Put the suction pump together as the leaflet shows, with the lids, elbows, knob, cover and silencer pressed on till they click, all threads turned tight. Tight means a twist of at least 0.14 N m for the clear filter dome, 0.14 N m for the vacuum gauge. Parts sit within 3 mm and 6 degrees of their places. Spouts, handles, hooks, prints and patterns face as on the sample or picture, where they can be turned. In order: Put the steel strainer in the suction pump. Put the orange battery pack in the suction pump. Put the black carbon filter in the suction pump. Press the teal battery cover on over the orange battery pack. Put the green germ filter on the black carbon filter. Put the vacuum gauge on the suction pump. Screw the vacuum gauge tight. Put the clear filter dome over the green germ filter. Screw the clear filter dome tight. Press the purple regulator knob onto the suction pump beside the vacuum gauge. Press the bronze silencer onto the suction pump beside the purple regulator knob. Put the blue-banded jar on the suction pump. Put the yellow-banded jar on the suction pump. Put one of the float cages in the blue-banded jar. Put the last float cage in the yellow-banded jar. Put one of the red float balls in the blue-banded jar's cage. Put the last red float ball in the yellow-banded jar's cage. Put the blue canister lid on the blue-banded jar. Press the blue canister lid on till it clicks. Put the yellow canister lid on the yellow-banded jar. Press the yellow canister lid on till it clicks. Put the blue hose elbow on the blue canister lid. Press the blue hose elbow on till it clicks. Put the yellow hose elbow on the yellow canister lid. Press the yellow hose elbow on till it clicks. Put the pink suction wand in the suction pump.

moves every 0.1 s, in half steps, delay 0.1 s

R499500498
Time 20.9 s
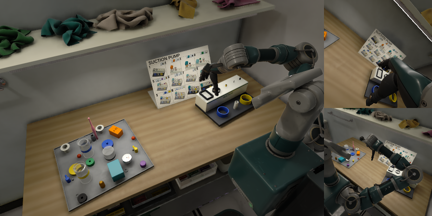C544 R539645429499600500459500591096t515488623i521606624m504606625r487607622l472604602e627616431

B500502504
B499508514
R497498495 B498515528
B497523543
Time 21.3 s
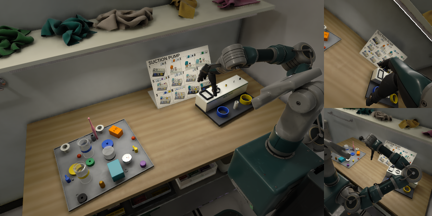C544 R536645427499600500456500590096t515488623i521606624m504606625r487607622l472604602e624616431

B496530555
B495535564
B494538570
B493539574
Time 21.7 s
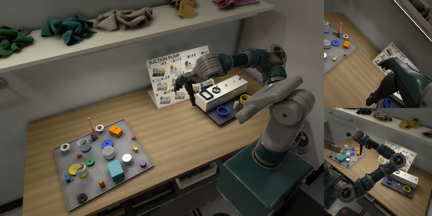C544 R507645410499600500442500581096t515488623i521606624m504606625r487607622l472604602e597615429

B493539574
B493538572
B494536568
B494532561
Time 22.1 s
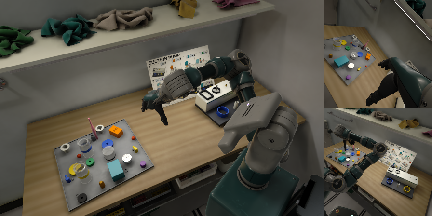C544 R476645382499600500425500567096t515488623i521606624m504606625r487607622l472604602e560616421

B496527550
B497521538
B499513524
B500505511
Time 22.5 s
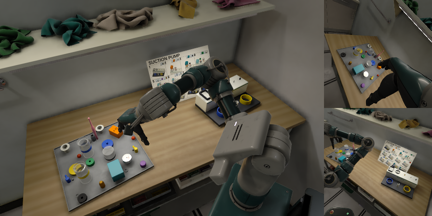C544 R460645360499600500417500555096t515488623i521606624m504606625r487607622l472604602e535616409

B503502508
B508503517
B515506532
B522510547
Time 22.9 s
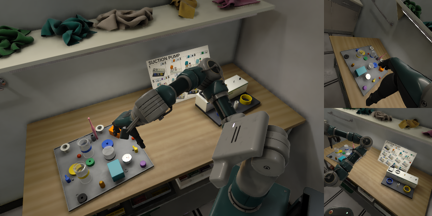C544 R456644357499600499415499552096t515488623i521606624m504606625r487607622l472604602e529616408

B527513558
B531515566
B533516571
B534516575
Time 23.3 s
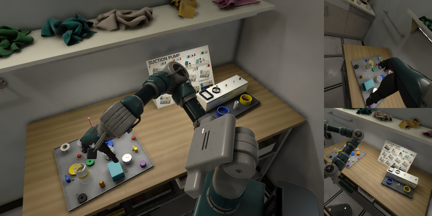C544 R432645340500600499407500536096t515488623i521606624m504606625r487607622l472604602e498616403

B534516575
B533516573
B531515567
B527513559
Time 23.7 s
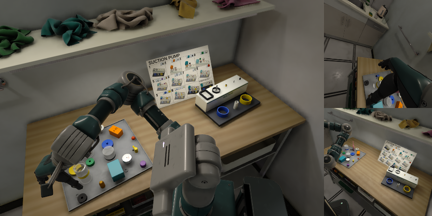C544 R408645314500600499401500515096t515488623i521606624m504606625r487607622l472604602e458616391

B522510549
B516508537
B510505523
B504502509
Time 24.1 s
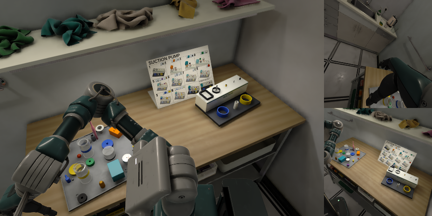C544 R397645296500600499400500501096t515488623i521606624m504606625r487607622l472604602e434615377

hold
hold
B500500501
R500504494501500498500
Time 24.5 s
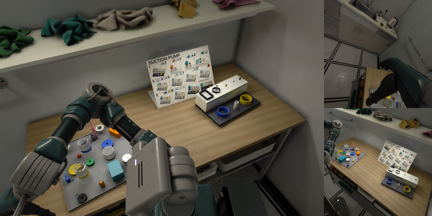C544 R397644296499600499400499500096t515488623i521606624m504606625r487607622l472604602e431616376

R504508491497500495500
R511510488496500491500
R517514490493502486500e501500502
R520520487492502483500e503498503
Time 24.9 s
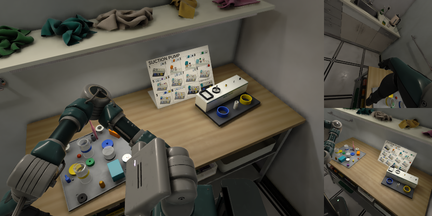C544 R398646293505600497400505500096t515488623i521606624m504606625r487607622l472604602e430616375

R523522483489502480500e501502502
R526524478488504476500e499504502
R531524475487506472500e498504499
R536524474484506467500e498506501
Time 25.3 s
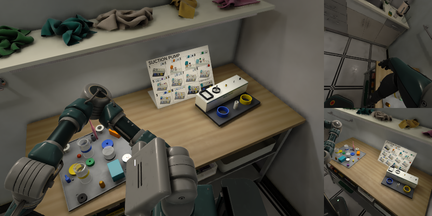C544 R403652289520597488402521502096t515488623i521606624m504606625r487607622l472604602e431616375

R539524471483508462500e498506501
R543522470480512459500e499506502
R547518465479514455500e498508501
R547510463480518451500e496508501
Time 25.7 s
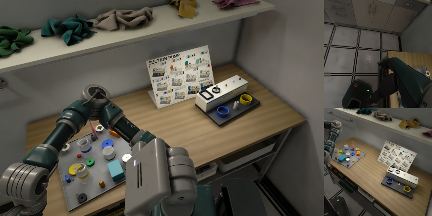C544 R412656283545585473412548503096t515488623i521606624m504606625r487607622l472604602e430617375

R546504460478522449500e496508501
R544496458477526446500e499508504
R540488457478528442500e498508501
R532480457479532439500e498508501
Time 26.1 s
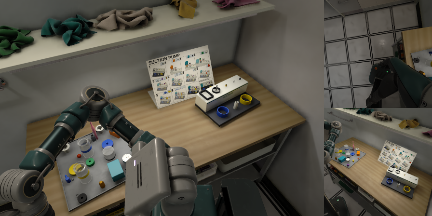C544 R423655273567556451438579505096t515488623i521606624m504606625r487607622l472604602e429618375

R522472454480536435500e498508501
R512466454481540431500e497510503
R498462454482544427500e497510503
R483458456484546426500e497510503
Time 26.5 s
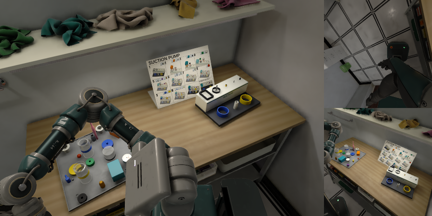C544 R426647263567512427485599502096t515488623i521606624m504606625r487607622l472604602e429619374

R466458458487548424500e497510503
R448460462488550420500e497510503
R431466470489552416500e497512503
R415476478491554415500e497512503
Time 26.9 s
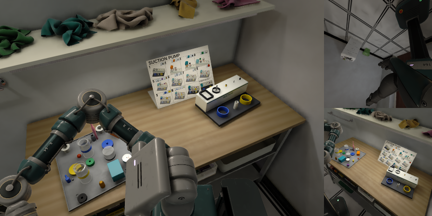C544 R415637254531473409541591487096t515488623i521606624m504606625r487607622l472604602e428621374

R402488487494554414500e499508504
R392500494494554412500e498510501
R387514505494554412500e497512503
R388528516495554410500e498512506
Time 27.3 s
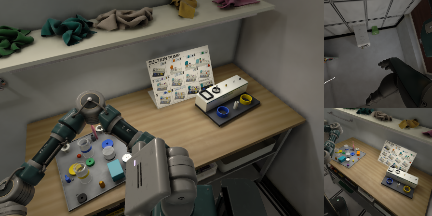C544 R391635252473467410577548459096t515488623i521606624m504606625r487607622l472604602e427622374

R398534527493550409500e500510506
R417530532488546412500e505514514
R434518540485544415500e510516523
R438510556485548422500e520514534
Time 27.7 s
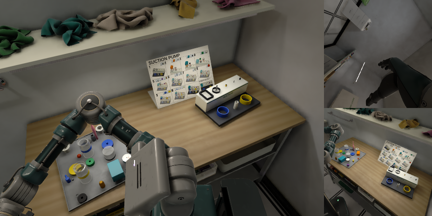C544 R368643259430496429571492430096t515488623i521606624m504606625r487607622l472604602e427625376

R424510583493556432500e529510541
R413520611505560443500e532506542
R413532628513558452500e532502537
R427538636516552455500e531502533
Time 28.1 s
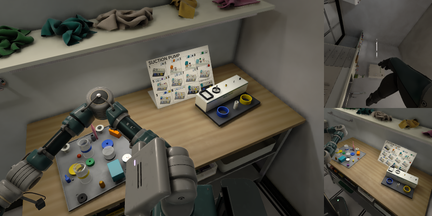C544 R350648281414533462526465410096t515488623i521606624m504606625r487607622l472604602e433627384

R450542636518548455500e529504530
R472542631516542455500
R493540622512536454500
R510538610510528453500
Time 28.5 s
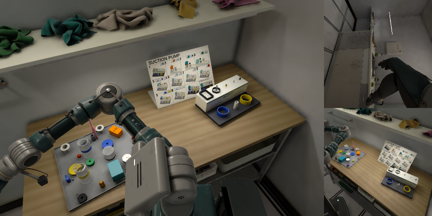C544 R341659311424564495484473405096t515488623i521606624m504606625r487607622l472604602e439627391

R524534599508524453500
R535530586504520453500
R542522575501514457500e526500519
R547516564500510461500
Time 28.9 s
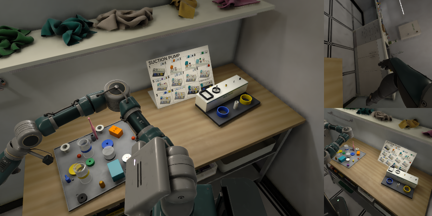C544 R347667333451587508462486409096t515488623i521606624m504606625r487607622l472604602e445629396

R550512554498506462500
R552510547497504464500
R550504538496502468500
R548498531495502472500
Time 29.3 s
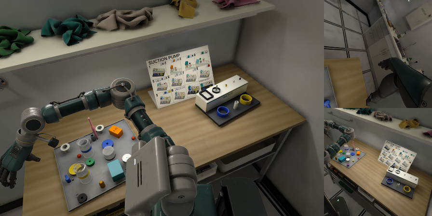C544 R359670344476597507456496410096t515488623i521606624m504606625r487607622l472604602e450629399

R543496526494500476500e514500508
R538496520495498480500
R533494517496498482500
R527496513496498484500
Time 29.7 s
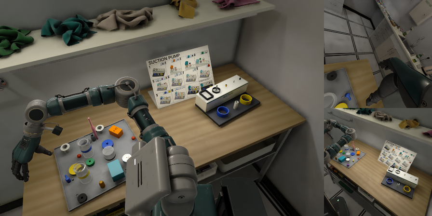C544 R368670350492600503456499410096t515488623i521606624m504606625r487607622l472604602e454630401

R523496508497498489500
R517496505498498493500
R512496503
hold
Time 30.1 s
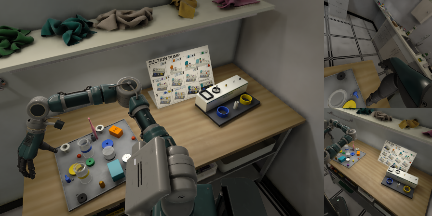C544 R372669352500600500457500410096t515488623i521606624m504606625r487607622l472604602e455630402

hold
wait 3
R503498495
hold
R503498497500500500500
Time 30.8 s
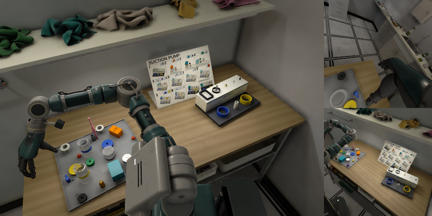C544 R373669352500600500457500410096t515488623i521606624m504606625r487607622l472604602e455631403

R503498497
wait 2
Ri499500500m500495500r500499500
Ri497500500m500471496r500482501l500495503
Ri496500500m501447477r501452490l503467506
Ri495500500m502448460r502438461l507440489
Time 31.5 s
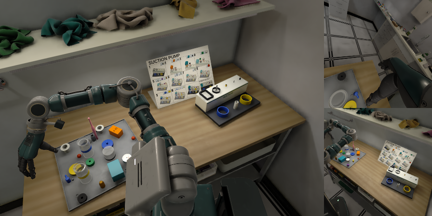C544 R373669352500600500457500410096t515488623i520606624m504596625r487602622l472603603e455630403

Rm502470456r502457450l507444460
Rl502472455
Rm500499489r501498481
Rm500499497l501500492
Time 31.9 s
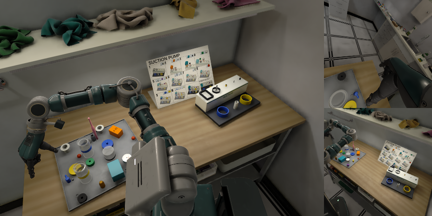C544 R373669352500600500457500410072t515488623i515605624m506544578r490540575l479538571e455630403

Rr500500495l501500496
Rr500500498l501500498
Rl500501497
Rl500500499
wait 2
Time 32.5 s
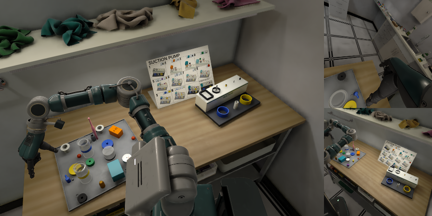C544 R373669352500600500457500410072t515488623i515605624m506543575r490540566l479539560e455630403

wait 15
R507506522t500503501i500491502
R510514550500498500500t500509502i500486502
R513524578500496500500t500511501i500484497e525520517
R513532592500496500500t500512500i500488492e525522517
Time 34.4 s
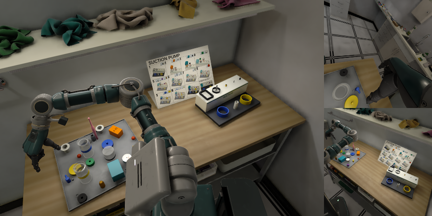C544 R374671359500600500458500409060t515494625i515594626m506543575r490540566l479539560e457632404

R515534601500496500500t500509497i500489485e525520515
R515536601500496500500t500509492i500495491
R515534599500496500500t500512484i500497492
R515536599500496500500t501512491i500498500m500500499
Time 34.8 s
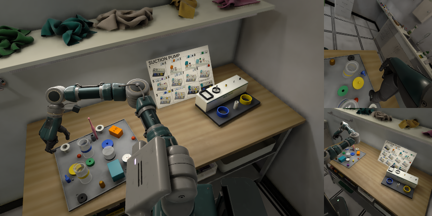C544 R376679381500600499461499408039t516508619i515580612m506543575r490540566l479539560e463637407

R515536601502496501500t500515500i502486493m500500497r500501498l500500498
R515534601502496501500t500499499i501499497m500501500r500501500l500500499e492508498
R516534597502496501500t499500498i500499500m500500501e481504495
R515534591502496501500t500495493i499507501r500500501l500500501
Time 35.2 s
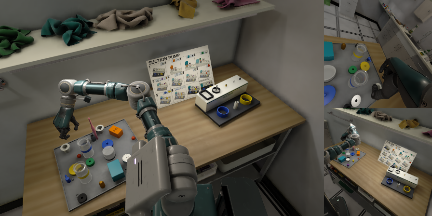C544 R379687403499600499464499407025t516518613i517574607m506544573r490541565l478539559e464640408

R512538565
R507536535
R503522511
R504506501
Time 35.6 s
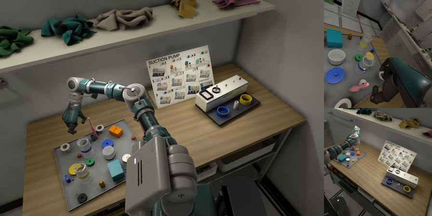C544 R381695416499600500465499406030t516515607i516578608m506543574r490540566l478539560e460643407

R503498497500500500500
hold
hold
R501522496
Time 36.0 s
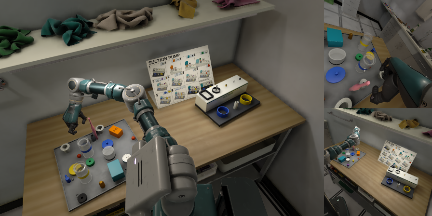C544 R381696416499600500465499406031t516515607i516579608m506543574r490540566l478539560e460643407

R501546496
R502562499
R503566497500498500500
R503570497
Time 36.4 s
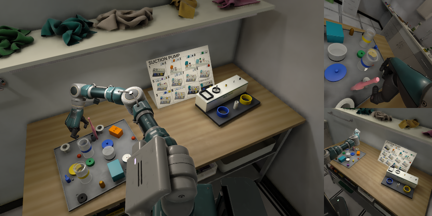C544 R381706416500600500465499406031t516515607i516579608m506543574r490540566l478539560e459646407

R503568497
R503566497
R505560497
R505546497
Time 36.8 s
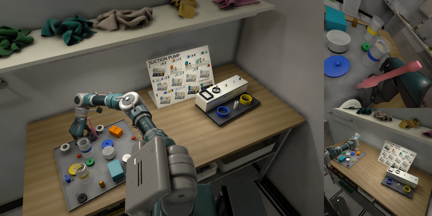C544 R381721416500600500466500406031t516515607i516579608m506543574r490540566l478539560e456652406

R503530497
R503514497
R503504497
hold
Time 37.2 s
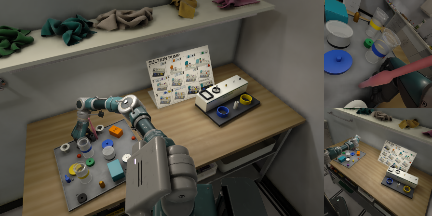C544 R381726416499600500466499406030t516515607i516578608m506543574r490540566l478539560e455655405

hold
Rt500505499i500495500
hold
Ri501495500
Rt501504500i501495500
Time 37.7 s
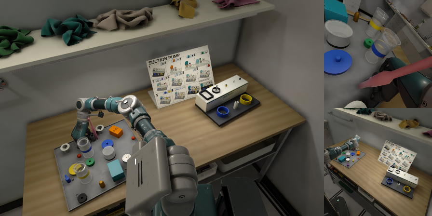C544 R380727416499600500466499406025t516519606i516575607m506543574r490540566l478539560e454655404

Ri501495500
Ri500496501
Rt500498500i500500501
Rt500500499i500498499m500500499r500500499l501500499
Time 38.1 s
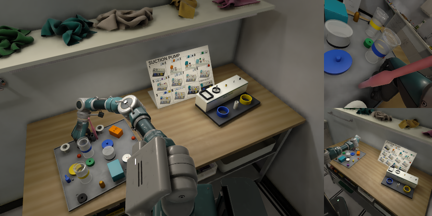C544 R380727416499600499466499406020t517521607i517570607m506543574r490540566l478539560e454655404

Rt500504499i501496499m500500497r500500497l501500497
Rt500505499
R504488499t501505499i501494499m500500497r500500497l501500497
R505468497t501506499m500500497r500500497l501501497
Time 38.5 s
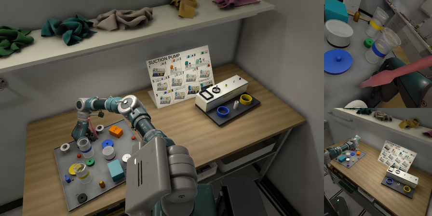C544 R381727416499600500466499406020t516522606i517570607m506543572r490540563l479539557e454655405

R503450497m500500497r500500497
R503442497t500506498i501494498m500500497r500500497l500500498
R501444496m500500497r500500497l500500498
R501444498
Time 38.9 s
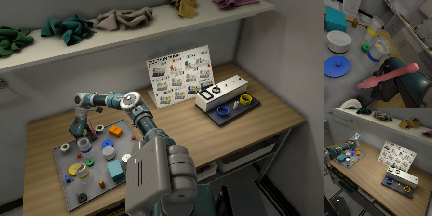C544 R381717416499600500466500406019t517522607i517570607m506544568r490540560l479540554e457652406

R501444498m500500497r500501498l500501498
R503444497e501478498
R503444497e499476498
R503442497m500501498r499501499l500501499
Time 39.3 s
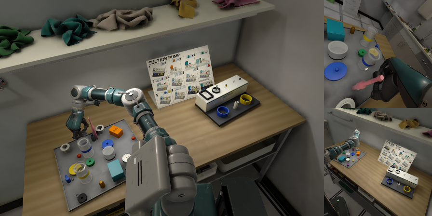C544 R381705416499600500466499406019t517523607i518570607m506544565r490541558l479541552e459648407

R509430498500502500500
R516412500500504500500
R532402504500508500500r500501499
R552406505500512500500
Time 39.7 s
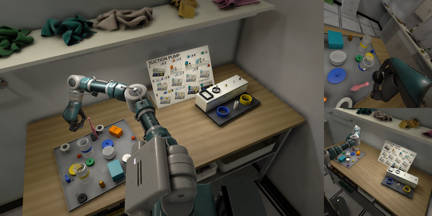C544 R383689416499600500464499407019t517523607i518570607m506545563r490542557l478541551e461643408

R574422511501516498500
R591446516501520498500
R601470518500524500500
R607490518500524500500
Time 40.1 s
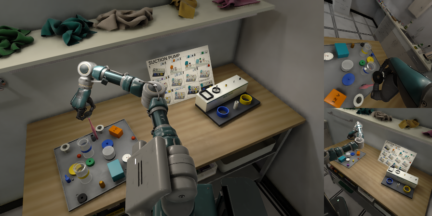C544 R399675419499600500452500412019t517523607i518570607m506545563r490542556l478541551e478644413

R609504518500524500500
R607514518500524500500e599562495
R607522518500524500500e590566488
R605528517499524498500e588562480
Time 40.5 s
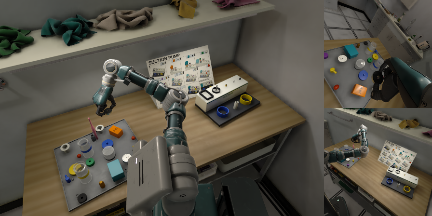C544 R422677424499600500437499423019t517523607i518570607m506545563r490542556l478541551e501655414

R605532519499524498500e586556473
R603536519500524500500e583550468
R599542518500522500500e578548463
R596546519501522498500e573544459
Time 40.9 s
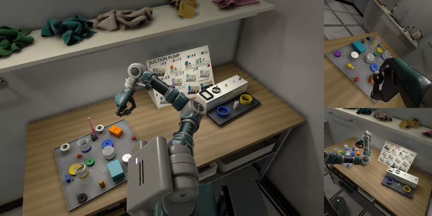C544 R444685428499600500424499435019t517523607i518570607m506545563r490542556l478541551e520668408

R577546514501518498500
R547546508500510500500
R520534503500504500500
R506516500
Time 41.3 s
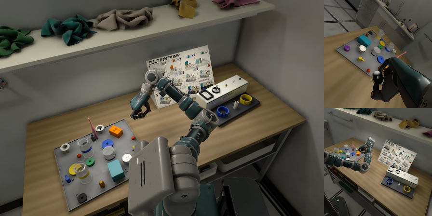C544 R459695431499600500417499444019t517523607i518570607m506545563r490542556l478541551e533676400

hold
hold
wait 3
R496500499
hold
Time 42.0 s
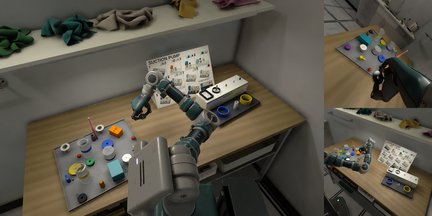C544 R459696431500600500417500444019t517523607i518570607m506545563r490542556l478541551e534677399

hold
hold
R499494498
R499484498e496486501
R501468498e496470501
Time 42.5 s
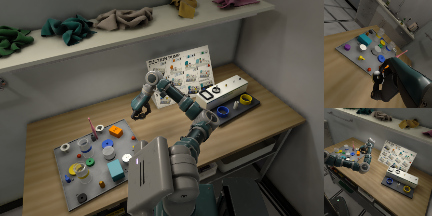C544 R459695431500600500417500444019t517523607i518570607m506545563r490542556l478541551e534677400

R501456498e498458501
R501446498e497454503
R499450498e497454503
R499456498e498456501
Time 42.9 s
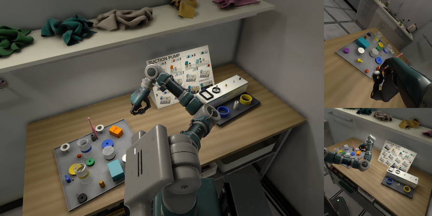C544 R459685431499600500417500444019t517523607i518570607m506545563r490542556l478541551e534669400

R499458498e498456501
R499454498e498456501
R499456498e498458501
R501460498e498460501
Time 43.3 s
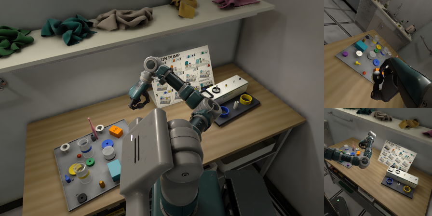C544 R459676431500600500417500444019t517523607i518570607m506545563r490542556l478541551e534659400

R501470498e500462500
R499482498e501474498
R499494496
hold
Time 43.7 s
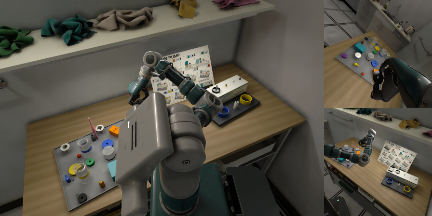C544 R459670431500600500417500444019t517523607i518570607m506545563r490542556l478541551e534652400

hold
hold
hold
B496498499
B485494499
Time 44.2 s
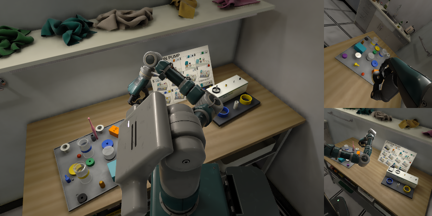C544 R459671431500600500417500444019t517523607i518570607m506545563r490542556l478541551e534652399

B471488498
B459483497
B452480496
B450479496
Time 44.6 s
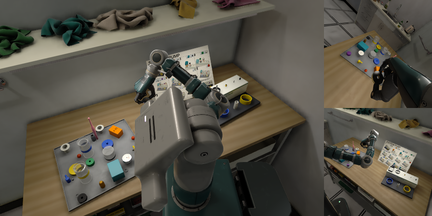C544 R469671436500600500417500445019t517523607i518570607m506545563r490542556l478541551e545652404

B453481496
B460484497
B471488498
B484493499
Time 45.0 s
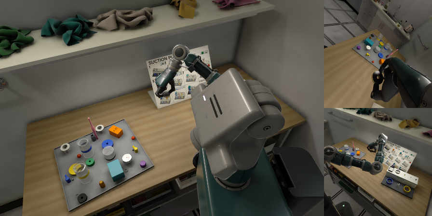C544 R493671445499600500416499446019t517523607i518570607m506545563r490542556l478541551e567652412

R492500498
hold
hold
hold
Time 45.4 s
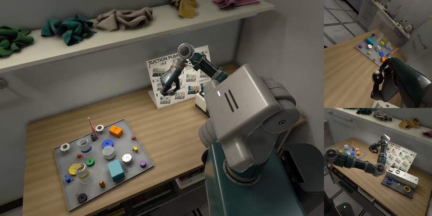C544 R496671446500600500416500446019t517523607i518570607m506545563r490542556l478541551e571652414

hold
hold
hold
hold
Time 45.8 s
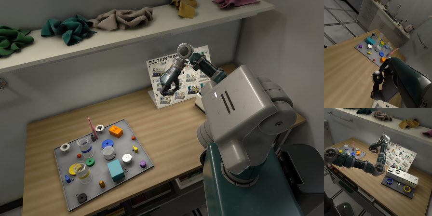C544 R496671447500600500416500446019t517523607i518570607m506545563r490542556l478541551e571652413

hold
R522502512500506500500
R547508527500512500500
R572516540500518500500
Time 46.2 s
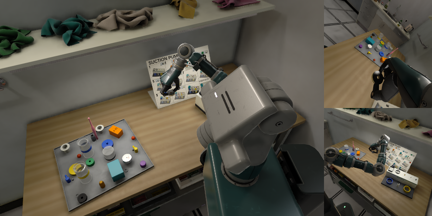C544 R497671448500600500415500447019t517523607i518570607m506545563r490542556l478541551e571652413

R586522550500522500500
R592524553500524500500e527510476
R591524555502524501500e519508482
R589524554502524499500
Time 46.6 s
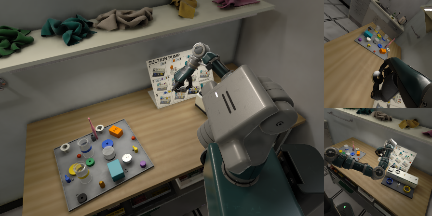C544 R515675458499600499408499461019t517523607i518570607m506545563r490542556l478541551e578654408

R590524553501524498500
R590524553501524498500
R589524554502524499500
R589524554502524499500
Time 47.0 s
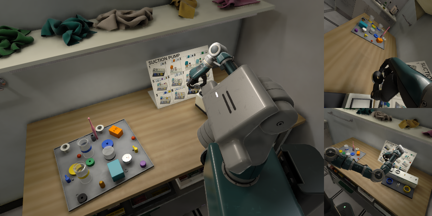C544 R535681470499600499402499478019t517523607i518570607m506545563r490542556l478541551e582653405

R590524553501524498500
R588524552500524500500
R582522550502522499500
R564522540502518499500
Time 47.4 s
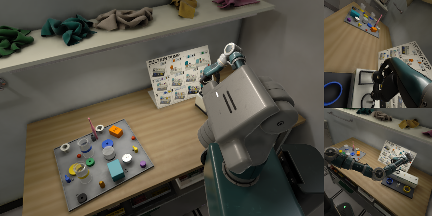C544 R555687482499600499400499496019t517523607i518570607m506545563r490542556l478541551e582649407

R542516528501512498500
R519508513501506498500
hold
hold
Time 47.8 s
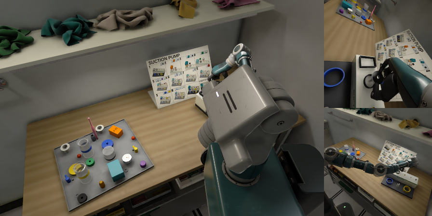C544 R566691489499600499400499506019t517523607i518570607m506545563r490542556l478541551e578645411

R497498495
hold
hold
R495498495
hold
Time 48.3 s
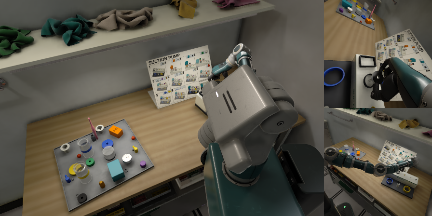C544 R566691489499600500400499506019t517523607i518570607m506545563r490542556l478541551e578645411

R495498495
hold
hold
hold
R499504496502500501500
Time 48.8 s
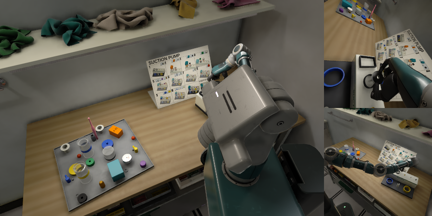C544 R566691488499600500400499506019t517523607i518570607m506545563r490542556l478541551e578645411

R499510496
R499510496
R497508497
R497508497
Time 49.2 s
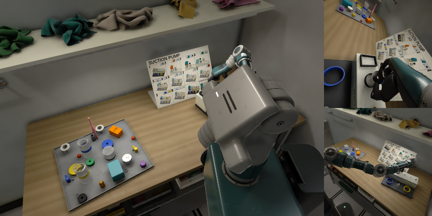C544 R566693489499600501400499506019t517523607i518570607m506545563r490542556l478541551e578646410

R497508495
R497504495
hold
hold
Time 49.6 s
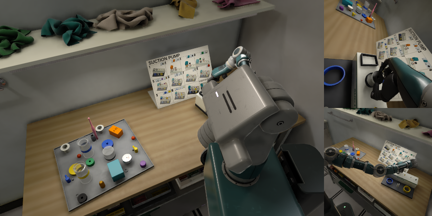C544 R566695489499600501400499506019t517523607i518570607m506545563r490542556l478541551e578647411

R497510495
R497520495
R497524495
R497522497
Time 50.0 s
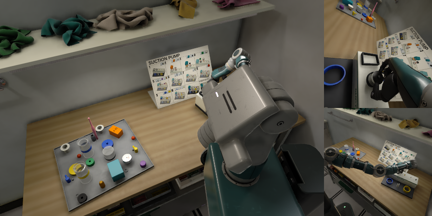C544 R566698488499600501400499506019t517523607i518570607m506545563r490542556l478541551e577648411

R499516498
R497510495
hold
R497500495
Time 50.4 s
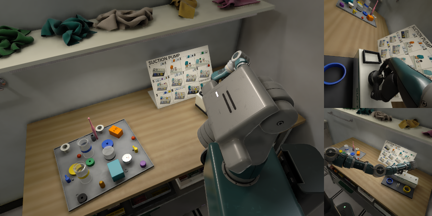C544 R566701489499600501400499506019t517523607i518570607m506545563r490542556l478541551e576649411

hold
hold
R497500495t500504499i500494498
Rt500501500i500498500
Rt500499500i500501500
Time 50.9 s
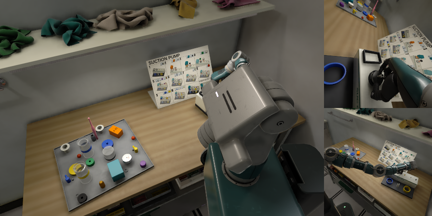C544 R566701489499600501400499506019t517523607i517570607m506545563r490542556l478541551e576649411

R497494495t500498500
R497482495t500498500i500502500
R497468495t500497500i500502500
R497462495t499495500i500506500m500500502r500499501l500499501
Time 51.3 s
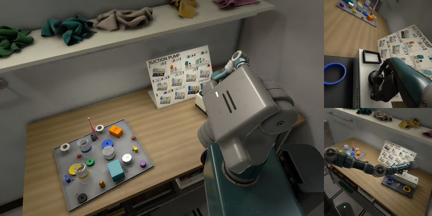C544 R566700489499600501400499506022t517521607i517571608m506545563r490542556l478541551e576649411

R497466495i499506500m500499506r500497503l501497503
R497480495r500498506l501498505
Rm500500506
R497498497m500500506r500500503
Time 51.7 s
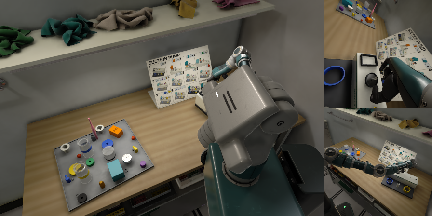C544 R566694488499600501400499506030t516516607i516578608m506544568r490540560l479539554e578647410

Rr500500502l500500502
Rr500500502
Rt501498504i500503506m500500505
Rt503491512i501512514m499503522r500500502l500500501
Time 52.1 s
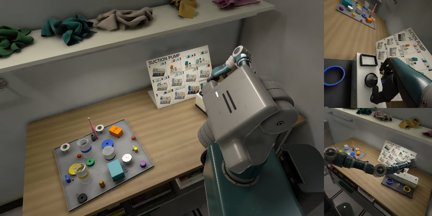C544 R566694489499600501400499506030t516516607i516578608m506544574r490540564l479539557e578647411

Rt500482516i504521516m499524543l500500501
Rt497477511i505521509m500549543r500500502l500500502
Rt499483504i506510503m501557526
Rt499490499i504505499m501536507
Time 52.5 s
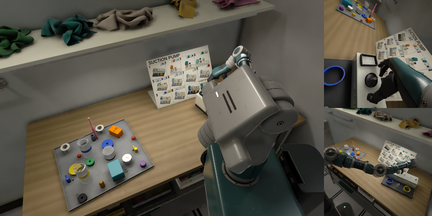C544 R566694489499600501400499506081t516494624i520603625m505578623r490540566l478539559e578647411

Rm501518500
Rl501500500
hold
hold
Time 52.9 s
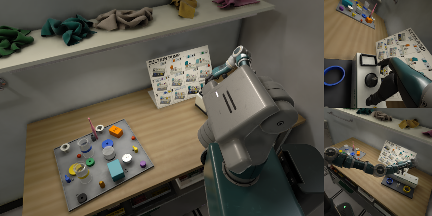C544 R566694489499600501400499506096t515488623i523606624m507606625r490540566l479539559e578647411

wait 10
R493474494t500509502i500493502m500496501
R486448492500498500500t500515502i500486502m500491501
R465432483500494500500t500517501i500484501m500488500
R441434472500488500500t500513500i500489500m500489500
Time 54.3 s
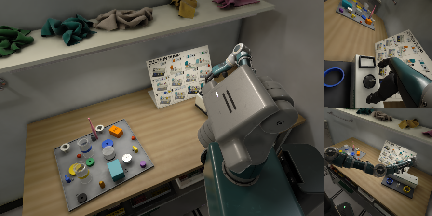C544 R565689488499600501400499505089t515495624i523598626m506602626r490540566l479539559e579645410

R420460465500484500500t500505500i500490500m500489500e506506493
R407490461500480500500t500506500i500495500m500489500
R401510459500478500500i500496500m500495500
R402516458500480500500t500501500i500501500
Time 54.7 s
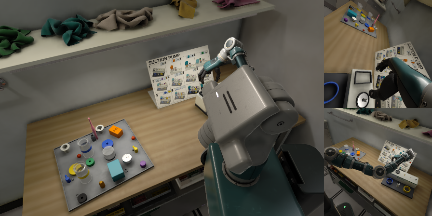C544 R550680482500600501400500494062t515508624i523584626m506587626r490540566l479539559e581647408

R403520458500480500500t500507500i500496500m500497500r500500499
R403520458499480502500t500501500i500499500m500497500r500501500
R402518458498480501500t500506500i500497500m500496500r500500499
R402518458498480499500t500498500i500501500m500500499r500500501
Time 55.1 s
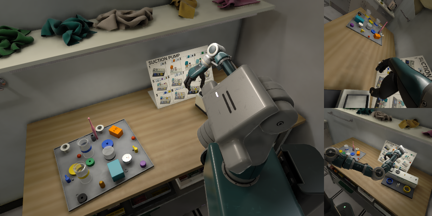C544 R529684474500600501402500479053t515514624i523581626m506583626r490540566l479539559e578653408

R403520460500478500500m500501500
R403520460499478502500m500501500
R405518461499480502500e459510520
R411518460500482500500r500500499e459508520
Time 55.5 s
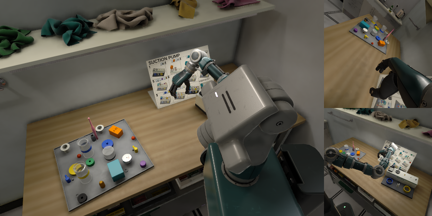C544 R508688465500600500407500464055t515512624i523582626m506583625r490540567l479539559e572655411

R430518469500486500500e467504516
R456516480499490502500
R478510490
R495504495
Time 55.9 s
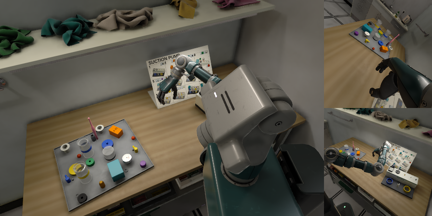C544 R493692459500600500411500454055t515512624i523582626m506582625r490540566l479539559e566656414

R501500496500500500500
hold
hold
R501498498
R502498499
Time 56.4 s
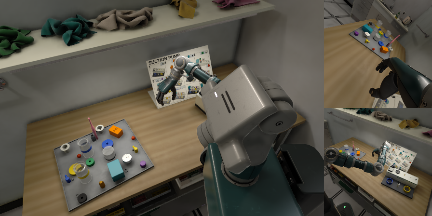C544 R492693459499600500412499453055t515512624i523582626m506582625r490540566l479539559e566657414

R504498499
hold
hold
hold
Re499492504
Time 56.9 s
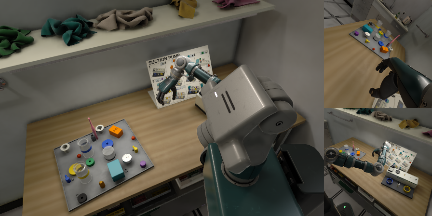C544 R493693459499600500412499453055t515512624i523582626m506582625r490540566l479539559e566656414

Re508472508
R499500498e513454512
Re511448513
Re507448512
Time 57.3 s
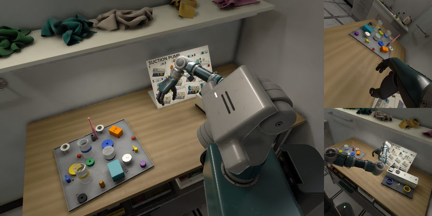C544 R493693459500600500412500453055t515512624i523582626m506582625r490540566l479539559e568651415

Re508450508
R499500496e503448511
R499500496e502450509
Re495452511
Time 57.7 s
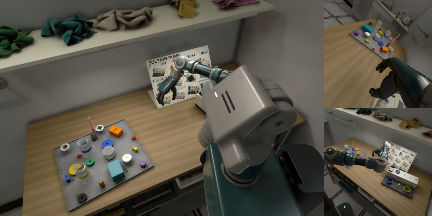C544 R493693459500600500412500453055t515512624i523582626m506582625r490540566l479539559e570640417

Re493452511
Re489454512
R501500496
Re490474508
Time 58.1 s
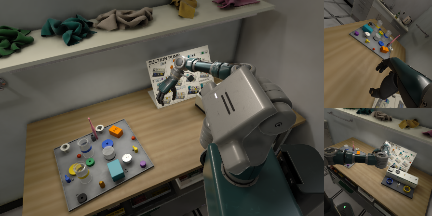C544 R493692459500600500412500453055t515512624i523582626m506582625r490540566l479539559e570629419

hold
R499500498
hold
hold
R476502488500494500500
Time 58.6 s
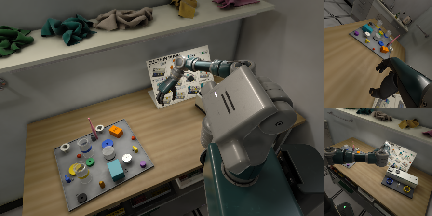C544 R493693459499600500412500453055t515512624i523582626m506582625r490540566l479539559e570626419

R450506477500488500500
R424512468500484500500
R409516462500482500500
R402518458500480500500
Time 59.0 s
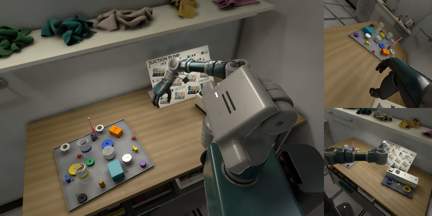C544 R483694456499600500415499447055t515512624i523582626m506582625r490540566l479539559e563626422

R402520456500480500500
R402520456500478500500
R403518458500478500500
R403518458500480500500
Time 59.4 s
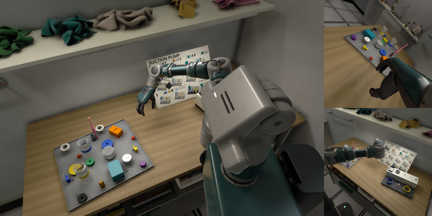C544 R462699447500600500425500434055t515512624i523582626m506582625r490540566l479539559e546627427

R403520458500480500500
R406520457499480502500
R406518457501478502500
R407516459501478502500e385504482
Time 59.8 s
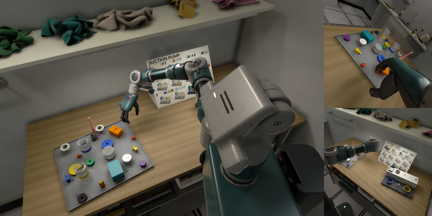C544 R441703438500600499436499424055t515512624i523582626m506582625r490540566l479539559e523627429

R411518460500480500500
R428516469500486500500
R453516475500490500500
R481508487
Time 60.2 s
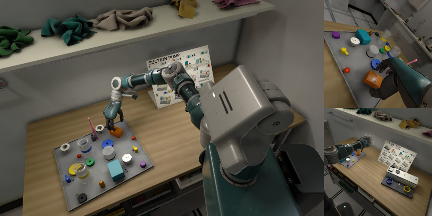C544 R421707431500600499447499415055t515512624i523582626m506582625r490540566l479539559e500629424

hold
hold
hold
hold
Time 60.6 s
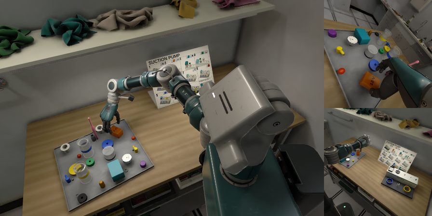C544 R419708430500600499449499414055t515512624i523582626m506582625r490540566l479539559e497630422

hold
R504518499
R504536499501500502500e491528494
R504538499e491532494
R504528499e491526494
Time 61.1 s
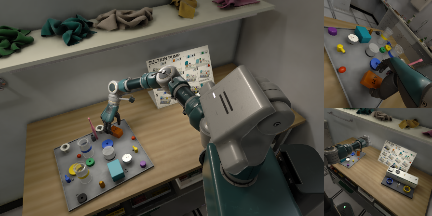C544 R419712430499600500449499414055t515512624i523582626m506582625r490540566l479539559e496632422

R503514497
hold
hold
hold
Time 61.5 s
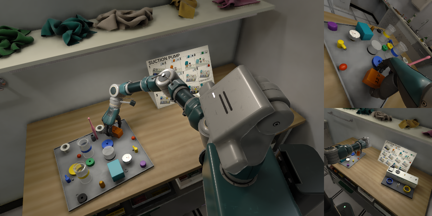C544 R419716430499600500449499414055t515512624i523582626m506582625r490540566l479539559e496635421

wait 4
R505496497
hold
R503498497
hold
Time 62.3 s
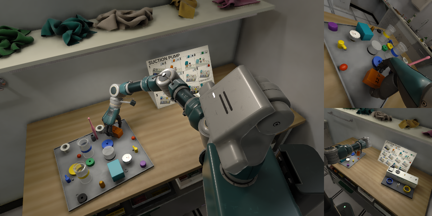C544 R419716430499600500449499414055t515512624i523582626m506582625r490540566l479539559e496635422

Rt500505500i500495500m500495500
hold
Rt500505500i500495500m500495500
Rt500504500i500495500m500495500
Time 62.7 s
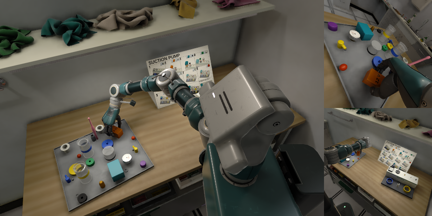C544 R419716430499600500449499414047t515516624i523578626m506578625r490540566l479539559e496635422

Rt500504500i500495500m500495500
Rt499504500i500494500m500495500
Rt499504500i500494500m500495500
Rt500503499i500498499m500498499
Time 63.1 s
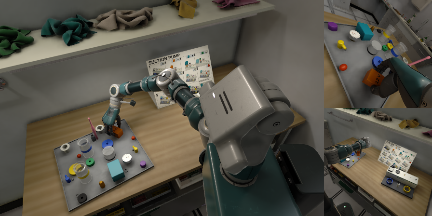C544 R419716430499600500449499414039t515519625i523573626m506573626r490540566l479539559e496635422

Rt501512498i500495499m500496498r500500498l500500499
Rt502520495i499492498m500492497r500500497l500500497
R505486497500502500500t502522495i499490498m499490497r500500497
R511470499500506500500t502522495i499488498m499489497r500500497l501501497
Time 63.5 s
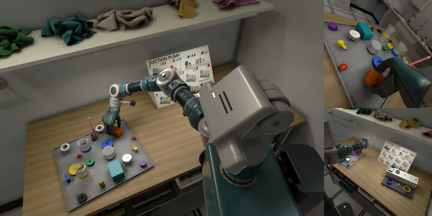C544 R419716430499600500449499414036t515521624i523572625m507572625r490540564l479539557e496635422

R521454506500516500500i499488497r500500497
R538444512500528500500r500500497l501501498
R548446515499536502500r500500497l500500498
R552452516499538502500
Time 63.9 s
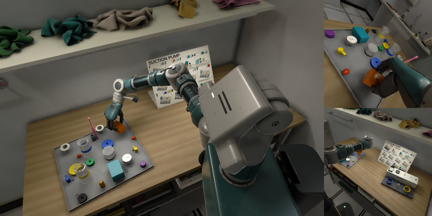C544 R425707432499600500437499423035t515521624i524571625m506571625r490540560l479540554e506630426

R550458515500538500500r500501497l500500498
R548464515500540500500
R550468515498540499500
R552472516498538499500r499501499l500501499
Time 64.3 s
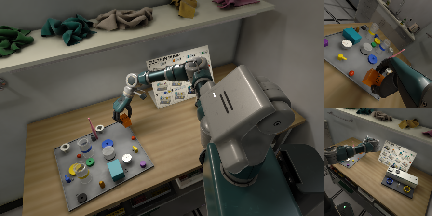C544 R435699436498600500417499444035t515521624i524571625m506571625r491541557l479540552e526627429

R552476516500538500500
R550480515500540500500
R550484515500540500500r500502499l500501499
R550486515500538500500
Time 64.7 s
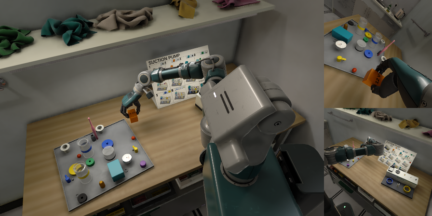C544 R446695440498600500404498471035t515521624i524571625m506571625r490542557l478541551e542625428

R550488515500538500500e559494487
R550490515500540500500e554492485
R550492515498540499500e545482485
R552492516498540499500
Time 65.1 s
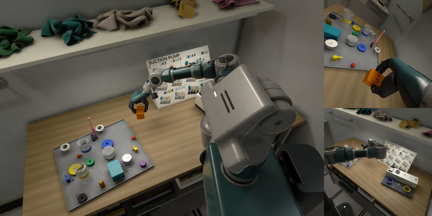C544 R456693444498600500400498499035t515521624i524571625m506571625r490543556l478542551e555622425

R550492515500540500500
R550492515500540500500
R548492515500538500500
R547494517500538500500
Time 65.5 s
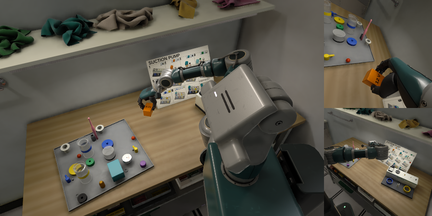C544 R467692447498600500404498528035t515521624i524571625m506571625r490543556l478542551e564616421

R547494517500540500500
R550492515500540500500e532498481
R550492515500540500500
R550492515498540499500
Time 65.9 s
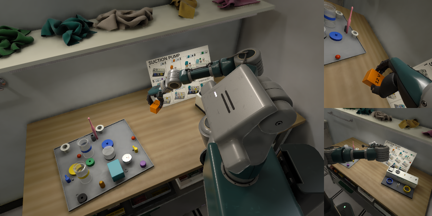C544 R478691451498600500416498555035t515521624i524571625m506571625r490543556l478542551e572612417

R548492515499540498500
R548494515501540498500
R547494517500540500500
R547492517500538500500
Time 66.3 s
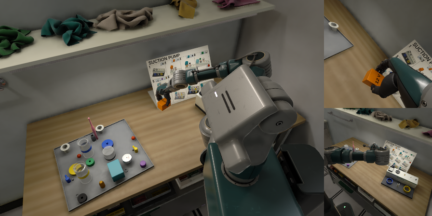C544 R488690455498600500436499577035t515521624i524571625m506571625r490543556l478542551e578613413

R547492517500538500500e518508486
R547492517500540500500e520514487
R548492515501540498500e515510490
R548492515501538498500
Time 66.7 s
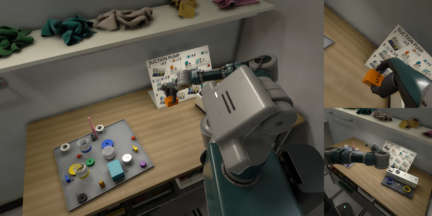C544 R499689459497600500461499592035t515521624i524571625m506571625r490543556l478542551e584614409

R546494514500538500500
R547492517500540500500
R547492517501540498500
R547492517501538498500
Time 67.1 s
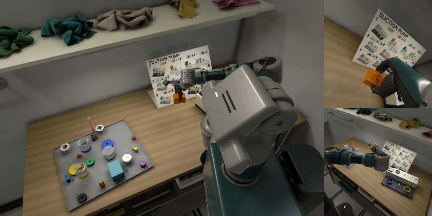C544 R510688463498600500490500599035t515521624i524571625m506571625r490543556l478542551e587615406

R545492516500538500500
R547492517500538500500
R547494517500540500500
R547494517500540500500
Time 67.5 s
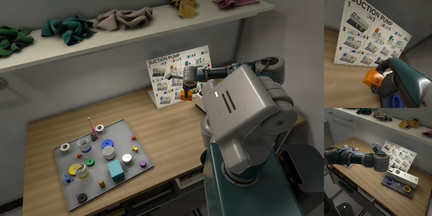C544 R520687467498600500518500598035t515521624i524571625m506571625r490543556l478542551e588614405

R545492516499538498500e499506502
R545492516499538498500
R546492514500540500500
R548492515500540500500
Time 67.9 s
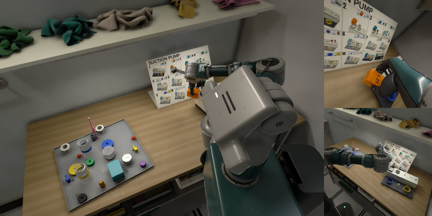C544 R531686471498600500546501589035t515521624i524571625m506571625r490543556l478542551e588615405

R547492517501538498500
R545492516501538498500
R545494516500538500500
R545500516500538500500
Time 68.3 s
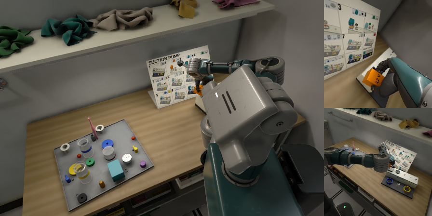C544 R541684474498600500570501572035t515521624i524571625m506571625r490543556l478542551e588615405

R540508513501534498500
R530514510501526498500
R519514505500516500500
R506506500500508500500
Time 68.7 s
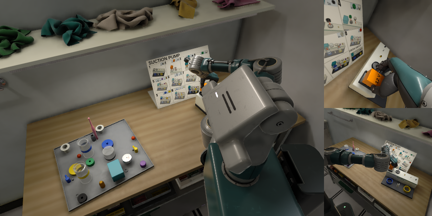C544 R549687478498600501584501554035t515521624i524571625m506571625r490543556l478542551e586616407

hold
hold
hold
hold
hold
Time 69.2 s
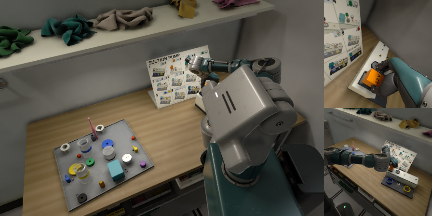C544 R550688478498600501585501552035t515521624i524571625m506571625r490543556l478542551e586616407

R494498498
hold
hold
R499498498
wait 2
R499500498
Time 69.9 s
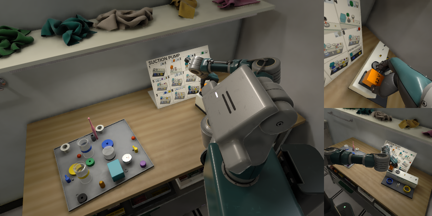C544 R549688478498600501585501552035t515521624i524571625m506571625r490543556l478542551e586616407

R498504499499500498500
R498506499e494512507
R499506498
R501506496
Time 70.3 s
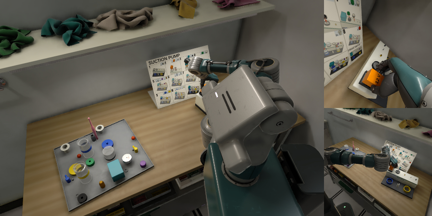C544 R549689478499600500585501553035t515521624i524571625m506571625r490543556l478542551e585617408

R499508498
R499512498
R497516497
R499520498
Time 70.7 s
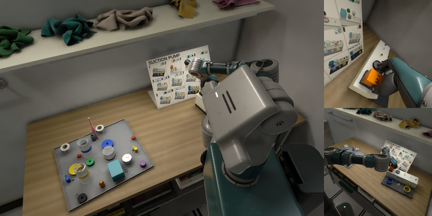C544 R550691478499600500585501552035t515521624i524571625m506571625r490543556l478542551e585618408

R499522498
R499520498
R499516498
R499512498
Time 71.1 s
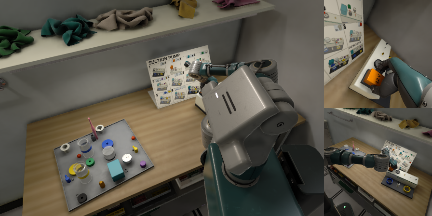C544 R550694478499600500585501552035t515521624i524571625m506571625r490543556l478542551e584619409

hold
hold
R497514497t501512498i499494499m500495499
Rt500501500i500499500m500499500
Rt500499500i500501500m500501500
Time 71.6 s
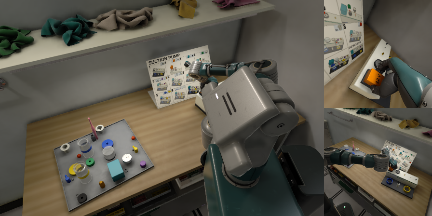C544 R550694478499600500585501552035t515520624i523571625m506571625r490543556l478542551e584619409

R499508498t500499500i500502500m500502500
R497500495t500499500i500503500m500503501
R497494495t500498500i500503500m500504501
R497478497t500493500i500508500m500510501r500499502l500499501
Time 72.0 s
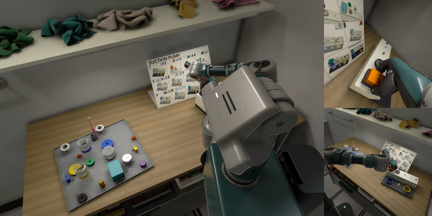C544 R550696478499600500585501552040t515518624i523573625m506572624r490543556l478542551e584620409

R497458497t500494500r500498506l501498505
R491436494500496500500r500499504l500499504
R482420491500490500500t500499500r500497504l501498504
R458424485500480500500r500498504l501498503
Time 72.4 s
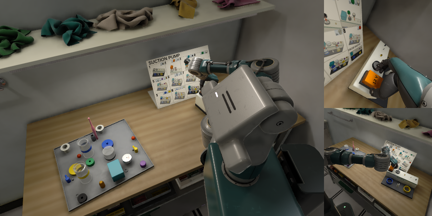C544 R549688478499600500585501553054t515512624i523581625m506582625r490541560l478540554e585617408

R437440479500470500500l501499503
R422468475500462500500
R418492472500460500500r500500502l500500501e489506512
R415504469499460502500l500500501
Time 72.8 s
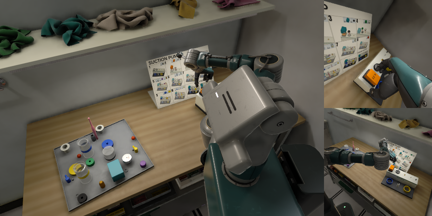C544 R538675474499600500572501569055t515512624i523581625m506582625r490539564l479539558e585612407

R416508465499462502500r500501501l500500501
R417508464500462500500r500501501
R415508461500460500500
R414508459500460500500
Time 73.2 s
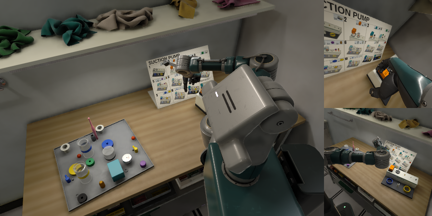C544 R520676468499600500549501587055t515512624i523581625m506582625r490540566l479539559e582613410

R412508456499460502500e472512521
R413506454499460502500e472514521
R414506450499462502500
R412508448500462500500
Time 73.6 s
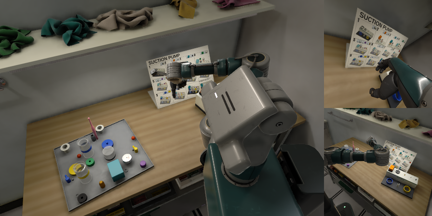C544 R501678459499600500521501598055t515512624i523581625m506582625r490540566l479539559e576615414

R413508446500462500500
R414508442500460500500
R416508441499460502500
R417506439499462502500
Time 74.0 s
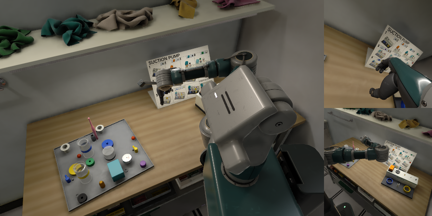C544 R482679448499600500492500600055t515512624i523581625m506582625r490540566l479539559e567616420

R417506437499462502500e444518523
R418508433500460500500e447520521
R419508431500460500500
R422508428500460500500
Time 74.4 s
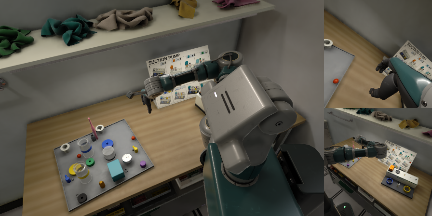C544 R464681435499600499464500593055t515512624i523581625m506582625r490540566l479539559e555619425

R424506428499462502500
R424506426499462502500
R427506423499460502500
R430508422499460502500
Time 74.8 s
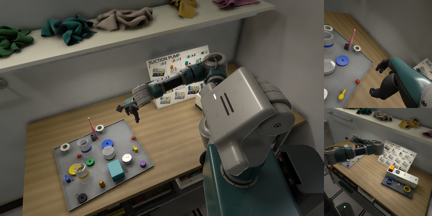C544 R447683420499600499438500579055t515512624i523581625m506582625r490540566l479539559e541622428

R432508420500462500500
R435506419500462500500
R437506417499460502500e430512498
R439506416499460502500e433508495
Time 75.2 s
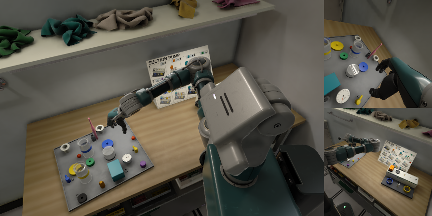C544 R432684403500600499418500557055t515512624i523581625m506582625r490540566l479539559e525627429

R441506416499462502500
R446506415499462502500
R448506414499460502500
R450506414500460500500
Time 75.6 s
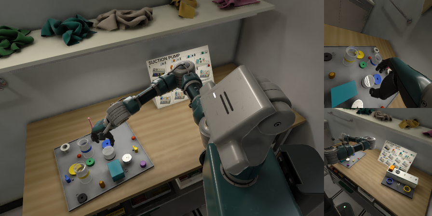C544 R419686386499600499405500531055t515512624i523581625m506582625r490540566l479539559e510629427

R452506415500462500500
R454506414499462502500
R458508415499462502500
R460512415499460502500e438506467
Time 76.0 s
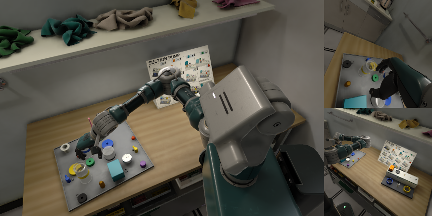C544 R408688367500600499400500502055t515512624i523581625m506582625r490540566l479539559e495633421

R464520416499460502500
R468540419499462502500
R472562424500466500500
R478582441500472500500
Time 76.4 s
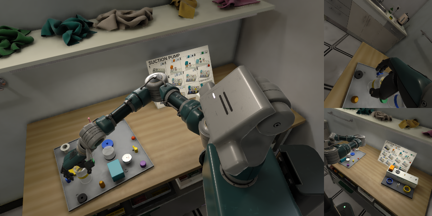C544 R399693350499600499404499473055t515512624i523581625m506582625r490540566l479539559e482635414

R486592457499480502500
R495584478499490502500
R500560492499496502500
R503530497
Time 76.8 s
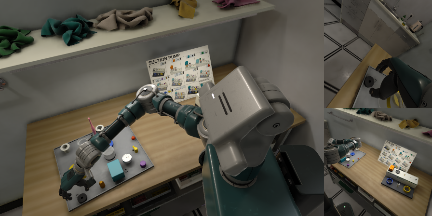C544 R395711340500600499409500459055t515512624i523581625m506582625r490540566l479539559e475644407

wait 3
R502500499
hold
R504500499
hold
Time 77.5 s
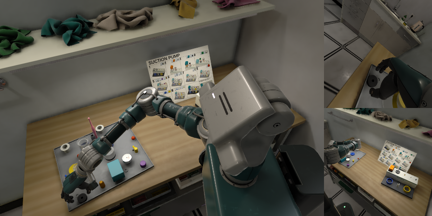C544 R395715340499600499409499458055t515512624i523581625m506582625r490540566l479539559e475646406

R504498499
hold
hold
hold
R502514499
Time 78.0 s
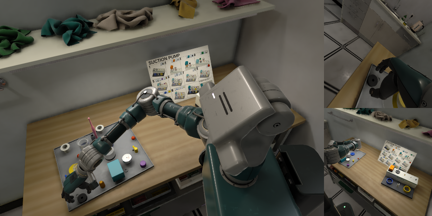C544 R395715341499600499409499458055t515512624i523581625m506582625r490540566l479539559e476646406

R502528499502500501500e494506492
R502530499
R501522496
R503514497
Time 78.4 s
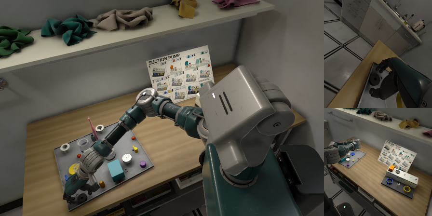C544 R395720341499600500409499458055t515512624i523581625m506582625r490540566l479539559e475647405

hold
hold
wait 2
Rt500505500i500495500m500495500
hold
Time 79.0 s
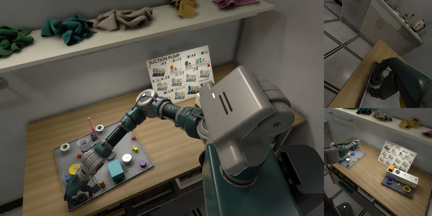C544 R395722341499600500409499458055t515512624i523581625m506582625r490540566l479539559e475648405

Rt500505500i500495500m500495500
Rt500504500i500496500m500495500
Rt500504500i500496500m500495500
Rt500504500i500496500m500495500
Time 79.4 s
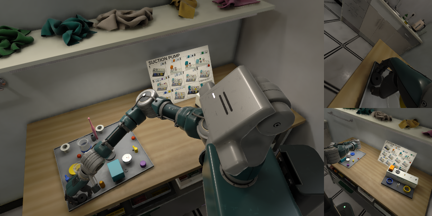C544 R395722341499600500409499458042t515517625i523574625m506575625r490540566l479539559e475648405

Rt500504500i500496500m501495500
Rt500505500i500496500m501495500
Rt500505500i500496500m500495500
Rt499500500i500496500m499500500
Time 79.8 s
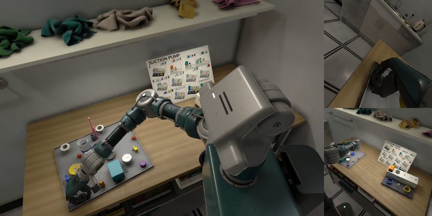C544 R395722341499600500409499458034t515521625i523570625m507569625r490540566l479539559e475648405

Rt500504499i500499500m500499499
Rt500510498i500498499m500496498r500500498l500501499
Rt501515497i499496499m500494498r500500497l501500497
Rt501511498i499496499m500495499l501501497
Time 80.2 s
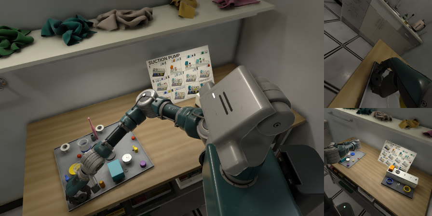C544 R395722341499600500409499458032t515522624i524569625m506569625r490540565l479539558e475648405

R502486499m500494499r500500497
R502464499r500500497l501500498
R500434500r500500497l500500498
R502406501500502500500
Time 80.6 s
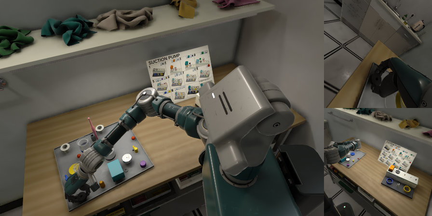C544 R395717341499600500409499458031t515522624i523569625m506569626r490540561l479539555e475647406

R507394512501508498500r500500497l500500498
R514394526501514498500e520450528
R521408547500522500500t501511498i500495499m500494498r500501497l500501498
R531428564500530500500t501513498i500494499m500493498
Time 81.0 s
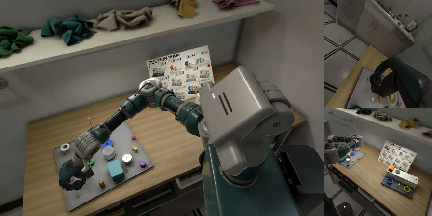C544 R397695345499600500406499465031t515522624i523569625m506569626r491540558l479540553e478638410

R540452577500536500500t501514497i499493498m500492497l500501499
R543470582500538500500r499501499l500501499
R544486584501540498500
R547494583501540498500i499494499r499501499
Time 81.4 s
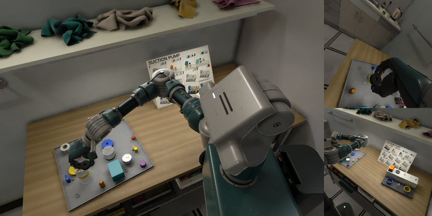C544 R406686362499600499400499491031t515522624i523568625m507569625r490541557l478541551e490633419

R550498584500538500500
R552498584502538501500
R556498585502540501500
R557496583500540500500
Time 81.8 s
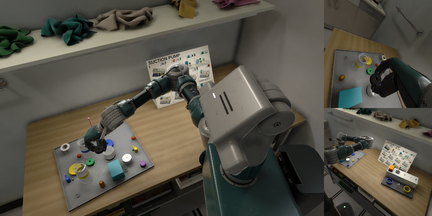C544 R416685381499600500402499521031t515522624i523568625m507569625r490542556l478541551e505631425

R561498584501538498500
R563498583501538498500
R565498581500538500500
R567496582502538501500
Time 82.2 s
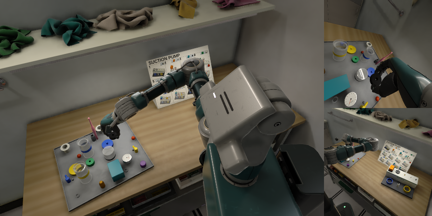C544 R429685399499600499412499548031t515523624i523568625m507569625r490542556l478541551e521627429

R570496580502540499500
R572498579501540498500e573482498
R575498578500538500500e576486493
R577496576500538500500
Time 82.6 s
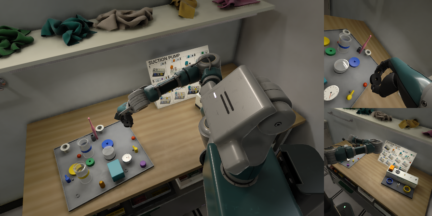C544 R444685417499600500430499571031t515523624i523568625m507569625r490542556l478541551e537623429

R580496575500540500500
R580498573500540500500
R583498571502538499500
R583498569502538499500
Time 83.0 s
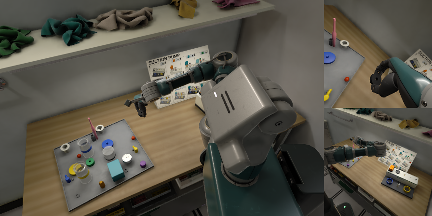C544 R461685433498600500453499588031t515523624i523568625m507569625r490542556l478541551e552619426

R584496566500540500500e558490478
R585496564500540500500e554494477
R587496562500538500500e548490475
R588498560501538498500e545492477
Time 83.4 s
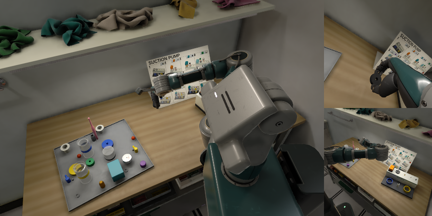C544 R480684448498600500481500598031t515523624i523568625m507569625r490542556l478541551e565616421

R589496556501540498500
R587496554502540501500
R588498552502538501500
R588498550501538498500
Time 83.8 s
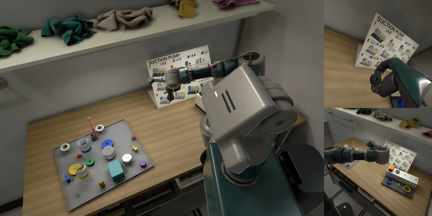C544 R499684460498600501510500599031t515523624i523568625m507569625r490542556l478541551e575614415

R587496546501540498500e523500483
R586496543500540500500e523504483
R586496541500538500500
R587496539501538498500
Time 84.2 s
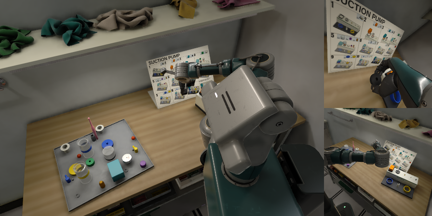C544 R518684470498600500538500592031t515523624i523568625m507569625r490542556l478541551e581614411

R583498536501538498500
R582498534502540501500
R583496532502540501500
R581496530501538498500e507510496
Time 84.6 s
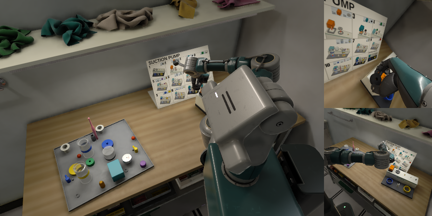C544 R537683478498600501563500577031t515523624i523568625m507569625r490542556l478541551e584613408

R580496527501538498500
R576498524500540500500
R575496522500540500500
R571496521501538498500
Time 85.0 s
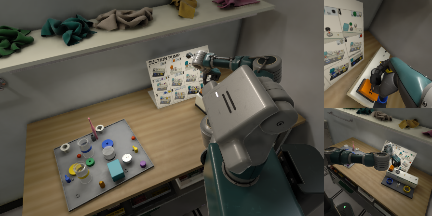C544 R554683484498600501583501556031t515523624i523568625m507569625r490542556l478541551e586614407

R559504518501532498500
R538518512502522499500
R520522503501512498500
R506510500
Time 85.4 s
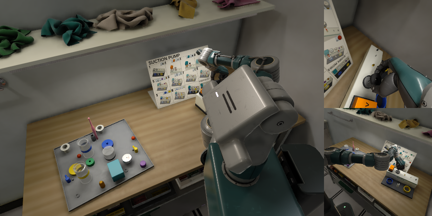C544 R566686488499600501593500537031t515523624i523568625m507569625r490542556l478541551e585615408

hold
R499498498502500501500
hold
hold
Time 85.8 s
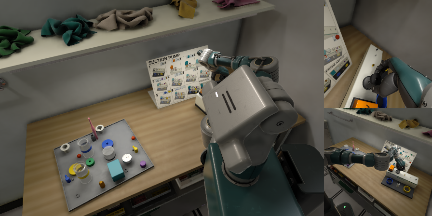C544 R566687488499600501593500536031t515523624i523568625m507569625r490542556l478541551e584616408

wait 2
R493498496
hold
R495498497
hold
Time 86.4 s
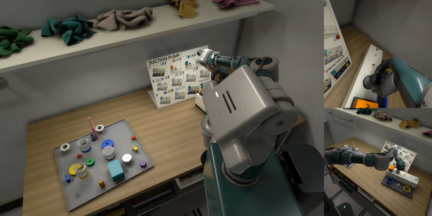C544 R566687488499600501593500537031t515523624i523568625m507569625r490542556l478541551e584616408

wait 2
R496502499499500498500
R496504499
R499506498
R501508496
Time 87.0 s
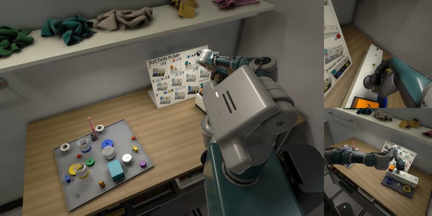C544 R565687488500600501593500537031t515523624i523568625m507569625r490542556l478541551e584616409

R499510496
hold
hold
hold
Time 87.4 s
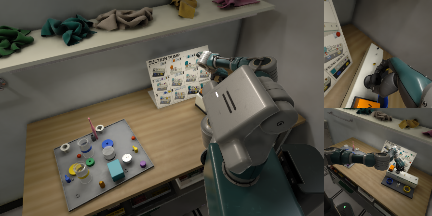C544 R566689488500600501593500537031t515523624i523568625m507569625r490542556l478541551e584617409

R499510498
R499522498
R498526499
R499524498
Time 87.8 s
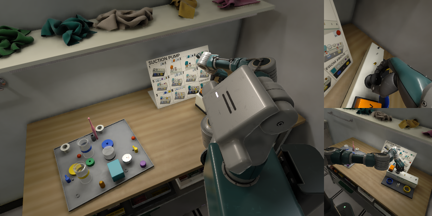C544 R566692488500600501593500537031t515523624i523568625m507569625r490542556l478541551e583618410

R497518497
R497512497
hold
R499500498
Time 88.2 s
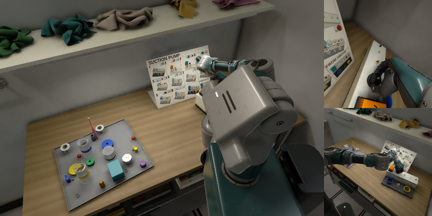C544 R566696488500600501593500537031t515523624i523568625m507569625r490542556l478541551e582619410

hold
hold
R499500498t500507499i500497499m500496499
Rt499500500i500499500m500499500
Rt500499500i500501500m500501500
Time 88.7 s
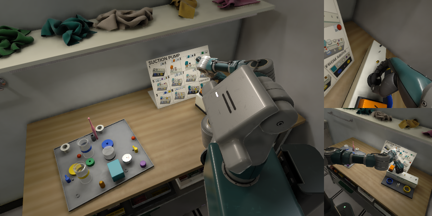C544 R566696488500600501593500537032t515522625i524569625m507569625r490542556l478541551e582619410

R497494497t500499500i500502500m500502500
R495476497500498500500t500499500i500503500m500503500
R488456497500494500500t500498500i500503500m500503500
R470438494500482500500t500492500i500508500m500509500r500500503l500500502
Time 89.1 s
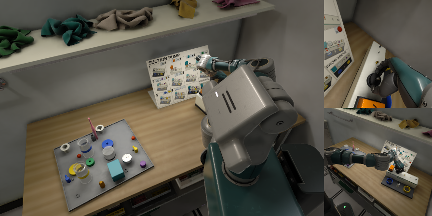C544 R565693488500600501593500537036t515520625i524571625m507572625r490542556l478541551e583619410

R453428490500470500500t500494500i500508500m500508500r500499504l500499503
R441430487500464500500r500498507l501498506
R435440487500462500500
R433454487500462500500r500500504l500500503e501492498
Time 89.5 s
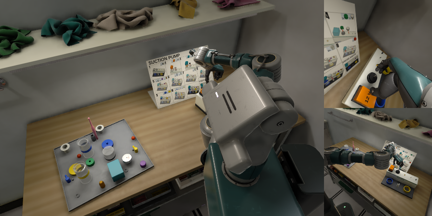C544 R555679486500600501582500557050t515514625i524579625m507580625r490540562l478540556e585612407

R432466484498462499500r500500502l500500502
R431478480499462502500r500500502l500500502
R431486478499462502500
R430496475500462500500
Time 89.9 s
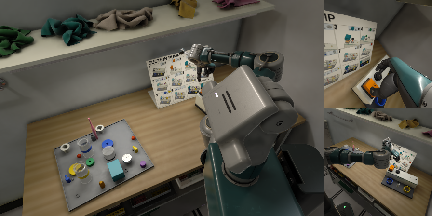C544 R541672483499600501563500578051t515514625i524580625m507580625r490540565l478540559e585610406

R428504475500462500500
R425510472500462500500
R425514470499462502500
R426516468499462502500e489512512
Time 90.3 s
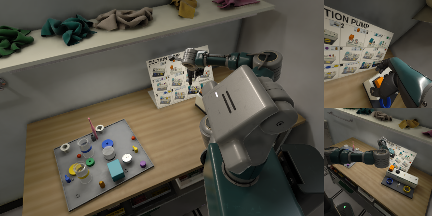C544 R526673478500600501538499592051t515514625i524580625m507580625r490540566l478540559e584610407

R426516466500462500500e488514513
R425518462500460500500e486514515
R426518460498460499500
R427518456500462500500
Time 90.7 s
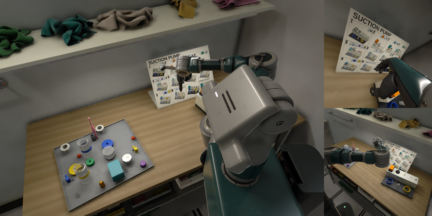C544 R510677471499600500510500600051t515514625i524580625m507580625r490540566l478540559e582612410

R425516453499462502500
R428518452499462502500
R428518450500462500500
R429518448500462500500
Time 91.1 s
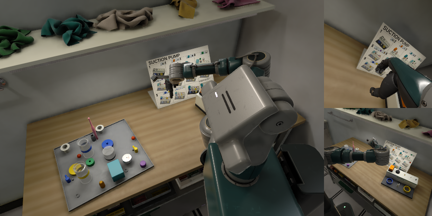C544 R494681462499600500482500598051t515514625i524580625m507580625r490540566l478540559e578613413

R429518446498462499500e470514521
R432518443500462500500
R433516441499462502500
R436516438499462502500
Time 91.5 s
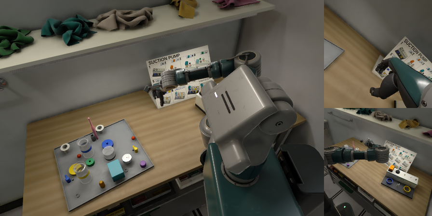C544 R479685450500600500455499589051t515514625i524580625m507580625r490540566l478540559e571615417

R438518438500462500500
R438518436500462500500
R439516434499462502500
R444516431499462502500
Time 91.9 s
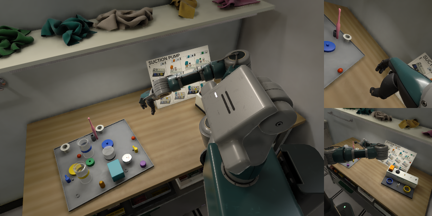C544 R465689437499600500431499573051t515514625i524580625m507580625r490540566l478540559e563616421

R446518430498462499500e456514517
R448518430498462499500e452516516
R448516430500462500500e455516515
R453516428500462500500
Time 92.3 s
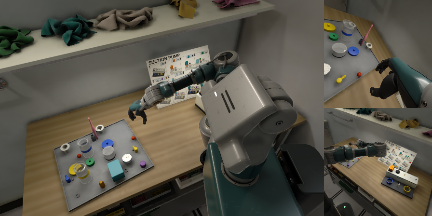C544 R453692423500600499414500550051t515514625i524580625m507580625r490540566l478540559e554619425

R455518426499462502500
R457516427499462502500
R460516425500462500500
R462516426500462500500
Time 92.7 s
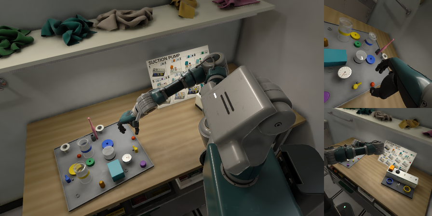C544 R443696408500600500403500524051t515514625i524580625m507580625r490540566l478540559e543622428

R464518426499462502500
R467518427499462502500
R472516426500462500500
R474516427500462500500
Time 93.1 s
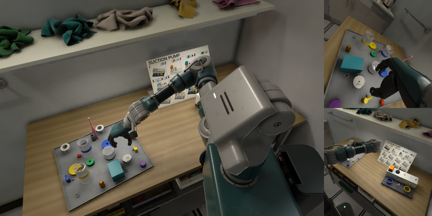C544 R435700392499600500400499495051t515514625i524580625m507580625r490540566l478540559e531625429

R476516427500462500500
R479516430498462501500
R480516435498464501500
R485516446500470500500
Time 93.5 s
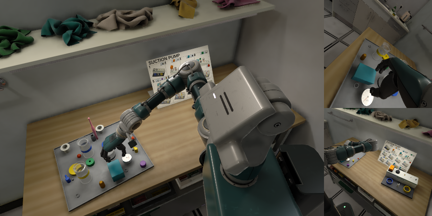C544 R430704377500600499405499467051t515514625i524580625m507580625r490540566l478540559e519630428

R492516461500478500500e467508493
R499510479e484496498
Re498498499
R502498499
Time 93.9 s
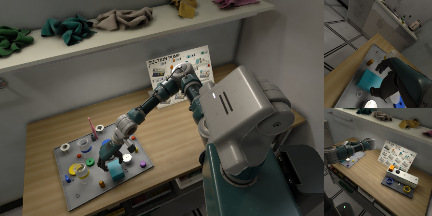C544 R428707371500600499411499455051t515514625i524580625m507580625r490540566l478540559e512631427

hold
Rt500497500i500503500m500502500
Rt500492500i500509500m500508500
Rt500491500i500510500m500509500
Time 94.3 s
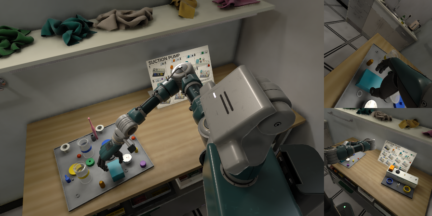C544 R428707371500600499410499456054t515512625i524581625m507581625r490540566l478540559e512632427

hold
hold
hold
R503500497502498501500
R503512497
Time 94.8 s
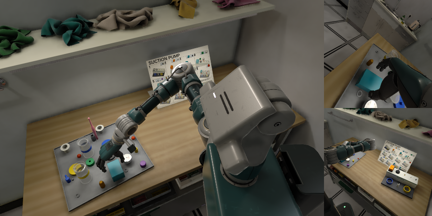C544 R428707371500600499410499456070t515504625i524590625m507589625r490540566l478540559e512632427

R503526497
R503532497
R503528497
R503524497
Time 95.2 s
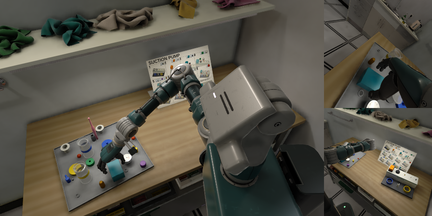C544 R428711371500600500411500455070t515504625i524590625m507589625r490540566l478540559e511633427

R504520499
R502510499
hold
R503500497
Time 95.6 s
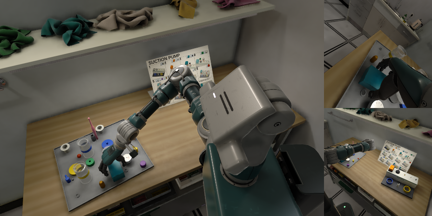C544 R428716371500600500411500455070t515504625i524590625m507589625r490540566l478540559e510634426

hold
Rt500501500i500497500m500497500
Rt500504500i500494500m500495500
hold
Rt500504500i500495500m500495500
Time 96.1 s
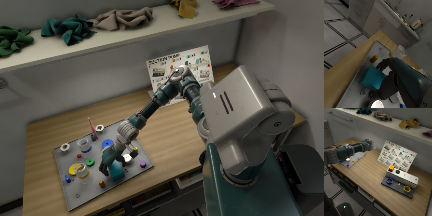C544 R428716371500600500411500455066t515505625i524587625m507587625r490540566l478540559e510634426

Rt500503500i500495500m500495500
Rt500503500i500495500m500495500
Rt500504500i500495500m500495500
Rt500504500i500495500m500495500
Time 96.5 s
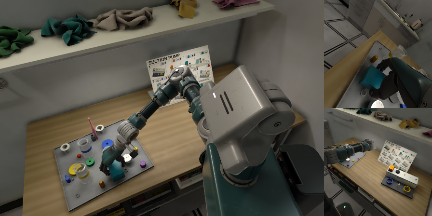C544 R428716371500600500411500455056t515510625i524581625m507581626r490540566l478540559e510634426

Rt500499500i500499500m500499500
Rt500506500i500498500m500497499
Rt501514498i499495499m499495498r500500497l501500498
Rt501519498i499493499m499492498
R502494499i499492499r500500497l501501497
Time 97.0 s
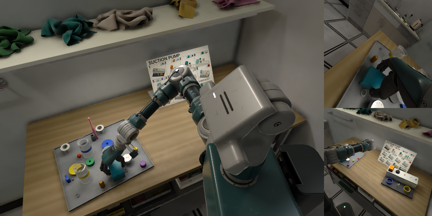C544 R428716371500600500411500455052t515511625i524578625m507578625r490540565l478540559e510634426

R503478503500504500500t501518498i500490499m500490498r500500497
R505456514500510500500l501500498
R510436532502520501500r500500497l500500498
R514420549501530502500
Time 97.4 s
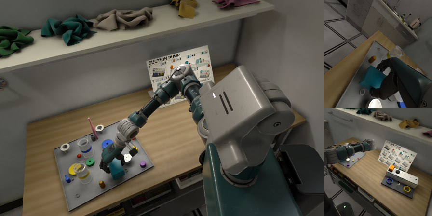C544 R428711372500600500409500458051t515512624i524578625m506578625r490540561l479540556e512633427

R520414559500536500500r500501497l500500498
R521412561500538500500
R523414562500538500500r500501498l500501498
R523416562500536500500
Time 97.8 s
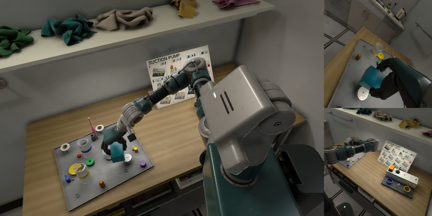C544 R432694384499600500402499482051t515512624i524578625m506578625r490541558l479540553e526626429

R527420563500536500500
R531426564500538500500r500501499l500501499e557492496
R533436564500538500500e555496494
R535448565500538500500e550498492
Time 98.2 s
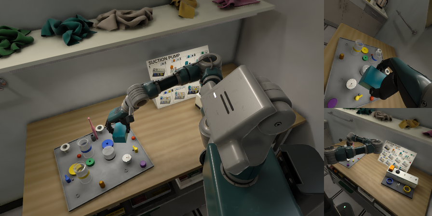C544 R438677398499600500400499509051t515512624i524578625m506578625r490541557l478542552e539623428

R539460564502538499500i499491499r500502499
R541468565502538499500
R543478563500538500500
R545484564500538500500
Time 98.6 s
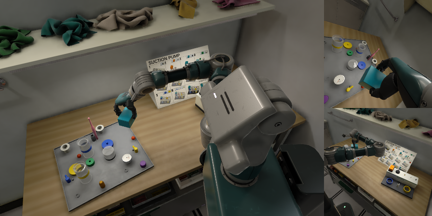C544 R446668413499600500407499537051t515512624i524578625m506578625r490543556l478542551e549622427

R548492562502536501500
R550498561502536501500e545496485
R553502559500538500500e543498485
R555504558500538500500e539498484
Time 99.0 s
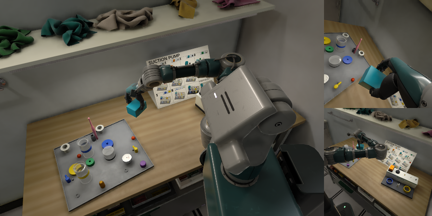C544 R456666427498600500421498561051t515512624i524578625m506578625r490544556l478542551e559620424

R555508558500538500500e539498484
R556508554500538500500e533496484
R559508553501538498500e535496484
R561508551501538498500e533496484
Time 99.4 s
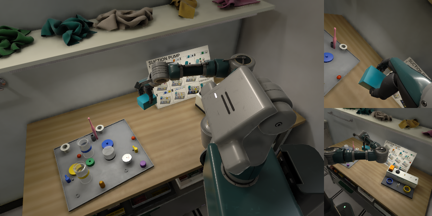C544 R468668439498600500441499581051t515512624i524578625m506578625r490544556l478542551e567620420

R563508552502538501500e529498483
R564508548502538501500
R564508546500538500500
R565508544500538500500
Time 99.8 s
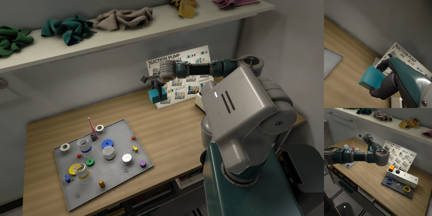C544 R482670451498600501467499594051t515512624i524578625m506578625r490544556l478542551e574619416

R565508542501538498500
R566508538501536498500
R567508536500536500500t500519497e518502486
R567506534500538500500e520508487
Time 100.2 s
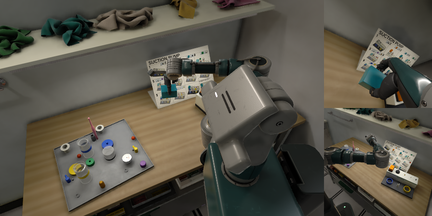C544 R496672460498600501494499600051t515512624i524578625m506578625r490544556l478542551e579618413

R568506532500538500500
R567508530500538500500
R568508526500538500500
R568508524500538500500
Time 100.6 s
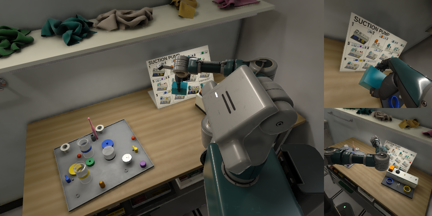C544 R511674468497600501522500598051t514512624i524578625m506578625r490544556l478542551e583618410

R567508522501538498500
R565508521501538498500
R563508519500538500500
R564508515500538500500e508508494
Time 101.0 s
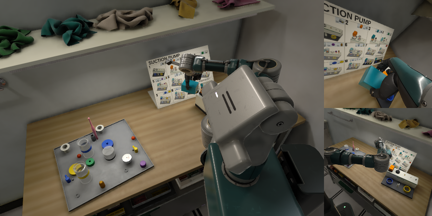C544 R526676473498600501549500587051t514512624i524578625m506578625r490544556l478542551e586618407

R563508512500538500500e502512499
R561506512500538500500
R558506509500536500500
R554508506501534498500
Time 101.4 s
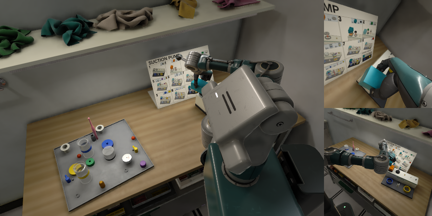C544 R540678476497600501571501570051t514512624i524578625m506578625r490544556l478542551e588619406

R545510503501530498500
R528510503500522500500
R513506499
R502502499
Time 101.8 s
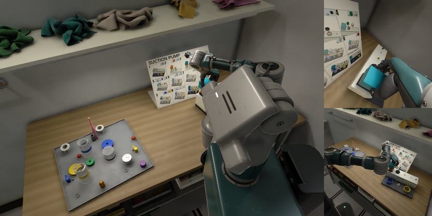C544 R550680478497600501585502553051t514512624i524578625m506578625r490544556l478542551e588620405

Rt502518498i499490499
hold
hold
R495502497501502498500
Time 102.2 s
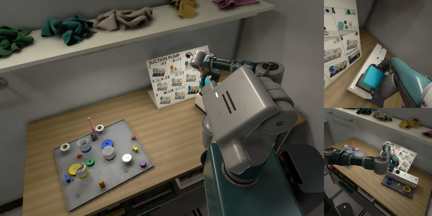C544 R550681478498600501585502552051t515512624i524578626m506578625r490544556l478542551e588620405

R494506498501504496500
R494508498
R496508499
R497508497
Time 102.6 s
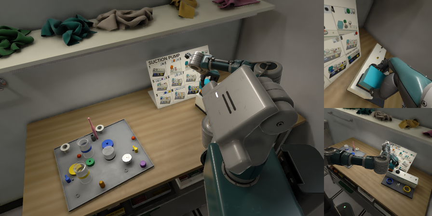C544 R550682478499600501586500551051t515512624i524577626m506578625r490544556l478542551e587620406

R499512498
R499516498
R499520498
R497524497
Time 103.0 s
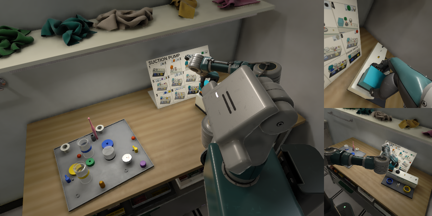C544 R550685478499600501586500551051t515512624i524577626m506578625r490544556l478542551e587621407

R497524497
R499522498
R499522498
R499518498
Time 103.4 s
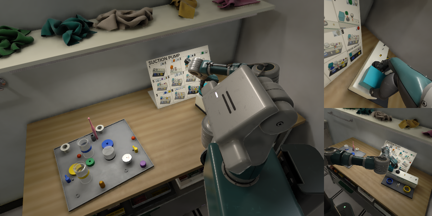C544 R550690478499600501586500551051t515512624i524577626m506578625r490544556l478542551e586622407

R499510498
hold
hold
R499502498t502524497i498488498m500489498r500499501e497512503
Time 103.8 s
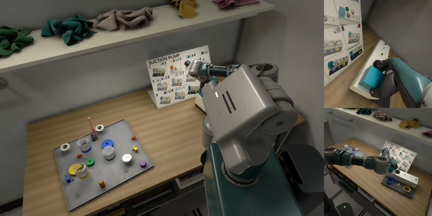C544 R550693478499600502586500551051t515512624i524577626m506578625r490544556l478542551e586623408

R499504498t503539490i498480496m500481495l501499501
R499510498t505550483i498474493m499475492
R499516498t505550482m499475491
R499524498t505551481i497472492m498474491r499501499l500501499
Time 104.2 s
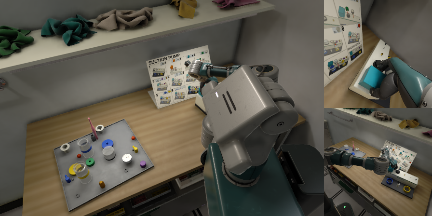C544 R550693478499600502586500551049t515513624i524577625m507577625r490542557l478541552e586624408

R498532499t505551481
R498538499i497473493
R499544498
hold
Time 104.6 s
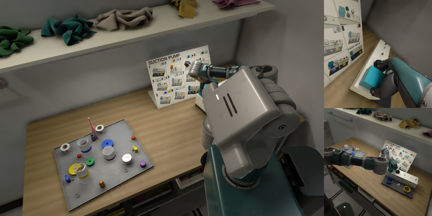C544 R550694478499600503586500551049t514513624i523577625m506577625r490543556l478542551e585625408

hold
R499528498t506548484i499475494m500476492
R499512498t505543488i499478495m500479494
R497502497t504539490i499480496m500481495
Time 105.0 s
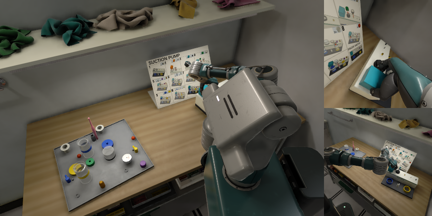C544 R550694478499600503586500551049t514512624i523576625m506577625r490543556l478542551e585625408

R497496497t503537491i499482496m499482495
R497494495t503535492i499483496m499483495
Rt503533493i499484497m500484496
Rt503532493
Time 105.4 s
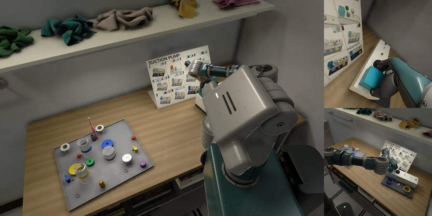C544 R550694478499600501586500551050t514512624i524576625m506576625r490543556l478542551e586624408

Rt503531494i499485497m500485496
Rt502524497i499489498m499488497
R497498497t500508499i499496499m499496499
Rt500499500i500501500m499500500
R497500497t500499500i500501500m500501500
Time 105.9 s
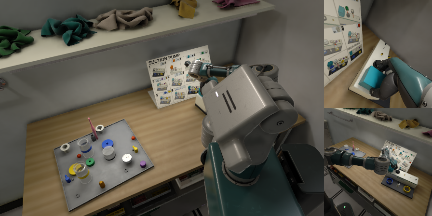C544 R550693478499600502586500551051t515511624i524577625m506577626r490543556l478542551e586623408

Rt500498500i500501500m500501500
Rt500498500i500502500m500502500
R499494498t500495500i500505500m500505500r500499501l500499501
R499480498i500509500m500509500r500500503l500500503
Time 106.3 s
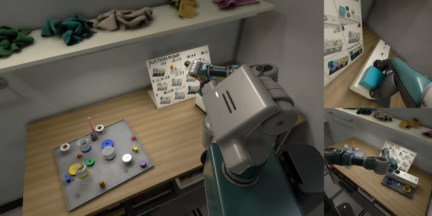C544 R550693478499600501586500551057t515508624i524580625m506580626r490543556l478542551e586624408

R499464498500498500500t500498500i500506500m500506500r500499505l500499504
R499450498500490500500t500501500i500502500m500502500r501497505l501498505
R499444498500484500500r500498505
R497464497500484500500r500499504
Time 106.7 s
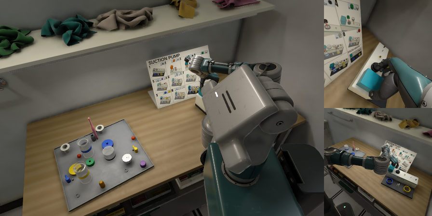C544 R550685478499600501584500555066t515506624i524587625m506587626r490541561l478540556e587621406

R499488498500488500500l500500502
R496502499500492500500t500501500r500500502
Rr500500502
R499500498l501500501
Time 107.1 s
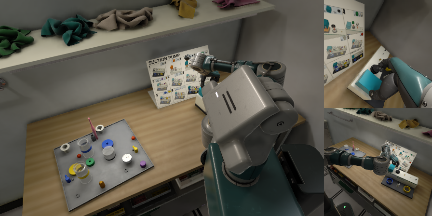C544 R550682478499600501579500561065t515507624i524587625m506587626r490540565l478540558e589619404

hold
Rl501499501
hold
B503501500
B510504500
B521509500
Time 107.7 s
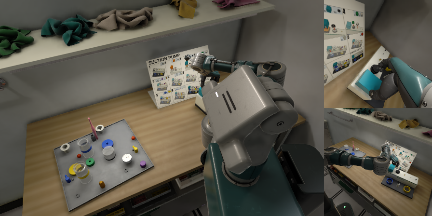C544 R550682478499600501579500561064t515507624i524587625m506587626r490540566l479539560e589619404

B532514500
B542519500
B550522500
B556524500
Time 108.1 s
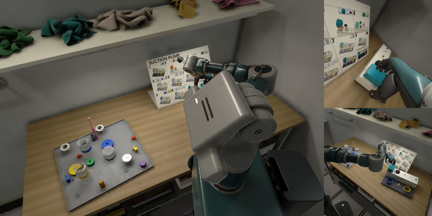C544 R537682473499600501579500561064t515507624i524587625m506587626r490540566l479539560e577619399

B559525500
B560526500
B560527500
B558526500
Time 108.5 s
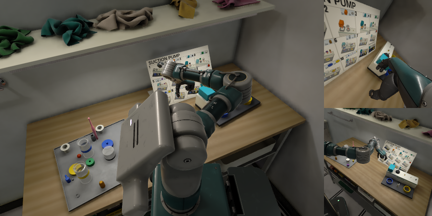C544 R512682463499600501579500561064t515507624i524587625m506587626r490540566l479539560e552619389

B553523500
B546520500
B538517499
B529513499
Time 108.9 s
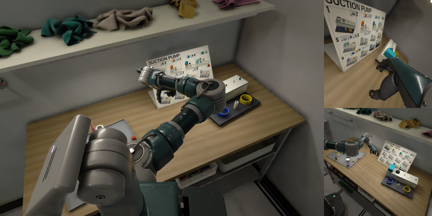C544 R488682452499600501579500561064t515507624i524587625m506587626r490540566l479539560e528619379

B519508500
B508503500
hold
hold
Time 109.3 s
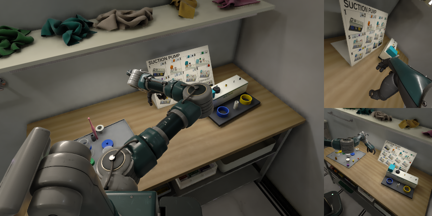C544 R479682449499600501579500561064t515507624i524587625m506587626r490540566l479539560e519619375

hold
hold
hold
hold
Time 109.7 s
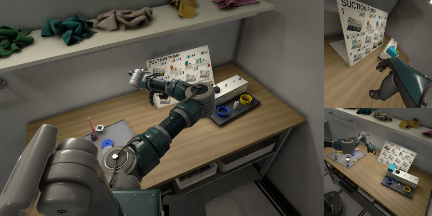C544 R480682449499600501579500561064t515507624i524587625m506587626r490540566l479539560e520619375

hold
hold
R478502482500498500500t500505500i500495500m500495500
R455506465500496500500t501512500m500494499r500500499l500500499
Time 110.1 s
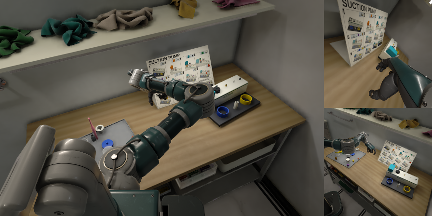C544 R480682449499600501579500561064t515507624i524587625m506587626r490540566l479539560e519619375

R435514450500494500500t500502500i500499500m500498499r500500499l500501500
R421520440500492500500t500507500i500496500m500496499l500501500
R415522436500492500500t500497500i500499500m500500501r500500501l500500501
R415522436500492500500m500500501
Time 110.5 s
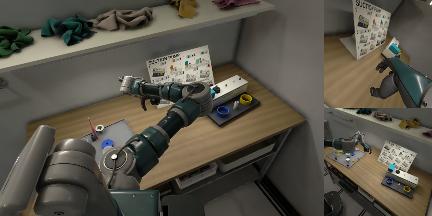C544 R468685440499600502576500564053t515514624i524582625m506582625r490540566l479540559e517620377

R416522434498492499500e458516534
R416522434498492499500e451520537
R415524436498492499500
R415524436500492500500
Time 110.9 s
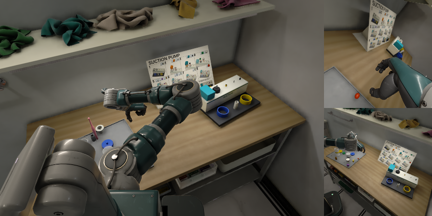C544 R450690426499600501573500569054t515512624i524581625m506581626r490540567l479539560e509622384

R416522434500492500500
R418522435498492499500
R418522435498492499500
R418524435499492502500
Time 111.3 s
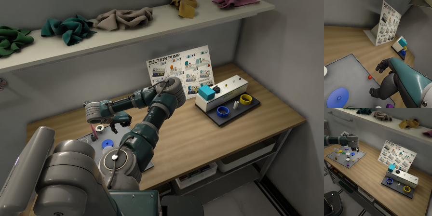C544 R432695413499600501568500573054t515512624i524581625m506581626r490540567l479539560e493624393

R418524435499490502500
R418524435498490499500
R419526437498492499500
R421530438500492500500
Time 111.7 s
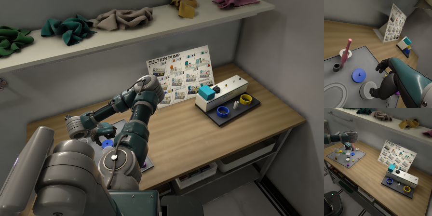C544 R414700399499600501563500577054t515512624i524581625m506581626r490540567l479539560e472626399

R427542441500494500500
R436550446499494502500e396506495
R452546461499494502500
R469534475
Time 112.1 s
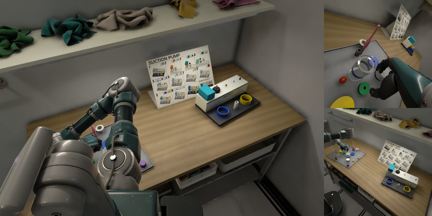C544 R397709387500600500559500580054t515512624i524581625m506581626r490540567l479539560e448628399

R489520487
R498506493
hold
hold
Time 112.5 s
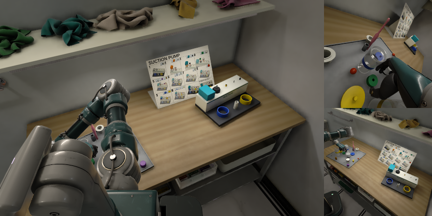C544 R393714384499600500558500581054t515512624i524581625m506581626r490540567l479539560e441629398

hold
hold
R504498499
R506498500
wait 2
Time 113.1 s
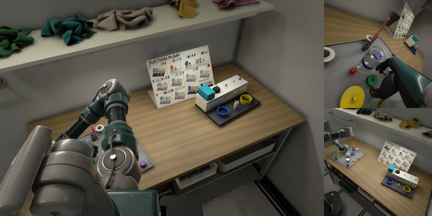C544 R393714384499600500558501581054t515512624i524581625m506581626r490540567l479539560e442629398

R502498499
hold
R502502499
R502518499
R502532499
R501532498498498499500
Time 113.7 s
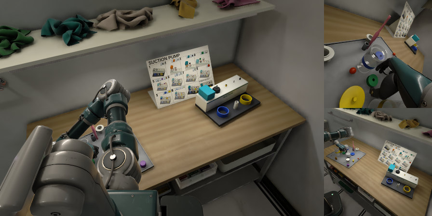C544 R394717384499600500558500581054t515512624i524581625m506581626r490540567l479539560e441629398

R501524498
R502510499500500500500
hold
hold
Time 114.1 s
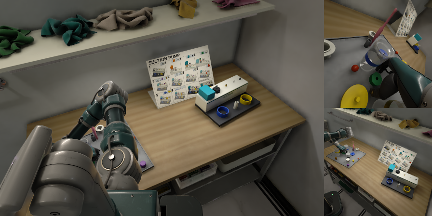C544 R394721384499600500558501582054t515512624i524581625m506581626r490540567l479539560e439630397

Rt500501500i500499500m500498500
Rt500505500i500495500m500494500
hold
Rt500505500i500495500m500494500
Rt500504500i500495500m500494500
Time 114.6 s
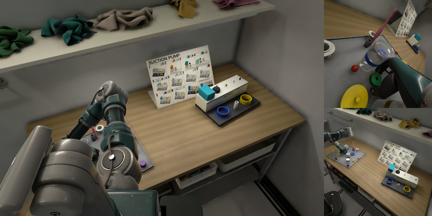C544 R394721384499600500558501582045t515516624i524577625m506576626r490540567l479539560e439630397

Rt500504500i500495500m500494500
Rt500504500i500495500m500494500
Rt500504500i500495500m500494500
Rt500501500i500495500m500497500
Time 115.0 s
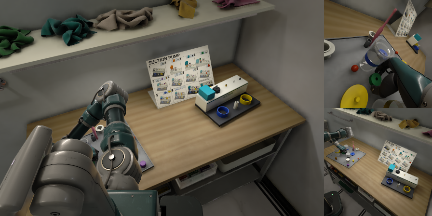C544 R394721384499600500558501582035t515520624i524571625m506569626r490540567l479539560e439630397

Rt500499500i500495500m500500499
Rt500502500i500499500m500497499
Rt500509498i499498499m500495498r500500498l500500499
Rt501514498i499497499m500493498r500500497l501500497
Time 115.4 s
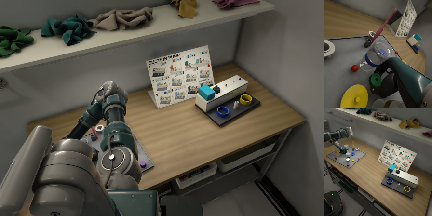C544 R394721384499600500558501582034t515519625i524568626m506567625r490540566l479539560e439630397

Ri499496499r500500497
Ri500495499r500500497l501501497
R504486501r500500497l501500497
R509466504500502500500m500493498r500500497l500500498
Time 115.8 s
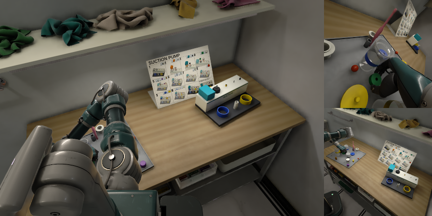C544 R394721384499600500558501582031t516521625i524568625m506567625r490540563l479540556e439630397

R522444518500506500500i499495499r500500497l500500498
R535428532502510501500t500512498r500500497l500500498
R545418541502514501500t500513497m499492497l500501498
R547414543500514500500t501515497i499494498r500501498l500501498
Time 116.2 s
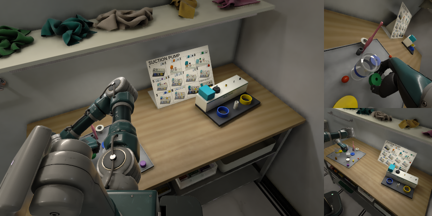C544 R399708389499600500562501578031t515521625i524568625m507567626r490540559l479540554e449628399

R547414543500514500500m499491497l500501498
R545414541500514500500r500501499
R542422538500512500500r500501499l500501499
R538432535501512498500i499494499
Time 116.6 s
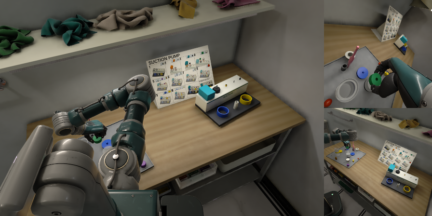C544 R409690399499600499570501572031t516521624i524567625m506567625r490541557l478541552e467626399

R537436532501512498500
R538430535500512500500t500515497r499501499
R542426538502512501500e541430486
R535442532502510501500e533438486
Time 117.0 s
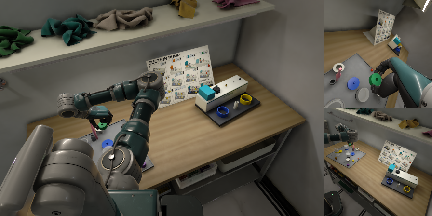C544 R417675407499600499576501565031t516521624i524567625m506567625r490542556l478542551e478621398

R527466524500508500500e526458488
R513486512500504500500e514478493
hold
R499498498
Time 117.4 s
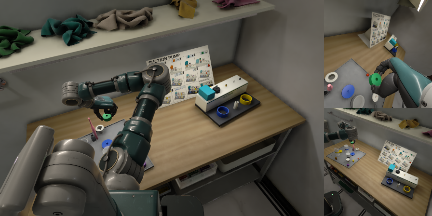C544 R422669411499600500579501562031t515521624i524567625m506567625r490542556l478542551e483611395

hold
hold
hold
B498499500
B493497500
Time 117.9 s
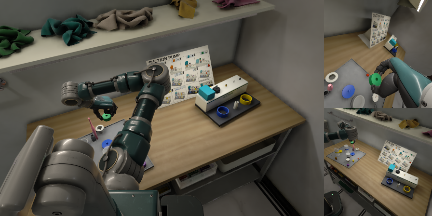C544 R422669411499600500579501562031t515521624i524567625m506567625r490542556l478542551e483611395

R502500499 B486494500
B478490500
B471487500
B464484500
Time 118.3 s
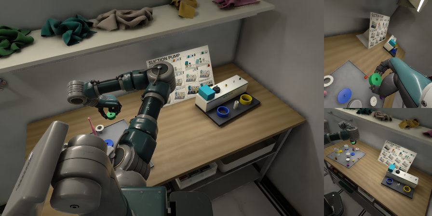C544 R428669414499600500579501562031t515521624i524567625m506567625r490542556l478542551e489611397

B459482500
B454479501
B449477501
B445475501
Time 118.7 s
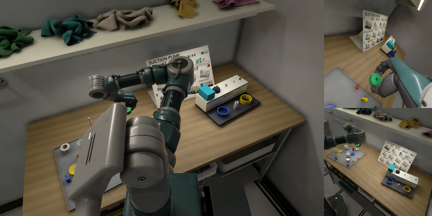C544 R447669422499600500579501562031t515521624i524567625m506567625r490542556l478542551e506611405

B441474500
B439473500
B437472500
Rt499515497r500501500 B437472500
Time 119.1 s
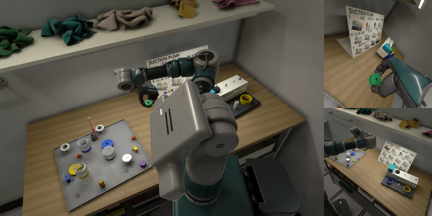C544 R473669433499600500579501562031t515521624i524567625m506567625r490542556l478542551e531611416

B437472501
B438472501
B439472501
B441474500
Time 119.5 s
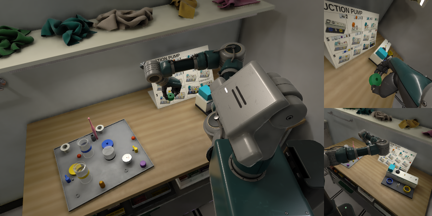C544 R500669445499600500578501562031t514521624i524567625m506567626r490543556l478542551e558611427

B445476500
B450478500
B455479500
B460482501
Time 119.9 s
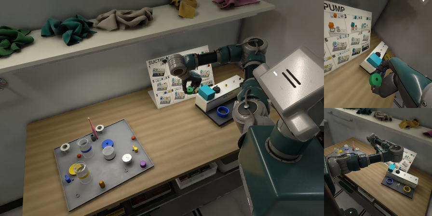C544 R523669455499600500578501562031t514521624i524567625m506567626r490543556l478542551e582611438

B466485501
B473488500
B479491500
B487494500
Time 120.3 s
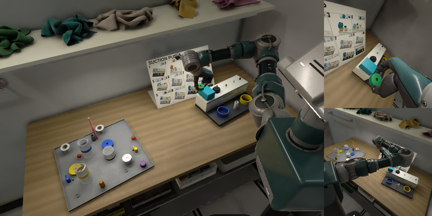C544 R537669461499600500578501562031t514521624i524567625m506567626r490543556l478542551e597611445

B494497500
hold
hold
hold
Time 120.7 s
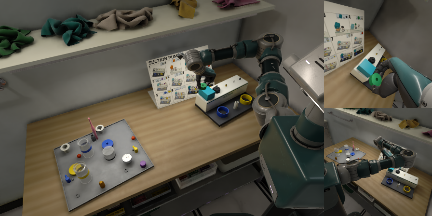C544 R539669462499600500578501562031t514521624i524567625m506567626r490543556l478542551e601611446

hold
hold
R517506513500504500500t501515497e510484494
R534514530500510500500e518468488
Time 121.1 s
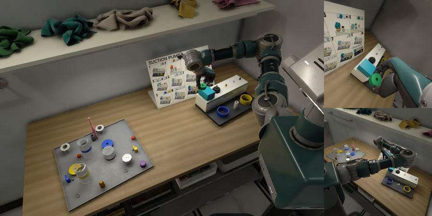C544 R539669462499600500578501562031t514521624i524567625m506567626r490543556l478542551e600611446

R550522544500516500500e521454483
R560530555500518500500e521460483
R565534560500520500500
R565536560500520500500
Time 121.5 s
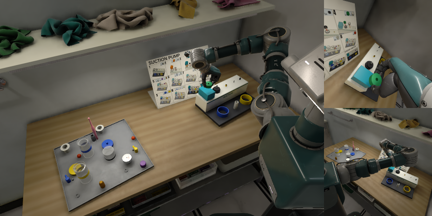C544 R550675473499600500585501552031t515521624i524567625m506567626r490543556l478542551e605603443

R563536560502520501500
R559534557502520501500
R547528543500516500500
R532520527500510500500
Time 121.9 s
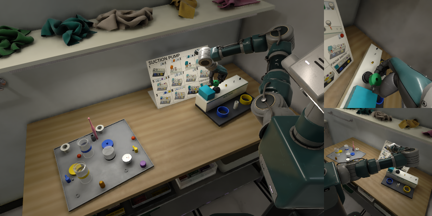C544 R563683486499600500592501539031t515521624i524567625m506567626r490543556l478542551e608602441

R513512512
R504502501
hold
hold
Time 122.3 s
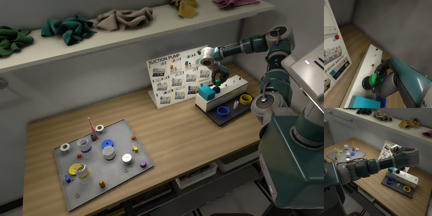C544 R566685489499600500593501536031t515521624i524567625m506567626r490543556l478542551e608602441

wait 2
R497500497
hold
R497500497
hold
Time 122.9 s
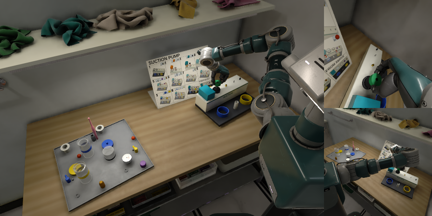C544 R566685488499600500593501537031t515521624i524567625m506567626r490543556l478542551e608602441

hold
Rt502515497
hold
R501500498501500498500
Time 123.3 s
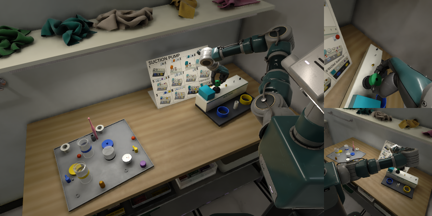C544 R566685488499600500593501537031t515521624i524567625m506567626r490543556l478542551e608602442

R501504498
R501506498501500498500
R501508498
R501510498
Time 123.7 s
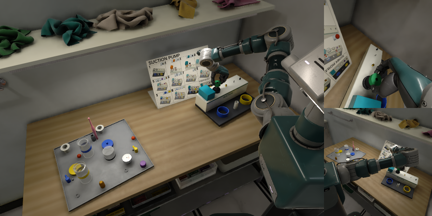C544 R566686489500600500593500537031t516521625i524567625m506567626r490543556l478542551e607602442

R501508496
R501504496
hold
hold
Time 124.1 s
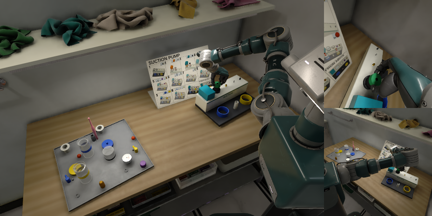C544 R566688488500600500593500537031t516521625i524567625m506567626r490543556l478542551e606603442

R499514498
R499526498
R501524498
R501512498
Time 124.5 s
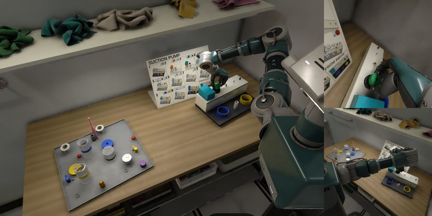C544 R566691488500600500593500537031t516521625i524567625m506567626r490543556l478542551e605603443

R501504498
hold
Rt500515497
hold
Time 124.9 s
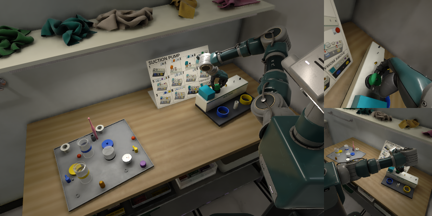C544 R566693488500600500593500537031t515521625i524567625m506567626r490543556l478542551e605604443

Rt500511498i499496499m500493497
R499502498t500504499i500499499m500498499
Rt500499500i500501500m500501500
Rt500499500i500501500m500501500
R499496498t500498500i500502500m500502500
R497480497500498500500t500498500i500502500m500502500
R493462496500494500500t500495500i500507500m500507500r500499501l500499501
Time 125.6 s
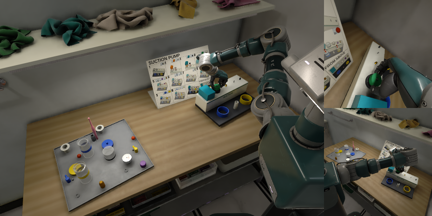C544 R566692489500600500593500537036t515519624i524570625m506569625r490543556l478542551e605604443

R480452491500482500500t500493500i500510500m500511500r500498504l500500503e512496495
R464450488500470500500t500496500i500508500m500509500r500499503l500499503
R452456485500464500500t500499500r500499506l501497504
R450464485500462500500r500499505l501498505
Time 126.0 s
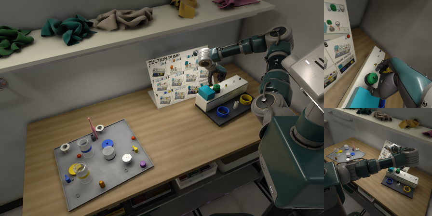C544 R560682487500600500586500551051t515513624i524579625m506580626r490541560l478541554e607602442

R449472482500460500500r500499505l500500503
R449476482499460502500r500500502l500501503
R447484482499460502500r500500502l501500502
R447488480500460500500l501500501
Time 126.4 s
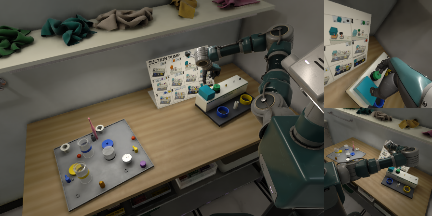C544 R549676484500600500567500574051t515514624i524580625m506580626r490540565l478540559e607601442

R446494478500462500500m501500500
R446500478499462502500
R446504476499460502500
R447506474500460500500
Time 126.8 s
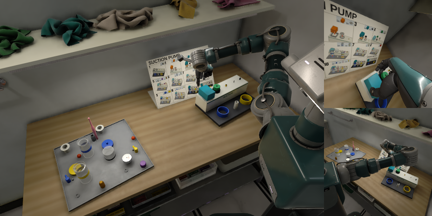C544 R538676480500600500543500590051t515514624i524580625m507580626r490540566l479539559e605602443

R445508473500462500500
R445512473499462502500
R446512471499460502500
R446512469499460502500
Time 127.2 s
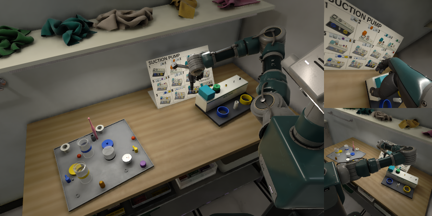C544 R526678475500600500515500599051t515514624i524580625m507580626r490540566l479539559e602604444

R446512469499462502500
R447512467499462502500
R447512465500460500500
R448512463500460500500
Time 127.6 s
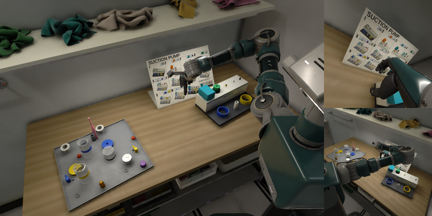C544 R514681468499600500486500599051t515514624i524580625m507580626r490540566l479539559e598606446

R448512463499462502500
R448514462499462502500
R450512462499460502500
R451512460499460502500
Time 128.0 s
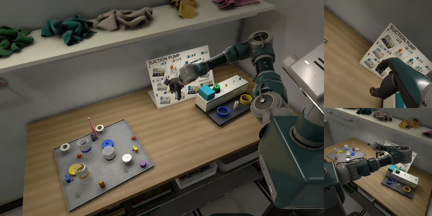C544 R502684461500600500458500591051t515514624i524580625m507580626r490540566l479539559e593610448

R451512460499462502500
R451512458500462500500
R453512457500460500500
R453512457499460502500
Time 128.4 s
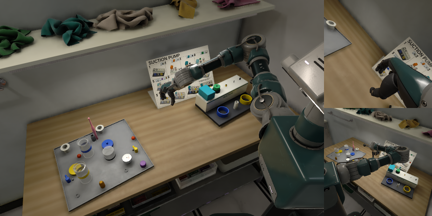C544 R491686452500600499433500575051t515514624i524580625m507580626r490540566l479539559e587614449

R455512457499462502500
R456512455499462502500
R458512454499462502500
R460512454499460502500
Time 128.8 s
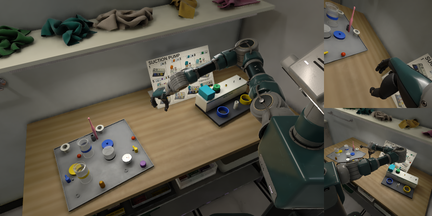C544 R481689444499600499415500552051t515514624i524580625m507580626r490540566l479539559e581619450

R460512454500460500500
R461512452500462500500
R463510453499462502500
R465510453499460502500
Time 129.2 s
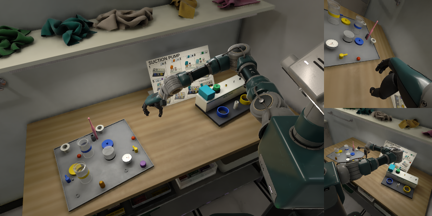C544 R472692434500600499403500525051t515514624i524580625m507580626r490540566l479539559e575625450

R467512454499460502500
R467512452499462502500
R467512452500462500500
R469512453502460501500
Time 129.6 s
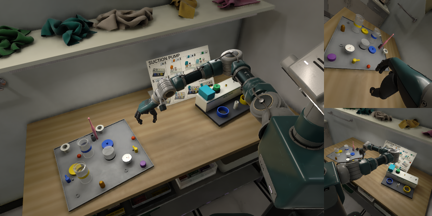C544 R464695424499600499400499496051t515514624i524580625m507580626r490540566l479539559e567631450

R471512453500460500500
R472510456499462502500e461520490
R474510456499462502500
R474510456500460500500
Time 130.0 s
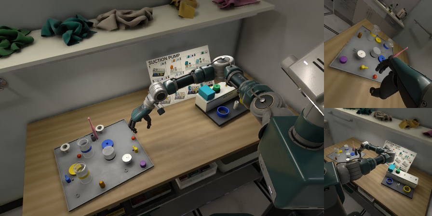C544 R457698415499600499405499468051t515514624i524580625m507580626r490540566l479539559e559637448

R477512455500460500500
R476512457499460502500
R478512459499460502500
R480512459502460501500
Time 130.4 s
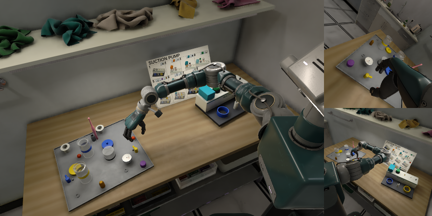C544 R452701406500600499419499441051t515514624i524580625m507580626r490540566l479539559e549642444

R480512459502462501500
R480510459500462500500
R481512462500460500500
R482512464499460502500
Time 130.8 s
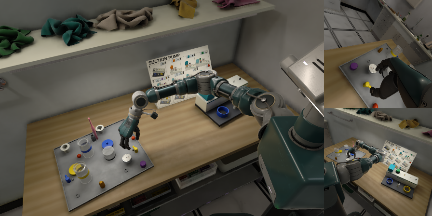C544 R447703398500600499439499421051t515514624i524580625m507580626r490540566l479539559e539648438

R482512464499460502500
R482510466502462501500
R482510466502462501500
R485512469500462500500
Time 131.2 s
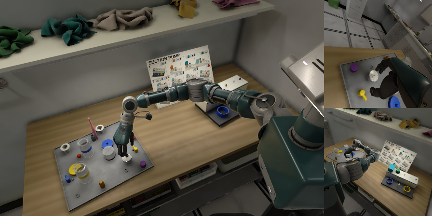C544 R442706391500600500465499406051t515514624i524580625m507580626r490540566l479539559e529652430

R488512476500470500500
R492512483500478500500
R498506491
R501502496
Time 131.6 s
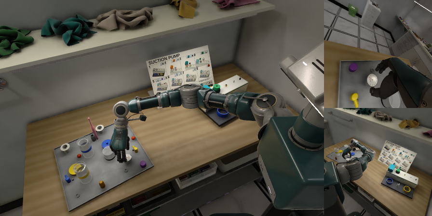C544 R439709386500600499485499401051t515514624i524580625m507580626r490540566l479539559e520654422

R502500499502500501500
hold
Rt500497500i500503500m500502500
Rt500495500i500505500m500505500
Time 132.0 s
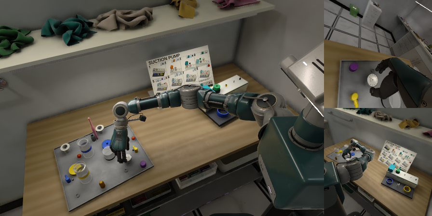C544 R439710387500600500485500401051t515514624i524580625m507580626r490540566l479539559e520654421

hold
hold
R502500499
R503516497
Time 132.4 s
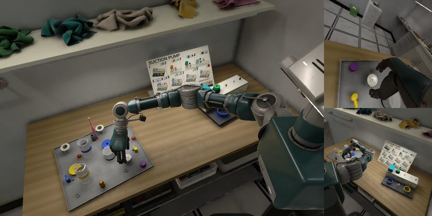C544 R439710387500600500485500401060t515509624i524584625m507585626r490540566l479539559e520654421

R503532497501500502500
R503534497e498508493
R504526499
R504514499
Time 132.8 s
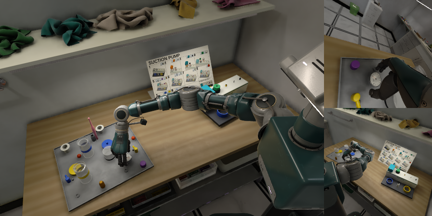C544 R439716386499600500485500401061t515509624i524584625m507585626r490540566l479539559e520656420

hold
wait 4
R504498499
hold
hold
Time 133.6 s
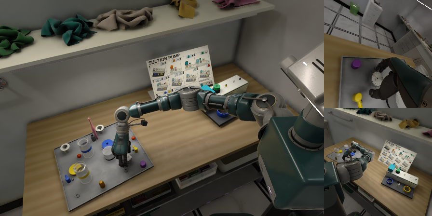C544 R440717387499600500485500401061t515509624i524584625m507585626r490540566l479539559e520656420

hold
Rt500506500i500495500m500495500
hold
Ri500495500m500495500
Rt500504500i500495500m500495500
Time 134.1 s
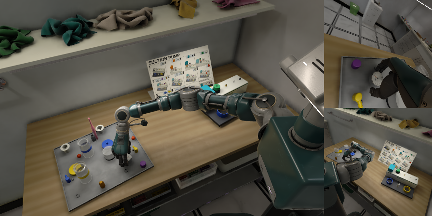C544 R440717387499600500485500401052t515514625i524580625m507581626r490540566l479539559e520656420

Rt500504500i500495500m500495500
Rt500504500i500495500m500494500
Rt500504500i500495500m500494500
Rt499500500i500495500m500499500
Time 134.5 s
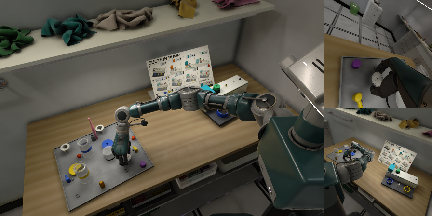C544 R440717386499600500485500401042t515517625i524574625m507575626r490540566l479539559e520656420

Rt500501500i500499500m500499499
Rt501510498i499497499m499495498r500500499l500500499
Rt502519496i499494498m499491497r500500497l500500497
Rt502523495i499491498m499489497
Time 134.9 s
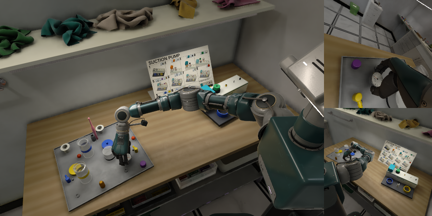C544 R440717387499600500485500401040t515518624i523573625m506574625r490540565l479540559e520656420

R506488500500502500500t501521495i499490498m500489497r500500497
R510468503t501521495i499489498m500488497r500500497l501501498
R521448514500506500500l501501498
R537432526500510500500r500500497l501501498
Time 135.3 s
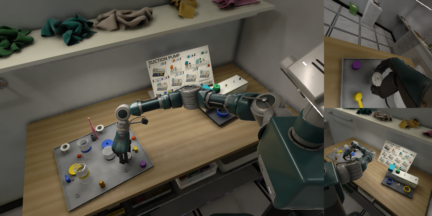C544 R441713387499600500484500401038t515520624i524573625m506573625r490540561l479540555e521655422

R552426538500514500500l500500498
R559428544500518500500r500501497l500500498
R566436548498520499500
R569444551498520499500r500501498l500501498
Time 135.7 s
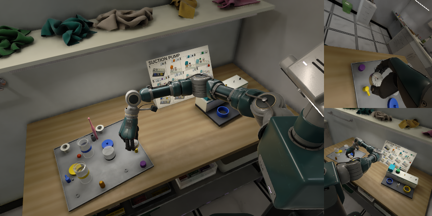C544 R452698396499600501472500404038t515519624i524572625m506573625r490541558l479541553e533649434

R575454555500522500500e588452552
R578464558501524498500e595448546
R581476561499524498500r499501499e598446538
R581486561498524499500
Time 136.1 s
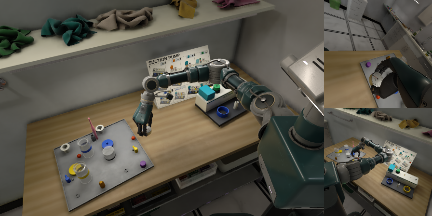C544 R468689408499600500456500410038t515519624i524572625m506573625r490541557l478541551e553639446

R581492563500524500500
R583494563500524500500r500502499
R583496561500524500500
R581496561501524498500
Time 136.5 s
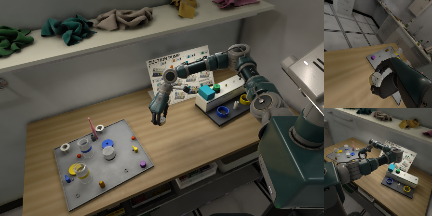C544 R486688422499600500441499419038t515519624i524572625m506573625r490543556l478542551e574625450

R571498552501520498500
R552504538500514500500
R532506521500508500500
R513502507
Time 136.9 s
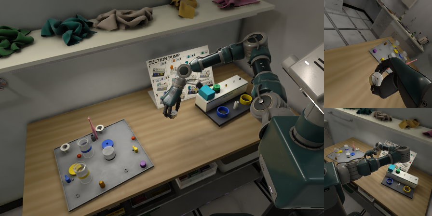C544 R499688432499600500431499428038t515519624i524572625m506573625r490543556l478542551e589612449

hold
R501500498
hold
Re504508501
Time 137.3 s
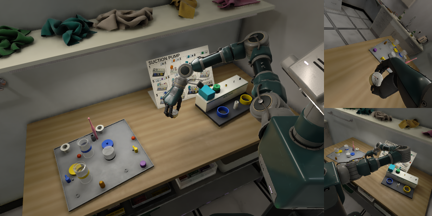C544 R500689433499600500430500428038t515519624i524572625m506573625r490543556l478542551e590611448

Re508518502
Re510526503
R501496498e508524502
Re506522502
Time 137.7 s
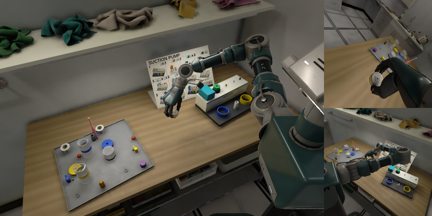C544 R500689433499600500430499428038t515519624i524572625m506573625r490543556l478542551e591614449

Re506522502
Re506526502
hold
R501498498e506522502
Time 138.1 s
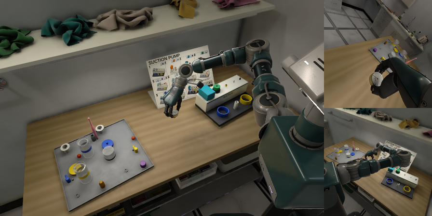C544 R500689433499600500430499428038t515519624i524572625m506573625r490543556l478542551e592619449

Re504524501
Re506522502
hold
hold
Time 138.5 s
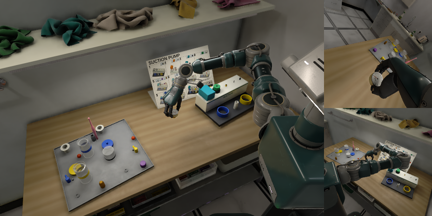C544 R500689433499600500430499428038t515519624i524572625m506573625r490543556l478542551e593623449

hold
B501501497
B504504486
B507507470
B511511453
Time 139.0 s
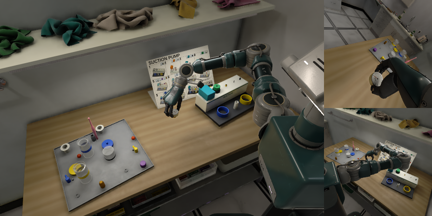C544 R501689434499600500429499429038t515519624i524572625m506573625r490543556l478542551e595624448

B514514441
B515516434
B515515435
R501498498 B513514442
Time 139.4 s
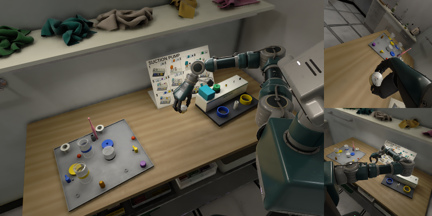C544 R514689442499600500419499442038t515519624i524572625m506573625r490543556l478542551e609623441

B511511455
B507507470
hold
hold
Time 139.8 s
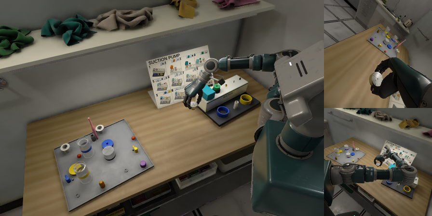C544 R527689447499600500411499454038t515519624i524572625m506573625r490543556l478542551e621623432

hold
hold
hold
hold
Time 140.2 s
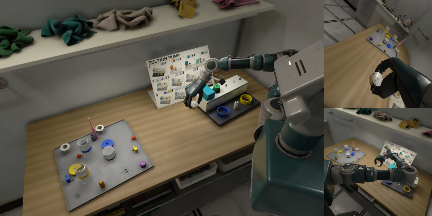C544 R527689447499600500411499454038t515519624i524572625m506573625r490543556l478542551e621624433

hold
hold
R501502498
R501516496e500518500
R501534496e500536500
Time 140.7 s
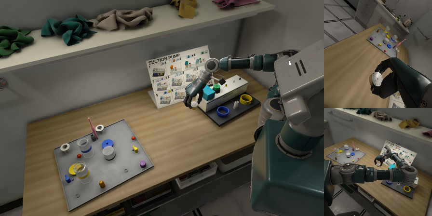C544 R527689447499600500411499454038t515519624i524572625m506573625r490543556l478542551e621623433

R501544498e500544500
R501544498t500521495m501489497e498544501
R501538498e500542500
R501524496e500536500
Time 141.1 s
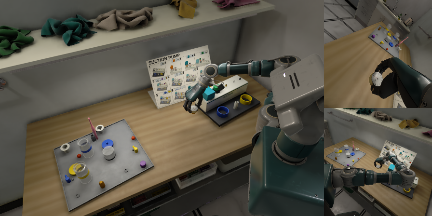C544 R527698447499600500411499454038t515519624i524572625m506573625r490543556l478542551e621632433

hold
hold
R501498498
hold
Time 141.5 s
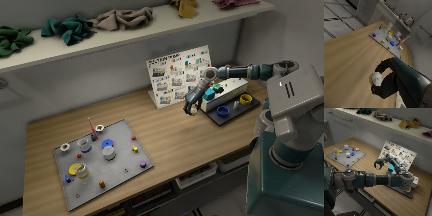C544 R527701447499600500411499454038t514519624i524572625m507573626r490543556l478542551e621636432

Rt503521495
R506490502500502500500
R516468510500504500500
R529444524500508500500
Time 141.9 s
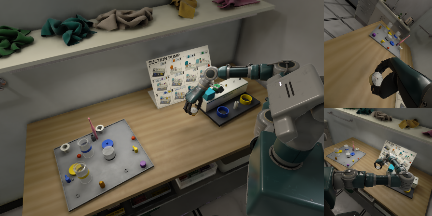C544 R528700448499600500411499455038t515519624i524572625m507573626r490543556l478542551e621636432

R540422535500514500500
R549410542500516500500
R554410547500518500500
R557416552500518500500
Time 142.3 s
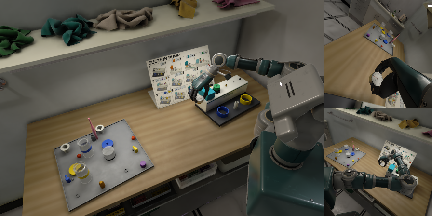C544 R537683456499600500407499464038t515519624i524572625m507573626r490543556l478542551e628635428

R561426558500520500500
R569438561500522500500
R575454567500524500500
R579474570501526498500e513506489
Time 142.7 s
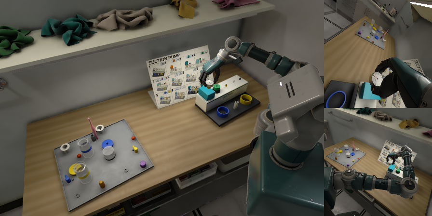C544 R551669469498600500402498479038t515519624i524572625m507573626r490543556l478542551e633634424

R580498573501526498500
R578522572500526500500t503521495i498489498m499488496
R573544567500524500500
R569560560502522499500
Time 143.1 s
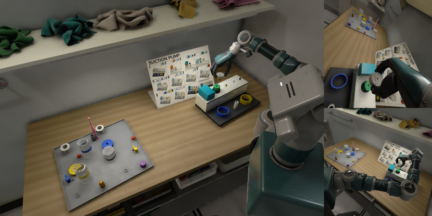C544 R568670485498600499400498498038t515519624i524572625m507573625r490543556l478542551e636635422

R560572553502520499500
R552572547501516498500
R538560535501512498500
R524540521502508501500
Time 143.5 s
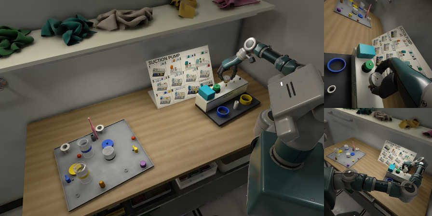C544 R581685496499600499401499512038t516519624i523572625m507573625r490543556l478542551e636637421

R511518507
hold
hold
hold
hold
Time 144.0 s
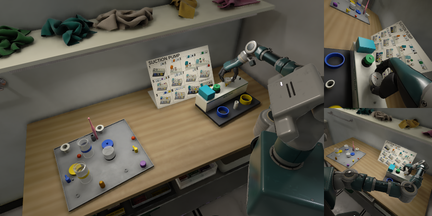C544 R583689498498600500401498514038t516519624i523572625m507573625r490543556l478542551e636638422

hold
R497498497
R495498497
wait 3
R500500500501502498500
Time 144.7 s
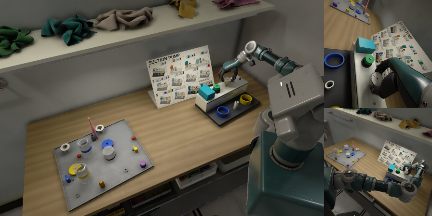C544 R583689498498600500401498514038t516519624i523572625m507573625r490543556l478542551e636638422

R500502500
R499506498
R499508498
R499508498
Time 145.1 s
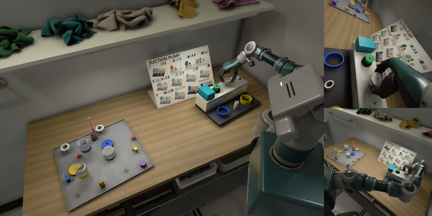C544 R583690499499600500401499515038t516519624i523572625m507573625r490543556l478542551e636638422

R499508498
R499510496t501521496m500489497
R499512498
hold
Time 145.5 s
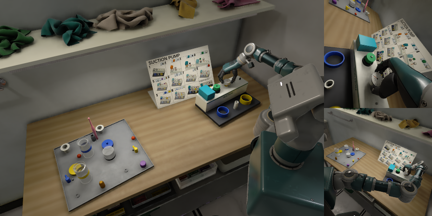C544 R583693499499600500401499515038t516519624i523572625m507573625r490543556l478542551e636639422

hold
hold
R501502498499516498500
R499504498499534498500t500520496i499491498m499491497
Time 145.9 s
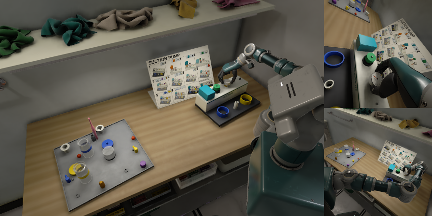C544 R583693499499600500401499516038t516519624i523572625m507573625r490543556l478542551e635639422

R501504498501560498500t500519496
R501504498501582498500
R501504498500584500500t501518496i499492498
R500504500500574500500m500491498
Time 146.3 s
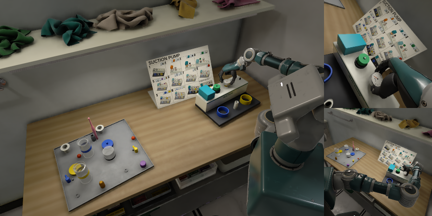C544 R583693499500600499420500559038t514519624i524572625m506573625r490543556l478542551e641633417

R500502500501568498500
R501502498502566499500e481434503
R499502498502564501500
R499502498500564500500e483478510
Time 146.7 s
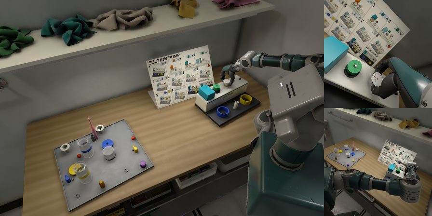C544 R582693499500600500457500591038t514519624i524572625m507573625r490543556l478542551e640618414

R499502498501568498500
R499502498501578498500t503517497
R501502498501588498500
R500502500501598498500
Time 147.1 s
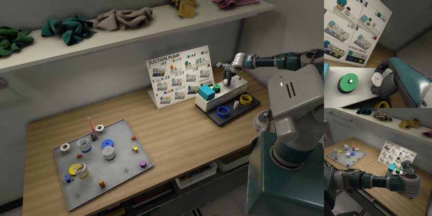C544 R582693499499600500509500600038t514519624i524572625m507573625r490543556l478542551e636615417

R498502499502602499500e446536554
R499502498502604499500
R499502498501604498500
R499502498501604498500
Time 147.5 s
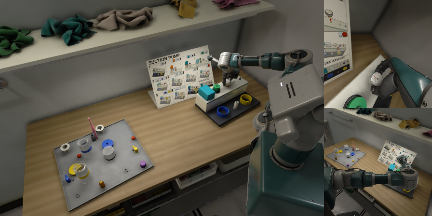C544 R583693499499600501574500567038t515519624i524572625m506573625r490543556l478542551e626621427

R499502498501604498500
R499502498501604498500
R499500498501598498500
R499500498501576498500
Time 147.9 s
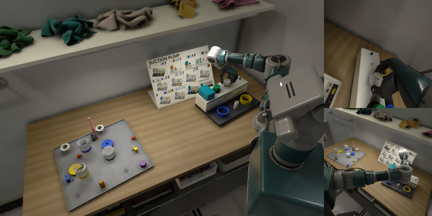C544 R583693499500600500600500498038t514519624i524572625m506573625r490543556l478542551e612631436

R499502498501548498500
R499502496500524500500t505517497
hold
hold
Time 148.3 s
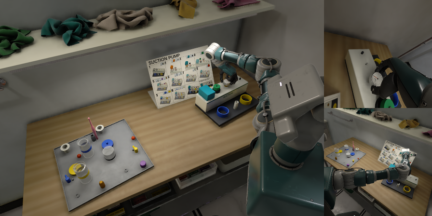C544 R583693499500600500595500468038t515519624i524572625m506573626r490543556l478542551e605636439

hold
R499502496500504500500t501508499i499496500m500496499
R501504496500506500500t499500500i500499500m500500501
R501504496501502498500t499499500i500501500m500501500
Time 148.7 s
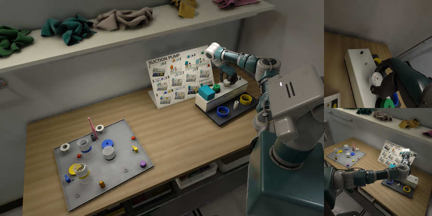C544 R583693499500600500594500466039t516519624i524573625m506573626r490543556l478542551e605636439

R499502496501494498500t500498500i500502500m500502500
R499500496500480500500t500498500i500502500m500502500
R501498496499464502500t500497500i500503500m500503500
R503498497499434502500t500494500i500508500m500508499r500499502l500499503e533450484
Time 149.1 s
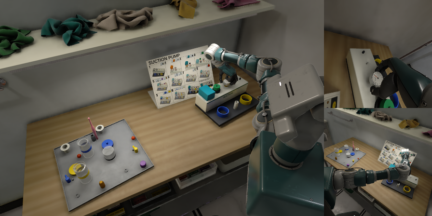C544 R583694499500600500597500476045t515516624i524576625m506576626r490543556l478542551e606636439

R502498499500406500500i500506500m500506499r500498506e544418474
R501494498500386500500t500497500r500499504l501497504
R499494496499386502500r500498506l501499504
R501498496498390501500r500499505l500500503
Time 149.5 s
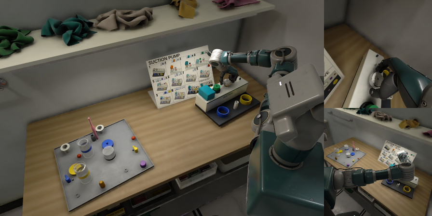C544 R583693499500600500590500543056t515511624i524582625m506582625r490542561l479539555e615621434

R501498498498390501500l500500503
R500498500499390504500r500500502
R501498498499394504500
R501496498501410502500l501500501
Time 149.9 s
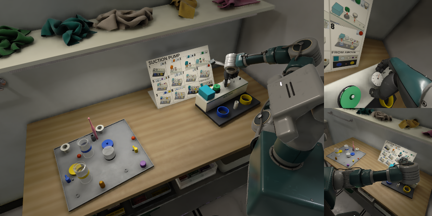C544 R582693499500600499530501595056t515511624i524582625m506582625r490540565l478539558e625607423

R501498498501428502500
R500500500499436502500
R500498500499440502500
R500496500500444500500
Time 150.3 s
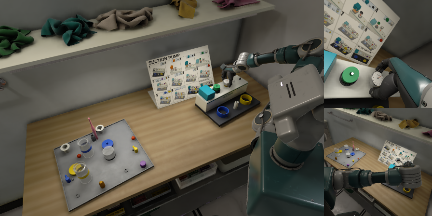C544 R582693499500600499476501597056t515511624i524582625m506582625r490540566l479539559e631604417

R501498498500446500500
R499500498500446500500
R497500497500440500500
R497498497500432500500
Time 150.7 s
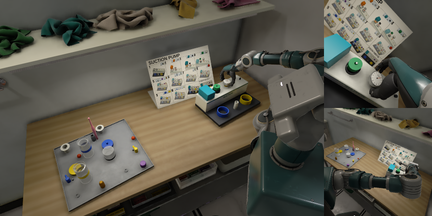C544 R583693499500600499441500580056t515511624i524582625m506582625r490540566l479539559e638613415

R497498497500426500500
R497498497500414500500
R495498497500400500500
R497498497500392500500
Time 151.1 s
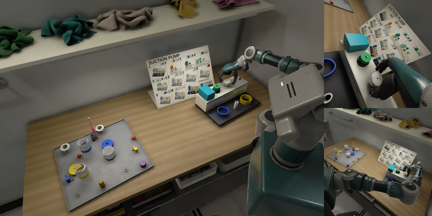C544 R583693499500600499406500534056t515511624i524582625m506582625r490540566l479539559e639631418

R499498498498390499500
R499500498498388499500
R499500496498388499500
R500498494499406498500
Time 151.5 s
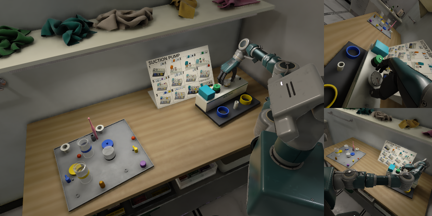C544 R583693499499600500411499455056t515511624i524582625m506582625r490540566l479539559e621637433

R500498494499434498500
R502498492501462498500
hold
hold
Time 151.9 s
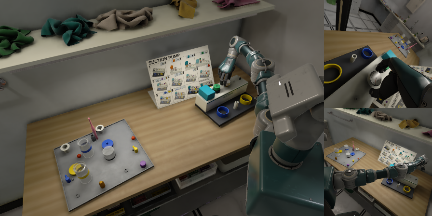C544 R582693499499600500438499422056t515511624i524582625m506582625r490540566l479539559e601638441

R502500492499500498500
hold
hold
hold
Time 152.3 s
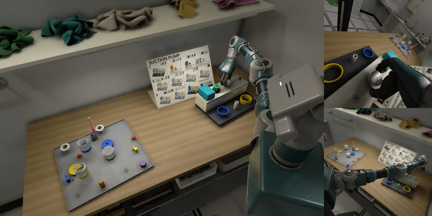C544 R582693499500600499438500422056t515511624i524582625m506582625r490540566l479539559e599639441

hold
R503496490502504501500t500503500i500497500m500497500
R501496488502508501500t500505500i500495500m500495500
R501496488500510500500t500505500i500495500
R501498490500510500500t500504500i500495500m500495500
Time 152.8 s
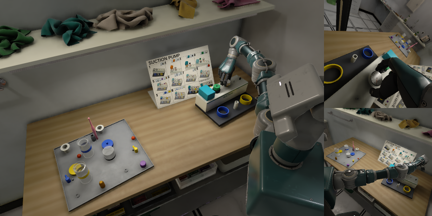C544 R583693499500600500436500424051t515513624i524579625m506580625r490540566l479539559e603638440

R500498494500510500500t500504500i500495500m500495500
R502498494500512500500t500504500i500495500m500495500
R500498494500524500500t500504500i500495500m500495500
R500498494500542500500t500501500i499500500m499500500
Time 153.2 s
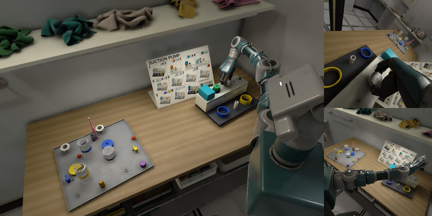C544 R583693499500600500430500429042t515517625i524573625m506574625r490540566l479539559e606638439

R502498494502570501500t501508499i499498499m500498499r500500499
R501498496502592501500t502515497i499495499m500495498r500500497l500500498
R502498494502602501500t502519497i499492499m500492498
R502498494502604501500t503517497r500500497l501500497e592492435
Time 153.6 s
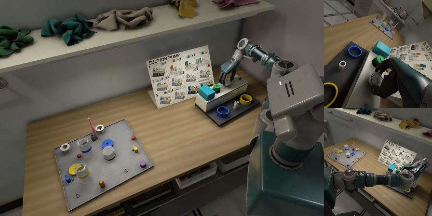C544 R583693499501600500405501469040t514518624i524573625m506573625r490540565l479539559e623636431

R499498496502606501500t503517497i499490498m500490498r500500497
R499498496502604501500l501501498
R499498496502592501500r500500497l500500498
R501498496502580501500
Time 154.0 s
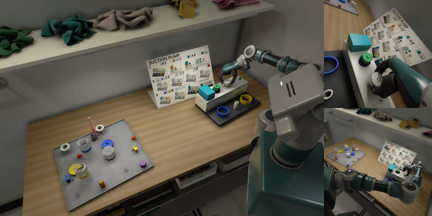C544 R583693499500600499410501544038t514519624i524573625m506573625r490540561l479539556e640631418

R501498496502572499500t504517497r500501497l500500498e483412493
R501498496501564498500
R501500496501558498500
R501500496501554498500m499490497r499501498l500501498
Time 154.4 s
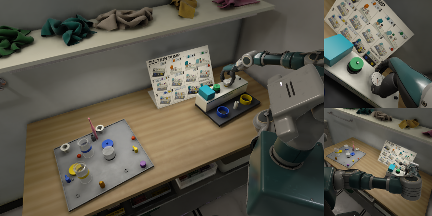C544 R583693499500600500446500584038t514520624i524573625m506574626r490541558l479540553e638613415

R500500494500554500500e446444517
R499500496500560500500e462474517
R499500496501564498500i499489498r500502499l500501499
R499498498501568498500
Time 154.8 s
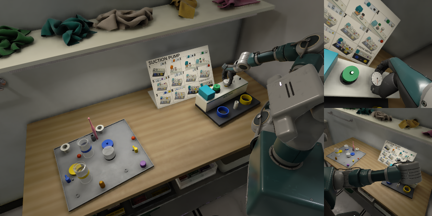C544 R582692499499600499484500599038t515520624i524574625m506574626r490542556l478541551e628600417

R499498498501582498500
R499498498501598498500
R499498498501604496500
R499498496501606496500
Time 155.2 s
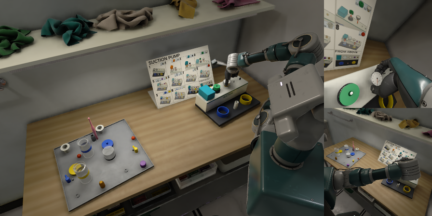C544 R582692499499600500542501591038t515520625i524573625m506573626r490543556l478541551e622603423

R499498496501606498500
R499498496501606498500
R499498496501606498500
R499498496501600498500
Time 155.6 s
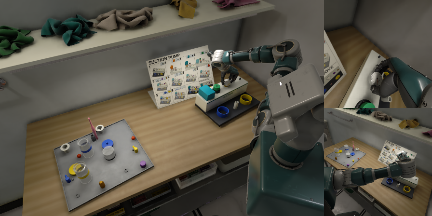C544 R582693499499600501593500536038t515520625i524573626m506573626r490543556l478541551e613615433

R500498494499568498500
R500500494498534499500
R500498494498516499500
R499498496500512500500
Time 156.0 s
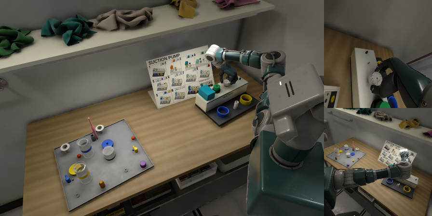C544 R582693499500600501599500485038t516520625i524574626m506573626r490543556l478541551e607628438

R499498496500512500500
R499498496500512500500
R499498496498514499500t500516497
R499498496498514499500
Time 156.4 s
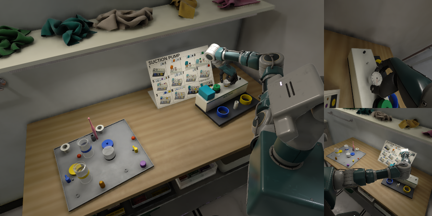C544 R582693499500600501597501477038t516520625i524574626m506573626r490543556l478541551e606630439

R499498496498512499500
R499498496500512500500
R500498494500512500500
R502498494500512500500e489514503
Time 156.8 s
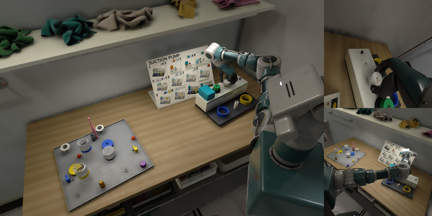C544 R582693499500600501594500467038t516520625i524574626m506573626r490543556l478541551e605633439

R502498494498514499500
R503500495498514499500
R503498495498514499500
R503498495499514498500
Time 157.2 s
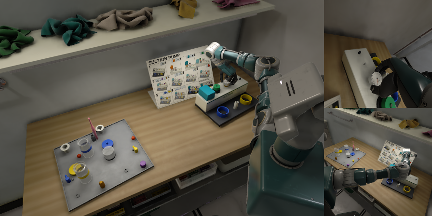C544 R582693499500600501591501458038t515520625i524573626m506573626r490543556l478541551e603635440

R503500495501518498500e496506501
R504498493501528498500
R503496495498536499500e495510503
R503498495498538499500e495516503
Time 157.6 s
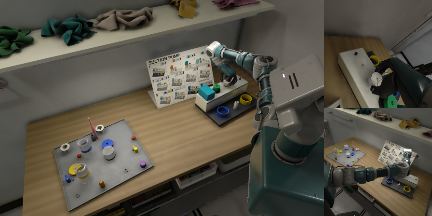C544 R583693499500600501584501446038t515518625i524572625m506572625r490543556l478541551e601634441

R503494495499544498500
R502492499499554498500t500519496i499493498m501494498e441486511
R502488501499564498500e435480510
R504482501503566497500m501497499e437480510
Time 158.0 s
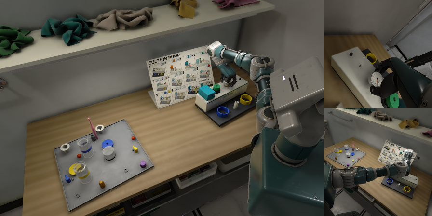C544 R583696497499600499575500434038t516517625i524571625m506569624r490543556l478541551e598635441

R507466504505556497500t501518496i499492499m500497500e450476508
Ri499493500m499497500e431424503
R513458499i499492499e442428501
Rt505514497m500494498e448442501
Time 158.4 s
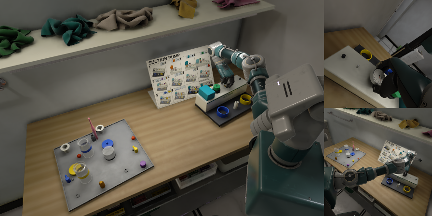C544 R581698498500600499554499416030t511525623i524573626m506568625r490543556l478541551e591634442

Re446448502
Re454458502
Re454460502
Re441448503
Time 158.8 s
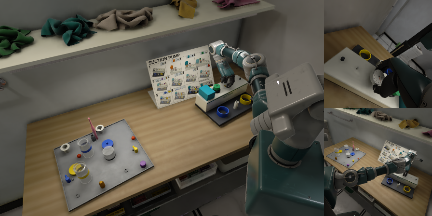C544 R582697499499600500551501414033t510524624i525574626m505569626r490543556l478541551e592633442

R509476490e478500505
R509482490e476502504
R511488490e478506505
R511492490e429450504
R513496491
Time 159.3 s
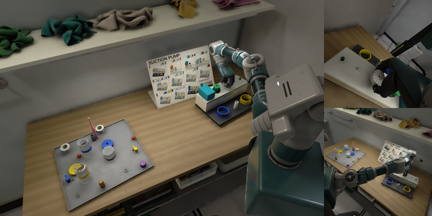C544 R582698499499600501551501414032t510524624i524573626m506569626r490543556l478541551e592634442

R512500493e429450504
R512500493e431450503
Re431450503
Re442454501
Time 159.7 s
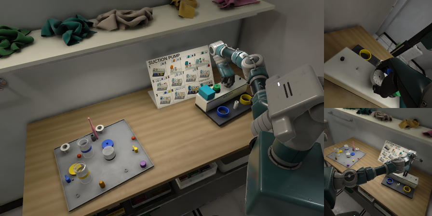C544 R582698498499600500551500414030t510523624i524571626m506567625r490543556l478541551e590634443

Re450456501
Re450456501
Re452456500
Re452456500
hold
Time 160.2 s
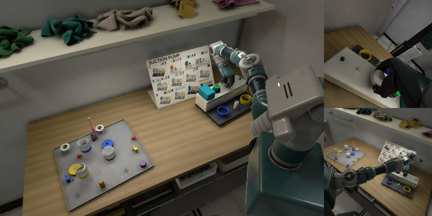C544 R582698499500600499551500414030t510524624i524571626m506567625r490543556l478541551e589634443

hold
Rt505513498i499493499m500497499
Rt502505500i500497500m500499500
Rt500499500i500501500m500501500
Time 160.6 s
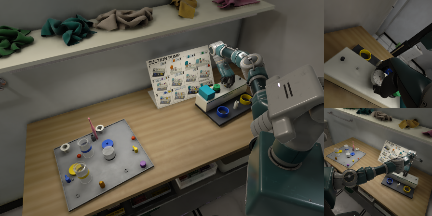C544 R582698499499600500551500414030t509523624i524571626m506567625r490543556l478541551e590634443

Ri500501500m500501500
Rt501499500i500503500m500502500
R504496491t502499500i500503500m500503500
Rt503497500i500505500m500506500r500499501l500500501
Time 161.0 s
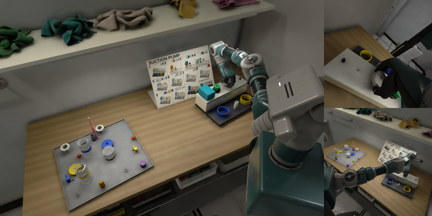C544 R584699499500600500551500414036t508519624i524573626m505569625r490543556l478541551e590634443

Rt505491500i500509500m500512500r500498504l500499503
Rt506489500i500509500m501512500r500499503l501497504
Rt504493500r500498506l501498505
Rt502498500r500499504l501500503
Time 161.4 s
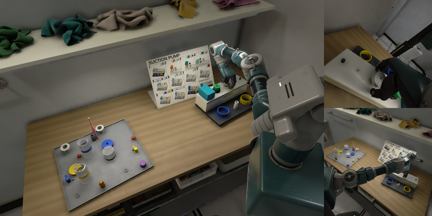C544 R584698498500600500551500414057t514510624i524582626m506581625r490542559l478539554e590634443

Rt500501500r500500504l500500502
Rr500500502l500500502
Rr500500502l501499502
Rr500500502l501500502
Rr500500502
hold
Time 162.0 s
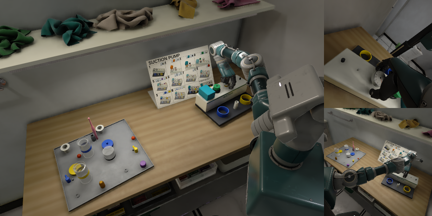C544 R583698499500600500551500414058t515510624i524584626m506583625r490541565l479539559e590634443

Rl500500501
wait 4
R505496489
hold
R504496491
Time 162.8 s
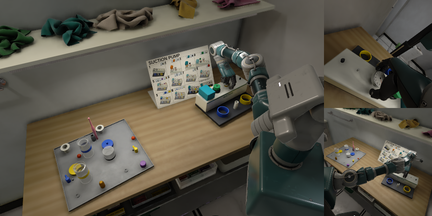C544 R584698498500600500551500414058t515510624i524584626m506583625r490541566l479539560e591634443

hold
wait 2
R502498492e489494501
Re484488504
R502498492e481482503
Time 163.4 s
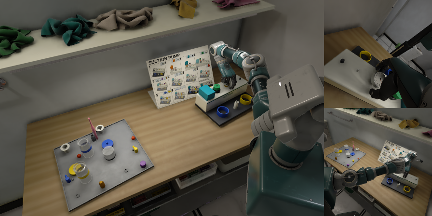C544 R584698498500600500551500414058t515510624i524584626m506583625r490541566l479539560e591634443

R502498492500500500500e481482503
Re482484504
Re481484503
Re479482503
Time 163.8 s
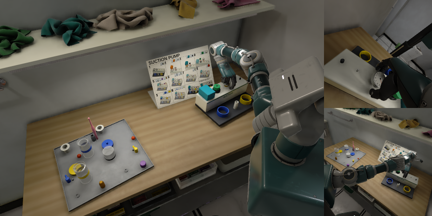C544 R584698498500600499551499414058t515510624i524584626m506583625r490541566l479539560e589630443

Re479484503
R502496492e481490503
hold
hold
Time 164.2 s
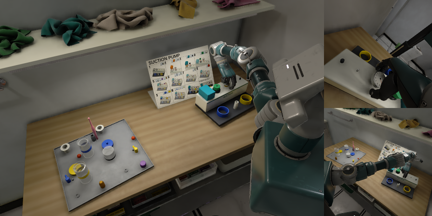C544 R584698498500600499551499414058t515510624i524584626m506583625r490541566l479539560e586626443

Re494504500
hold
hold
R502494492500492500500
R502490492500480500500
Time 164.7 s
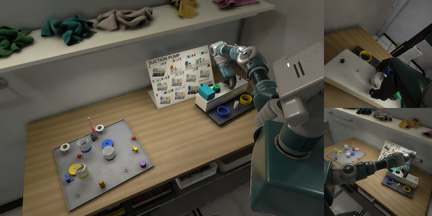C544 R584698498500600500551499414058t515510624i524584626m506583625r490541566l479539560e586625443

R502486492499472502500e533500498
R502484492501466502500e542506497
R504484493502464501500e536506497
R500486494500464500500e528504495
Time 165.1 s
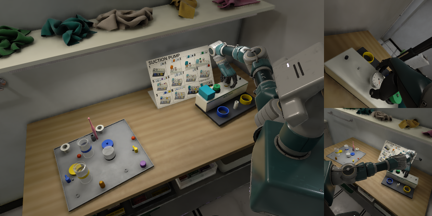C544 R584696498499600500567500425058t515510624i524584626m506583625r490541566l479539560e593625442

R499488496500470500500
R501490496500480500500t501500500
R501494496502490501500
hold
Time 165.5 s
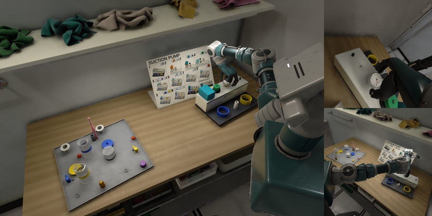C544 R583694498499600500581501442058t515510624i524584626m506583625r490541566l479539560e599626441

hold
hold
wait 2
R503496497
hold
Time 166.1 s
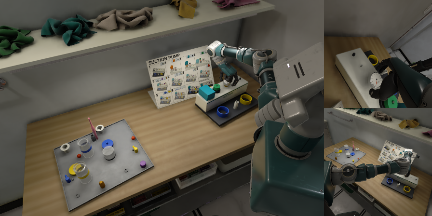C544 R583694498499600501582501443058t515510624i524584626m506583625r490541566l479539560e600626441

hold
hold
R499500498498484499500
R497502497497464497500
R499502498497436497500
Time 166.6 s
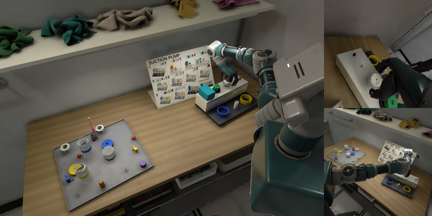C544 R583694498499600500584501446058t515510624i524584626m506583625r490541566l479539560e600626441

R501498496498412499500
R503498497499400502500e577526473
R503498497499398502500
R501498496500398500500
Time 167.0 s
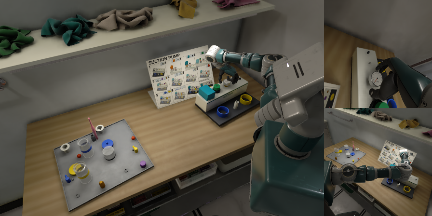C544 R583694498500600499600500503058t515510624i524584626m506583625r490541566l479539560e612631437

R499498498500398500500
R501498498500398500500
R501500498498398499500e575518443
R501500498498398501500
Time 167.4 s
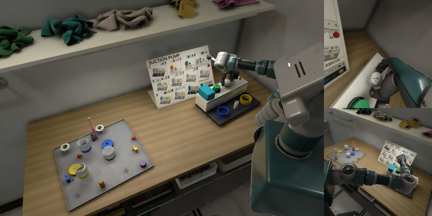C544 R583694499501600500571500571058t515510624i524584626m506583625r490541566l479539560e629635427

R499500498498398501500
R499500496499400502500
R499500496499402502500
R501500498499414502500e519462484
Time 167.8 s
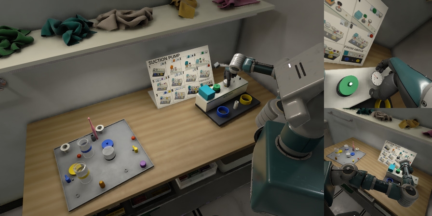C544 R583694498501600500503500600058t515510624i524584626m506583625r490541566l479539560e641636416

R498502499497426503500e504448501
R498502499497434503500e496460509
R498500499499434502500
R498498499500432500500
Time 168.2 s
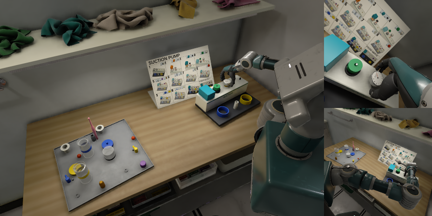C544 R583694498500600500447500585058t515510624i524584626m506583625r490541566l479539560e644627413

R496498499499430502500
R499498498499422502500
R499498498500410500500
R497498497500400500500
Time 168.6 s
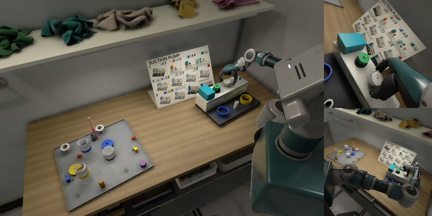C544 R583694499500600500412500547058t515510624i524584626m506583625r490541566l479539560e641634417

R497500497500398500500
R497498497500416500500
R497498495501442498500
R502498494499468498500
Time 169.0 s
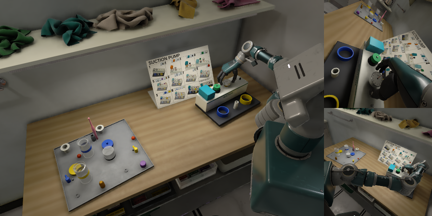C544 R583694499499600501402499480058t515510624i524584626m506583625r490541566l479539560e626636429

hold
R501498496
hold
hold
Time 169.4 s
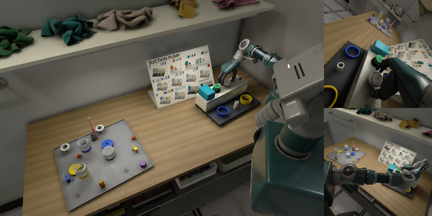C544 R583694499499600500406499467058t515510624i524584626m506583625r490541566l479539560e621635432

hold
hold
R497500495
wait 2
R497498495t500502500
R497498495502504501500t500506500i500495499m500495500
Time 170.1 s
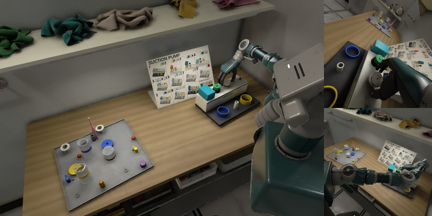C544 R583694499500600500406500467058t515510624i524584626m506583625r490541566l479539560e621635432

R499498496502508501500
R502498494500508500500t500505500i500495500m500495500
R501498496500508500500t500504500i500495500m500495500
R499498496500510500500t500504500i500495500m500495500
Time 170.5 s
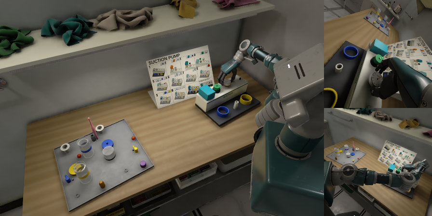C544 R582694499500600500404500472047t515516624i524578625m506578625r490541566l479539560e623635431

R499498496500512500500t500499500i500495500m500495500
R499498496500524500500i500496500m500495500
R497500495500542500500i500496500m500495500
R499500496502570501500i500496500m500501500e557514455
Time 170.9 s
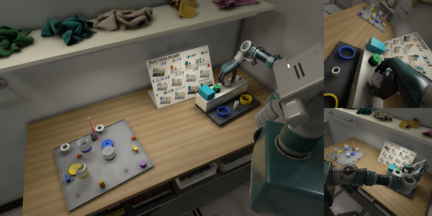C544 R582694499500600500401500486042t515515624i524572625m506572625r490541566l479539560e626636429

R501500496502592501500i500496500
R503498497502594501500t500505500i499500500m500497499
R501498498502588501500t501511499i499497499m500493498r500500498l500500498
R500498500502580501500t501517497i498493498m499489497r500500497l501500497e527460476
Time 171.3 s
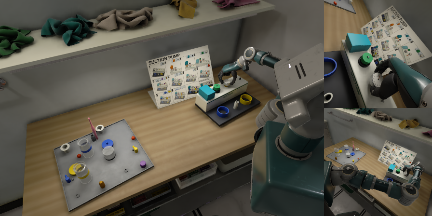C544 R582694498500600500412500547041t515516624i524571625m507573625r490541566l479539560e639635418

R502498501502572499500t501516497i499492498
R500498500502566501500t501516497i499491498m499488497r500500497l501501497
R501498498502566501500t500514498i499492498m500489497r500500497e497470503
R501498498500568500500t500516497i499491498m500489497l500500498e494492507
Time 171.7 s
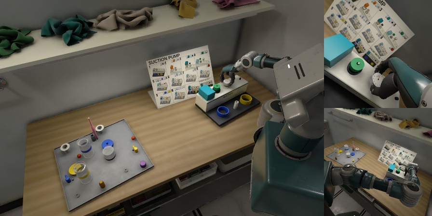C544 R582694499500600501447500585038t516518624i524570625m506572626r490541562l479539556e643625414

R502498499500570500500t500514498i499492499r500500497l500500498
R503498497501574498500t500516497l500500498
R503498497501588498500t499514498r500501497l500501498e469512533
R503498497501602498500t499515497m500488496l500501498
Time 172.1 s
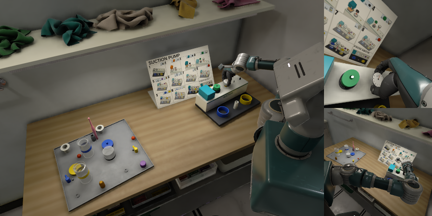C544 R582694499500600500497500600038t516519624i524571626m506573626r490541559l479540553e641623416

R503498497501608498500i498491497r500501498
R503498497501608498500l500501499
R502498494501608498500i498491498r499501499l500501499
R502498492501606498500
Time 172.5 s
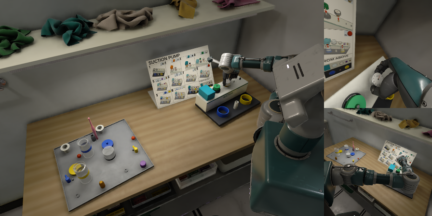C544 R583694500500600500568500573038t516518624i524570625m507573626r490542557l478541551e630626427

R502498492501606498500
R502498492501606498500
R500498492500608500500
R498498491500600500500
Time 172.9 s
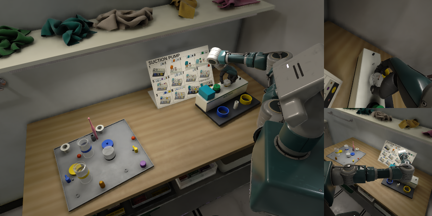C544 R583694500500600501600500504038t516518624i524570625m507573626r490542557l478542551e613627436

R498496491498576499500
R498496491498548499500
R496498493500522500500
R496496493499506502500
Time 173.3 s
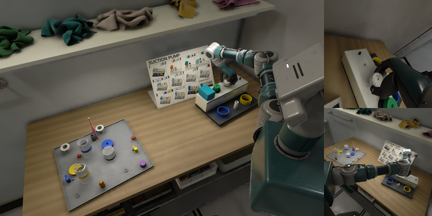C544 R584694499501600500590499456038t516518624i524570625m507572626r490542557l478542551e601628441

hold
R496498493498500501500
hold
Rt499511499i499494499m500492498
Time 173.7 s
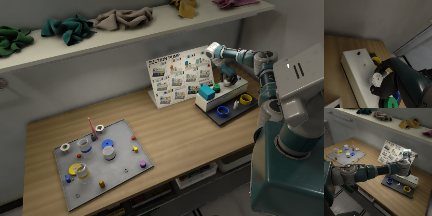C544 R584694499501600500589499455038t516518624i524570625m507572626r490542557l478542551e601628441

R496496493498504501500t499503500i500498500m500498500
R496498493498506501500t500499500i500501500m500501500
R496498493499500502500t500499500i500501500m500501500
R496498493499490502500t499498500i499502500m500502500
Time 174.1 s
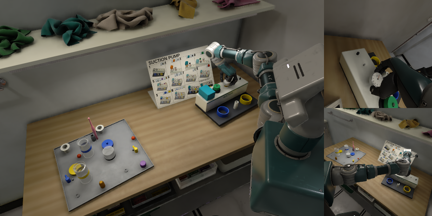C544 R583694499501600500588499452041t516517624i525572626m507574626r490542557l478542551e600628441

R497498495499478502500t499498500i499502500
R499498496498462499500t499494500i499507499m500507499r500500502l500499501
R501498498498434499500i499510499m500507499l500499504
R501500498498412501500t500497500i500508499m499506499r500498506l500499503
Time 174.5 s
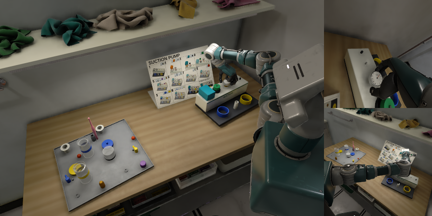C544 R583694499501600500596499473051t515513624i524578625m507579626r490542558l478541552e603628440

R503500497499402502500i500503500m499502500r500499504l501499505
R503498497499400502500i500499500
R501496498499402502500r500500502l500500503e574492464
R499498498500402500500r500500502l500500502
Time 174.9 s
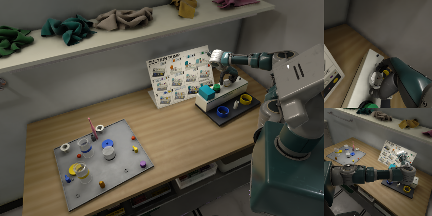C544 R583694499501600500590500544057t515511624i524583625m506583625r490541562l478540557e618625434

R499500498500400500500r500500502
R501498496498400501500r500500502
R501498496498402501500l501500501
R501498498499404502500e549490455
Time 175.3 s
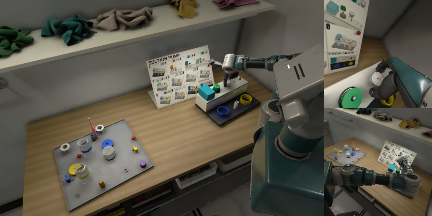C544 R583694499501600500537500593056t515511624i524583625m506582625r490541565l478540559e633622424

R501500498499412502500r500499501l501499501
R501500498499420502500
R499500498498426501500
R500498500499434502500
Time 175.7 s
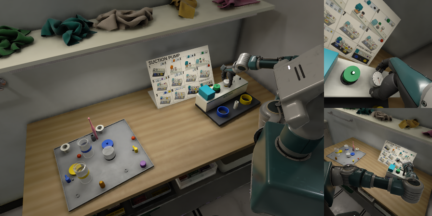C544 R583694498501600500474500596056t515511624i524583625m506582625r490540566l479539560e641619416

R499496502499440502500
R500498500500440500500
R498498499500434500500
R497498497500430500500
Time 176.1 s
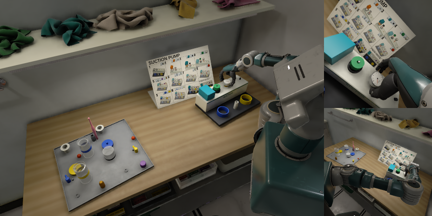C544 R583694499500600500434500575056t516511624i524583625m506582625r490540566l479539560e642621415

R495498497499426502500
R497500495500414500500
R499500498500404500500
R499498498500400500500
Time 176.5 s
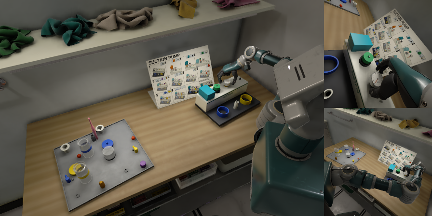C544 R583694499500600500403500525056t516511624i524583625m506582625r490540566l479539560e638632419

R497498497500408500500
R497498495498432499500
R499498496499458498500
R501496496501482498500
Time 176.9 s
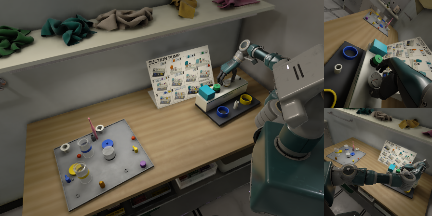C544 R582694499499600500405499468056t516511624i524583625m506582625r490540566l479539560e623634431

hold
hold
R502500494
Rt499505500i500495500m500495500
R501500496500504500500
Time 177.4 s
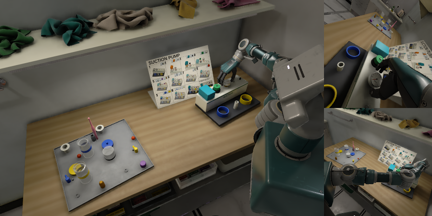C544 R582694499499600500407499464056t516511624i524583625m506582625r490540566l479539560e620633433

R501500496500508500500t500505500i500495500m500495500
R502498494500510500500t500504500i500495500m500495500
R500498494500510500500t500504500m500495500
R499498496500510500500t500504500i500496500m500495500
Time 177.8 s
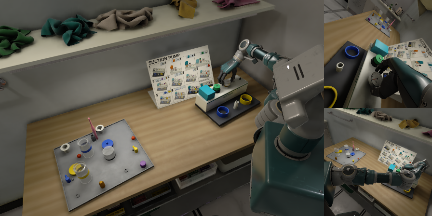C544 R583694499499600500405499468045t515516624i523576625m506576626r490540566l479539560e622633432

R499498496500514500500t500499500i500496500m500495500
R499498496500528500500i500496500m500499500
R499500496502552499500t501507499i500499500m500497499l500500499
R501500496502580499500t502515498i500498499m500495498r500500497l500500498e568508447
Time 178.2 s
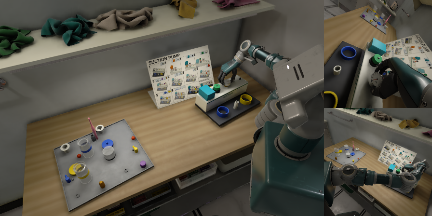C544 R582694499499600500402499481042t514515624i524572625m506572626r490540566l479539560e626634429

R501498496502594501500t503521496i499495499m500492497l501500497
R501498496501592502500t503518497i499493499r500500497
R499498498502586501500t503517497i499491499m500489497r500500497l501501497
R499498498502576499500r500500497
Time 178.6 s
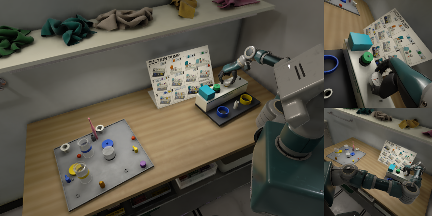C544 R583694499500600500409500542039t514520624i524573625m506573626r490540563l479539557e640632418

R499498498500568500500r500500497l500500498
R499498498500562500500i499491498r500501497l500500498
R499500496500560500500e488452507
R497500495501562498500r500501497l500501498e490480508
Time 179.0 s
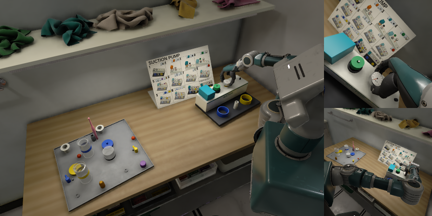C544 R583694499500600500442500581038t515519624i524573626m506573626r490540560l479539554e642619415

R497498495501564498500
R497498497502566499500
R499498498502578499500r500501499l500501499
R499498498501592498500
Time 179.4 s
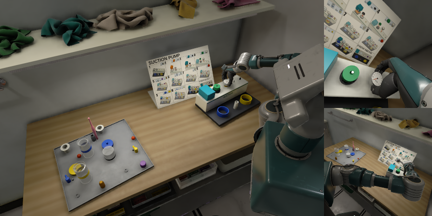C544 R583694499500600500484500599038t515519624i524573625m506573626r490541557l479540552e640616417

R499498498501602498500e450528549
R499498498501606498500r499501499l500501499
R499498498501608498500
R499498498501608496500
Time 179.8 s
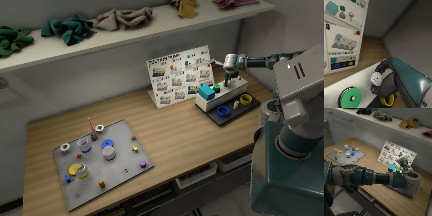C544 R583694499499600500553500585038t515519624i524573625m506573626r490542556l478541551e631620426

R499498498501608496500
R499498496501608498500
R501498496501608498500
R501498496501608498500
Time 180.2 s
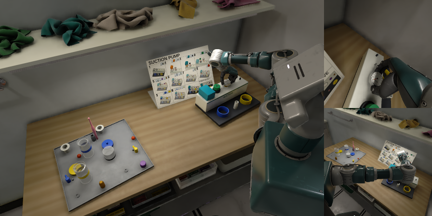C544 R583694499499600500598500522038t515519624i524573625m506573626r489542556l478542551e615625436

R499496496501588498500
R499496496499560498500
R499496496498532499500
hold
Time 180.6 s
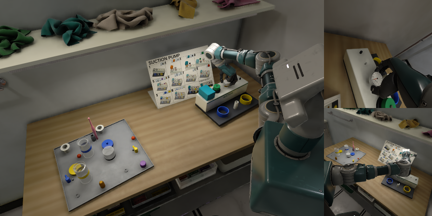C544 R583694499500600500592500460038t515519624i524573625m506573626r489542556l478542551e602628440

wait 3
R501496496
hold
hold
R501494496501504498500t500511498i499494499m500493498
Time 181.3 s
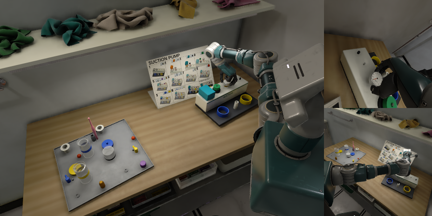C544 R583694499500600499590500455038t515519624i524573625m506573626r489542556l478542551e601629441

R501494496501508498500t500503500i500499500m500498500
R501496496500502500500t500499500i500501500m500501500
R501496496500492500500t501499500i500501500m500501500
R501496496500480500500t500498500i500502500m500502500
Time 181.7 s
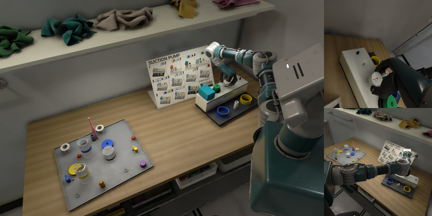C544 R583694499500600499589500454042t515518625i524574626m506574626r489542556l478542551e600629441

R501498496500464500500t500498500i500502500m500502500
R503498497500438500500t500494500i500507500m500508499r500499502l500499501
R502500499500414500500r500498506l501497503
R503498497499402502500t500496500i499505500m500505499r500499505l500499504e569486475
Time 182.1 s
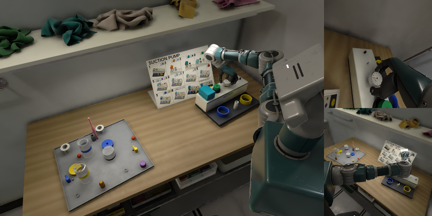C544 R583694499501600500599499488051t515514625i524579626m506580626r490541557l478541551e606627439

R501498496498400501500l501499503
R501498498498402501500r500500502l501499505
R501498498500402500500e571482459
R499498498500400500500r500500502l500500504
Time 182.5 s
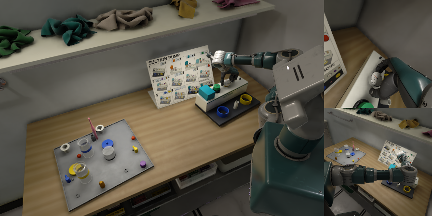C544 R583694499501600500582500558056t515511625i524582626m506583625r490541562l479539557e621623433

R499500496499400502500r500500502l500500502
R501500496498402501500r500500502
R501500498498404501500r500500502e549488457
R501500498499412502500
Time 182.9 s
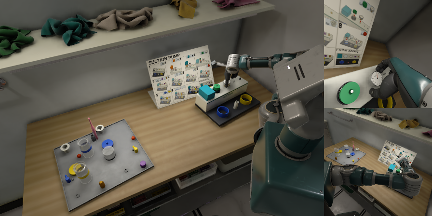C544 R583694499501600500521500598056t515511625i524582626m506583625r490540564l478539560e635618422

R501500498499420502500e518476478
R501500498499428502500
R499496502499436502500
R499498502499442502500e507524498
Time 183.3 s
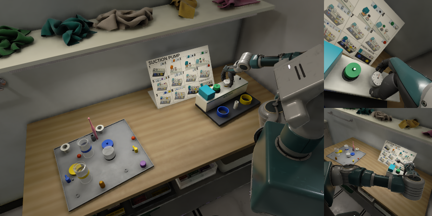C544 R583694499501600500464500593056t515511625i524582626m506583625r490541565l478539560e640614417

R500498500499444502500
R499498498500440500500
R499498498500434500500
R495500497500428500500
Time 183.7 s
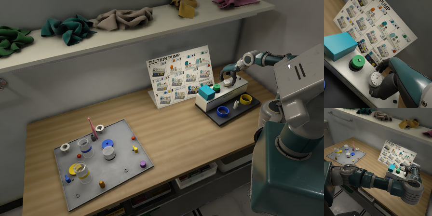C544 R583693499500600500428500570056t515511625i524582626m506583625r490541565l478539560e642621416

R497500497500418500500
R497498495500406500500
R497498495500400500500
R497498497500402500500
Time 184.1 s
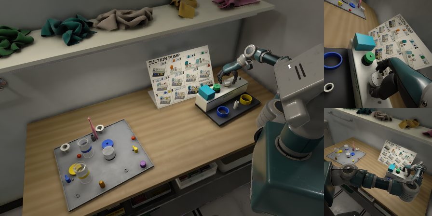C544 R583694499499600500401499514056t515511625i524582626m506583625r490541565l478539560e636632421

R499498498498422499500
R499498498499448498500
R501498496501474498500
hold
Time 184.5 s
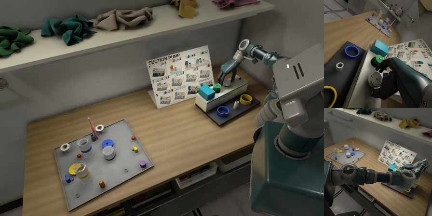C544 R582694499499600500406499465056t515511625i524582626m506583625r490541565l478539560e621633432

hold
hold
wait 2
R500500494
hold
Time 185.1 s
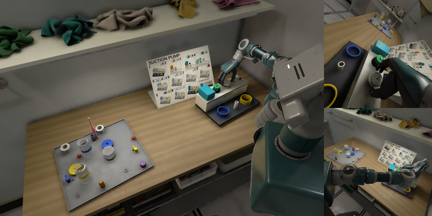C544 R583694499499600500407499464056t515511625i524582626m506583625r490541565l478539560e620632433

hold
hold
R499498496500502500500t500505500i500495500m500495500
R497498495500506500500
R497496495500510500500t500505500i500495500m500495500
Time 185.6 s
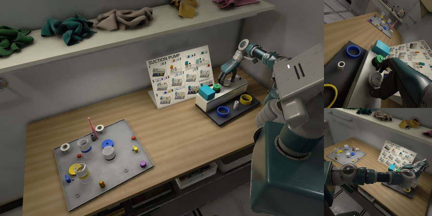C544 R583694499499600500407500464054t515512625i523581626m506582625r490541565l478539560e620632433

R500496494500510500500t500504500i500495500m500495500
R500498494500510500500t500504500i500494500m500495500
R499498496500512500500t500499500i500494500m500495500
R499498496500524500500i500494500m500495500
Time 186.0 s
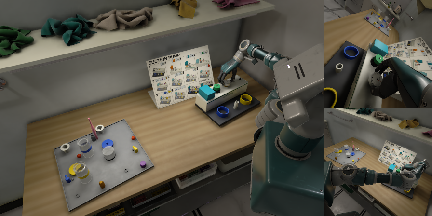C544 R583694499500600500404500471043t515516625i523574626m506575625r490541565l478539560e623633431

R499500496500542500500i500499500m500495500
R501500496502570501500m500498500
R502500499502594499500t501509499i500496499m500498499
R503498497502596501500t501516498i499492498m500495498r500500497l501500498e562482446
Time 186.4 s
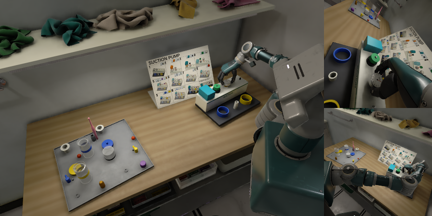C544 R582694499500600500400500502042t515514625i524571626m506571626r490541565l478539560e632633425

R503498497502590501500t501519497i499489498m499491497
R501498498502580501500t502516497m499489496r500500497l501501497
R501498498502568499500r500500497l501501497
R501498498501560498500
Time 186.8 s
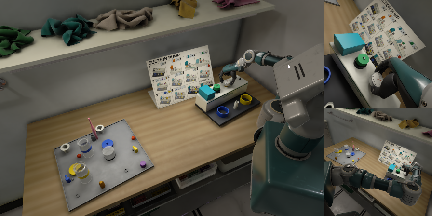C544 R582694499500600500423500563038t514518624i524571626m506573626r490540563l479539557e642625416

R501498496500556500500i498489497r500500497l500500498
R501498496500556500500r500501497l500500498e485466509
R501498496501558498500
R501498496502562499500r500501497l500501498e489500512
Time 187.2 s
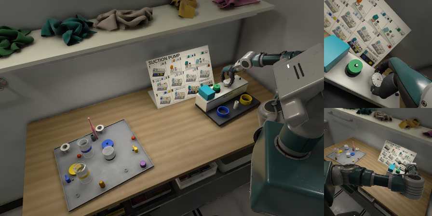C544 R582694499500600500455500590038t514518624i524571626m506572625r490541559l479540554e640613417

R501498496502564499500
R501498496501578498500
R501498496501594498500r500501499l500501499
R502498494501604498500
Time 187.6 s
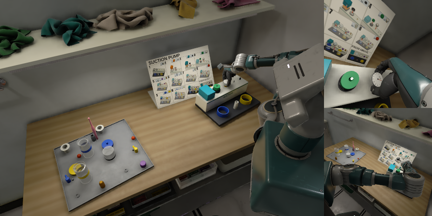C544 R582694499500600500503500600038t515518624i524571626m506573625r490542557l478541552e637614420

R502498494501608496500
R502498494501610496500
R502496494501608498500
R500496494501586498500
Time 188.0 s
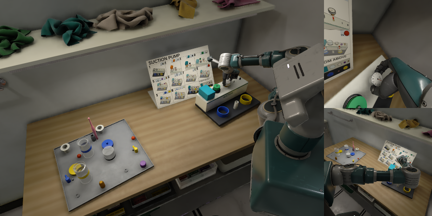C544 R583694499500600500572500569038t516518624i524571626m506572625r490542556l478542551e625619430

R498496491499556498500
R498496491499530498500
Rt499515497m500490497r500501499l500500499
hold
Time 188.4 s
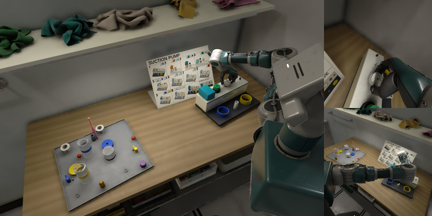C544 R583694499500600500595500530038t516518624i524571626m506572625r490542556l478542551e616623435

hold
R500496494498504499500t499509499i499493499m500494499
R500496494498506499500t500501500i500499500m500499500
R500496494499502498500t500499500i500501500m500501500
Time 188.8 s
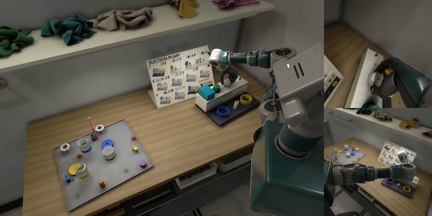C544 R583694499500600500596500527039t516518624i524572626m506573626r490543555l478542551e615623435

R500498494501494498500t500498500i500501500l500500501
R500498494500480500500t500498500i499501500m500501500
R499498496498466499500t500497500i499501499m500502499e521496489
R499500498498452499500t500493500i499508499m500508499r500499502l501499502
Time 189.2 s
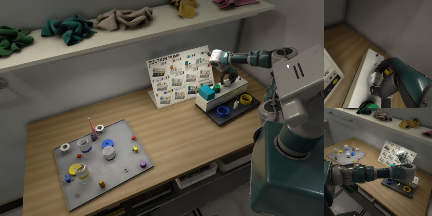C544 R583694499501600500593499536044t516516624i524575626m506575626r490543555l477542551e616622435

R501500498500444500500t499495500i500509499r500498506l501499502
R503498497500450500500t499497500i500507500m500505500r500498504l501498506
R501498496500460500500t499500500i500501500m500501500r500497504
R499500498500478500500r500498504l500500503
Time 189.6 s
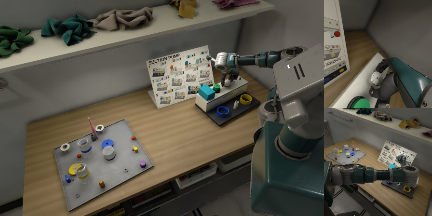C544 R583694499501600500574499567057t516511624i524584625m506583625r490541560l478540556e624619431

R501500498500492500500l500500502
hold
R501498498r500500502
Rl501500501
Rr500501501
R500498500r500501501
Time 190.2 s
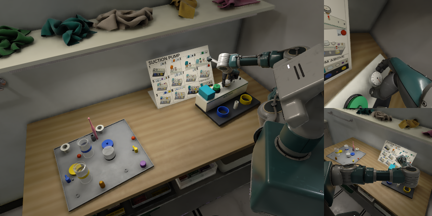C544 R583694499501600500569499572056t515511624i523583625m506583625r490539565l479539559e625618429

hold
R500498500
hold
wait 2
R499498496500504500500t500505500i500495500m500495500
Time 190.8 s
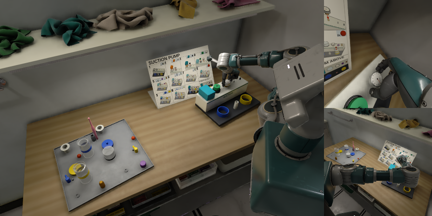C544 R583694499501600500569499572056t515511624i523583625m506583625r490540566l479539559e625618429

R499498496500508500500
R501498498500510500500t500505500i500495500m500495500
R500498500500510500500t500504500i500495500m500495500
R501498498500510500500t500504500i500495500m500495500
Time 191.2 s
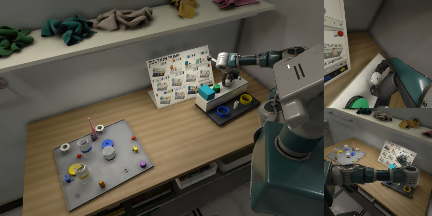C544 R583694499501600500573499568046t515516624i523577625m506577625r490540566l479539559e625619430

R501498498500512500500t500504500i500495500m500495500
R501498498500524500500t500499500i500495500m500495500
R501500498500540500500t500504499i500498499m500498499
R499500498502552501500t501515498i499495499m500494498r500501498l500500498
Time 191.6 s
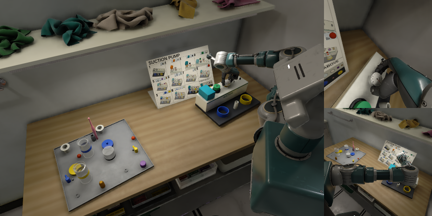C544 R583694499501600500582500557041t515516625i524573626m506573626r490540566l479539559e622620431

R499498496502558499500t503525494i499491498m499491496r500500497
R499498496501560498500t504527494i499489498m499488496l501500497
R501498496500560500500t504527493i499487497m499486496r500500497
R501498496500558500500t505526494r500500497l501500498
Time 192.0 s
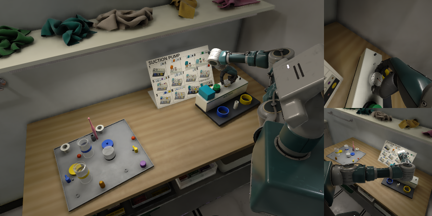C544 R583694499501600500598499517038t513520624i524572625m506573625r490540563l479539557e614623436

R502498494500556500500r500500497l500500498
R502498494500550500500t508526493r500500497l500500498
R502498494500540500500
R501498496501524498500t510526493r499501497l500501498
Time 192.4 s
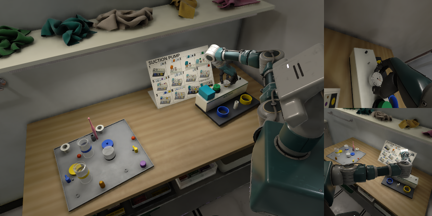C544 R583694499500600499598500480037t509520624i526572625m506573625r491540559l479540554e606627439

Rt513526493i496487497
R501498496
Rt515526493r500501499l500501499
Rt511520496i497490498m500489497
R501500496t504507499i499496499m500496499
Rt499500500i501500500m500501500r500499500l500499501
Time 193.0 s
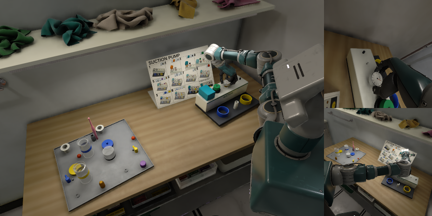C544 R583694499501600499596499474037t509520624i525572625m506573626r490541557l478541552e604628440

Rt500499500i500501500
R501498498t500499500i500502500m500502500
R501494498t501498500i500502500m500502500
R501490496t502494500i500506500m500506500r500500502l501500501
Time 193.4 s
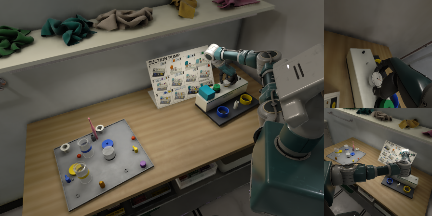C544 R583694499501600499596499473042t508518624i526574625m506575626r490540557l478540552e604628440

R497478497500498500500t504490500i499510500m500510500r500500504l501499504
R484462498500494500500t504487500i498514500m500513499r500499504
R453452498499484502500t504491500r500501504
R424450499501474502500i499505500m500505500r500500504l500500502
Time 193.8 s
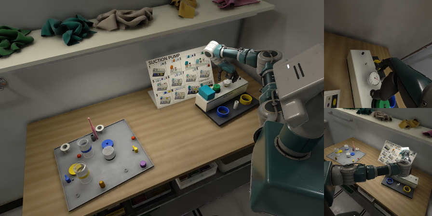C544 R580688499501600499597499476065t512507624i524587625m506587625r490540561l479539556e604627440

R414462498502468501500r500501503
R416478498501468498500t501499500r500500502l500500502
R414490496500468500500r500500502
R407498492500466500500l500500502
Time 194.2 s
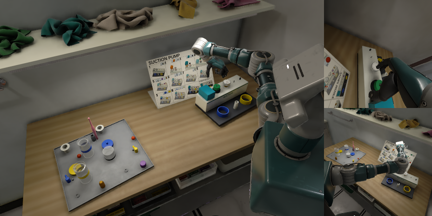C544 R562681500501600500600499499071t514503624i524590625m506590625r490540565l478539558e596629442

R402504489500462500500
R400508486500460500500
R403508485499460502500
R406506481499462502500e448486503
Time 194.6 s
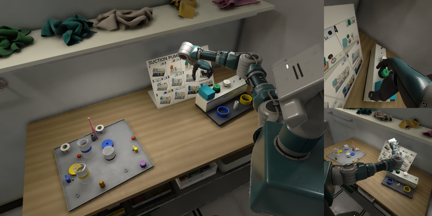C544 R541683498501600500596499527072t515503624i524590625m506590625r490540566l478539560e585632443

R408506480500462500500e448472501
R409504478502460501500e449482499
R410506474499460502500
R411506470499462502500
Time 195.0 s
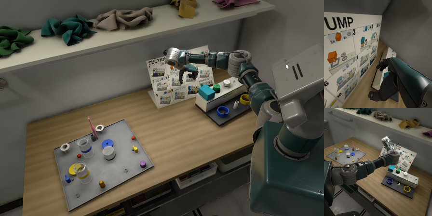C544 R520684494501600500584499554072t515503624i524590625m506590625r490540566l478539560e574629443

R414506467499462502500
R416508465500460500500
R418508464502460501500
R419506460499460502500
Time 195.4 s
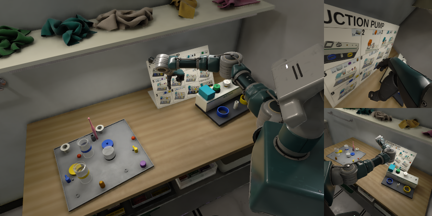C544 R501686488501600500565499576072t515503624i524590625m506590625r490540566l478539560e564630442

R420506456499462502500e463498490
R423506455500462500500
R424506451500460500500
R426506450499460502500
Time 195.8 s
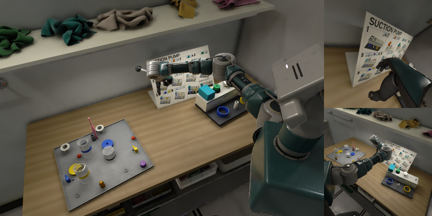C544 R484688479501600500541500591072t515503624i524590625m506590625r490540566l478539560e556630440

R427506448499462502500
R430506444499462502500
R431506440502460501500e464500486
R431506439502460501500e469498486
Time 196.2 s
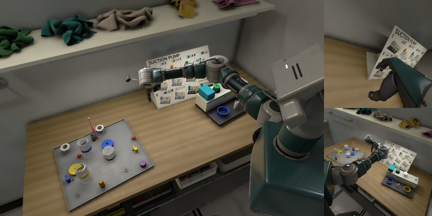C544 R468689468500600500513500599072t515503624i524590625m506590625r490540566l478539560e548631438

R434504437499462502500e467502485
R437506434499462502500e471506484
R440506430500460500500e469506484
R441508427500460500500e463506482
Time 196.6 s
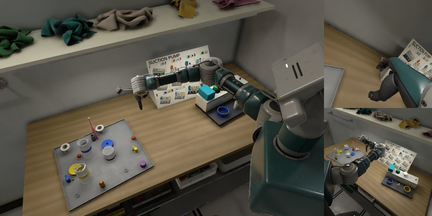C544 R453691455500600501483499599072t515503624i524590625m506590625r490540566l478539560e541631434

R441506427499462502500e468508481
R442504423499462502500e466508479
R445506419500460500500e465506476
R447508418500460500500e463510476
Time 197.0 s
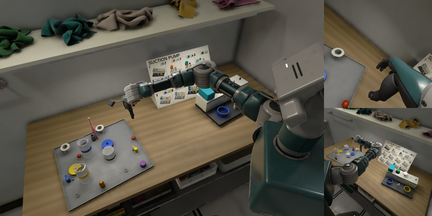C544 R440693439500600501455499589072t515503624i524590625m506590625r490540566l478539560e534632430

R448506416499462502500e467506477
R451506413499462502500e467506475
R452506409499460502500e466508472
R454510407500460500500e465510468
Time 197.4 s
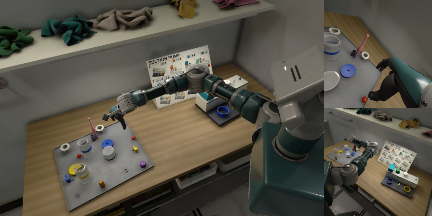C544 R428694421499600501431499573072t515503624i524590625m506590625r490540566l478539560e527633425

R457522406500462500500e462518463
R458534406499464502500e463522461
R466546417500468500500
R475540438500476500500
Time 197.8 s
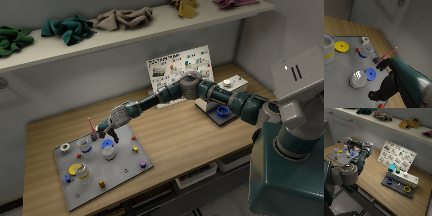C544 R419700402499600500414499551072t515503624i524590625m506590625r490540566l478539560e519636418

R487528462499486502500
R496512482
hold
hold
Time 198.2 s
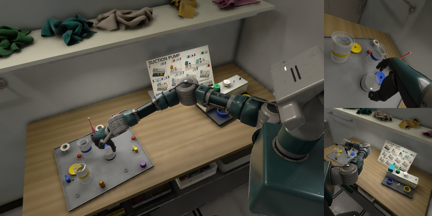C544 R416705395499600500410499543072t515503624i524590625m506590625r490540566l478539560e515640413

R502500499
hold
hold
R503500497
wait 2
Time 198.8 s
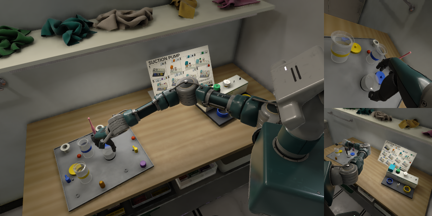C544 R416706395499600500410499543072t515503624i524590625m506590625r490540566l478539560e515640413

hold
R503514497e500500494
R505530497499498498500
R503534497
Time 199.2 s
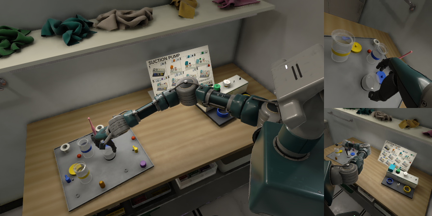C544 R416708395499600500410499543072t515503624i524590625m506590625r490540566l478539560e515640413

R502528499500500500500
R503514497
hold
R501498496
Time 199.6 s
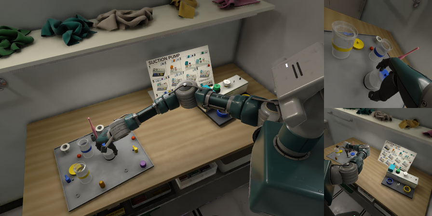C544 R416713395500600500409500542072t515503624i524590625m506590625r490540566l478539560e515643412

hold
Rt500505501i500497500m500497500
Rt500507501i500495500m500495500
Rt500506500i500495500m500495500
Ri500495500m500495500
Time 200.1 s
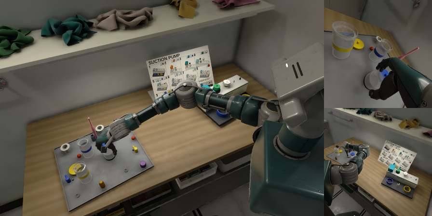C544 R416713395500600500409500542063t515508625i524586625m506587626r490540566l478539560e515643412

Rt500503500i500495500m500495500
Rt500504500i500495500m500495500
Rt500504500i500495500m500495500
Rt500504500i500495500m500495500
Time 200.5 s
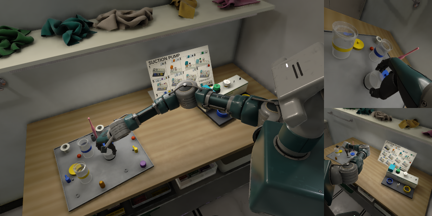C544 R416713395499600500409500542052t515513624i524580625m506580626r490540566l478539560e515643412

Rt500499500i500499500m500499500
Rt501508500i500497500m500497499r500500499l501500499
Rt501517498i499494499m500493498r500500497l501500497
Rt502524496i499490498m500490497
R502496499t501522496r500500497l501500497
R508478502t501522495i499488498m500488497r500500497l501500498
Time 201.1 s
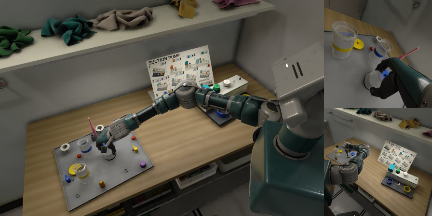C544 R416713395500600500409500542049t515515624i524578625m506579625r490540563l479539557e515643412

R518458509500498500500t501522496l500500498
R539444523500496500500r500500497l500500498
R561440537500492500500
R578446548500490500500r500500497l500501498e574462571
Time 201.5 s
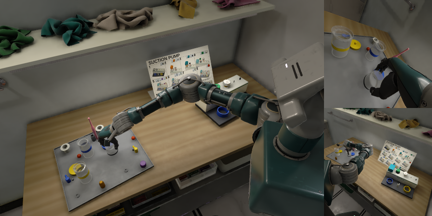C544 R422704398499600500409500541048t515515624i524578625m507579625r491540560l479539554e519639417

R588458552500490500500
R592468553500488500500
R592476553501488498500r499501499l500501498
R591478555501488498500
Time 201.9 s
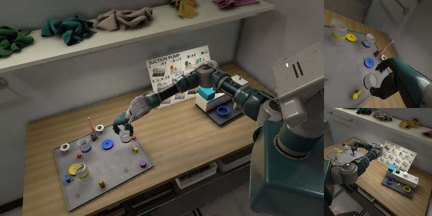C544 R441696410499600500406499533048t515515624i524578625m507579625r491540558l479540553e537633432

R593478555499488498500
R593476555498490499500r500501499l500501499
R593476555500490500500
R591478555500488500500e607484518
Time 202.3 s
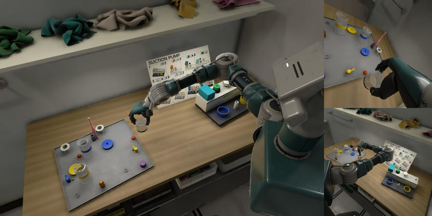C544 R460691422499600500403499525048t515515624i524578625m507579625r490541557l478542551e560630441

R591478555501488498500r500502499e603480510
R591478555501488498500
R592478553500488500500
R591478555498490499500
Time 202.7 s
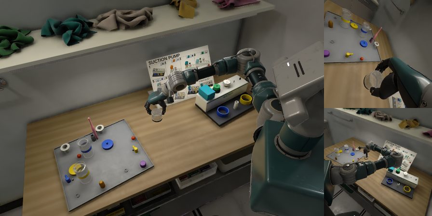C544 R480687435499600500401499516048t515515624i524578625m507579625r490543556l478542550e582627443

R593476555498490499500
R591476555500488500500
R592476553501488498500
R591478555501488498500
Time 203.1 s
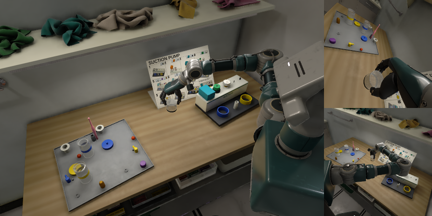C544 R500682447498600500400499508048t515515624i524578625m507579625r490543556l478542550e603626440

R591478555500488500500
R593478555500488500500e564504469
R593476555500488500500e554510469
R591476555501488498500e546510473
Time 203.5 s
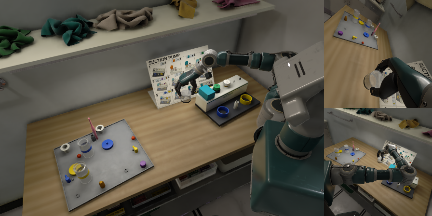C544 R520677459498600500400498500048t515515624i524578625m507579625r490543556l478542550e619626434

R591476555501488498500e537508477
R591478555501488498500
R591478555500488500500
R591480555500488500500
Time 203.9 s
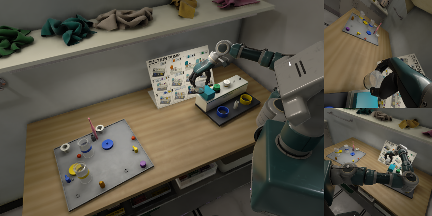C544 R540673471499600500400499491048t515515624i524578625m507579625r490543556l478542550e628628428

R591484555502490499500
R587504554501490498500
R580524548500490500500
R561536537500492500500
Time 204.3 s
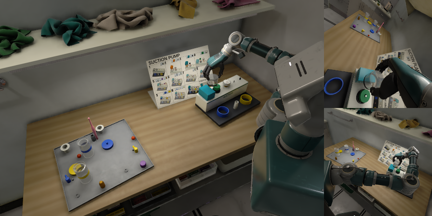C544 R559672483498600500401498483048t515515624i524578625m507579625r490543556l478542550e631628426

R539534523501494498500
R518520509
hold
hold
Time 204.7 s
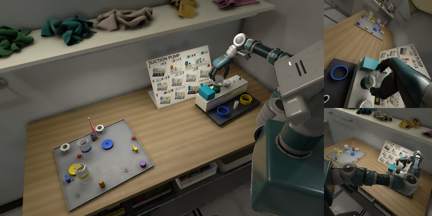C544 R567678488499600500402499480048t515515624i524578625m507579625r490543556l478542550e630629426

hold
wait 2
R497498497
R495498497
hold
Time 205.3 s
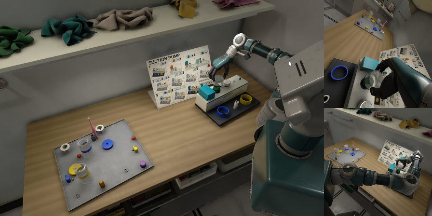C544 R566678488499600500402499480048t515515624i524578625m507579625r490543556l478542550e630629426

hold
hold
R501502498
R501506498502500501500
R501508498
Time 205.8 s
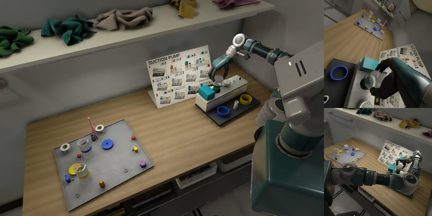C544 R566679488499600500402499480048t515515624i524578625m507579625r490543556l478542550e630629426

R501506496
R499508498e495508503
R499512498
R499520498
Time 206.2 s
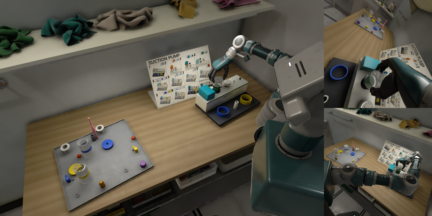C544 R566681488499600501402499480048t515515624i524578625m507579625r490543556l478542550e630630426

R499526496
R501530496
R501530498
R501522498
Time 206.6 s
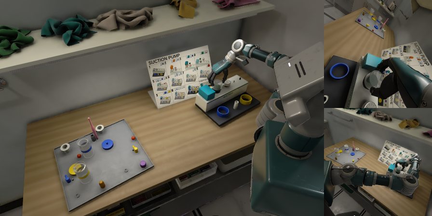C544 R566687488499600500402499480048t515515624i524578625m507579625r490543556l478542550e630630426

R499512498
hold
hold
R499504498500516500500
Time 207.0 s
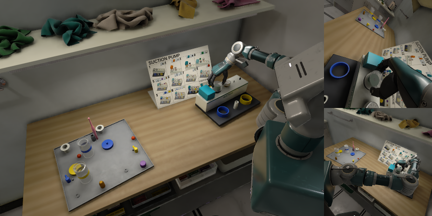C544 R566689488499600501402499480048t515514624i524577625m507578625r490543556l478542550e630631427

R499504498499536498500t502521496i499490499m499490498
R501504498499564498500
R501504498501588498500t503520497i499491499
R501504496502588501500t502520497m500491499e541470463
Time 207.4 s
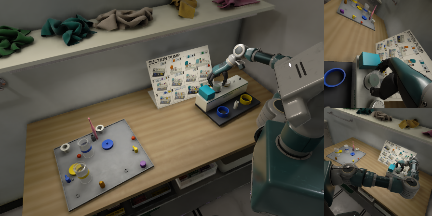C544 R566689488500600500401500514048t515514624i524577625m506578625r490543556l478542550e634629423

R499504496502578501500
R499504498501572498500
R499504498501568498500e499452498
R499504496500564500500e498476499
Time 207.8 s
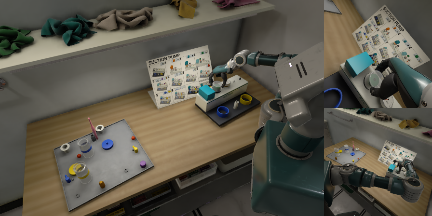C544 R566689488500600500424500565048t515514624i524577625m506578625r490543556l478542550e640620417

R499504496500564500500
R499504498501570498500e486506515
R497504497501578498500
R499504498501586498500
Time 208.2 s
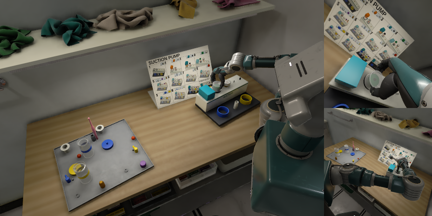C544 R566689488500600500464500593048t515514624i524577625m506579625r490543556l478542550e639617418

R499504498501596498500t503518497
R499504498501602498500e441524551
R499504498502604499500
R499504498501606498500
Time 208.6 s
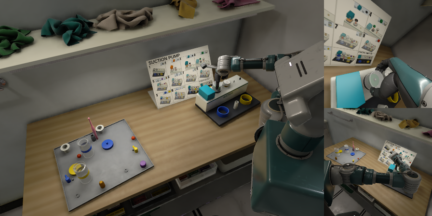C544 R566689489500600500533500594048t515514624i524578625m506579626r490543556l478542550e631620425

R499504498501606498500
R498504499501606498500
R499504498501606498500
R499502498501598498500
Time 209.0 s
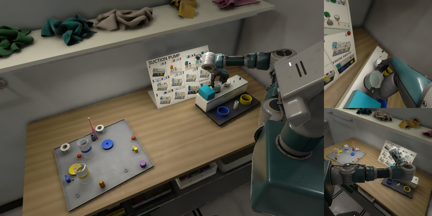C544 R566689489500600500589500545048t515514624i524578625m506579626r490543556l478542550e615624435

R499502498501572498500
R499502498501546498500
R499502498500522500500
hold
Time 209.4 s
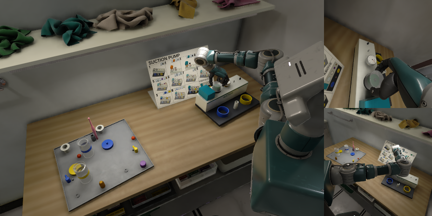C544 R566689489501600500600499500048t515515624i524578625m506579626r490543556l478542550e604626440

hold
R501502496500504500500t502512499i499494500m500493499
R501502496500506500500t500503500i500499500m500498500
R501502496502502501500t499499500i500501500m500501500
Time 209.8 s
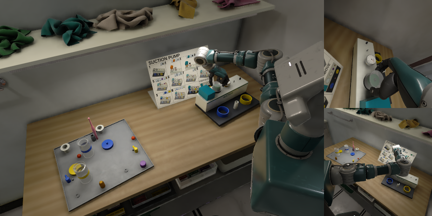C544 R566689489500600499600500497049t516514624i524578626m507579626r490543556l478542550e604626440

R501502496502494501500t499499500i500501500m500502500
R501502496500480500500t500498500i500502500m500502500
R501500496500464500500t500498500i500502500m500502500
R501498496500434500500t500494500i500506500m500505500r500499502l500499501
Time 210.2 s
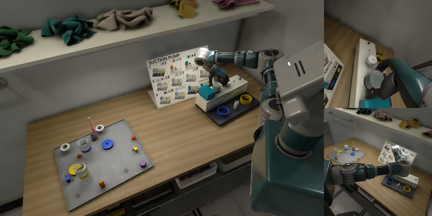C544 R566690489500600500600500507054t515512624i524581625m507581626r490543556l478542550e605626440

R502496499500408500500t500496500r500496503l501498505e562492477
R503496497498396499500r500499505l500498504
R501498496498394501500i499501500r500499504l501498506e579486461
R499498498499394502500r500501505
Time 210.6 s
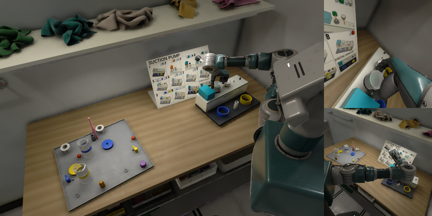C544 R566689489501600500574499567063t515508624i524586626m507586626r490541560l478540555e617624435

R499498498499394502500l501500504e578482448
R501498498499392502500r500500503l500500502
R501496498499394502500e561488450
R501498496499406502500r500500502
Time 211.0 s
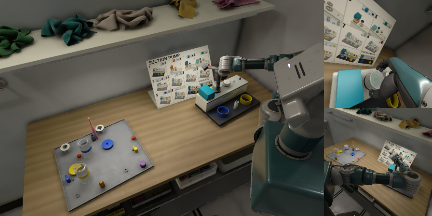C544 R566689489501600500503500600063t515508624i523586626m507586626r490541564l479539559e633620424

R501500498498418501500r500499501
R500502500498424501500
R498498501499432502500
R500496500499438502500
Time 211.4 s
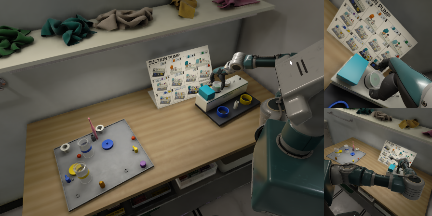C544 R566689488501600500445501584063t515508624i523586626m507586626r490540566l479539559e639616418

R501498498499440502500
R501498498499436502500
R499500498500428500500
R497498497500424500500
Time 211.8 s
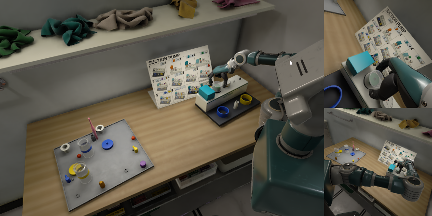C544 R566689489500600500414500551063t515508624i523586626m507586626r490540566l479539559e640619418

R497498497500414500500
R497498497500400500500
R497498497499392502500
R497498497499394502500
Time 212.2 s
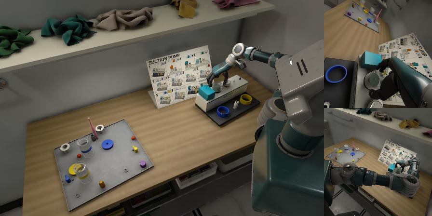C544 R566689488500600500401500486063t515508624i523586626m507586626r490540566l479539559e632628425

R499496496500416500500
R499496496499444498500
R502498494499470498500
Rm500500499
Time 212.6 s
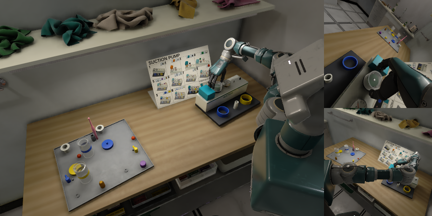C544 R565689488499600500422499437063t515508624i523586626m506585626r490540566l479539559e617627434

R503500497
hold
Rt500502500i500499500m500498500
R501500496500504500500t500506500i500496500m500495500e498508501
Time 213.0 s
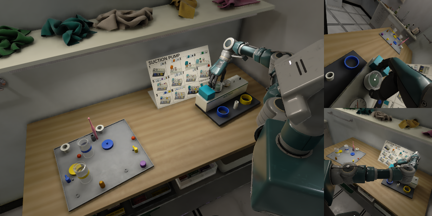C544 R565689488499600499424499436063t515508624i523586626m506586625r490540566l479539559e616627435

R503498497502506501500
R503498497502508501500t500505500i500495500m500495500
R501498496500510500500t500499500i500495500m500495500
R499498496500510500500i500495500m500495500
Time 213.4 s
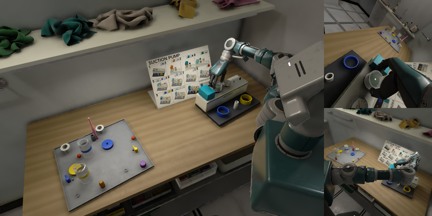C544 R566689488499600500421499439053t515513624i523581626m506580625r490540566l479539559e617628434

R499498496500510500500i500495500m500501500
R501498496500522500500t501506500i500499500m500499500
R501498498500538500500t501513499i500496499m500496499r500501498l500501498
R501498498502564499500t501519498i499493499m500492498r500500497l501500497
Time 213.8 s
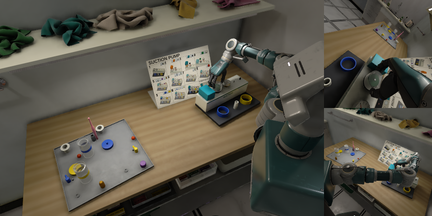C544 R566689488499600500413499451052t515512624i524578626m506579625r490540566l479539559e620628433

R501500496502588499500i499491499m500492498r500500497l501501497
R501498496502600501500t501518498i499490499m499491499r500500497l501501498
R501498498502602501500r500500497l500500498
R501498498502592501500m500490498r500500497l500500498
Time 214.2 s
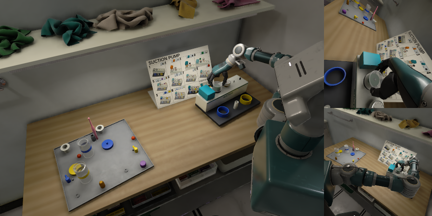C544 R566689488500600500401500513049t514514624i524578625m506578625r490540562l479540556e634627424

R501500498502578501500r500500497l500500498e520456478
R501500498500568500500
R501498498501564498500m500491498r500501498l500501498
R501500498501562498500e491458502
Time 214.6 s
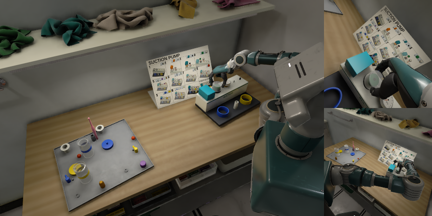C544 R566689489500600500423500564049t514514624i524578626m506578625r491540559l479540553e640617418

R499500496500560500500e492490506
R499500498500562500500i498490498r499501499l500501499
R499500498500572500500
R501498498502580499500
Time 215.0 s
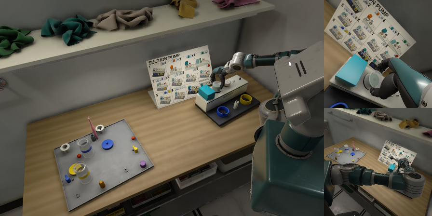C544 R566689489500600500459500591049t514514624i524578625m506578625r490541557l478542552e638612418

R501498498502590499500r500501499e466526535
R501498498501598498500
R501498498500602500500
R501498498502604499500
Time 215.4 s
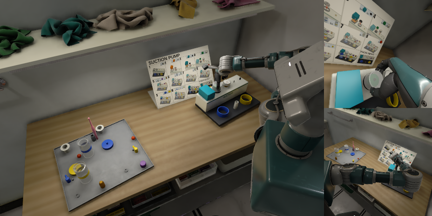C544 R566689489500600500525500597049t515514625i524578625m506578625r490542556l478542551e632616425

R501498498502604499500
R501498498501604498500
R501498498500604500500
R501498496500604500500
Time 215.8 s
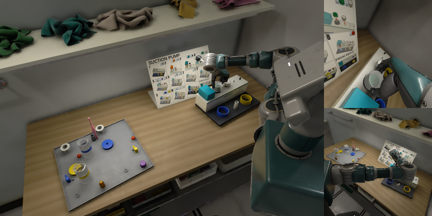C544 R566689489500600500585500553049t514514625i524578625m506578625r490542556l478542551e617621434

R501498496501586498500t504518497i499490499r500501499
R501498496501558498500
R501498496500532500500
hold
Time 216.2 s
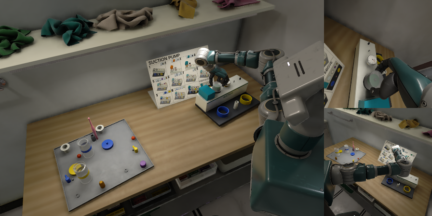C544 R566689488500600500600500501049t515514624i524578625m506578626r490543556l478542551e605625439

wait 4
R502496499
hold
hold
R503498497501504498500t501511499i499493499m500494499
R503496497501506498500t500503500i500498500m500499500
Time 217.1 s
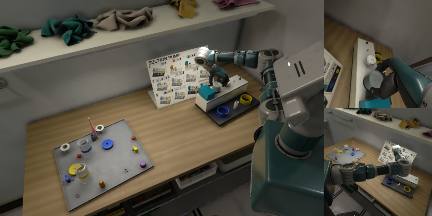C544 R566689488500600499600500499049t515514624i524578626m506578626r490543556l478542551e604626440

R502496499500502500500t500499500i500501500m500501500
R503498497500494500500i500502500m500502500
R503498497500480500500t501499500i500502500m500502500
R503498497500464500500t501498500i500503500m500503500
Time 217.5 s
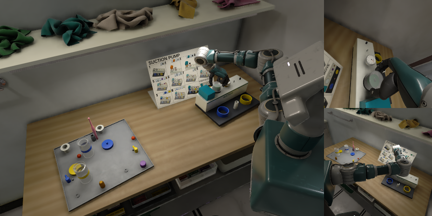C544 R566689489500600499600500498052t515511624i524579626m506579626r490543556l478542551e604626440

R501498498500434500500t500495500i500507500m500507500r500499502l500499501
R501498498499408502500t499495500i500506500m500506500r500497503l500500503e562482477
R501498496499396502500t499498500r500498506l500499503
R501498496499394502500r500499504l501497504
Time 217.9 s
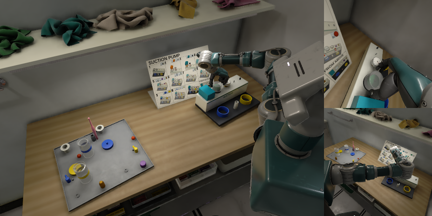C544 R566689489501600500590500543063t515507624i524585626m506585626r490542557l478541552e613623437

R501498496500392500500t500501500l501498505e576472454
R499498498498392499500t500501500r500500502l500500503
R499500498498394501500r500500502l500500503
R501500498499396502500r500500502e556476451
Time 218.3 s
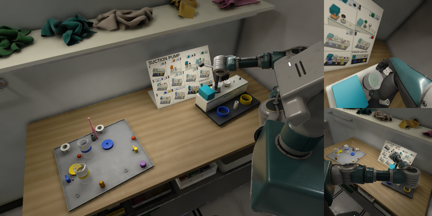C544 R566689489501600500533500595064t515507624i524586626m506586626r490541562l479539558e629617427

R501498498499408502500r500500502
R501498498499420502500r500500502
R499498498499428502500r500500502
R500500500499436502500
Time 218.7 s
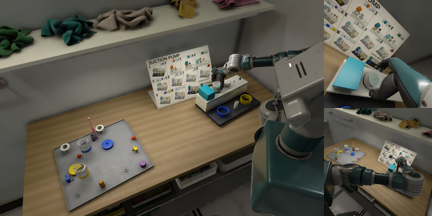C544 R566689488501600500465500594064t515507624i524586626m506586626r490540565l478539559e637612419

R499498502499440502500
R500498500499442502500e511538499
R499498498500440500500
R497500497500432500500
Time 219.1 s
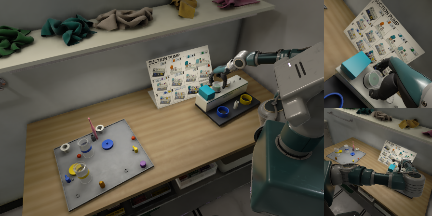C544 R566689489500600500427500569064t515507624i524586626m506586626r490540566l479539559e639613418

R497500497500426500500
R497498497499418502500
R499498496498406499500
R499498496500396500500
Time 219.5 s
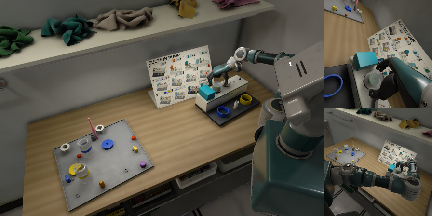C544 R566689489500600500402500522064t515507624i524586626m506586626r490540566l479539559e637624421

R497498497500392500500
R499498498500404500500
R499498496498432499500
R501500496499460498500
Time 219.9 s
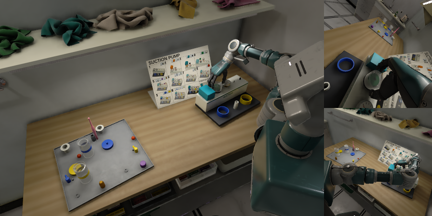C544 R566689489499600500413499450064t515507624i524586626m506586626r490540566l479539559e621628432

hold
hold
hold
R501498496500500500500
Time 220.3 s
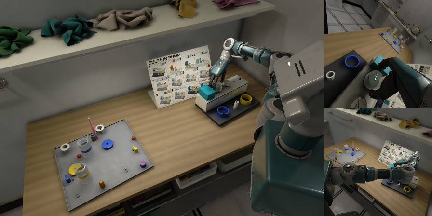C544 R566689488499600500424499435064t515507624i524586626m506586626r490540566l479539559e616627435

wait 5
R500500494
hold
hold
R501498496
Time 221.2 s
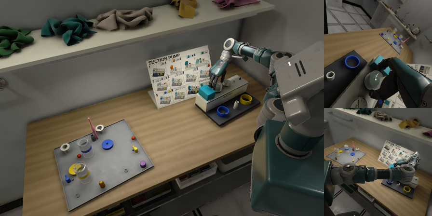C544 R566689488499600499424499435063t515507624i524586626m506586626r490540566l479539559e616627435

Rt500502500i499499500m500498500
R501498498500504500500t500505500i499496500m500495500
R499498498502508501500i500496500
R499498496502508501500t500505500i500496500m500495500
R501498496500508500500t500504500i500495500m500494500
R499498496500510500500t500499500m500494500
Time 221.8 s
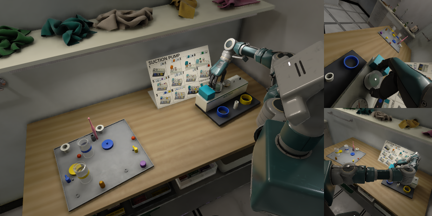C544 R566689488499600500421499439054t515512624i524582626m506581626r490540566l479539559e617627434

R499498496500512500500i500495500m500499500
R501498496500524500500i500495500
R501498498500540500500t501501500i500499500m500498499e532508480
R501498498502566499500t501508499i500497499m500495498r500500499
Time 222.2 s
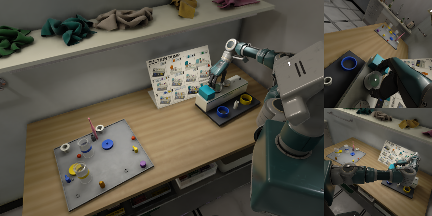C544 R566689488499600500415499448053t514510624i524578626m506579626r490540566l479539559e620627433

R502500499502590499500t501515499i499494499m500492498r500500497l501500497
R503498497502600501500t501519498i499491499m500491498
R503498497502602501500i499491499m500490498r500500497
R501498498502590501500t502516498r500500497l501500497
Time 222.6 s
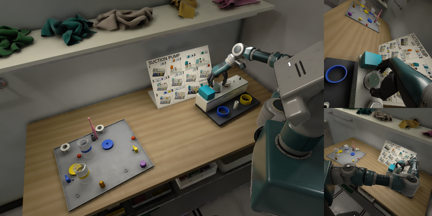C544 R566689488500600500400500505049t514513624i524578625m506578625r490540563l479539557e634627423

R501498498502576501500
R501498498502568501500r500500497e502448492
R501498496501564498500r500500497l500500498
R501498496501560498500e486458505
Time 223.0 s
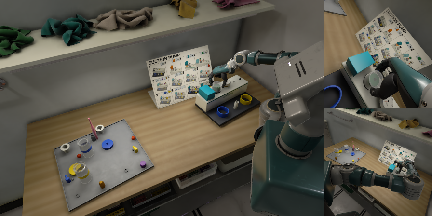C544 R566689489500600500420500560049t515513624i524578626m506578625r491540560l480539554e639616418

R501498496501558498500e488482507
R501498496502560501500r499501498l500501499
R501498496502568499500
R501498498501576498500e482522522
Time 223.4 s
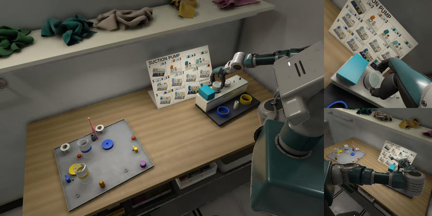C544 R566689489500600500453500588049t515513624i524578626m506578626r490540558l479539553e637610418

R501498498501586498500r500501499l500501499
R501498498502596499500
R501498498503602497500
R501498498501604496500r500502499l500501499
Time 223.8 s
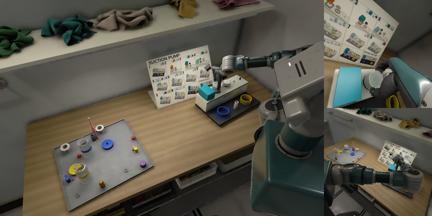C544 R566689489499600500513500599049t515513624i524578626m506578626r490541556l478541551e632614424

R501498498501606498500
R501498496501606498500
R501498496501604496500
R501498496499604496500
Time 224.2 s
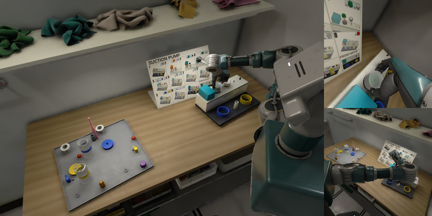C544 R566689489499600501578500562049t515513624i524577626m506577626r490543556l478542550e617620434

R501498496499588498500
R501498496501562498500
R501496496501534498500
hold
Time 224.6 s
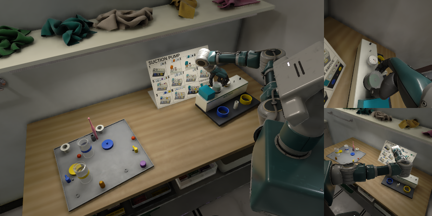C544 R566690489500600500600500505049t514513624i524577626m506577626r490543556l478542550e606625439

hold
hold
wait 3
R501496496500504500500t502512499i499494499m500493498
R503496497500508500500t500503500i500498500m500498500
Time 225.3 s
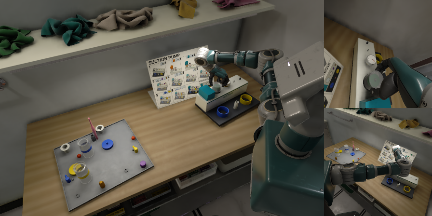C544 R566690489500600500600500499049t514513624i524577626m506577626r490543556l478542550e604626440

R503496497500502500500t500499500i500501500m500501500
R501496496501494498500t500499500i500502500m500502500
R501496496501480498500t500499500i500502500m500502500
R501498496500464500500t500498500i500502500m500502500
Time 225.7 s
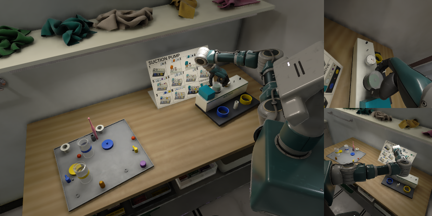C544 R566689488500600500600500498053t515511624i524579626m506579626r490543556l478542550e604626440

R502498499499438502500t500495500i500507500m500507500r500499502l500499501
R502498499498414501500t500496500r500498504l500499503e557482480
R501498496498402499500t500499500r500497505l501498506
R501498496500400500500r500499506l500500504
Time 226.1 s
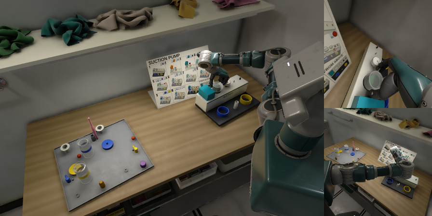C544 R566689489500600500591500541063t514507624i524585626m506585626r490542558l478541552e612623437

R501500498500400500500l500500502
R501500498499400502500m500500499r500501503l500500502e570472454
R501498498498400501500r500500502
R501498496499400502500r500500502
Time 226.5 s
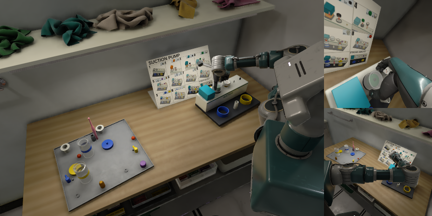C544 R566689489501600500539500592063t514508624i524586626m506586626r490541563l478540556e627617428

R499498496499404502500l500500502
R499500496498410501500r500499501
R500498500499422502500l501500501
R499498502499436504500l501499501
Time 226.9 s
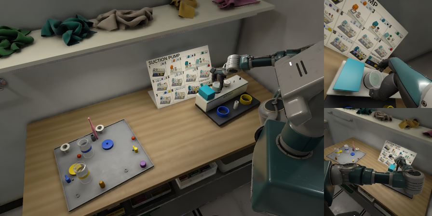C544 R566689488501600500469501595063t514508624i524586626m506586625r490541565l478540559e636610420

R499498502499444502500
R500498500499446502500
R501498498500452500500
R499498498502462501500
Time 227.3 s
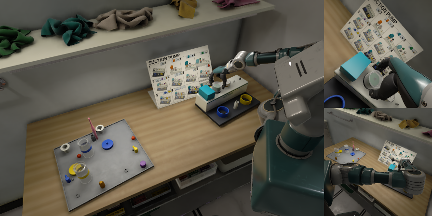C544 R566689489500600500432500573063t514508624i524586626m506586625r490540566l479539560e637609418

R497498497500478500500
R497500497500492500500
hold
hold
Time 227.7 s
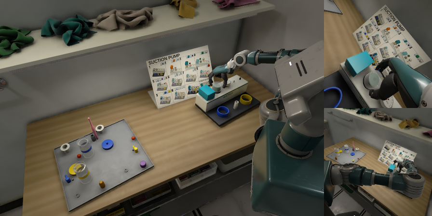C544 R566689489500600500420500559063t514508624i524586626m506586625r490540566l479539560e638613418

hold
hold
hold
R499500498
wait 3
R499498498500504500500t501505500i500496500m500495500
R497498497500508500500
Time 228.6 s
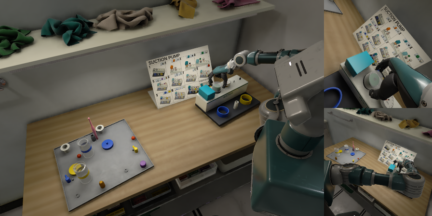C544 R566689489500600501420500560063t514508624i524586626m506586625r490540566l479539560e638613418

R497500497500510500500i500496500m500495500
R499500498500510500500t500504500i500495500m500495500
R499498498500510500500t500499500m500495500
R499498498500512500500t500499500i500495500m500495500
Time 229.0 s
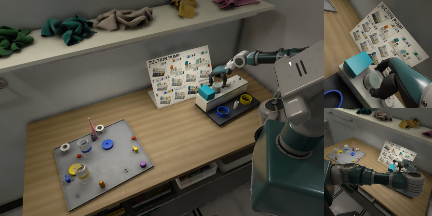C544 R566689489500600500424500565052t515512624i524580626m506579625r490540566l479539560e638611419

R499500498500524500500i499494500m500501500e491484504
R501500498501540498500i499499500m499500500e488480505
R501500496501550498500t501511499i499496499m500495499r500500499l500500499e490488506
R499498498500556500500t502521497i499490498m500490498r500500497l500500497
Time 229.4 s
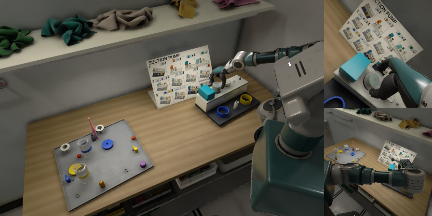C544 R566689489500600500440500580053t515511624i524578626m506579625r490540566l479539560e636607419

R499500498502562501500t502527495i499486497m500487496l501500497
R499498498502574501500r500500497
R499498498502584501500t502526495i498485497m500486496r500500497l501501498
R498498499502590499500l500500498e463534538
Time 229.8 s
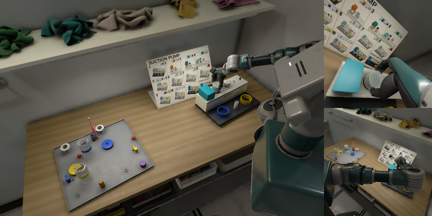C544 R566689489500600500485500599048t514514624i524577625m506577625r490540562l479539556e634608421

R501498498502590499500t503526495r500500497l500500498
R501498498500590500500m499486497r500500497l500500498
R501498498500590500500
R499498498501590498500t503527495r500501498l500501498
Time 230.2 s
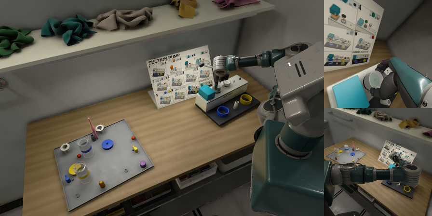C544 R566690489500600500549500587048t514513624i524577625m506577625r491540559l479540554e626615429

R501498498501588498500
R501498496501576498500
R502498494502564499500t508527495i498486498r499501499l500501499
R502496492501552498500t512526495m499484495
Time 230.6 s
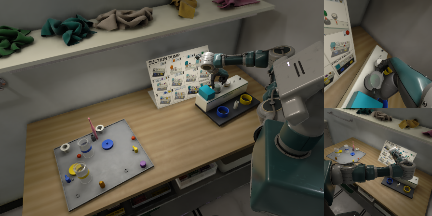C544 R566690489500600500589500545047t507514623i525575625m507578626r491540557l479540552e613621436

R503496490500542500500t516526496r499501499l500501499
R503496488500526500500t517526496m497482495r500502499
Rt519526495m498483495
R502496492498506499500
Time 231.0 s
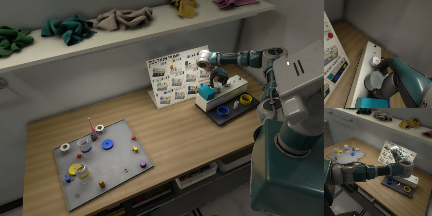C544 R566690489501600501597499524046t506515623i527575626m507579626r490542556l478542551e608624438

Rt521526495i495487497
Rt516520497i496490498m499487497
R502498492t506507500i498497499m500495499
Rt499499500i500501500m500501500
Rt499499500
R501498496t500498500i500501500m500502500
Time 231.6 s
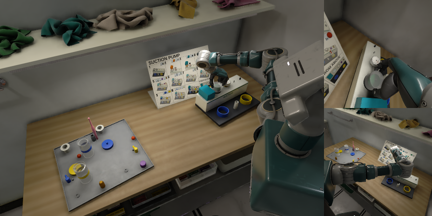C544 R566690489501600500597499523049t506514624i527577625m507579626r490543556l478542551e608624438

R501496498t500498500m500502500
R501490498t501495500i499506500m500505500r500499501l500499501
R499478496500498500500t505493500i498510499m499508499r500499502
R494466492500492500500t507495501i497509500m499505500r500498506l501498505
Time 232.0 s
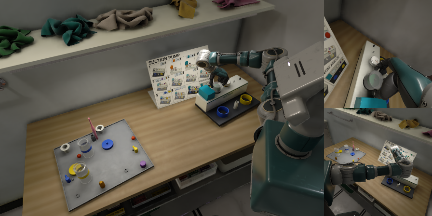C544 R566689489501600500598499522055t506511624i527580626m507582626r490542556l478541551e608624438

R479462484499480502500t506498501i497503500m500501500r500499504l501499504
R465466474500470500500t504500500m500499500l501498504
R457478468500464500500i499498500r500500502l501499503
R453492465500462500500
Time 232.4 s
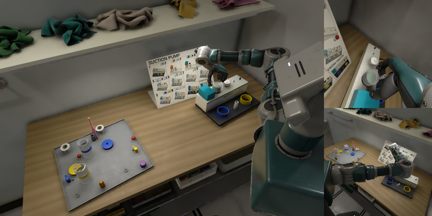C544 R562682486501600500594499535065t513507624i524587625m506587625r490541561l479539556e609623438

R453498465499460502500t501500500r500500502l500500502
R453500465499460502500r500500502
R453498465500462500500r500500502l500500501
R451498464500462500500r500500502l500501501
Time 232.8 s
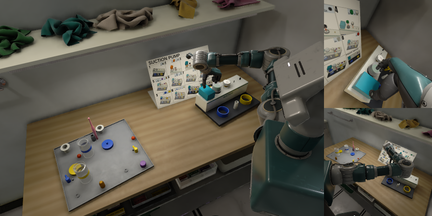C544 R551681479500600500580500560064t515507624i524586625m506587625r490541564l479538558e609623438

R450500462500462500500
R451500460499460502500
R449498458499460502500
R449498458500462500500
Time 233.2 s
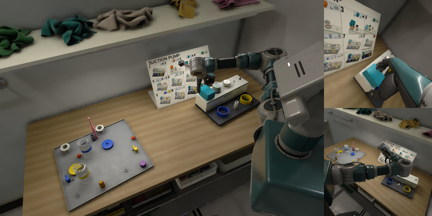C544 R540681472501600500559499581064t515507624i524586625m506587625r490541566l479539559e606624439

R447498457500462500500
R447500457499462502500
R448500455499462502500
R448498453500460500500
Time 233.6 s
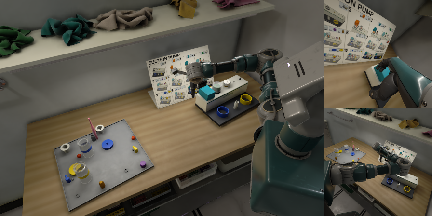C544 R529681463500600501534499594064t515507624i524586625m506587625r490541566l479539559e602626440

R447498451500460500500
R447498451499462502500
R447498451499462502500
R447498449500462500500
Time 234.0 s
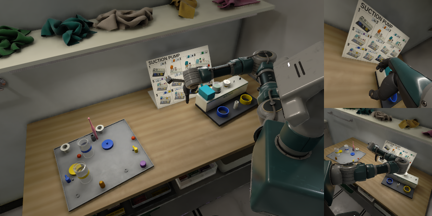C544 R517681453500600501505499600064t515507624i524586625m506587625r490541566l479539559e597628441

R450500447500462500500e471502507
R448500445499460502500
R449498443499460502500
R451500444500462500500
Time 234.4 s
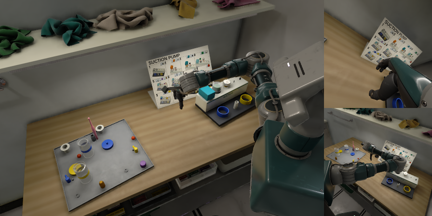C544 R505681443500600501476499597064t515507624i524586625m506587625r490541566l479539559e591630443

R451498444500462500500
R451498442500460500500
R452498440499460502500
R452500438499462502500
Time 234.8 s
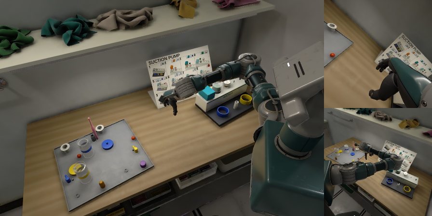C544 R494681431500600501449499586064t515507624i524586625m506587625r490541566l479539559e583632443

R454502438498462499500
R454506438498462499500
R456512439499462502500
R457516435499460502500
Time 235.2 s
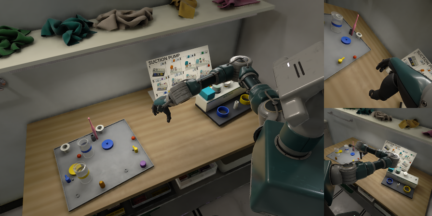C544 R484682418500600500427500568064t515507624i524586625m506587625r490541566l479539559e574635443

R459522435499460502500
R459530435500462500500e459516491
R461538436500462500500e459518489
R462544434499462502500e460520487
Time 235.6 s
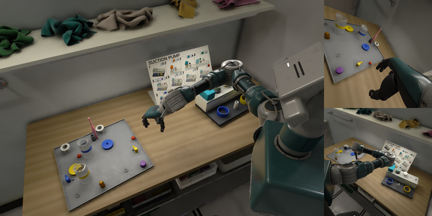C544 R474687405500600500410500544064t515507624i524586625m506587625r490541566l479539559e565639441

R463556435499462502500
R465564435499460502500
R468574434499460502500
R469576436499464502500
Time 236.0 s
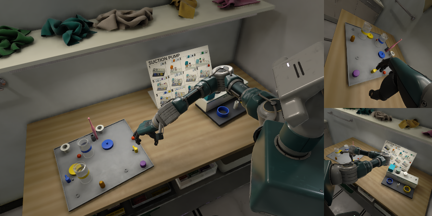C544 R466698392499600500401499516064t515507624i524586625m506587625r490541566l479539559e556645438

R476564448500470500500
R485546463500478500500
R493524480
R500506494499498502500
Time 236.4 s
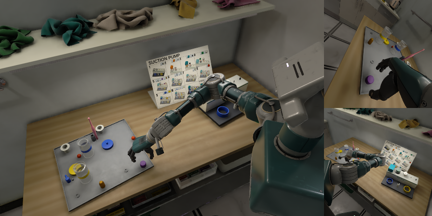C544 R460712381500600500400500493064t515507624i524586625m506587625r490541566l479539559e549652433

hold
R502498499
hold
hold
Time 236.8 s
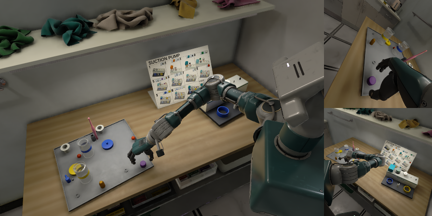C544 R460713380499600500400499492064t515507624i524586625m506587625r490541566l479539559e549652433

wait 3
Rt500506500i500495500m500495500
hold
Rt500506500i500495500m500495500
Rt500505500i500495500m500495500
Ri500495500m500495500
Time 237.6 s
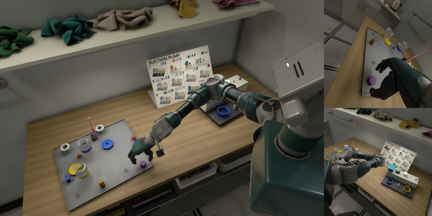C544 R460713380499600500400499492054t515512624i524582625m506582625r490541566l479539559e549652433

Rt500504500i500498500m500497500
Rt501516498i499492499m500492498r500500498l500500498
Rt500502500i500498500m500498500r500499500l500499500
R503508497t500497500i500501500m500501500l500500501
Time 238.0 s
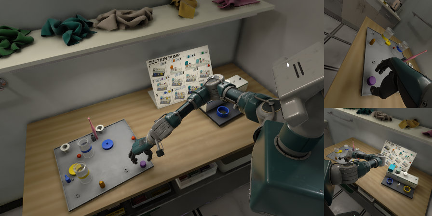C544 R460713380499600500400499492041t515520624i523576625m506576625r490541565l479539559e549652433

R502526499
R502536499r500500501
R501532498e495508495
R501522496
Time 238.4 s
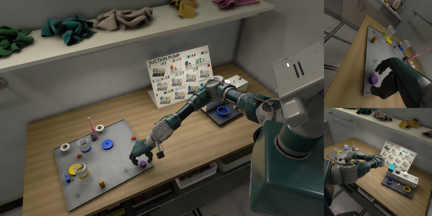C544 R460718381499600500400499492044t515517624i523577625m506577625r490540566l478539560e549654432

hold
R503502497
hold
hold
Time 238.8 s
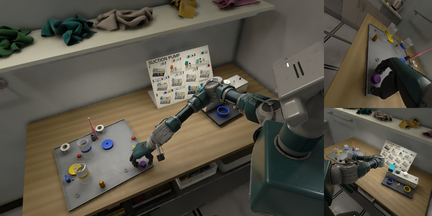C544 R460721380499600500400499492045t515517624i523577625m506577625r490540566l478539560e548655432

Rt500505500i500495500m500496500
hold
Ri500495500m500496500
Rt500503500i500495500m500496500
Rt500503500i500495500m500496500
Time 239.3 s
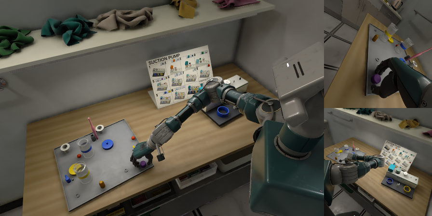C544 R460721380499600500400499492036t515521624i523572625m506573625r490540566l478539560e548655432

Ri500495500m500496500
Rt500503500i500495500m500496500
Rt500503500i500495500m500496500
Rt500503500i500495500m500496500
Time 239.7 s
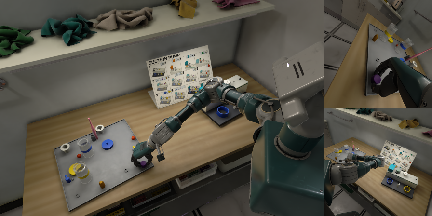C544 R460721380499600500400499492027t515524624i524566625m506568625r490540566l478539560e548655432

Rt500499500i500501500m500496500
Rt500502500i500498500m500499500
Rt501508499i499496499m500498499r500501498l501500498
Rt501512497i499494498m500497498r500500497
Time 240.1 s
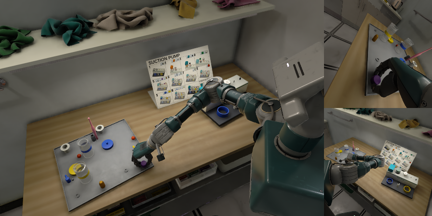C544 R460721380499600500400499492026t515523624i524564626m506565625r490540566l478539560e548655432

Rt501509498m500497499l501500497
R504488501t500509498m500497499r500500497
R511468507m500496499r500500497l500500497
R525452523501502498500t501510498r500500497
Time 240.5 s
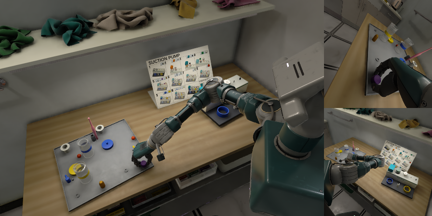C544 R460720381499600500400499492023t515526624i524563625m506565625r490540563l479539557e549655432

R550450544501504498500r500500497l500500498
R569456561500506500500i499494499r500500497l500501498
R579464570500506500500t501511497m500495498l500501498
R579468570500506500500t501512497i499493498r499501498l500501498
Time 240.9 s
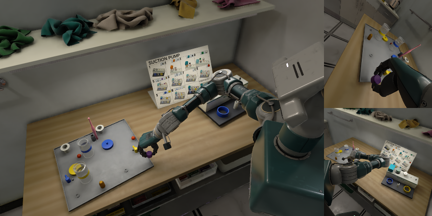C544 R469710389499600500400499495023t515526624i524564625m506565625r491540559l479540554e560647438

R579468570500506500500t501513497m500494498l500501498
R579470570501506498500i499492498
R579470570501506498500i499493498r500501499l500501499
R579468570500506500500
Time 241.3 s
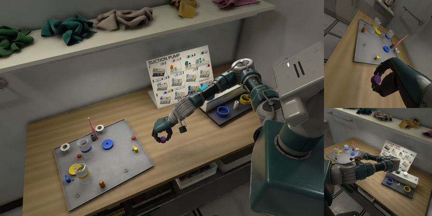C544 R487704405499600500400499500023t515526624i524563625m506565625r490541557l478541552e583637443

R580468573500508500500
R580470573500508500500r500502499
R579470570501506498500
R579470570501506498500e586456465
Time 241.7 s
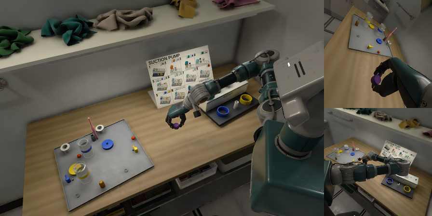C544 R504697421499600500400499505023t515526624i524563626m506565625r490542556l478542551e605626439

R579470570500506500500
R579470570500508500500
R580468573500508500500
R578468572500506500500e559474456
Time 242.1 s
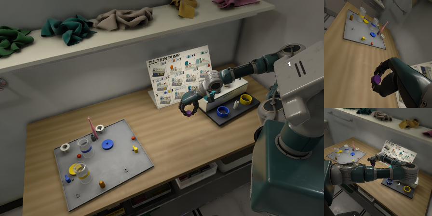C544 R521691437499600501401499510023t515526624i524563626m506565625r490543556l478542551e623616431

R578470572501506498500e552486458
R579470570501506498500e548498461
R579468570500506500500
R579468570500506500500
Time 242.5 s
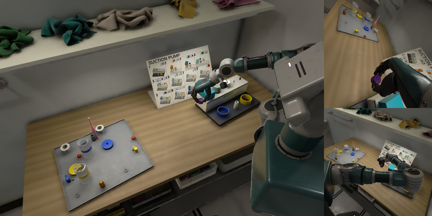C544 R538684453499600501401499515023t515526624i524563626m506565625r490543556l478542551e635612421

R576470572500506500500
R576470572501506498500
R576470572501506498500
R576470572502508499500
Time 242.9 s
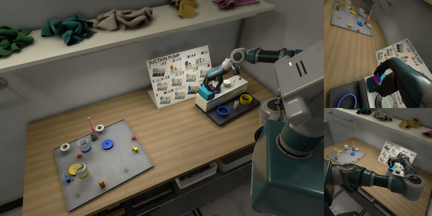C544 R555678468499600500402499520023t515526624i524563626m506565625r490543556l478542551e641614415

R578474572502508501500
R580484573500506500500
R580500575501506498500
R576518572501506498500
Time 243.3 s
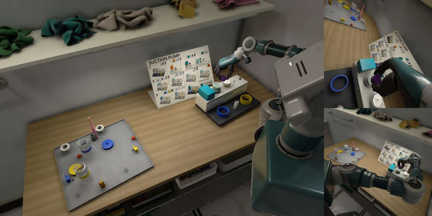C544 R573673484498600501403498525023t515526624i524563626m506565625r490543556l478542551e643616414

R573536569501508498500
R566552563
R560566555502506499500
R548564544
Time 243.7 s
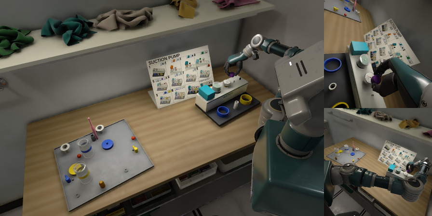C544 R589680500499600500404499529023t515526624i524563626m506565625r490543556l478542551e639622419

R536552530
R520532518501502498500
R507514506
Rt502513497
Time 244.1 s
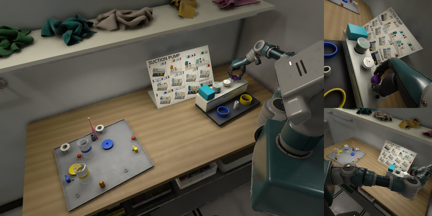C544 R597692507499600501405499531023t515526624i524563626m506565625r490543556l478542551e634627423

hold
hold
R499498496
hold
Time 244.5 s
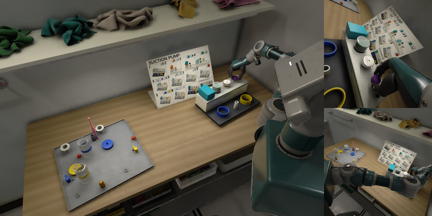C544 R598692508499600501405499532023t515526624i524563626m506565625r490543556l478542551e634627424

R497500497499500502500
R495504497499500504500
R497506497499500504500
R499508496
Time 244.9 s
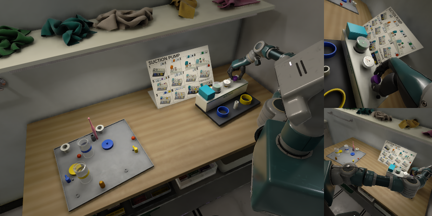C544 R597693507497600501405497532023t515526624i524563626m506565625r490543556l478542551e634628424

R499508496
R497510495
R499512498
R499512498
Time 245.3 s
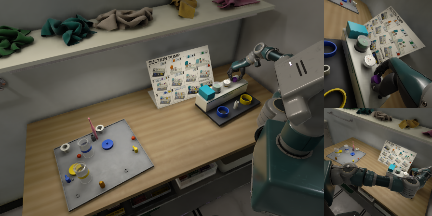C544 R597695507497600500405497532023t515526624i524563626m506565625r490543556l478542551e633629424

R499510498
R499508496
R499504496
hold
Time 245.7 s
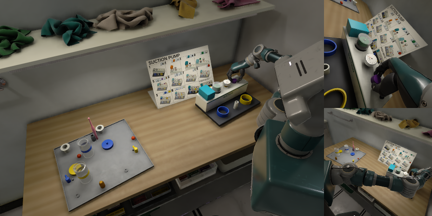C544 R597698507497600500405497532022t516526624i524563626m506565625r490543556l478542551e633630424

hold
R499502498t503524492i498487496m499488495r500500501
R499504496t505539482i497479491m499481490l501499501
R499510496t506545477i496476489m499478488
R499516498t506545476i495476489m499477488l500500499
R501524496i495477490m497477489r500500499l500501499
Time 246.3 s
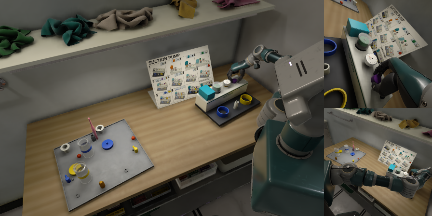C544 R597698507497600501405497532020t516527624i525562625m508564624r490543557l479541552e633630424

R501532498
R500538500i495476490m501478490
R502544501
hold
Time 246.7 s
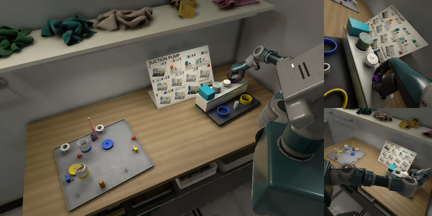C544 R597699507496600501405496532018t516529623i525561625m502563624r490543556l478542551e631631425

Rt505542478i491482492
hold
R498506508500500500500 B500500500
hold
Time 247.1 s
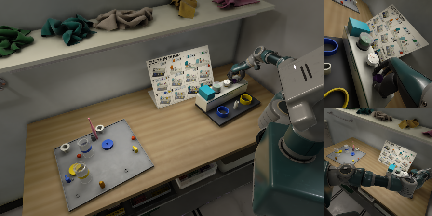C544 R597699506496600500405496532015t514531622i526557624m498564624r490543556l478542551e630632426

Ri494479490
hold
hold
hold
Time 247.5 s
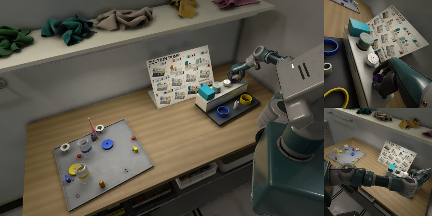C544 R597699506496600500405496531015t516531622i525560625m498563624r490543556l478542551e631631425

R498506506
R499506504
R498504501
hold
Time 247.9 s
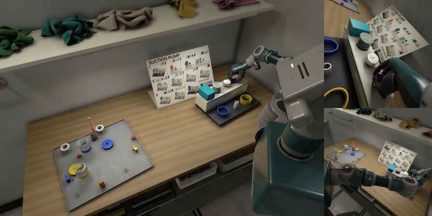C544 R597699507496600500405496531015t517532622i525560625m498564624r490543556l478542551e632631425

R498502499
hold
R499500498
hold
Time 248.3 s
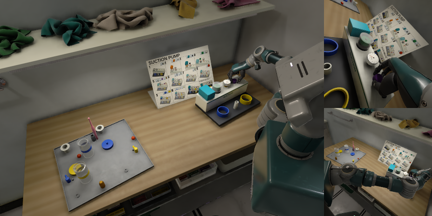C544 R598699506496600500405496532015t518532622i525561625m498564625r490543556l478542551e633631424

R497498497
hold
hold
hold
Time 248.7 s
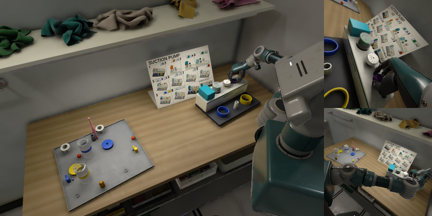C544 R598699506496600500405496532015t518533622i525561625m498564625r490543556l478542551e634631424

R499496498t503536481i495478490m507479489
R499494498t502531485i495480492m507481491
Rt501528488i496482493m506483492
R497494495t500525490i496483493m504483492
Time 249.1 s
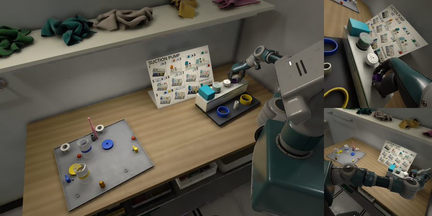C544 R598699507496600501405496532017t518532622i525563626m502566626r490543556l478542551e634630423

Rt500524491i496484494m504483493
R498494493t500522491i495485494m503484493
R498494493t500522492i495486495
Ri496488496m500482492
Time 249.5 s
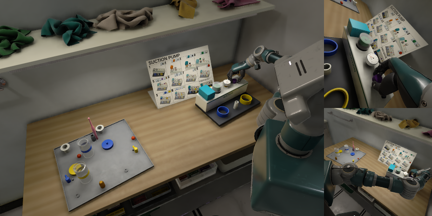C544 R597699506496600501405496532018t517531623i525561625m505568626r490543556l478542551e634630423

Rt501517495i498491497m501486495
Rt501506498i499497499m501495498
R499498496t501500500i500501500m501501500
Rt500499500i500501500m500501500
R499500496t500499500i500502500m500502500
R501498498t500498500i500502500m500502500
R499492498t500495500i500507500m500505500r500499501l500499501
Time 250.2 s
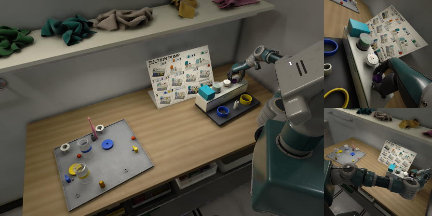C544 R597699506496600501405496532023t516529624i526563626m504570626r490543556l478542551e634630423

R499474496t499493500i500511499m501506499r500498504
R498454493t499494500i498509499m501503499l501498505
R490430489t499496501i498504500m501499500r500499507l500499503
R481412485m501498500l501498504
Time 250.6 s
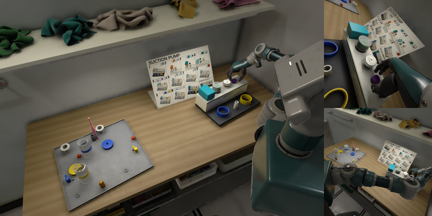C544 R598693506496600501405496532037t516523624i525573625m505576626r490541559l478540553e635628422

R463412469498496499500r500500504l500499504
R444426452498494499500i500499500r500500502
R429454440500494500500r500500502l500500502e517474482
R421480432500494500500l500500502e515474481
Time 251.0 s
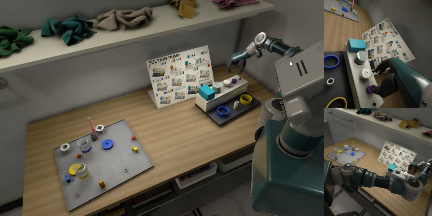C544 R591676500497600500405497530038t515520625i524574626m506574626r490541565l478539558e640622418

R416500428500492500500e509484488
R416512428500492500500
R416516428499492502500
R416518428499492502500
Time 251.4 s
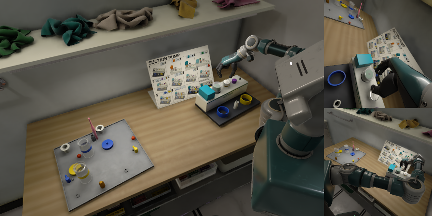C544 R573674486497600501403497525038t515520625i524573625m506574626r490541566l478539560e642617415

R416518428500492500500
R416516428500492500500
R416516428500492500500
R416516428500492500500
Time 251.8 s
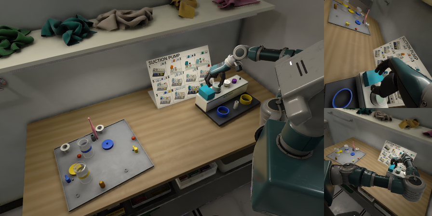C544 R555678471497600500402497519038t515520625i524573625m506574626r490541566l478539560e641615416

R416516428500492500500
R417516429500494500500
R417516429500494500500
R416516426500492500500
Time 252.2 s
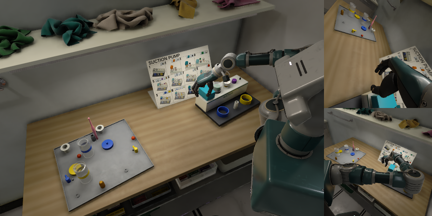C544 R537682456498600500401498514038t515520625i524573625m506574626r490541566l478539560e634612423

R416518426500492500500
R416518428499492502500
R416516428499492502500
R418516427500492500500
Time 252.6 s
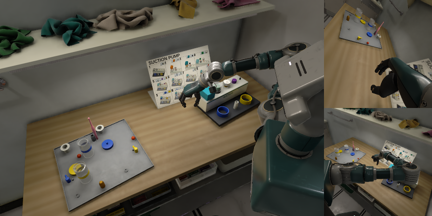C544 R519686441498600500400498508038t515520625i524573625m506574626r490541566l478539560e622616431

R418516427500494500500
R418516427500494500500
R418516427500492500500
R418516427500492500500
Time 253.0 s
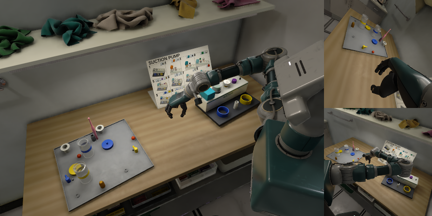C544 R501689426498600500400498502038t515520625i524573625m506574626r490541566l478539560e605625440

R420516427500492500500
R420516427500492500500e401540507
R420514427502492501500
R417514429501492502500
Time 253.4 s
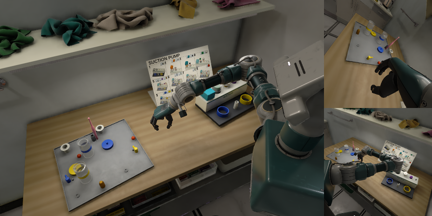C544 R483693411499600499400499496038t515520625i524573625m506574626r490541566l478539560e583635443

R420516427499494502500
R420516427500494500500
R420516427500492500500
R417516429500492500500
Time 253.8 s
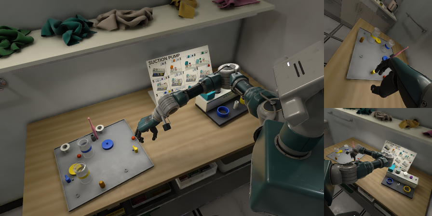C544 R465697396499600499400499491038t515520625i524573625m506574626r490541566l478539560e561644439

R419516429502492501500e407518459
R420514427501492502500
R420514427499492502500
R420516427500492500500
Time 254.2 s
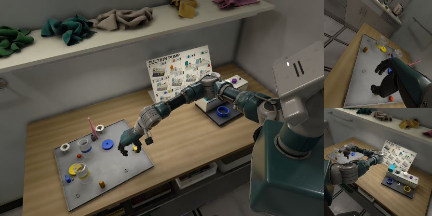C544 R447700381499600500401499485038t515520625i524573625m506574626r490541566l478539560e540648430

R419516429500492500500
R419516429501494502500
R419516429501494502500
R425516431499492502500e430500420
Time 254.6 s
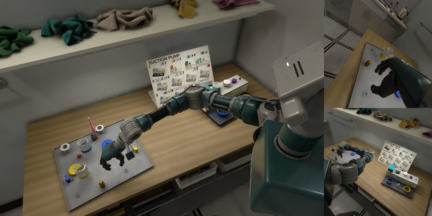C544 R429704367500600499402500479038t515520625i524573625m506574626r490541566l478539560e522652416

R442516445499494502500
R462514465
R484510483
hold
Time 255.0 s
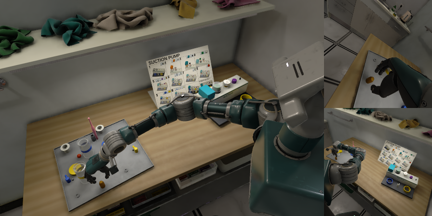C544 R415708355500600499403500475038t515520625i524573625m506574626r490541566l478539560e511652402

R502498501500498500500
hold
hold
R501516496
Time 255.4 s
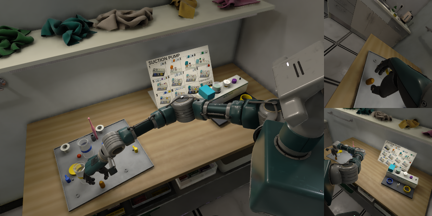C544 R415708355500600499403500475038t515520625i524573625m506574626r490541566l478539560e511652401

R502532499502502501500
R504540499
R503534497
R503530497
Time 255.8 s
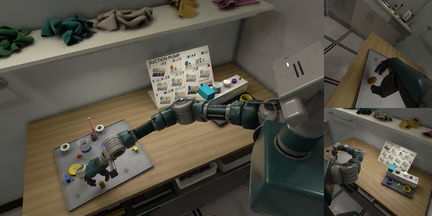C544 R415713355500600500403500475038t515520625i524573625m506574626r490541566l478539560e511655400

R501522498
R501512498
hold
hold
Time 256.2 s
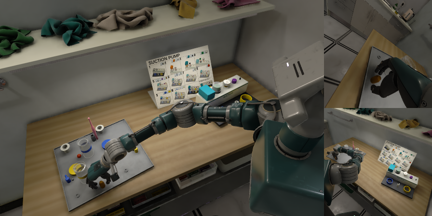C544 R415719355500600500403500475038t515520625i524573625m506574626r490541566l478539560e511657398

hold
Rt500506500i500495500m500494500
hold
Rt500505500i500495500m500494500
Rt500505500i500495500m500494500
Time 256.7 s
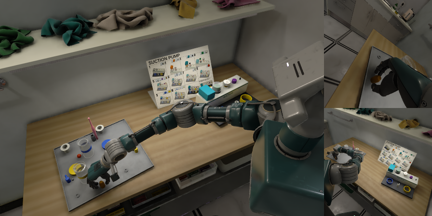C544 R415719355500600500403500475028t515525625i524569625m506569626r490541566l478539560e511658398

Rt500505500i500495500m500494500
Rt500505500i500495500m500494500
Rt500505500i500494500m500494500
Rt500500499i500494500m500499500
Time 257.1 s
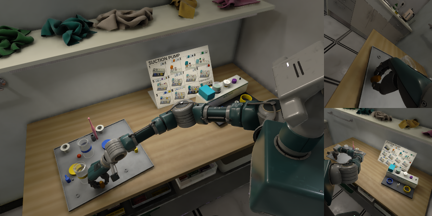C544 R415719355500600500403500475018t515530625i524563626m506562626r490541566l478539560e511657398

Rt500500499i500496500m500500499
Rt500508498i499498499m500496498r500500499l501500499
Rt501515496i499497498m500493497r500500497l501500497
Rt501514497
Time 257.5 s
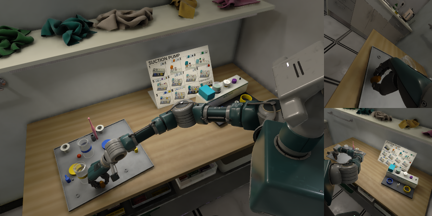C544 R415719355500600500403500475016t515530624i524561626m506561625r490541566l479539559e511657398

R506488500i499496498r500500497l501500497
R511468505i499495499r500500497l501501497
R529454522499502502500
R555452541500506500500r500500497l500500498
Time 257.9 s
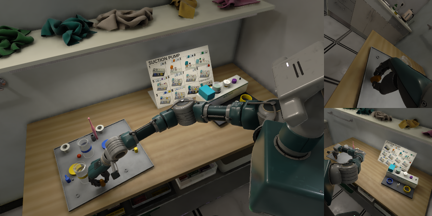C544 R416714356499600500403499476015t515531625i524561625m507561626r491540562l479539555e512656400

R575460559500508500500t501513496i499494498m499492497l500500498e557480583
R582468567500510500500t501514496r499500497l500500498
R585476570500510500500t502516495i499493497l500501498
R587478569501510498500m500492497r500501498
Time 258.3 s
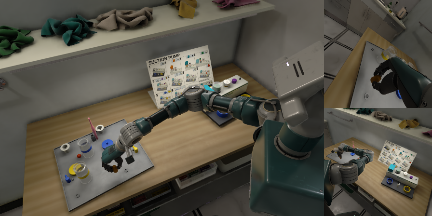C544 R432707369498600500402498482014t515531625i524561625m506561625r490540559l479540553e524653417

R587478569501510498500l500501499
R586478568501508498500r500501499l500501499
R586478568501508498500e589472554
R586476568498510499500e593470547
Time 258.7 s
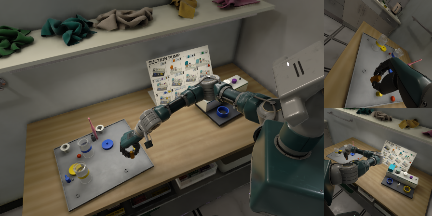C544 R451702385499600500401499488014t516532624i524561625m506561626r490541557l478541551e542650431

R586476568498510499500m500491496r500501499e600466543
R587478569501510498500
R586478568501510498500
R584478567500508500500
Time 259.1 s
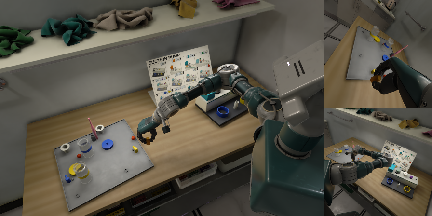C544 R469697400499600500400499496014t516532624i524561625m507561625r490542556l478541551e563643440

R586478568500508500500
R586476568500510500500
R586476568501510498500
R586478568501510498500
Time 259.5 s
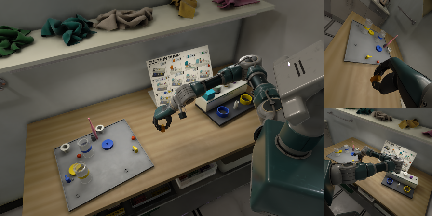C544 R488693415498600500400498503014t516532624i524561625m507561625r490542556l478541551e586634443

R585478570500510500500
R586476568500510500500
R586476568501508498500
R586478568501508498500e582456462
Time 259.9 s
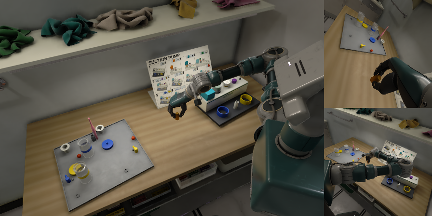C544 R506688430498600500401498510014t516532624i524561625m507561625r490542556l478541551e608623438

R585478570500510500500e580464457
R585478570500510500500
R586478568500510500500
R586478568500510500500
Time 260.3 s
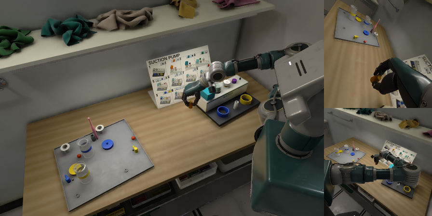C544 R524683445498600500401498517014t516532624i524561625m507561625r490542556l478541551e625614429

R584476567500510500500
R584476567501508498500
R584478567501508498500
R583478569500510500500e532514471
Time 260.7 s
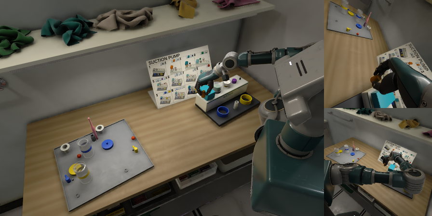C544 R543679460498600500403498524014t516532624i524561625m507561625r490542556l478541551e636610420

R583476569500510500500e527518476
R586476568501510498500t500515495i499494498m499491496r499501499l500501500e522518481
R584478567501510498500e516516486
R583478569500510500500e508514494
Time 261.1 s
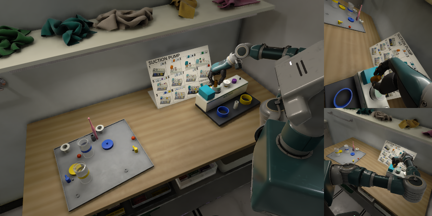C544 R562674476498600500405498531014t516532624i524561625m506561625r490543556l478542551e642612414

R583478569500508500500
R583482569501508498500
R583492569501510498500
R583506569501510498500
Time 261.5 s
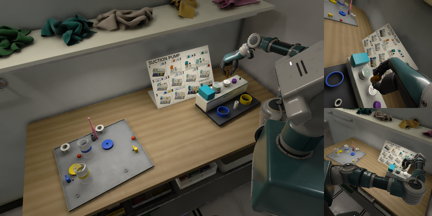C544 R580670491498600500407498538014t515532624i524561625m506561625r490543556l478542551e644615413

R580522566502510499500
R576540564502510501500
R570556558500508500500
R563568552501506498500
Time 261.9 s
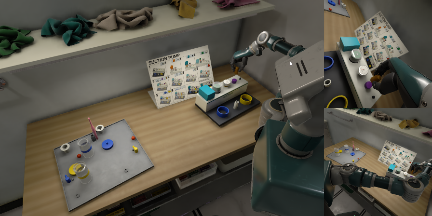C544 R598677505497600500410498544014t515532624i524561625m506561625r490543556l478542551e640620417

R551566542501506498500
R536552528502506499500
R521532516
hold
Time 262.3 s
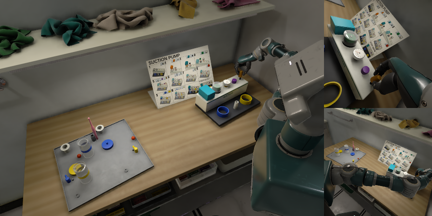C544 R608690514498600500412498548014t515532624i524561625m506561625r490543556l478542551e633628424

R501500498
hold
hold
R497500495
R499502496
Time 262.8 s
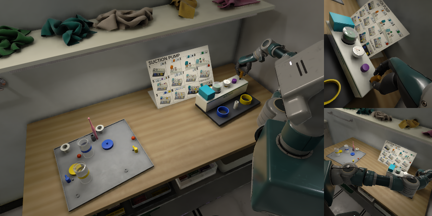C544 R609691515498600501412498548014t515532624i524561625m506561625r490543556l478542551e632629425

R499504496502500501500
R499506496
R499508496
R499510496
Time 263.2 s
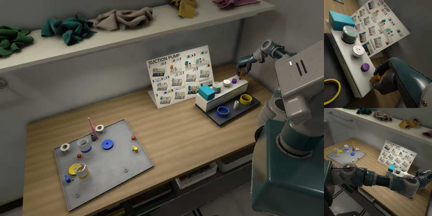C544 R609693515498600502412497548014t515532624i524561625m506561625r490543556l478542551e632629425

R497514495
R497514495
R499508496
hold
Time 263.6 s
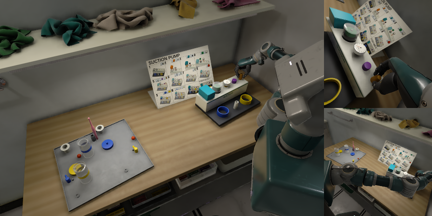C544 R609696515498600502412497548014t515532624i524561625m506561625r490543556l478542551e632631425

hold
R499502496t502519494i498492498m499488495r500500501
R499504496t504533485i497484494m499481490l501499501
R499510496t507545474i496477490m499475485
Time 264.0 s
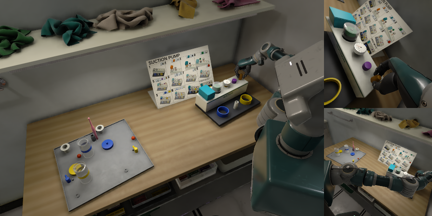C544 R609696515498600502412497548013t515532624i524561625m506560625r490543556l478542551e632631425

R499518496t507546474
R499526496r500500499l500500499
R501534498t507545473m499477487
R501540498
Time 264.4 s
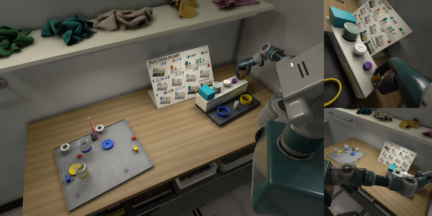C544 R609697514497600503412496548011t515533624i524559625m505560625r490543556l478541551e631632426

R501546498
R501546498
R503546497
hold
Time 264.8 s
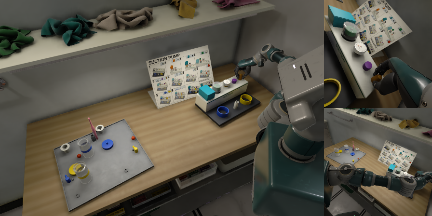C544 R608697514496600503413495549011t515533623i525559624m506560623r490543556l478541551e629633427

hold
R503530497t506540479i496482492m499480491
R503516497t505537483i496484494m499482493
R501504496t504534485i496486494m499483493
R499496496t503531487i496487495m499484494
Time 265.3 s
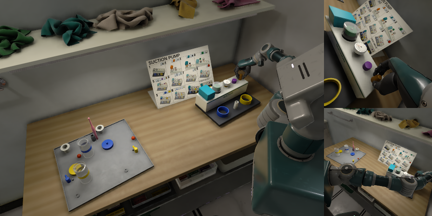C544 R609697514497600502412497548011t515533623i525559625m505560624r490543556l478541551e630633426

R499496498t503530488i497487495m501486494
R497496495501500498500t503529488i497488495
Rt503528489m500487494
R497498495t502528489i497488496
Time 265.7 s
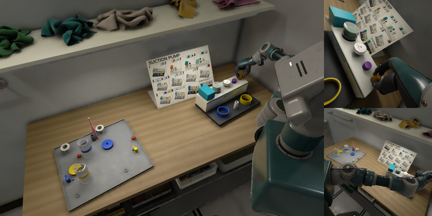C544 R609696515498600502412498548012t516532624i525560625m506560625r490543556l478541551e631632425

Rt502527489m499487494
Ri497489496
Rt502526490
R499496496
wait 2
Rt501520493i498491497m500490496
R499498496t500507498i499497499m500497499
R499500496t500499500i500501500m500501500
Rt500499500i500501500m500501500
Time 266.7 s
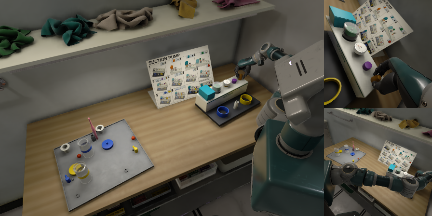C544 R609696515498600502412498548014t515531624i525561625m505561626r490543556l478541551e632631425

Rt500498500i500502500m500501500
R499494496t500498500i500502500m500502500
R496478493t500495500i500505500m500506500r500499501l500499501
R487460488t500491500i500511500m500511500r500497503
R463446476500496500500t500487500i499515500m500515500r500498506l500499504
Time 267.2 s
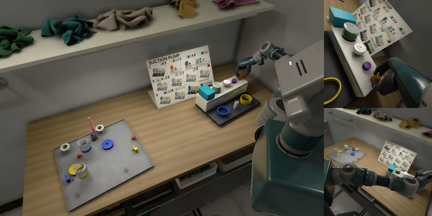C544 R609695515499600502412498548021t515528624i525565625m505564626r490542556l478541551e632630425

R439442463500492500500t500484500i499517500m501516500l501499503
R422452452500490500500t500484500i499515500m501516500r500500503l501499506
R410468447498488499500r500500502e509472490
R405480446498486499500r500500502l501500504e501476498
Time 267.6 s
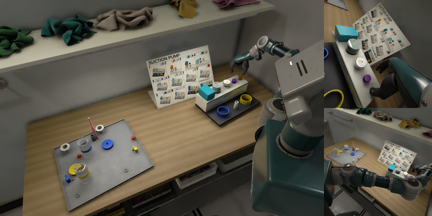C544 R598683508499600502410498544058t515511625i524584626m506584626r490540562l478539555e638624420

R405488446499486502500r500500502e497486503
R405492444499488502500r500500502
R405492444500488500500r500500502
R403494444500488500500
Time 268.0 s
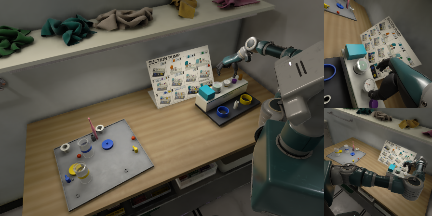C544 R578680497499600501406498535069t515505624i524588626m506589626r490540564l479539559e639620419

R403492445499488502500
R405492444498488499500
R405492444498486499500
R405496444500486500500
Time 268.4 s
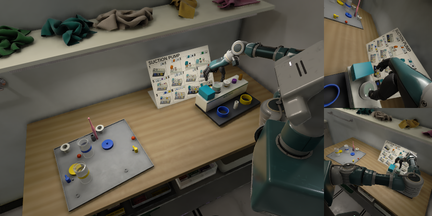C544 R557678485499600501403499526069t515505624i524588626m506589626r490540566l479539559e635617422

R407502446499488502500
R410516447499488502500
R420532452500490500500
R441540464500492500500
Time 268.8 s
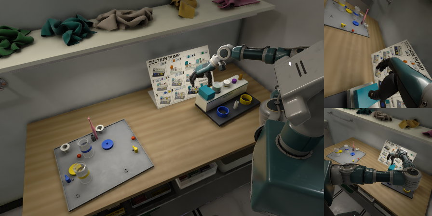C544 R537679474499600500401499517069t515505624i524588626m506589626r490540566l479539559e628618428

R463536476500494500500
R483520487
hold
hold
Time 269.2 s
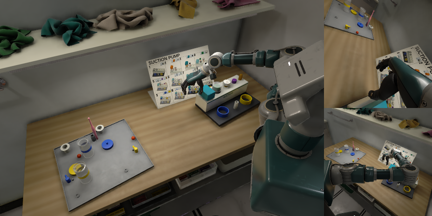C544 R527687469500600500401500512069t515505624i524588626m506589626r490540566l479539559e622619432

hold
R501498496
B501501500
B505505500
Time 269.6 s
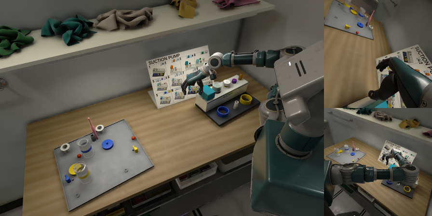C544 R528687469499600500401499512069t515505624i524588626m506589626r490540566l479539559e622619432

B513512500
B523521500
B533530501
B540537501
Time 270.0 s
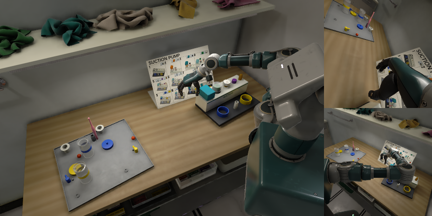C544 R520686466499600500401499512069t515505624i524588626m506589626r490540566l479539559e616619429

B545541501
B547543500
R502500501 B547543500
B545541500
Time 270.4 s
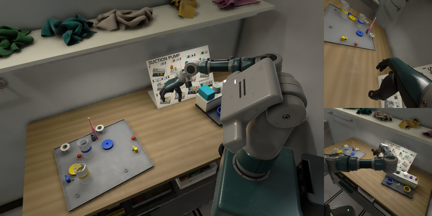C544 R495686455499600500401499512069t515505624i524588626m506589626r490540566l479539559e593619419

B541537500
B535531500
B527525500
B518517500
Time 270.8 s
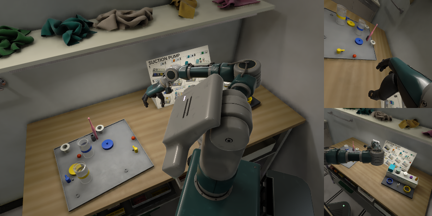C544 R473687446499600500401499512069t515505624i524588626m506589626r490540566l479539559e570619409

B509508500
hold
hold
hold
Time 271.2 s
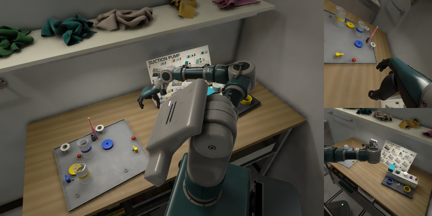C544 R470687444499600500401499512069t515505624i524588626m506589626r490540566l479539559e564619406

hold
hold
hold
hold
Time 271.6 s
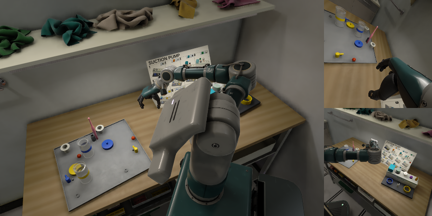C544 R469686444499600500401499512069t515505624i524588626m506589626r490540566l479539559e564619407

hold
R477496484
R452494469
R427498456
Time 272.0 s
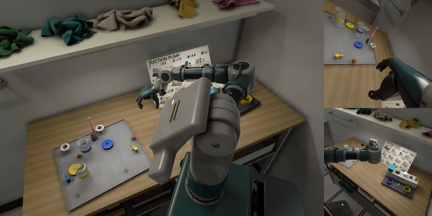C544 R466686442499600500401499512069t515505624i524588626m506589626r490540566l479539559e563619407

R412500448500498500500
R406500442
R406500442
R406498442
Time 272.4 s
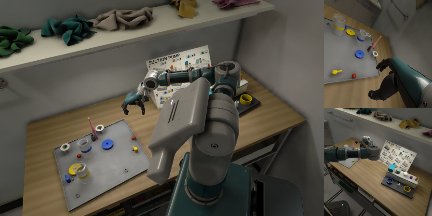C544 R447686432499600500401499511069t515505624i524588626m506589626r490540566l479539559e552623413

R406498442
R408498443502498501500
R407500445
R405498444
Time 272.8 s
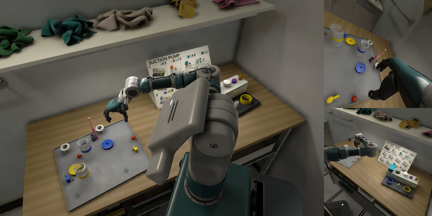C544 R427686420500600500401500510069t515505624i524588626m506589626r490540566l479539559e535629417

R408500443e404518502
R408500443
R408498443
R410502443499498502500
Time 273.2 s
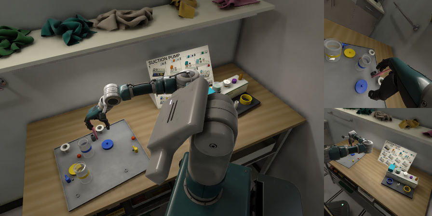C544 R406687409500600500401500510069t515505624i524588626m506589626r490540566l479539559e515634418

R415504447
R435514458
R458520472502500501500
R483516487
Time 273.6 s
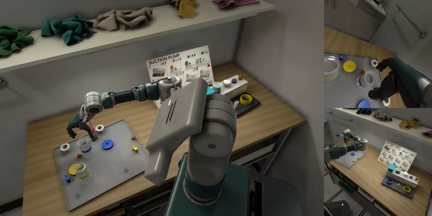C544 R390689399500600500400500509069t515505624i524588626m506589626r490540566l479539559e496638414

hold
R503500497
hold
R501502496
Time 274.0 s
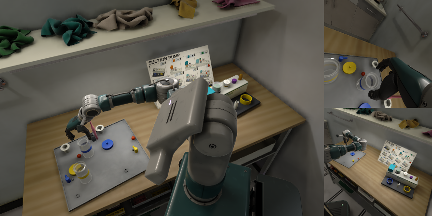C544 R388690399499600500400499510069t515505624i524588626m506589626r490540566l479539559e494639413

R501512496
R501524496
R501530496
R501528496499500502500
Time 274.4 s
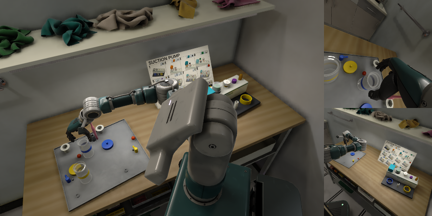C544 R388694399499600500400499509069t515505624i524588626m506589626r490540566l479539559e494640413

R503524497
R502518499
R502510499
hold
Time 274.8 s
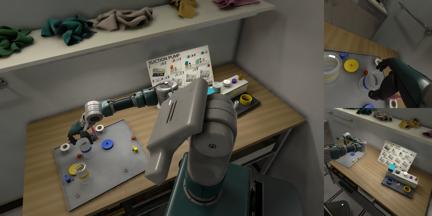C544 R388699399499600500400499509069t515505624i524588626m506589626r490540566l479539559e494642412

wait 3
Rt500502500i500498500m500497500
Rt500505500i500496500m500495500
hold
Rt500504500i500496500m500495500
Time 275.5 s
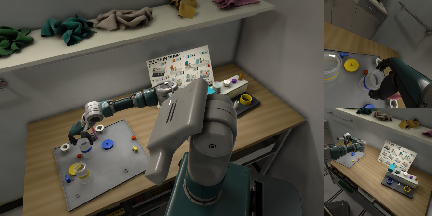C544 R388699398499600500400499509063t515508625i524586626m506586626r490540566l479539559e494643412

Rt500504500i500496500m500495500
Rt499504500i500496500m500494500
Rt499504500i500495500m500494500
Rt500504500i500495500m500494499
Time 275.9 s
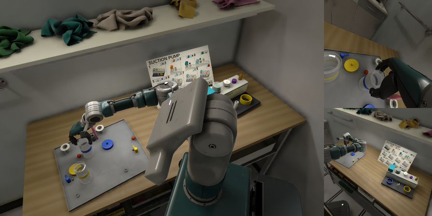C544 R388699399499600500400499509052t515513625i524581626m506579626r490540566l479539559e494643412

Rt500499500i500495500m500499499
Ri500494500
Rt500501500i500499500m500499500
Rt501511499i500497499m500495499r500500499l500500499
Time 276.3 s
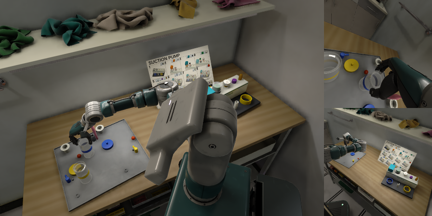C544 R388699398499600500400499509050t515511625i524576626m506578625r490540566l479539559e494643412

Rt501520497i499494498m500491498r500500497l500500497
Rt502524496i499490498m500489497
R503494497t501522496r500500497l501500497
R508476500t501522496i499488498m500487497r500500497l501501498e505484505
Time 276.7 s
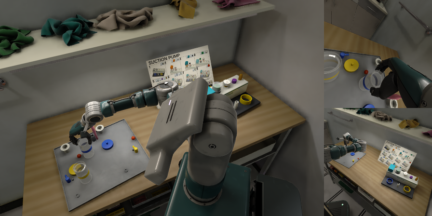C544 R388699398499600500400499509047t515515624i524576625m506577625r490540563l479539557e494643412

R519456505l501501498
R546444514500498500500r500500497l500500498
R573440521
R594450529t502523496r500501497l500500498
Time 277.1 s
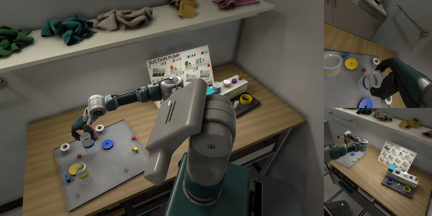C544 R395690401499600500400499509046t515514624i524576625m507576625r490540560l479540554e499639415

R601468531500498500500
R605482532
R605486532r500501499l500501499
R607486532499498498500
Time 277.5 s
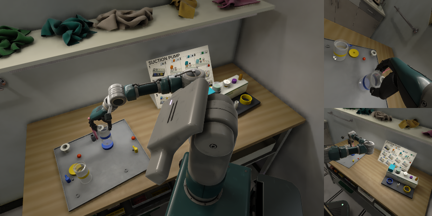C544 R417684408498600500400498508046t515514624i524575625m507576625r490541557l479540552e520633418

R607488532499496498500
R607488534r499501499l500501499
R607488534500498500500
R607486532500498500500
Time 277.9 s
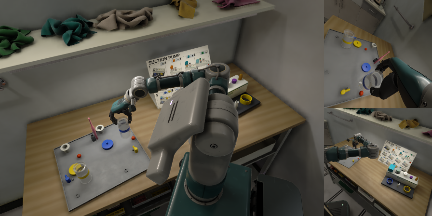C544 R440682416499600500400499506046t515514624i524575625m507576625r490542556l478542551e543626416

R607488532e596470459
R607488532500498500500
R605488532
R605488534501498498500
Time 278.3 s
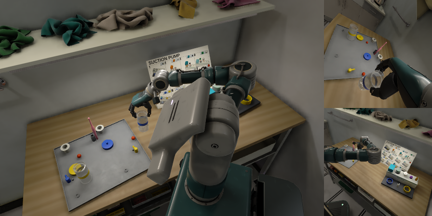C544 R463679423498600500400498505046t515514624i524575625m507576625r490542556l478542551e564619407

R605488534
R607486534500498500500
R607488532498496499500e557508447
R607488534e551512449
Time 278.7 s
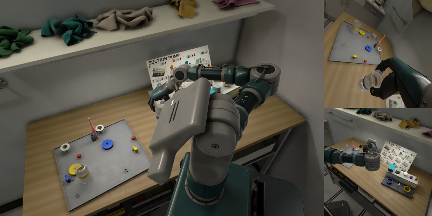C544 R486677431498600500400498504046t515514624i524575625m507576625r490542556l478542551e579615395

R605488534501498498500e541514455
R605488534501498498500
R603488533
R605488534501498498500
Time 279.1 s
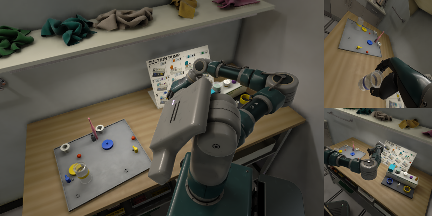C544 R509675438498600500400498502046t515514624i524575625m507576625r490542556l478542551e589618384

R605486534
R604488536500498500500
R602488535500498500500
R603494533501496498500
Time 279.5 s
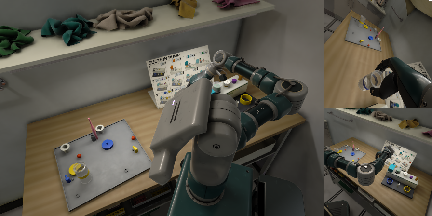C544 R532673446498600500400498500046t515514624i524575625m507576625r490542556l478542551e594620377

R603500533
R601514533
R599528532
R591544530501498498500
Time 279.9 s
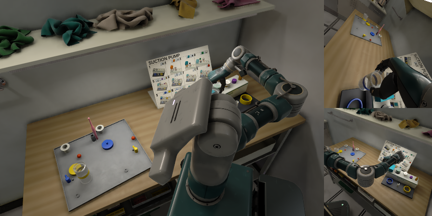C544 R555674453498600501400498499046t515514624i524575625m507576625r490542556l478542551e595623377

R580554527
R559552520501498498500
R538540512
R517522505
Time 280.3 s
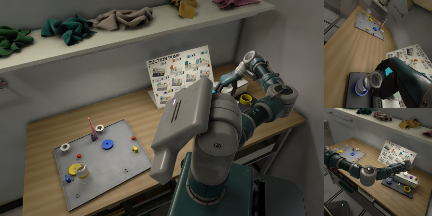C544 R571686458498600500400498498046t515514624i524575625m507576625r490542556l478542551e591628381

hold
hold
hold
hold
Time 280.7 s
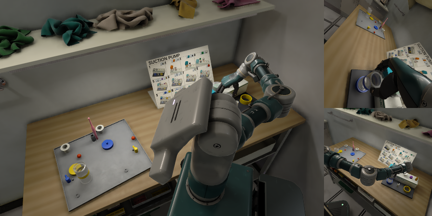C544 R573687459498600501400498498046t515514624i524575625m507576625r490542556l478542551e590630383

hold
R494498498
hold
R494498498
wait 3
R496502499502500501500
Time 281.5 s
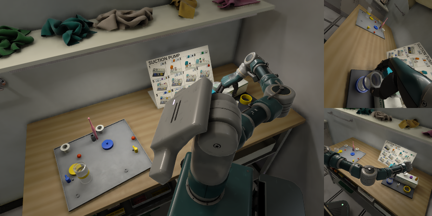C544 R572687459499600501400499498046t515514624i524575625m507576625r490542556l478542551e590630383

R494504498504500499500
R497506497
R497506497
R497510497
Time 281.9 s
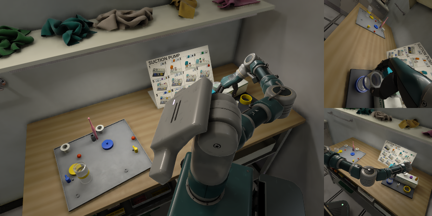C544 R572689459499600502400499498046t515514624i524575625m507576625r490542556l478542551e591630382

R496512499
R499514498
R497518497
R497522497
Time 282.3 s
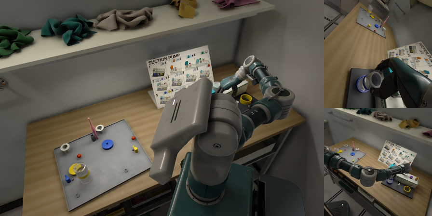C544 R572692459499600502400499498046t515514624i524575625m507576625r490542556l478542551e591632382

R497522497
R499516498
R499508498
R496502499
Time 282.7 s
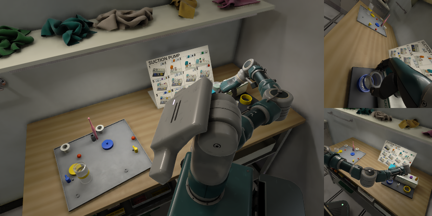C544 R572696459499600502400499498046t515514624i524575625m507576625r490542556l478542551e590634383

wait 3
R497500497t501512499i499494500m500494499
R497502497t501500500i500499500m500499500
R497500497t500499500i500501500m500501500
R497496497t500499500i500502500m500502500
R495480497t500499500i500503500m500502500e498486501
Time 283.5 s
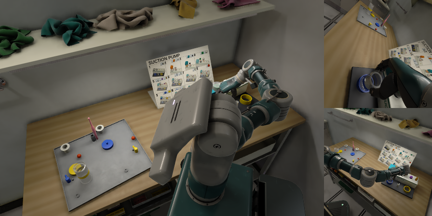C544 R572697459499600502400499498049t515512624i524576625m507577625r490542556l478542551e590634383

R486460490t500498500i500503500m500503500
R462448478t500493500i500509500m500509500r500500503l501498502
R437446465t500492500i500510500m500510500r500499504l500499503
R417458455t500495500i499507500r501497505l501498505
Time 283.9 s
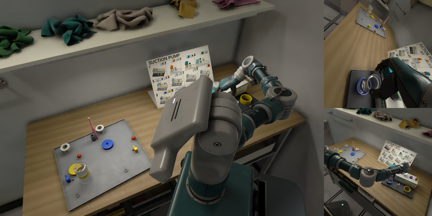C544 R568690457499600503400499498057t515509625i524581625m507582626r490542557l478541551e592630380

R407474451500498500500t500499500r500499505l500499504
R404490448r500500504
R402500447r500501503l500500502e507490489
R402504447498500501500r500500502e503490497
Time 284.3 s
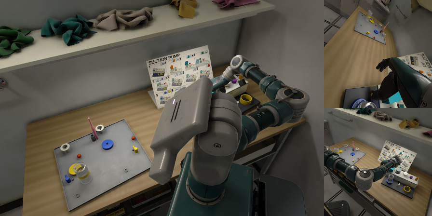C544 R550683447500600503400500497069t515505625i524588625m507589625r490540563l478540557e596626373

R400504447r500500502l501500502e500492500
R400504447e496490507
R403504445499498502500
R403502445
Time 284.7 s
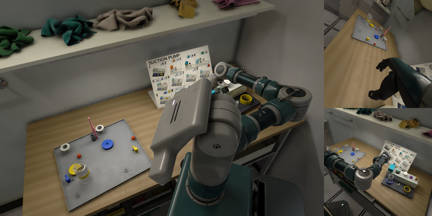C544 R529684436499600502400499497068t515505625i523588625m507589625r490540566l479540559e597623373

R402502447
R402504447
R402504447500498500500
R402504447
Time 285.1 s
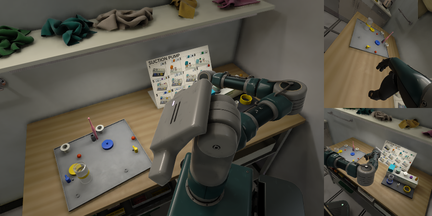C544 R508685425499600501400499496068t515505625i523588625m507589625r490541566l479540559e594620378

R402504447
R403504445
R405504446
R405502446
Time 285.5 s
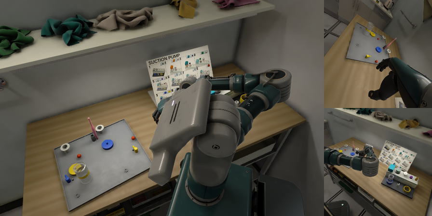C544 R488686414499600501400499495068t515505625i523588625m507589625r490541566l479540559e585616389

R403502445e432516563
R403504445498498501500
R403504445
R405504446500500500500
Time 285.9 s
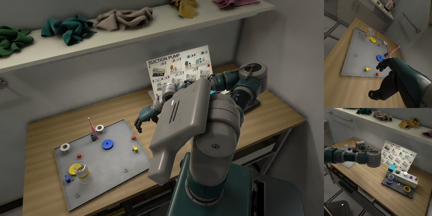C544 R467686403499600501400499494068t515505625i523588625m507589625r490541566l479540559e570618403

R405502446
R405502446500500500500
R405502446
R405504446
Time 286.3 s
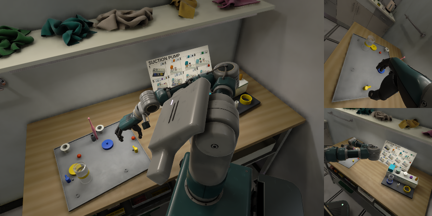C544 R446687392499600500400500493068t515505625i523588625m507589625r490541566l479540559e548625414

R407504446
R407502445499498502500
R407502445e388520500
R407502446
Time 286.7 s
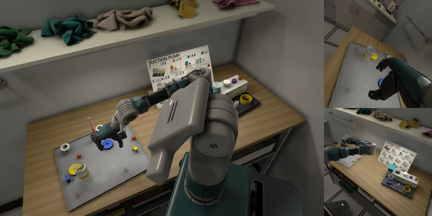C544 R425688381500600500400499493068t515505625i523588625m507589625r490541566l479540559e524632418

R407502446
R408504447
R412502448
R430506459502498501500
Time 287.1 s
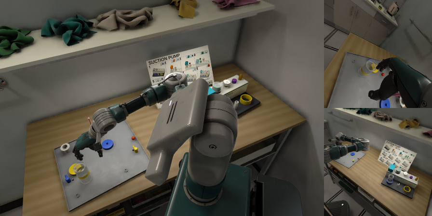C544 R404689370499600499400499493068t515505625i523588625m507589625r490541566l479540559e499636415

R454508471
R479506486
R495502495499500502500
hold
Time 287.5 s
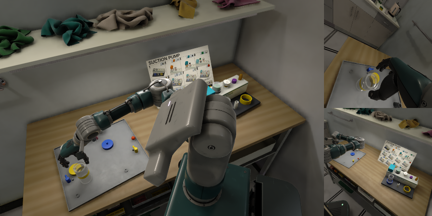C544 R393691364500600500400500492068t515505625i523588625m507589625r490541566l479540559e487638411

hold
R501498496
hold
R503498497
R505498495
hold
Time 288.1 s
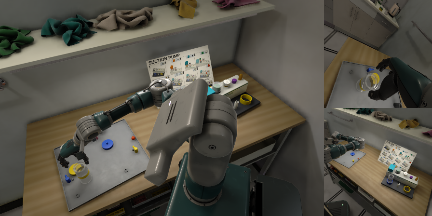C544 R393691364499600500400499492068t515505625i523588625m507589625r490541566l479540559e488639411

hold
hold
R502512499
R503526497
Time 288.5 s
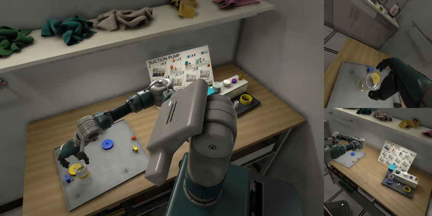C544 R393691364499600500400499492068t515505625i523588625m507589625r490541566l479540559e488639411

R503532497e499508498
R501528496
R501522498
R502520499
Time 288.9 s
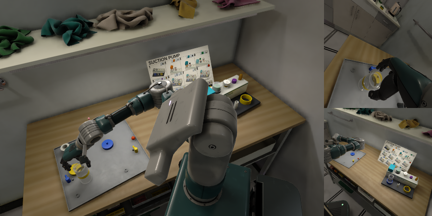C544 R393697364499600500400499492068t515505625i523588625m507589625r490541566l479540559e488640410

R502512499
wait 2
Rt500502500i500498500m500497500
Rt500504500i500495500m500495500
Rt500504500m500495500
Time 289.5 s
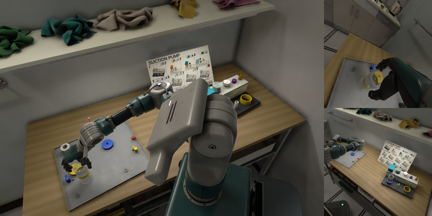C544 R394699364499600500400499492068t515505625i523588625m507588626r490541566l479540559e488642410

Rt500504500i500495500m500495500
Rt500504500i500495500m500495500
Rt500504500i500495500m500495500
Rt500504500i500495500m500495500
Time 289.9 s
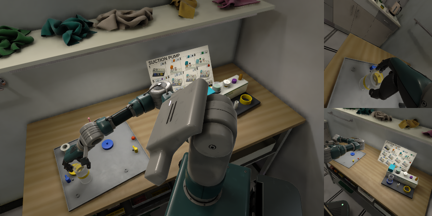C544 R394699364499600500400499492056t515510625i523581625m507582626r490541566l479540559e488642410

Rt500504500i500495500m500495500
Rt500499500i500495500m500494500
Rt500504500i500499500m500498500
Rt500513498i500496499m500496498r500500498l500500499
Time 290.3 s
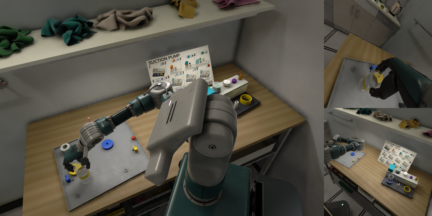C544 R394699364499600500400499492049t515512625i524576626m507577626r490541566l479540559e488642410

Rt501523496i499493498m500493497r500500497l500500497
R502496499t501523496i499490498m499490497
R507478504500504500500t501522496i499488498m499487497r500500497l501501498
R515458512500508500500i499487498r500500497l501501498
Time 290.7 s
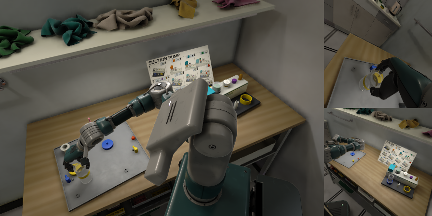C544 R394699364499600500400499492047t515515624i524576625m506577625r490540563l479540557e488642410

R536450536502518501500i499488498l501501498
R557454558502528501500t502522496r500500497l500500498
R570464572500536500500
R575470578500538500500r500501497l500500498e587472525
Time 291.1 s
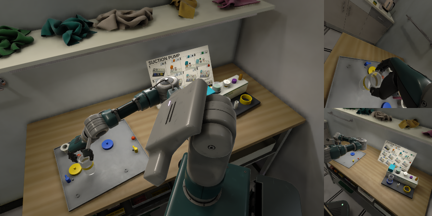C544 R401690372499600500400499505046t515514624i524576625m506576625r490540560l479541554e497638414

R577476576500536500500
R580476575501536498500
R580476573501536498500r500501498l500501499
R580476573500534500500
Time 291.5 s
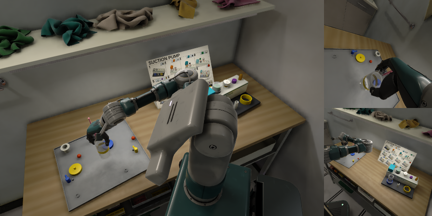C544 R417685389499600500405499532046t516514624i524576625m506576625r490541557l479541552e516633418

R583478571500534500500
R585476570501534498500
R586476568501534498500
R586478566500534500500
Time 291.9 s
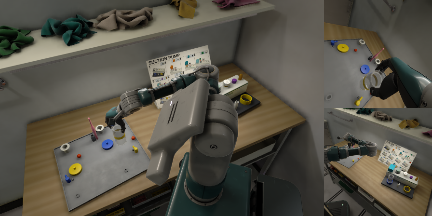C544 R435680405499600500417499555046t516514624i524576625m506576625r490542556l478542551e535628417

R588478567500534500500
R588478565501534498500
R589476563501534498500
R591476561500534500500
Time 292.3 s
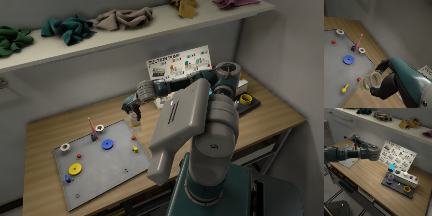C544 R454676420499600500433499574046t516514624i524576625m506576625r490542556l478542551e554623412

R594478560502534501500e571486459
R594478558500534500500e567494458
R592478557500534500500
R595478556501532498500t500522496m501489497r499501500l500500499
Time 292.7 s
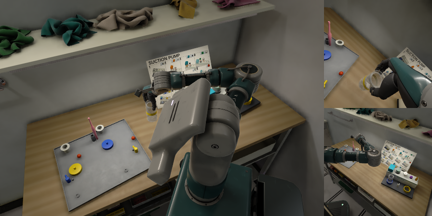C544 R474671433498600500454499589046t516514624i524576625m506576625r490542556l478542551e569620403

R596476552501532498500
R596476552500534500500
R596478550502534501500
R597478548502534501500e535496462
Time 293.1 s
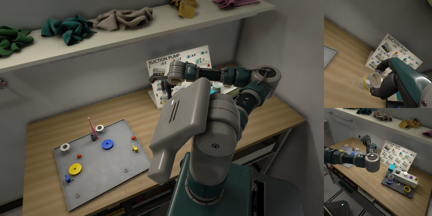C544 R495667445498600500477499597046t515514624i524575625m507576625r490543556l478542551e581617394

R599476547501534498500e530500466
R599476547501534498500
R598478544500534500500
R599478541500534500500
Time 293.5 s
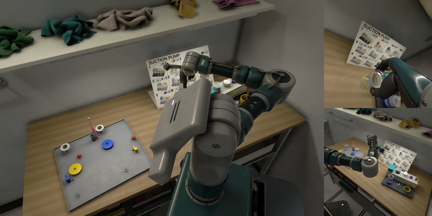C544 R517662456498600501503499600046t515514624i524575625m507576625r490543556l478542551e588616386

R601476541500534500500
R601476539501534498500t502523496i498488498
R602476537501534498500e507498489
R602476535500536500500
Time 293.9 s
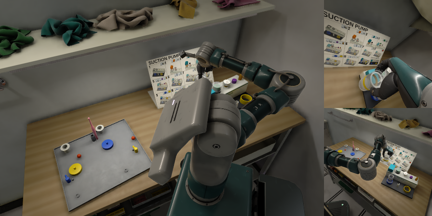C544 R539657465498600501528500596046t515514624i524575625m507576625r490543556l478542551e591614381

R603478533500536500500
R603478531501536498500
R604482529502536499500
R604492529502538499500
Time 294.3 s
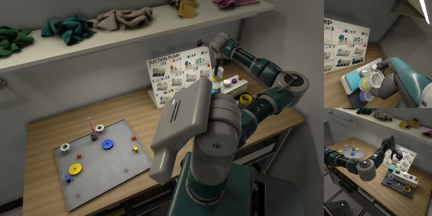C544 R562653472498600501552501585046t515514624i524575625m507576625r490543556l478542551e592613379

R604510527501538498500
R601526525500536500500
R594546521500534500500
R584562518501532498500
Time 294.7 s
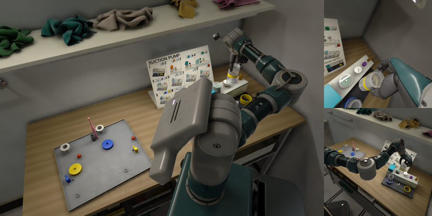C544 R585655478497600501573501568046t515514624i524575625m507576625r490543556l478542551e591613380

R573576515501528498500t503523496
R565584513501526498500
R561588510502524499500
R558584509502524499500
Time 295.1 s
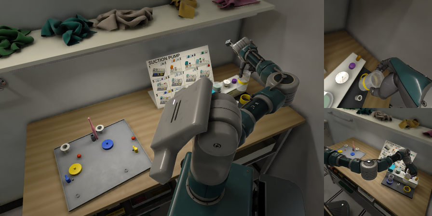C544 R602671482498600501586502550046t516514624i524575625m507576625r490543556l478542551e589618385

R546568506501520498500
R530546506501514498500
R512522501
R501506496500502500500
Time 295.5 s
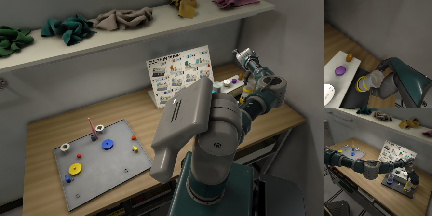C544 R613687484498600502593501537046t516514624i524575625m507576625r490543556l478542551e585625390

hold
hold
R496498499
hold
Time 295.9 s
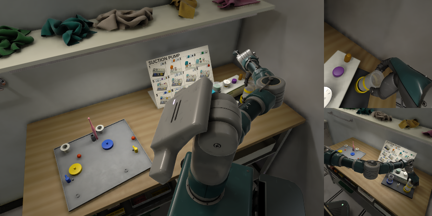C544 R613688484498600502593501536046t516514624i524575625m507576625r490543556l478542551e585626390

R497500497
R499504498498500499500
R499506498
R497506497
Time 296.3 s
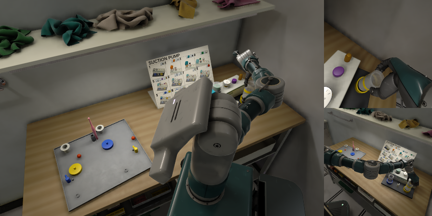C544 R614688484498600501593501536046t516514624i524575625m507576625r490543556l478542551e584626391

R497508495
R499510496
R499512498
R497516497
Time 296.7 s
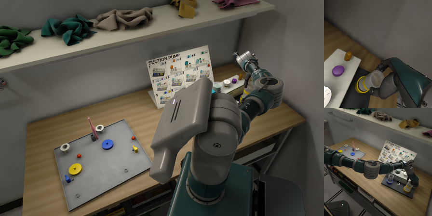C544 R614691484498600501593501536046t516514624i524575625m507576625r490543556l478542551e584627391

R497520497
R497520497t500523496
R497518497
R497512497
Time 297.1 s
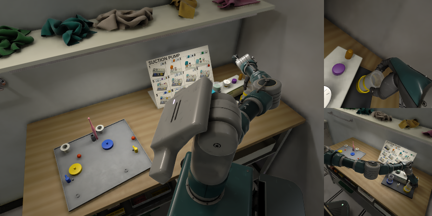C544 R614695484498600501593502536046t516514624i524575625m507576625r490543556l478542551e583629392

R497506497
hold
hold
R497502497t501512499i499494499m500494499
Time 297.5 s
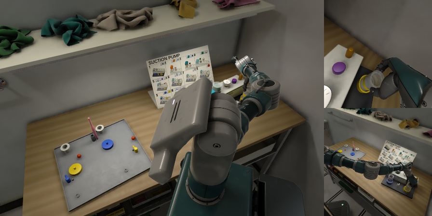C544 R613697484498600501593501536046t515514624i524575625m507576625r490543556l478542551e583630392

R497504497t499500500i500499500m500499500
R499502498t500499500i500501500m500501500
R497496497t500499500i500502500m500502500
R493480496t500499500i500503500m500503500
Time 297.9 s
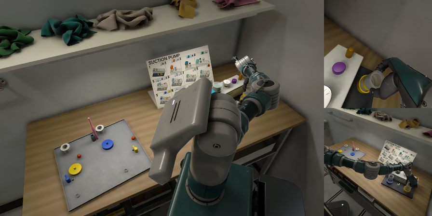C544 R614697484498600501593501536049t515512624i524576625m507577625r490543556l478542551e583630392

R486460492500496500500t500498500i500503500m500503500
R459444483500490500500t500495500i500507500m500507500r500499502l500499503
R430440473500484500500t500497500r500498506
R409452468500478500500i500505500r500499505l501498506
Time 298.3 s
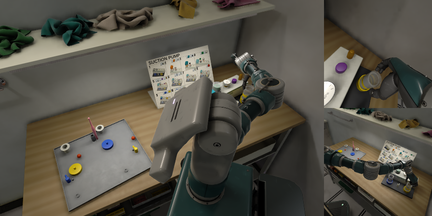C544 R610690483498600501592501539056t515509624i524580625m507581625r490543557l478541551e586626389

R397468467500474500500l501499503e523490469
R391480465500472500500r500500502e516496477
R389490465499470502500m499500500r500500502l500500502
R389494465498470501500
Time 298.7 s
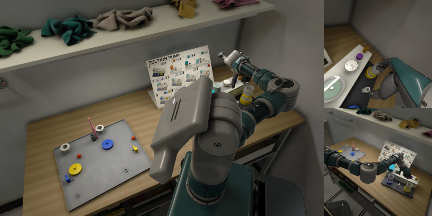C544 R590682476499600501583500555062t515508624i524585625m507585625r490541562l478540556e592621381

R389492465498472499500r500500502
R387492464500472500500r500500502l501500502
R387494464499472502500
R390492463499472502500t500501500r500499501
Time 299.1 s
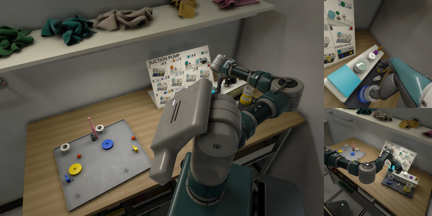C544 R566680469499600501569500572062t515508624i524585625m506585625r490541564l478539558e593619380

R389492465499472502500e487502519
R389492465500472500500r500499501e483506525
R391492465500472500500e477508531
R389492465498470499500e474506535
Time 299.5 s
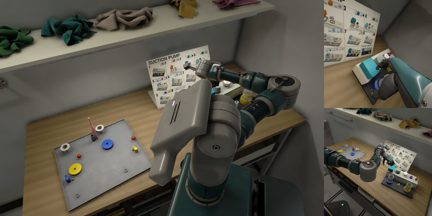C544 R543678462499600501553500585062t515508624i524585625m506585625r490540566l479539559e590619383

R390494463498470501500
R392494463499472502500
R391492465500472500500
R391492465500472500500
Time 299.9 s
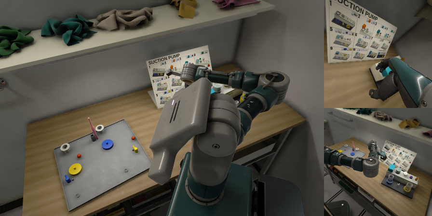C544 R519677455498600500534500594062t515508624i524585625m506585625r490540566l479539559e584620390

R390492463500472500500
R390492463500472500500
R392492463500472500500
R392492463499472502500
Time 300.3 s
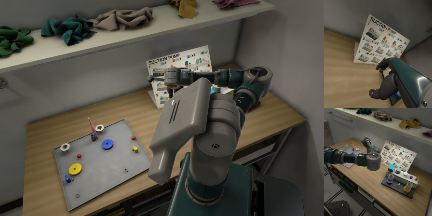C544 R496675447499600500513500599062t515508624i524585625m506585625r490540566l479539559e573621401

R392492463499472502500
R394492464500472500500
R394492464500472500500
R392492463500470500500
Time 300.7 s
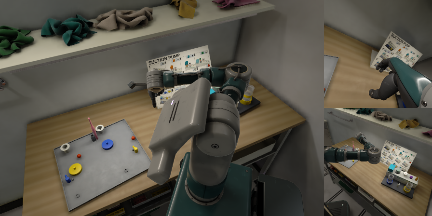C544 R473674440499600500492500600062t515508624i524585625m506585625r490540566l479539559e558623410

R394492464500470500500
R394490464501472502500
R394490462501472502500
R394492462500472500500
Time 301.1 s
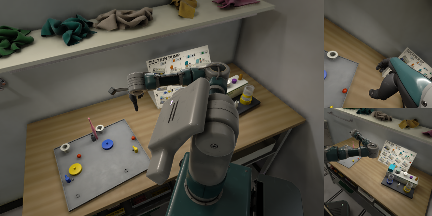C544 R449672433499600500471500596062t515508624i524585625m506585625r490540566l479539559e540626417

R394492464500472500500e413500510
R394492464499472502500e414494504
R394490462501472502500
R396492462502472501500
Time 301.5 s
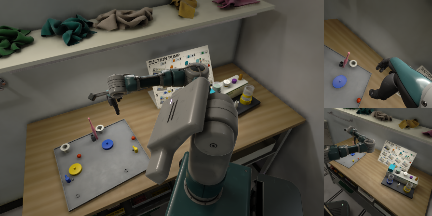C544 R426670426499600499452500587062t515508624i524585625m506585625r490540566l479539559e520627419

R394494464499472502500
R396504462499472502500
R398516463501472502500
R402530464502474501500
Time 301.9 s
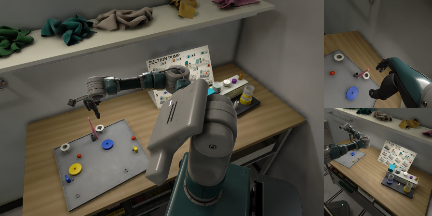C544 R403670418499600499434500575062t515508624i524585625m506585625r490540566l479539559e501628416

R405542467500474500500
R411558468499476502500e428524467
R419570470499478502500e433526464
R429578473501480502500e440534461
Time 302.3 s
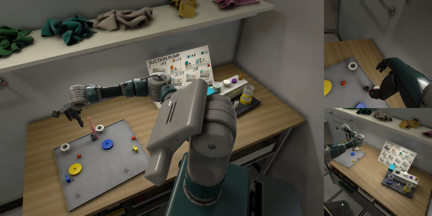C544 R381679412500600499421500561062t515508624i524585625m506585625r490540566l479539559e484632410

R434584476501482502500e441538458
R436588477501484502500
R440586478499484502500
R453570481499486502500
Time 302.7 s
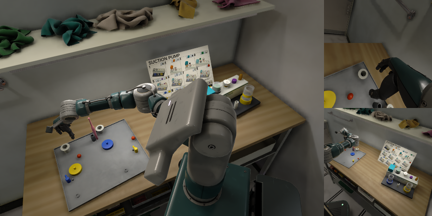C544 R366696407500600500413500550062t515508624i524585625m506585625r490540566l479539559e470639400

R468548487502490501500
R485524494
hold
hold
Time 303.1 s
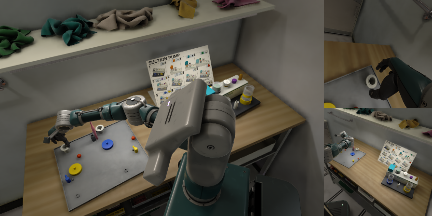C544 R357707404500600500410500543062t515508624i524585625m506585625r490540566l479539559e462645391

hold
R503500497
hold
R503508497
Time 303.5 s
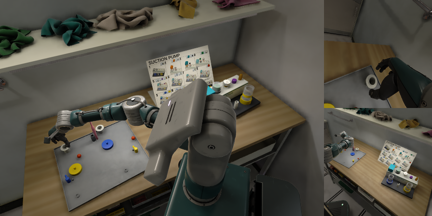C544 R357708404499600500410500543062t515508624i524585625m506585625r490540566l479539559e462645392

R505522495
R505530495499500502500
R503530497
R503520497
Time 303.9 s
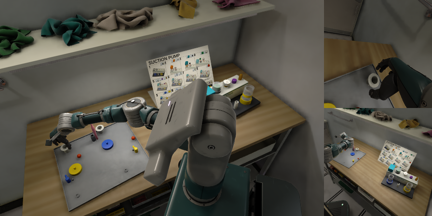C544 R358712404499600500410499543062t515508624i524585625m506585625r490540566l479539559e462647391

hold
R503500497
hold
hold
hold
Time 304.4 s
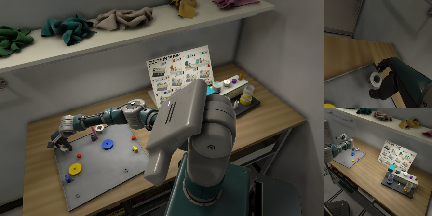C544 R358715404499600500410499543062t515508624i524585625m506585625r490540566l479539559e462649390

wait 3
Rt500505500i500495500m500495500
hold
Rt500505500i500495500m500495500
Rt500504500i500495500m500495500
Rt500504500i500495500m500495500
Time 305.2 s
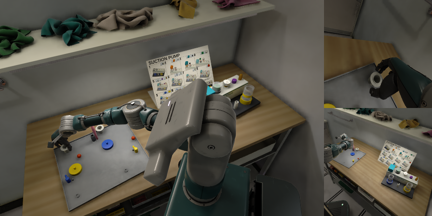C544 R358715404499600500410499543052t515513624i524581625m506580625r490540566l479539559e462649390

Rt500504500i500495500m500495500
Rt500504500i500495500m500495500
Rt500504500i500495500m500495500
Rt500504500i500495500m500498500
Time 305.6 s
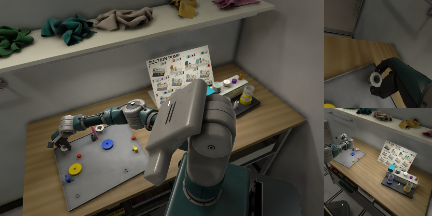C544 R358715404499600500410499543042t515517624i524574625m506574626r490540566l479539559e462649390

Rt500499500i500495500m500500499
Rt500505499i499498500m500497499r500500499
Rt501512498i499497499m500494498r500500497l500500498
Rt501517497i499495498m500493498
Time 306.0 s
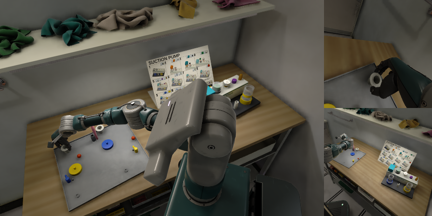C544 R358715404499600500410499543040t515517625i524571626m506573625r490540566l479539559e462649390

Rr500500497l501500497
R503484497i499493498m500492498r500500497
R502462499i499493499l501501498
R502432499r500500497l500500498
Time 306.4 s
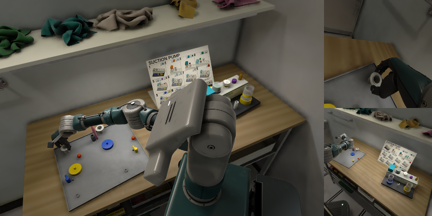C544 R358714404499600500410499543038t515519624i524572625m506572625r490540562l479539556e462648391

R502408499e506456518
R503392497r500501497l500500498e504448518
R502386499e503448513
R506386500r500501498l500501498e501448513
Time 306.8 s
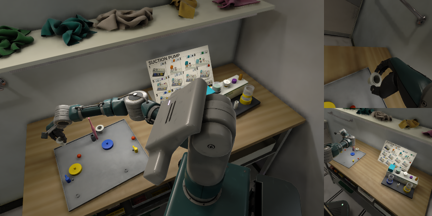C544 R358696404498600500410499543038t515519624i524571625m506572625r490540559l479540554e464640395

R516388502
R536398505501498498500
R561410512501496498500r500501499l500501499
R584436520500494500500
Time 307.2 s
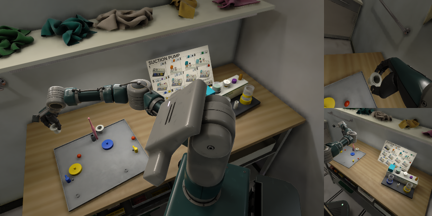C544 R362673405499600500409499542037t515519624i524571625m506572625r490541557l478541552e468629400

R599462524500494500500
R607486526500494500500r500501499
R609500525498492499500e602498545
R609506525499492498500
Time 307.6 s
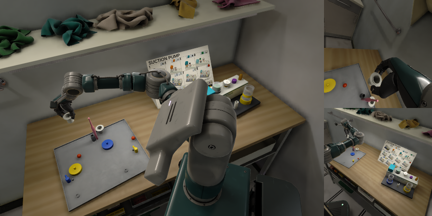C544 R382663410498600500408498539037t515519624i524571625m506572625r490542557l478542551e487627411

R611508525499492498500
R611510525500492500500
R609508527500494500500
R609508527499494498500
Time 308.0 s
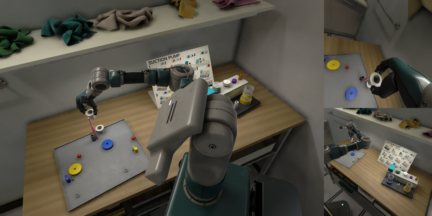C544 R405665416498600500406498533037t515519624i524571625m506572625r490542556l478542551e511627418

R609508527499492498500
R609508525500492500500
R611506525500494500500
R611506525498494499500
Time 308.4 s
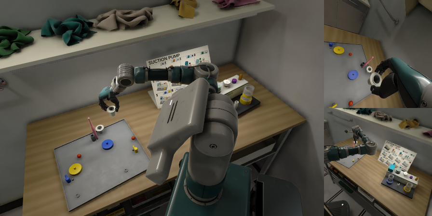C544 R428667422499600500404498528037t515519624i524571625m506572625r490542556l478542551e535626418

R609506527498492499500
R609508527500492500500
R609508527501494498500e592494458
R609508525501494498500e585496452
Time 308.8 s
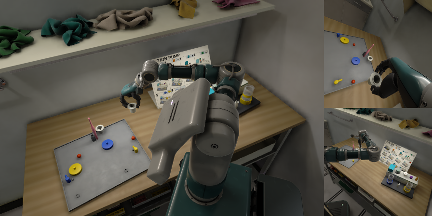C544 R452669428498600500403498523037t515519624i524571625m506572625r490542556l478542551e557623411

R607506526500494500500e580496449
R609508527498492499500e574498447
R609506527498492499500
R609506527500494500500
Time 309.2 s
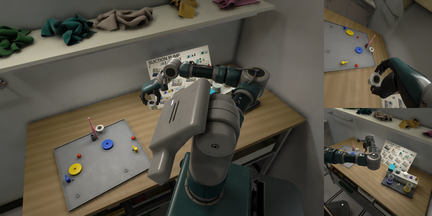C544 R476671434499600500402499519037t515519624i524571625m506572625r490542556l478542551e575622399

R609508525501494498500
R609506527501492498500
R607506526501492498500
R606508528500492500500e528522464
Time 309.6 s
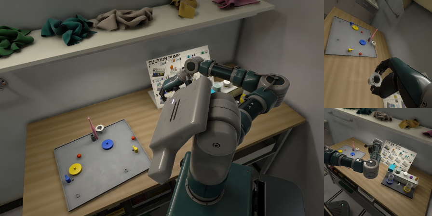C544 R499673440499600500401499514037t515519624i524571625m506572625r490542556l478542551e587623388

R606508528500492500500e523522469
R607506526501494498500e517518475
R607506526501494498500e511518482
R607508526501492498500
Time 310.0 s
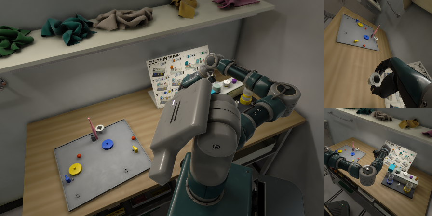C544 R523674446498600500400498509037t515519624i524571625m506572625r490542556l478542551e593627380

R604508527501492498500
R604508527501494498500
R604506527501494498500
R605506526499492498500
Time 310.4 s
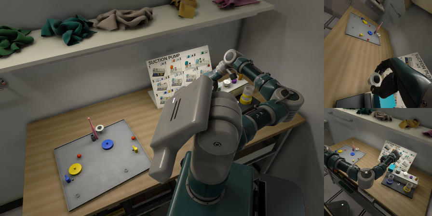C544 R546676452498600500400498503037t515519624i524571625m506572625r490542556l478542551e594630377

R604506527499492498500
R585512522500494500500
R554524514
R526524505501498498500
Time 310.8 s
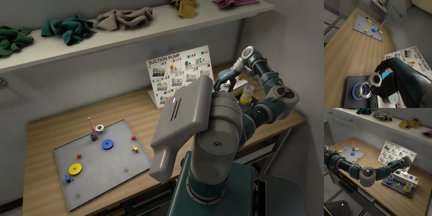C544 R568679458498600500400498498037t515519624i524571625m506572625r490542556l478542551e591630381

R508512500
hold
hold
R496498499501500498500
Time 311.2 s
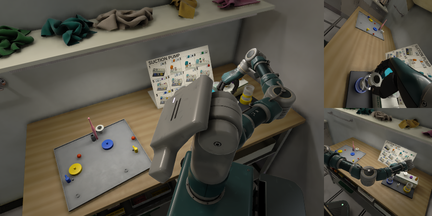C544 R572682459498600500400498497037t515519624i524571625m506572625r490542556l478542551e590631383

hold
R496502499
R497504497502500501500
R497506497
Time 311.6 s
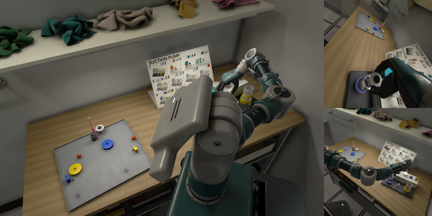C544 R572683459499600500400499497037t515519624i524571625m506572625r490542556l478542551e590631383

R497506497502500501500
R496508499
R496510499
R496512499
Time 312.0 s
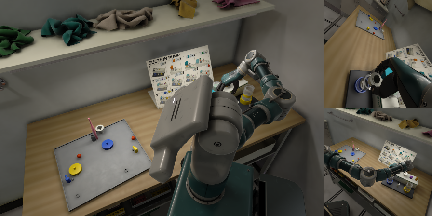C544 R572684459499600501400499497037t515519624i524571625m506572625r490542556l478542551e591632382

R497516497
R497520497
R497520497
R497516497
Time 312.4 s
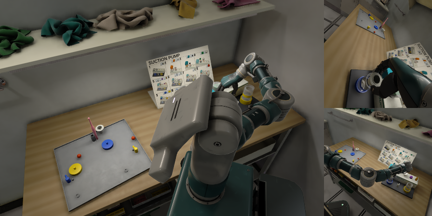C544 R572688459498600501400499497037t515519624i524571625m506572625r490542556l478542551e590634382

R499512498
R498506499
R496502499
hold
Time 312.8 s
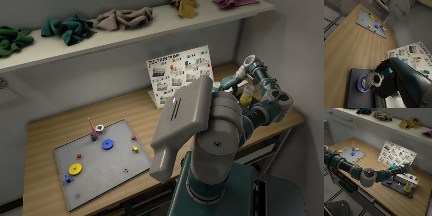C544 R572691459498600501400498497037t515519624i524571625m506572625r490542556l478542551e590636383

hold
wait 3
R492498498
hold
hold
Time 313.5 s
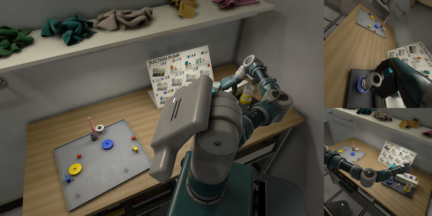C544 R572691459499600501400499497037t515519624i524571625m506572625r490542556l478542551e590636383

hold
R497500497t500510499i500496500m500494499
R497502497t500502500i500499500m500499500
R496500499t500499500i500501500m500501500
R496494499t500499500i500502500m500501500
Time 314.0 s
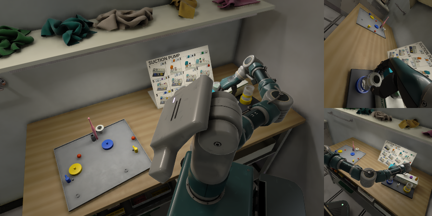C544 R571691459498600501400499497039t515518625i524572626m506573626r490542556l478542551e590636382

R492478498t500499500i500502500m500502500
R485462494t500498500i500503500m500502500
R455460490500504500500t500494500i500508500m500507500r500499502l500499501
R423470486500506500500t500492500i500510500m500510500r500497503l500499504
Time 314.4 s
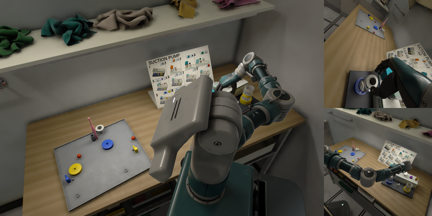C544 R569686459499600501400499498044t515516625i524575626m506575626r490542556l478542551e590634382

R403490485500508500500r500498506l500499503
R394506485500508500500l501499506
R391514484500508500500r500500503l501499504e497500503
R391516482499508502500r500500502l501499504
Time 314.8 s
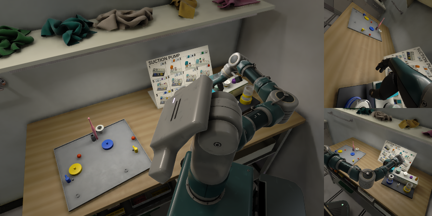C544 R549685456499600501400499503060t515509625i524584626m506584626r490540562l478540557e592634379

R391516482499508502500r500500502
R391516482500508500500r500500502
R393516482500508500500r500500502
R393514484500508500500
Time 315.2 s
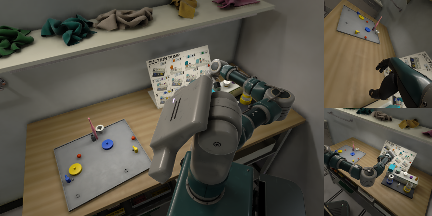C544 R526688453499600500400499509061t515508625i524584626m506585626r490540565l479539559e590633382

R393514482500508500500
R393514482502508501500
R393514482501508502500
R393516482499510502500
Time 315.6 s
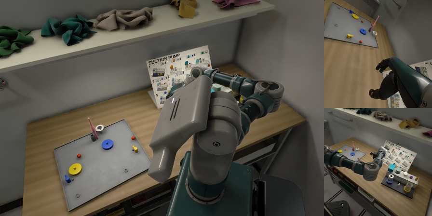C544 R503691450499600501401499515061t515508625i524584626m506585626r490540565l479539559e585630390

R393516482500510500500e445492552
R393514482500508500500
R393514482502508501500
R393514482502508501500
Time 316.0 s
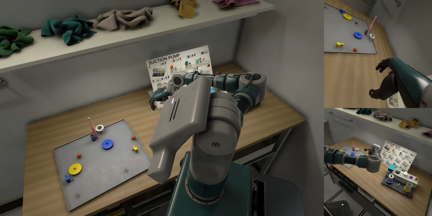C544 R480695447499600500402499522061t515508625i524584626m506585626r490540565l479539559e573628401

R394514480500508500500
R395514481500508500500
R395514483501508502500
R395514483501510502500
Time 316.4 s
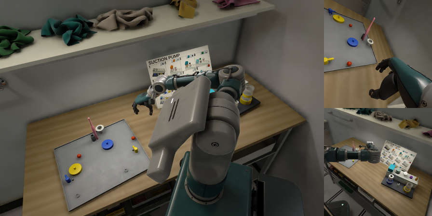C544 R457698443500600500404500527061t515508625i524584626m506585626r490540565l479539559e557626411

R395514481500510500500
R397514481500508500500e398500525
R397512481502508501500e398496519
R395512483502508501500
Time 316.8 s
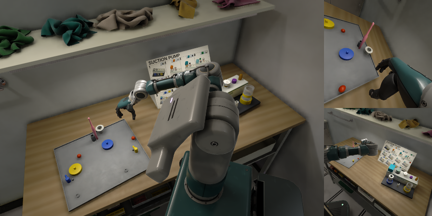C544 R434701440499600500406500533061t515508625i524584626m506585626r490540565l479539559e536626417

R395514481502508501500
R397514481500508500500
R397512481499508502500
R403514483501508502500e399512482
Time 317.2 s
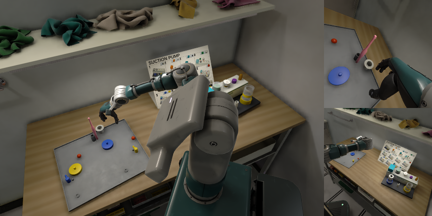C544 R411705437500600499408500539061t515508625i524584626m506585626r490540565l479539559e513627418

R423514486502508501500e414510480
R447512488e439508482
R477508492e470508490
hold
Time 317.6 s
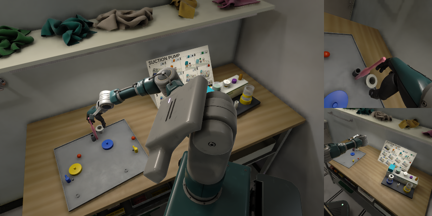C544 R396708435500600499410500543061t515508625i524584626m506585626r490540565l479539559e495629414

R502496499
hold
R501500496
R503514495
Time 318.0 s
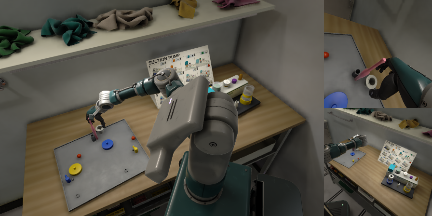C544 R395708435499600500410500543061t515508625i524584626m506585626r490540565l479539559e494629414

R505528495499500502500
R505532495
R503524497
R503514497
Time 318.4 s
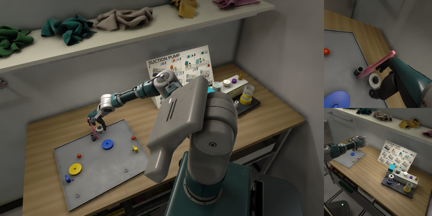C544 R396714435499600499410499543061t515508625i524584626m506585626r490540565l479539559e494631414

hold
hold
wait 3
R505496495
R507496496
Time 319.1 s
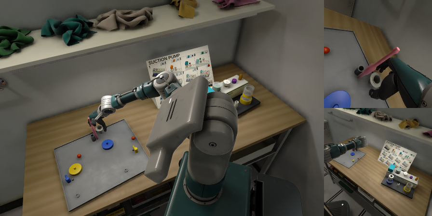C544 R396715435499600499410499543061t515508625i524584626m506585626r490540565l479539559e493632414

hold
hold
hold
Rt500504500i500497500m500496500
Rt500505500i500495500m500495500
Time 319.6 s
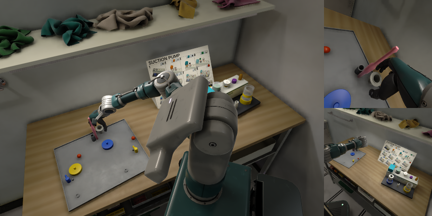C544 R397715435499600499410499543061t515508625i524584626m506585626r490540565l479539559e494632414

Rm500495500
Rt500504500i500495500m500495500
Rt500504500i500495500m500495500
Rt500504500i500495500m500495500
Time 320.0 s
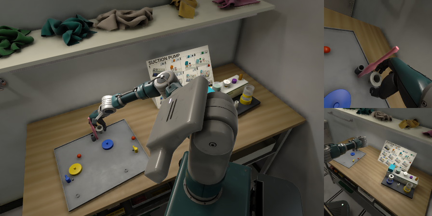C544 R397715435499600499410499543049t515514625i524578626m506578626r490540565l479539559e494632414

Rt500504500i500494500m500495500
Rt500504500i500494500m500495500
Rt500504500i500494500m500494500
Rt500502499i500498499m500499499
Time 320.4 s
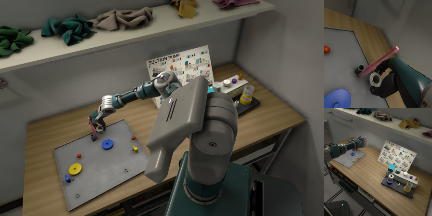C544 R397715435499600499410499543040t515517625i524572626m506572626r490540565l479539559e494632414

Rt501508499i499497499m500498499r500501499l500500499
Rt501514498i499495499m500496498r500500497l500500497
R503492497t501516497i499493499m500494498l501500497
R511474499500504500500i499491498m500492498r500500497
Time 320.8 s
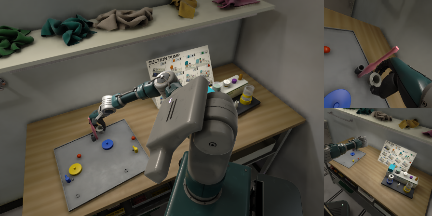C544 R397715434499600499410499543038t515519624i524571626m506572625r490540564l479539558e494632414

R524454502500508500500t501515497r500500497l501501498
R547436508502516501500l500500498
R571430514500524500500r500500497l500500498
R585432516500528500500l500500498
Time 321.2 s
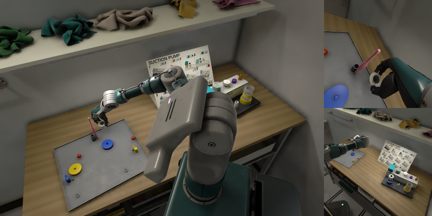C544 R404704436498600500414498550037t515519624i524571625m506571625r491540560l479539555e501628416

R592442518501530498500r500501497l500501498e586478512
R598452520501532498500e588486504
R602462521500534500500e591494501
R604472521500534500500r499501499l500501498
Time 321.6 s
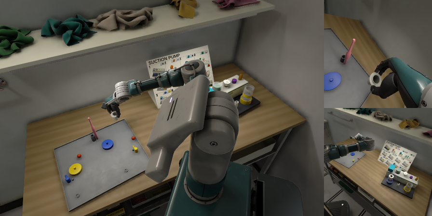C544 R424693441498600500427499569037t515519624i524571625m506571625r491541557l479540553e521624419

R606480522498534499500
R607482524499536498500
R607480524501536498500r500501499l500501500
R608482522500536500500
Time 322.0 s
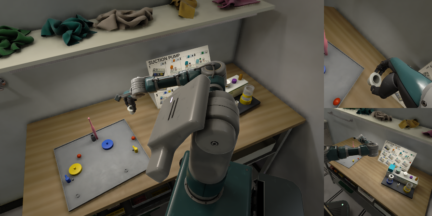C544 R447688446498600500448499585037t515519624i524571625m506571625r490542557l478541551e540625417

R608482522500536500500e578512471
R606482522501534498500e572514469
R606482522501534498500e569518466
R606482522500536500500e567512464
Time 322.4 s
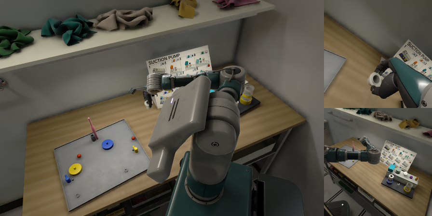C544 R470685451498600501472499596037t515519624i524571625m506571625r490542556l478542551e557627411

R608482522500536500500e562508462
R607482524500536500500e560510460
R606482522500536500500e554510460
R606482522500534500500e548508461
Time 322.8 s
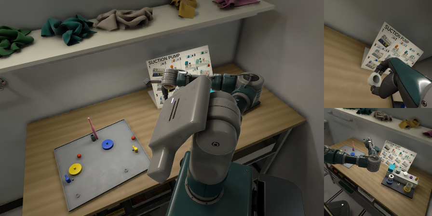C544 R493682456498600501499499600037t515519624i524571625m506571625r490542556l478542551e571629402

R605482524501534498500e543510462
R605482524501536498500
R605482524500536500500
R606482522500536500500
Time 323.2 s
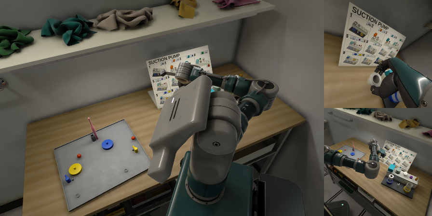C544 R516678462498600501525499597037t515519624i524571625m506571625r490542556l478542551e581631394

R606482522500536500500e527504470
R605482524501536498500e521506475
R603482525501534498500e516506479
R604480523500534500500
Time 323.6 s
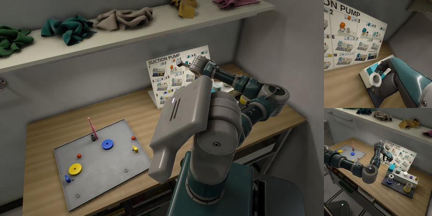C544 R539674467498600501549500587037t515519624i524571625m506571625r490542556l478542551e587632387

R606482522500536500500
R605482524501536498500
R604482523501536498500
R604482523500536500500
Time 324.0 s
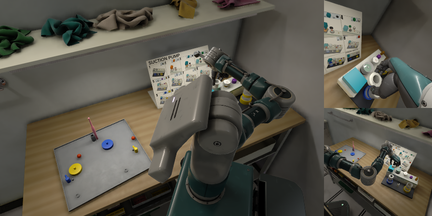C544 R563671472498600501570500571037t515519624i524571625m506571625r490542556l478542551e590631383

R604484523500536500500
R604488523501536498500e491496512
R604496523502536499500e487498517
R602512523502534499500e481504526
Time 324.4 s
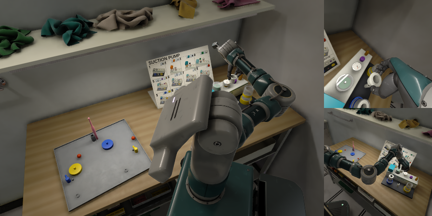C544 R586668477498600501587501550037t515519624i524571625m506571625r490542556l478542551e590630384

R598528522501532498500
R589546521501532498500
R578554518501528498500
R557548513501520498500
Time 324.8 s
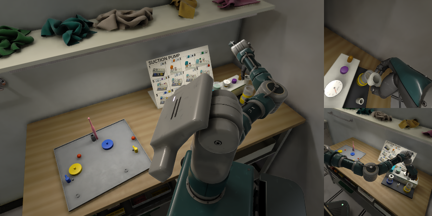C544 R607676482498600501596502527037t515519624i524571625m506571625r490542556l478542551e585631389

R533534507502512499500
R512516501
R501504498
R497498497501500498500
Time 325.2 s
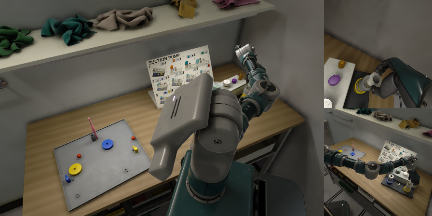C544 R614683484498600502598501520037t515519624i524571625m506571625r490542556l478542551e581632393

hold
R494500498
R497504497
R497506497
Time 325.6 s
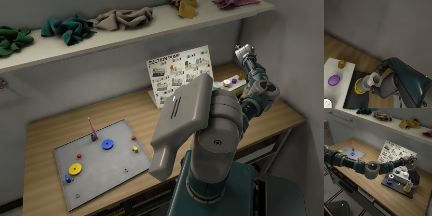C544 R614683484499600502598501520037t515519624i524571625m506571625r490542556l478542551e581632393

R497506497
R497508497
R497508497
R497510497
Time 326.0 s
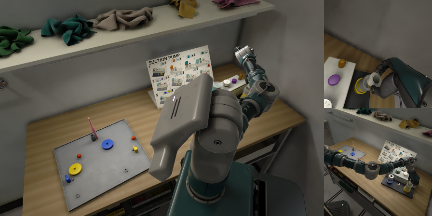C544 R614685484499600502598501520037t515519624i524571625m506571625r490542556l478542551e581633393

R497516497
R497520497
R497518497
R497516497
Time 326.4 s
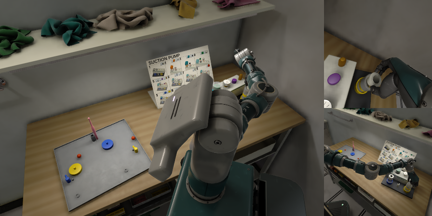C544 R614689484499600502598501520037t515519624i524571625m506571625r490542556l478542551e581634393

R497514495
R497508495
R497502497
hold
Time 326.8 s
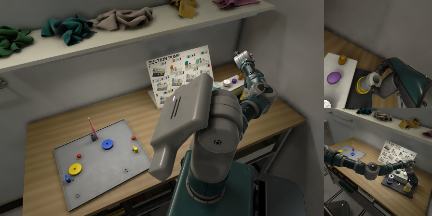C544 R614692484499600502598501520037t515519624i524571625m506571625r490542556l478542551e581636393

hold
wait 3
R495498497
R493498496
hold
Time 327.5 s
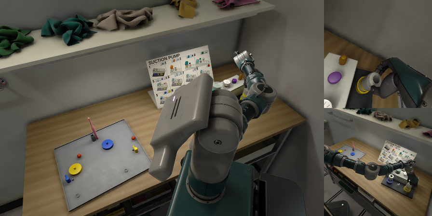C544 R613692484499600502598501520037t515519624i524571625m506571625r490542556l478542551e580636393

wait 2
R495500497t501508499i499495499m500496499
R495502497t500501500i500499500m500499500
R497500497t500499500i500501500m500501500
R497494497t500499500i500502500m500502500
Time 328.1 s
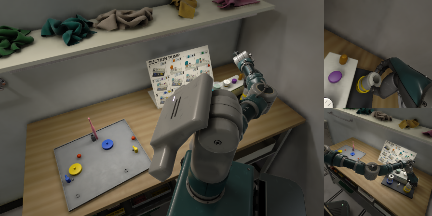C544 R613692484499600502598501520038t515518624i524571625m506571625r490542556l478542551e580636393

R493478496t500499500i500503500m500503500
R484460492500496500500t500498500i500503500m500503500
R456456480500486500500t500494500i500508500m500508500r500498502l500499501
R426464468500476500500t500496500r500498506l501498505
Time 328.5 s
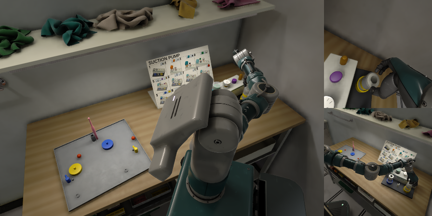C544 R612688483499600502598501521043t515516624i524574625m506575625r490542556l478542551e582634392

R407478461498470499500t500498500l500499503
R397492458498468499500l501499505
R393500459500466500500r500500502l500499504
R393502459500466500500r500500502
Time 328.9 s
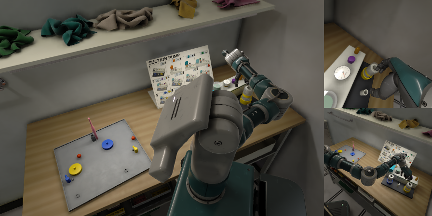C544 R594682476499600502592500540054t515512624i524581625m506581626r490540562l478540555e590634383

R393500459498466501500r500500502
R393500459498466501500r500500502l501500501
R393500457498466499500r500500502
R393500457500466500500r500500502e500506500
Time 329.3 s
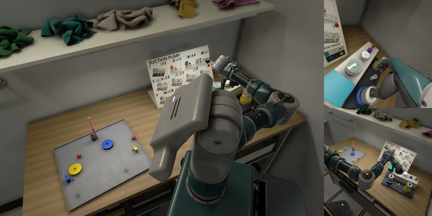C544 R572682468499600502579500561054t515512624i524581625m506582626r490540564l478539559e593634378

R395500458499466502500e497506505
R395498460498466501500e493502513
R395498460498466499500e489500518
R395500460500466500500e484502523
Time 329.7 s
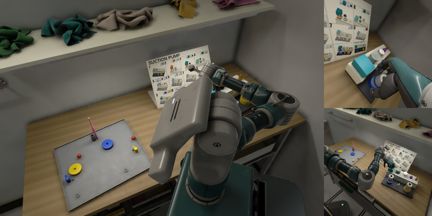C544 R550682459499600502561499579054t515512624i524581625m506582626r490540566l479539559e593635378

R395500460499466502500e483500525
R395498458499466502500e477494531
R395498458498466499500e474496537
R395498458498466499500e468494541
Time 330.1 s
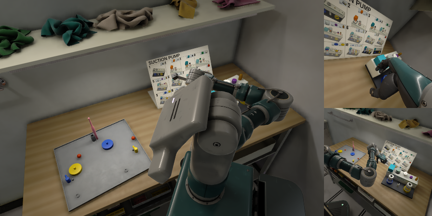C544 R527682451499600502539499592054t515512624i524581625m506582626r490540566l479539559e589634384

R395498460500468500500e464494544
R397500460500468500500e457494547
R397498458499466502500e453492546
R397498458499466502500e448490546
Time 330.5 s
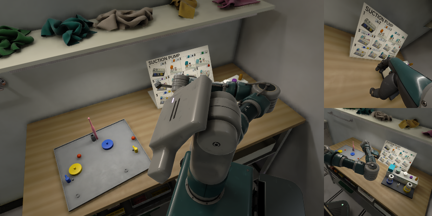C544 R505682443499600501516499599054t515512624i524581625m506582626r490540566l479539559e581633393

R397498458500466500500e442488549
R397500458500466500500e438486548
R397498458500466500500e430486546
R397498458500468500500
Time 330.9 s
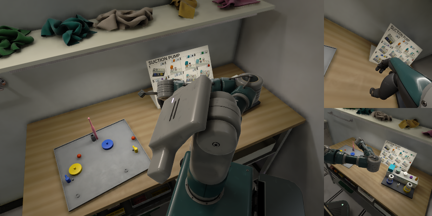C544 R483681434499600501490499600054t515512624i524581625m506582626r490540566l479539559e569630404

R397498458499468502500
R400498457498466501500
R399498459500466500500
R399498459500466500500
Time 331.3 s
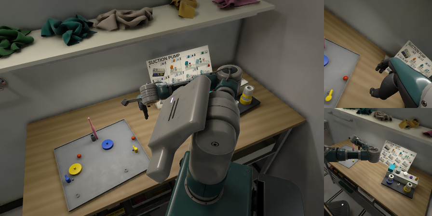C544 R460681426499600500466500594054t515512624i524581625m506582626r490540566l479539559e552626413

R400498457500466500500
R400498457499468502500
R400498457499468502500
R399498459499466502500e414484504
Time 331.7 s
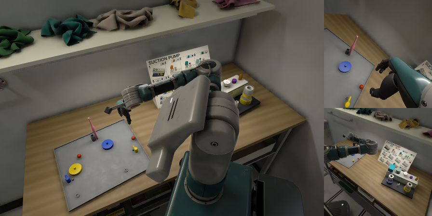C544 R438681418500600500444500583054t515512624i524581625m506582626r490540566l479539559e532623418

R399500459499466502500e413484500
R401506459500466500500e414490496
R403518458500468500500e414496490
R405528459499468502500e415500486
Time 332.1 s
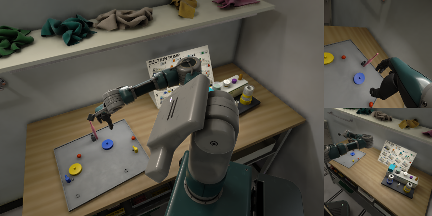C544 R416682409500600500425500566054t515512624i524581625m506582626r490540566l479539559e513620418

R409538462501470502500
R415552463501472502500
R422566467499474502500
R429574471499476502500
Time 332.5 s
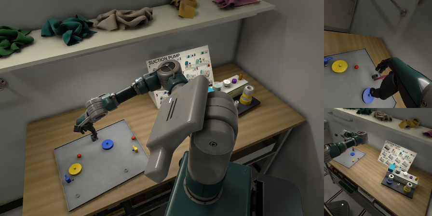C544 R396690401500600500412500547054t515512624i524581625m506582626r490540566l479539559e494621414

R435580473499478502500e430534467
R443580473500480500500
R456564478502484501500
R471548486501490502500
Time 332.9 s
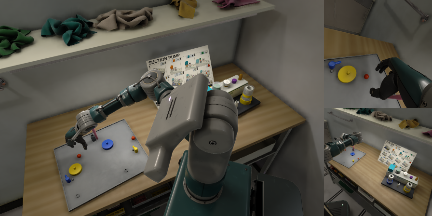C544 R380706396500600499405500532054t515512624i524581625m506582626r490540566l479539559e479628407

R485522494499494502500
hold
R502498499
hold
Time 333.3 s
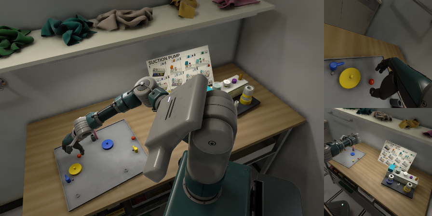C544 R376713394500600499404500526054t515512624i524581625m506582626r490540566l479539559e475632404

hold
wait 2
R506500500
hold
hold
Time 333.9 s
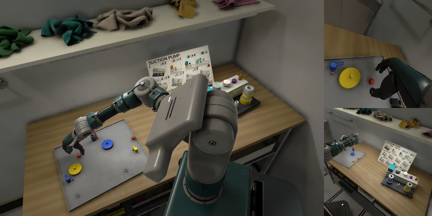C544 R376713394500600499404500527054t515512624i524581625m506582626r490540566l479539559e475632404

hold
R503518495502500501500t500504500i500496500m500496500
R503536495t500505500i500495500m500495500
R503542495t500505500i500495500m500495500
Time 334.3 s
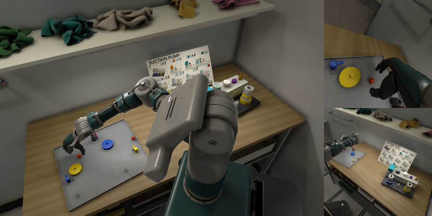C544 R377714394500600500404500527052t515513624i524580625m506581626r490540566l479539559e475633404

R501530496t500504500i500495500m500495500
R503516497t500504500i500496500m500495500
Rt500501500i500499500m500499500
Rt501508499i499495499m500496499r500500499
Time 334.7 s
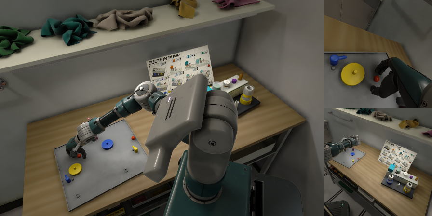C544 R377721394500600500404500527040t515519624i524573625m506574626r490540566l479539559e474637403

Rt500501500i500499500m500499500r500501500
Rt500504499i500497499m500497499r500500499
Rt499500500i500499500m500499500r500500501
Rt500503500i500496500m500496500
Rt500503501i500497501m500496501
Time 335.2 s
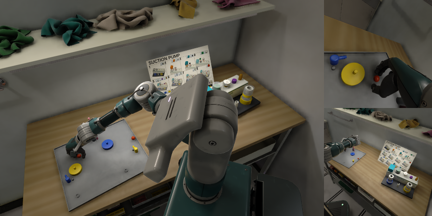C544 R377721394500600500404500527032t515523624i524570625m506570625r490540566l479539559e474637403

Ri500496500m500496500
Rt500504500i500496500m500495500
Rt500505500i500495500m500495500
Rt500505500i500496500m500495500
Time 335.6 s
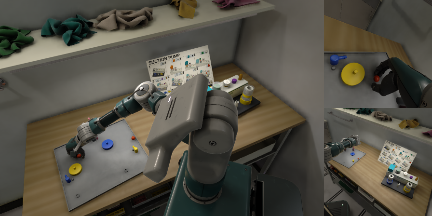C544 R377721394500600500404500527022t515527624i524565625m506565625r490540566l479539559e474637403

Rt500504500i500495500m500495500
Rt500505500i500495500m500495500
Rt500501500i500499500m500499500
Rt500506498i499499499m500498498r500500499
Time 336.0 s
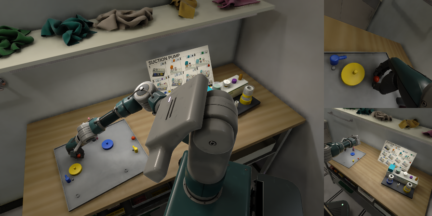C544 R377721394499600500404499527015t515530625i524560626m506560626r490540566l479539559e474637403

Rt501511497i499497499m500497498r500500497l500500497
Rm500496498
R502496499i499495498m500495498r500500497
R508478500i499495498r500500497l501501498
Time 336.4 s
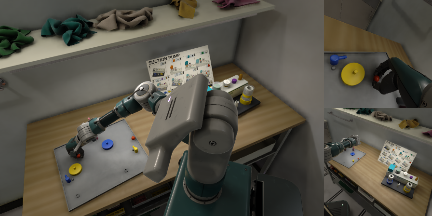C544 R377721394500600500404500527014t516532624i524561626m506561625r490540564l479539557e474637403

R520458503r500500497l501501498
R546444514499496502500
R572442523500494500500t500509498r500500497l500500498
R591452530500494500500
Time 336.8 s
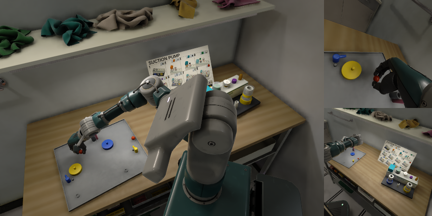C544 R384712396499600500403499525014t516532625i524561625m506561625r490540561l479540555e480633407

R600466530500494500500r500501497l500500498e595470539
R603478531501492498500
R603482531501492498500
R605486532500492500500t500509497r499501499l500501499
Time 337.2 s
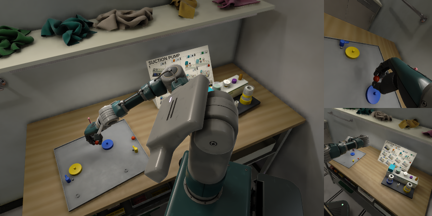C544 R405706403499600501402499520014t515532625i524561625m506561625r490541558l479540552e501627416

R607488532498494499500
R607486532499494498500
R605486532501492498500r500501499l500501499
R603486531500492500500
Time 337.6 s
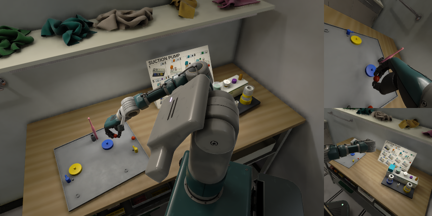C544 R428703411499600500401499515014t515532624i524561625m506561625r490542557l478541552e525626418

R605486532500492500500
R605484532500492500500
R605486532501492498500
R603486533501492498500
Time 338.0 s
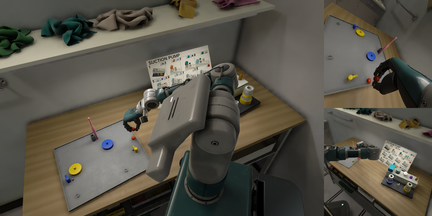C544 R450700418498600501400498510014t515532624i524561625m506561625r490542556l478542551e550625414

R603486533498492499500e591502452
R605486532500492500500e584510448
R605486532500492500500e579512444
R605486532501492498500e568510446
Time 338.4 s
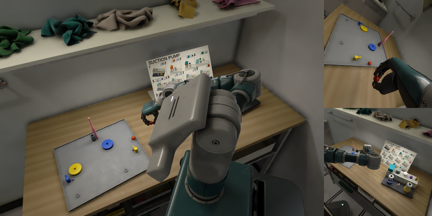C544 R473697426498600500400498504014t515532624i524561625m506561625r490542556l478542551e570626403

R603486533501492498500e560516445
R603486533501492498500
R603486533500492500500
R603486533500492500500
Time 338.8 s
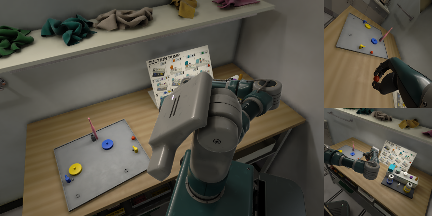C544 R496694433499600501400499499014t515532624i524561625m506561625r490542556l478542551e584629391

R602486535501494498500
R602486535501494498500
R602486535501492498500
R603486533500492500500
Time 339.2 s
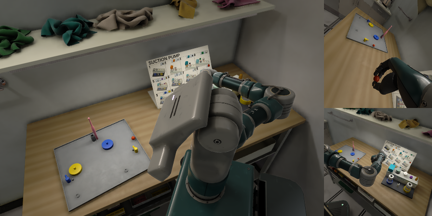C544 R518692441498600501400498494014t515532624i524561625m506561625r490542556l478542551e591631382

R601486533500492500500
R601486533501492498500
R602486535499492498500
R602486535499494498500
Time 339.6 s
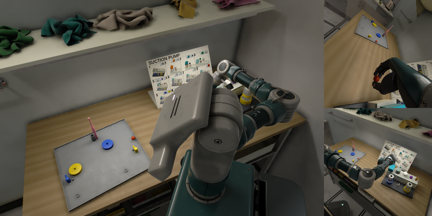C544 R541689448498600501401498488014t515532624i524561625m506561625r490542556l478542551e593632379

R600486535501494498500
R599486532501492498500
R593490531501492498500
R572506523
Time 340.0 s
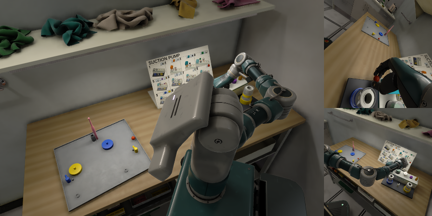C544 R563686455498600501402498483014t515532624i524561625m506561625r490542556l478542551e591631382

R547518517501496498500
R521514508
R504504501
hold
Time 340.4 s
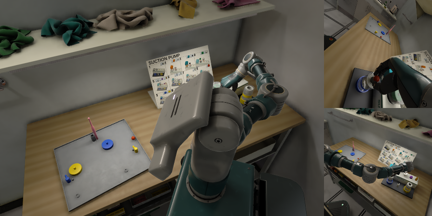C544 R573689459498600501402498480014t515532624i524561625m506561625r490542556l478542551e587632387

hold
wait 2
R494500498
R492500500
R492500498
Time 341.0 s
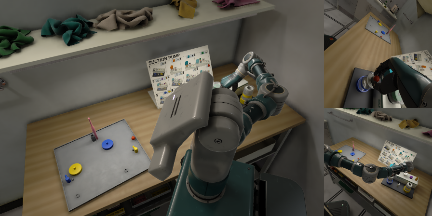C544 R573689459498600501402499480014t515532624i524561625m506561625r490542556l478542551e587632387

hold
hold
hold
R498500499
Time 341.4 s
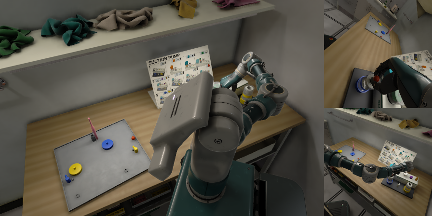C544 R572689459498600501402499480014t515532624i524561625m506561625r490542556l478542551e587632387

R500502500
R498504499
R499506498
R497508497
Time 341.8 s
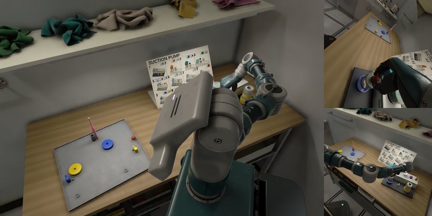C544 R572690459498600501402499480014t515532624i524561625m506561625r490542556l478542551e586632388

R497510497
hold
hold
hold
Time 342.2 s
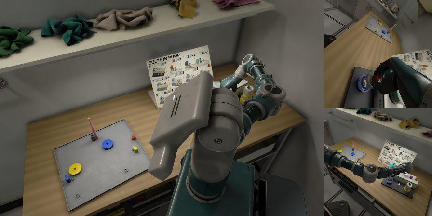C544 R572692459498600501402499480014t515532624i524561625m506561625r490542556l478542551e586633388

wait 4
Rt501504499i500498499m500498499
R497500495t500501500i500499500m500499500
Rt500499500i500501500m500501500
R497494497t500499500i500502500m500502500
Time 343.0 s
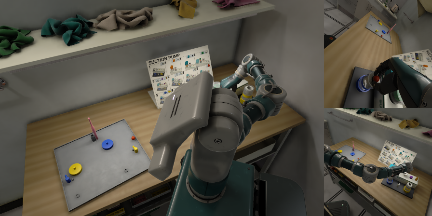C544 R573692459498600501402499480016t515530625i524561625m506561625r490542556l478542551e586633388

R491476496501502498500t500498500i500503500m500503500
R481462493501504498500t500497500i500503500m500503500
R451466483500510500500t500492500i500508500m500509500r500500503l500498503
R418480472499516502500i500508500r500499504l500499503
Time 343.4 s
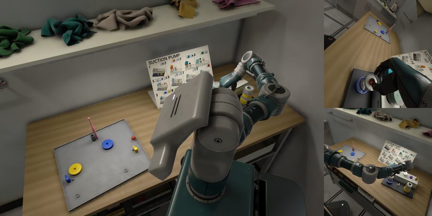C544 R570687458499600501402499483022t515528625i524565625m506565625r490542556l478542551e588631386

R401498468500522500500m500506500r500497504l501498506
R395514466500524500500r500499505l500499504
R393524466500524500500r500500504l500500503
R393526466499524502500r500501503l500500502
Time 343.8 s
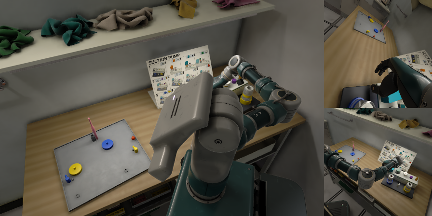C544 R549687452500600501400500498035t515522625i524572625m506572625r490540562l478540557e593632378

R393526466499522502500r500500502
R393526466499522502500r500500502
R391526465500524500500l501500501
R391524465502524501500r500500501
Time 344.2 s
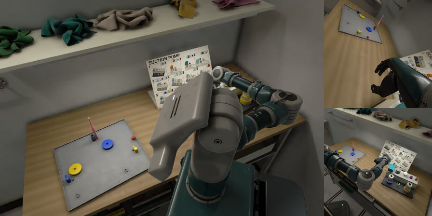C544 R527693445499600500401499515035t515521625i524572625m506572625r490541565l478540558e594632376

R393524466502524501500
R395524466500524500500l500499501
R395526466500524500500
R394526464499524502500
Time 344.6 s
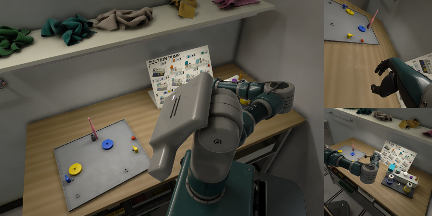C544 R504698438500600500405500532036t515521625i524572625m506572625r490540566l479539560e590626383

R394524464499524502500e444496564
R394524464499524502500
R395522466500524500500
R395522466502524501500
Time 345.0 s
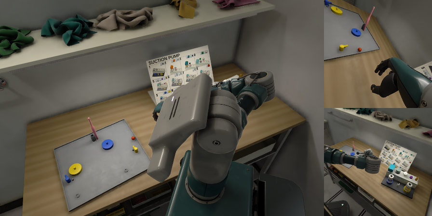C544 R482704431499600499412499548036t515521625i524572625m506572625r490540566l479539560e578624397

R395522466502524501500
R395522468502524501500
R397522467502524501500
R401522468499524502500
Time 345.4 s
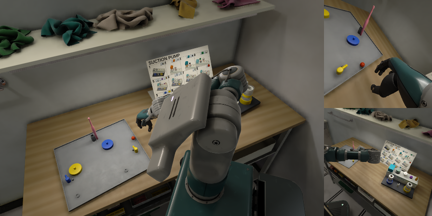C544 R459709424499600500421499562036t515521625i524572625m506572625r490540566l479539560e558627410

R422520473499520502500
R447518480499514502500
R476510488
hold
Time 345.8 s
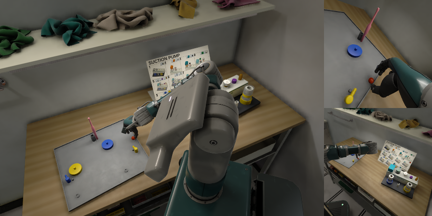C544 R443713420499600500430499571036t515521625i524572625m506572625r490540566l479539560e534625418

hold
hold
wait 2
R504500499
hold
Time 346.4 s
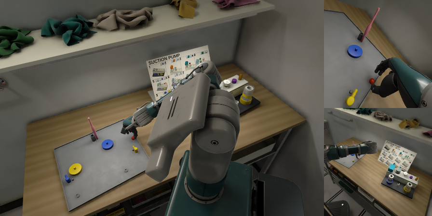C544 R443713420498600500430499571036t515521625i524572625m506572625r490540566l479539560e533625418

hold
hold
R501518496e498518499
R501538496501500498500e488526499
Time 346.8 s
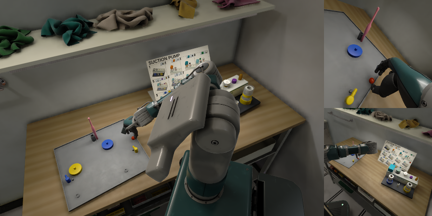C544 R444713420498600500430499571036t515521625i524572625m506572625r490540566l479539560e533625418

R501540496
R501530498
R501516498
R503504497
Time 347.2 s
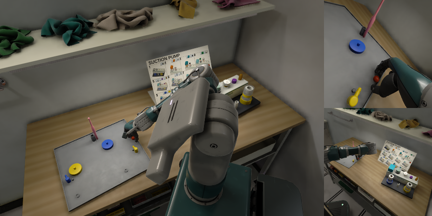C544 R444722420499600500430500571036t515521625i524572625m506572625r490540566l479539560e530629418

hold
hold
Rt500504500i500498500m500497500
Rt500506500i500495500m500495500
Rm500495500
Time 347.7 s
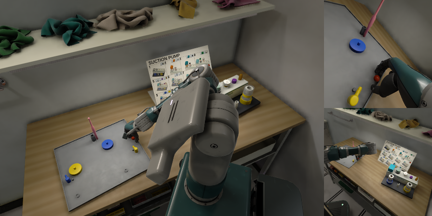C544 R444722420499600500430500571034t515522625i524572625m506571625r490540566l479539560e530629418

Rt500505500i500495500m500495500
Rt500505500i500495500m500495500
Rt500505500i500495500m500495500
Rt500505500i500495500m500495500
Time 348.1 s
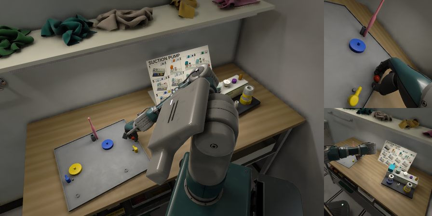C544 R444722420499600500430500571021t515529625i524565625m506565625r490540566l479539560e530629418

Rt500505500i500495500m500495500
Rt500501500i500499500m500499500
Rt500506498i499498499m500498498l500500499
R501500498t501511496i499497498m500496497r500500497l501500497
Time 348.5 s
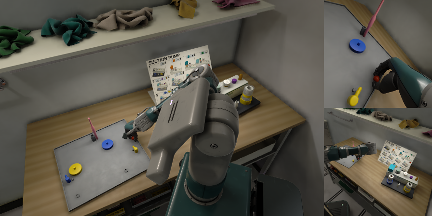C544 R444722420499600500430500571015t515531625i524561626m506562626r490540566l479539560e530629418

hold
R502496499i499495499m500495499r500500497l501501497
R508478500502502501500t500508498r500500497l501501497
R517458505502506501500m500494498
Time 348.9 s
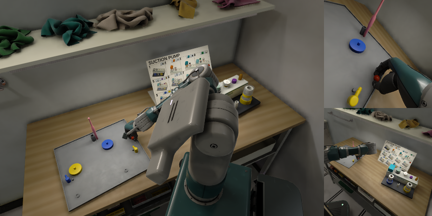C544 R444722420499600500430500571014t516533624i524562625m506562625r490540563l479539557e530629418

R538442512500514500500r500500497l500500498
R559432520500522500500
R576432526500528500500t500510497m500496498r500501497l500500498
R583438530500530500500
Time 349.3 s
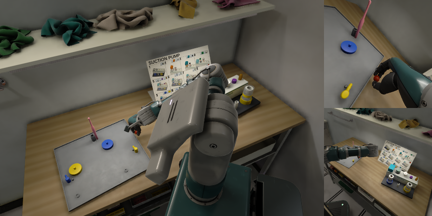C544 R452710423499600500437499578014t515532624i524561625m506561625r490540560l479540554e542628416

R588448534500532500500
R592458535500534500500r499501498l500501499e588508457
R594466535500536500500e584512454
R597474534500536500500
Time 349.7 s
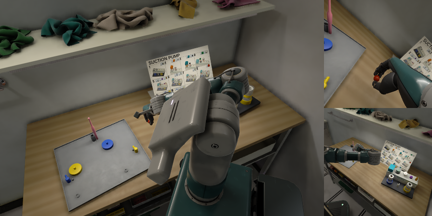C544 R471699430498600500457499590014t515533624i524561626m506562625r490541557l479540552e562628408

R598478536501536498500t501509498r500501499l500501499
R598478536501536498500
R598478536500536500500
R600478537500538500500e553506450
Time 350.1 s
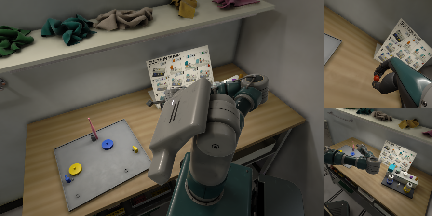C544 R492694438499600500483499599014t515532624i524561626m506562625r490542556l478541551e577629398

R600478537500538500500e546512450
R598478536500536500500
R596478538502536499500
R596480538501536498500
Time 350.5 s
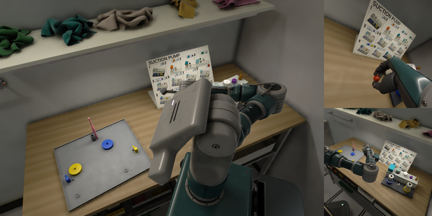C544 R513689446498600500510500599014t515532625i524561626m506562625r490543556l478542551e587630387

R596480538500536500500
R598478536500536500500e520504470
R598478536500536500500e511504480
R598478538501538498500e510502484
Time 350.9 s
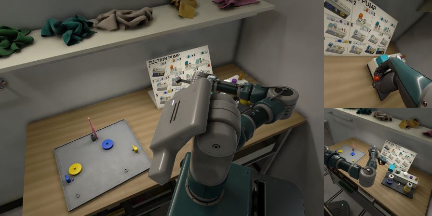C544 R535685454498600501537500593014t515532625i524561626m506562625r490543556l478542551e593630379

R596478538501538498500
R594478537500536500500
R596478536500536500500
R598478536502536499500
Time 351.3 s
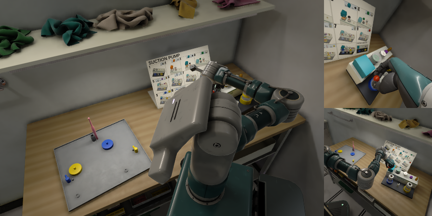C544 R556681462498600501561501580014t515532625i524561626m506562625r490543556l478542551e594629377

R596478538502536499500
R596480538501536498500
R596484538501536498500e482504528
R596492538501536498500e480502530
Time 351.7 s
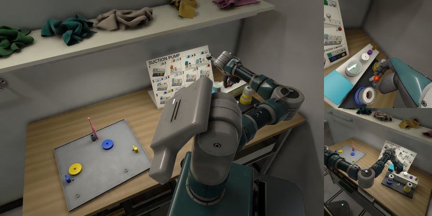C544 R578677470498600501580501560014t515532625i524561626m506562625r490543556l478542551e594628378

R596508536500536500500e473506540
R594522535501536498500e465510545
R586540535501534498500e458510551
R575552530502530499500e454516556
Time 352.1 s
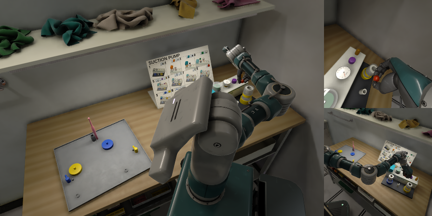C544 R599678478497600501593502537014t515532625i524561626m506562625r490543556l478542551e589629385

R556548523502522499500
R536534514501514498500
R515518504501506498500
hold
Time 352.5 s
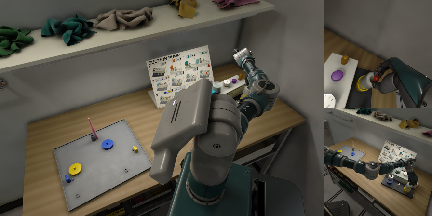C544 R613689484497600501598502520014t515532625i524561626m506562625r490543556l478542551e581632394

hold
hold
hold
hold
R492500498
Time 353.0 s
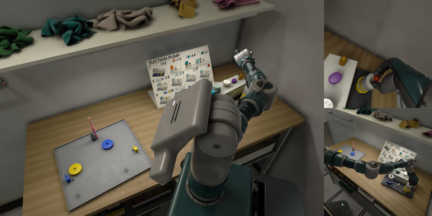C544 R613689484498600502598502519014t515532625i524561626m506562625r490543556l478542551e581632394

R490500497
hold
hold
R495500495
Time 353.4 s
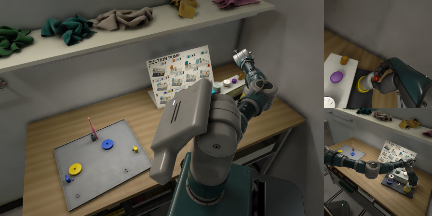C544 R612690484498600502598502520014t515532625i524561626m506562625r490543556l478542551e581632394

R493500494
R495502495499500498500
R497506497
R497508497500500500500
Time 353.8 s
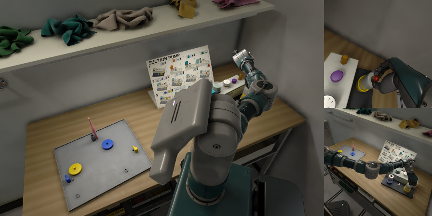C544 R612690484499600501598501520014t515532625i524561626m506562625r490543556l478542551e581632394

R495508497
R497506497
R497502497
hold
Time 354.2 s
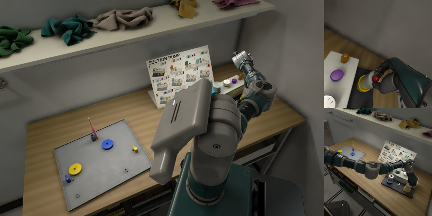C544 R612692484499600501598501520014t515532625i524561626m506562625r490543556l478542551e580633394

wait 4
R497498495
hold
hold
hold
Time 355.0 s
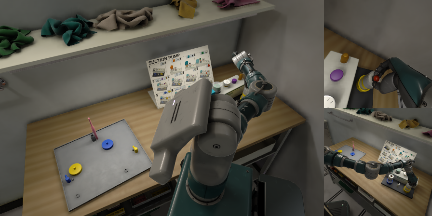C544 R612692484499600501598501520014t515532625i524561626m506562625r490543556l478542551e581633394

R497500497t501505499i500498499m500498499
Rt499500500i500499500m500499500
Rt500499500i500501500m500501500
R497494497t500499500i500502500m500502500
R493476496t500498500i500503500m500503500
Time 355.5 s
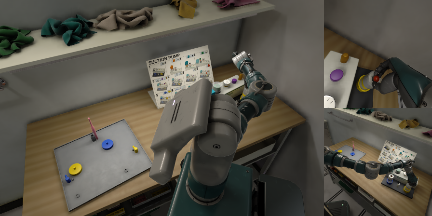C544 R612692484499600501598501520017t515531625i524562626m506563626r490543556l478542551e581633394

R484458492500496500500t500497500i500503500m500503500
R461444482500490500500t500492500i500508500m500508500r500500503l500500502
R437438473500484500500t500488500i500512500m500512500r500499504l500499503
R416442467500478500500t500484500i500516500m500516500r500498507l501498506
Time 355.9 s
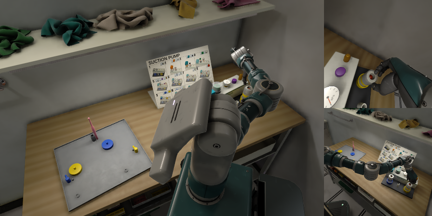C544 R607683482499600501597501524029t515525625i524569626m506569625r490542558l478541552e584630391

R404454464500474500500t500483500i500517500m500517500
R396474462500472500500t500484500i500515500m500515500r500500503l500500503
R392490461498470499500r500500502l500500502
R390506461498470501500t500495499r500500502l500500502
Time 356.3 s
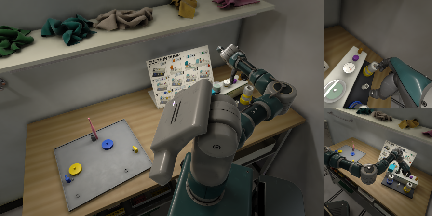C544 R587675474499600502590500543069t515505625i524589626m506589626r490541563l478540557e590627383

R393516459499470502500
R393520459499470502500r500500502e501514498
R395520460500470500500t500499500e497512503
R394520462500470500500l501499501e494510509
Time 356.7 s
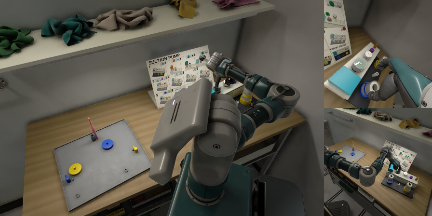C544 R564677466499600501579500562074t515502624i524591626m507592626r490541566l478540559e592628381

R394522462498470501500
R394520462498470501500
R393520459500470500500
R395520460500472500500
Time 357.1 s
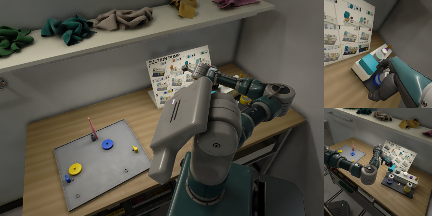C544 R542682458499600501563500578075t515501624i524591626m507592626r490541566l479539560e590629383

R395520460498472501500e472506534
R396520462499470502500
R396520462500470500500
R397520460500472500500
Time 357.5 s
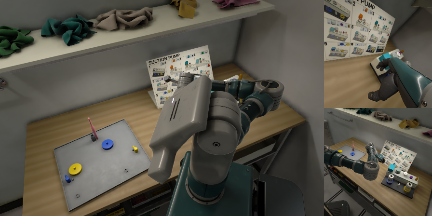C544 R519687450499600501545500589075t515501624i524591626m507592626r490541566l479539560e584629390

R395520460500470500500
R395520460500470500500e444504547
R397520460500472500500
R397520460499472502500
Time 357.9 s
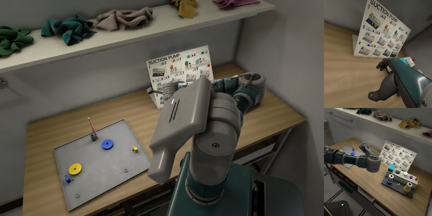C544 R497691442499600501525499597075t515501624i524591626m507592626r490541566l479539560e573628401

R397520458499470502500
R399520459500470500500
R399518461500470500500
R397520460500470500500
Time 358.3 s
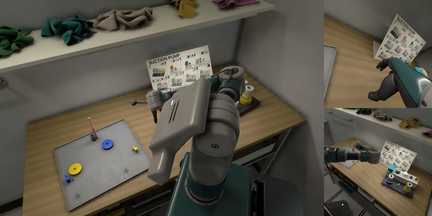C544 R474695434499600501503499600075t515501624i524591626m506592626r490541566l479539560e557627411

R399520459500472500500
R399518461499472502500
R399518461499470502500
R399518459500470500500e410496513
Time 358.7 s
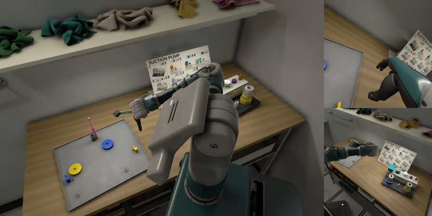C544 R452700426499600500481500598075t515501624i524591626m506592626r490541566l479539560e537627417

R399518459500470500500
R397518460499472502500
R399520459499472502500
R401520459499472502500
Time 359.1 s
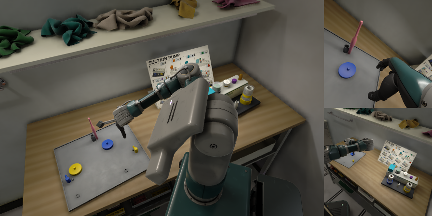C544 R429704418499600500461500592075t515502624i524591626m506592626r490541566l479539560e517627418

R406522463502472501500e417504486
R430526469502478501500e432510484
R454524480499486502500e459512489
R480518489499494502500
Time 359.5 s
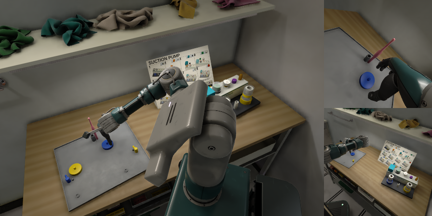C544 R411710411500600500445500583075t515502624i524591626m506592626r490541566l479539560e499629416

hold
hold
hold
hold
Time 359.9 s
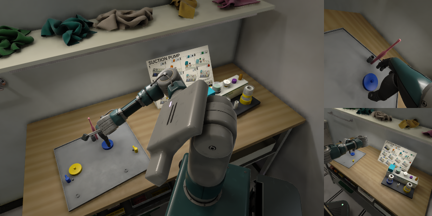C544 R410711411499600500443500582075t515502624i524591626m506592626r490541566l479539560e497630415

hold
R502498499
R506498500
hold
R502498499
hold
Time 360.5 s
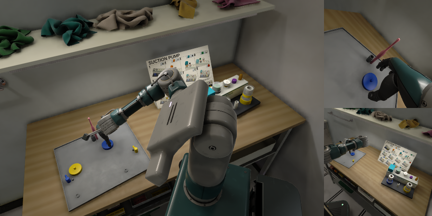C544 R410711411499600500444499583075t515502624i524591626m506592626r490541566l479539560e497630415

hold
R501514496
R501530496
R501536496
R501534498
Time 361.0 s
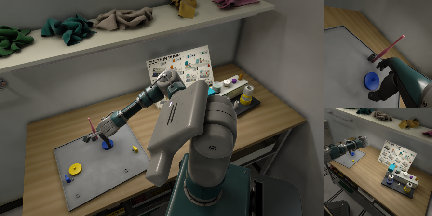C544 R410716411499600500443500582075t515502624i524591626m506592626r490541566l479539560e496631415

R502528499
R502522499
R501510496
hold
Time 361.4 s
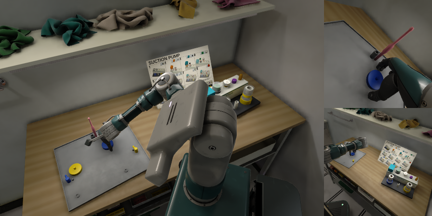C544 R410721411499600500444500583075t515502624i524591626m506592626r490541566l479539560e495634414

R501498496
hold
Rt500503500i500499500m500497500
Rt500505500i500497500m500495500
Rt500505500
Rt500505500i500496500m500495500
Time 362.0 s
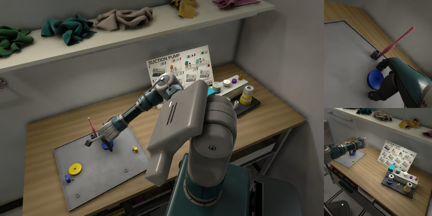C544 R410721411499600500444499583070t515504624i524590626m506589626r490541566l479539560e495635414

Rt500505500i500496500m500495500
Rt500504500i500496500m500495500
Rt500504500i500496500m500495500
Rt500504500i500496500m500495500
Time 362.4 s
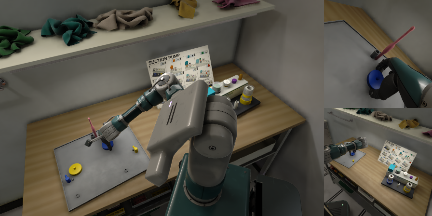C544 R410721411499600500444499583059t515510624i524585626m506583626r490541566l479539560e495635414

Rt500499500i500496500m500500499
Ri500495500
Ri500499500
Rt500508500i500498500m500496500r500500499l500500499
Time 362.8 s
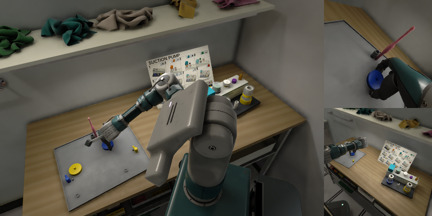C544 R410721411499600500444499583058t515509624i524581626m506582625r490541566l479539560e495635414

Rt501516499i499496499m500493499r500500497l500500497
Rt501520498i499492499m500491499l501500497
R502496499500498500500t501518498r500500497
R508478500t501518498i499490499m500490498r500500497l501501497
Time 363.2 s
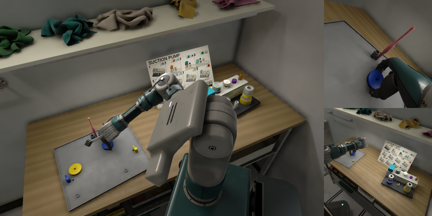C544 R410721411499600500444499583054t515511624i524581625m506581625r490540564l479539558e495635414

R522460504500496500500r500500497e529478510
R550452513500490500500r500500497l500500498e565468519
R579454523500484500500i499491499r500500497l500500498
R600464528500480500500
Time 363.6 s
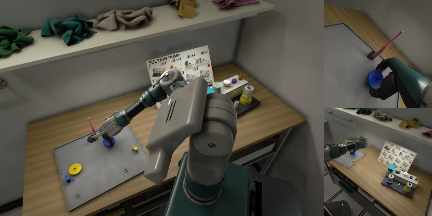C544 R415715413499600500440499580054t515511624i524580625m506580625r490540561l479540555e502630416

R604470529500478500500r500501497l500501498
R604474527500478500500
R604474527500478500500
R604474529500478500500r499501499l500501499
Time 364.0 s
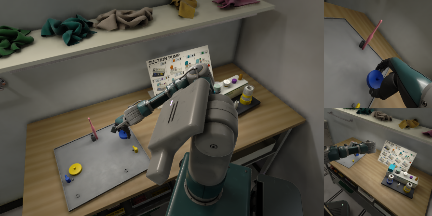C544 R437708419499600500428499570054t515511625i524580625m506580625r490541557l479540552e530628418

R604474529500478500500
R604476529501478498500
R606476528501478498500r500501499l500501499
R604476527500478500500e603492438
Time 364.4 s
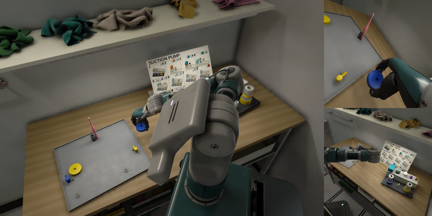C544 R459703426499600500418499557054t515511625i524580625m506580625r490542557l478541551e558627410

R604474529500478500500
R604474529500478500500
R606476530501478498500e566482439
R603476531501478498500e559496439
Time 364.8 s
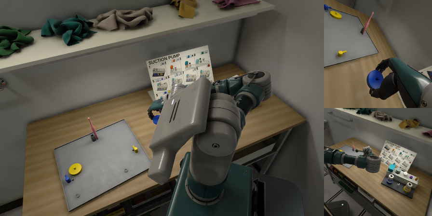C544 R482698432499600500410499543054t515511625i524580625m506580625r490542556l478542551e578624397

R602476529498478499500e551512441
R602474529498476499500e542522449
R603474527500476500500e533532455
R602474529500476500500
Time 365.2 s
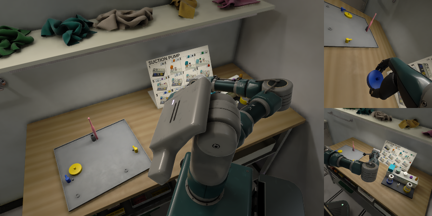C544 R505692439499600500404499529054t515511625i524580625m506580625r490542556l478542551e590625384

R600474528501478498500
R600476530501478498500
R601476531501478498500
R601476531501478498500
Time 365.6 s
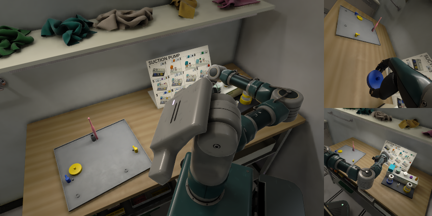C544 R527687445499600500401499513054t515511625i524580625m506580625r490542556l478542551e594630377

R602474529501478498500
R602476529498476499500
R601482531499478498500
R597504532501478498500
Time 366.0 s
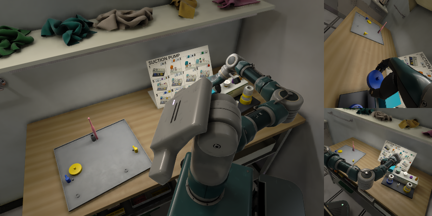C544 R550682452498600500400498496054t515511625i524580625m506580625r490542556l478542551e594631378

R590524528501480498500
R569534520501484498500
R543534511501490496500
R517520505
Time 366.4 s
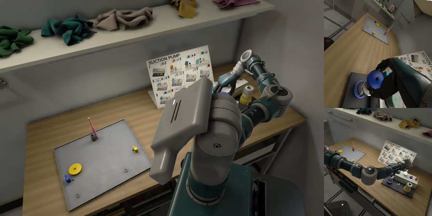C544 R570686458497600500402498482054t515511625i524580625m506580625r490542556l478542551e588632385

R504506499
hold
hold
hold
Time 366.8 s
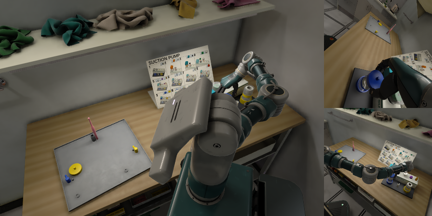C544 R573689458499600501402499480054t515511625i524580625m506580625r490542556l478542551e587633387

hold
R494500498
R492500500
hold
hold
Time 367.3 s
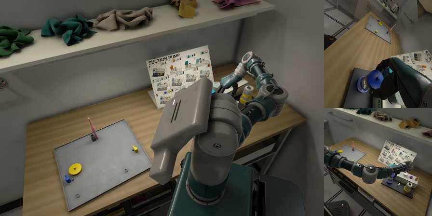C544 R572689459499600501402499480054t515511625i524580625m506580625r490543556l478542551e587633387

hold
R497502495
R497504495
R497506497502498499500
R497506497
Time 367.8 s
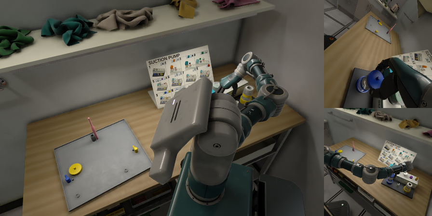C544 R572690459499600501402499480054t515511625i524580625m506580625r490543556l478542551e587633387

R497508497500500500500
R497510497
R496510499
R497510497
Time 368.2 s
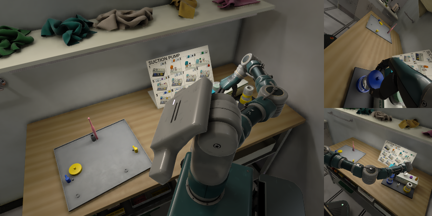C544 R572692459499600501402500480054t515511625i524580625m506580625r490542556l478542551e587634387

R497506497
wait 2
R497502497t500514499i500494500m500493499
Rt500505500i500498500m500497500
Rt500499500i500501500m500501500
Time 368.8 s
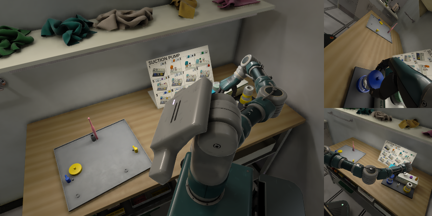C544 R572693459499600501402500480054t515511625i524580625m506580625r490543556l478542551e587635387

R499496498t500499500
R499468498t500499500i500502500m500502500
R490444497498500501500t500498500i500503500m500502500
R454454488t500495500i500506500m500506500r500499501l500499501
R422482482t500494500i500507500m500507500r500497503
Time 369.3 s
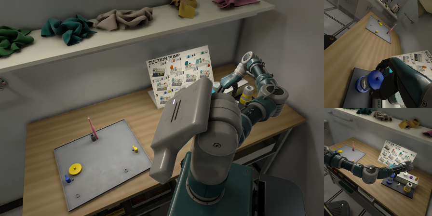C544 R572687459499600501402499480059t515509625i524583625m506583625r490542556l478542551e587632387

R438500484t500496500m500506500r500498506l501498505
R475508493l501499504
R496512499l501499506
R498514499r500500502
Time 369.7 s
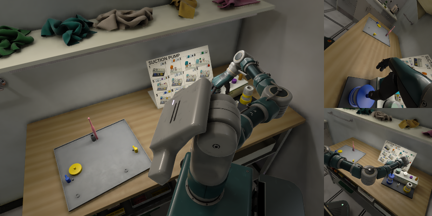C544 R561686456499600500402499480071t515503625i524590625m507590625r490540561l479540555e589633384

R499520498r500500502l500499503
R500534500t500501500r500500502
R501542502r500500502l500500501
R505550503t501506501r500500502
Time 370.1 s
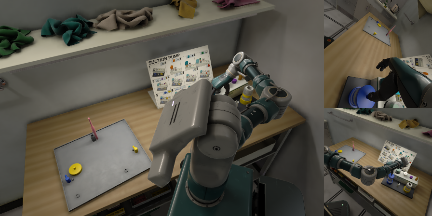C544 R560687456500600501402500480076t514499624i524590625m507590625r490540564l478539559e588633385

Rt501508501
R512548503t500511501
Rt500513501
Rt500514501
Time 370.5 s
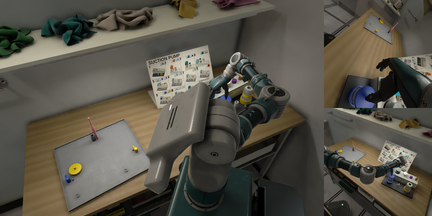C544 R559688456505600503402505480079t516496624i524590625m507590625r490540566l478539559e588633386

Rt500516501
R512540501t499515501i500502500m500502500
R512524501t499516501
R507502498t499516501e503504497
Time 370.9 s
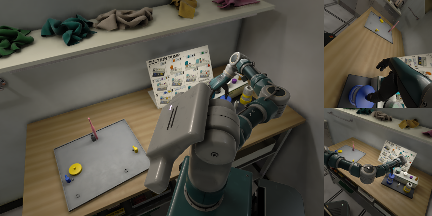C544 R560688457506600503402507480078t516497624i524590626m507590625r490540566l478539559e588632386

R488484491e507500489
R460470479t498511500
R425476462499500510500t499506500
R402490449t500493500
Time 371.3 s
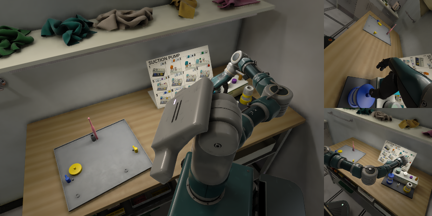C544 R558685456501600500402501480065t515512625i524591626m507592625r490540566l478539559e590631384

R396506448499502504500t500490500
R397514452t500491500
R398516455499502502500
R396516454500502500500
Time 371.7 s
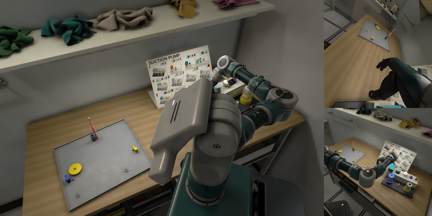C544 R536685446499600500402499481072t514504625i524591625m507592625r490540566l478539559e592632380

R397516452500502500500t501499500
R397516450
R399516453501502502500
R399516453
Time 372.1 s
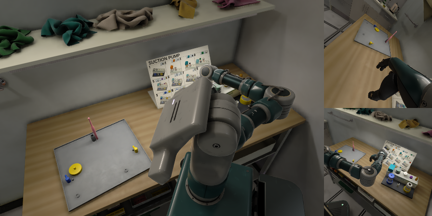C544 R514689436500600500402500482074t515502625i524591625m507592625r490540566l478539559e590631383

R399516453500502500500
R399516453500504500500
R397516452
R399516453
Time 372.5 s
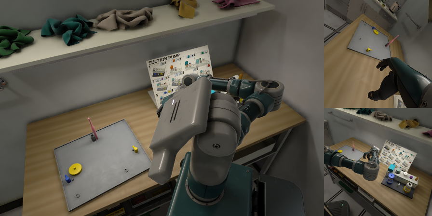C544 R493692427500600500401500484074t515502625i524591625m507592625r490540566l478539559e584629391

R399516453499502502500e436500554
R399516453
R399514453
R401516451500502500500
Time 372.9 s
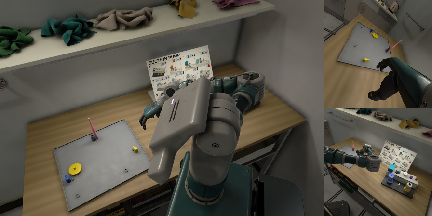C544 R471696417499600500401499485074t515502625i524591625m507592625r490540566l478539559e570627403

R401516451
R401514451502502501500
R401514453502504501500
R399514453
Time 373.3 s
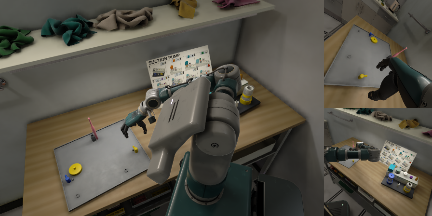C544 R449699407500600500401500486074t515502625i524591625m507592625r490540566l478539559e550626414

R401514451499502502500
R401514451499502502500
R401514451
R401514451500502500500
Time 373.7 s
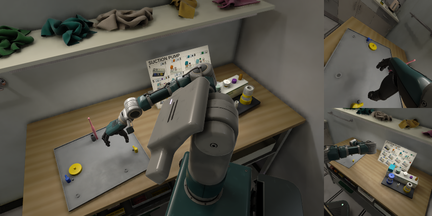C544 R427702398499600500401499488074t515502625i524591625m507592625r490540566l478539559e526628418

R403514452e389508489
R403514452501502502500e391506482
R401514453501504502500
R403516454
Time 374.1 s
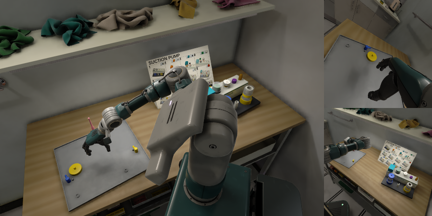C544 R405706388500600499401500489074t515502625i524591625m507592625r490540566l478539559e502629416

R403516454
R406512455
R427514462502502501500
R451514475
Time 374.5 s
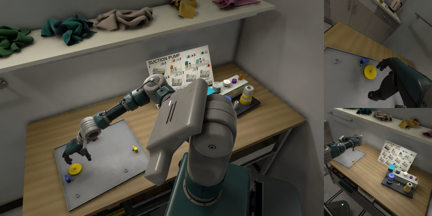C544 R384709379500600499400500490074t515502625i524591625m507592625r490540566l478539559e481633408

R477508486
hold
hold
hold
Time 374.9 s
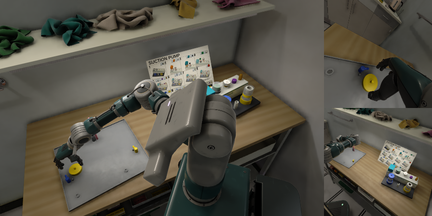C544 R377711375500600500400500491074t515502625i524591625m507592625r490540566l478539559e474635404

hold
hold
R505498497
R507498498
hold
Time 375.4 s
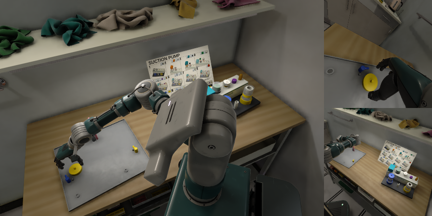C544 R377711375500600500400500491074t515502625i524591625m507592625r490540566l478539559e474635404

hold
R501502496
R503514497e497502497
R502530499e495508495
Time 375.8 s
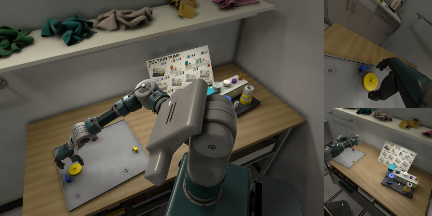C544 R377712375500600500400499491074t515502625i524592625m507592625r490540566l478539559e475635404

R502534499
R503536497
R501528496
R501522496
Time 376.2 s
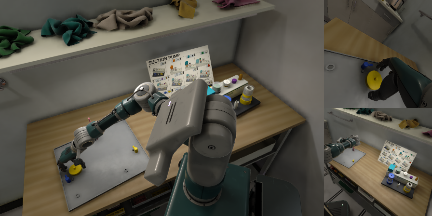C544 R378719375500600500400500491074t515502625i524591625m507592625r490540566l478539559e474638403

R501510498
hold
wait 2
Rt500504500i500495500m500495500
hold
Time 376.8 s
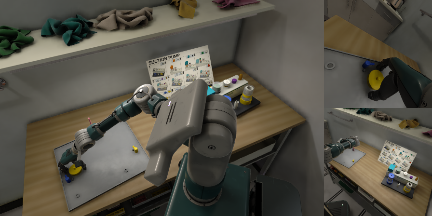C544 R377721376500600500400500491074t515502625i524591625m507592625r490540566l478539559e473640402

Rt500504500m500495500
Rt500504500i500495500m500495500
Ri500495500m500495500
Rt500503500i500495500m500495500
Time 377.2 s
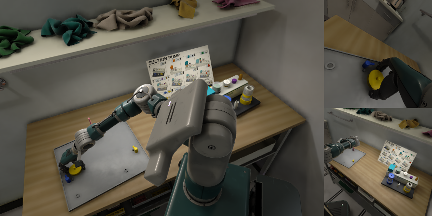C544 R377721376500600500400500491062t515508625i524585625m507585625r490540566l478539559e473640402

Rt500504500i500495500m500495500
Ri500495500m500495500
Rt500499500i500495500m500501500
Rt500504500i499499500m500499500
Rt500512499i499497499m500496499r500501498l501500498
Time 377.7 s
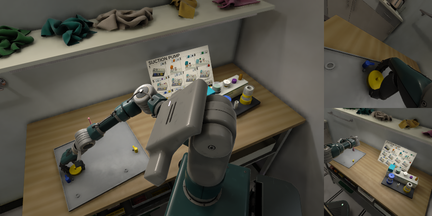C544 R377721376500600500400500491056t515508625i524579626m506580625r490540566l478539559e473640402

Rt501519498i499494499m500492498r500500497
R506488500500502500500i499492499r500500497l501500497
R512468503500504500500t501518498i499490499m500490498r500500497
R527448515499512502500r500500497l500500498
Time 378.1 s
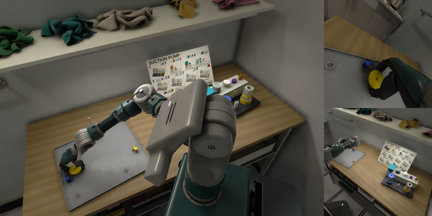C544 R378721376500600500400500492054t515511624i524580625m506580625r490540563l479539557e473639403

R550438532500522500500r500500497l500500498
R570444547500530500500r500500497l500501498
R583456553500534500500e579478539
R590470557500536500500r500501497l500501498e584482535
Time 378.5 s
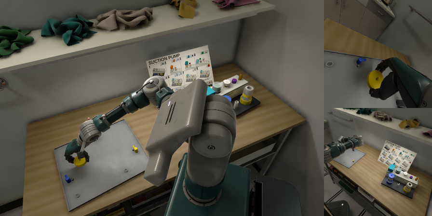C544 R387709382499600500400499507053t515511624i524579625m506580625r490540560l479540554e485634410

R590478557500536500500e586488529
R592482557501536498500e587492523
R592482557501536498500r500501499l500501498e590488520
R592482557500536500500
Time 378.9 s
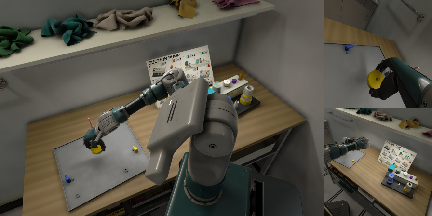C544 R407704395499600500406499533053t515511624i524579625m507580625r490541557l479541552e504631417

R593482555500536500500
R595480554501536498500t500518498r499502499
R595482554501536498500
R595484554500536500500
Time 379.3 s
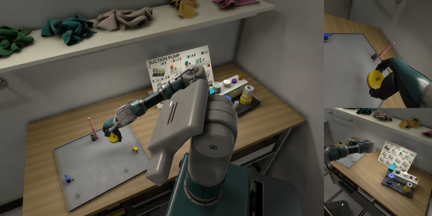C544 R427700408498600500418499557053t515511624i524579625m507580625r490542556l478542551e524629419

R596482552500536500500
R596482550501536498500
R596482550501536498500
R596482550500534500500
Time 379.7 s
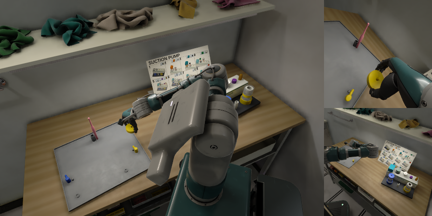C544 R448697419498600500436499577053t515511624i524579625m507580625r490543556l478542551e544627416

R596482550500534500500
R597484548501534498500
R597482546501536498500
R599482547500536500500
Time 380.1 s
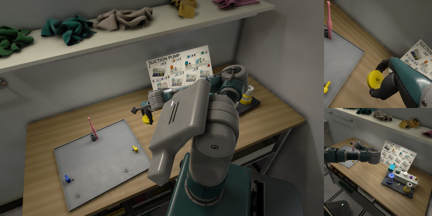C544 R469693431498600500458499591053t515511624i524579625m507580625r490543556l478542551e561625409

R600482545500536500500e567496456
R602482545500534500500e560504454
R600484545500534500500
R600484543500536500500
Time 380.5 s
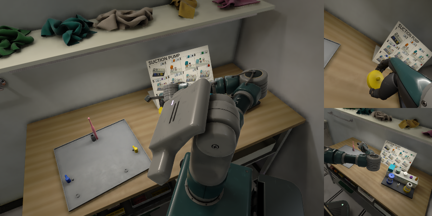C544 R490690441498600500484499599053t515511624i524579625m507580625r490543556l478542551e575624399

R599482541501536498500
R601482541501536498500
R601482541500534500500e535500460
R601482541500536500500e530502464
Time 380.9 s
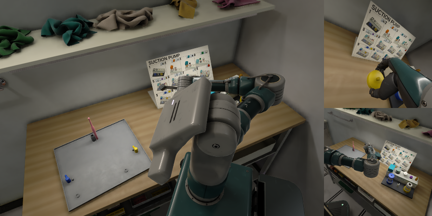C544 R512687450498600500510500599053t515511624i524579625m507580625r490543556l478542551e585623390

R601482539500536500500e522500471
R599482539500536500500e516498477
R600482537501536498500e513498481
R600482535501536498500e510496484
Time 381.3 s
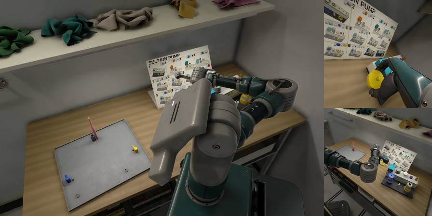C544 R535683459497600500536501593053t515511624i524579625m507580625r490543556l478542551e591623382

R602482535501536498500e507498489
R602480535500536500500e503498495
R600480535500538500500e500496500
R603482533501538498500e497500505
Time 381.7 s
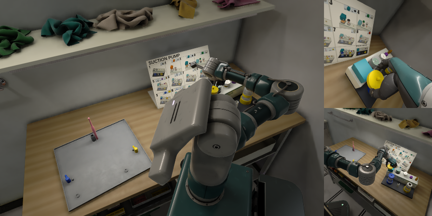C544 R557679467497600500560501580053t515511624i524579625m507580625r490543556l478542551e593622379

R601480533501538498500
R601482531500538500500
R601486531501538498500
R600498530501538498500
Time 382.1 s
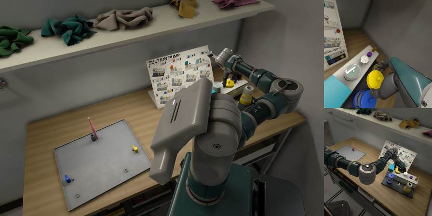C544 R580676474497600500580502560053t515511624i524579625m507580625r490543556l478542551e592621380

R598512528501538498500
R594532527501536498500
R587550525501534498500
R571554521502528499500
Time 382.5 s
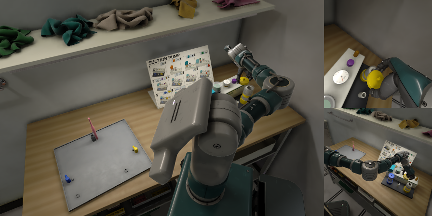C544 R602679480497600500593503536053t515511624i524579625m507580625r490543556l478542551e587623387

R548546515502520499500t502518498i500491499m499490498
R525530507501512498500
R506512500
hold
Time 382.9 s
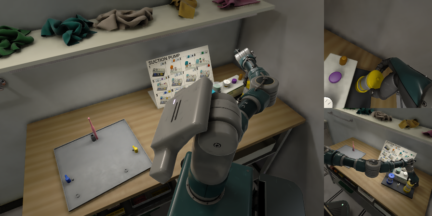C544 R614689484497600501598503520053t516511624i524579625m506580625r490543556l478542551e581628394

hold
hold
hold
hold
R492498498
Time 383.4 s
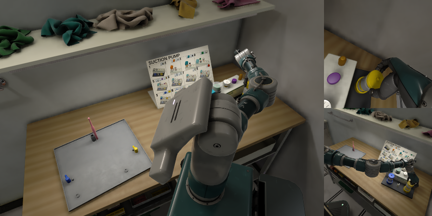C544 R614689484498600501598502520053t516511624i524579625m506580625r490543556l478542551e580628395

R490498497
hold
hold
Rt500518498
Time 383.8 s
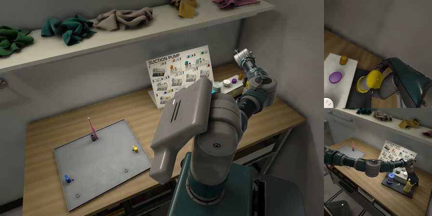C544 R613689484498600501598502520053t516511624i524579625m506580625r490543556l478542551e580628395

hold
R497500497
R494502498
R494504498498500499500
R495506497
R497506497
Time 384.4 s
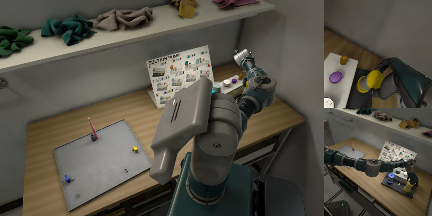C544 R613690484498600500598502520053t515511624i524579625m506580625r490543556l478542551e580628395

R497508497
R497510497
R497510497
R497508495
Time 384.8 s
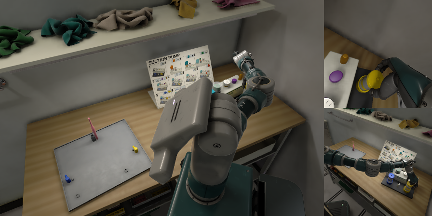C544 R613693484498600500598502520053t515511624i524579625m506580625r490543556l478542551e579629396

hold
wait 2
R497502497t500514499i499493499m501493499
Rt500505500i500498500m500498500
Rt500499500i500501500m500501500
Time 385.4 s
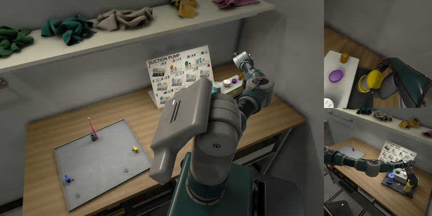C544 R613694484498600500598502520054t515510624i524579625m506580625r490543556l478542551e579630396

R495494497t500499500i500502500
R493468496t500499500i500502500m500502500
R499444496502500499500t500498500i500502500m500502500
R527454499t500495500i500507500m500506500r500499501l500499501
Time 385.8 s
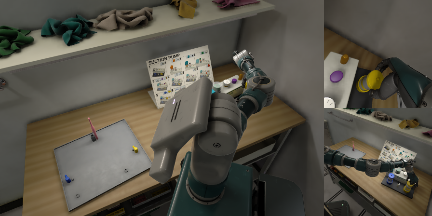C544 R613690484498600500598502520058t515508625i525581625m506582625r490543556l478542551e579629396

R560480508t500494500i500509500m500508500r500499502
R559496511t500496500i499507500r500498506l500499504
R528502505t500499500r500499504l501499503
R503506497r500497504l501499506
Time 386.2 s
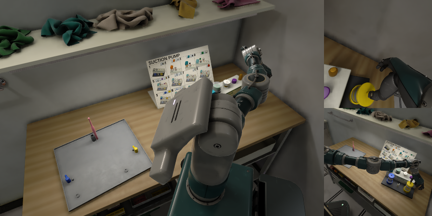C544 R623686486498600501598502520072t515503625i524590625m506590625r490541560l478540553e575628399

R496508493r500499505
R496514493l500499504
R497524495r500501503l500500502
R497532497
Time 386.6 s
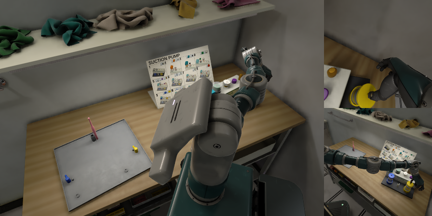C544 R624688486498600501598502520073t515502624i524590625m506590625r490540565l478539559e574630400

R498538499
R499542502
Rt498502501
Rt497501501
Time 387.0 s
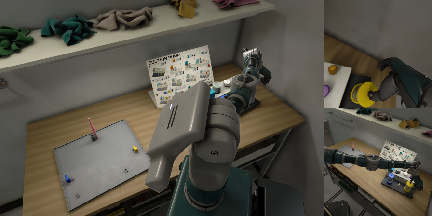C544 R623690485494600501598506520071t517504623i524590625m506590625r490540566l478539559e567632405

R507538506
Rt496499502
Rt496498502
R509540506
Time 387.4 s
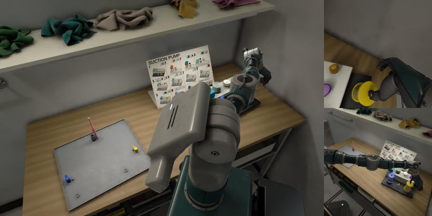C544 R622690485492600501598507520071t517504623i524590625m506590625r490540566l478539559e566632405

R509546506t496499502
R502506509500500500500t495500502i500499500m500499500
Rt495501502
hold
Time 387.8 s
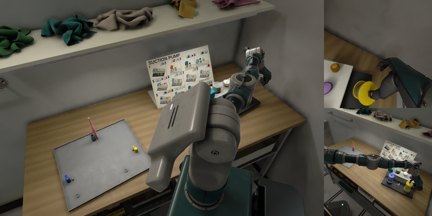C544 R622689486487599501597513520070t514504625i524590625m506590625r490540566l478539559e565632406

R500508500501500490500
hold
Rt502503500
hold
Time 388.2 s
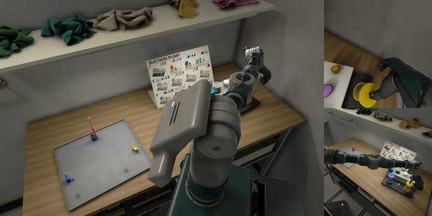C544 R622689486489599500597511520071t511503625i524589625m506589625r490540566l478539559e565631406

R501510498t503503499
hold
Rt503501500
hold
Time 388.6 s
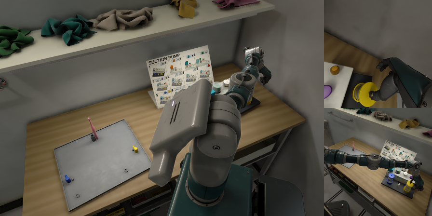C544 R623690487490599500597510520070t513504624i524589625m506589625r490540566l478539559e565632406

hold
R491502494502496492500t502507500i500495500m500495500
R485492486501492488500t502512500i500489500m500489500
R486484476501492488500t502513500i500488500m500488500
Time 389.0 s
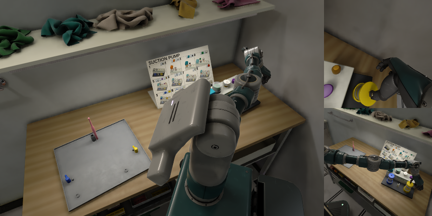C544 R622689486492600500597507522063t514508624i524586625m506586625r490540566l478539559e569631403

R473476470503486490500t500512500i500488500m500488500
R456470464503478490500t500501500i500499500m500499500
R441470458502470492500t501516497i499492498m500493498r500500499l501500499e553464440
R430474459501466496500t500501500i500496500m500496500r500500501l501500500e542468441
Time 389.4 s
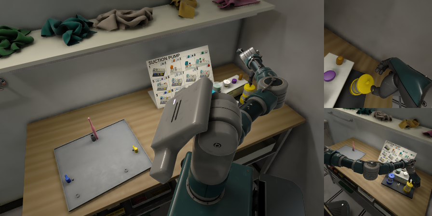C544 R616684481500600501594499534042t515518624i524576625m506576625r490540566l478539559e586625389

R424476459500464500500t500502501e535478447
R423476461499462502500t500507499i500497500m500497500r500500499e529484454
R423476461499462502500t502526492i499488497m500489496r500500497l500500498e526490457
R423478461499462502500t500502500i500498500m500498500r500500499l500499500e520490462
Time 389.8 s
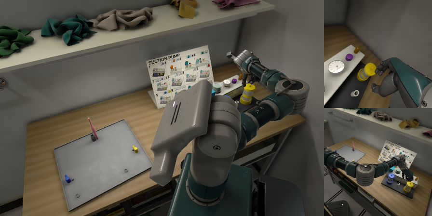C544 R601678472501600502581498558026t516528623i523569625m506569624r490540566l479539559e595619376

R423480461499464502500t499489503i501504501m500504502r500500501l500500501e514488469
R423478461498464499500e512492472
R423474463500462500500
R425476462499462502500
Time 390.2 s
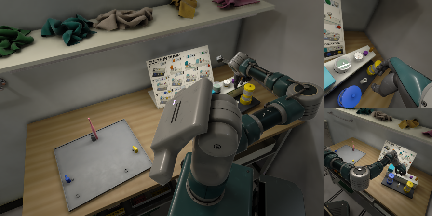C544 R585673464501600502563498578031t515524624i524570625m506570625r490540566l479539560e599616367

R425476462499464502500
R423476461500464500500e507506483
R427478464500464500500e509564488
R436480469499468502500e505610497
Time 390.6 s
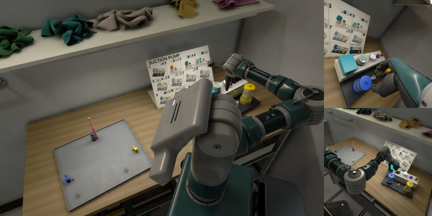C544 R569668456500600503539497592032t515523625i524570625m506571626r490540566l479539560e601615360

R443482473499472502500e497604505
R438480469500470500500e495564505
R429478465500466500500e494530507
R424478459500464500500
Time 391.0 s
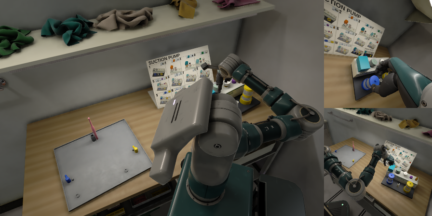C544 R556664450499600503517497598033t515523625i524570625m506571626r490540566l479539560e602634359

R423476461500464500500
R425476462500464500500
R425478462498462499500
R423476461498462499500e494502521
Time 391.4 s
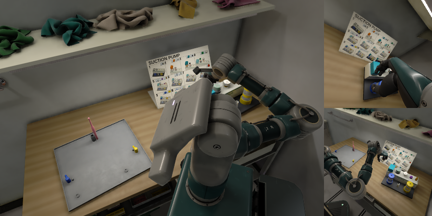C544 R540659442499600503490497599033t515523625i524570625m506571626r490540566l479539560e601634361

R423476463500464500500
R425476464500464500500
R425476462500464500500
R425478462499464502500
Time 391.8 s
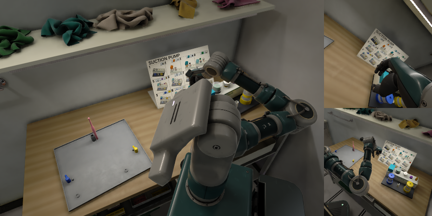C544 R524654434499600503463497593033t515523625i524570625m506571626r490540566l479539560e600633366

R427478462499464502500e479502540
R438486469500470500500
R454496478500478500500
R475502485500488500500
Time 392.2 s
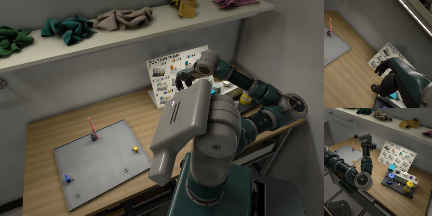C544 R511650427498600503442496582033t515523625i524570625m506571626r490540566l479539560e596632374

hold
hold
hold
hold
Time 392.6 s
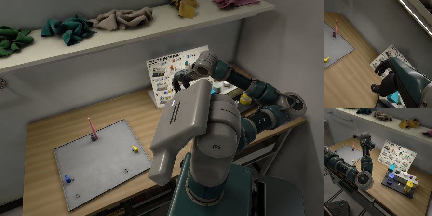C544 R509650426498600503439496579033t515523625i524570625m506571626r490540566l479539560e595632375

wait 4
B502502500
B510509500
B523519501
R491498496 B534527502
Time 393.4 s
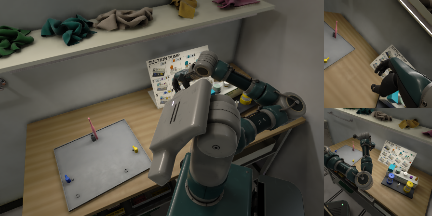C544 R508650426497600503440496580033t515523625i524570625m506571626r490540566l479539560e594632374

B538531502
B535529502
B526522501
B512510500
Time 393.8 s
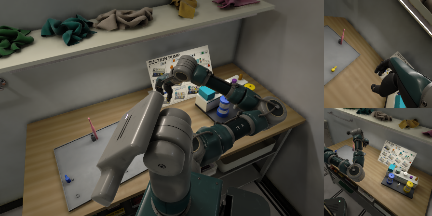C544 R487650418498600503439497579033t515523625i524570625m506571626r490540566l479539560e575632368

hold
hold
hold
hold
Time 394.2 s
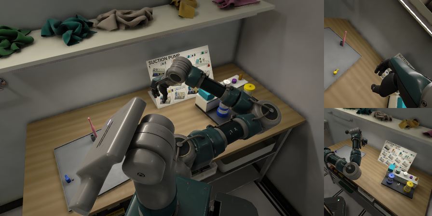C544 R486651418497600502439497579033t515523625i524570625m506571626r490540566l479539560e572633366

hold
hold
hold
hold
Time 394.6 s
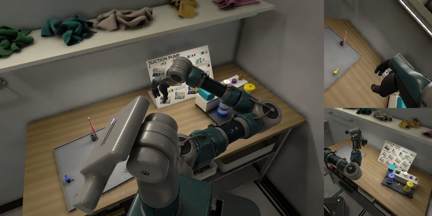C544 R485650417498600503439496579033t515523625i524570625m506571626r490540566l479539560e572632366

hold
R480506491500492500500
R457516484500482500500
R436526477500472500500
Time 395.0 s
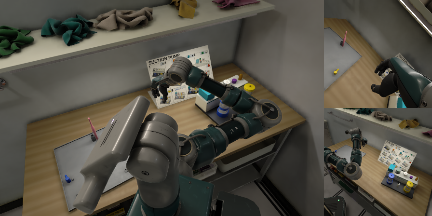C544 R484651417497600503438496578033t515523625i524570625m506571626r490540566l479539560e571632367

R424536474500466500500
R421540471500462500500e468500543
R421540469500462500500e463500546
R422540467500464500500e461498548
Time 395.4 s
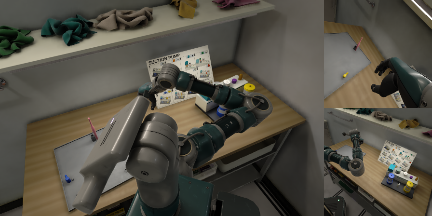C544 R469658412497600502421497561033t515523625i524570625m506571626r490540566l479539560e566632375

R422540465500464500500e461496548
R422540465500462500500e456494548
R422540465500462500500e447492550
R424540466500464500500
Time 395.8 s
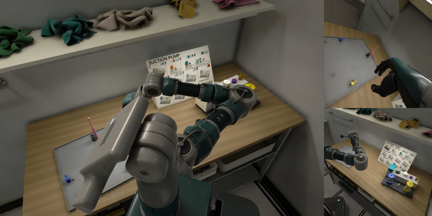C544 R452667405497600501407497537033t515523625i524570625m506571626r490540566l479539560e556631386

R425540464499464502500
R427540462498464501500
R427538462498464499500
R427540462500464500500
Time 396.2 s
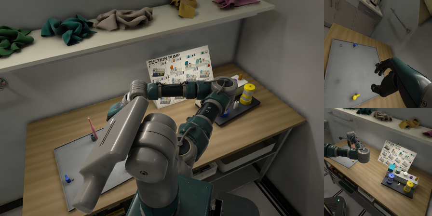C544 R436675398497600500401497510033t515523625i524570625m506571626r490540566l479539560e543628397

R426540460499464502500
R428540458499464502500
R430538459499462502500
R431538457499462502500
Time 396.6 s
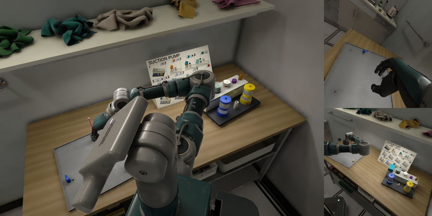C544 R419684391498600499401497483033t515523625i524570625m506571626r490540566l479539560e524627406

R431538457499464502500
R431540455500464500500e401502513
R431538455500464500500e399502507
R432538453499464502500e401510499
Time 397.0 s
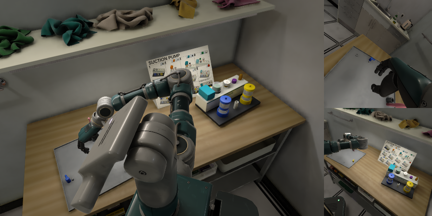C544 R404693382498600498410497456033t515523625i524570625m506571626r490540566l479539560e503627410

R432538453499464502500e401516492
R432538451499464502500e405526485
R432538451499464502500e402530478
R436540452499464502500
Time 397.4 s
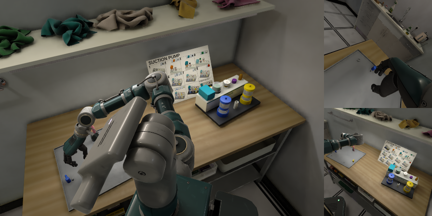C544 R388701373498600497425497434033t515523625i524570625m506571626r490540566l479539560e481630408

R437536455499464502500
R452530461499472502500
R466524470499480502500
R485512486
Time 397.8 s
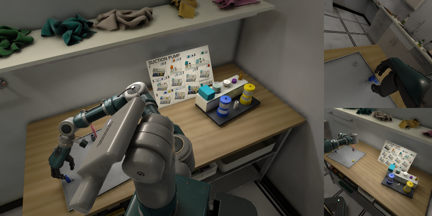C544 R375709363499600496444496417033t515523625i524570625m506571626r490540566l479539560e463637402

R498504493
hold
hold
R501498498
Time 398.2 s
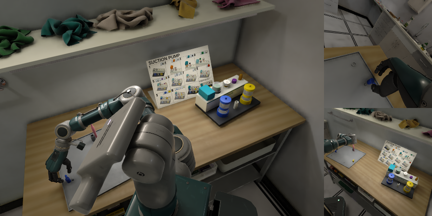C544 R373711362498600495447495415033t515523625i524570625m506571626r490540566l479539560e460639400

hold
hold
R502496499
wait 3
R503512495506500500500
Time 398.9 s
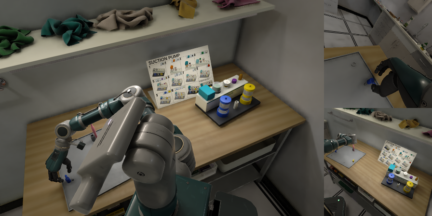C544 R373711362498600496447495415033t515523625i524570625m506571626r490540566l479539560e460639400

R505524495509502498500
R503528495507502498500
R503528497
R503524497502500501500
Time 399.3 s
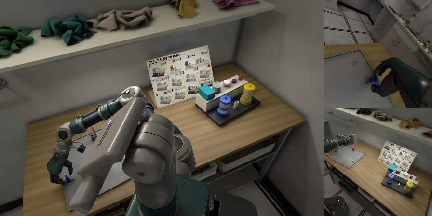C544 R374715362500600500446499416033t515523625i524570625m506571626r490540566l479539560e459640399

R503518497
R503510497
hold
R501498498
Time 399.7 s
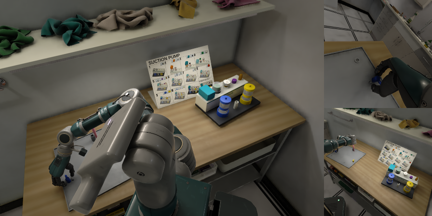C544 R374719361499600500446500416033t515523625i524570625m506571626r490540566l479539560e458642399

R501498498
Rt500505500i500498500m500497500
Rt500508500i500496500m500495500
Ri500496500m500495500
Rt500506500i500496501m500494500
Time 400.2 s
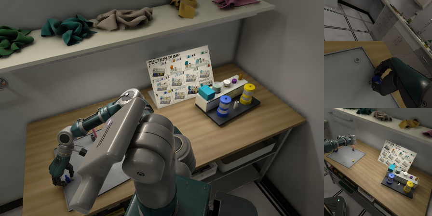C544 R374719362499600500446500416024t515528625i524567625m506567626r490540566l479539560e458642399

Rt500505500i500496500m500495500
Rt500505500i500494500m500494500
Rt500505500i500494500m500494500
Rt500501500i500495500m500499500
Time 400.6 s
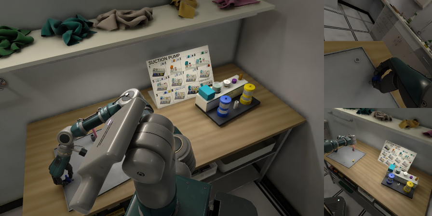C544 R374719362499600500446500416013t515534625i524562626m506561626r490540566l479539560e458642399

Ri500494500
Rt500504499i499498500m500497499
Rt501510497i499497499m500494498r500500499l500500499
Rt502515496i499496498m500492497r500500497l500500497
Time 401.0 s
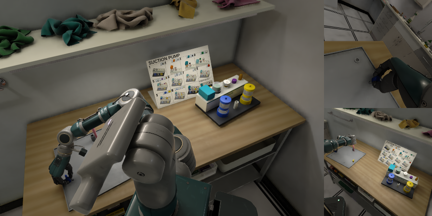C544 R374719362499600500446500416011t515533625i524558626m506561626r490540566l479539560e458642399

R502496499i499495498m500493497l501500497
R504480499500502500500t501513496r500500497e503488503
R510460503500506500500r500500497l501501498e513472512
R527446513500516500500l500500498
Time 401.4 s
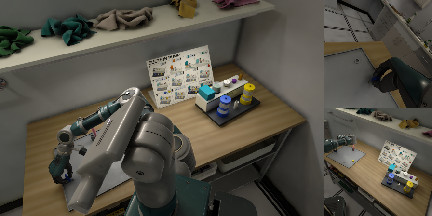C544 R374717362500600500445500416009t515535625i524559626m506560626r490540562l479539557e459641399

R546442520500528500500r500500497l500500498
R559444528500534500500l500500498
R563452529500536500500t501513496i499494498m500492497r500501497l500501498
R561462528500538500500t501515495i499493497l500501498
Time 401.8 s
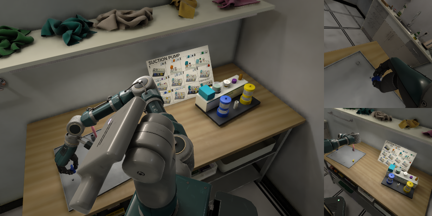C544 R384705367499600500429500429009t515535625i524559626m506560626r490540559l479540554e471632406

R561468526500538500500t501516494m500491496r500501498l500501498
R561472526500536500500m499491496r500501498
R561472528500536500500i498493498l500501499
R563474529498538499500t501516495r499501499
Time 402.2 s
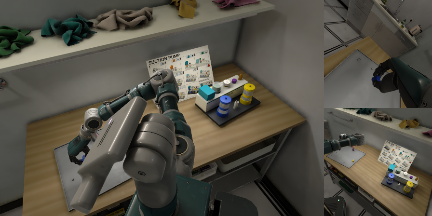C544 R397699374499600500413499451009t515535625i525558625m506560626r490541557l478541552e490627410

R563474529499538498500
R561474528501538498500
R559474528500538500500
R561474526500538500500
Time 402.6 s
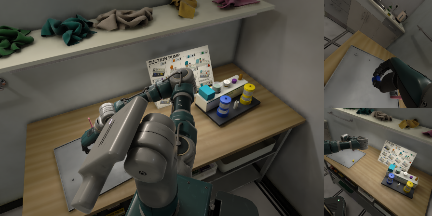C544 R411693380499600500403499478009t515535625i524558626m506560626r490542556l478542551e509626409

R563474527501538498500
R561474528501536498500
R561474528500536500500
R561474528500538500500
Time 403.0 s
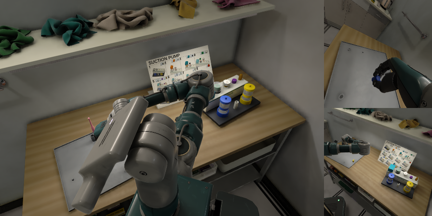C544 R424688387499600500400499505009t515535625i524558626m506560626r490542556l478542551e526627405

R561474528498538499500e569514464
R561474528498536499500
R559476526501534498500
R548488521501528498500
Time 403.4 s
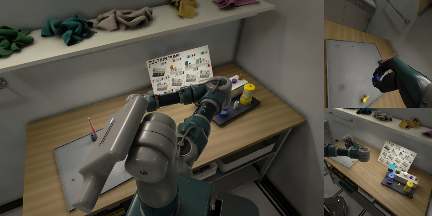C544 R437682393498600499406499533009t515535625i524558626m506560626r490542556l478542551e541630398

R531498514501520498500
R515502506501510498500
hold
R501500498500500500500
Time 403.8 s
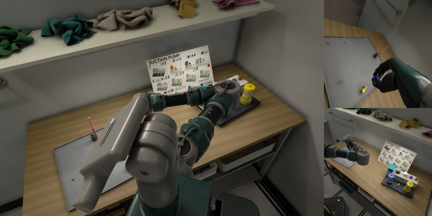C544 R443682396499600499410500544009t515535625i524558626m506560626r490542556l478542551e548631393

hold
B499499499
R499498498 B496495490
B490488474
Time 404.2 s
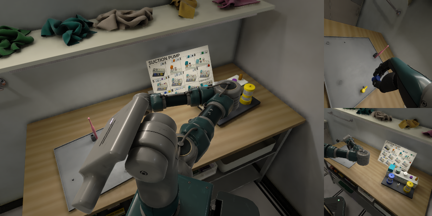C544 R444682397499600499410500544009t515535625i524558626m506560626r490542556l478542551e548631393

B484480456
B478473443
B475470437
B474470437
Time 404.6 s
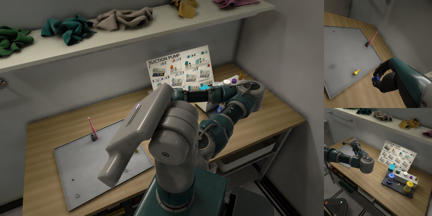C544 R470682409499600499417500556009t515535625i524558626m506560626r490542556l478542551e569631391

B477474443
B483479454
B490487471
Rt500515495r500501500
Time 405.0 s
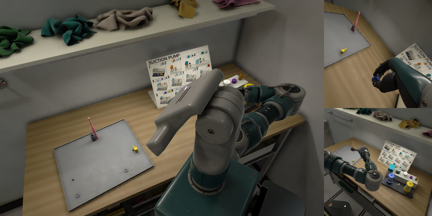C544 R504681419498600499427499569009t515535625i524558626m506560626r490542556l478542551e600631386

hold
hold
hold
hold
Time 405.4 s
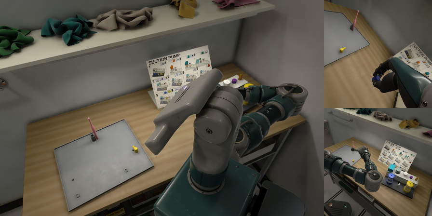C544 R503681419499600499427500569009t515535625i524558626m506560626r490543556l478542551e603631385

hold
hold
hold
R501498498500502500500
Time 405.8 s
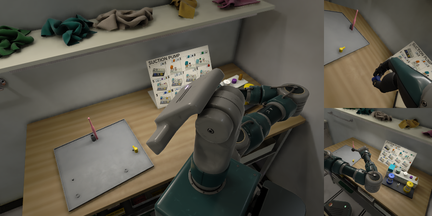C544 R504682419499600499428500569009t515535625i524558626m506560626r490543556l478542551e603631385

R514496508500510500500
R531494516500520500500
R547496525500530500500
R558496532500536500500
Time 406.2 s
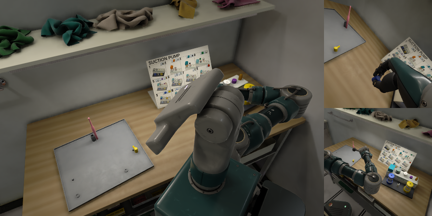C544 R509681422498600499435500576009t515535625i524558626m506560626r490543556l478542551e605631382

R563496535501538498500e519510466
R561496537501540498500e516514471
R561496537501540498500
R561496535500538500500
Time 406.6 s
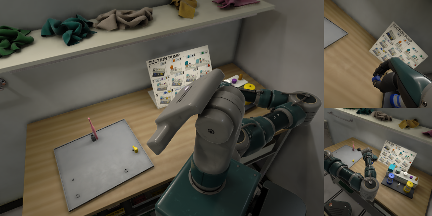C544 R522680430498600499460500591009t515535625i524558626m506560626r490543556l478542551e609633375

R561496535500538500500
R561496535501540498500
R561496537501540498500e505508489
R561496537501538498500
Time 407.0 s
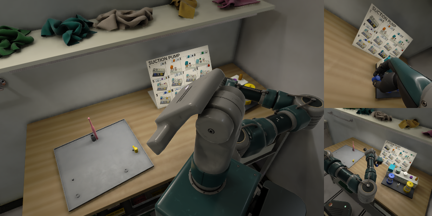C544 R536680438498600499488501599009t515535625i524558626m506560626r490543556l478542551e611633371

R561496537501538498500
R561496537501540498500
R559496534500540500500
R559496534500538500500e497504505
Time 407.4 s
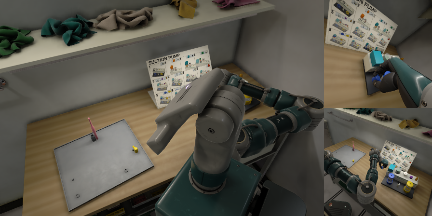C544 R549679446498600499517501599009t515535625i524558626m506560626r490543556l478542551e611633370

R561496537501538498500e496502509
R561496537501540498500e495504511
R559498536501540498500
R555504533500536500500
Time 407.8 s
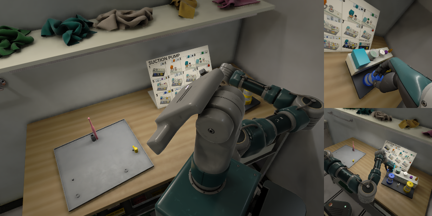C544 R563679454498600499545502589009t515535625i524558626m506560626r490543556l478542551e611634371

R547514527501530498500
R534520519501522498500
R516514508
R504504501500504500500
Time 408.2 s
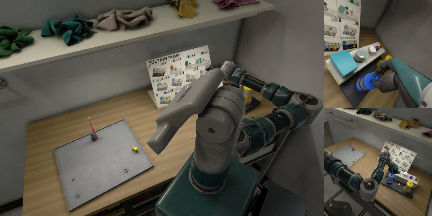C544 R572682459498600499561502579009t515535625i524558626m506560626r490543556l478542551e609633374

hold
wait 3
R497500497
hold
hold
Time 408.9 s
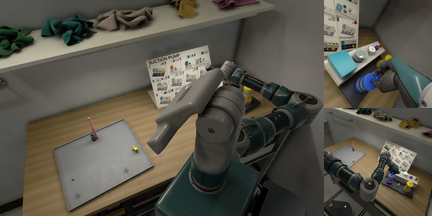C544 R572682459498600499562502578009t515535625i524558626m506560626r490543556l478542551e609633374

R496498499
hold
hold
R499502496504500499500
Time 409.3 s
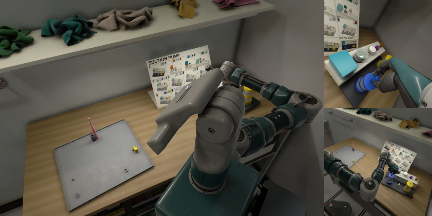C544 R572682459498600499562502578009t515535625i524558626m506560626r490543556l478542551e609633374

R500504494507498498500
R499506496
R499506498502500499500
R499510498
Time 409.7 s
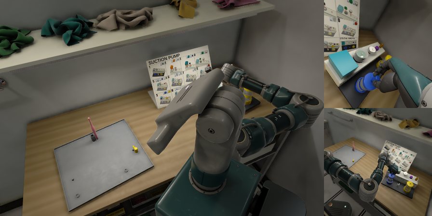C544 R572683459499600502562499579009t515535625i524558626m506560626r490543556l478542551e610633373

R499512498
R499510498
R498510499
R498510499
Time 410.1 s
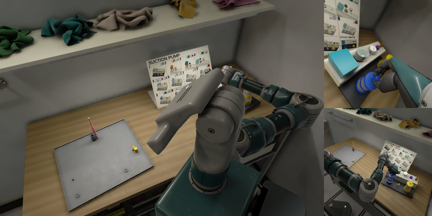C544 R572686459499600503562498579009t515535625i524558626m506560626r490543556l478542551e610633373

R499508498
R499504498
hold
hold
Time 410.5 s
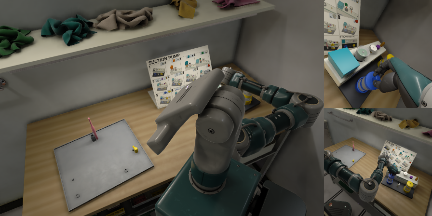C544 R572687459499600503562498579009t515535625i524558626m506560626r490543556l478542551e610633373

R499504498t501507498i499496499m500495498
Rt500501500i500500501m500499500
Rt500499500i500501500m500501500
R499502498t500499500i500502500m500502500
R499500498t500498500i500502499m500502500
R501494498t500498500i500503500m500503500
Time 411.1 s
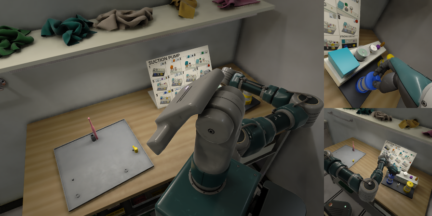C544 R572687459499600503562498579012t515533625i524560626m506562626r490543556l478542551e610633373

R500472500498500499500t500492499i500509499m500508499r500499502l501498502e500506500
R503456503496500501500t500492499r500498506l500499502
R514466516i500506500m500504500r500500505l501498505
R523486529r500499503l500500504
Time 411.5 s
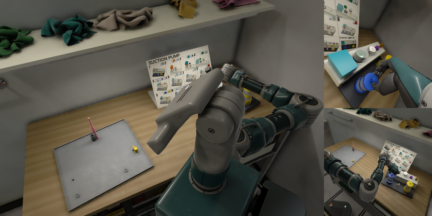C544 R572682459499600501562500579026t515527624i524567625m506569625r490541559l478540553e610633373

R517500523r500500502l500499503
R504506507r500500502l500500502
R498510499r500500502
R499512498r500500502l501500502
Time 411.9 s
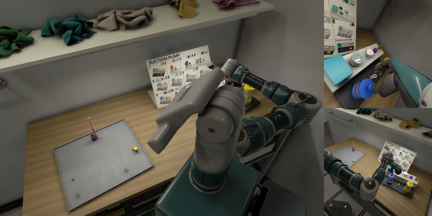C544 R576682464499600500562500579030t514524624i524569626m506570626r490541563l478540557e609633375

R499518498r500500502
R501528498t501500501
R502536501r500499501
R504542501
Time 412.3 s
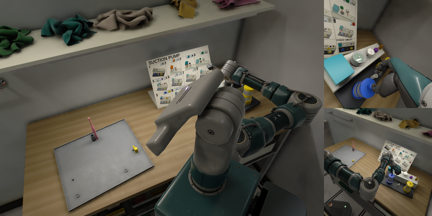C544 R575683464498600501561500579029t514525623i524569626m506570626r490541565l479539559e609633375

R503544503
R503544503499500496500t502497502
Rt502496502
Rt503495503
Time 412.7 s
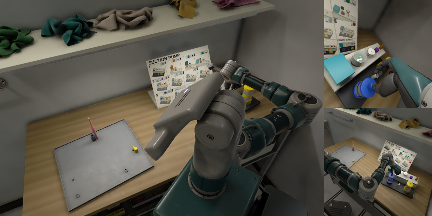C544 R575683464496600501561501579027t513527623i524569626m506570626r490540566l479539559e609633376

Rt504495503
Rt504494503
Rt505494503
R506538500t505492502i500501500m501501500
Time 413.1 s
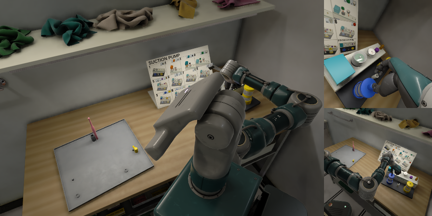C544 R575683464496600501561502579028t513526624i524569626m506570626r490540566l479539559e609633376

R506520500t506492502e501508496
R501500498502500494500t505492502
R484484492503490495500t504493501
R468470481503480495500
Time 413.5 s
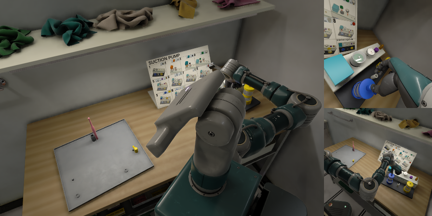C544 R576683464497600499561502579034t516521626i524570626m507570626r490540566l479539559e609634375

R456466472503470495500t500500499
R450478468503464497500t497504499
R447490472502462501500t496505499
R447498474500462500500
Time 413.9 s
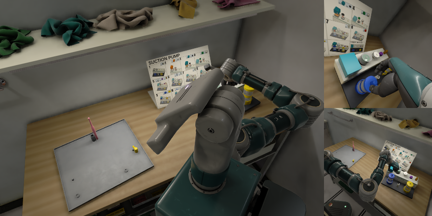C544 R568677460500600501543499590036t518519625i524570626m507571626r490540566l479539559e610633372

R447502474500462500500e505508489
R447502472500462500500
R447500472500462500500
R449500472500462500500
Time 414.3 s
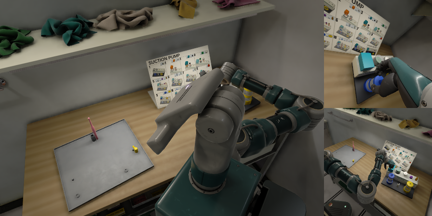C544 R557677455500600501516499599033t515522625i524570626m507571626r490540566l479539559e611634370

R449502472500462500500
R447502472500462500500
R447502474498462499500e499504504
R449500474500462500500
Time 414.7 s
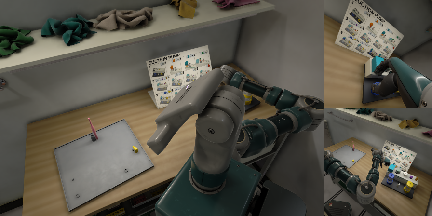C544 R546677449500600502488498599033t515522625i524570626m507571626r490540566l479539559e612633369

R449500474500462500500
R447500472500462500500
R447502472500462500500
R447502472500462500500e492502514
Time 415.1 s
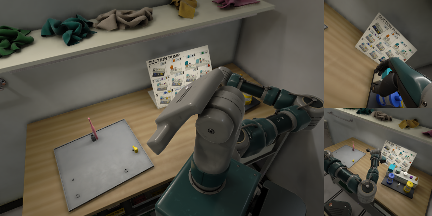C544 R535677444500600502460498592033t515522625i524570626m507571626r490540566l479539559e611632371

R447502472500462500500
R447500474500462500500
R449500472498462499500
R449500472500462500500
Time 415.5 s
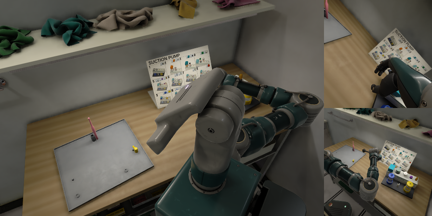C544 R524678438500600502436499577033t515522625i524570626m507571626r490540566l479539559e609632375

R449500472500462500500
R447500472500462500500e485502527
R449500474500462500500e479502532
R449502474500462500500e477498533
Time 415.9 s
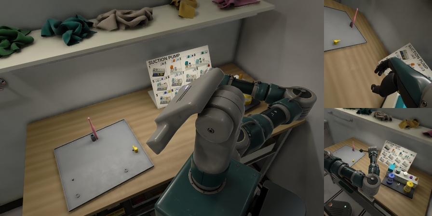C544 R513678432500600502417499556033t515522625i524570626m507571626r490540566l479539559e606631381

R447502472498462499500e474494537
R447500472499462502500e472492536
R450502470500462500500e470496536
R449500472500462500500
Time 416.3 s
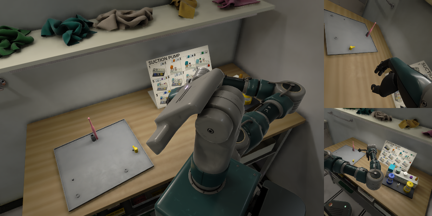C544 R502678427500600502405499530033t515522625i524570626m507571626r490540566l479539559e600630388

R449500472500462500500
R450504470500462500500
R450506470500462500500
R449508472500462500500
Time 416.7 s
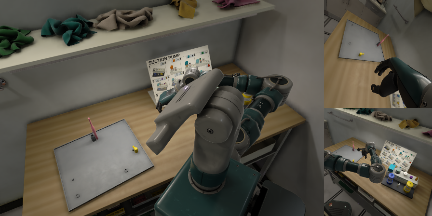C544 R491679422499600502400499502033t515522625i524570626m507571626r490540566l479539559e592628397

R449512472500462500500
R450514470500462500500
R450520470500462500500
R452524471500462500500
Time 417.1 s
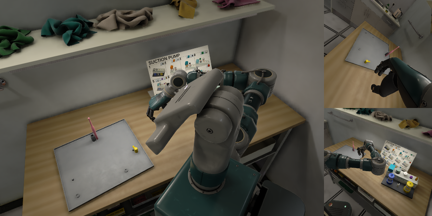C544 R480681416499600502404500473033t515522625i524570626m507571626r490540566l479539559e581626406

R452530471500462500500
R450534470500462500500e430494531
R449540472500462500500
R449546472500462500500
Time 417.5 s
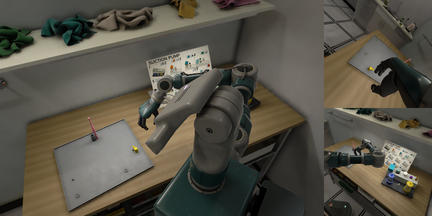C544 R469688411499600502415500447033t515522625i524570626m507571626r490540566l479539559e567625413

R452556471500462500500e417512524
R452562471502462501500e412514518
R452564471502464501500
R456562472500466500500
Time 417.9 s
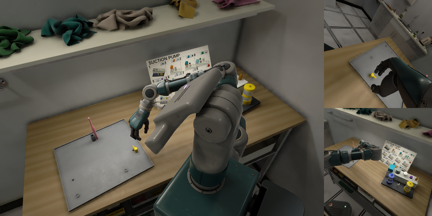C544 R458700405499600502434501425033t515522625i524570626m507571626r490540566l479539559e548627418

R464550478500472500500
R475532483499480502500
R490514491
R499504496
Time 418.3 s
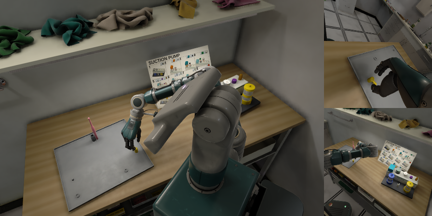C544 R450711401499600502451501413033t515522625i524570626m507571626r490540566l479539559e534633419

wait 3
R501498498
hold
R503498497
hold
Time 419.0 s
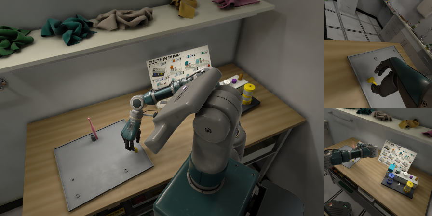C544 R450711401498600502451501413033t515522625i524570626m507571626r490540566l479539559e534633419

hold
R501518496501500498500
R501536496499502498500
R499540496
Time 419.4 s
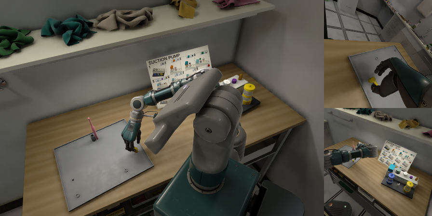C544 R450714401499600501451501413033t515522625i524570626m507571626r490540566l479539559e533634419

R499530498e488510499
R501516498
hold
hold
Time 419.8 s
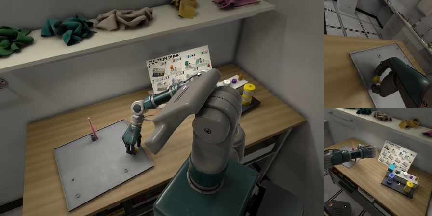C544 R450719401499600501450500413033t515522625i524570626m507571626r490540566l479539559e531636419

Rt500504500i500496500m500496500
Rt500506500i500494500m500494500
Rt500506500i500494500m500494500
Rt500506500i500494500m500494500
Rt500505500i500494500m500494500
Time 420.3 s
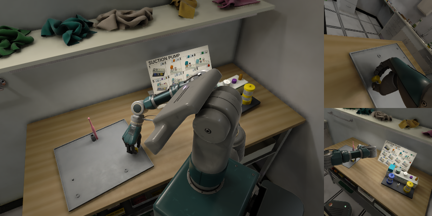C544 R450719401499600501450500413021t515528625i524564626m507564626r490540566l479539559e531636419

Rt500505500i499494500m500494500
Rt500505500i499494500m500493500
Rt500501499i500493499m500498499
Rt500506498i500497499m499497498
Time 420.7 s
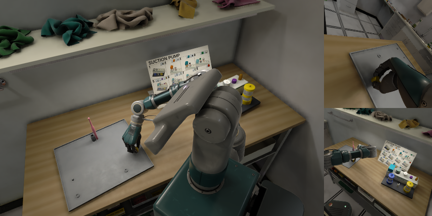C544 R450719401499600501450500413012t515531625i524558626m507558627r490540566l479539559e531636419

Rt501512496i499497498m499496497r500500498l500500499
Rt502516495i498496498m499494497r500500497l500500497
Rt501512497i499496498m500495498r500500497
R501496496i499495498r500500497l501501498
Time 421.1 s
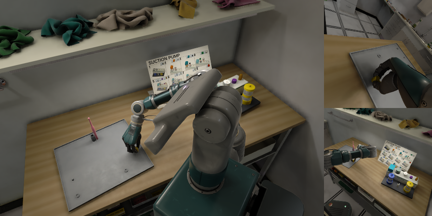C544 R450719401499600501450500413010t515533624i524558626m506558625r490540563l479540557e531636419

R504478499500502500500i499494498r500500497l501501498
R512458503500506500500l501501498
R531442514502518501500r500500497l500500498
R552434524502530501500t501512496m500494497l500500498
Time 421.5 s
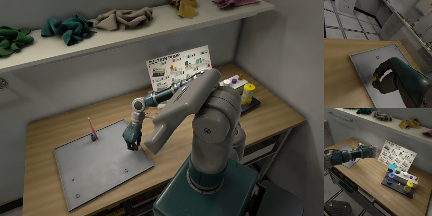C544 R451714402499600501448500415010t515533624i524558625m506558626r490540560l479541554e534634419

R564434531500538500500r500501497l500500498
R566442532498538499500l500501498
R566452532500538500500t501514496i498493498m499493497
R566458532500540500500r500501499l500501499
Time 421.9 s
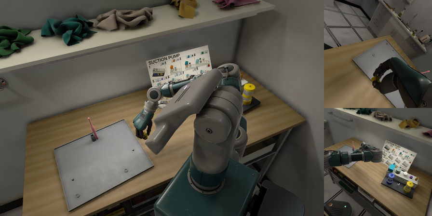C544 R465701409499600501427500432010t515533624i524558625m507558625r490541557l478541552e555628417

R566466532500540500500
R566472532500538500500i499492497r500501499
R566478532501538498500r500501499
R566480532501538498500
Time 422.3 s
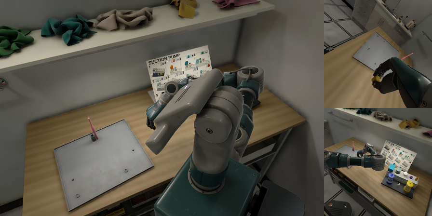C544 R480694416499600501410500456009t515534624i524558626m506558625r490542556l478542551e574627410

R566482532500540500500
R566482532500540500500
R566482532500538500500e559508447
R566484532500538500500e555512446
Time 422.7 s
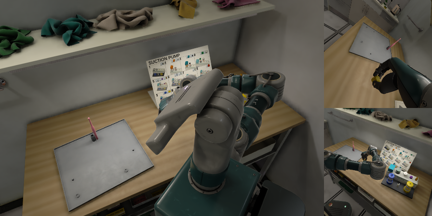C544 R494690424499600501401500485009t515533624i524558625m506558625r490542556l478542551e589627400

R566484532501538498500
R567482530501538498500
R567482530500540500500
R566482532500540500500
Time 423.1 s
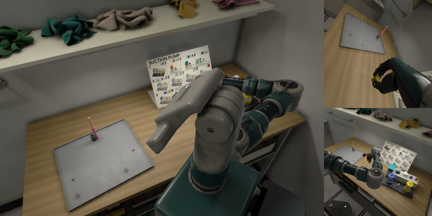C544 R509687431500600501401500513009t515533624i524558625m506558625r490542556l478542551e600629389

R566484534501538498500
R566482534502538499500
R566482534502538501500e523504461
R564482531500540500500e520506464
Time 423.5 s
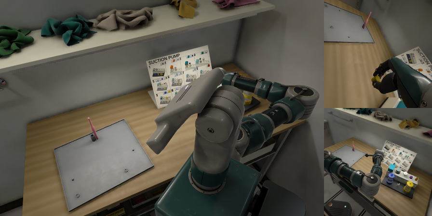C544 R523683438500600501409499541009t515533624i524558625m506558625r490542556l478542551e607628379

R564484531500540500500
R564484533501538498500t500514495r499501500
R566484534501538498500
R566482534500540500500
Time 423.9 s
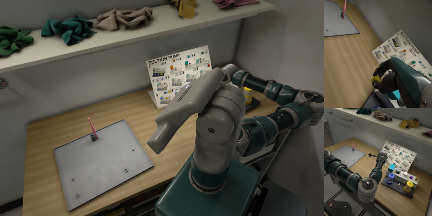C544 R538680446500600501425500566009t515534624i524558625m506558625r490543556l478542551e611628371

R566482532500540500500
R566482532501538498500e505496487
R564484533501538498500e505502487
R564484533500540500500
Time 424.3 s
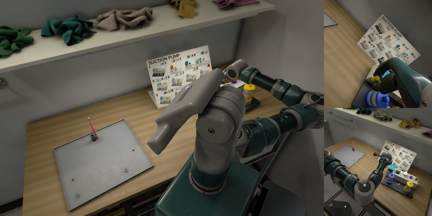C544 R552676453500600500447500585009t514533624i524557625m506558625r490543556l478542551e613626366

R564482533500540500500
R564482533501538498500
R564482533501538498500
R564482533501538498500
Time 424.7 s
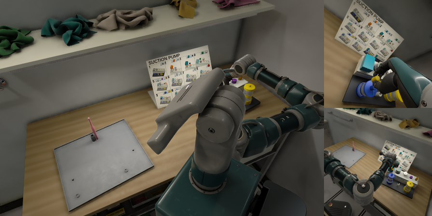C544 R567673460500600500474500597009t514533624i524557625m506558625r490543556l478542551e614625365

R564484533501540498500e495496513
R564484533501540498500e494500515
R564486533502538501500
R566488534502538501500
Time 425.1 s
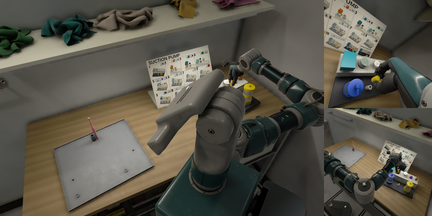C544 R581669468499600500503500600009t514533624i524557625m506558625r490543556l478542551e613624367

R566496534501540498500
R564502533501540498500
R564514533501538498500
R564524531501538498500
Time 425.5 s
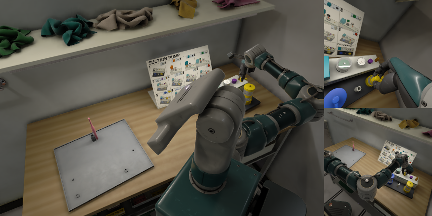C544 R596669475499600500532500595009t514533624i524557625m506558625r490543556l478542551e611622371

R564536531501538498500
R560546530500538500500
R549546525500530500500
R535538517501522498500
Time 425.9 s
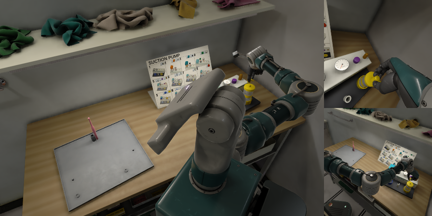C544 R609678482499600499557501582009t514533624i524557625m506558625r490543556l478542551e608622378

R517520507
R504504499501504498500
hold
hold
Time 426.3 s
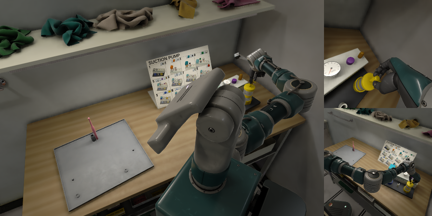C544 R613682484499600499563501578009t514533624i524557625m506558625r490543556l478542551e605623381

hold
hold
R496500499
R494500498
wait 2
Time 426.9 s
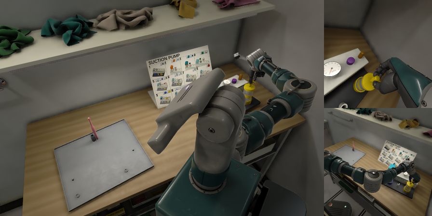C544 R613682484499600499562501578009t514533624i524557625m506558625r490543556l478542551e605623382

hold
R499504498503500503500t502514496i498492497e500510500
R501508498505500503500e503516497
R501508498505500503500e500510500
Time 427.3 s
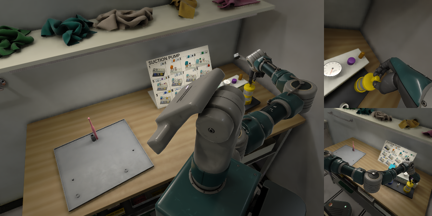C544 R613683484498600501562500578009t515533624i524557625m506558625r490543556l478542551e605624381

R499506498
R499508496
R499510498
R499510498
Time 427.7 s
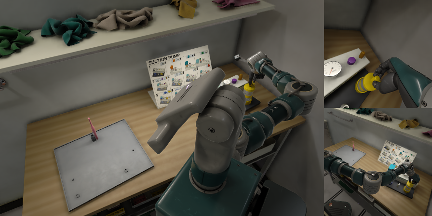C544 R613685484497600503562500578009t515533624i524557625m506558625r490543556l478542551e606625380

R499510498
R499510498
R497508497
Rm500494498
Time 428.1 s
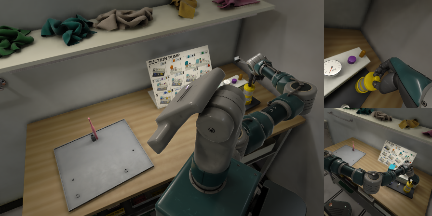C544 R613687484497600503563500578009t515533624i524557625m506558625r490543556l478542551e606625381

R499504498
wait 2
R498506499t501511497i499494498m500496499
Rt500504499i500498499m500499499
Rt500499500i500501500m500501500
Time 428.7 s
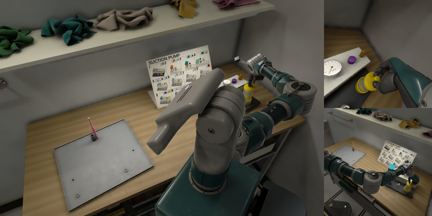C544 R613687484497600503563500578010t515533624i524557625m506558626r490543556l478542551e606625381

R497504497t500499500i500502500m500501500
R497502497t500498500i500502500m500502500
R497494497t500498500i500503500m500503500
R497472497499500498500t500495500i500506500m500507500r500499501l500499501
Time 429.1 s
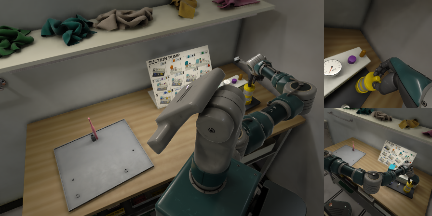C544 R613688484497600502563500578014t515530625i524560625m506560625r490543556l478542551e606625381

R498454499497500495500t500493500i500509500m500509500r500500503l500500503
R509464515t500495500r500498506l501498505
R520486528r500499503l500499503
R516502525r501497504l501498504
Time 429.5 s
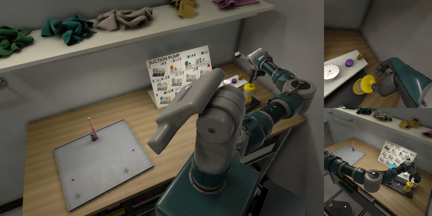C544 R615681486499600501563500578029t514524625i524568625m506569625r490541561l478540555e605624382

R506506508r500498503
R499508498r500499503l501499503
R497510495500500500500r500500502
R499520498
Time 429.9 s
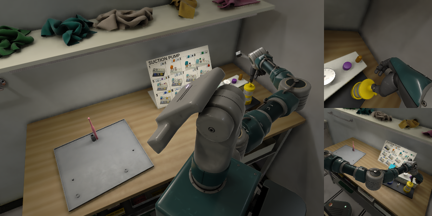C544 R616682489499600501562500578030t515524624i524569625m506569625r490539564l479539559e603624385

R500532500r500501501l500500501
R502540501r500501501
R504546501t501499501
R505546503
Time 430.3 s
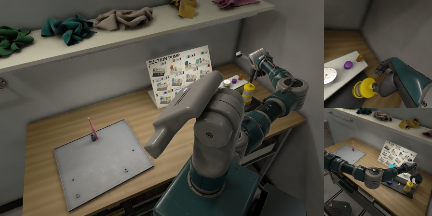C544 R615683488497600501562501578027t514527623i524569625m506569625r490540565l478539560e602625387

Rt501496502
Rt500495503
Rt500494503
Rt500493503
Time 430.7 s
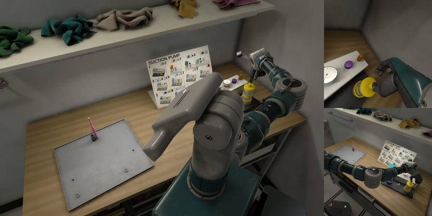C544 R616683488496600501562502578026t515528623i524569625m506569625r490540566l478539560e601625388

R505548505t500493503
R503550505t500492503
Rt500492504
R505550505t501491504
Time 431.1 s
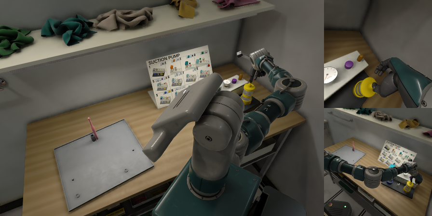C544 R615683488495600501562503578026t515528623i524569625m506569625r490540566l478539560e601625388

Rt501490504
Rt501489503
R505548503t501488503i500501500
R505532503
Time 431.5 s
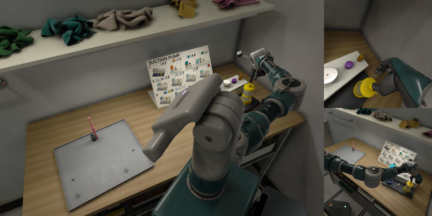C544 R615683488495600500562503578027t515527624i524569625m506569625r490540566l478539560e600625388

R503512503t501488503
R488492499503498490500t501488502
R466474487504492493500
R434466474505486495500t501496499e522494471
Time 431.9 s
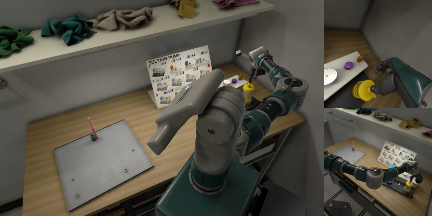C544 R615682489497600499561502579038t515516627i524570625m506569625r490540566l478539560e602625387

R406468463503480497500t500505498e520498472
R392482461501476498500t499508498
R391496465500474500500t499507498
R393502468500474500500t499504499
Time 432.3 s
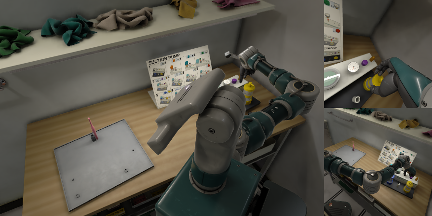C544 R595676483499600501549499587034t515521625i524570625m506569625r490540566l478539560e606624380

R393500468500476500500
R391498467500476500500t500501500
R391498465499474502500e493506513
R393500466498474501500e490506516
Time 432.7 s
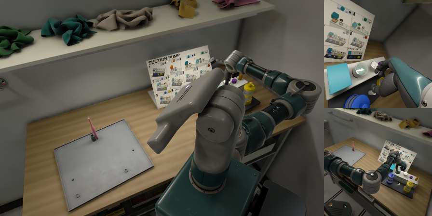C544 R573676476500600501532499595031t515523624i524570625m506569625r490540566l478539560e607622379

R395498466499476502500e486504521
R395498466500476500500e483504525
R393498466500476500500
R393498466500474500500
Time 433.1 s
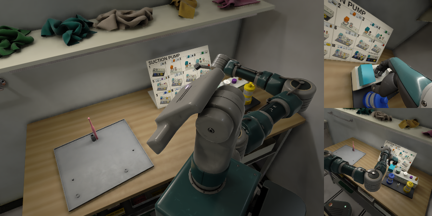C544 R550676469500600501514499599031t515524624i524570625m506569625r490540566l478539560e605623383

R395498466500474500500
R395500466500476500500
R395500466499476502500
R395498466499476502500
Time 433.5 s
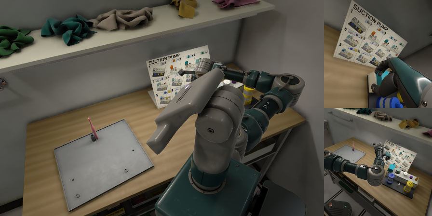C544 R527676463500600501496499600031t515524624i524570625m506569625r490540566l478539560e599624390

R395498466500476500500
R395498466500476500500
R396498464500474500500
R396496464500474500500
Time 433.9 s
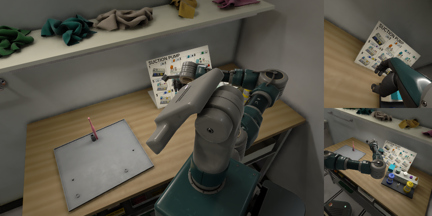C544 R505675456500600501477499597031t515524624i524570625m506569625r490540566l478539560e589624399

R396498464500476500500
R396498464500476500500
R398498465500476500500
R398496465500476500500e429502535
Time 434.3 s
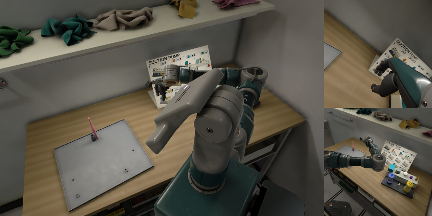C544 R482675449500600501460499592031t515524624i524570625m506569625r490540566l478539560e576626409

R396496464499476502500e425498532
R396496464499476502500e423502527
R398498465500476500500e417506524
R397498467502474501500e416502519
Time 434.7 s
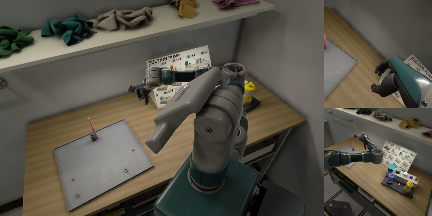C544 R459675442500600500444500583031t515524624i524570625m506569625r490540566l478539560e559627416

R396498464502474501500
R396496464500476500500
R396496464499476502500
R398496465501476502500
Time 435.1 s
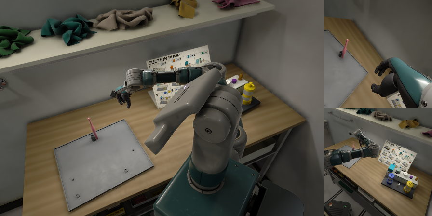C544 R437674436500600501430500571031t515524624i524570625m506569625r490540566l478539560e540627419

R398498465502476501500
R398498465500476500500e410500489
R398498465499476502500e407496484
R398498465501476502500
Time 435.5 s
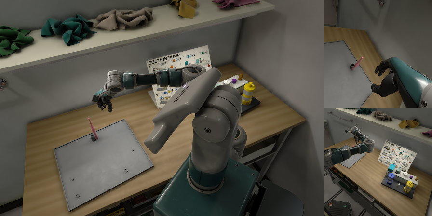C544 R414674429500600500418500557031t515524624i524570625m506569625r490540566l478539560e520628418

R403502466502476501500
R427512472500482500500
R453522481499490502500
R480516491501496502500
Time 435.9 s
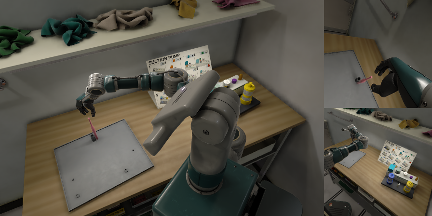C544 R396676423500600500410500544031t515524624i524570625m506569625r490540566l478539560e502629413

hold
hold
R503500497500500500500
R501500498
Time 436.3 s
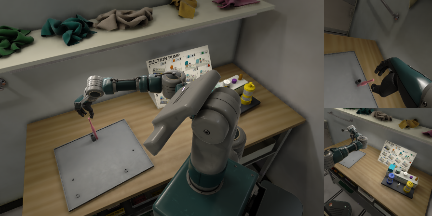C544 R394677423499600501410499543031t515524624i524570625m506569625r490540566l478539560e499630412

R501510498
R501532496498500499500
R501552496
R501562496e497526495
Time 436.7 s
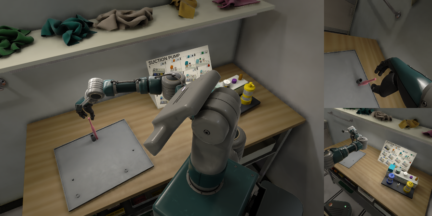C544 R394682423500600500410500543031t515524624i524570625m506569625r490540566l478539560e499632412

R501566496e493524494
R501564496
R501554496
R503538497
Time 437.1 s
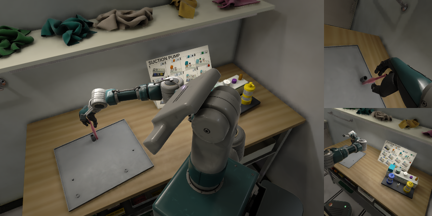C544 R394696423500600500410500543031t515524624i524570625m506569625r490540566l478539560e499637411

R503522497
R501510498
R501500498
hold
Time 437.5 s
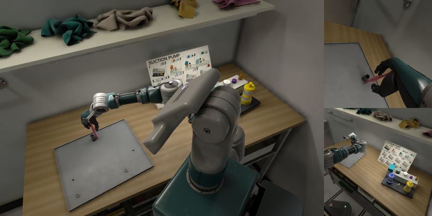C544 R394700423500600500410500543031t515524624i524570625m506569625r490540566l478539560e499640410

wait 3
R503496497
hold
R503498497
hold
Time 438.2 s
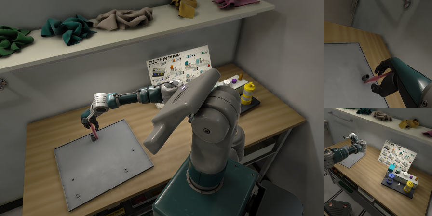C544 R394700423500600500410500543031t515524624i524570625m506569625r490540566l478539560e499640410

hold
Rt500502500i500498500m500498500
Rt500505500i500495500m500495500
Rm500495500
Rt500504500i500495500m500495500
Rt500504500i500495500m500495500
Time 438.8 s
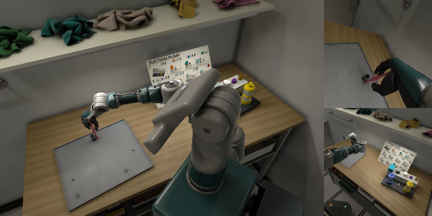C544 R395700423500600500410500543023t515527624i524566625m506565625r490540566l478539560e499640410

Rt500504500i500495500m500495500
Rt500504500i500495500m500495500
Rt500504500i500495500m500495500
Rt500504500i500495500m500495500
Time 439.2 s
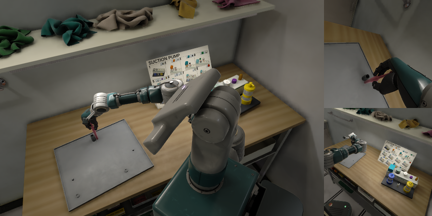C544 R395700423500600500410500543012t515532624i524560625m506559625r490540566l478539560e499640410

Rt500501500i500498500m500499500
Rt500506498i499498499m500498498l500500499
Rt501512496i498496498m499496497r500500497l501500497
R501496496t501515495i498494498m499493497
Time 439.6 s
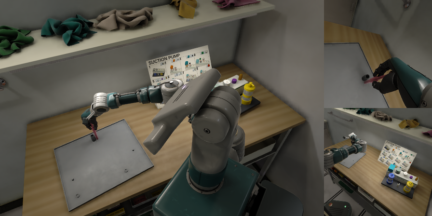C544 R395700423500600500410500543010t515532625i524558626m507557626r490540566l478539560e499640410

R503478497i499493497r500500497l501501497
R508456500i499492497m500493497r500500497l501501497
R537450508500498500500
R573456515r500500497l500500498
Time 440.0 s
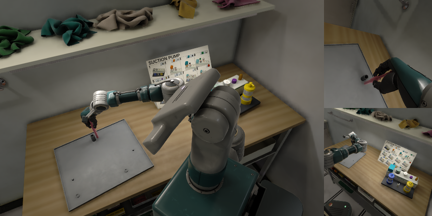C544 R395696423500600500410499543007t515535624i524557625m506557625r490540562l479540556e500638411

R596464521
R604472521r500501497l500500498e596478527
R604476521498498499500
R604476521
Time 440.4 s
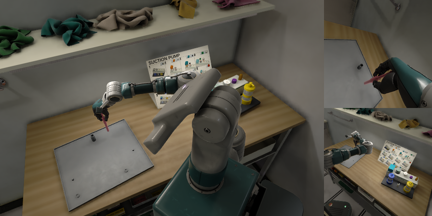C544 R414688427499600501409499542007t515534624i524557625m506557625r490540559l479540553e519634418

R604478523500498500500r499501498l500501499
R605478524501498498500
R605476524501496498500
R604476523r500502499l500501499
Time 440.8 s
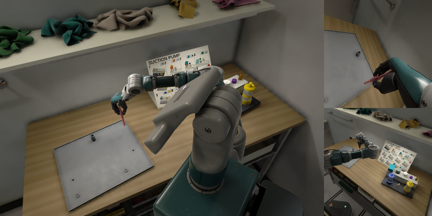C544 R436683433499600500409499541007t515534624i524557625m506557625r490542557l479541552e541631419

R604476523
R604476523498498499500
R604476521
R604476523
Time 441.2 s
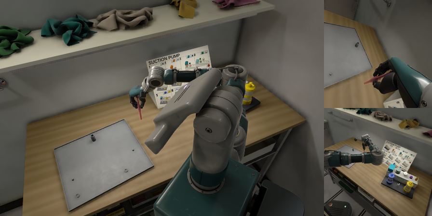C544 R459678438499600500408499539007t515534624i524557625m506557625r490543556l478542551e563628415

R605478524500498500500
R605478524
R604476521501498498500
R604476521
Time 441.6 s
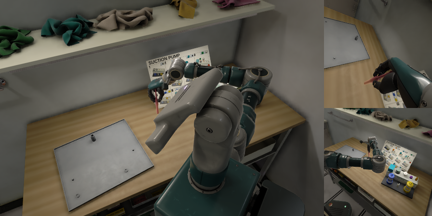C544 R482674443499600501408499538007t515534624i524557625m506557625r490543556l478542551e581625406

R604476523500498500500e560494454
R604476523e554500452
R604476523500498500500
R605478524
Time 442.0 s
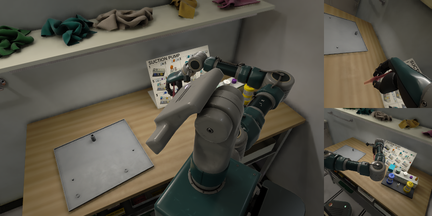C544 R504669449499600501407498537007t515534624i524557625m506557625r490543556l478542551e594624395

R605476524499498498500
R604476523
R604476523500498500500
R604476523
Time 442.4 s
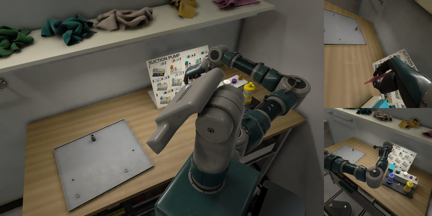C544 R527664454500600500407499536007t515534624i524557625m506557625r490543556l478542551e602624386

R604476523501498498500e513510483
R603476525501498498500
R601476525500498500500
R604476523
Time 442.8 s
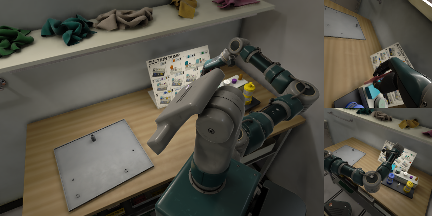C544 R549659459499600501406499534007t515534624i524557625m506557625r490543556l478542551e606625381

R604478523501498498500
R603480525501498498500
R601494525
R600510522501498498500
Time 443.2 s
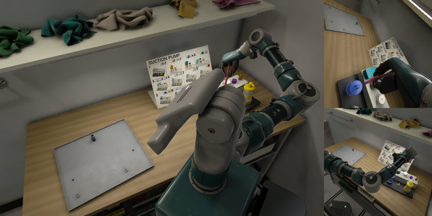C544 R572655465499600501406499533007t515534624i524557625m506557625r490543556l478542551e606625381

R586540519
R569568514
R541590509
R520598503
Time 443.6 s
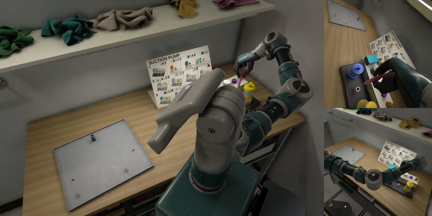C544 R591663469499600501405499532007t515534624i524557625m506557625r490543556l478542551e603625385

R507582498
R501560496
R499532498
R497510497500498500500
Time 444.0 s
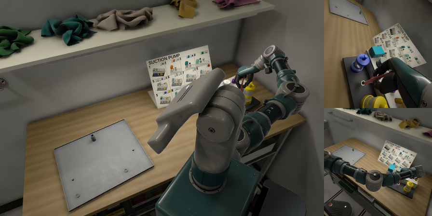C544 R594681470500600501405499532007t515534624i524557625m506557625r490543556l478542551e603629385

hold
R497496497500500500500
R497498497
R496502499498500499500
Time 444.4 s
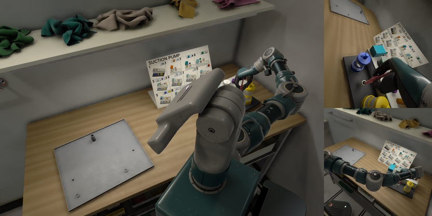C544 R594683470499600501405499532007t515534624i524557625m506557625r490543556l478542551e602630386

R496504499496500501500
R496504499496500501500
R497506497
R497508497
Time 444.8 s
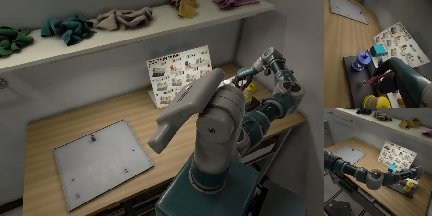C544 R594684470499600499405499532007t515534624i524557625m506557625r490543556l478542551e601630388

R497510497
R497518495
R499526496
R499530496
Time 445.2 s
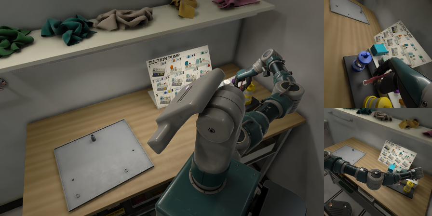C544 R594687471499600499405499532007t515534624i524557625m506557625r490543556l478542551e600630388

R497530497
R497530495
R499528496
R499522496
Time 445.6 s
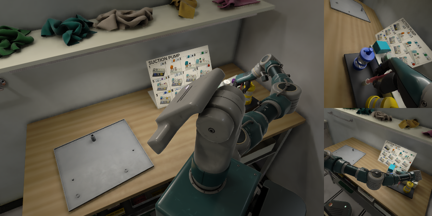C544 R594694471499600498405499532007t515534624i524557625m506557625r490543556l478542551e599632389

R497512495t502513496
R497504495
hold
hold
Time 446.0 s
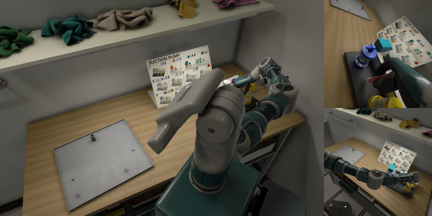C544 R594697471499600498405499532007t515534624i524557625m506556625r490543556l478542551e599633390

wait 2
R495498495
R494500492
hold
R497498495
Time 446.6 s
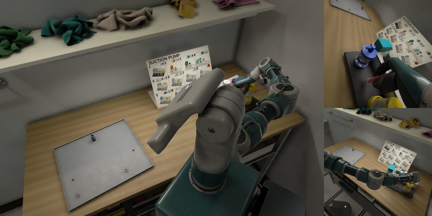C544 R594697470499600499405499532007t515534624i524557625m506556625r490543556l478542551e599633389

hold
Rt502511497i498493498m500495498
Rt501505499i499497499m500498499
R497500495t500499500i500501500m500501500
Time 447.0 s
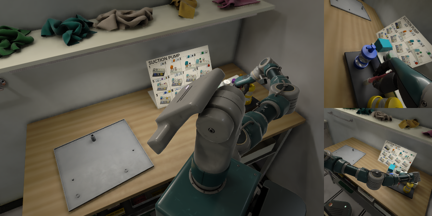C544 R594697471499600499405499532007t515534624i524557625m506556625r490543556l478542551e599633390

Rt500499500
R497496495t500499500i500502500m500502500
R495480495t500498500i500502500m500503500
R495462495t500496500i500505500m500505500
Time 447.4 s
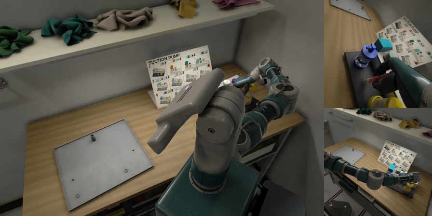C544 R594697471499600499405499532011t515532624i524559625m506558625r490543556l478542551e599633390

R498450493t500490500i500510500m500511500r500499502l500499501
R495446495t500492500i500510500m500510500r500498506l501498505
R497446497t500495500r500498504l500499504
R497448497r500498506l500499503
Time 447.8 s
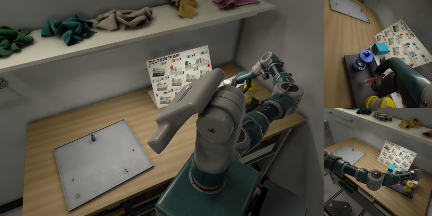C544 R594688470499600499405500532029t515524624i524568625m506568625r490542558l478540553e601631388

R497448497r500499505l501498503
R497448497500502500500r500499505
R501456498500512500500r500500502l501499502
R506466502500524500500r500500501
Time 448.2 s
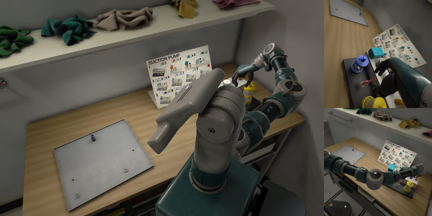C544 R594677470499600499405499532033t515523624i524571625m506570625r490540565l479538557e601628387

R507470504500532500500l500501501
R509470506500536500500
R509474506501536498500l500501501
R509476506501536498500
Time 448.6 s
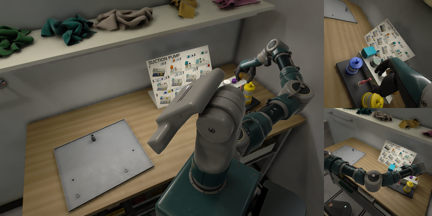C544 R596670472499600499415500552033t515523624i524571625m506570625r490540566l479539558e605627383

R509480506501538498500l500500501
R511484507500538500500
R511488507500538500500
R511490507501538498500
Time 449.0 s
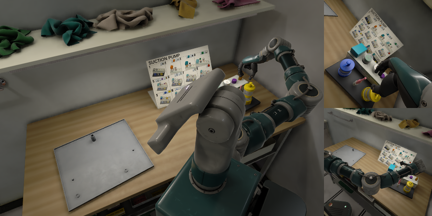C544 R598666473499600498432500573033t515523624i524571625m506570625r490540566l479539559e608624378

R509492506501538498500
R509494506502538499500
R509498506502536499500
R509502506500536500500
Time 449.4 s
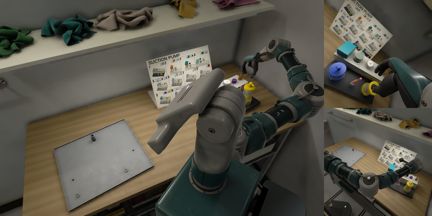C544 R601664475499600499456501590033t515523624i524571625m506570625r490540566l479539560e610621374

R511506507500538500500
R511510507501538498500
R509512506501538498500
R509514506500538500500
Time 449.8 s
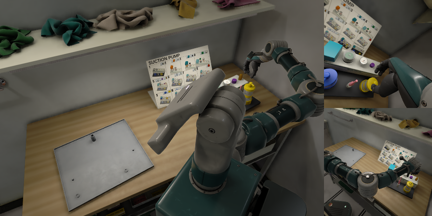C544 R604665477499600499482501598033t515523624i524571625m506570625r490540566l479539560e610618372

R509516506500538500500
R509516506501538498500
R509518506501538498500
R511518507500538500500
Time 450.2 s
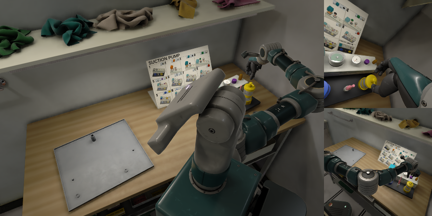C544 R606669479499600499510501600033t515523624i524571625m506570625r490540566l479539560e609613373

R511518507500536500500
R509518506501538498500
R509518506501538498500
R509518506502538501500
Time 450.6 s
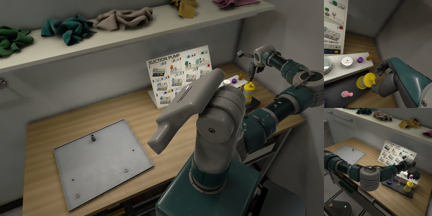C544 R609673481499600499537501593033t515523624i524571625m506570625r490540566l479539560e607610376

R511518507502538501500
R511518507501536498500
R507514506501530498500
R505510503500522500500
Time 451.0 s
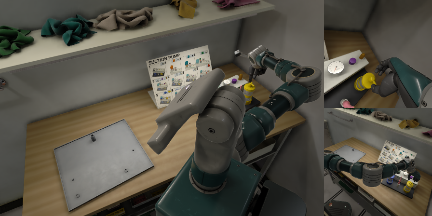C544 R611677483499600500561501579033t515523624i524571625m506570625r490540566l479539560e604610382

R502504501500512500500
hold
hold
hold
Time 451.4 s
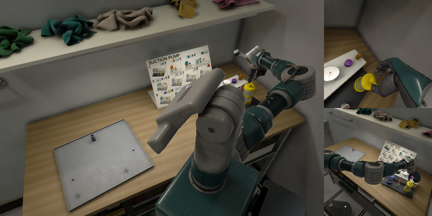C544 R612678484499600500569501572033t515523624i524571625m506570625r490540566l479539560e602611384

hold
hold
R498500499
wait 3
R499518498
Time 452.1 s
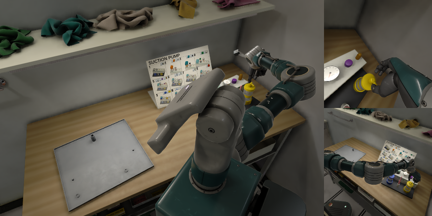C544 R612679484499600500569501573033t515523624i524571625m506570625r490540566l479539560e602611384

R499536496
R499538498
R499530498
R499516498
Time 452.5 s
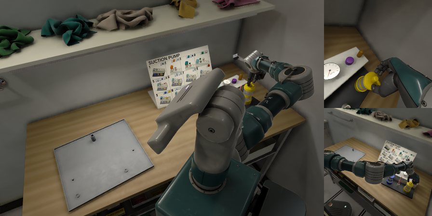C544 R612685484499600500569501573033t515523624i524571625m506570625r490540566l479539560e601612385

hold
hold
Rt500503500i500497500m500498500
Rt500505500i500495500m500495500
Rt500505500i500495500
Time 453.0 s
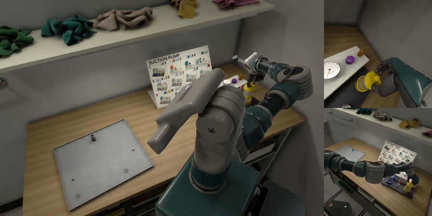C544 R612687484499600500569501573030t515524624i524570625m506569625r490540566l479539560e601613386

Rt500505500i500495500m500495500
Rt500504500i500495500m500495500
Rt500504500i500495500m500495500
Rt500504500i500495500m500495500
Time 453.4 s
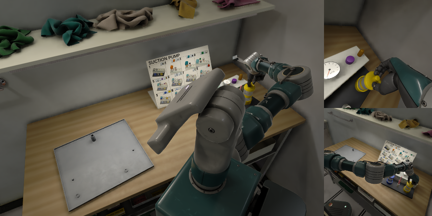C544 R612687484499600500569501573018t515530624i524563625m506563625r490540566l479539560e601613386

Rt500504500i500495500m500495500
Rt500505500i500494500m500499500
Rt499500500i499496500m500501500
Rt500506498i499498499m500497499
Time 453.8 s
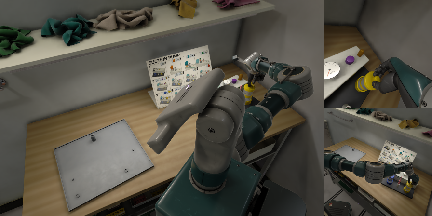C544 R612687484499600500569501573012t515532625i525558626m506560626r490540566l479539560e601613386

Rt501511496i498496497m500493497r500500497l501501498
Ri499496498m500494498
Rt501511497i499494498r500500497l501500497
Rr500500497l500500497
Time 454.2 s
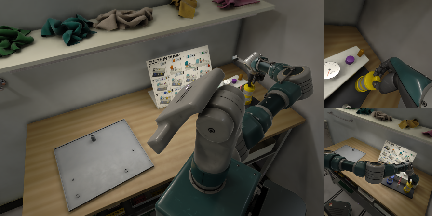C544 R612687484499600500569501573010t515533624i524558625m507559625r490540563l479540558e601613386

Rr500500497
Rm499494498r500500497l500500498
Rr500500497l500501498
R499498498500496500500
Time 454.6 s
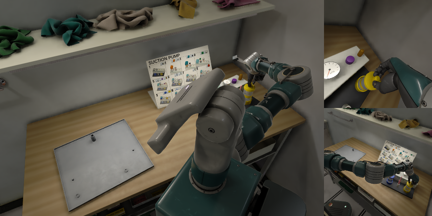C544 R612687484499600500569501573010t515533624i524558625m506559626r490540560l479540555e601613386

R499498498500490500500r500501498l500501498
R499498498502488501500
R497498495502490501500
R497498497500494500500m500495498r499501499l500501498
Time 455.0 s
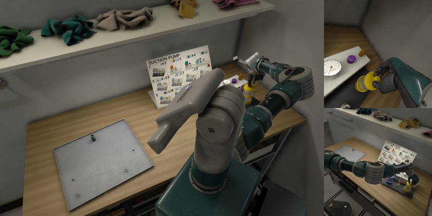C544 R612687484499600500564500577010t515533624i524558625m506559626r490541558l479541552e602612385

R499498498
hold
Rr500501499
Rt501508498i499496499m500496498
R499500498t500503499i500499499m500499499
R499502498t500499500i500501500m500501500r500499501
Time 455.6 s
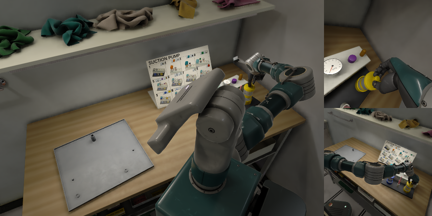C544 R612687484499600500563501578011t515532625i524558625m506559625r490542556l478542551e602612385

Rt500499500i500501500m500501500
R499502498t500498500i500502500m500502500
Rt500498500i500503500m500503500
R497494497t500494500i500507500m500506500r500500501l500499501
R497472497t500490500i500511500m500511500r500498503l500499503
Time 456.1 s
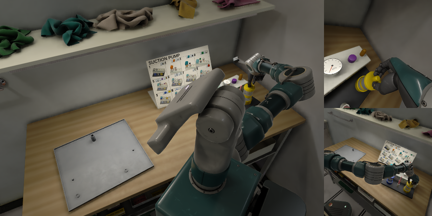C544 R613687484499600500563501578016t515530625i524561625m506562625r490541557l478542551e602612385

R495450497t500486500i500515500m500514500r500499506l501498506
R477436500i500512500m500512500r500500504
R453434504r500500503l500500502
R430448506r500500502l500500502
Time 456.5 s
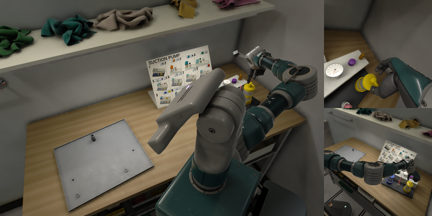C544 R609677484499600500563501578045t515516625i524577625m506577625r490540562l479539556e603610383

R419466508r500500502
R428480508r500500502
R447488505r500500502l500500502
R473494501
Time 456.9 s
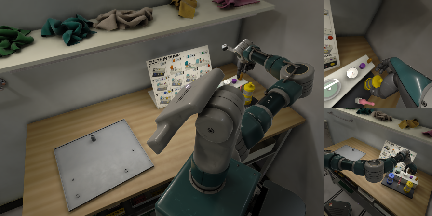C544 R595670486499600500563501578048t515515625i524578625m506579625r490540565l478539558e601610386

hold
hold
hold
hold
R499498498
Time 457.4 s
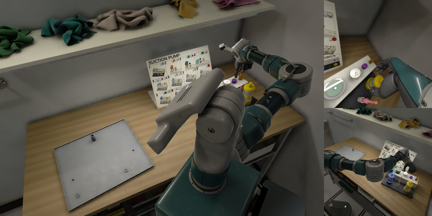C544 R593669487499600500563501578048t515515625i524578625m506579625r490540566l478539559e600610387

R488498489
R474496473e509502488
R456496453
R442494437
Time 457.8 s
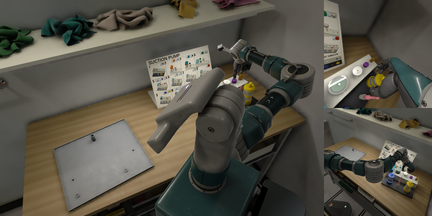C544 R589669483499600500563501578048t515515625i524578625m506579625r490540566l478539559e601610385

R433494431
R431494430
R440498439
R453498452
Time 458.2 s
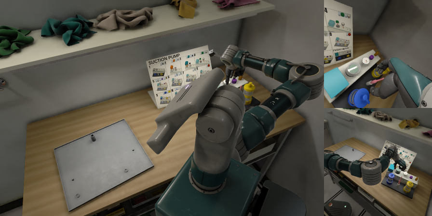C544 R575668469499600501563500578048t515515625i524578625m506579625r490540566l478539559e604606380

R472498472
R487498488
hold
R499500498
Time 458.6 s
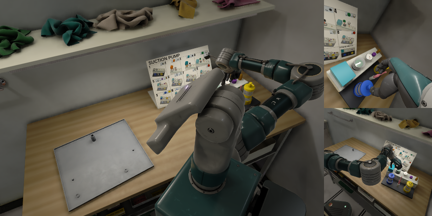C544 R570668464499600500563500578048t515515625i524578625m506579625r490540566l478539559e604605379

hold
hold
hold
hold
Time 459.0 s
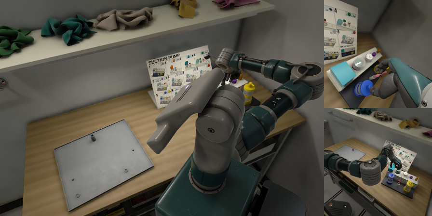C544 R570668464499600500563501578048t515515625i524578625m506579625r490540566l478539559e604605379

hold
hold
hold
hold
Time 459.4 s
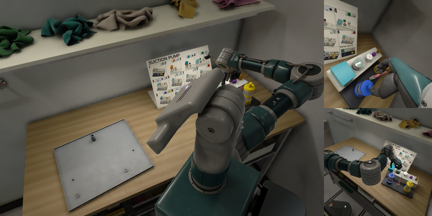C544 R570668464499600500563501578048t515515625i524578625m506579625r490540566l478539559e604605379

done
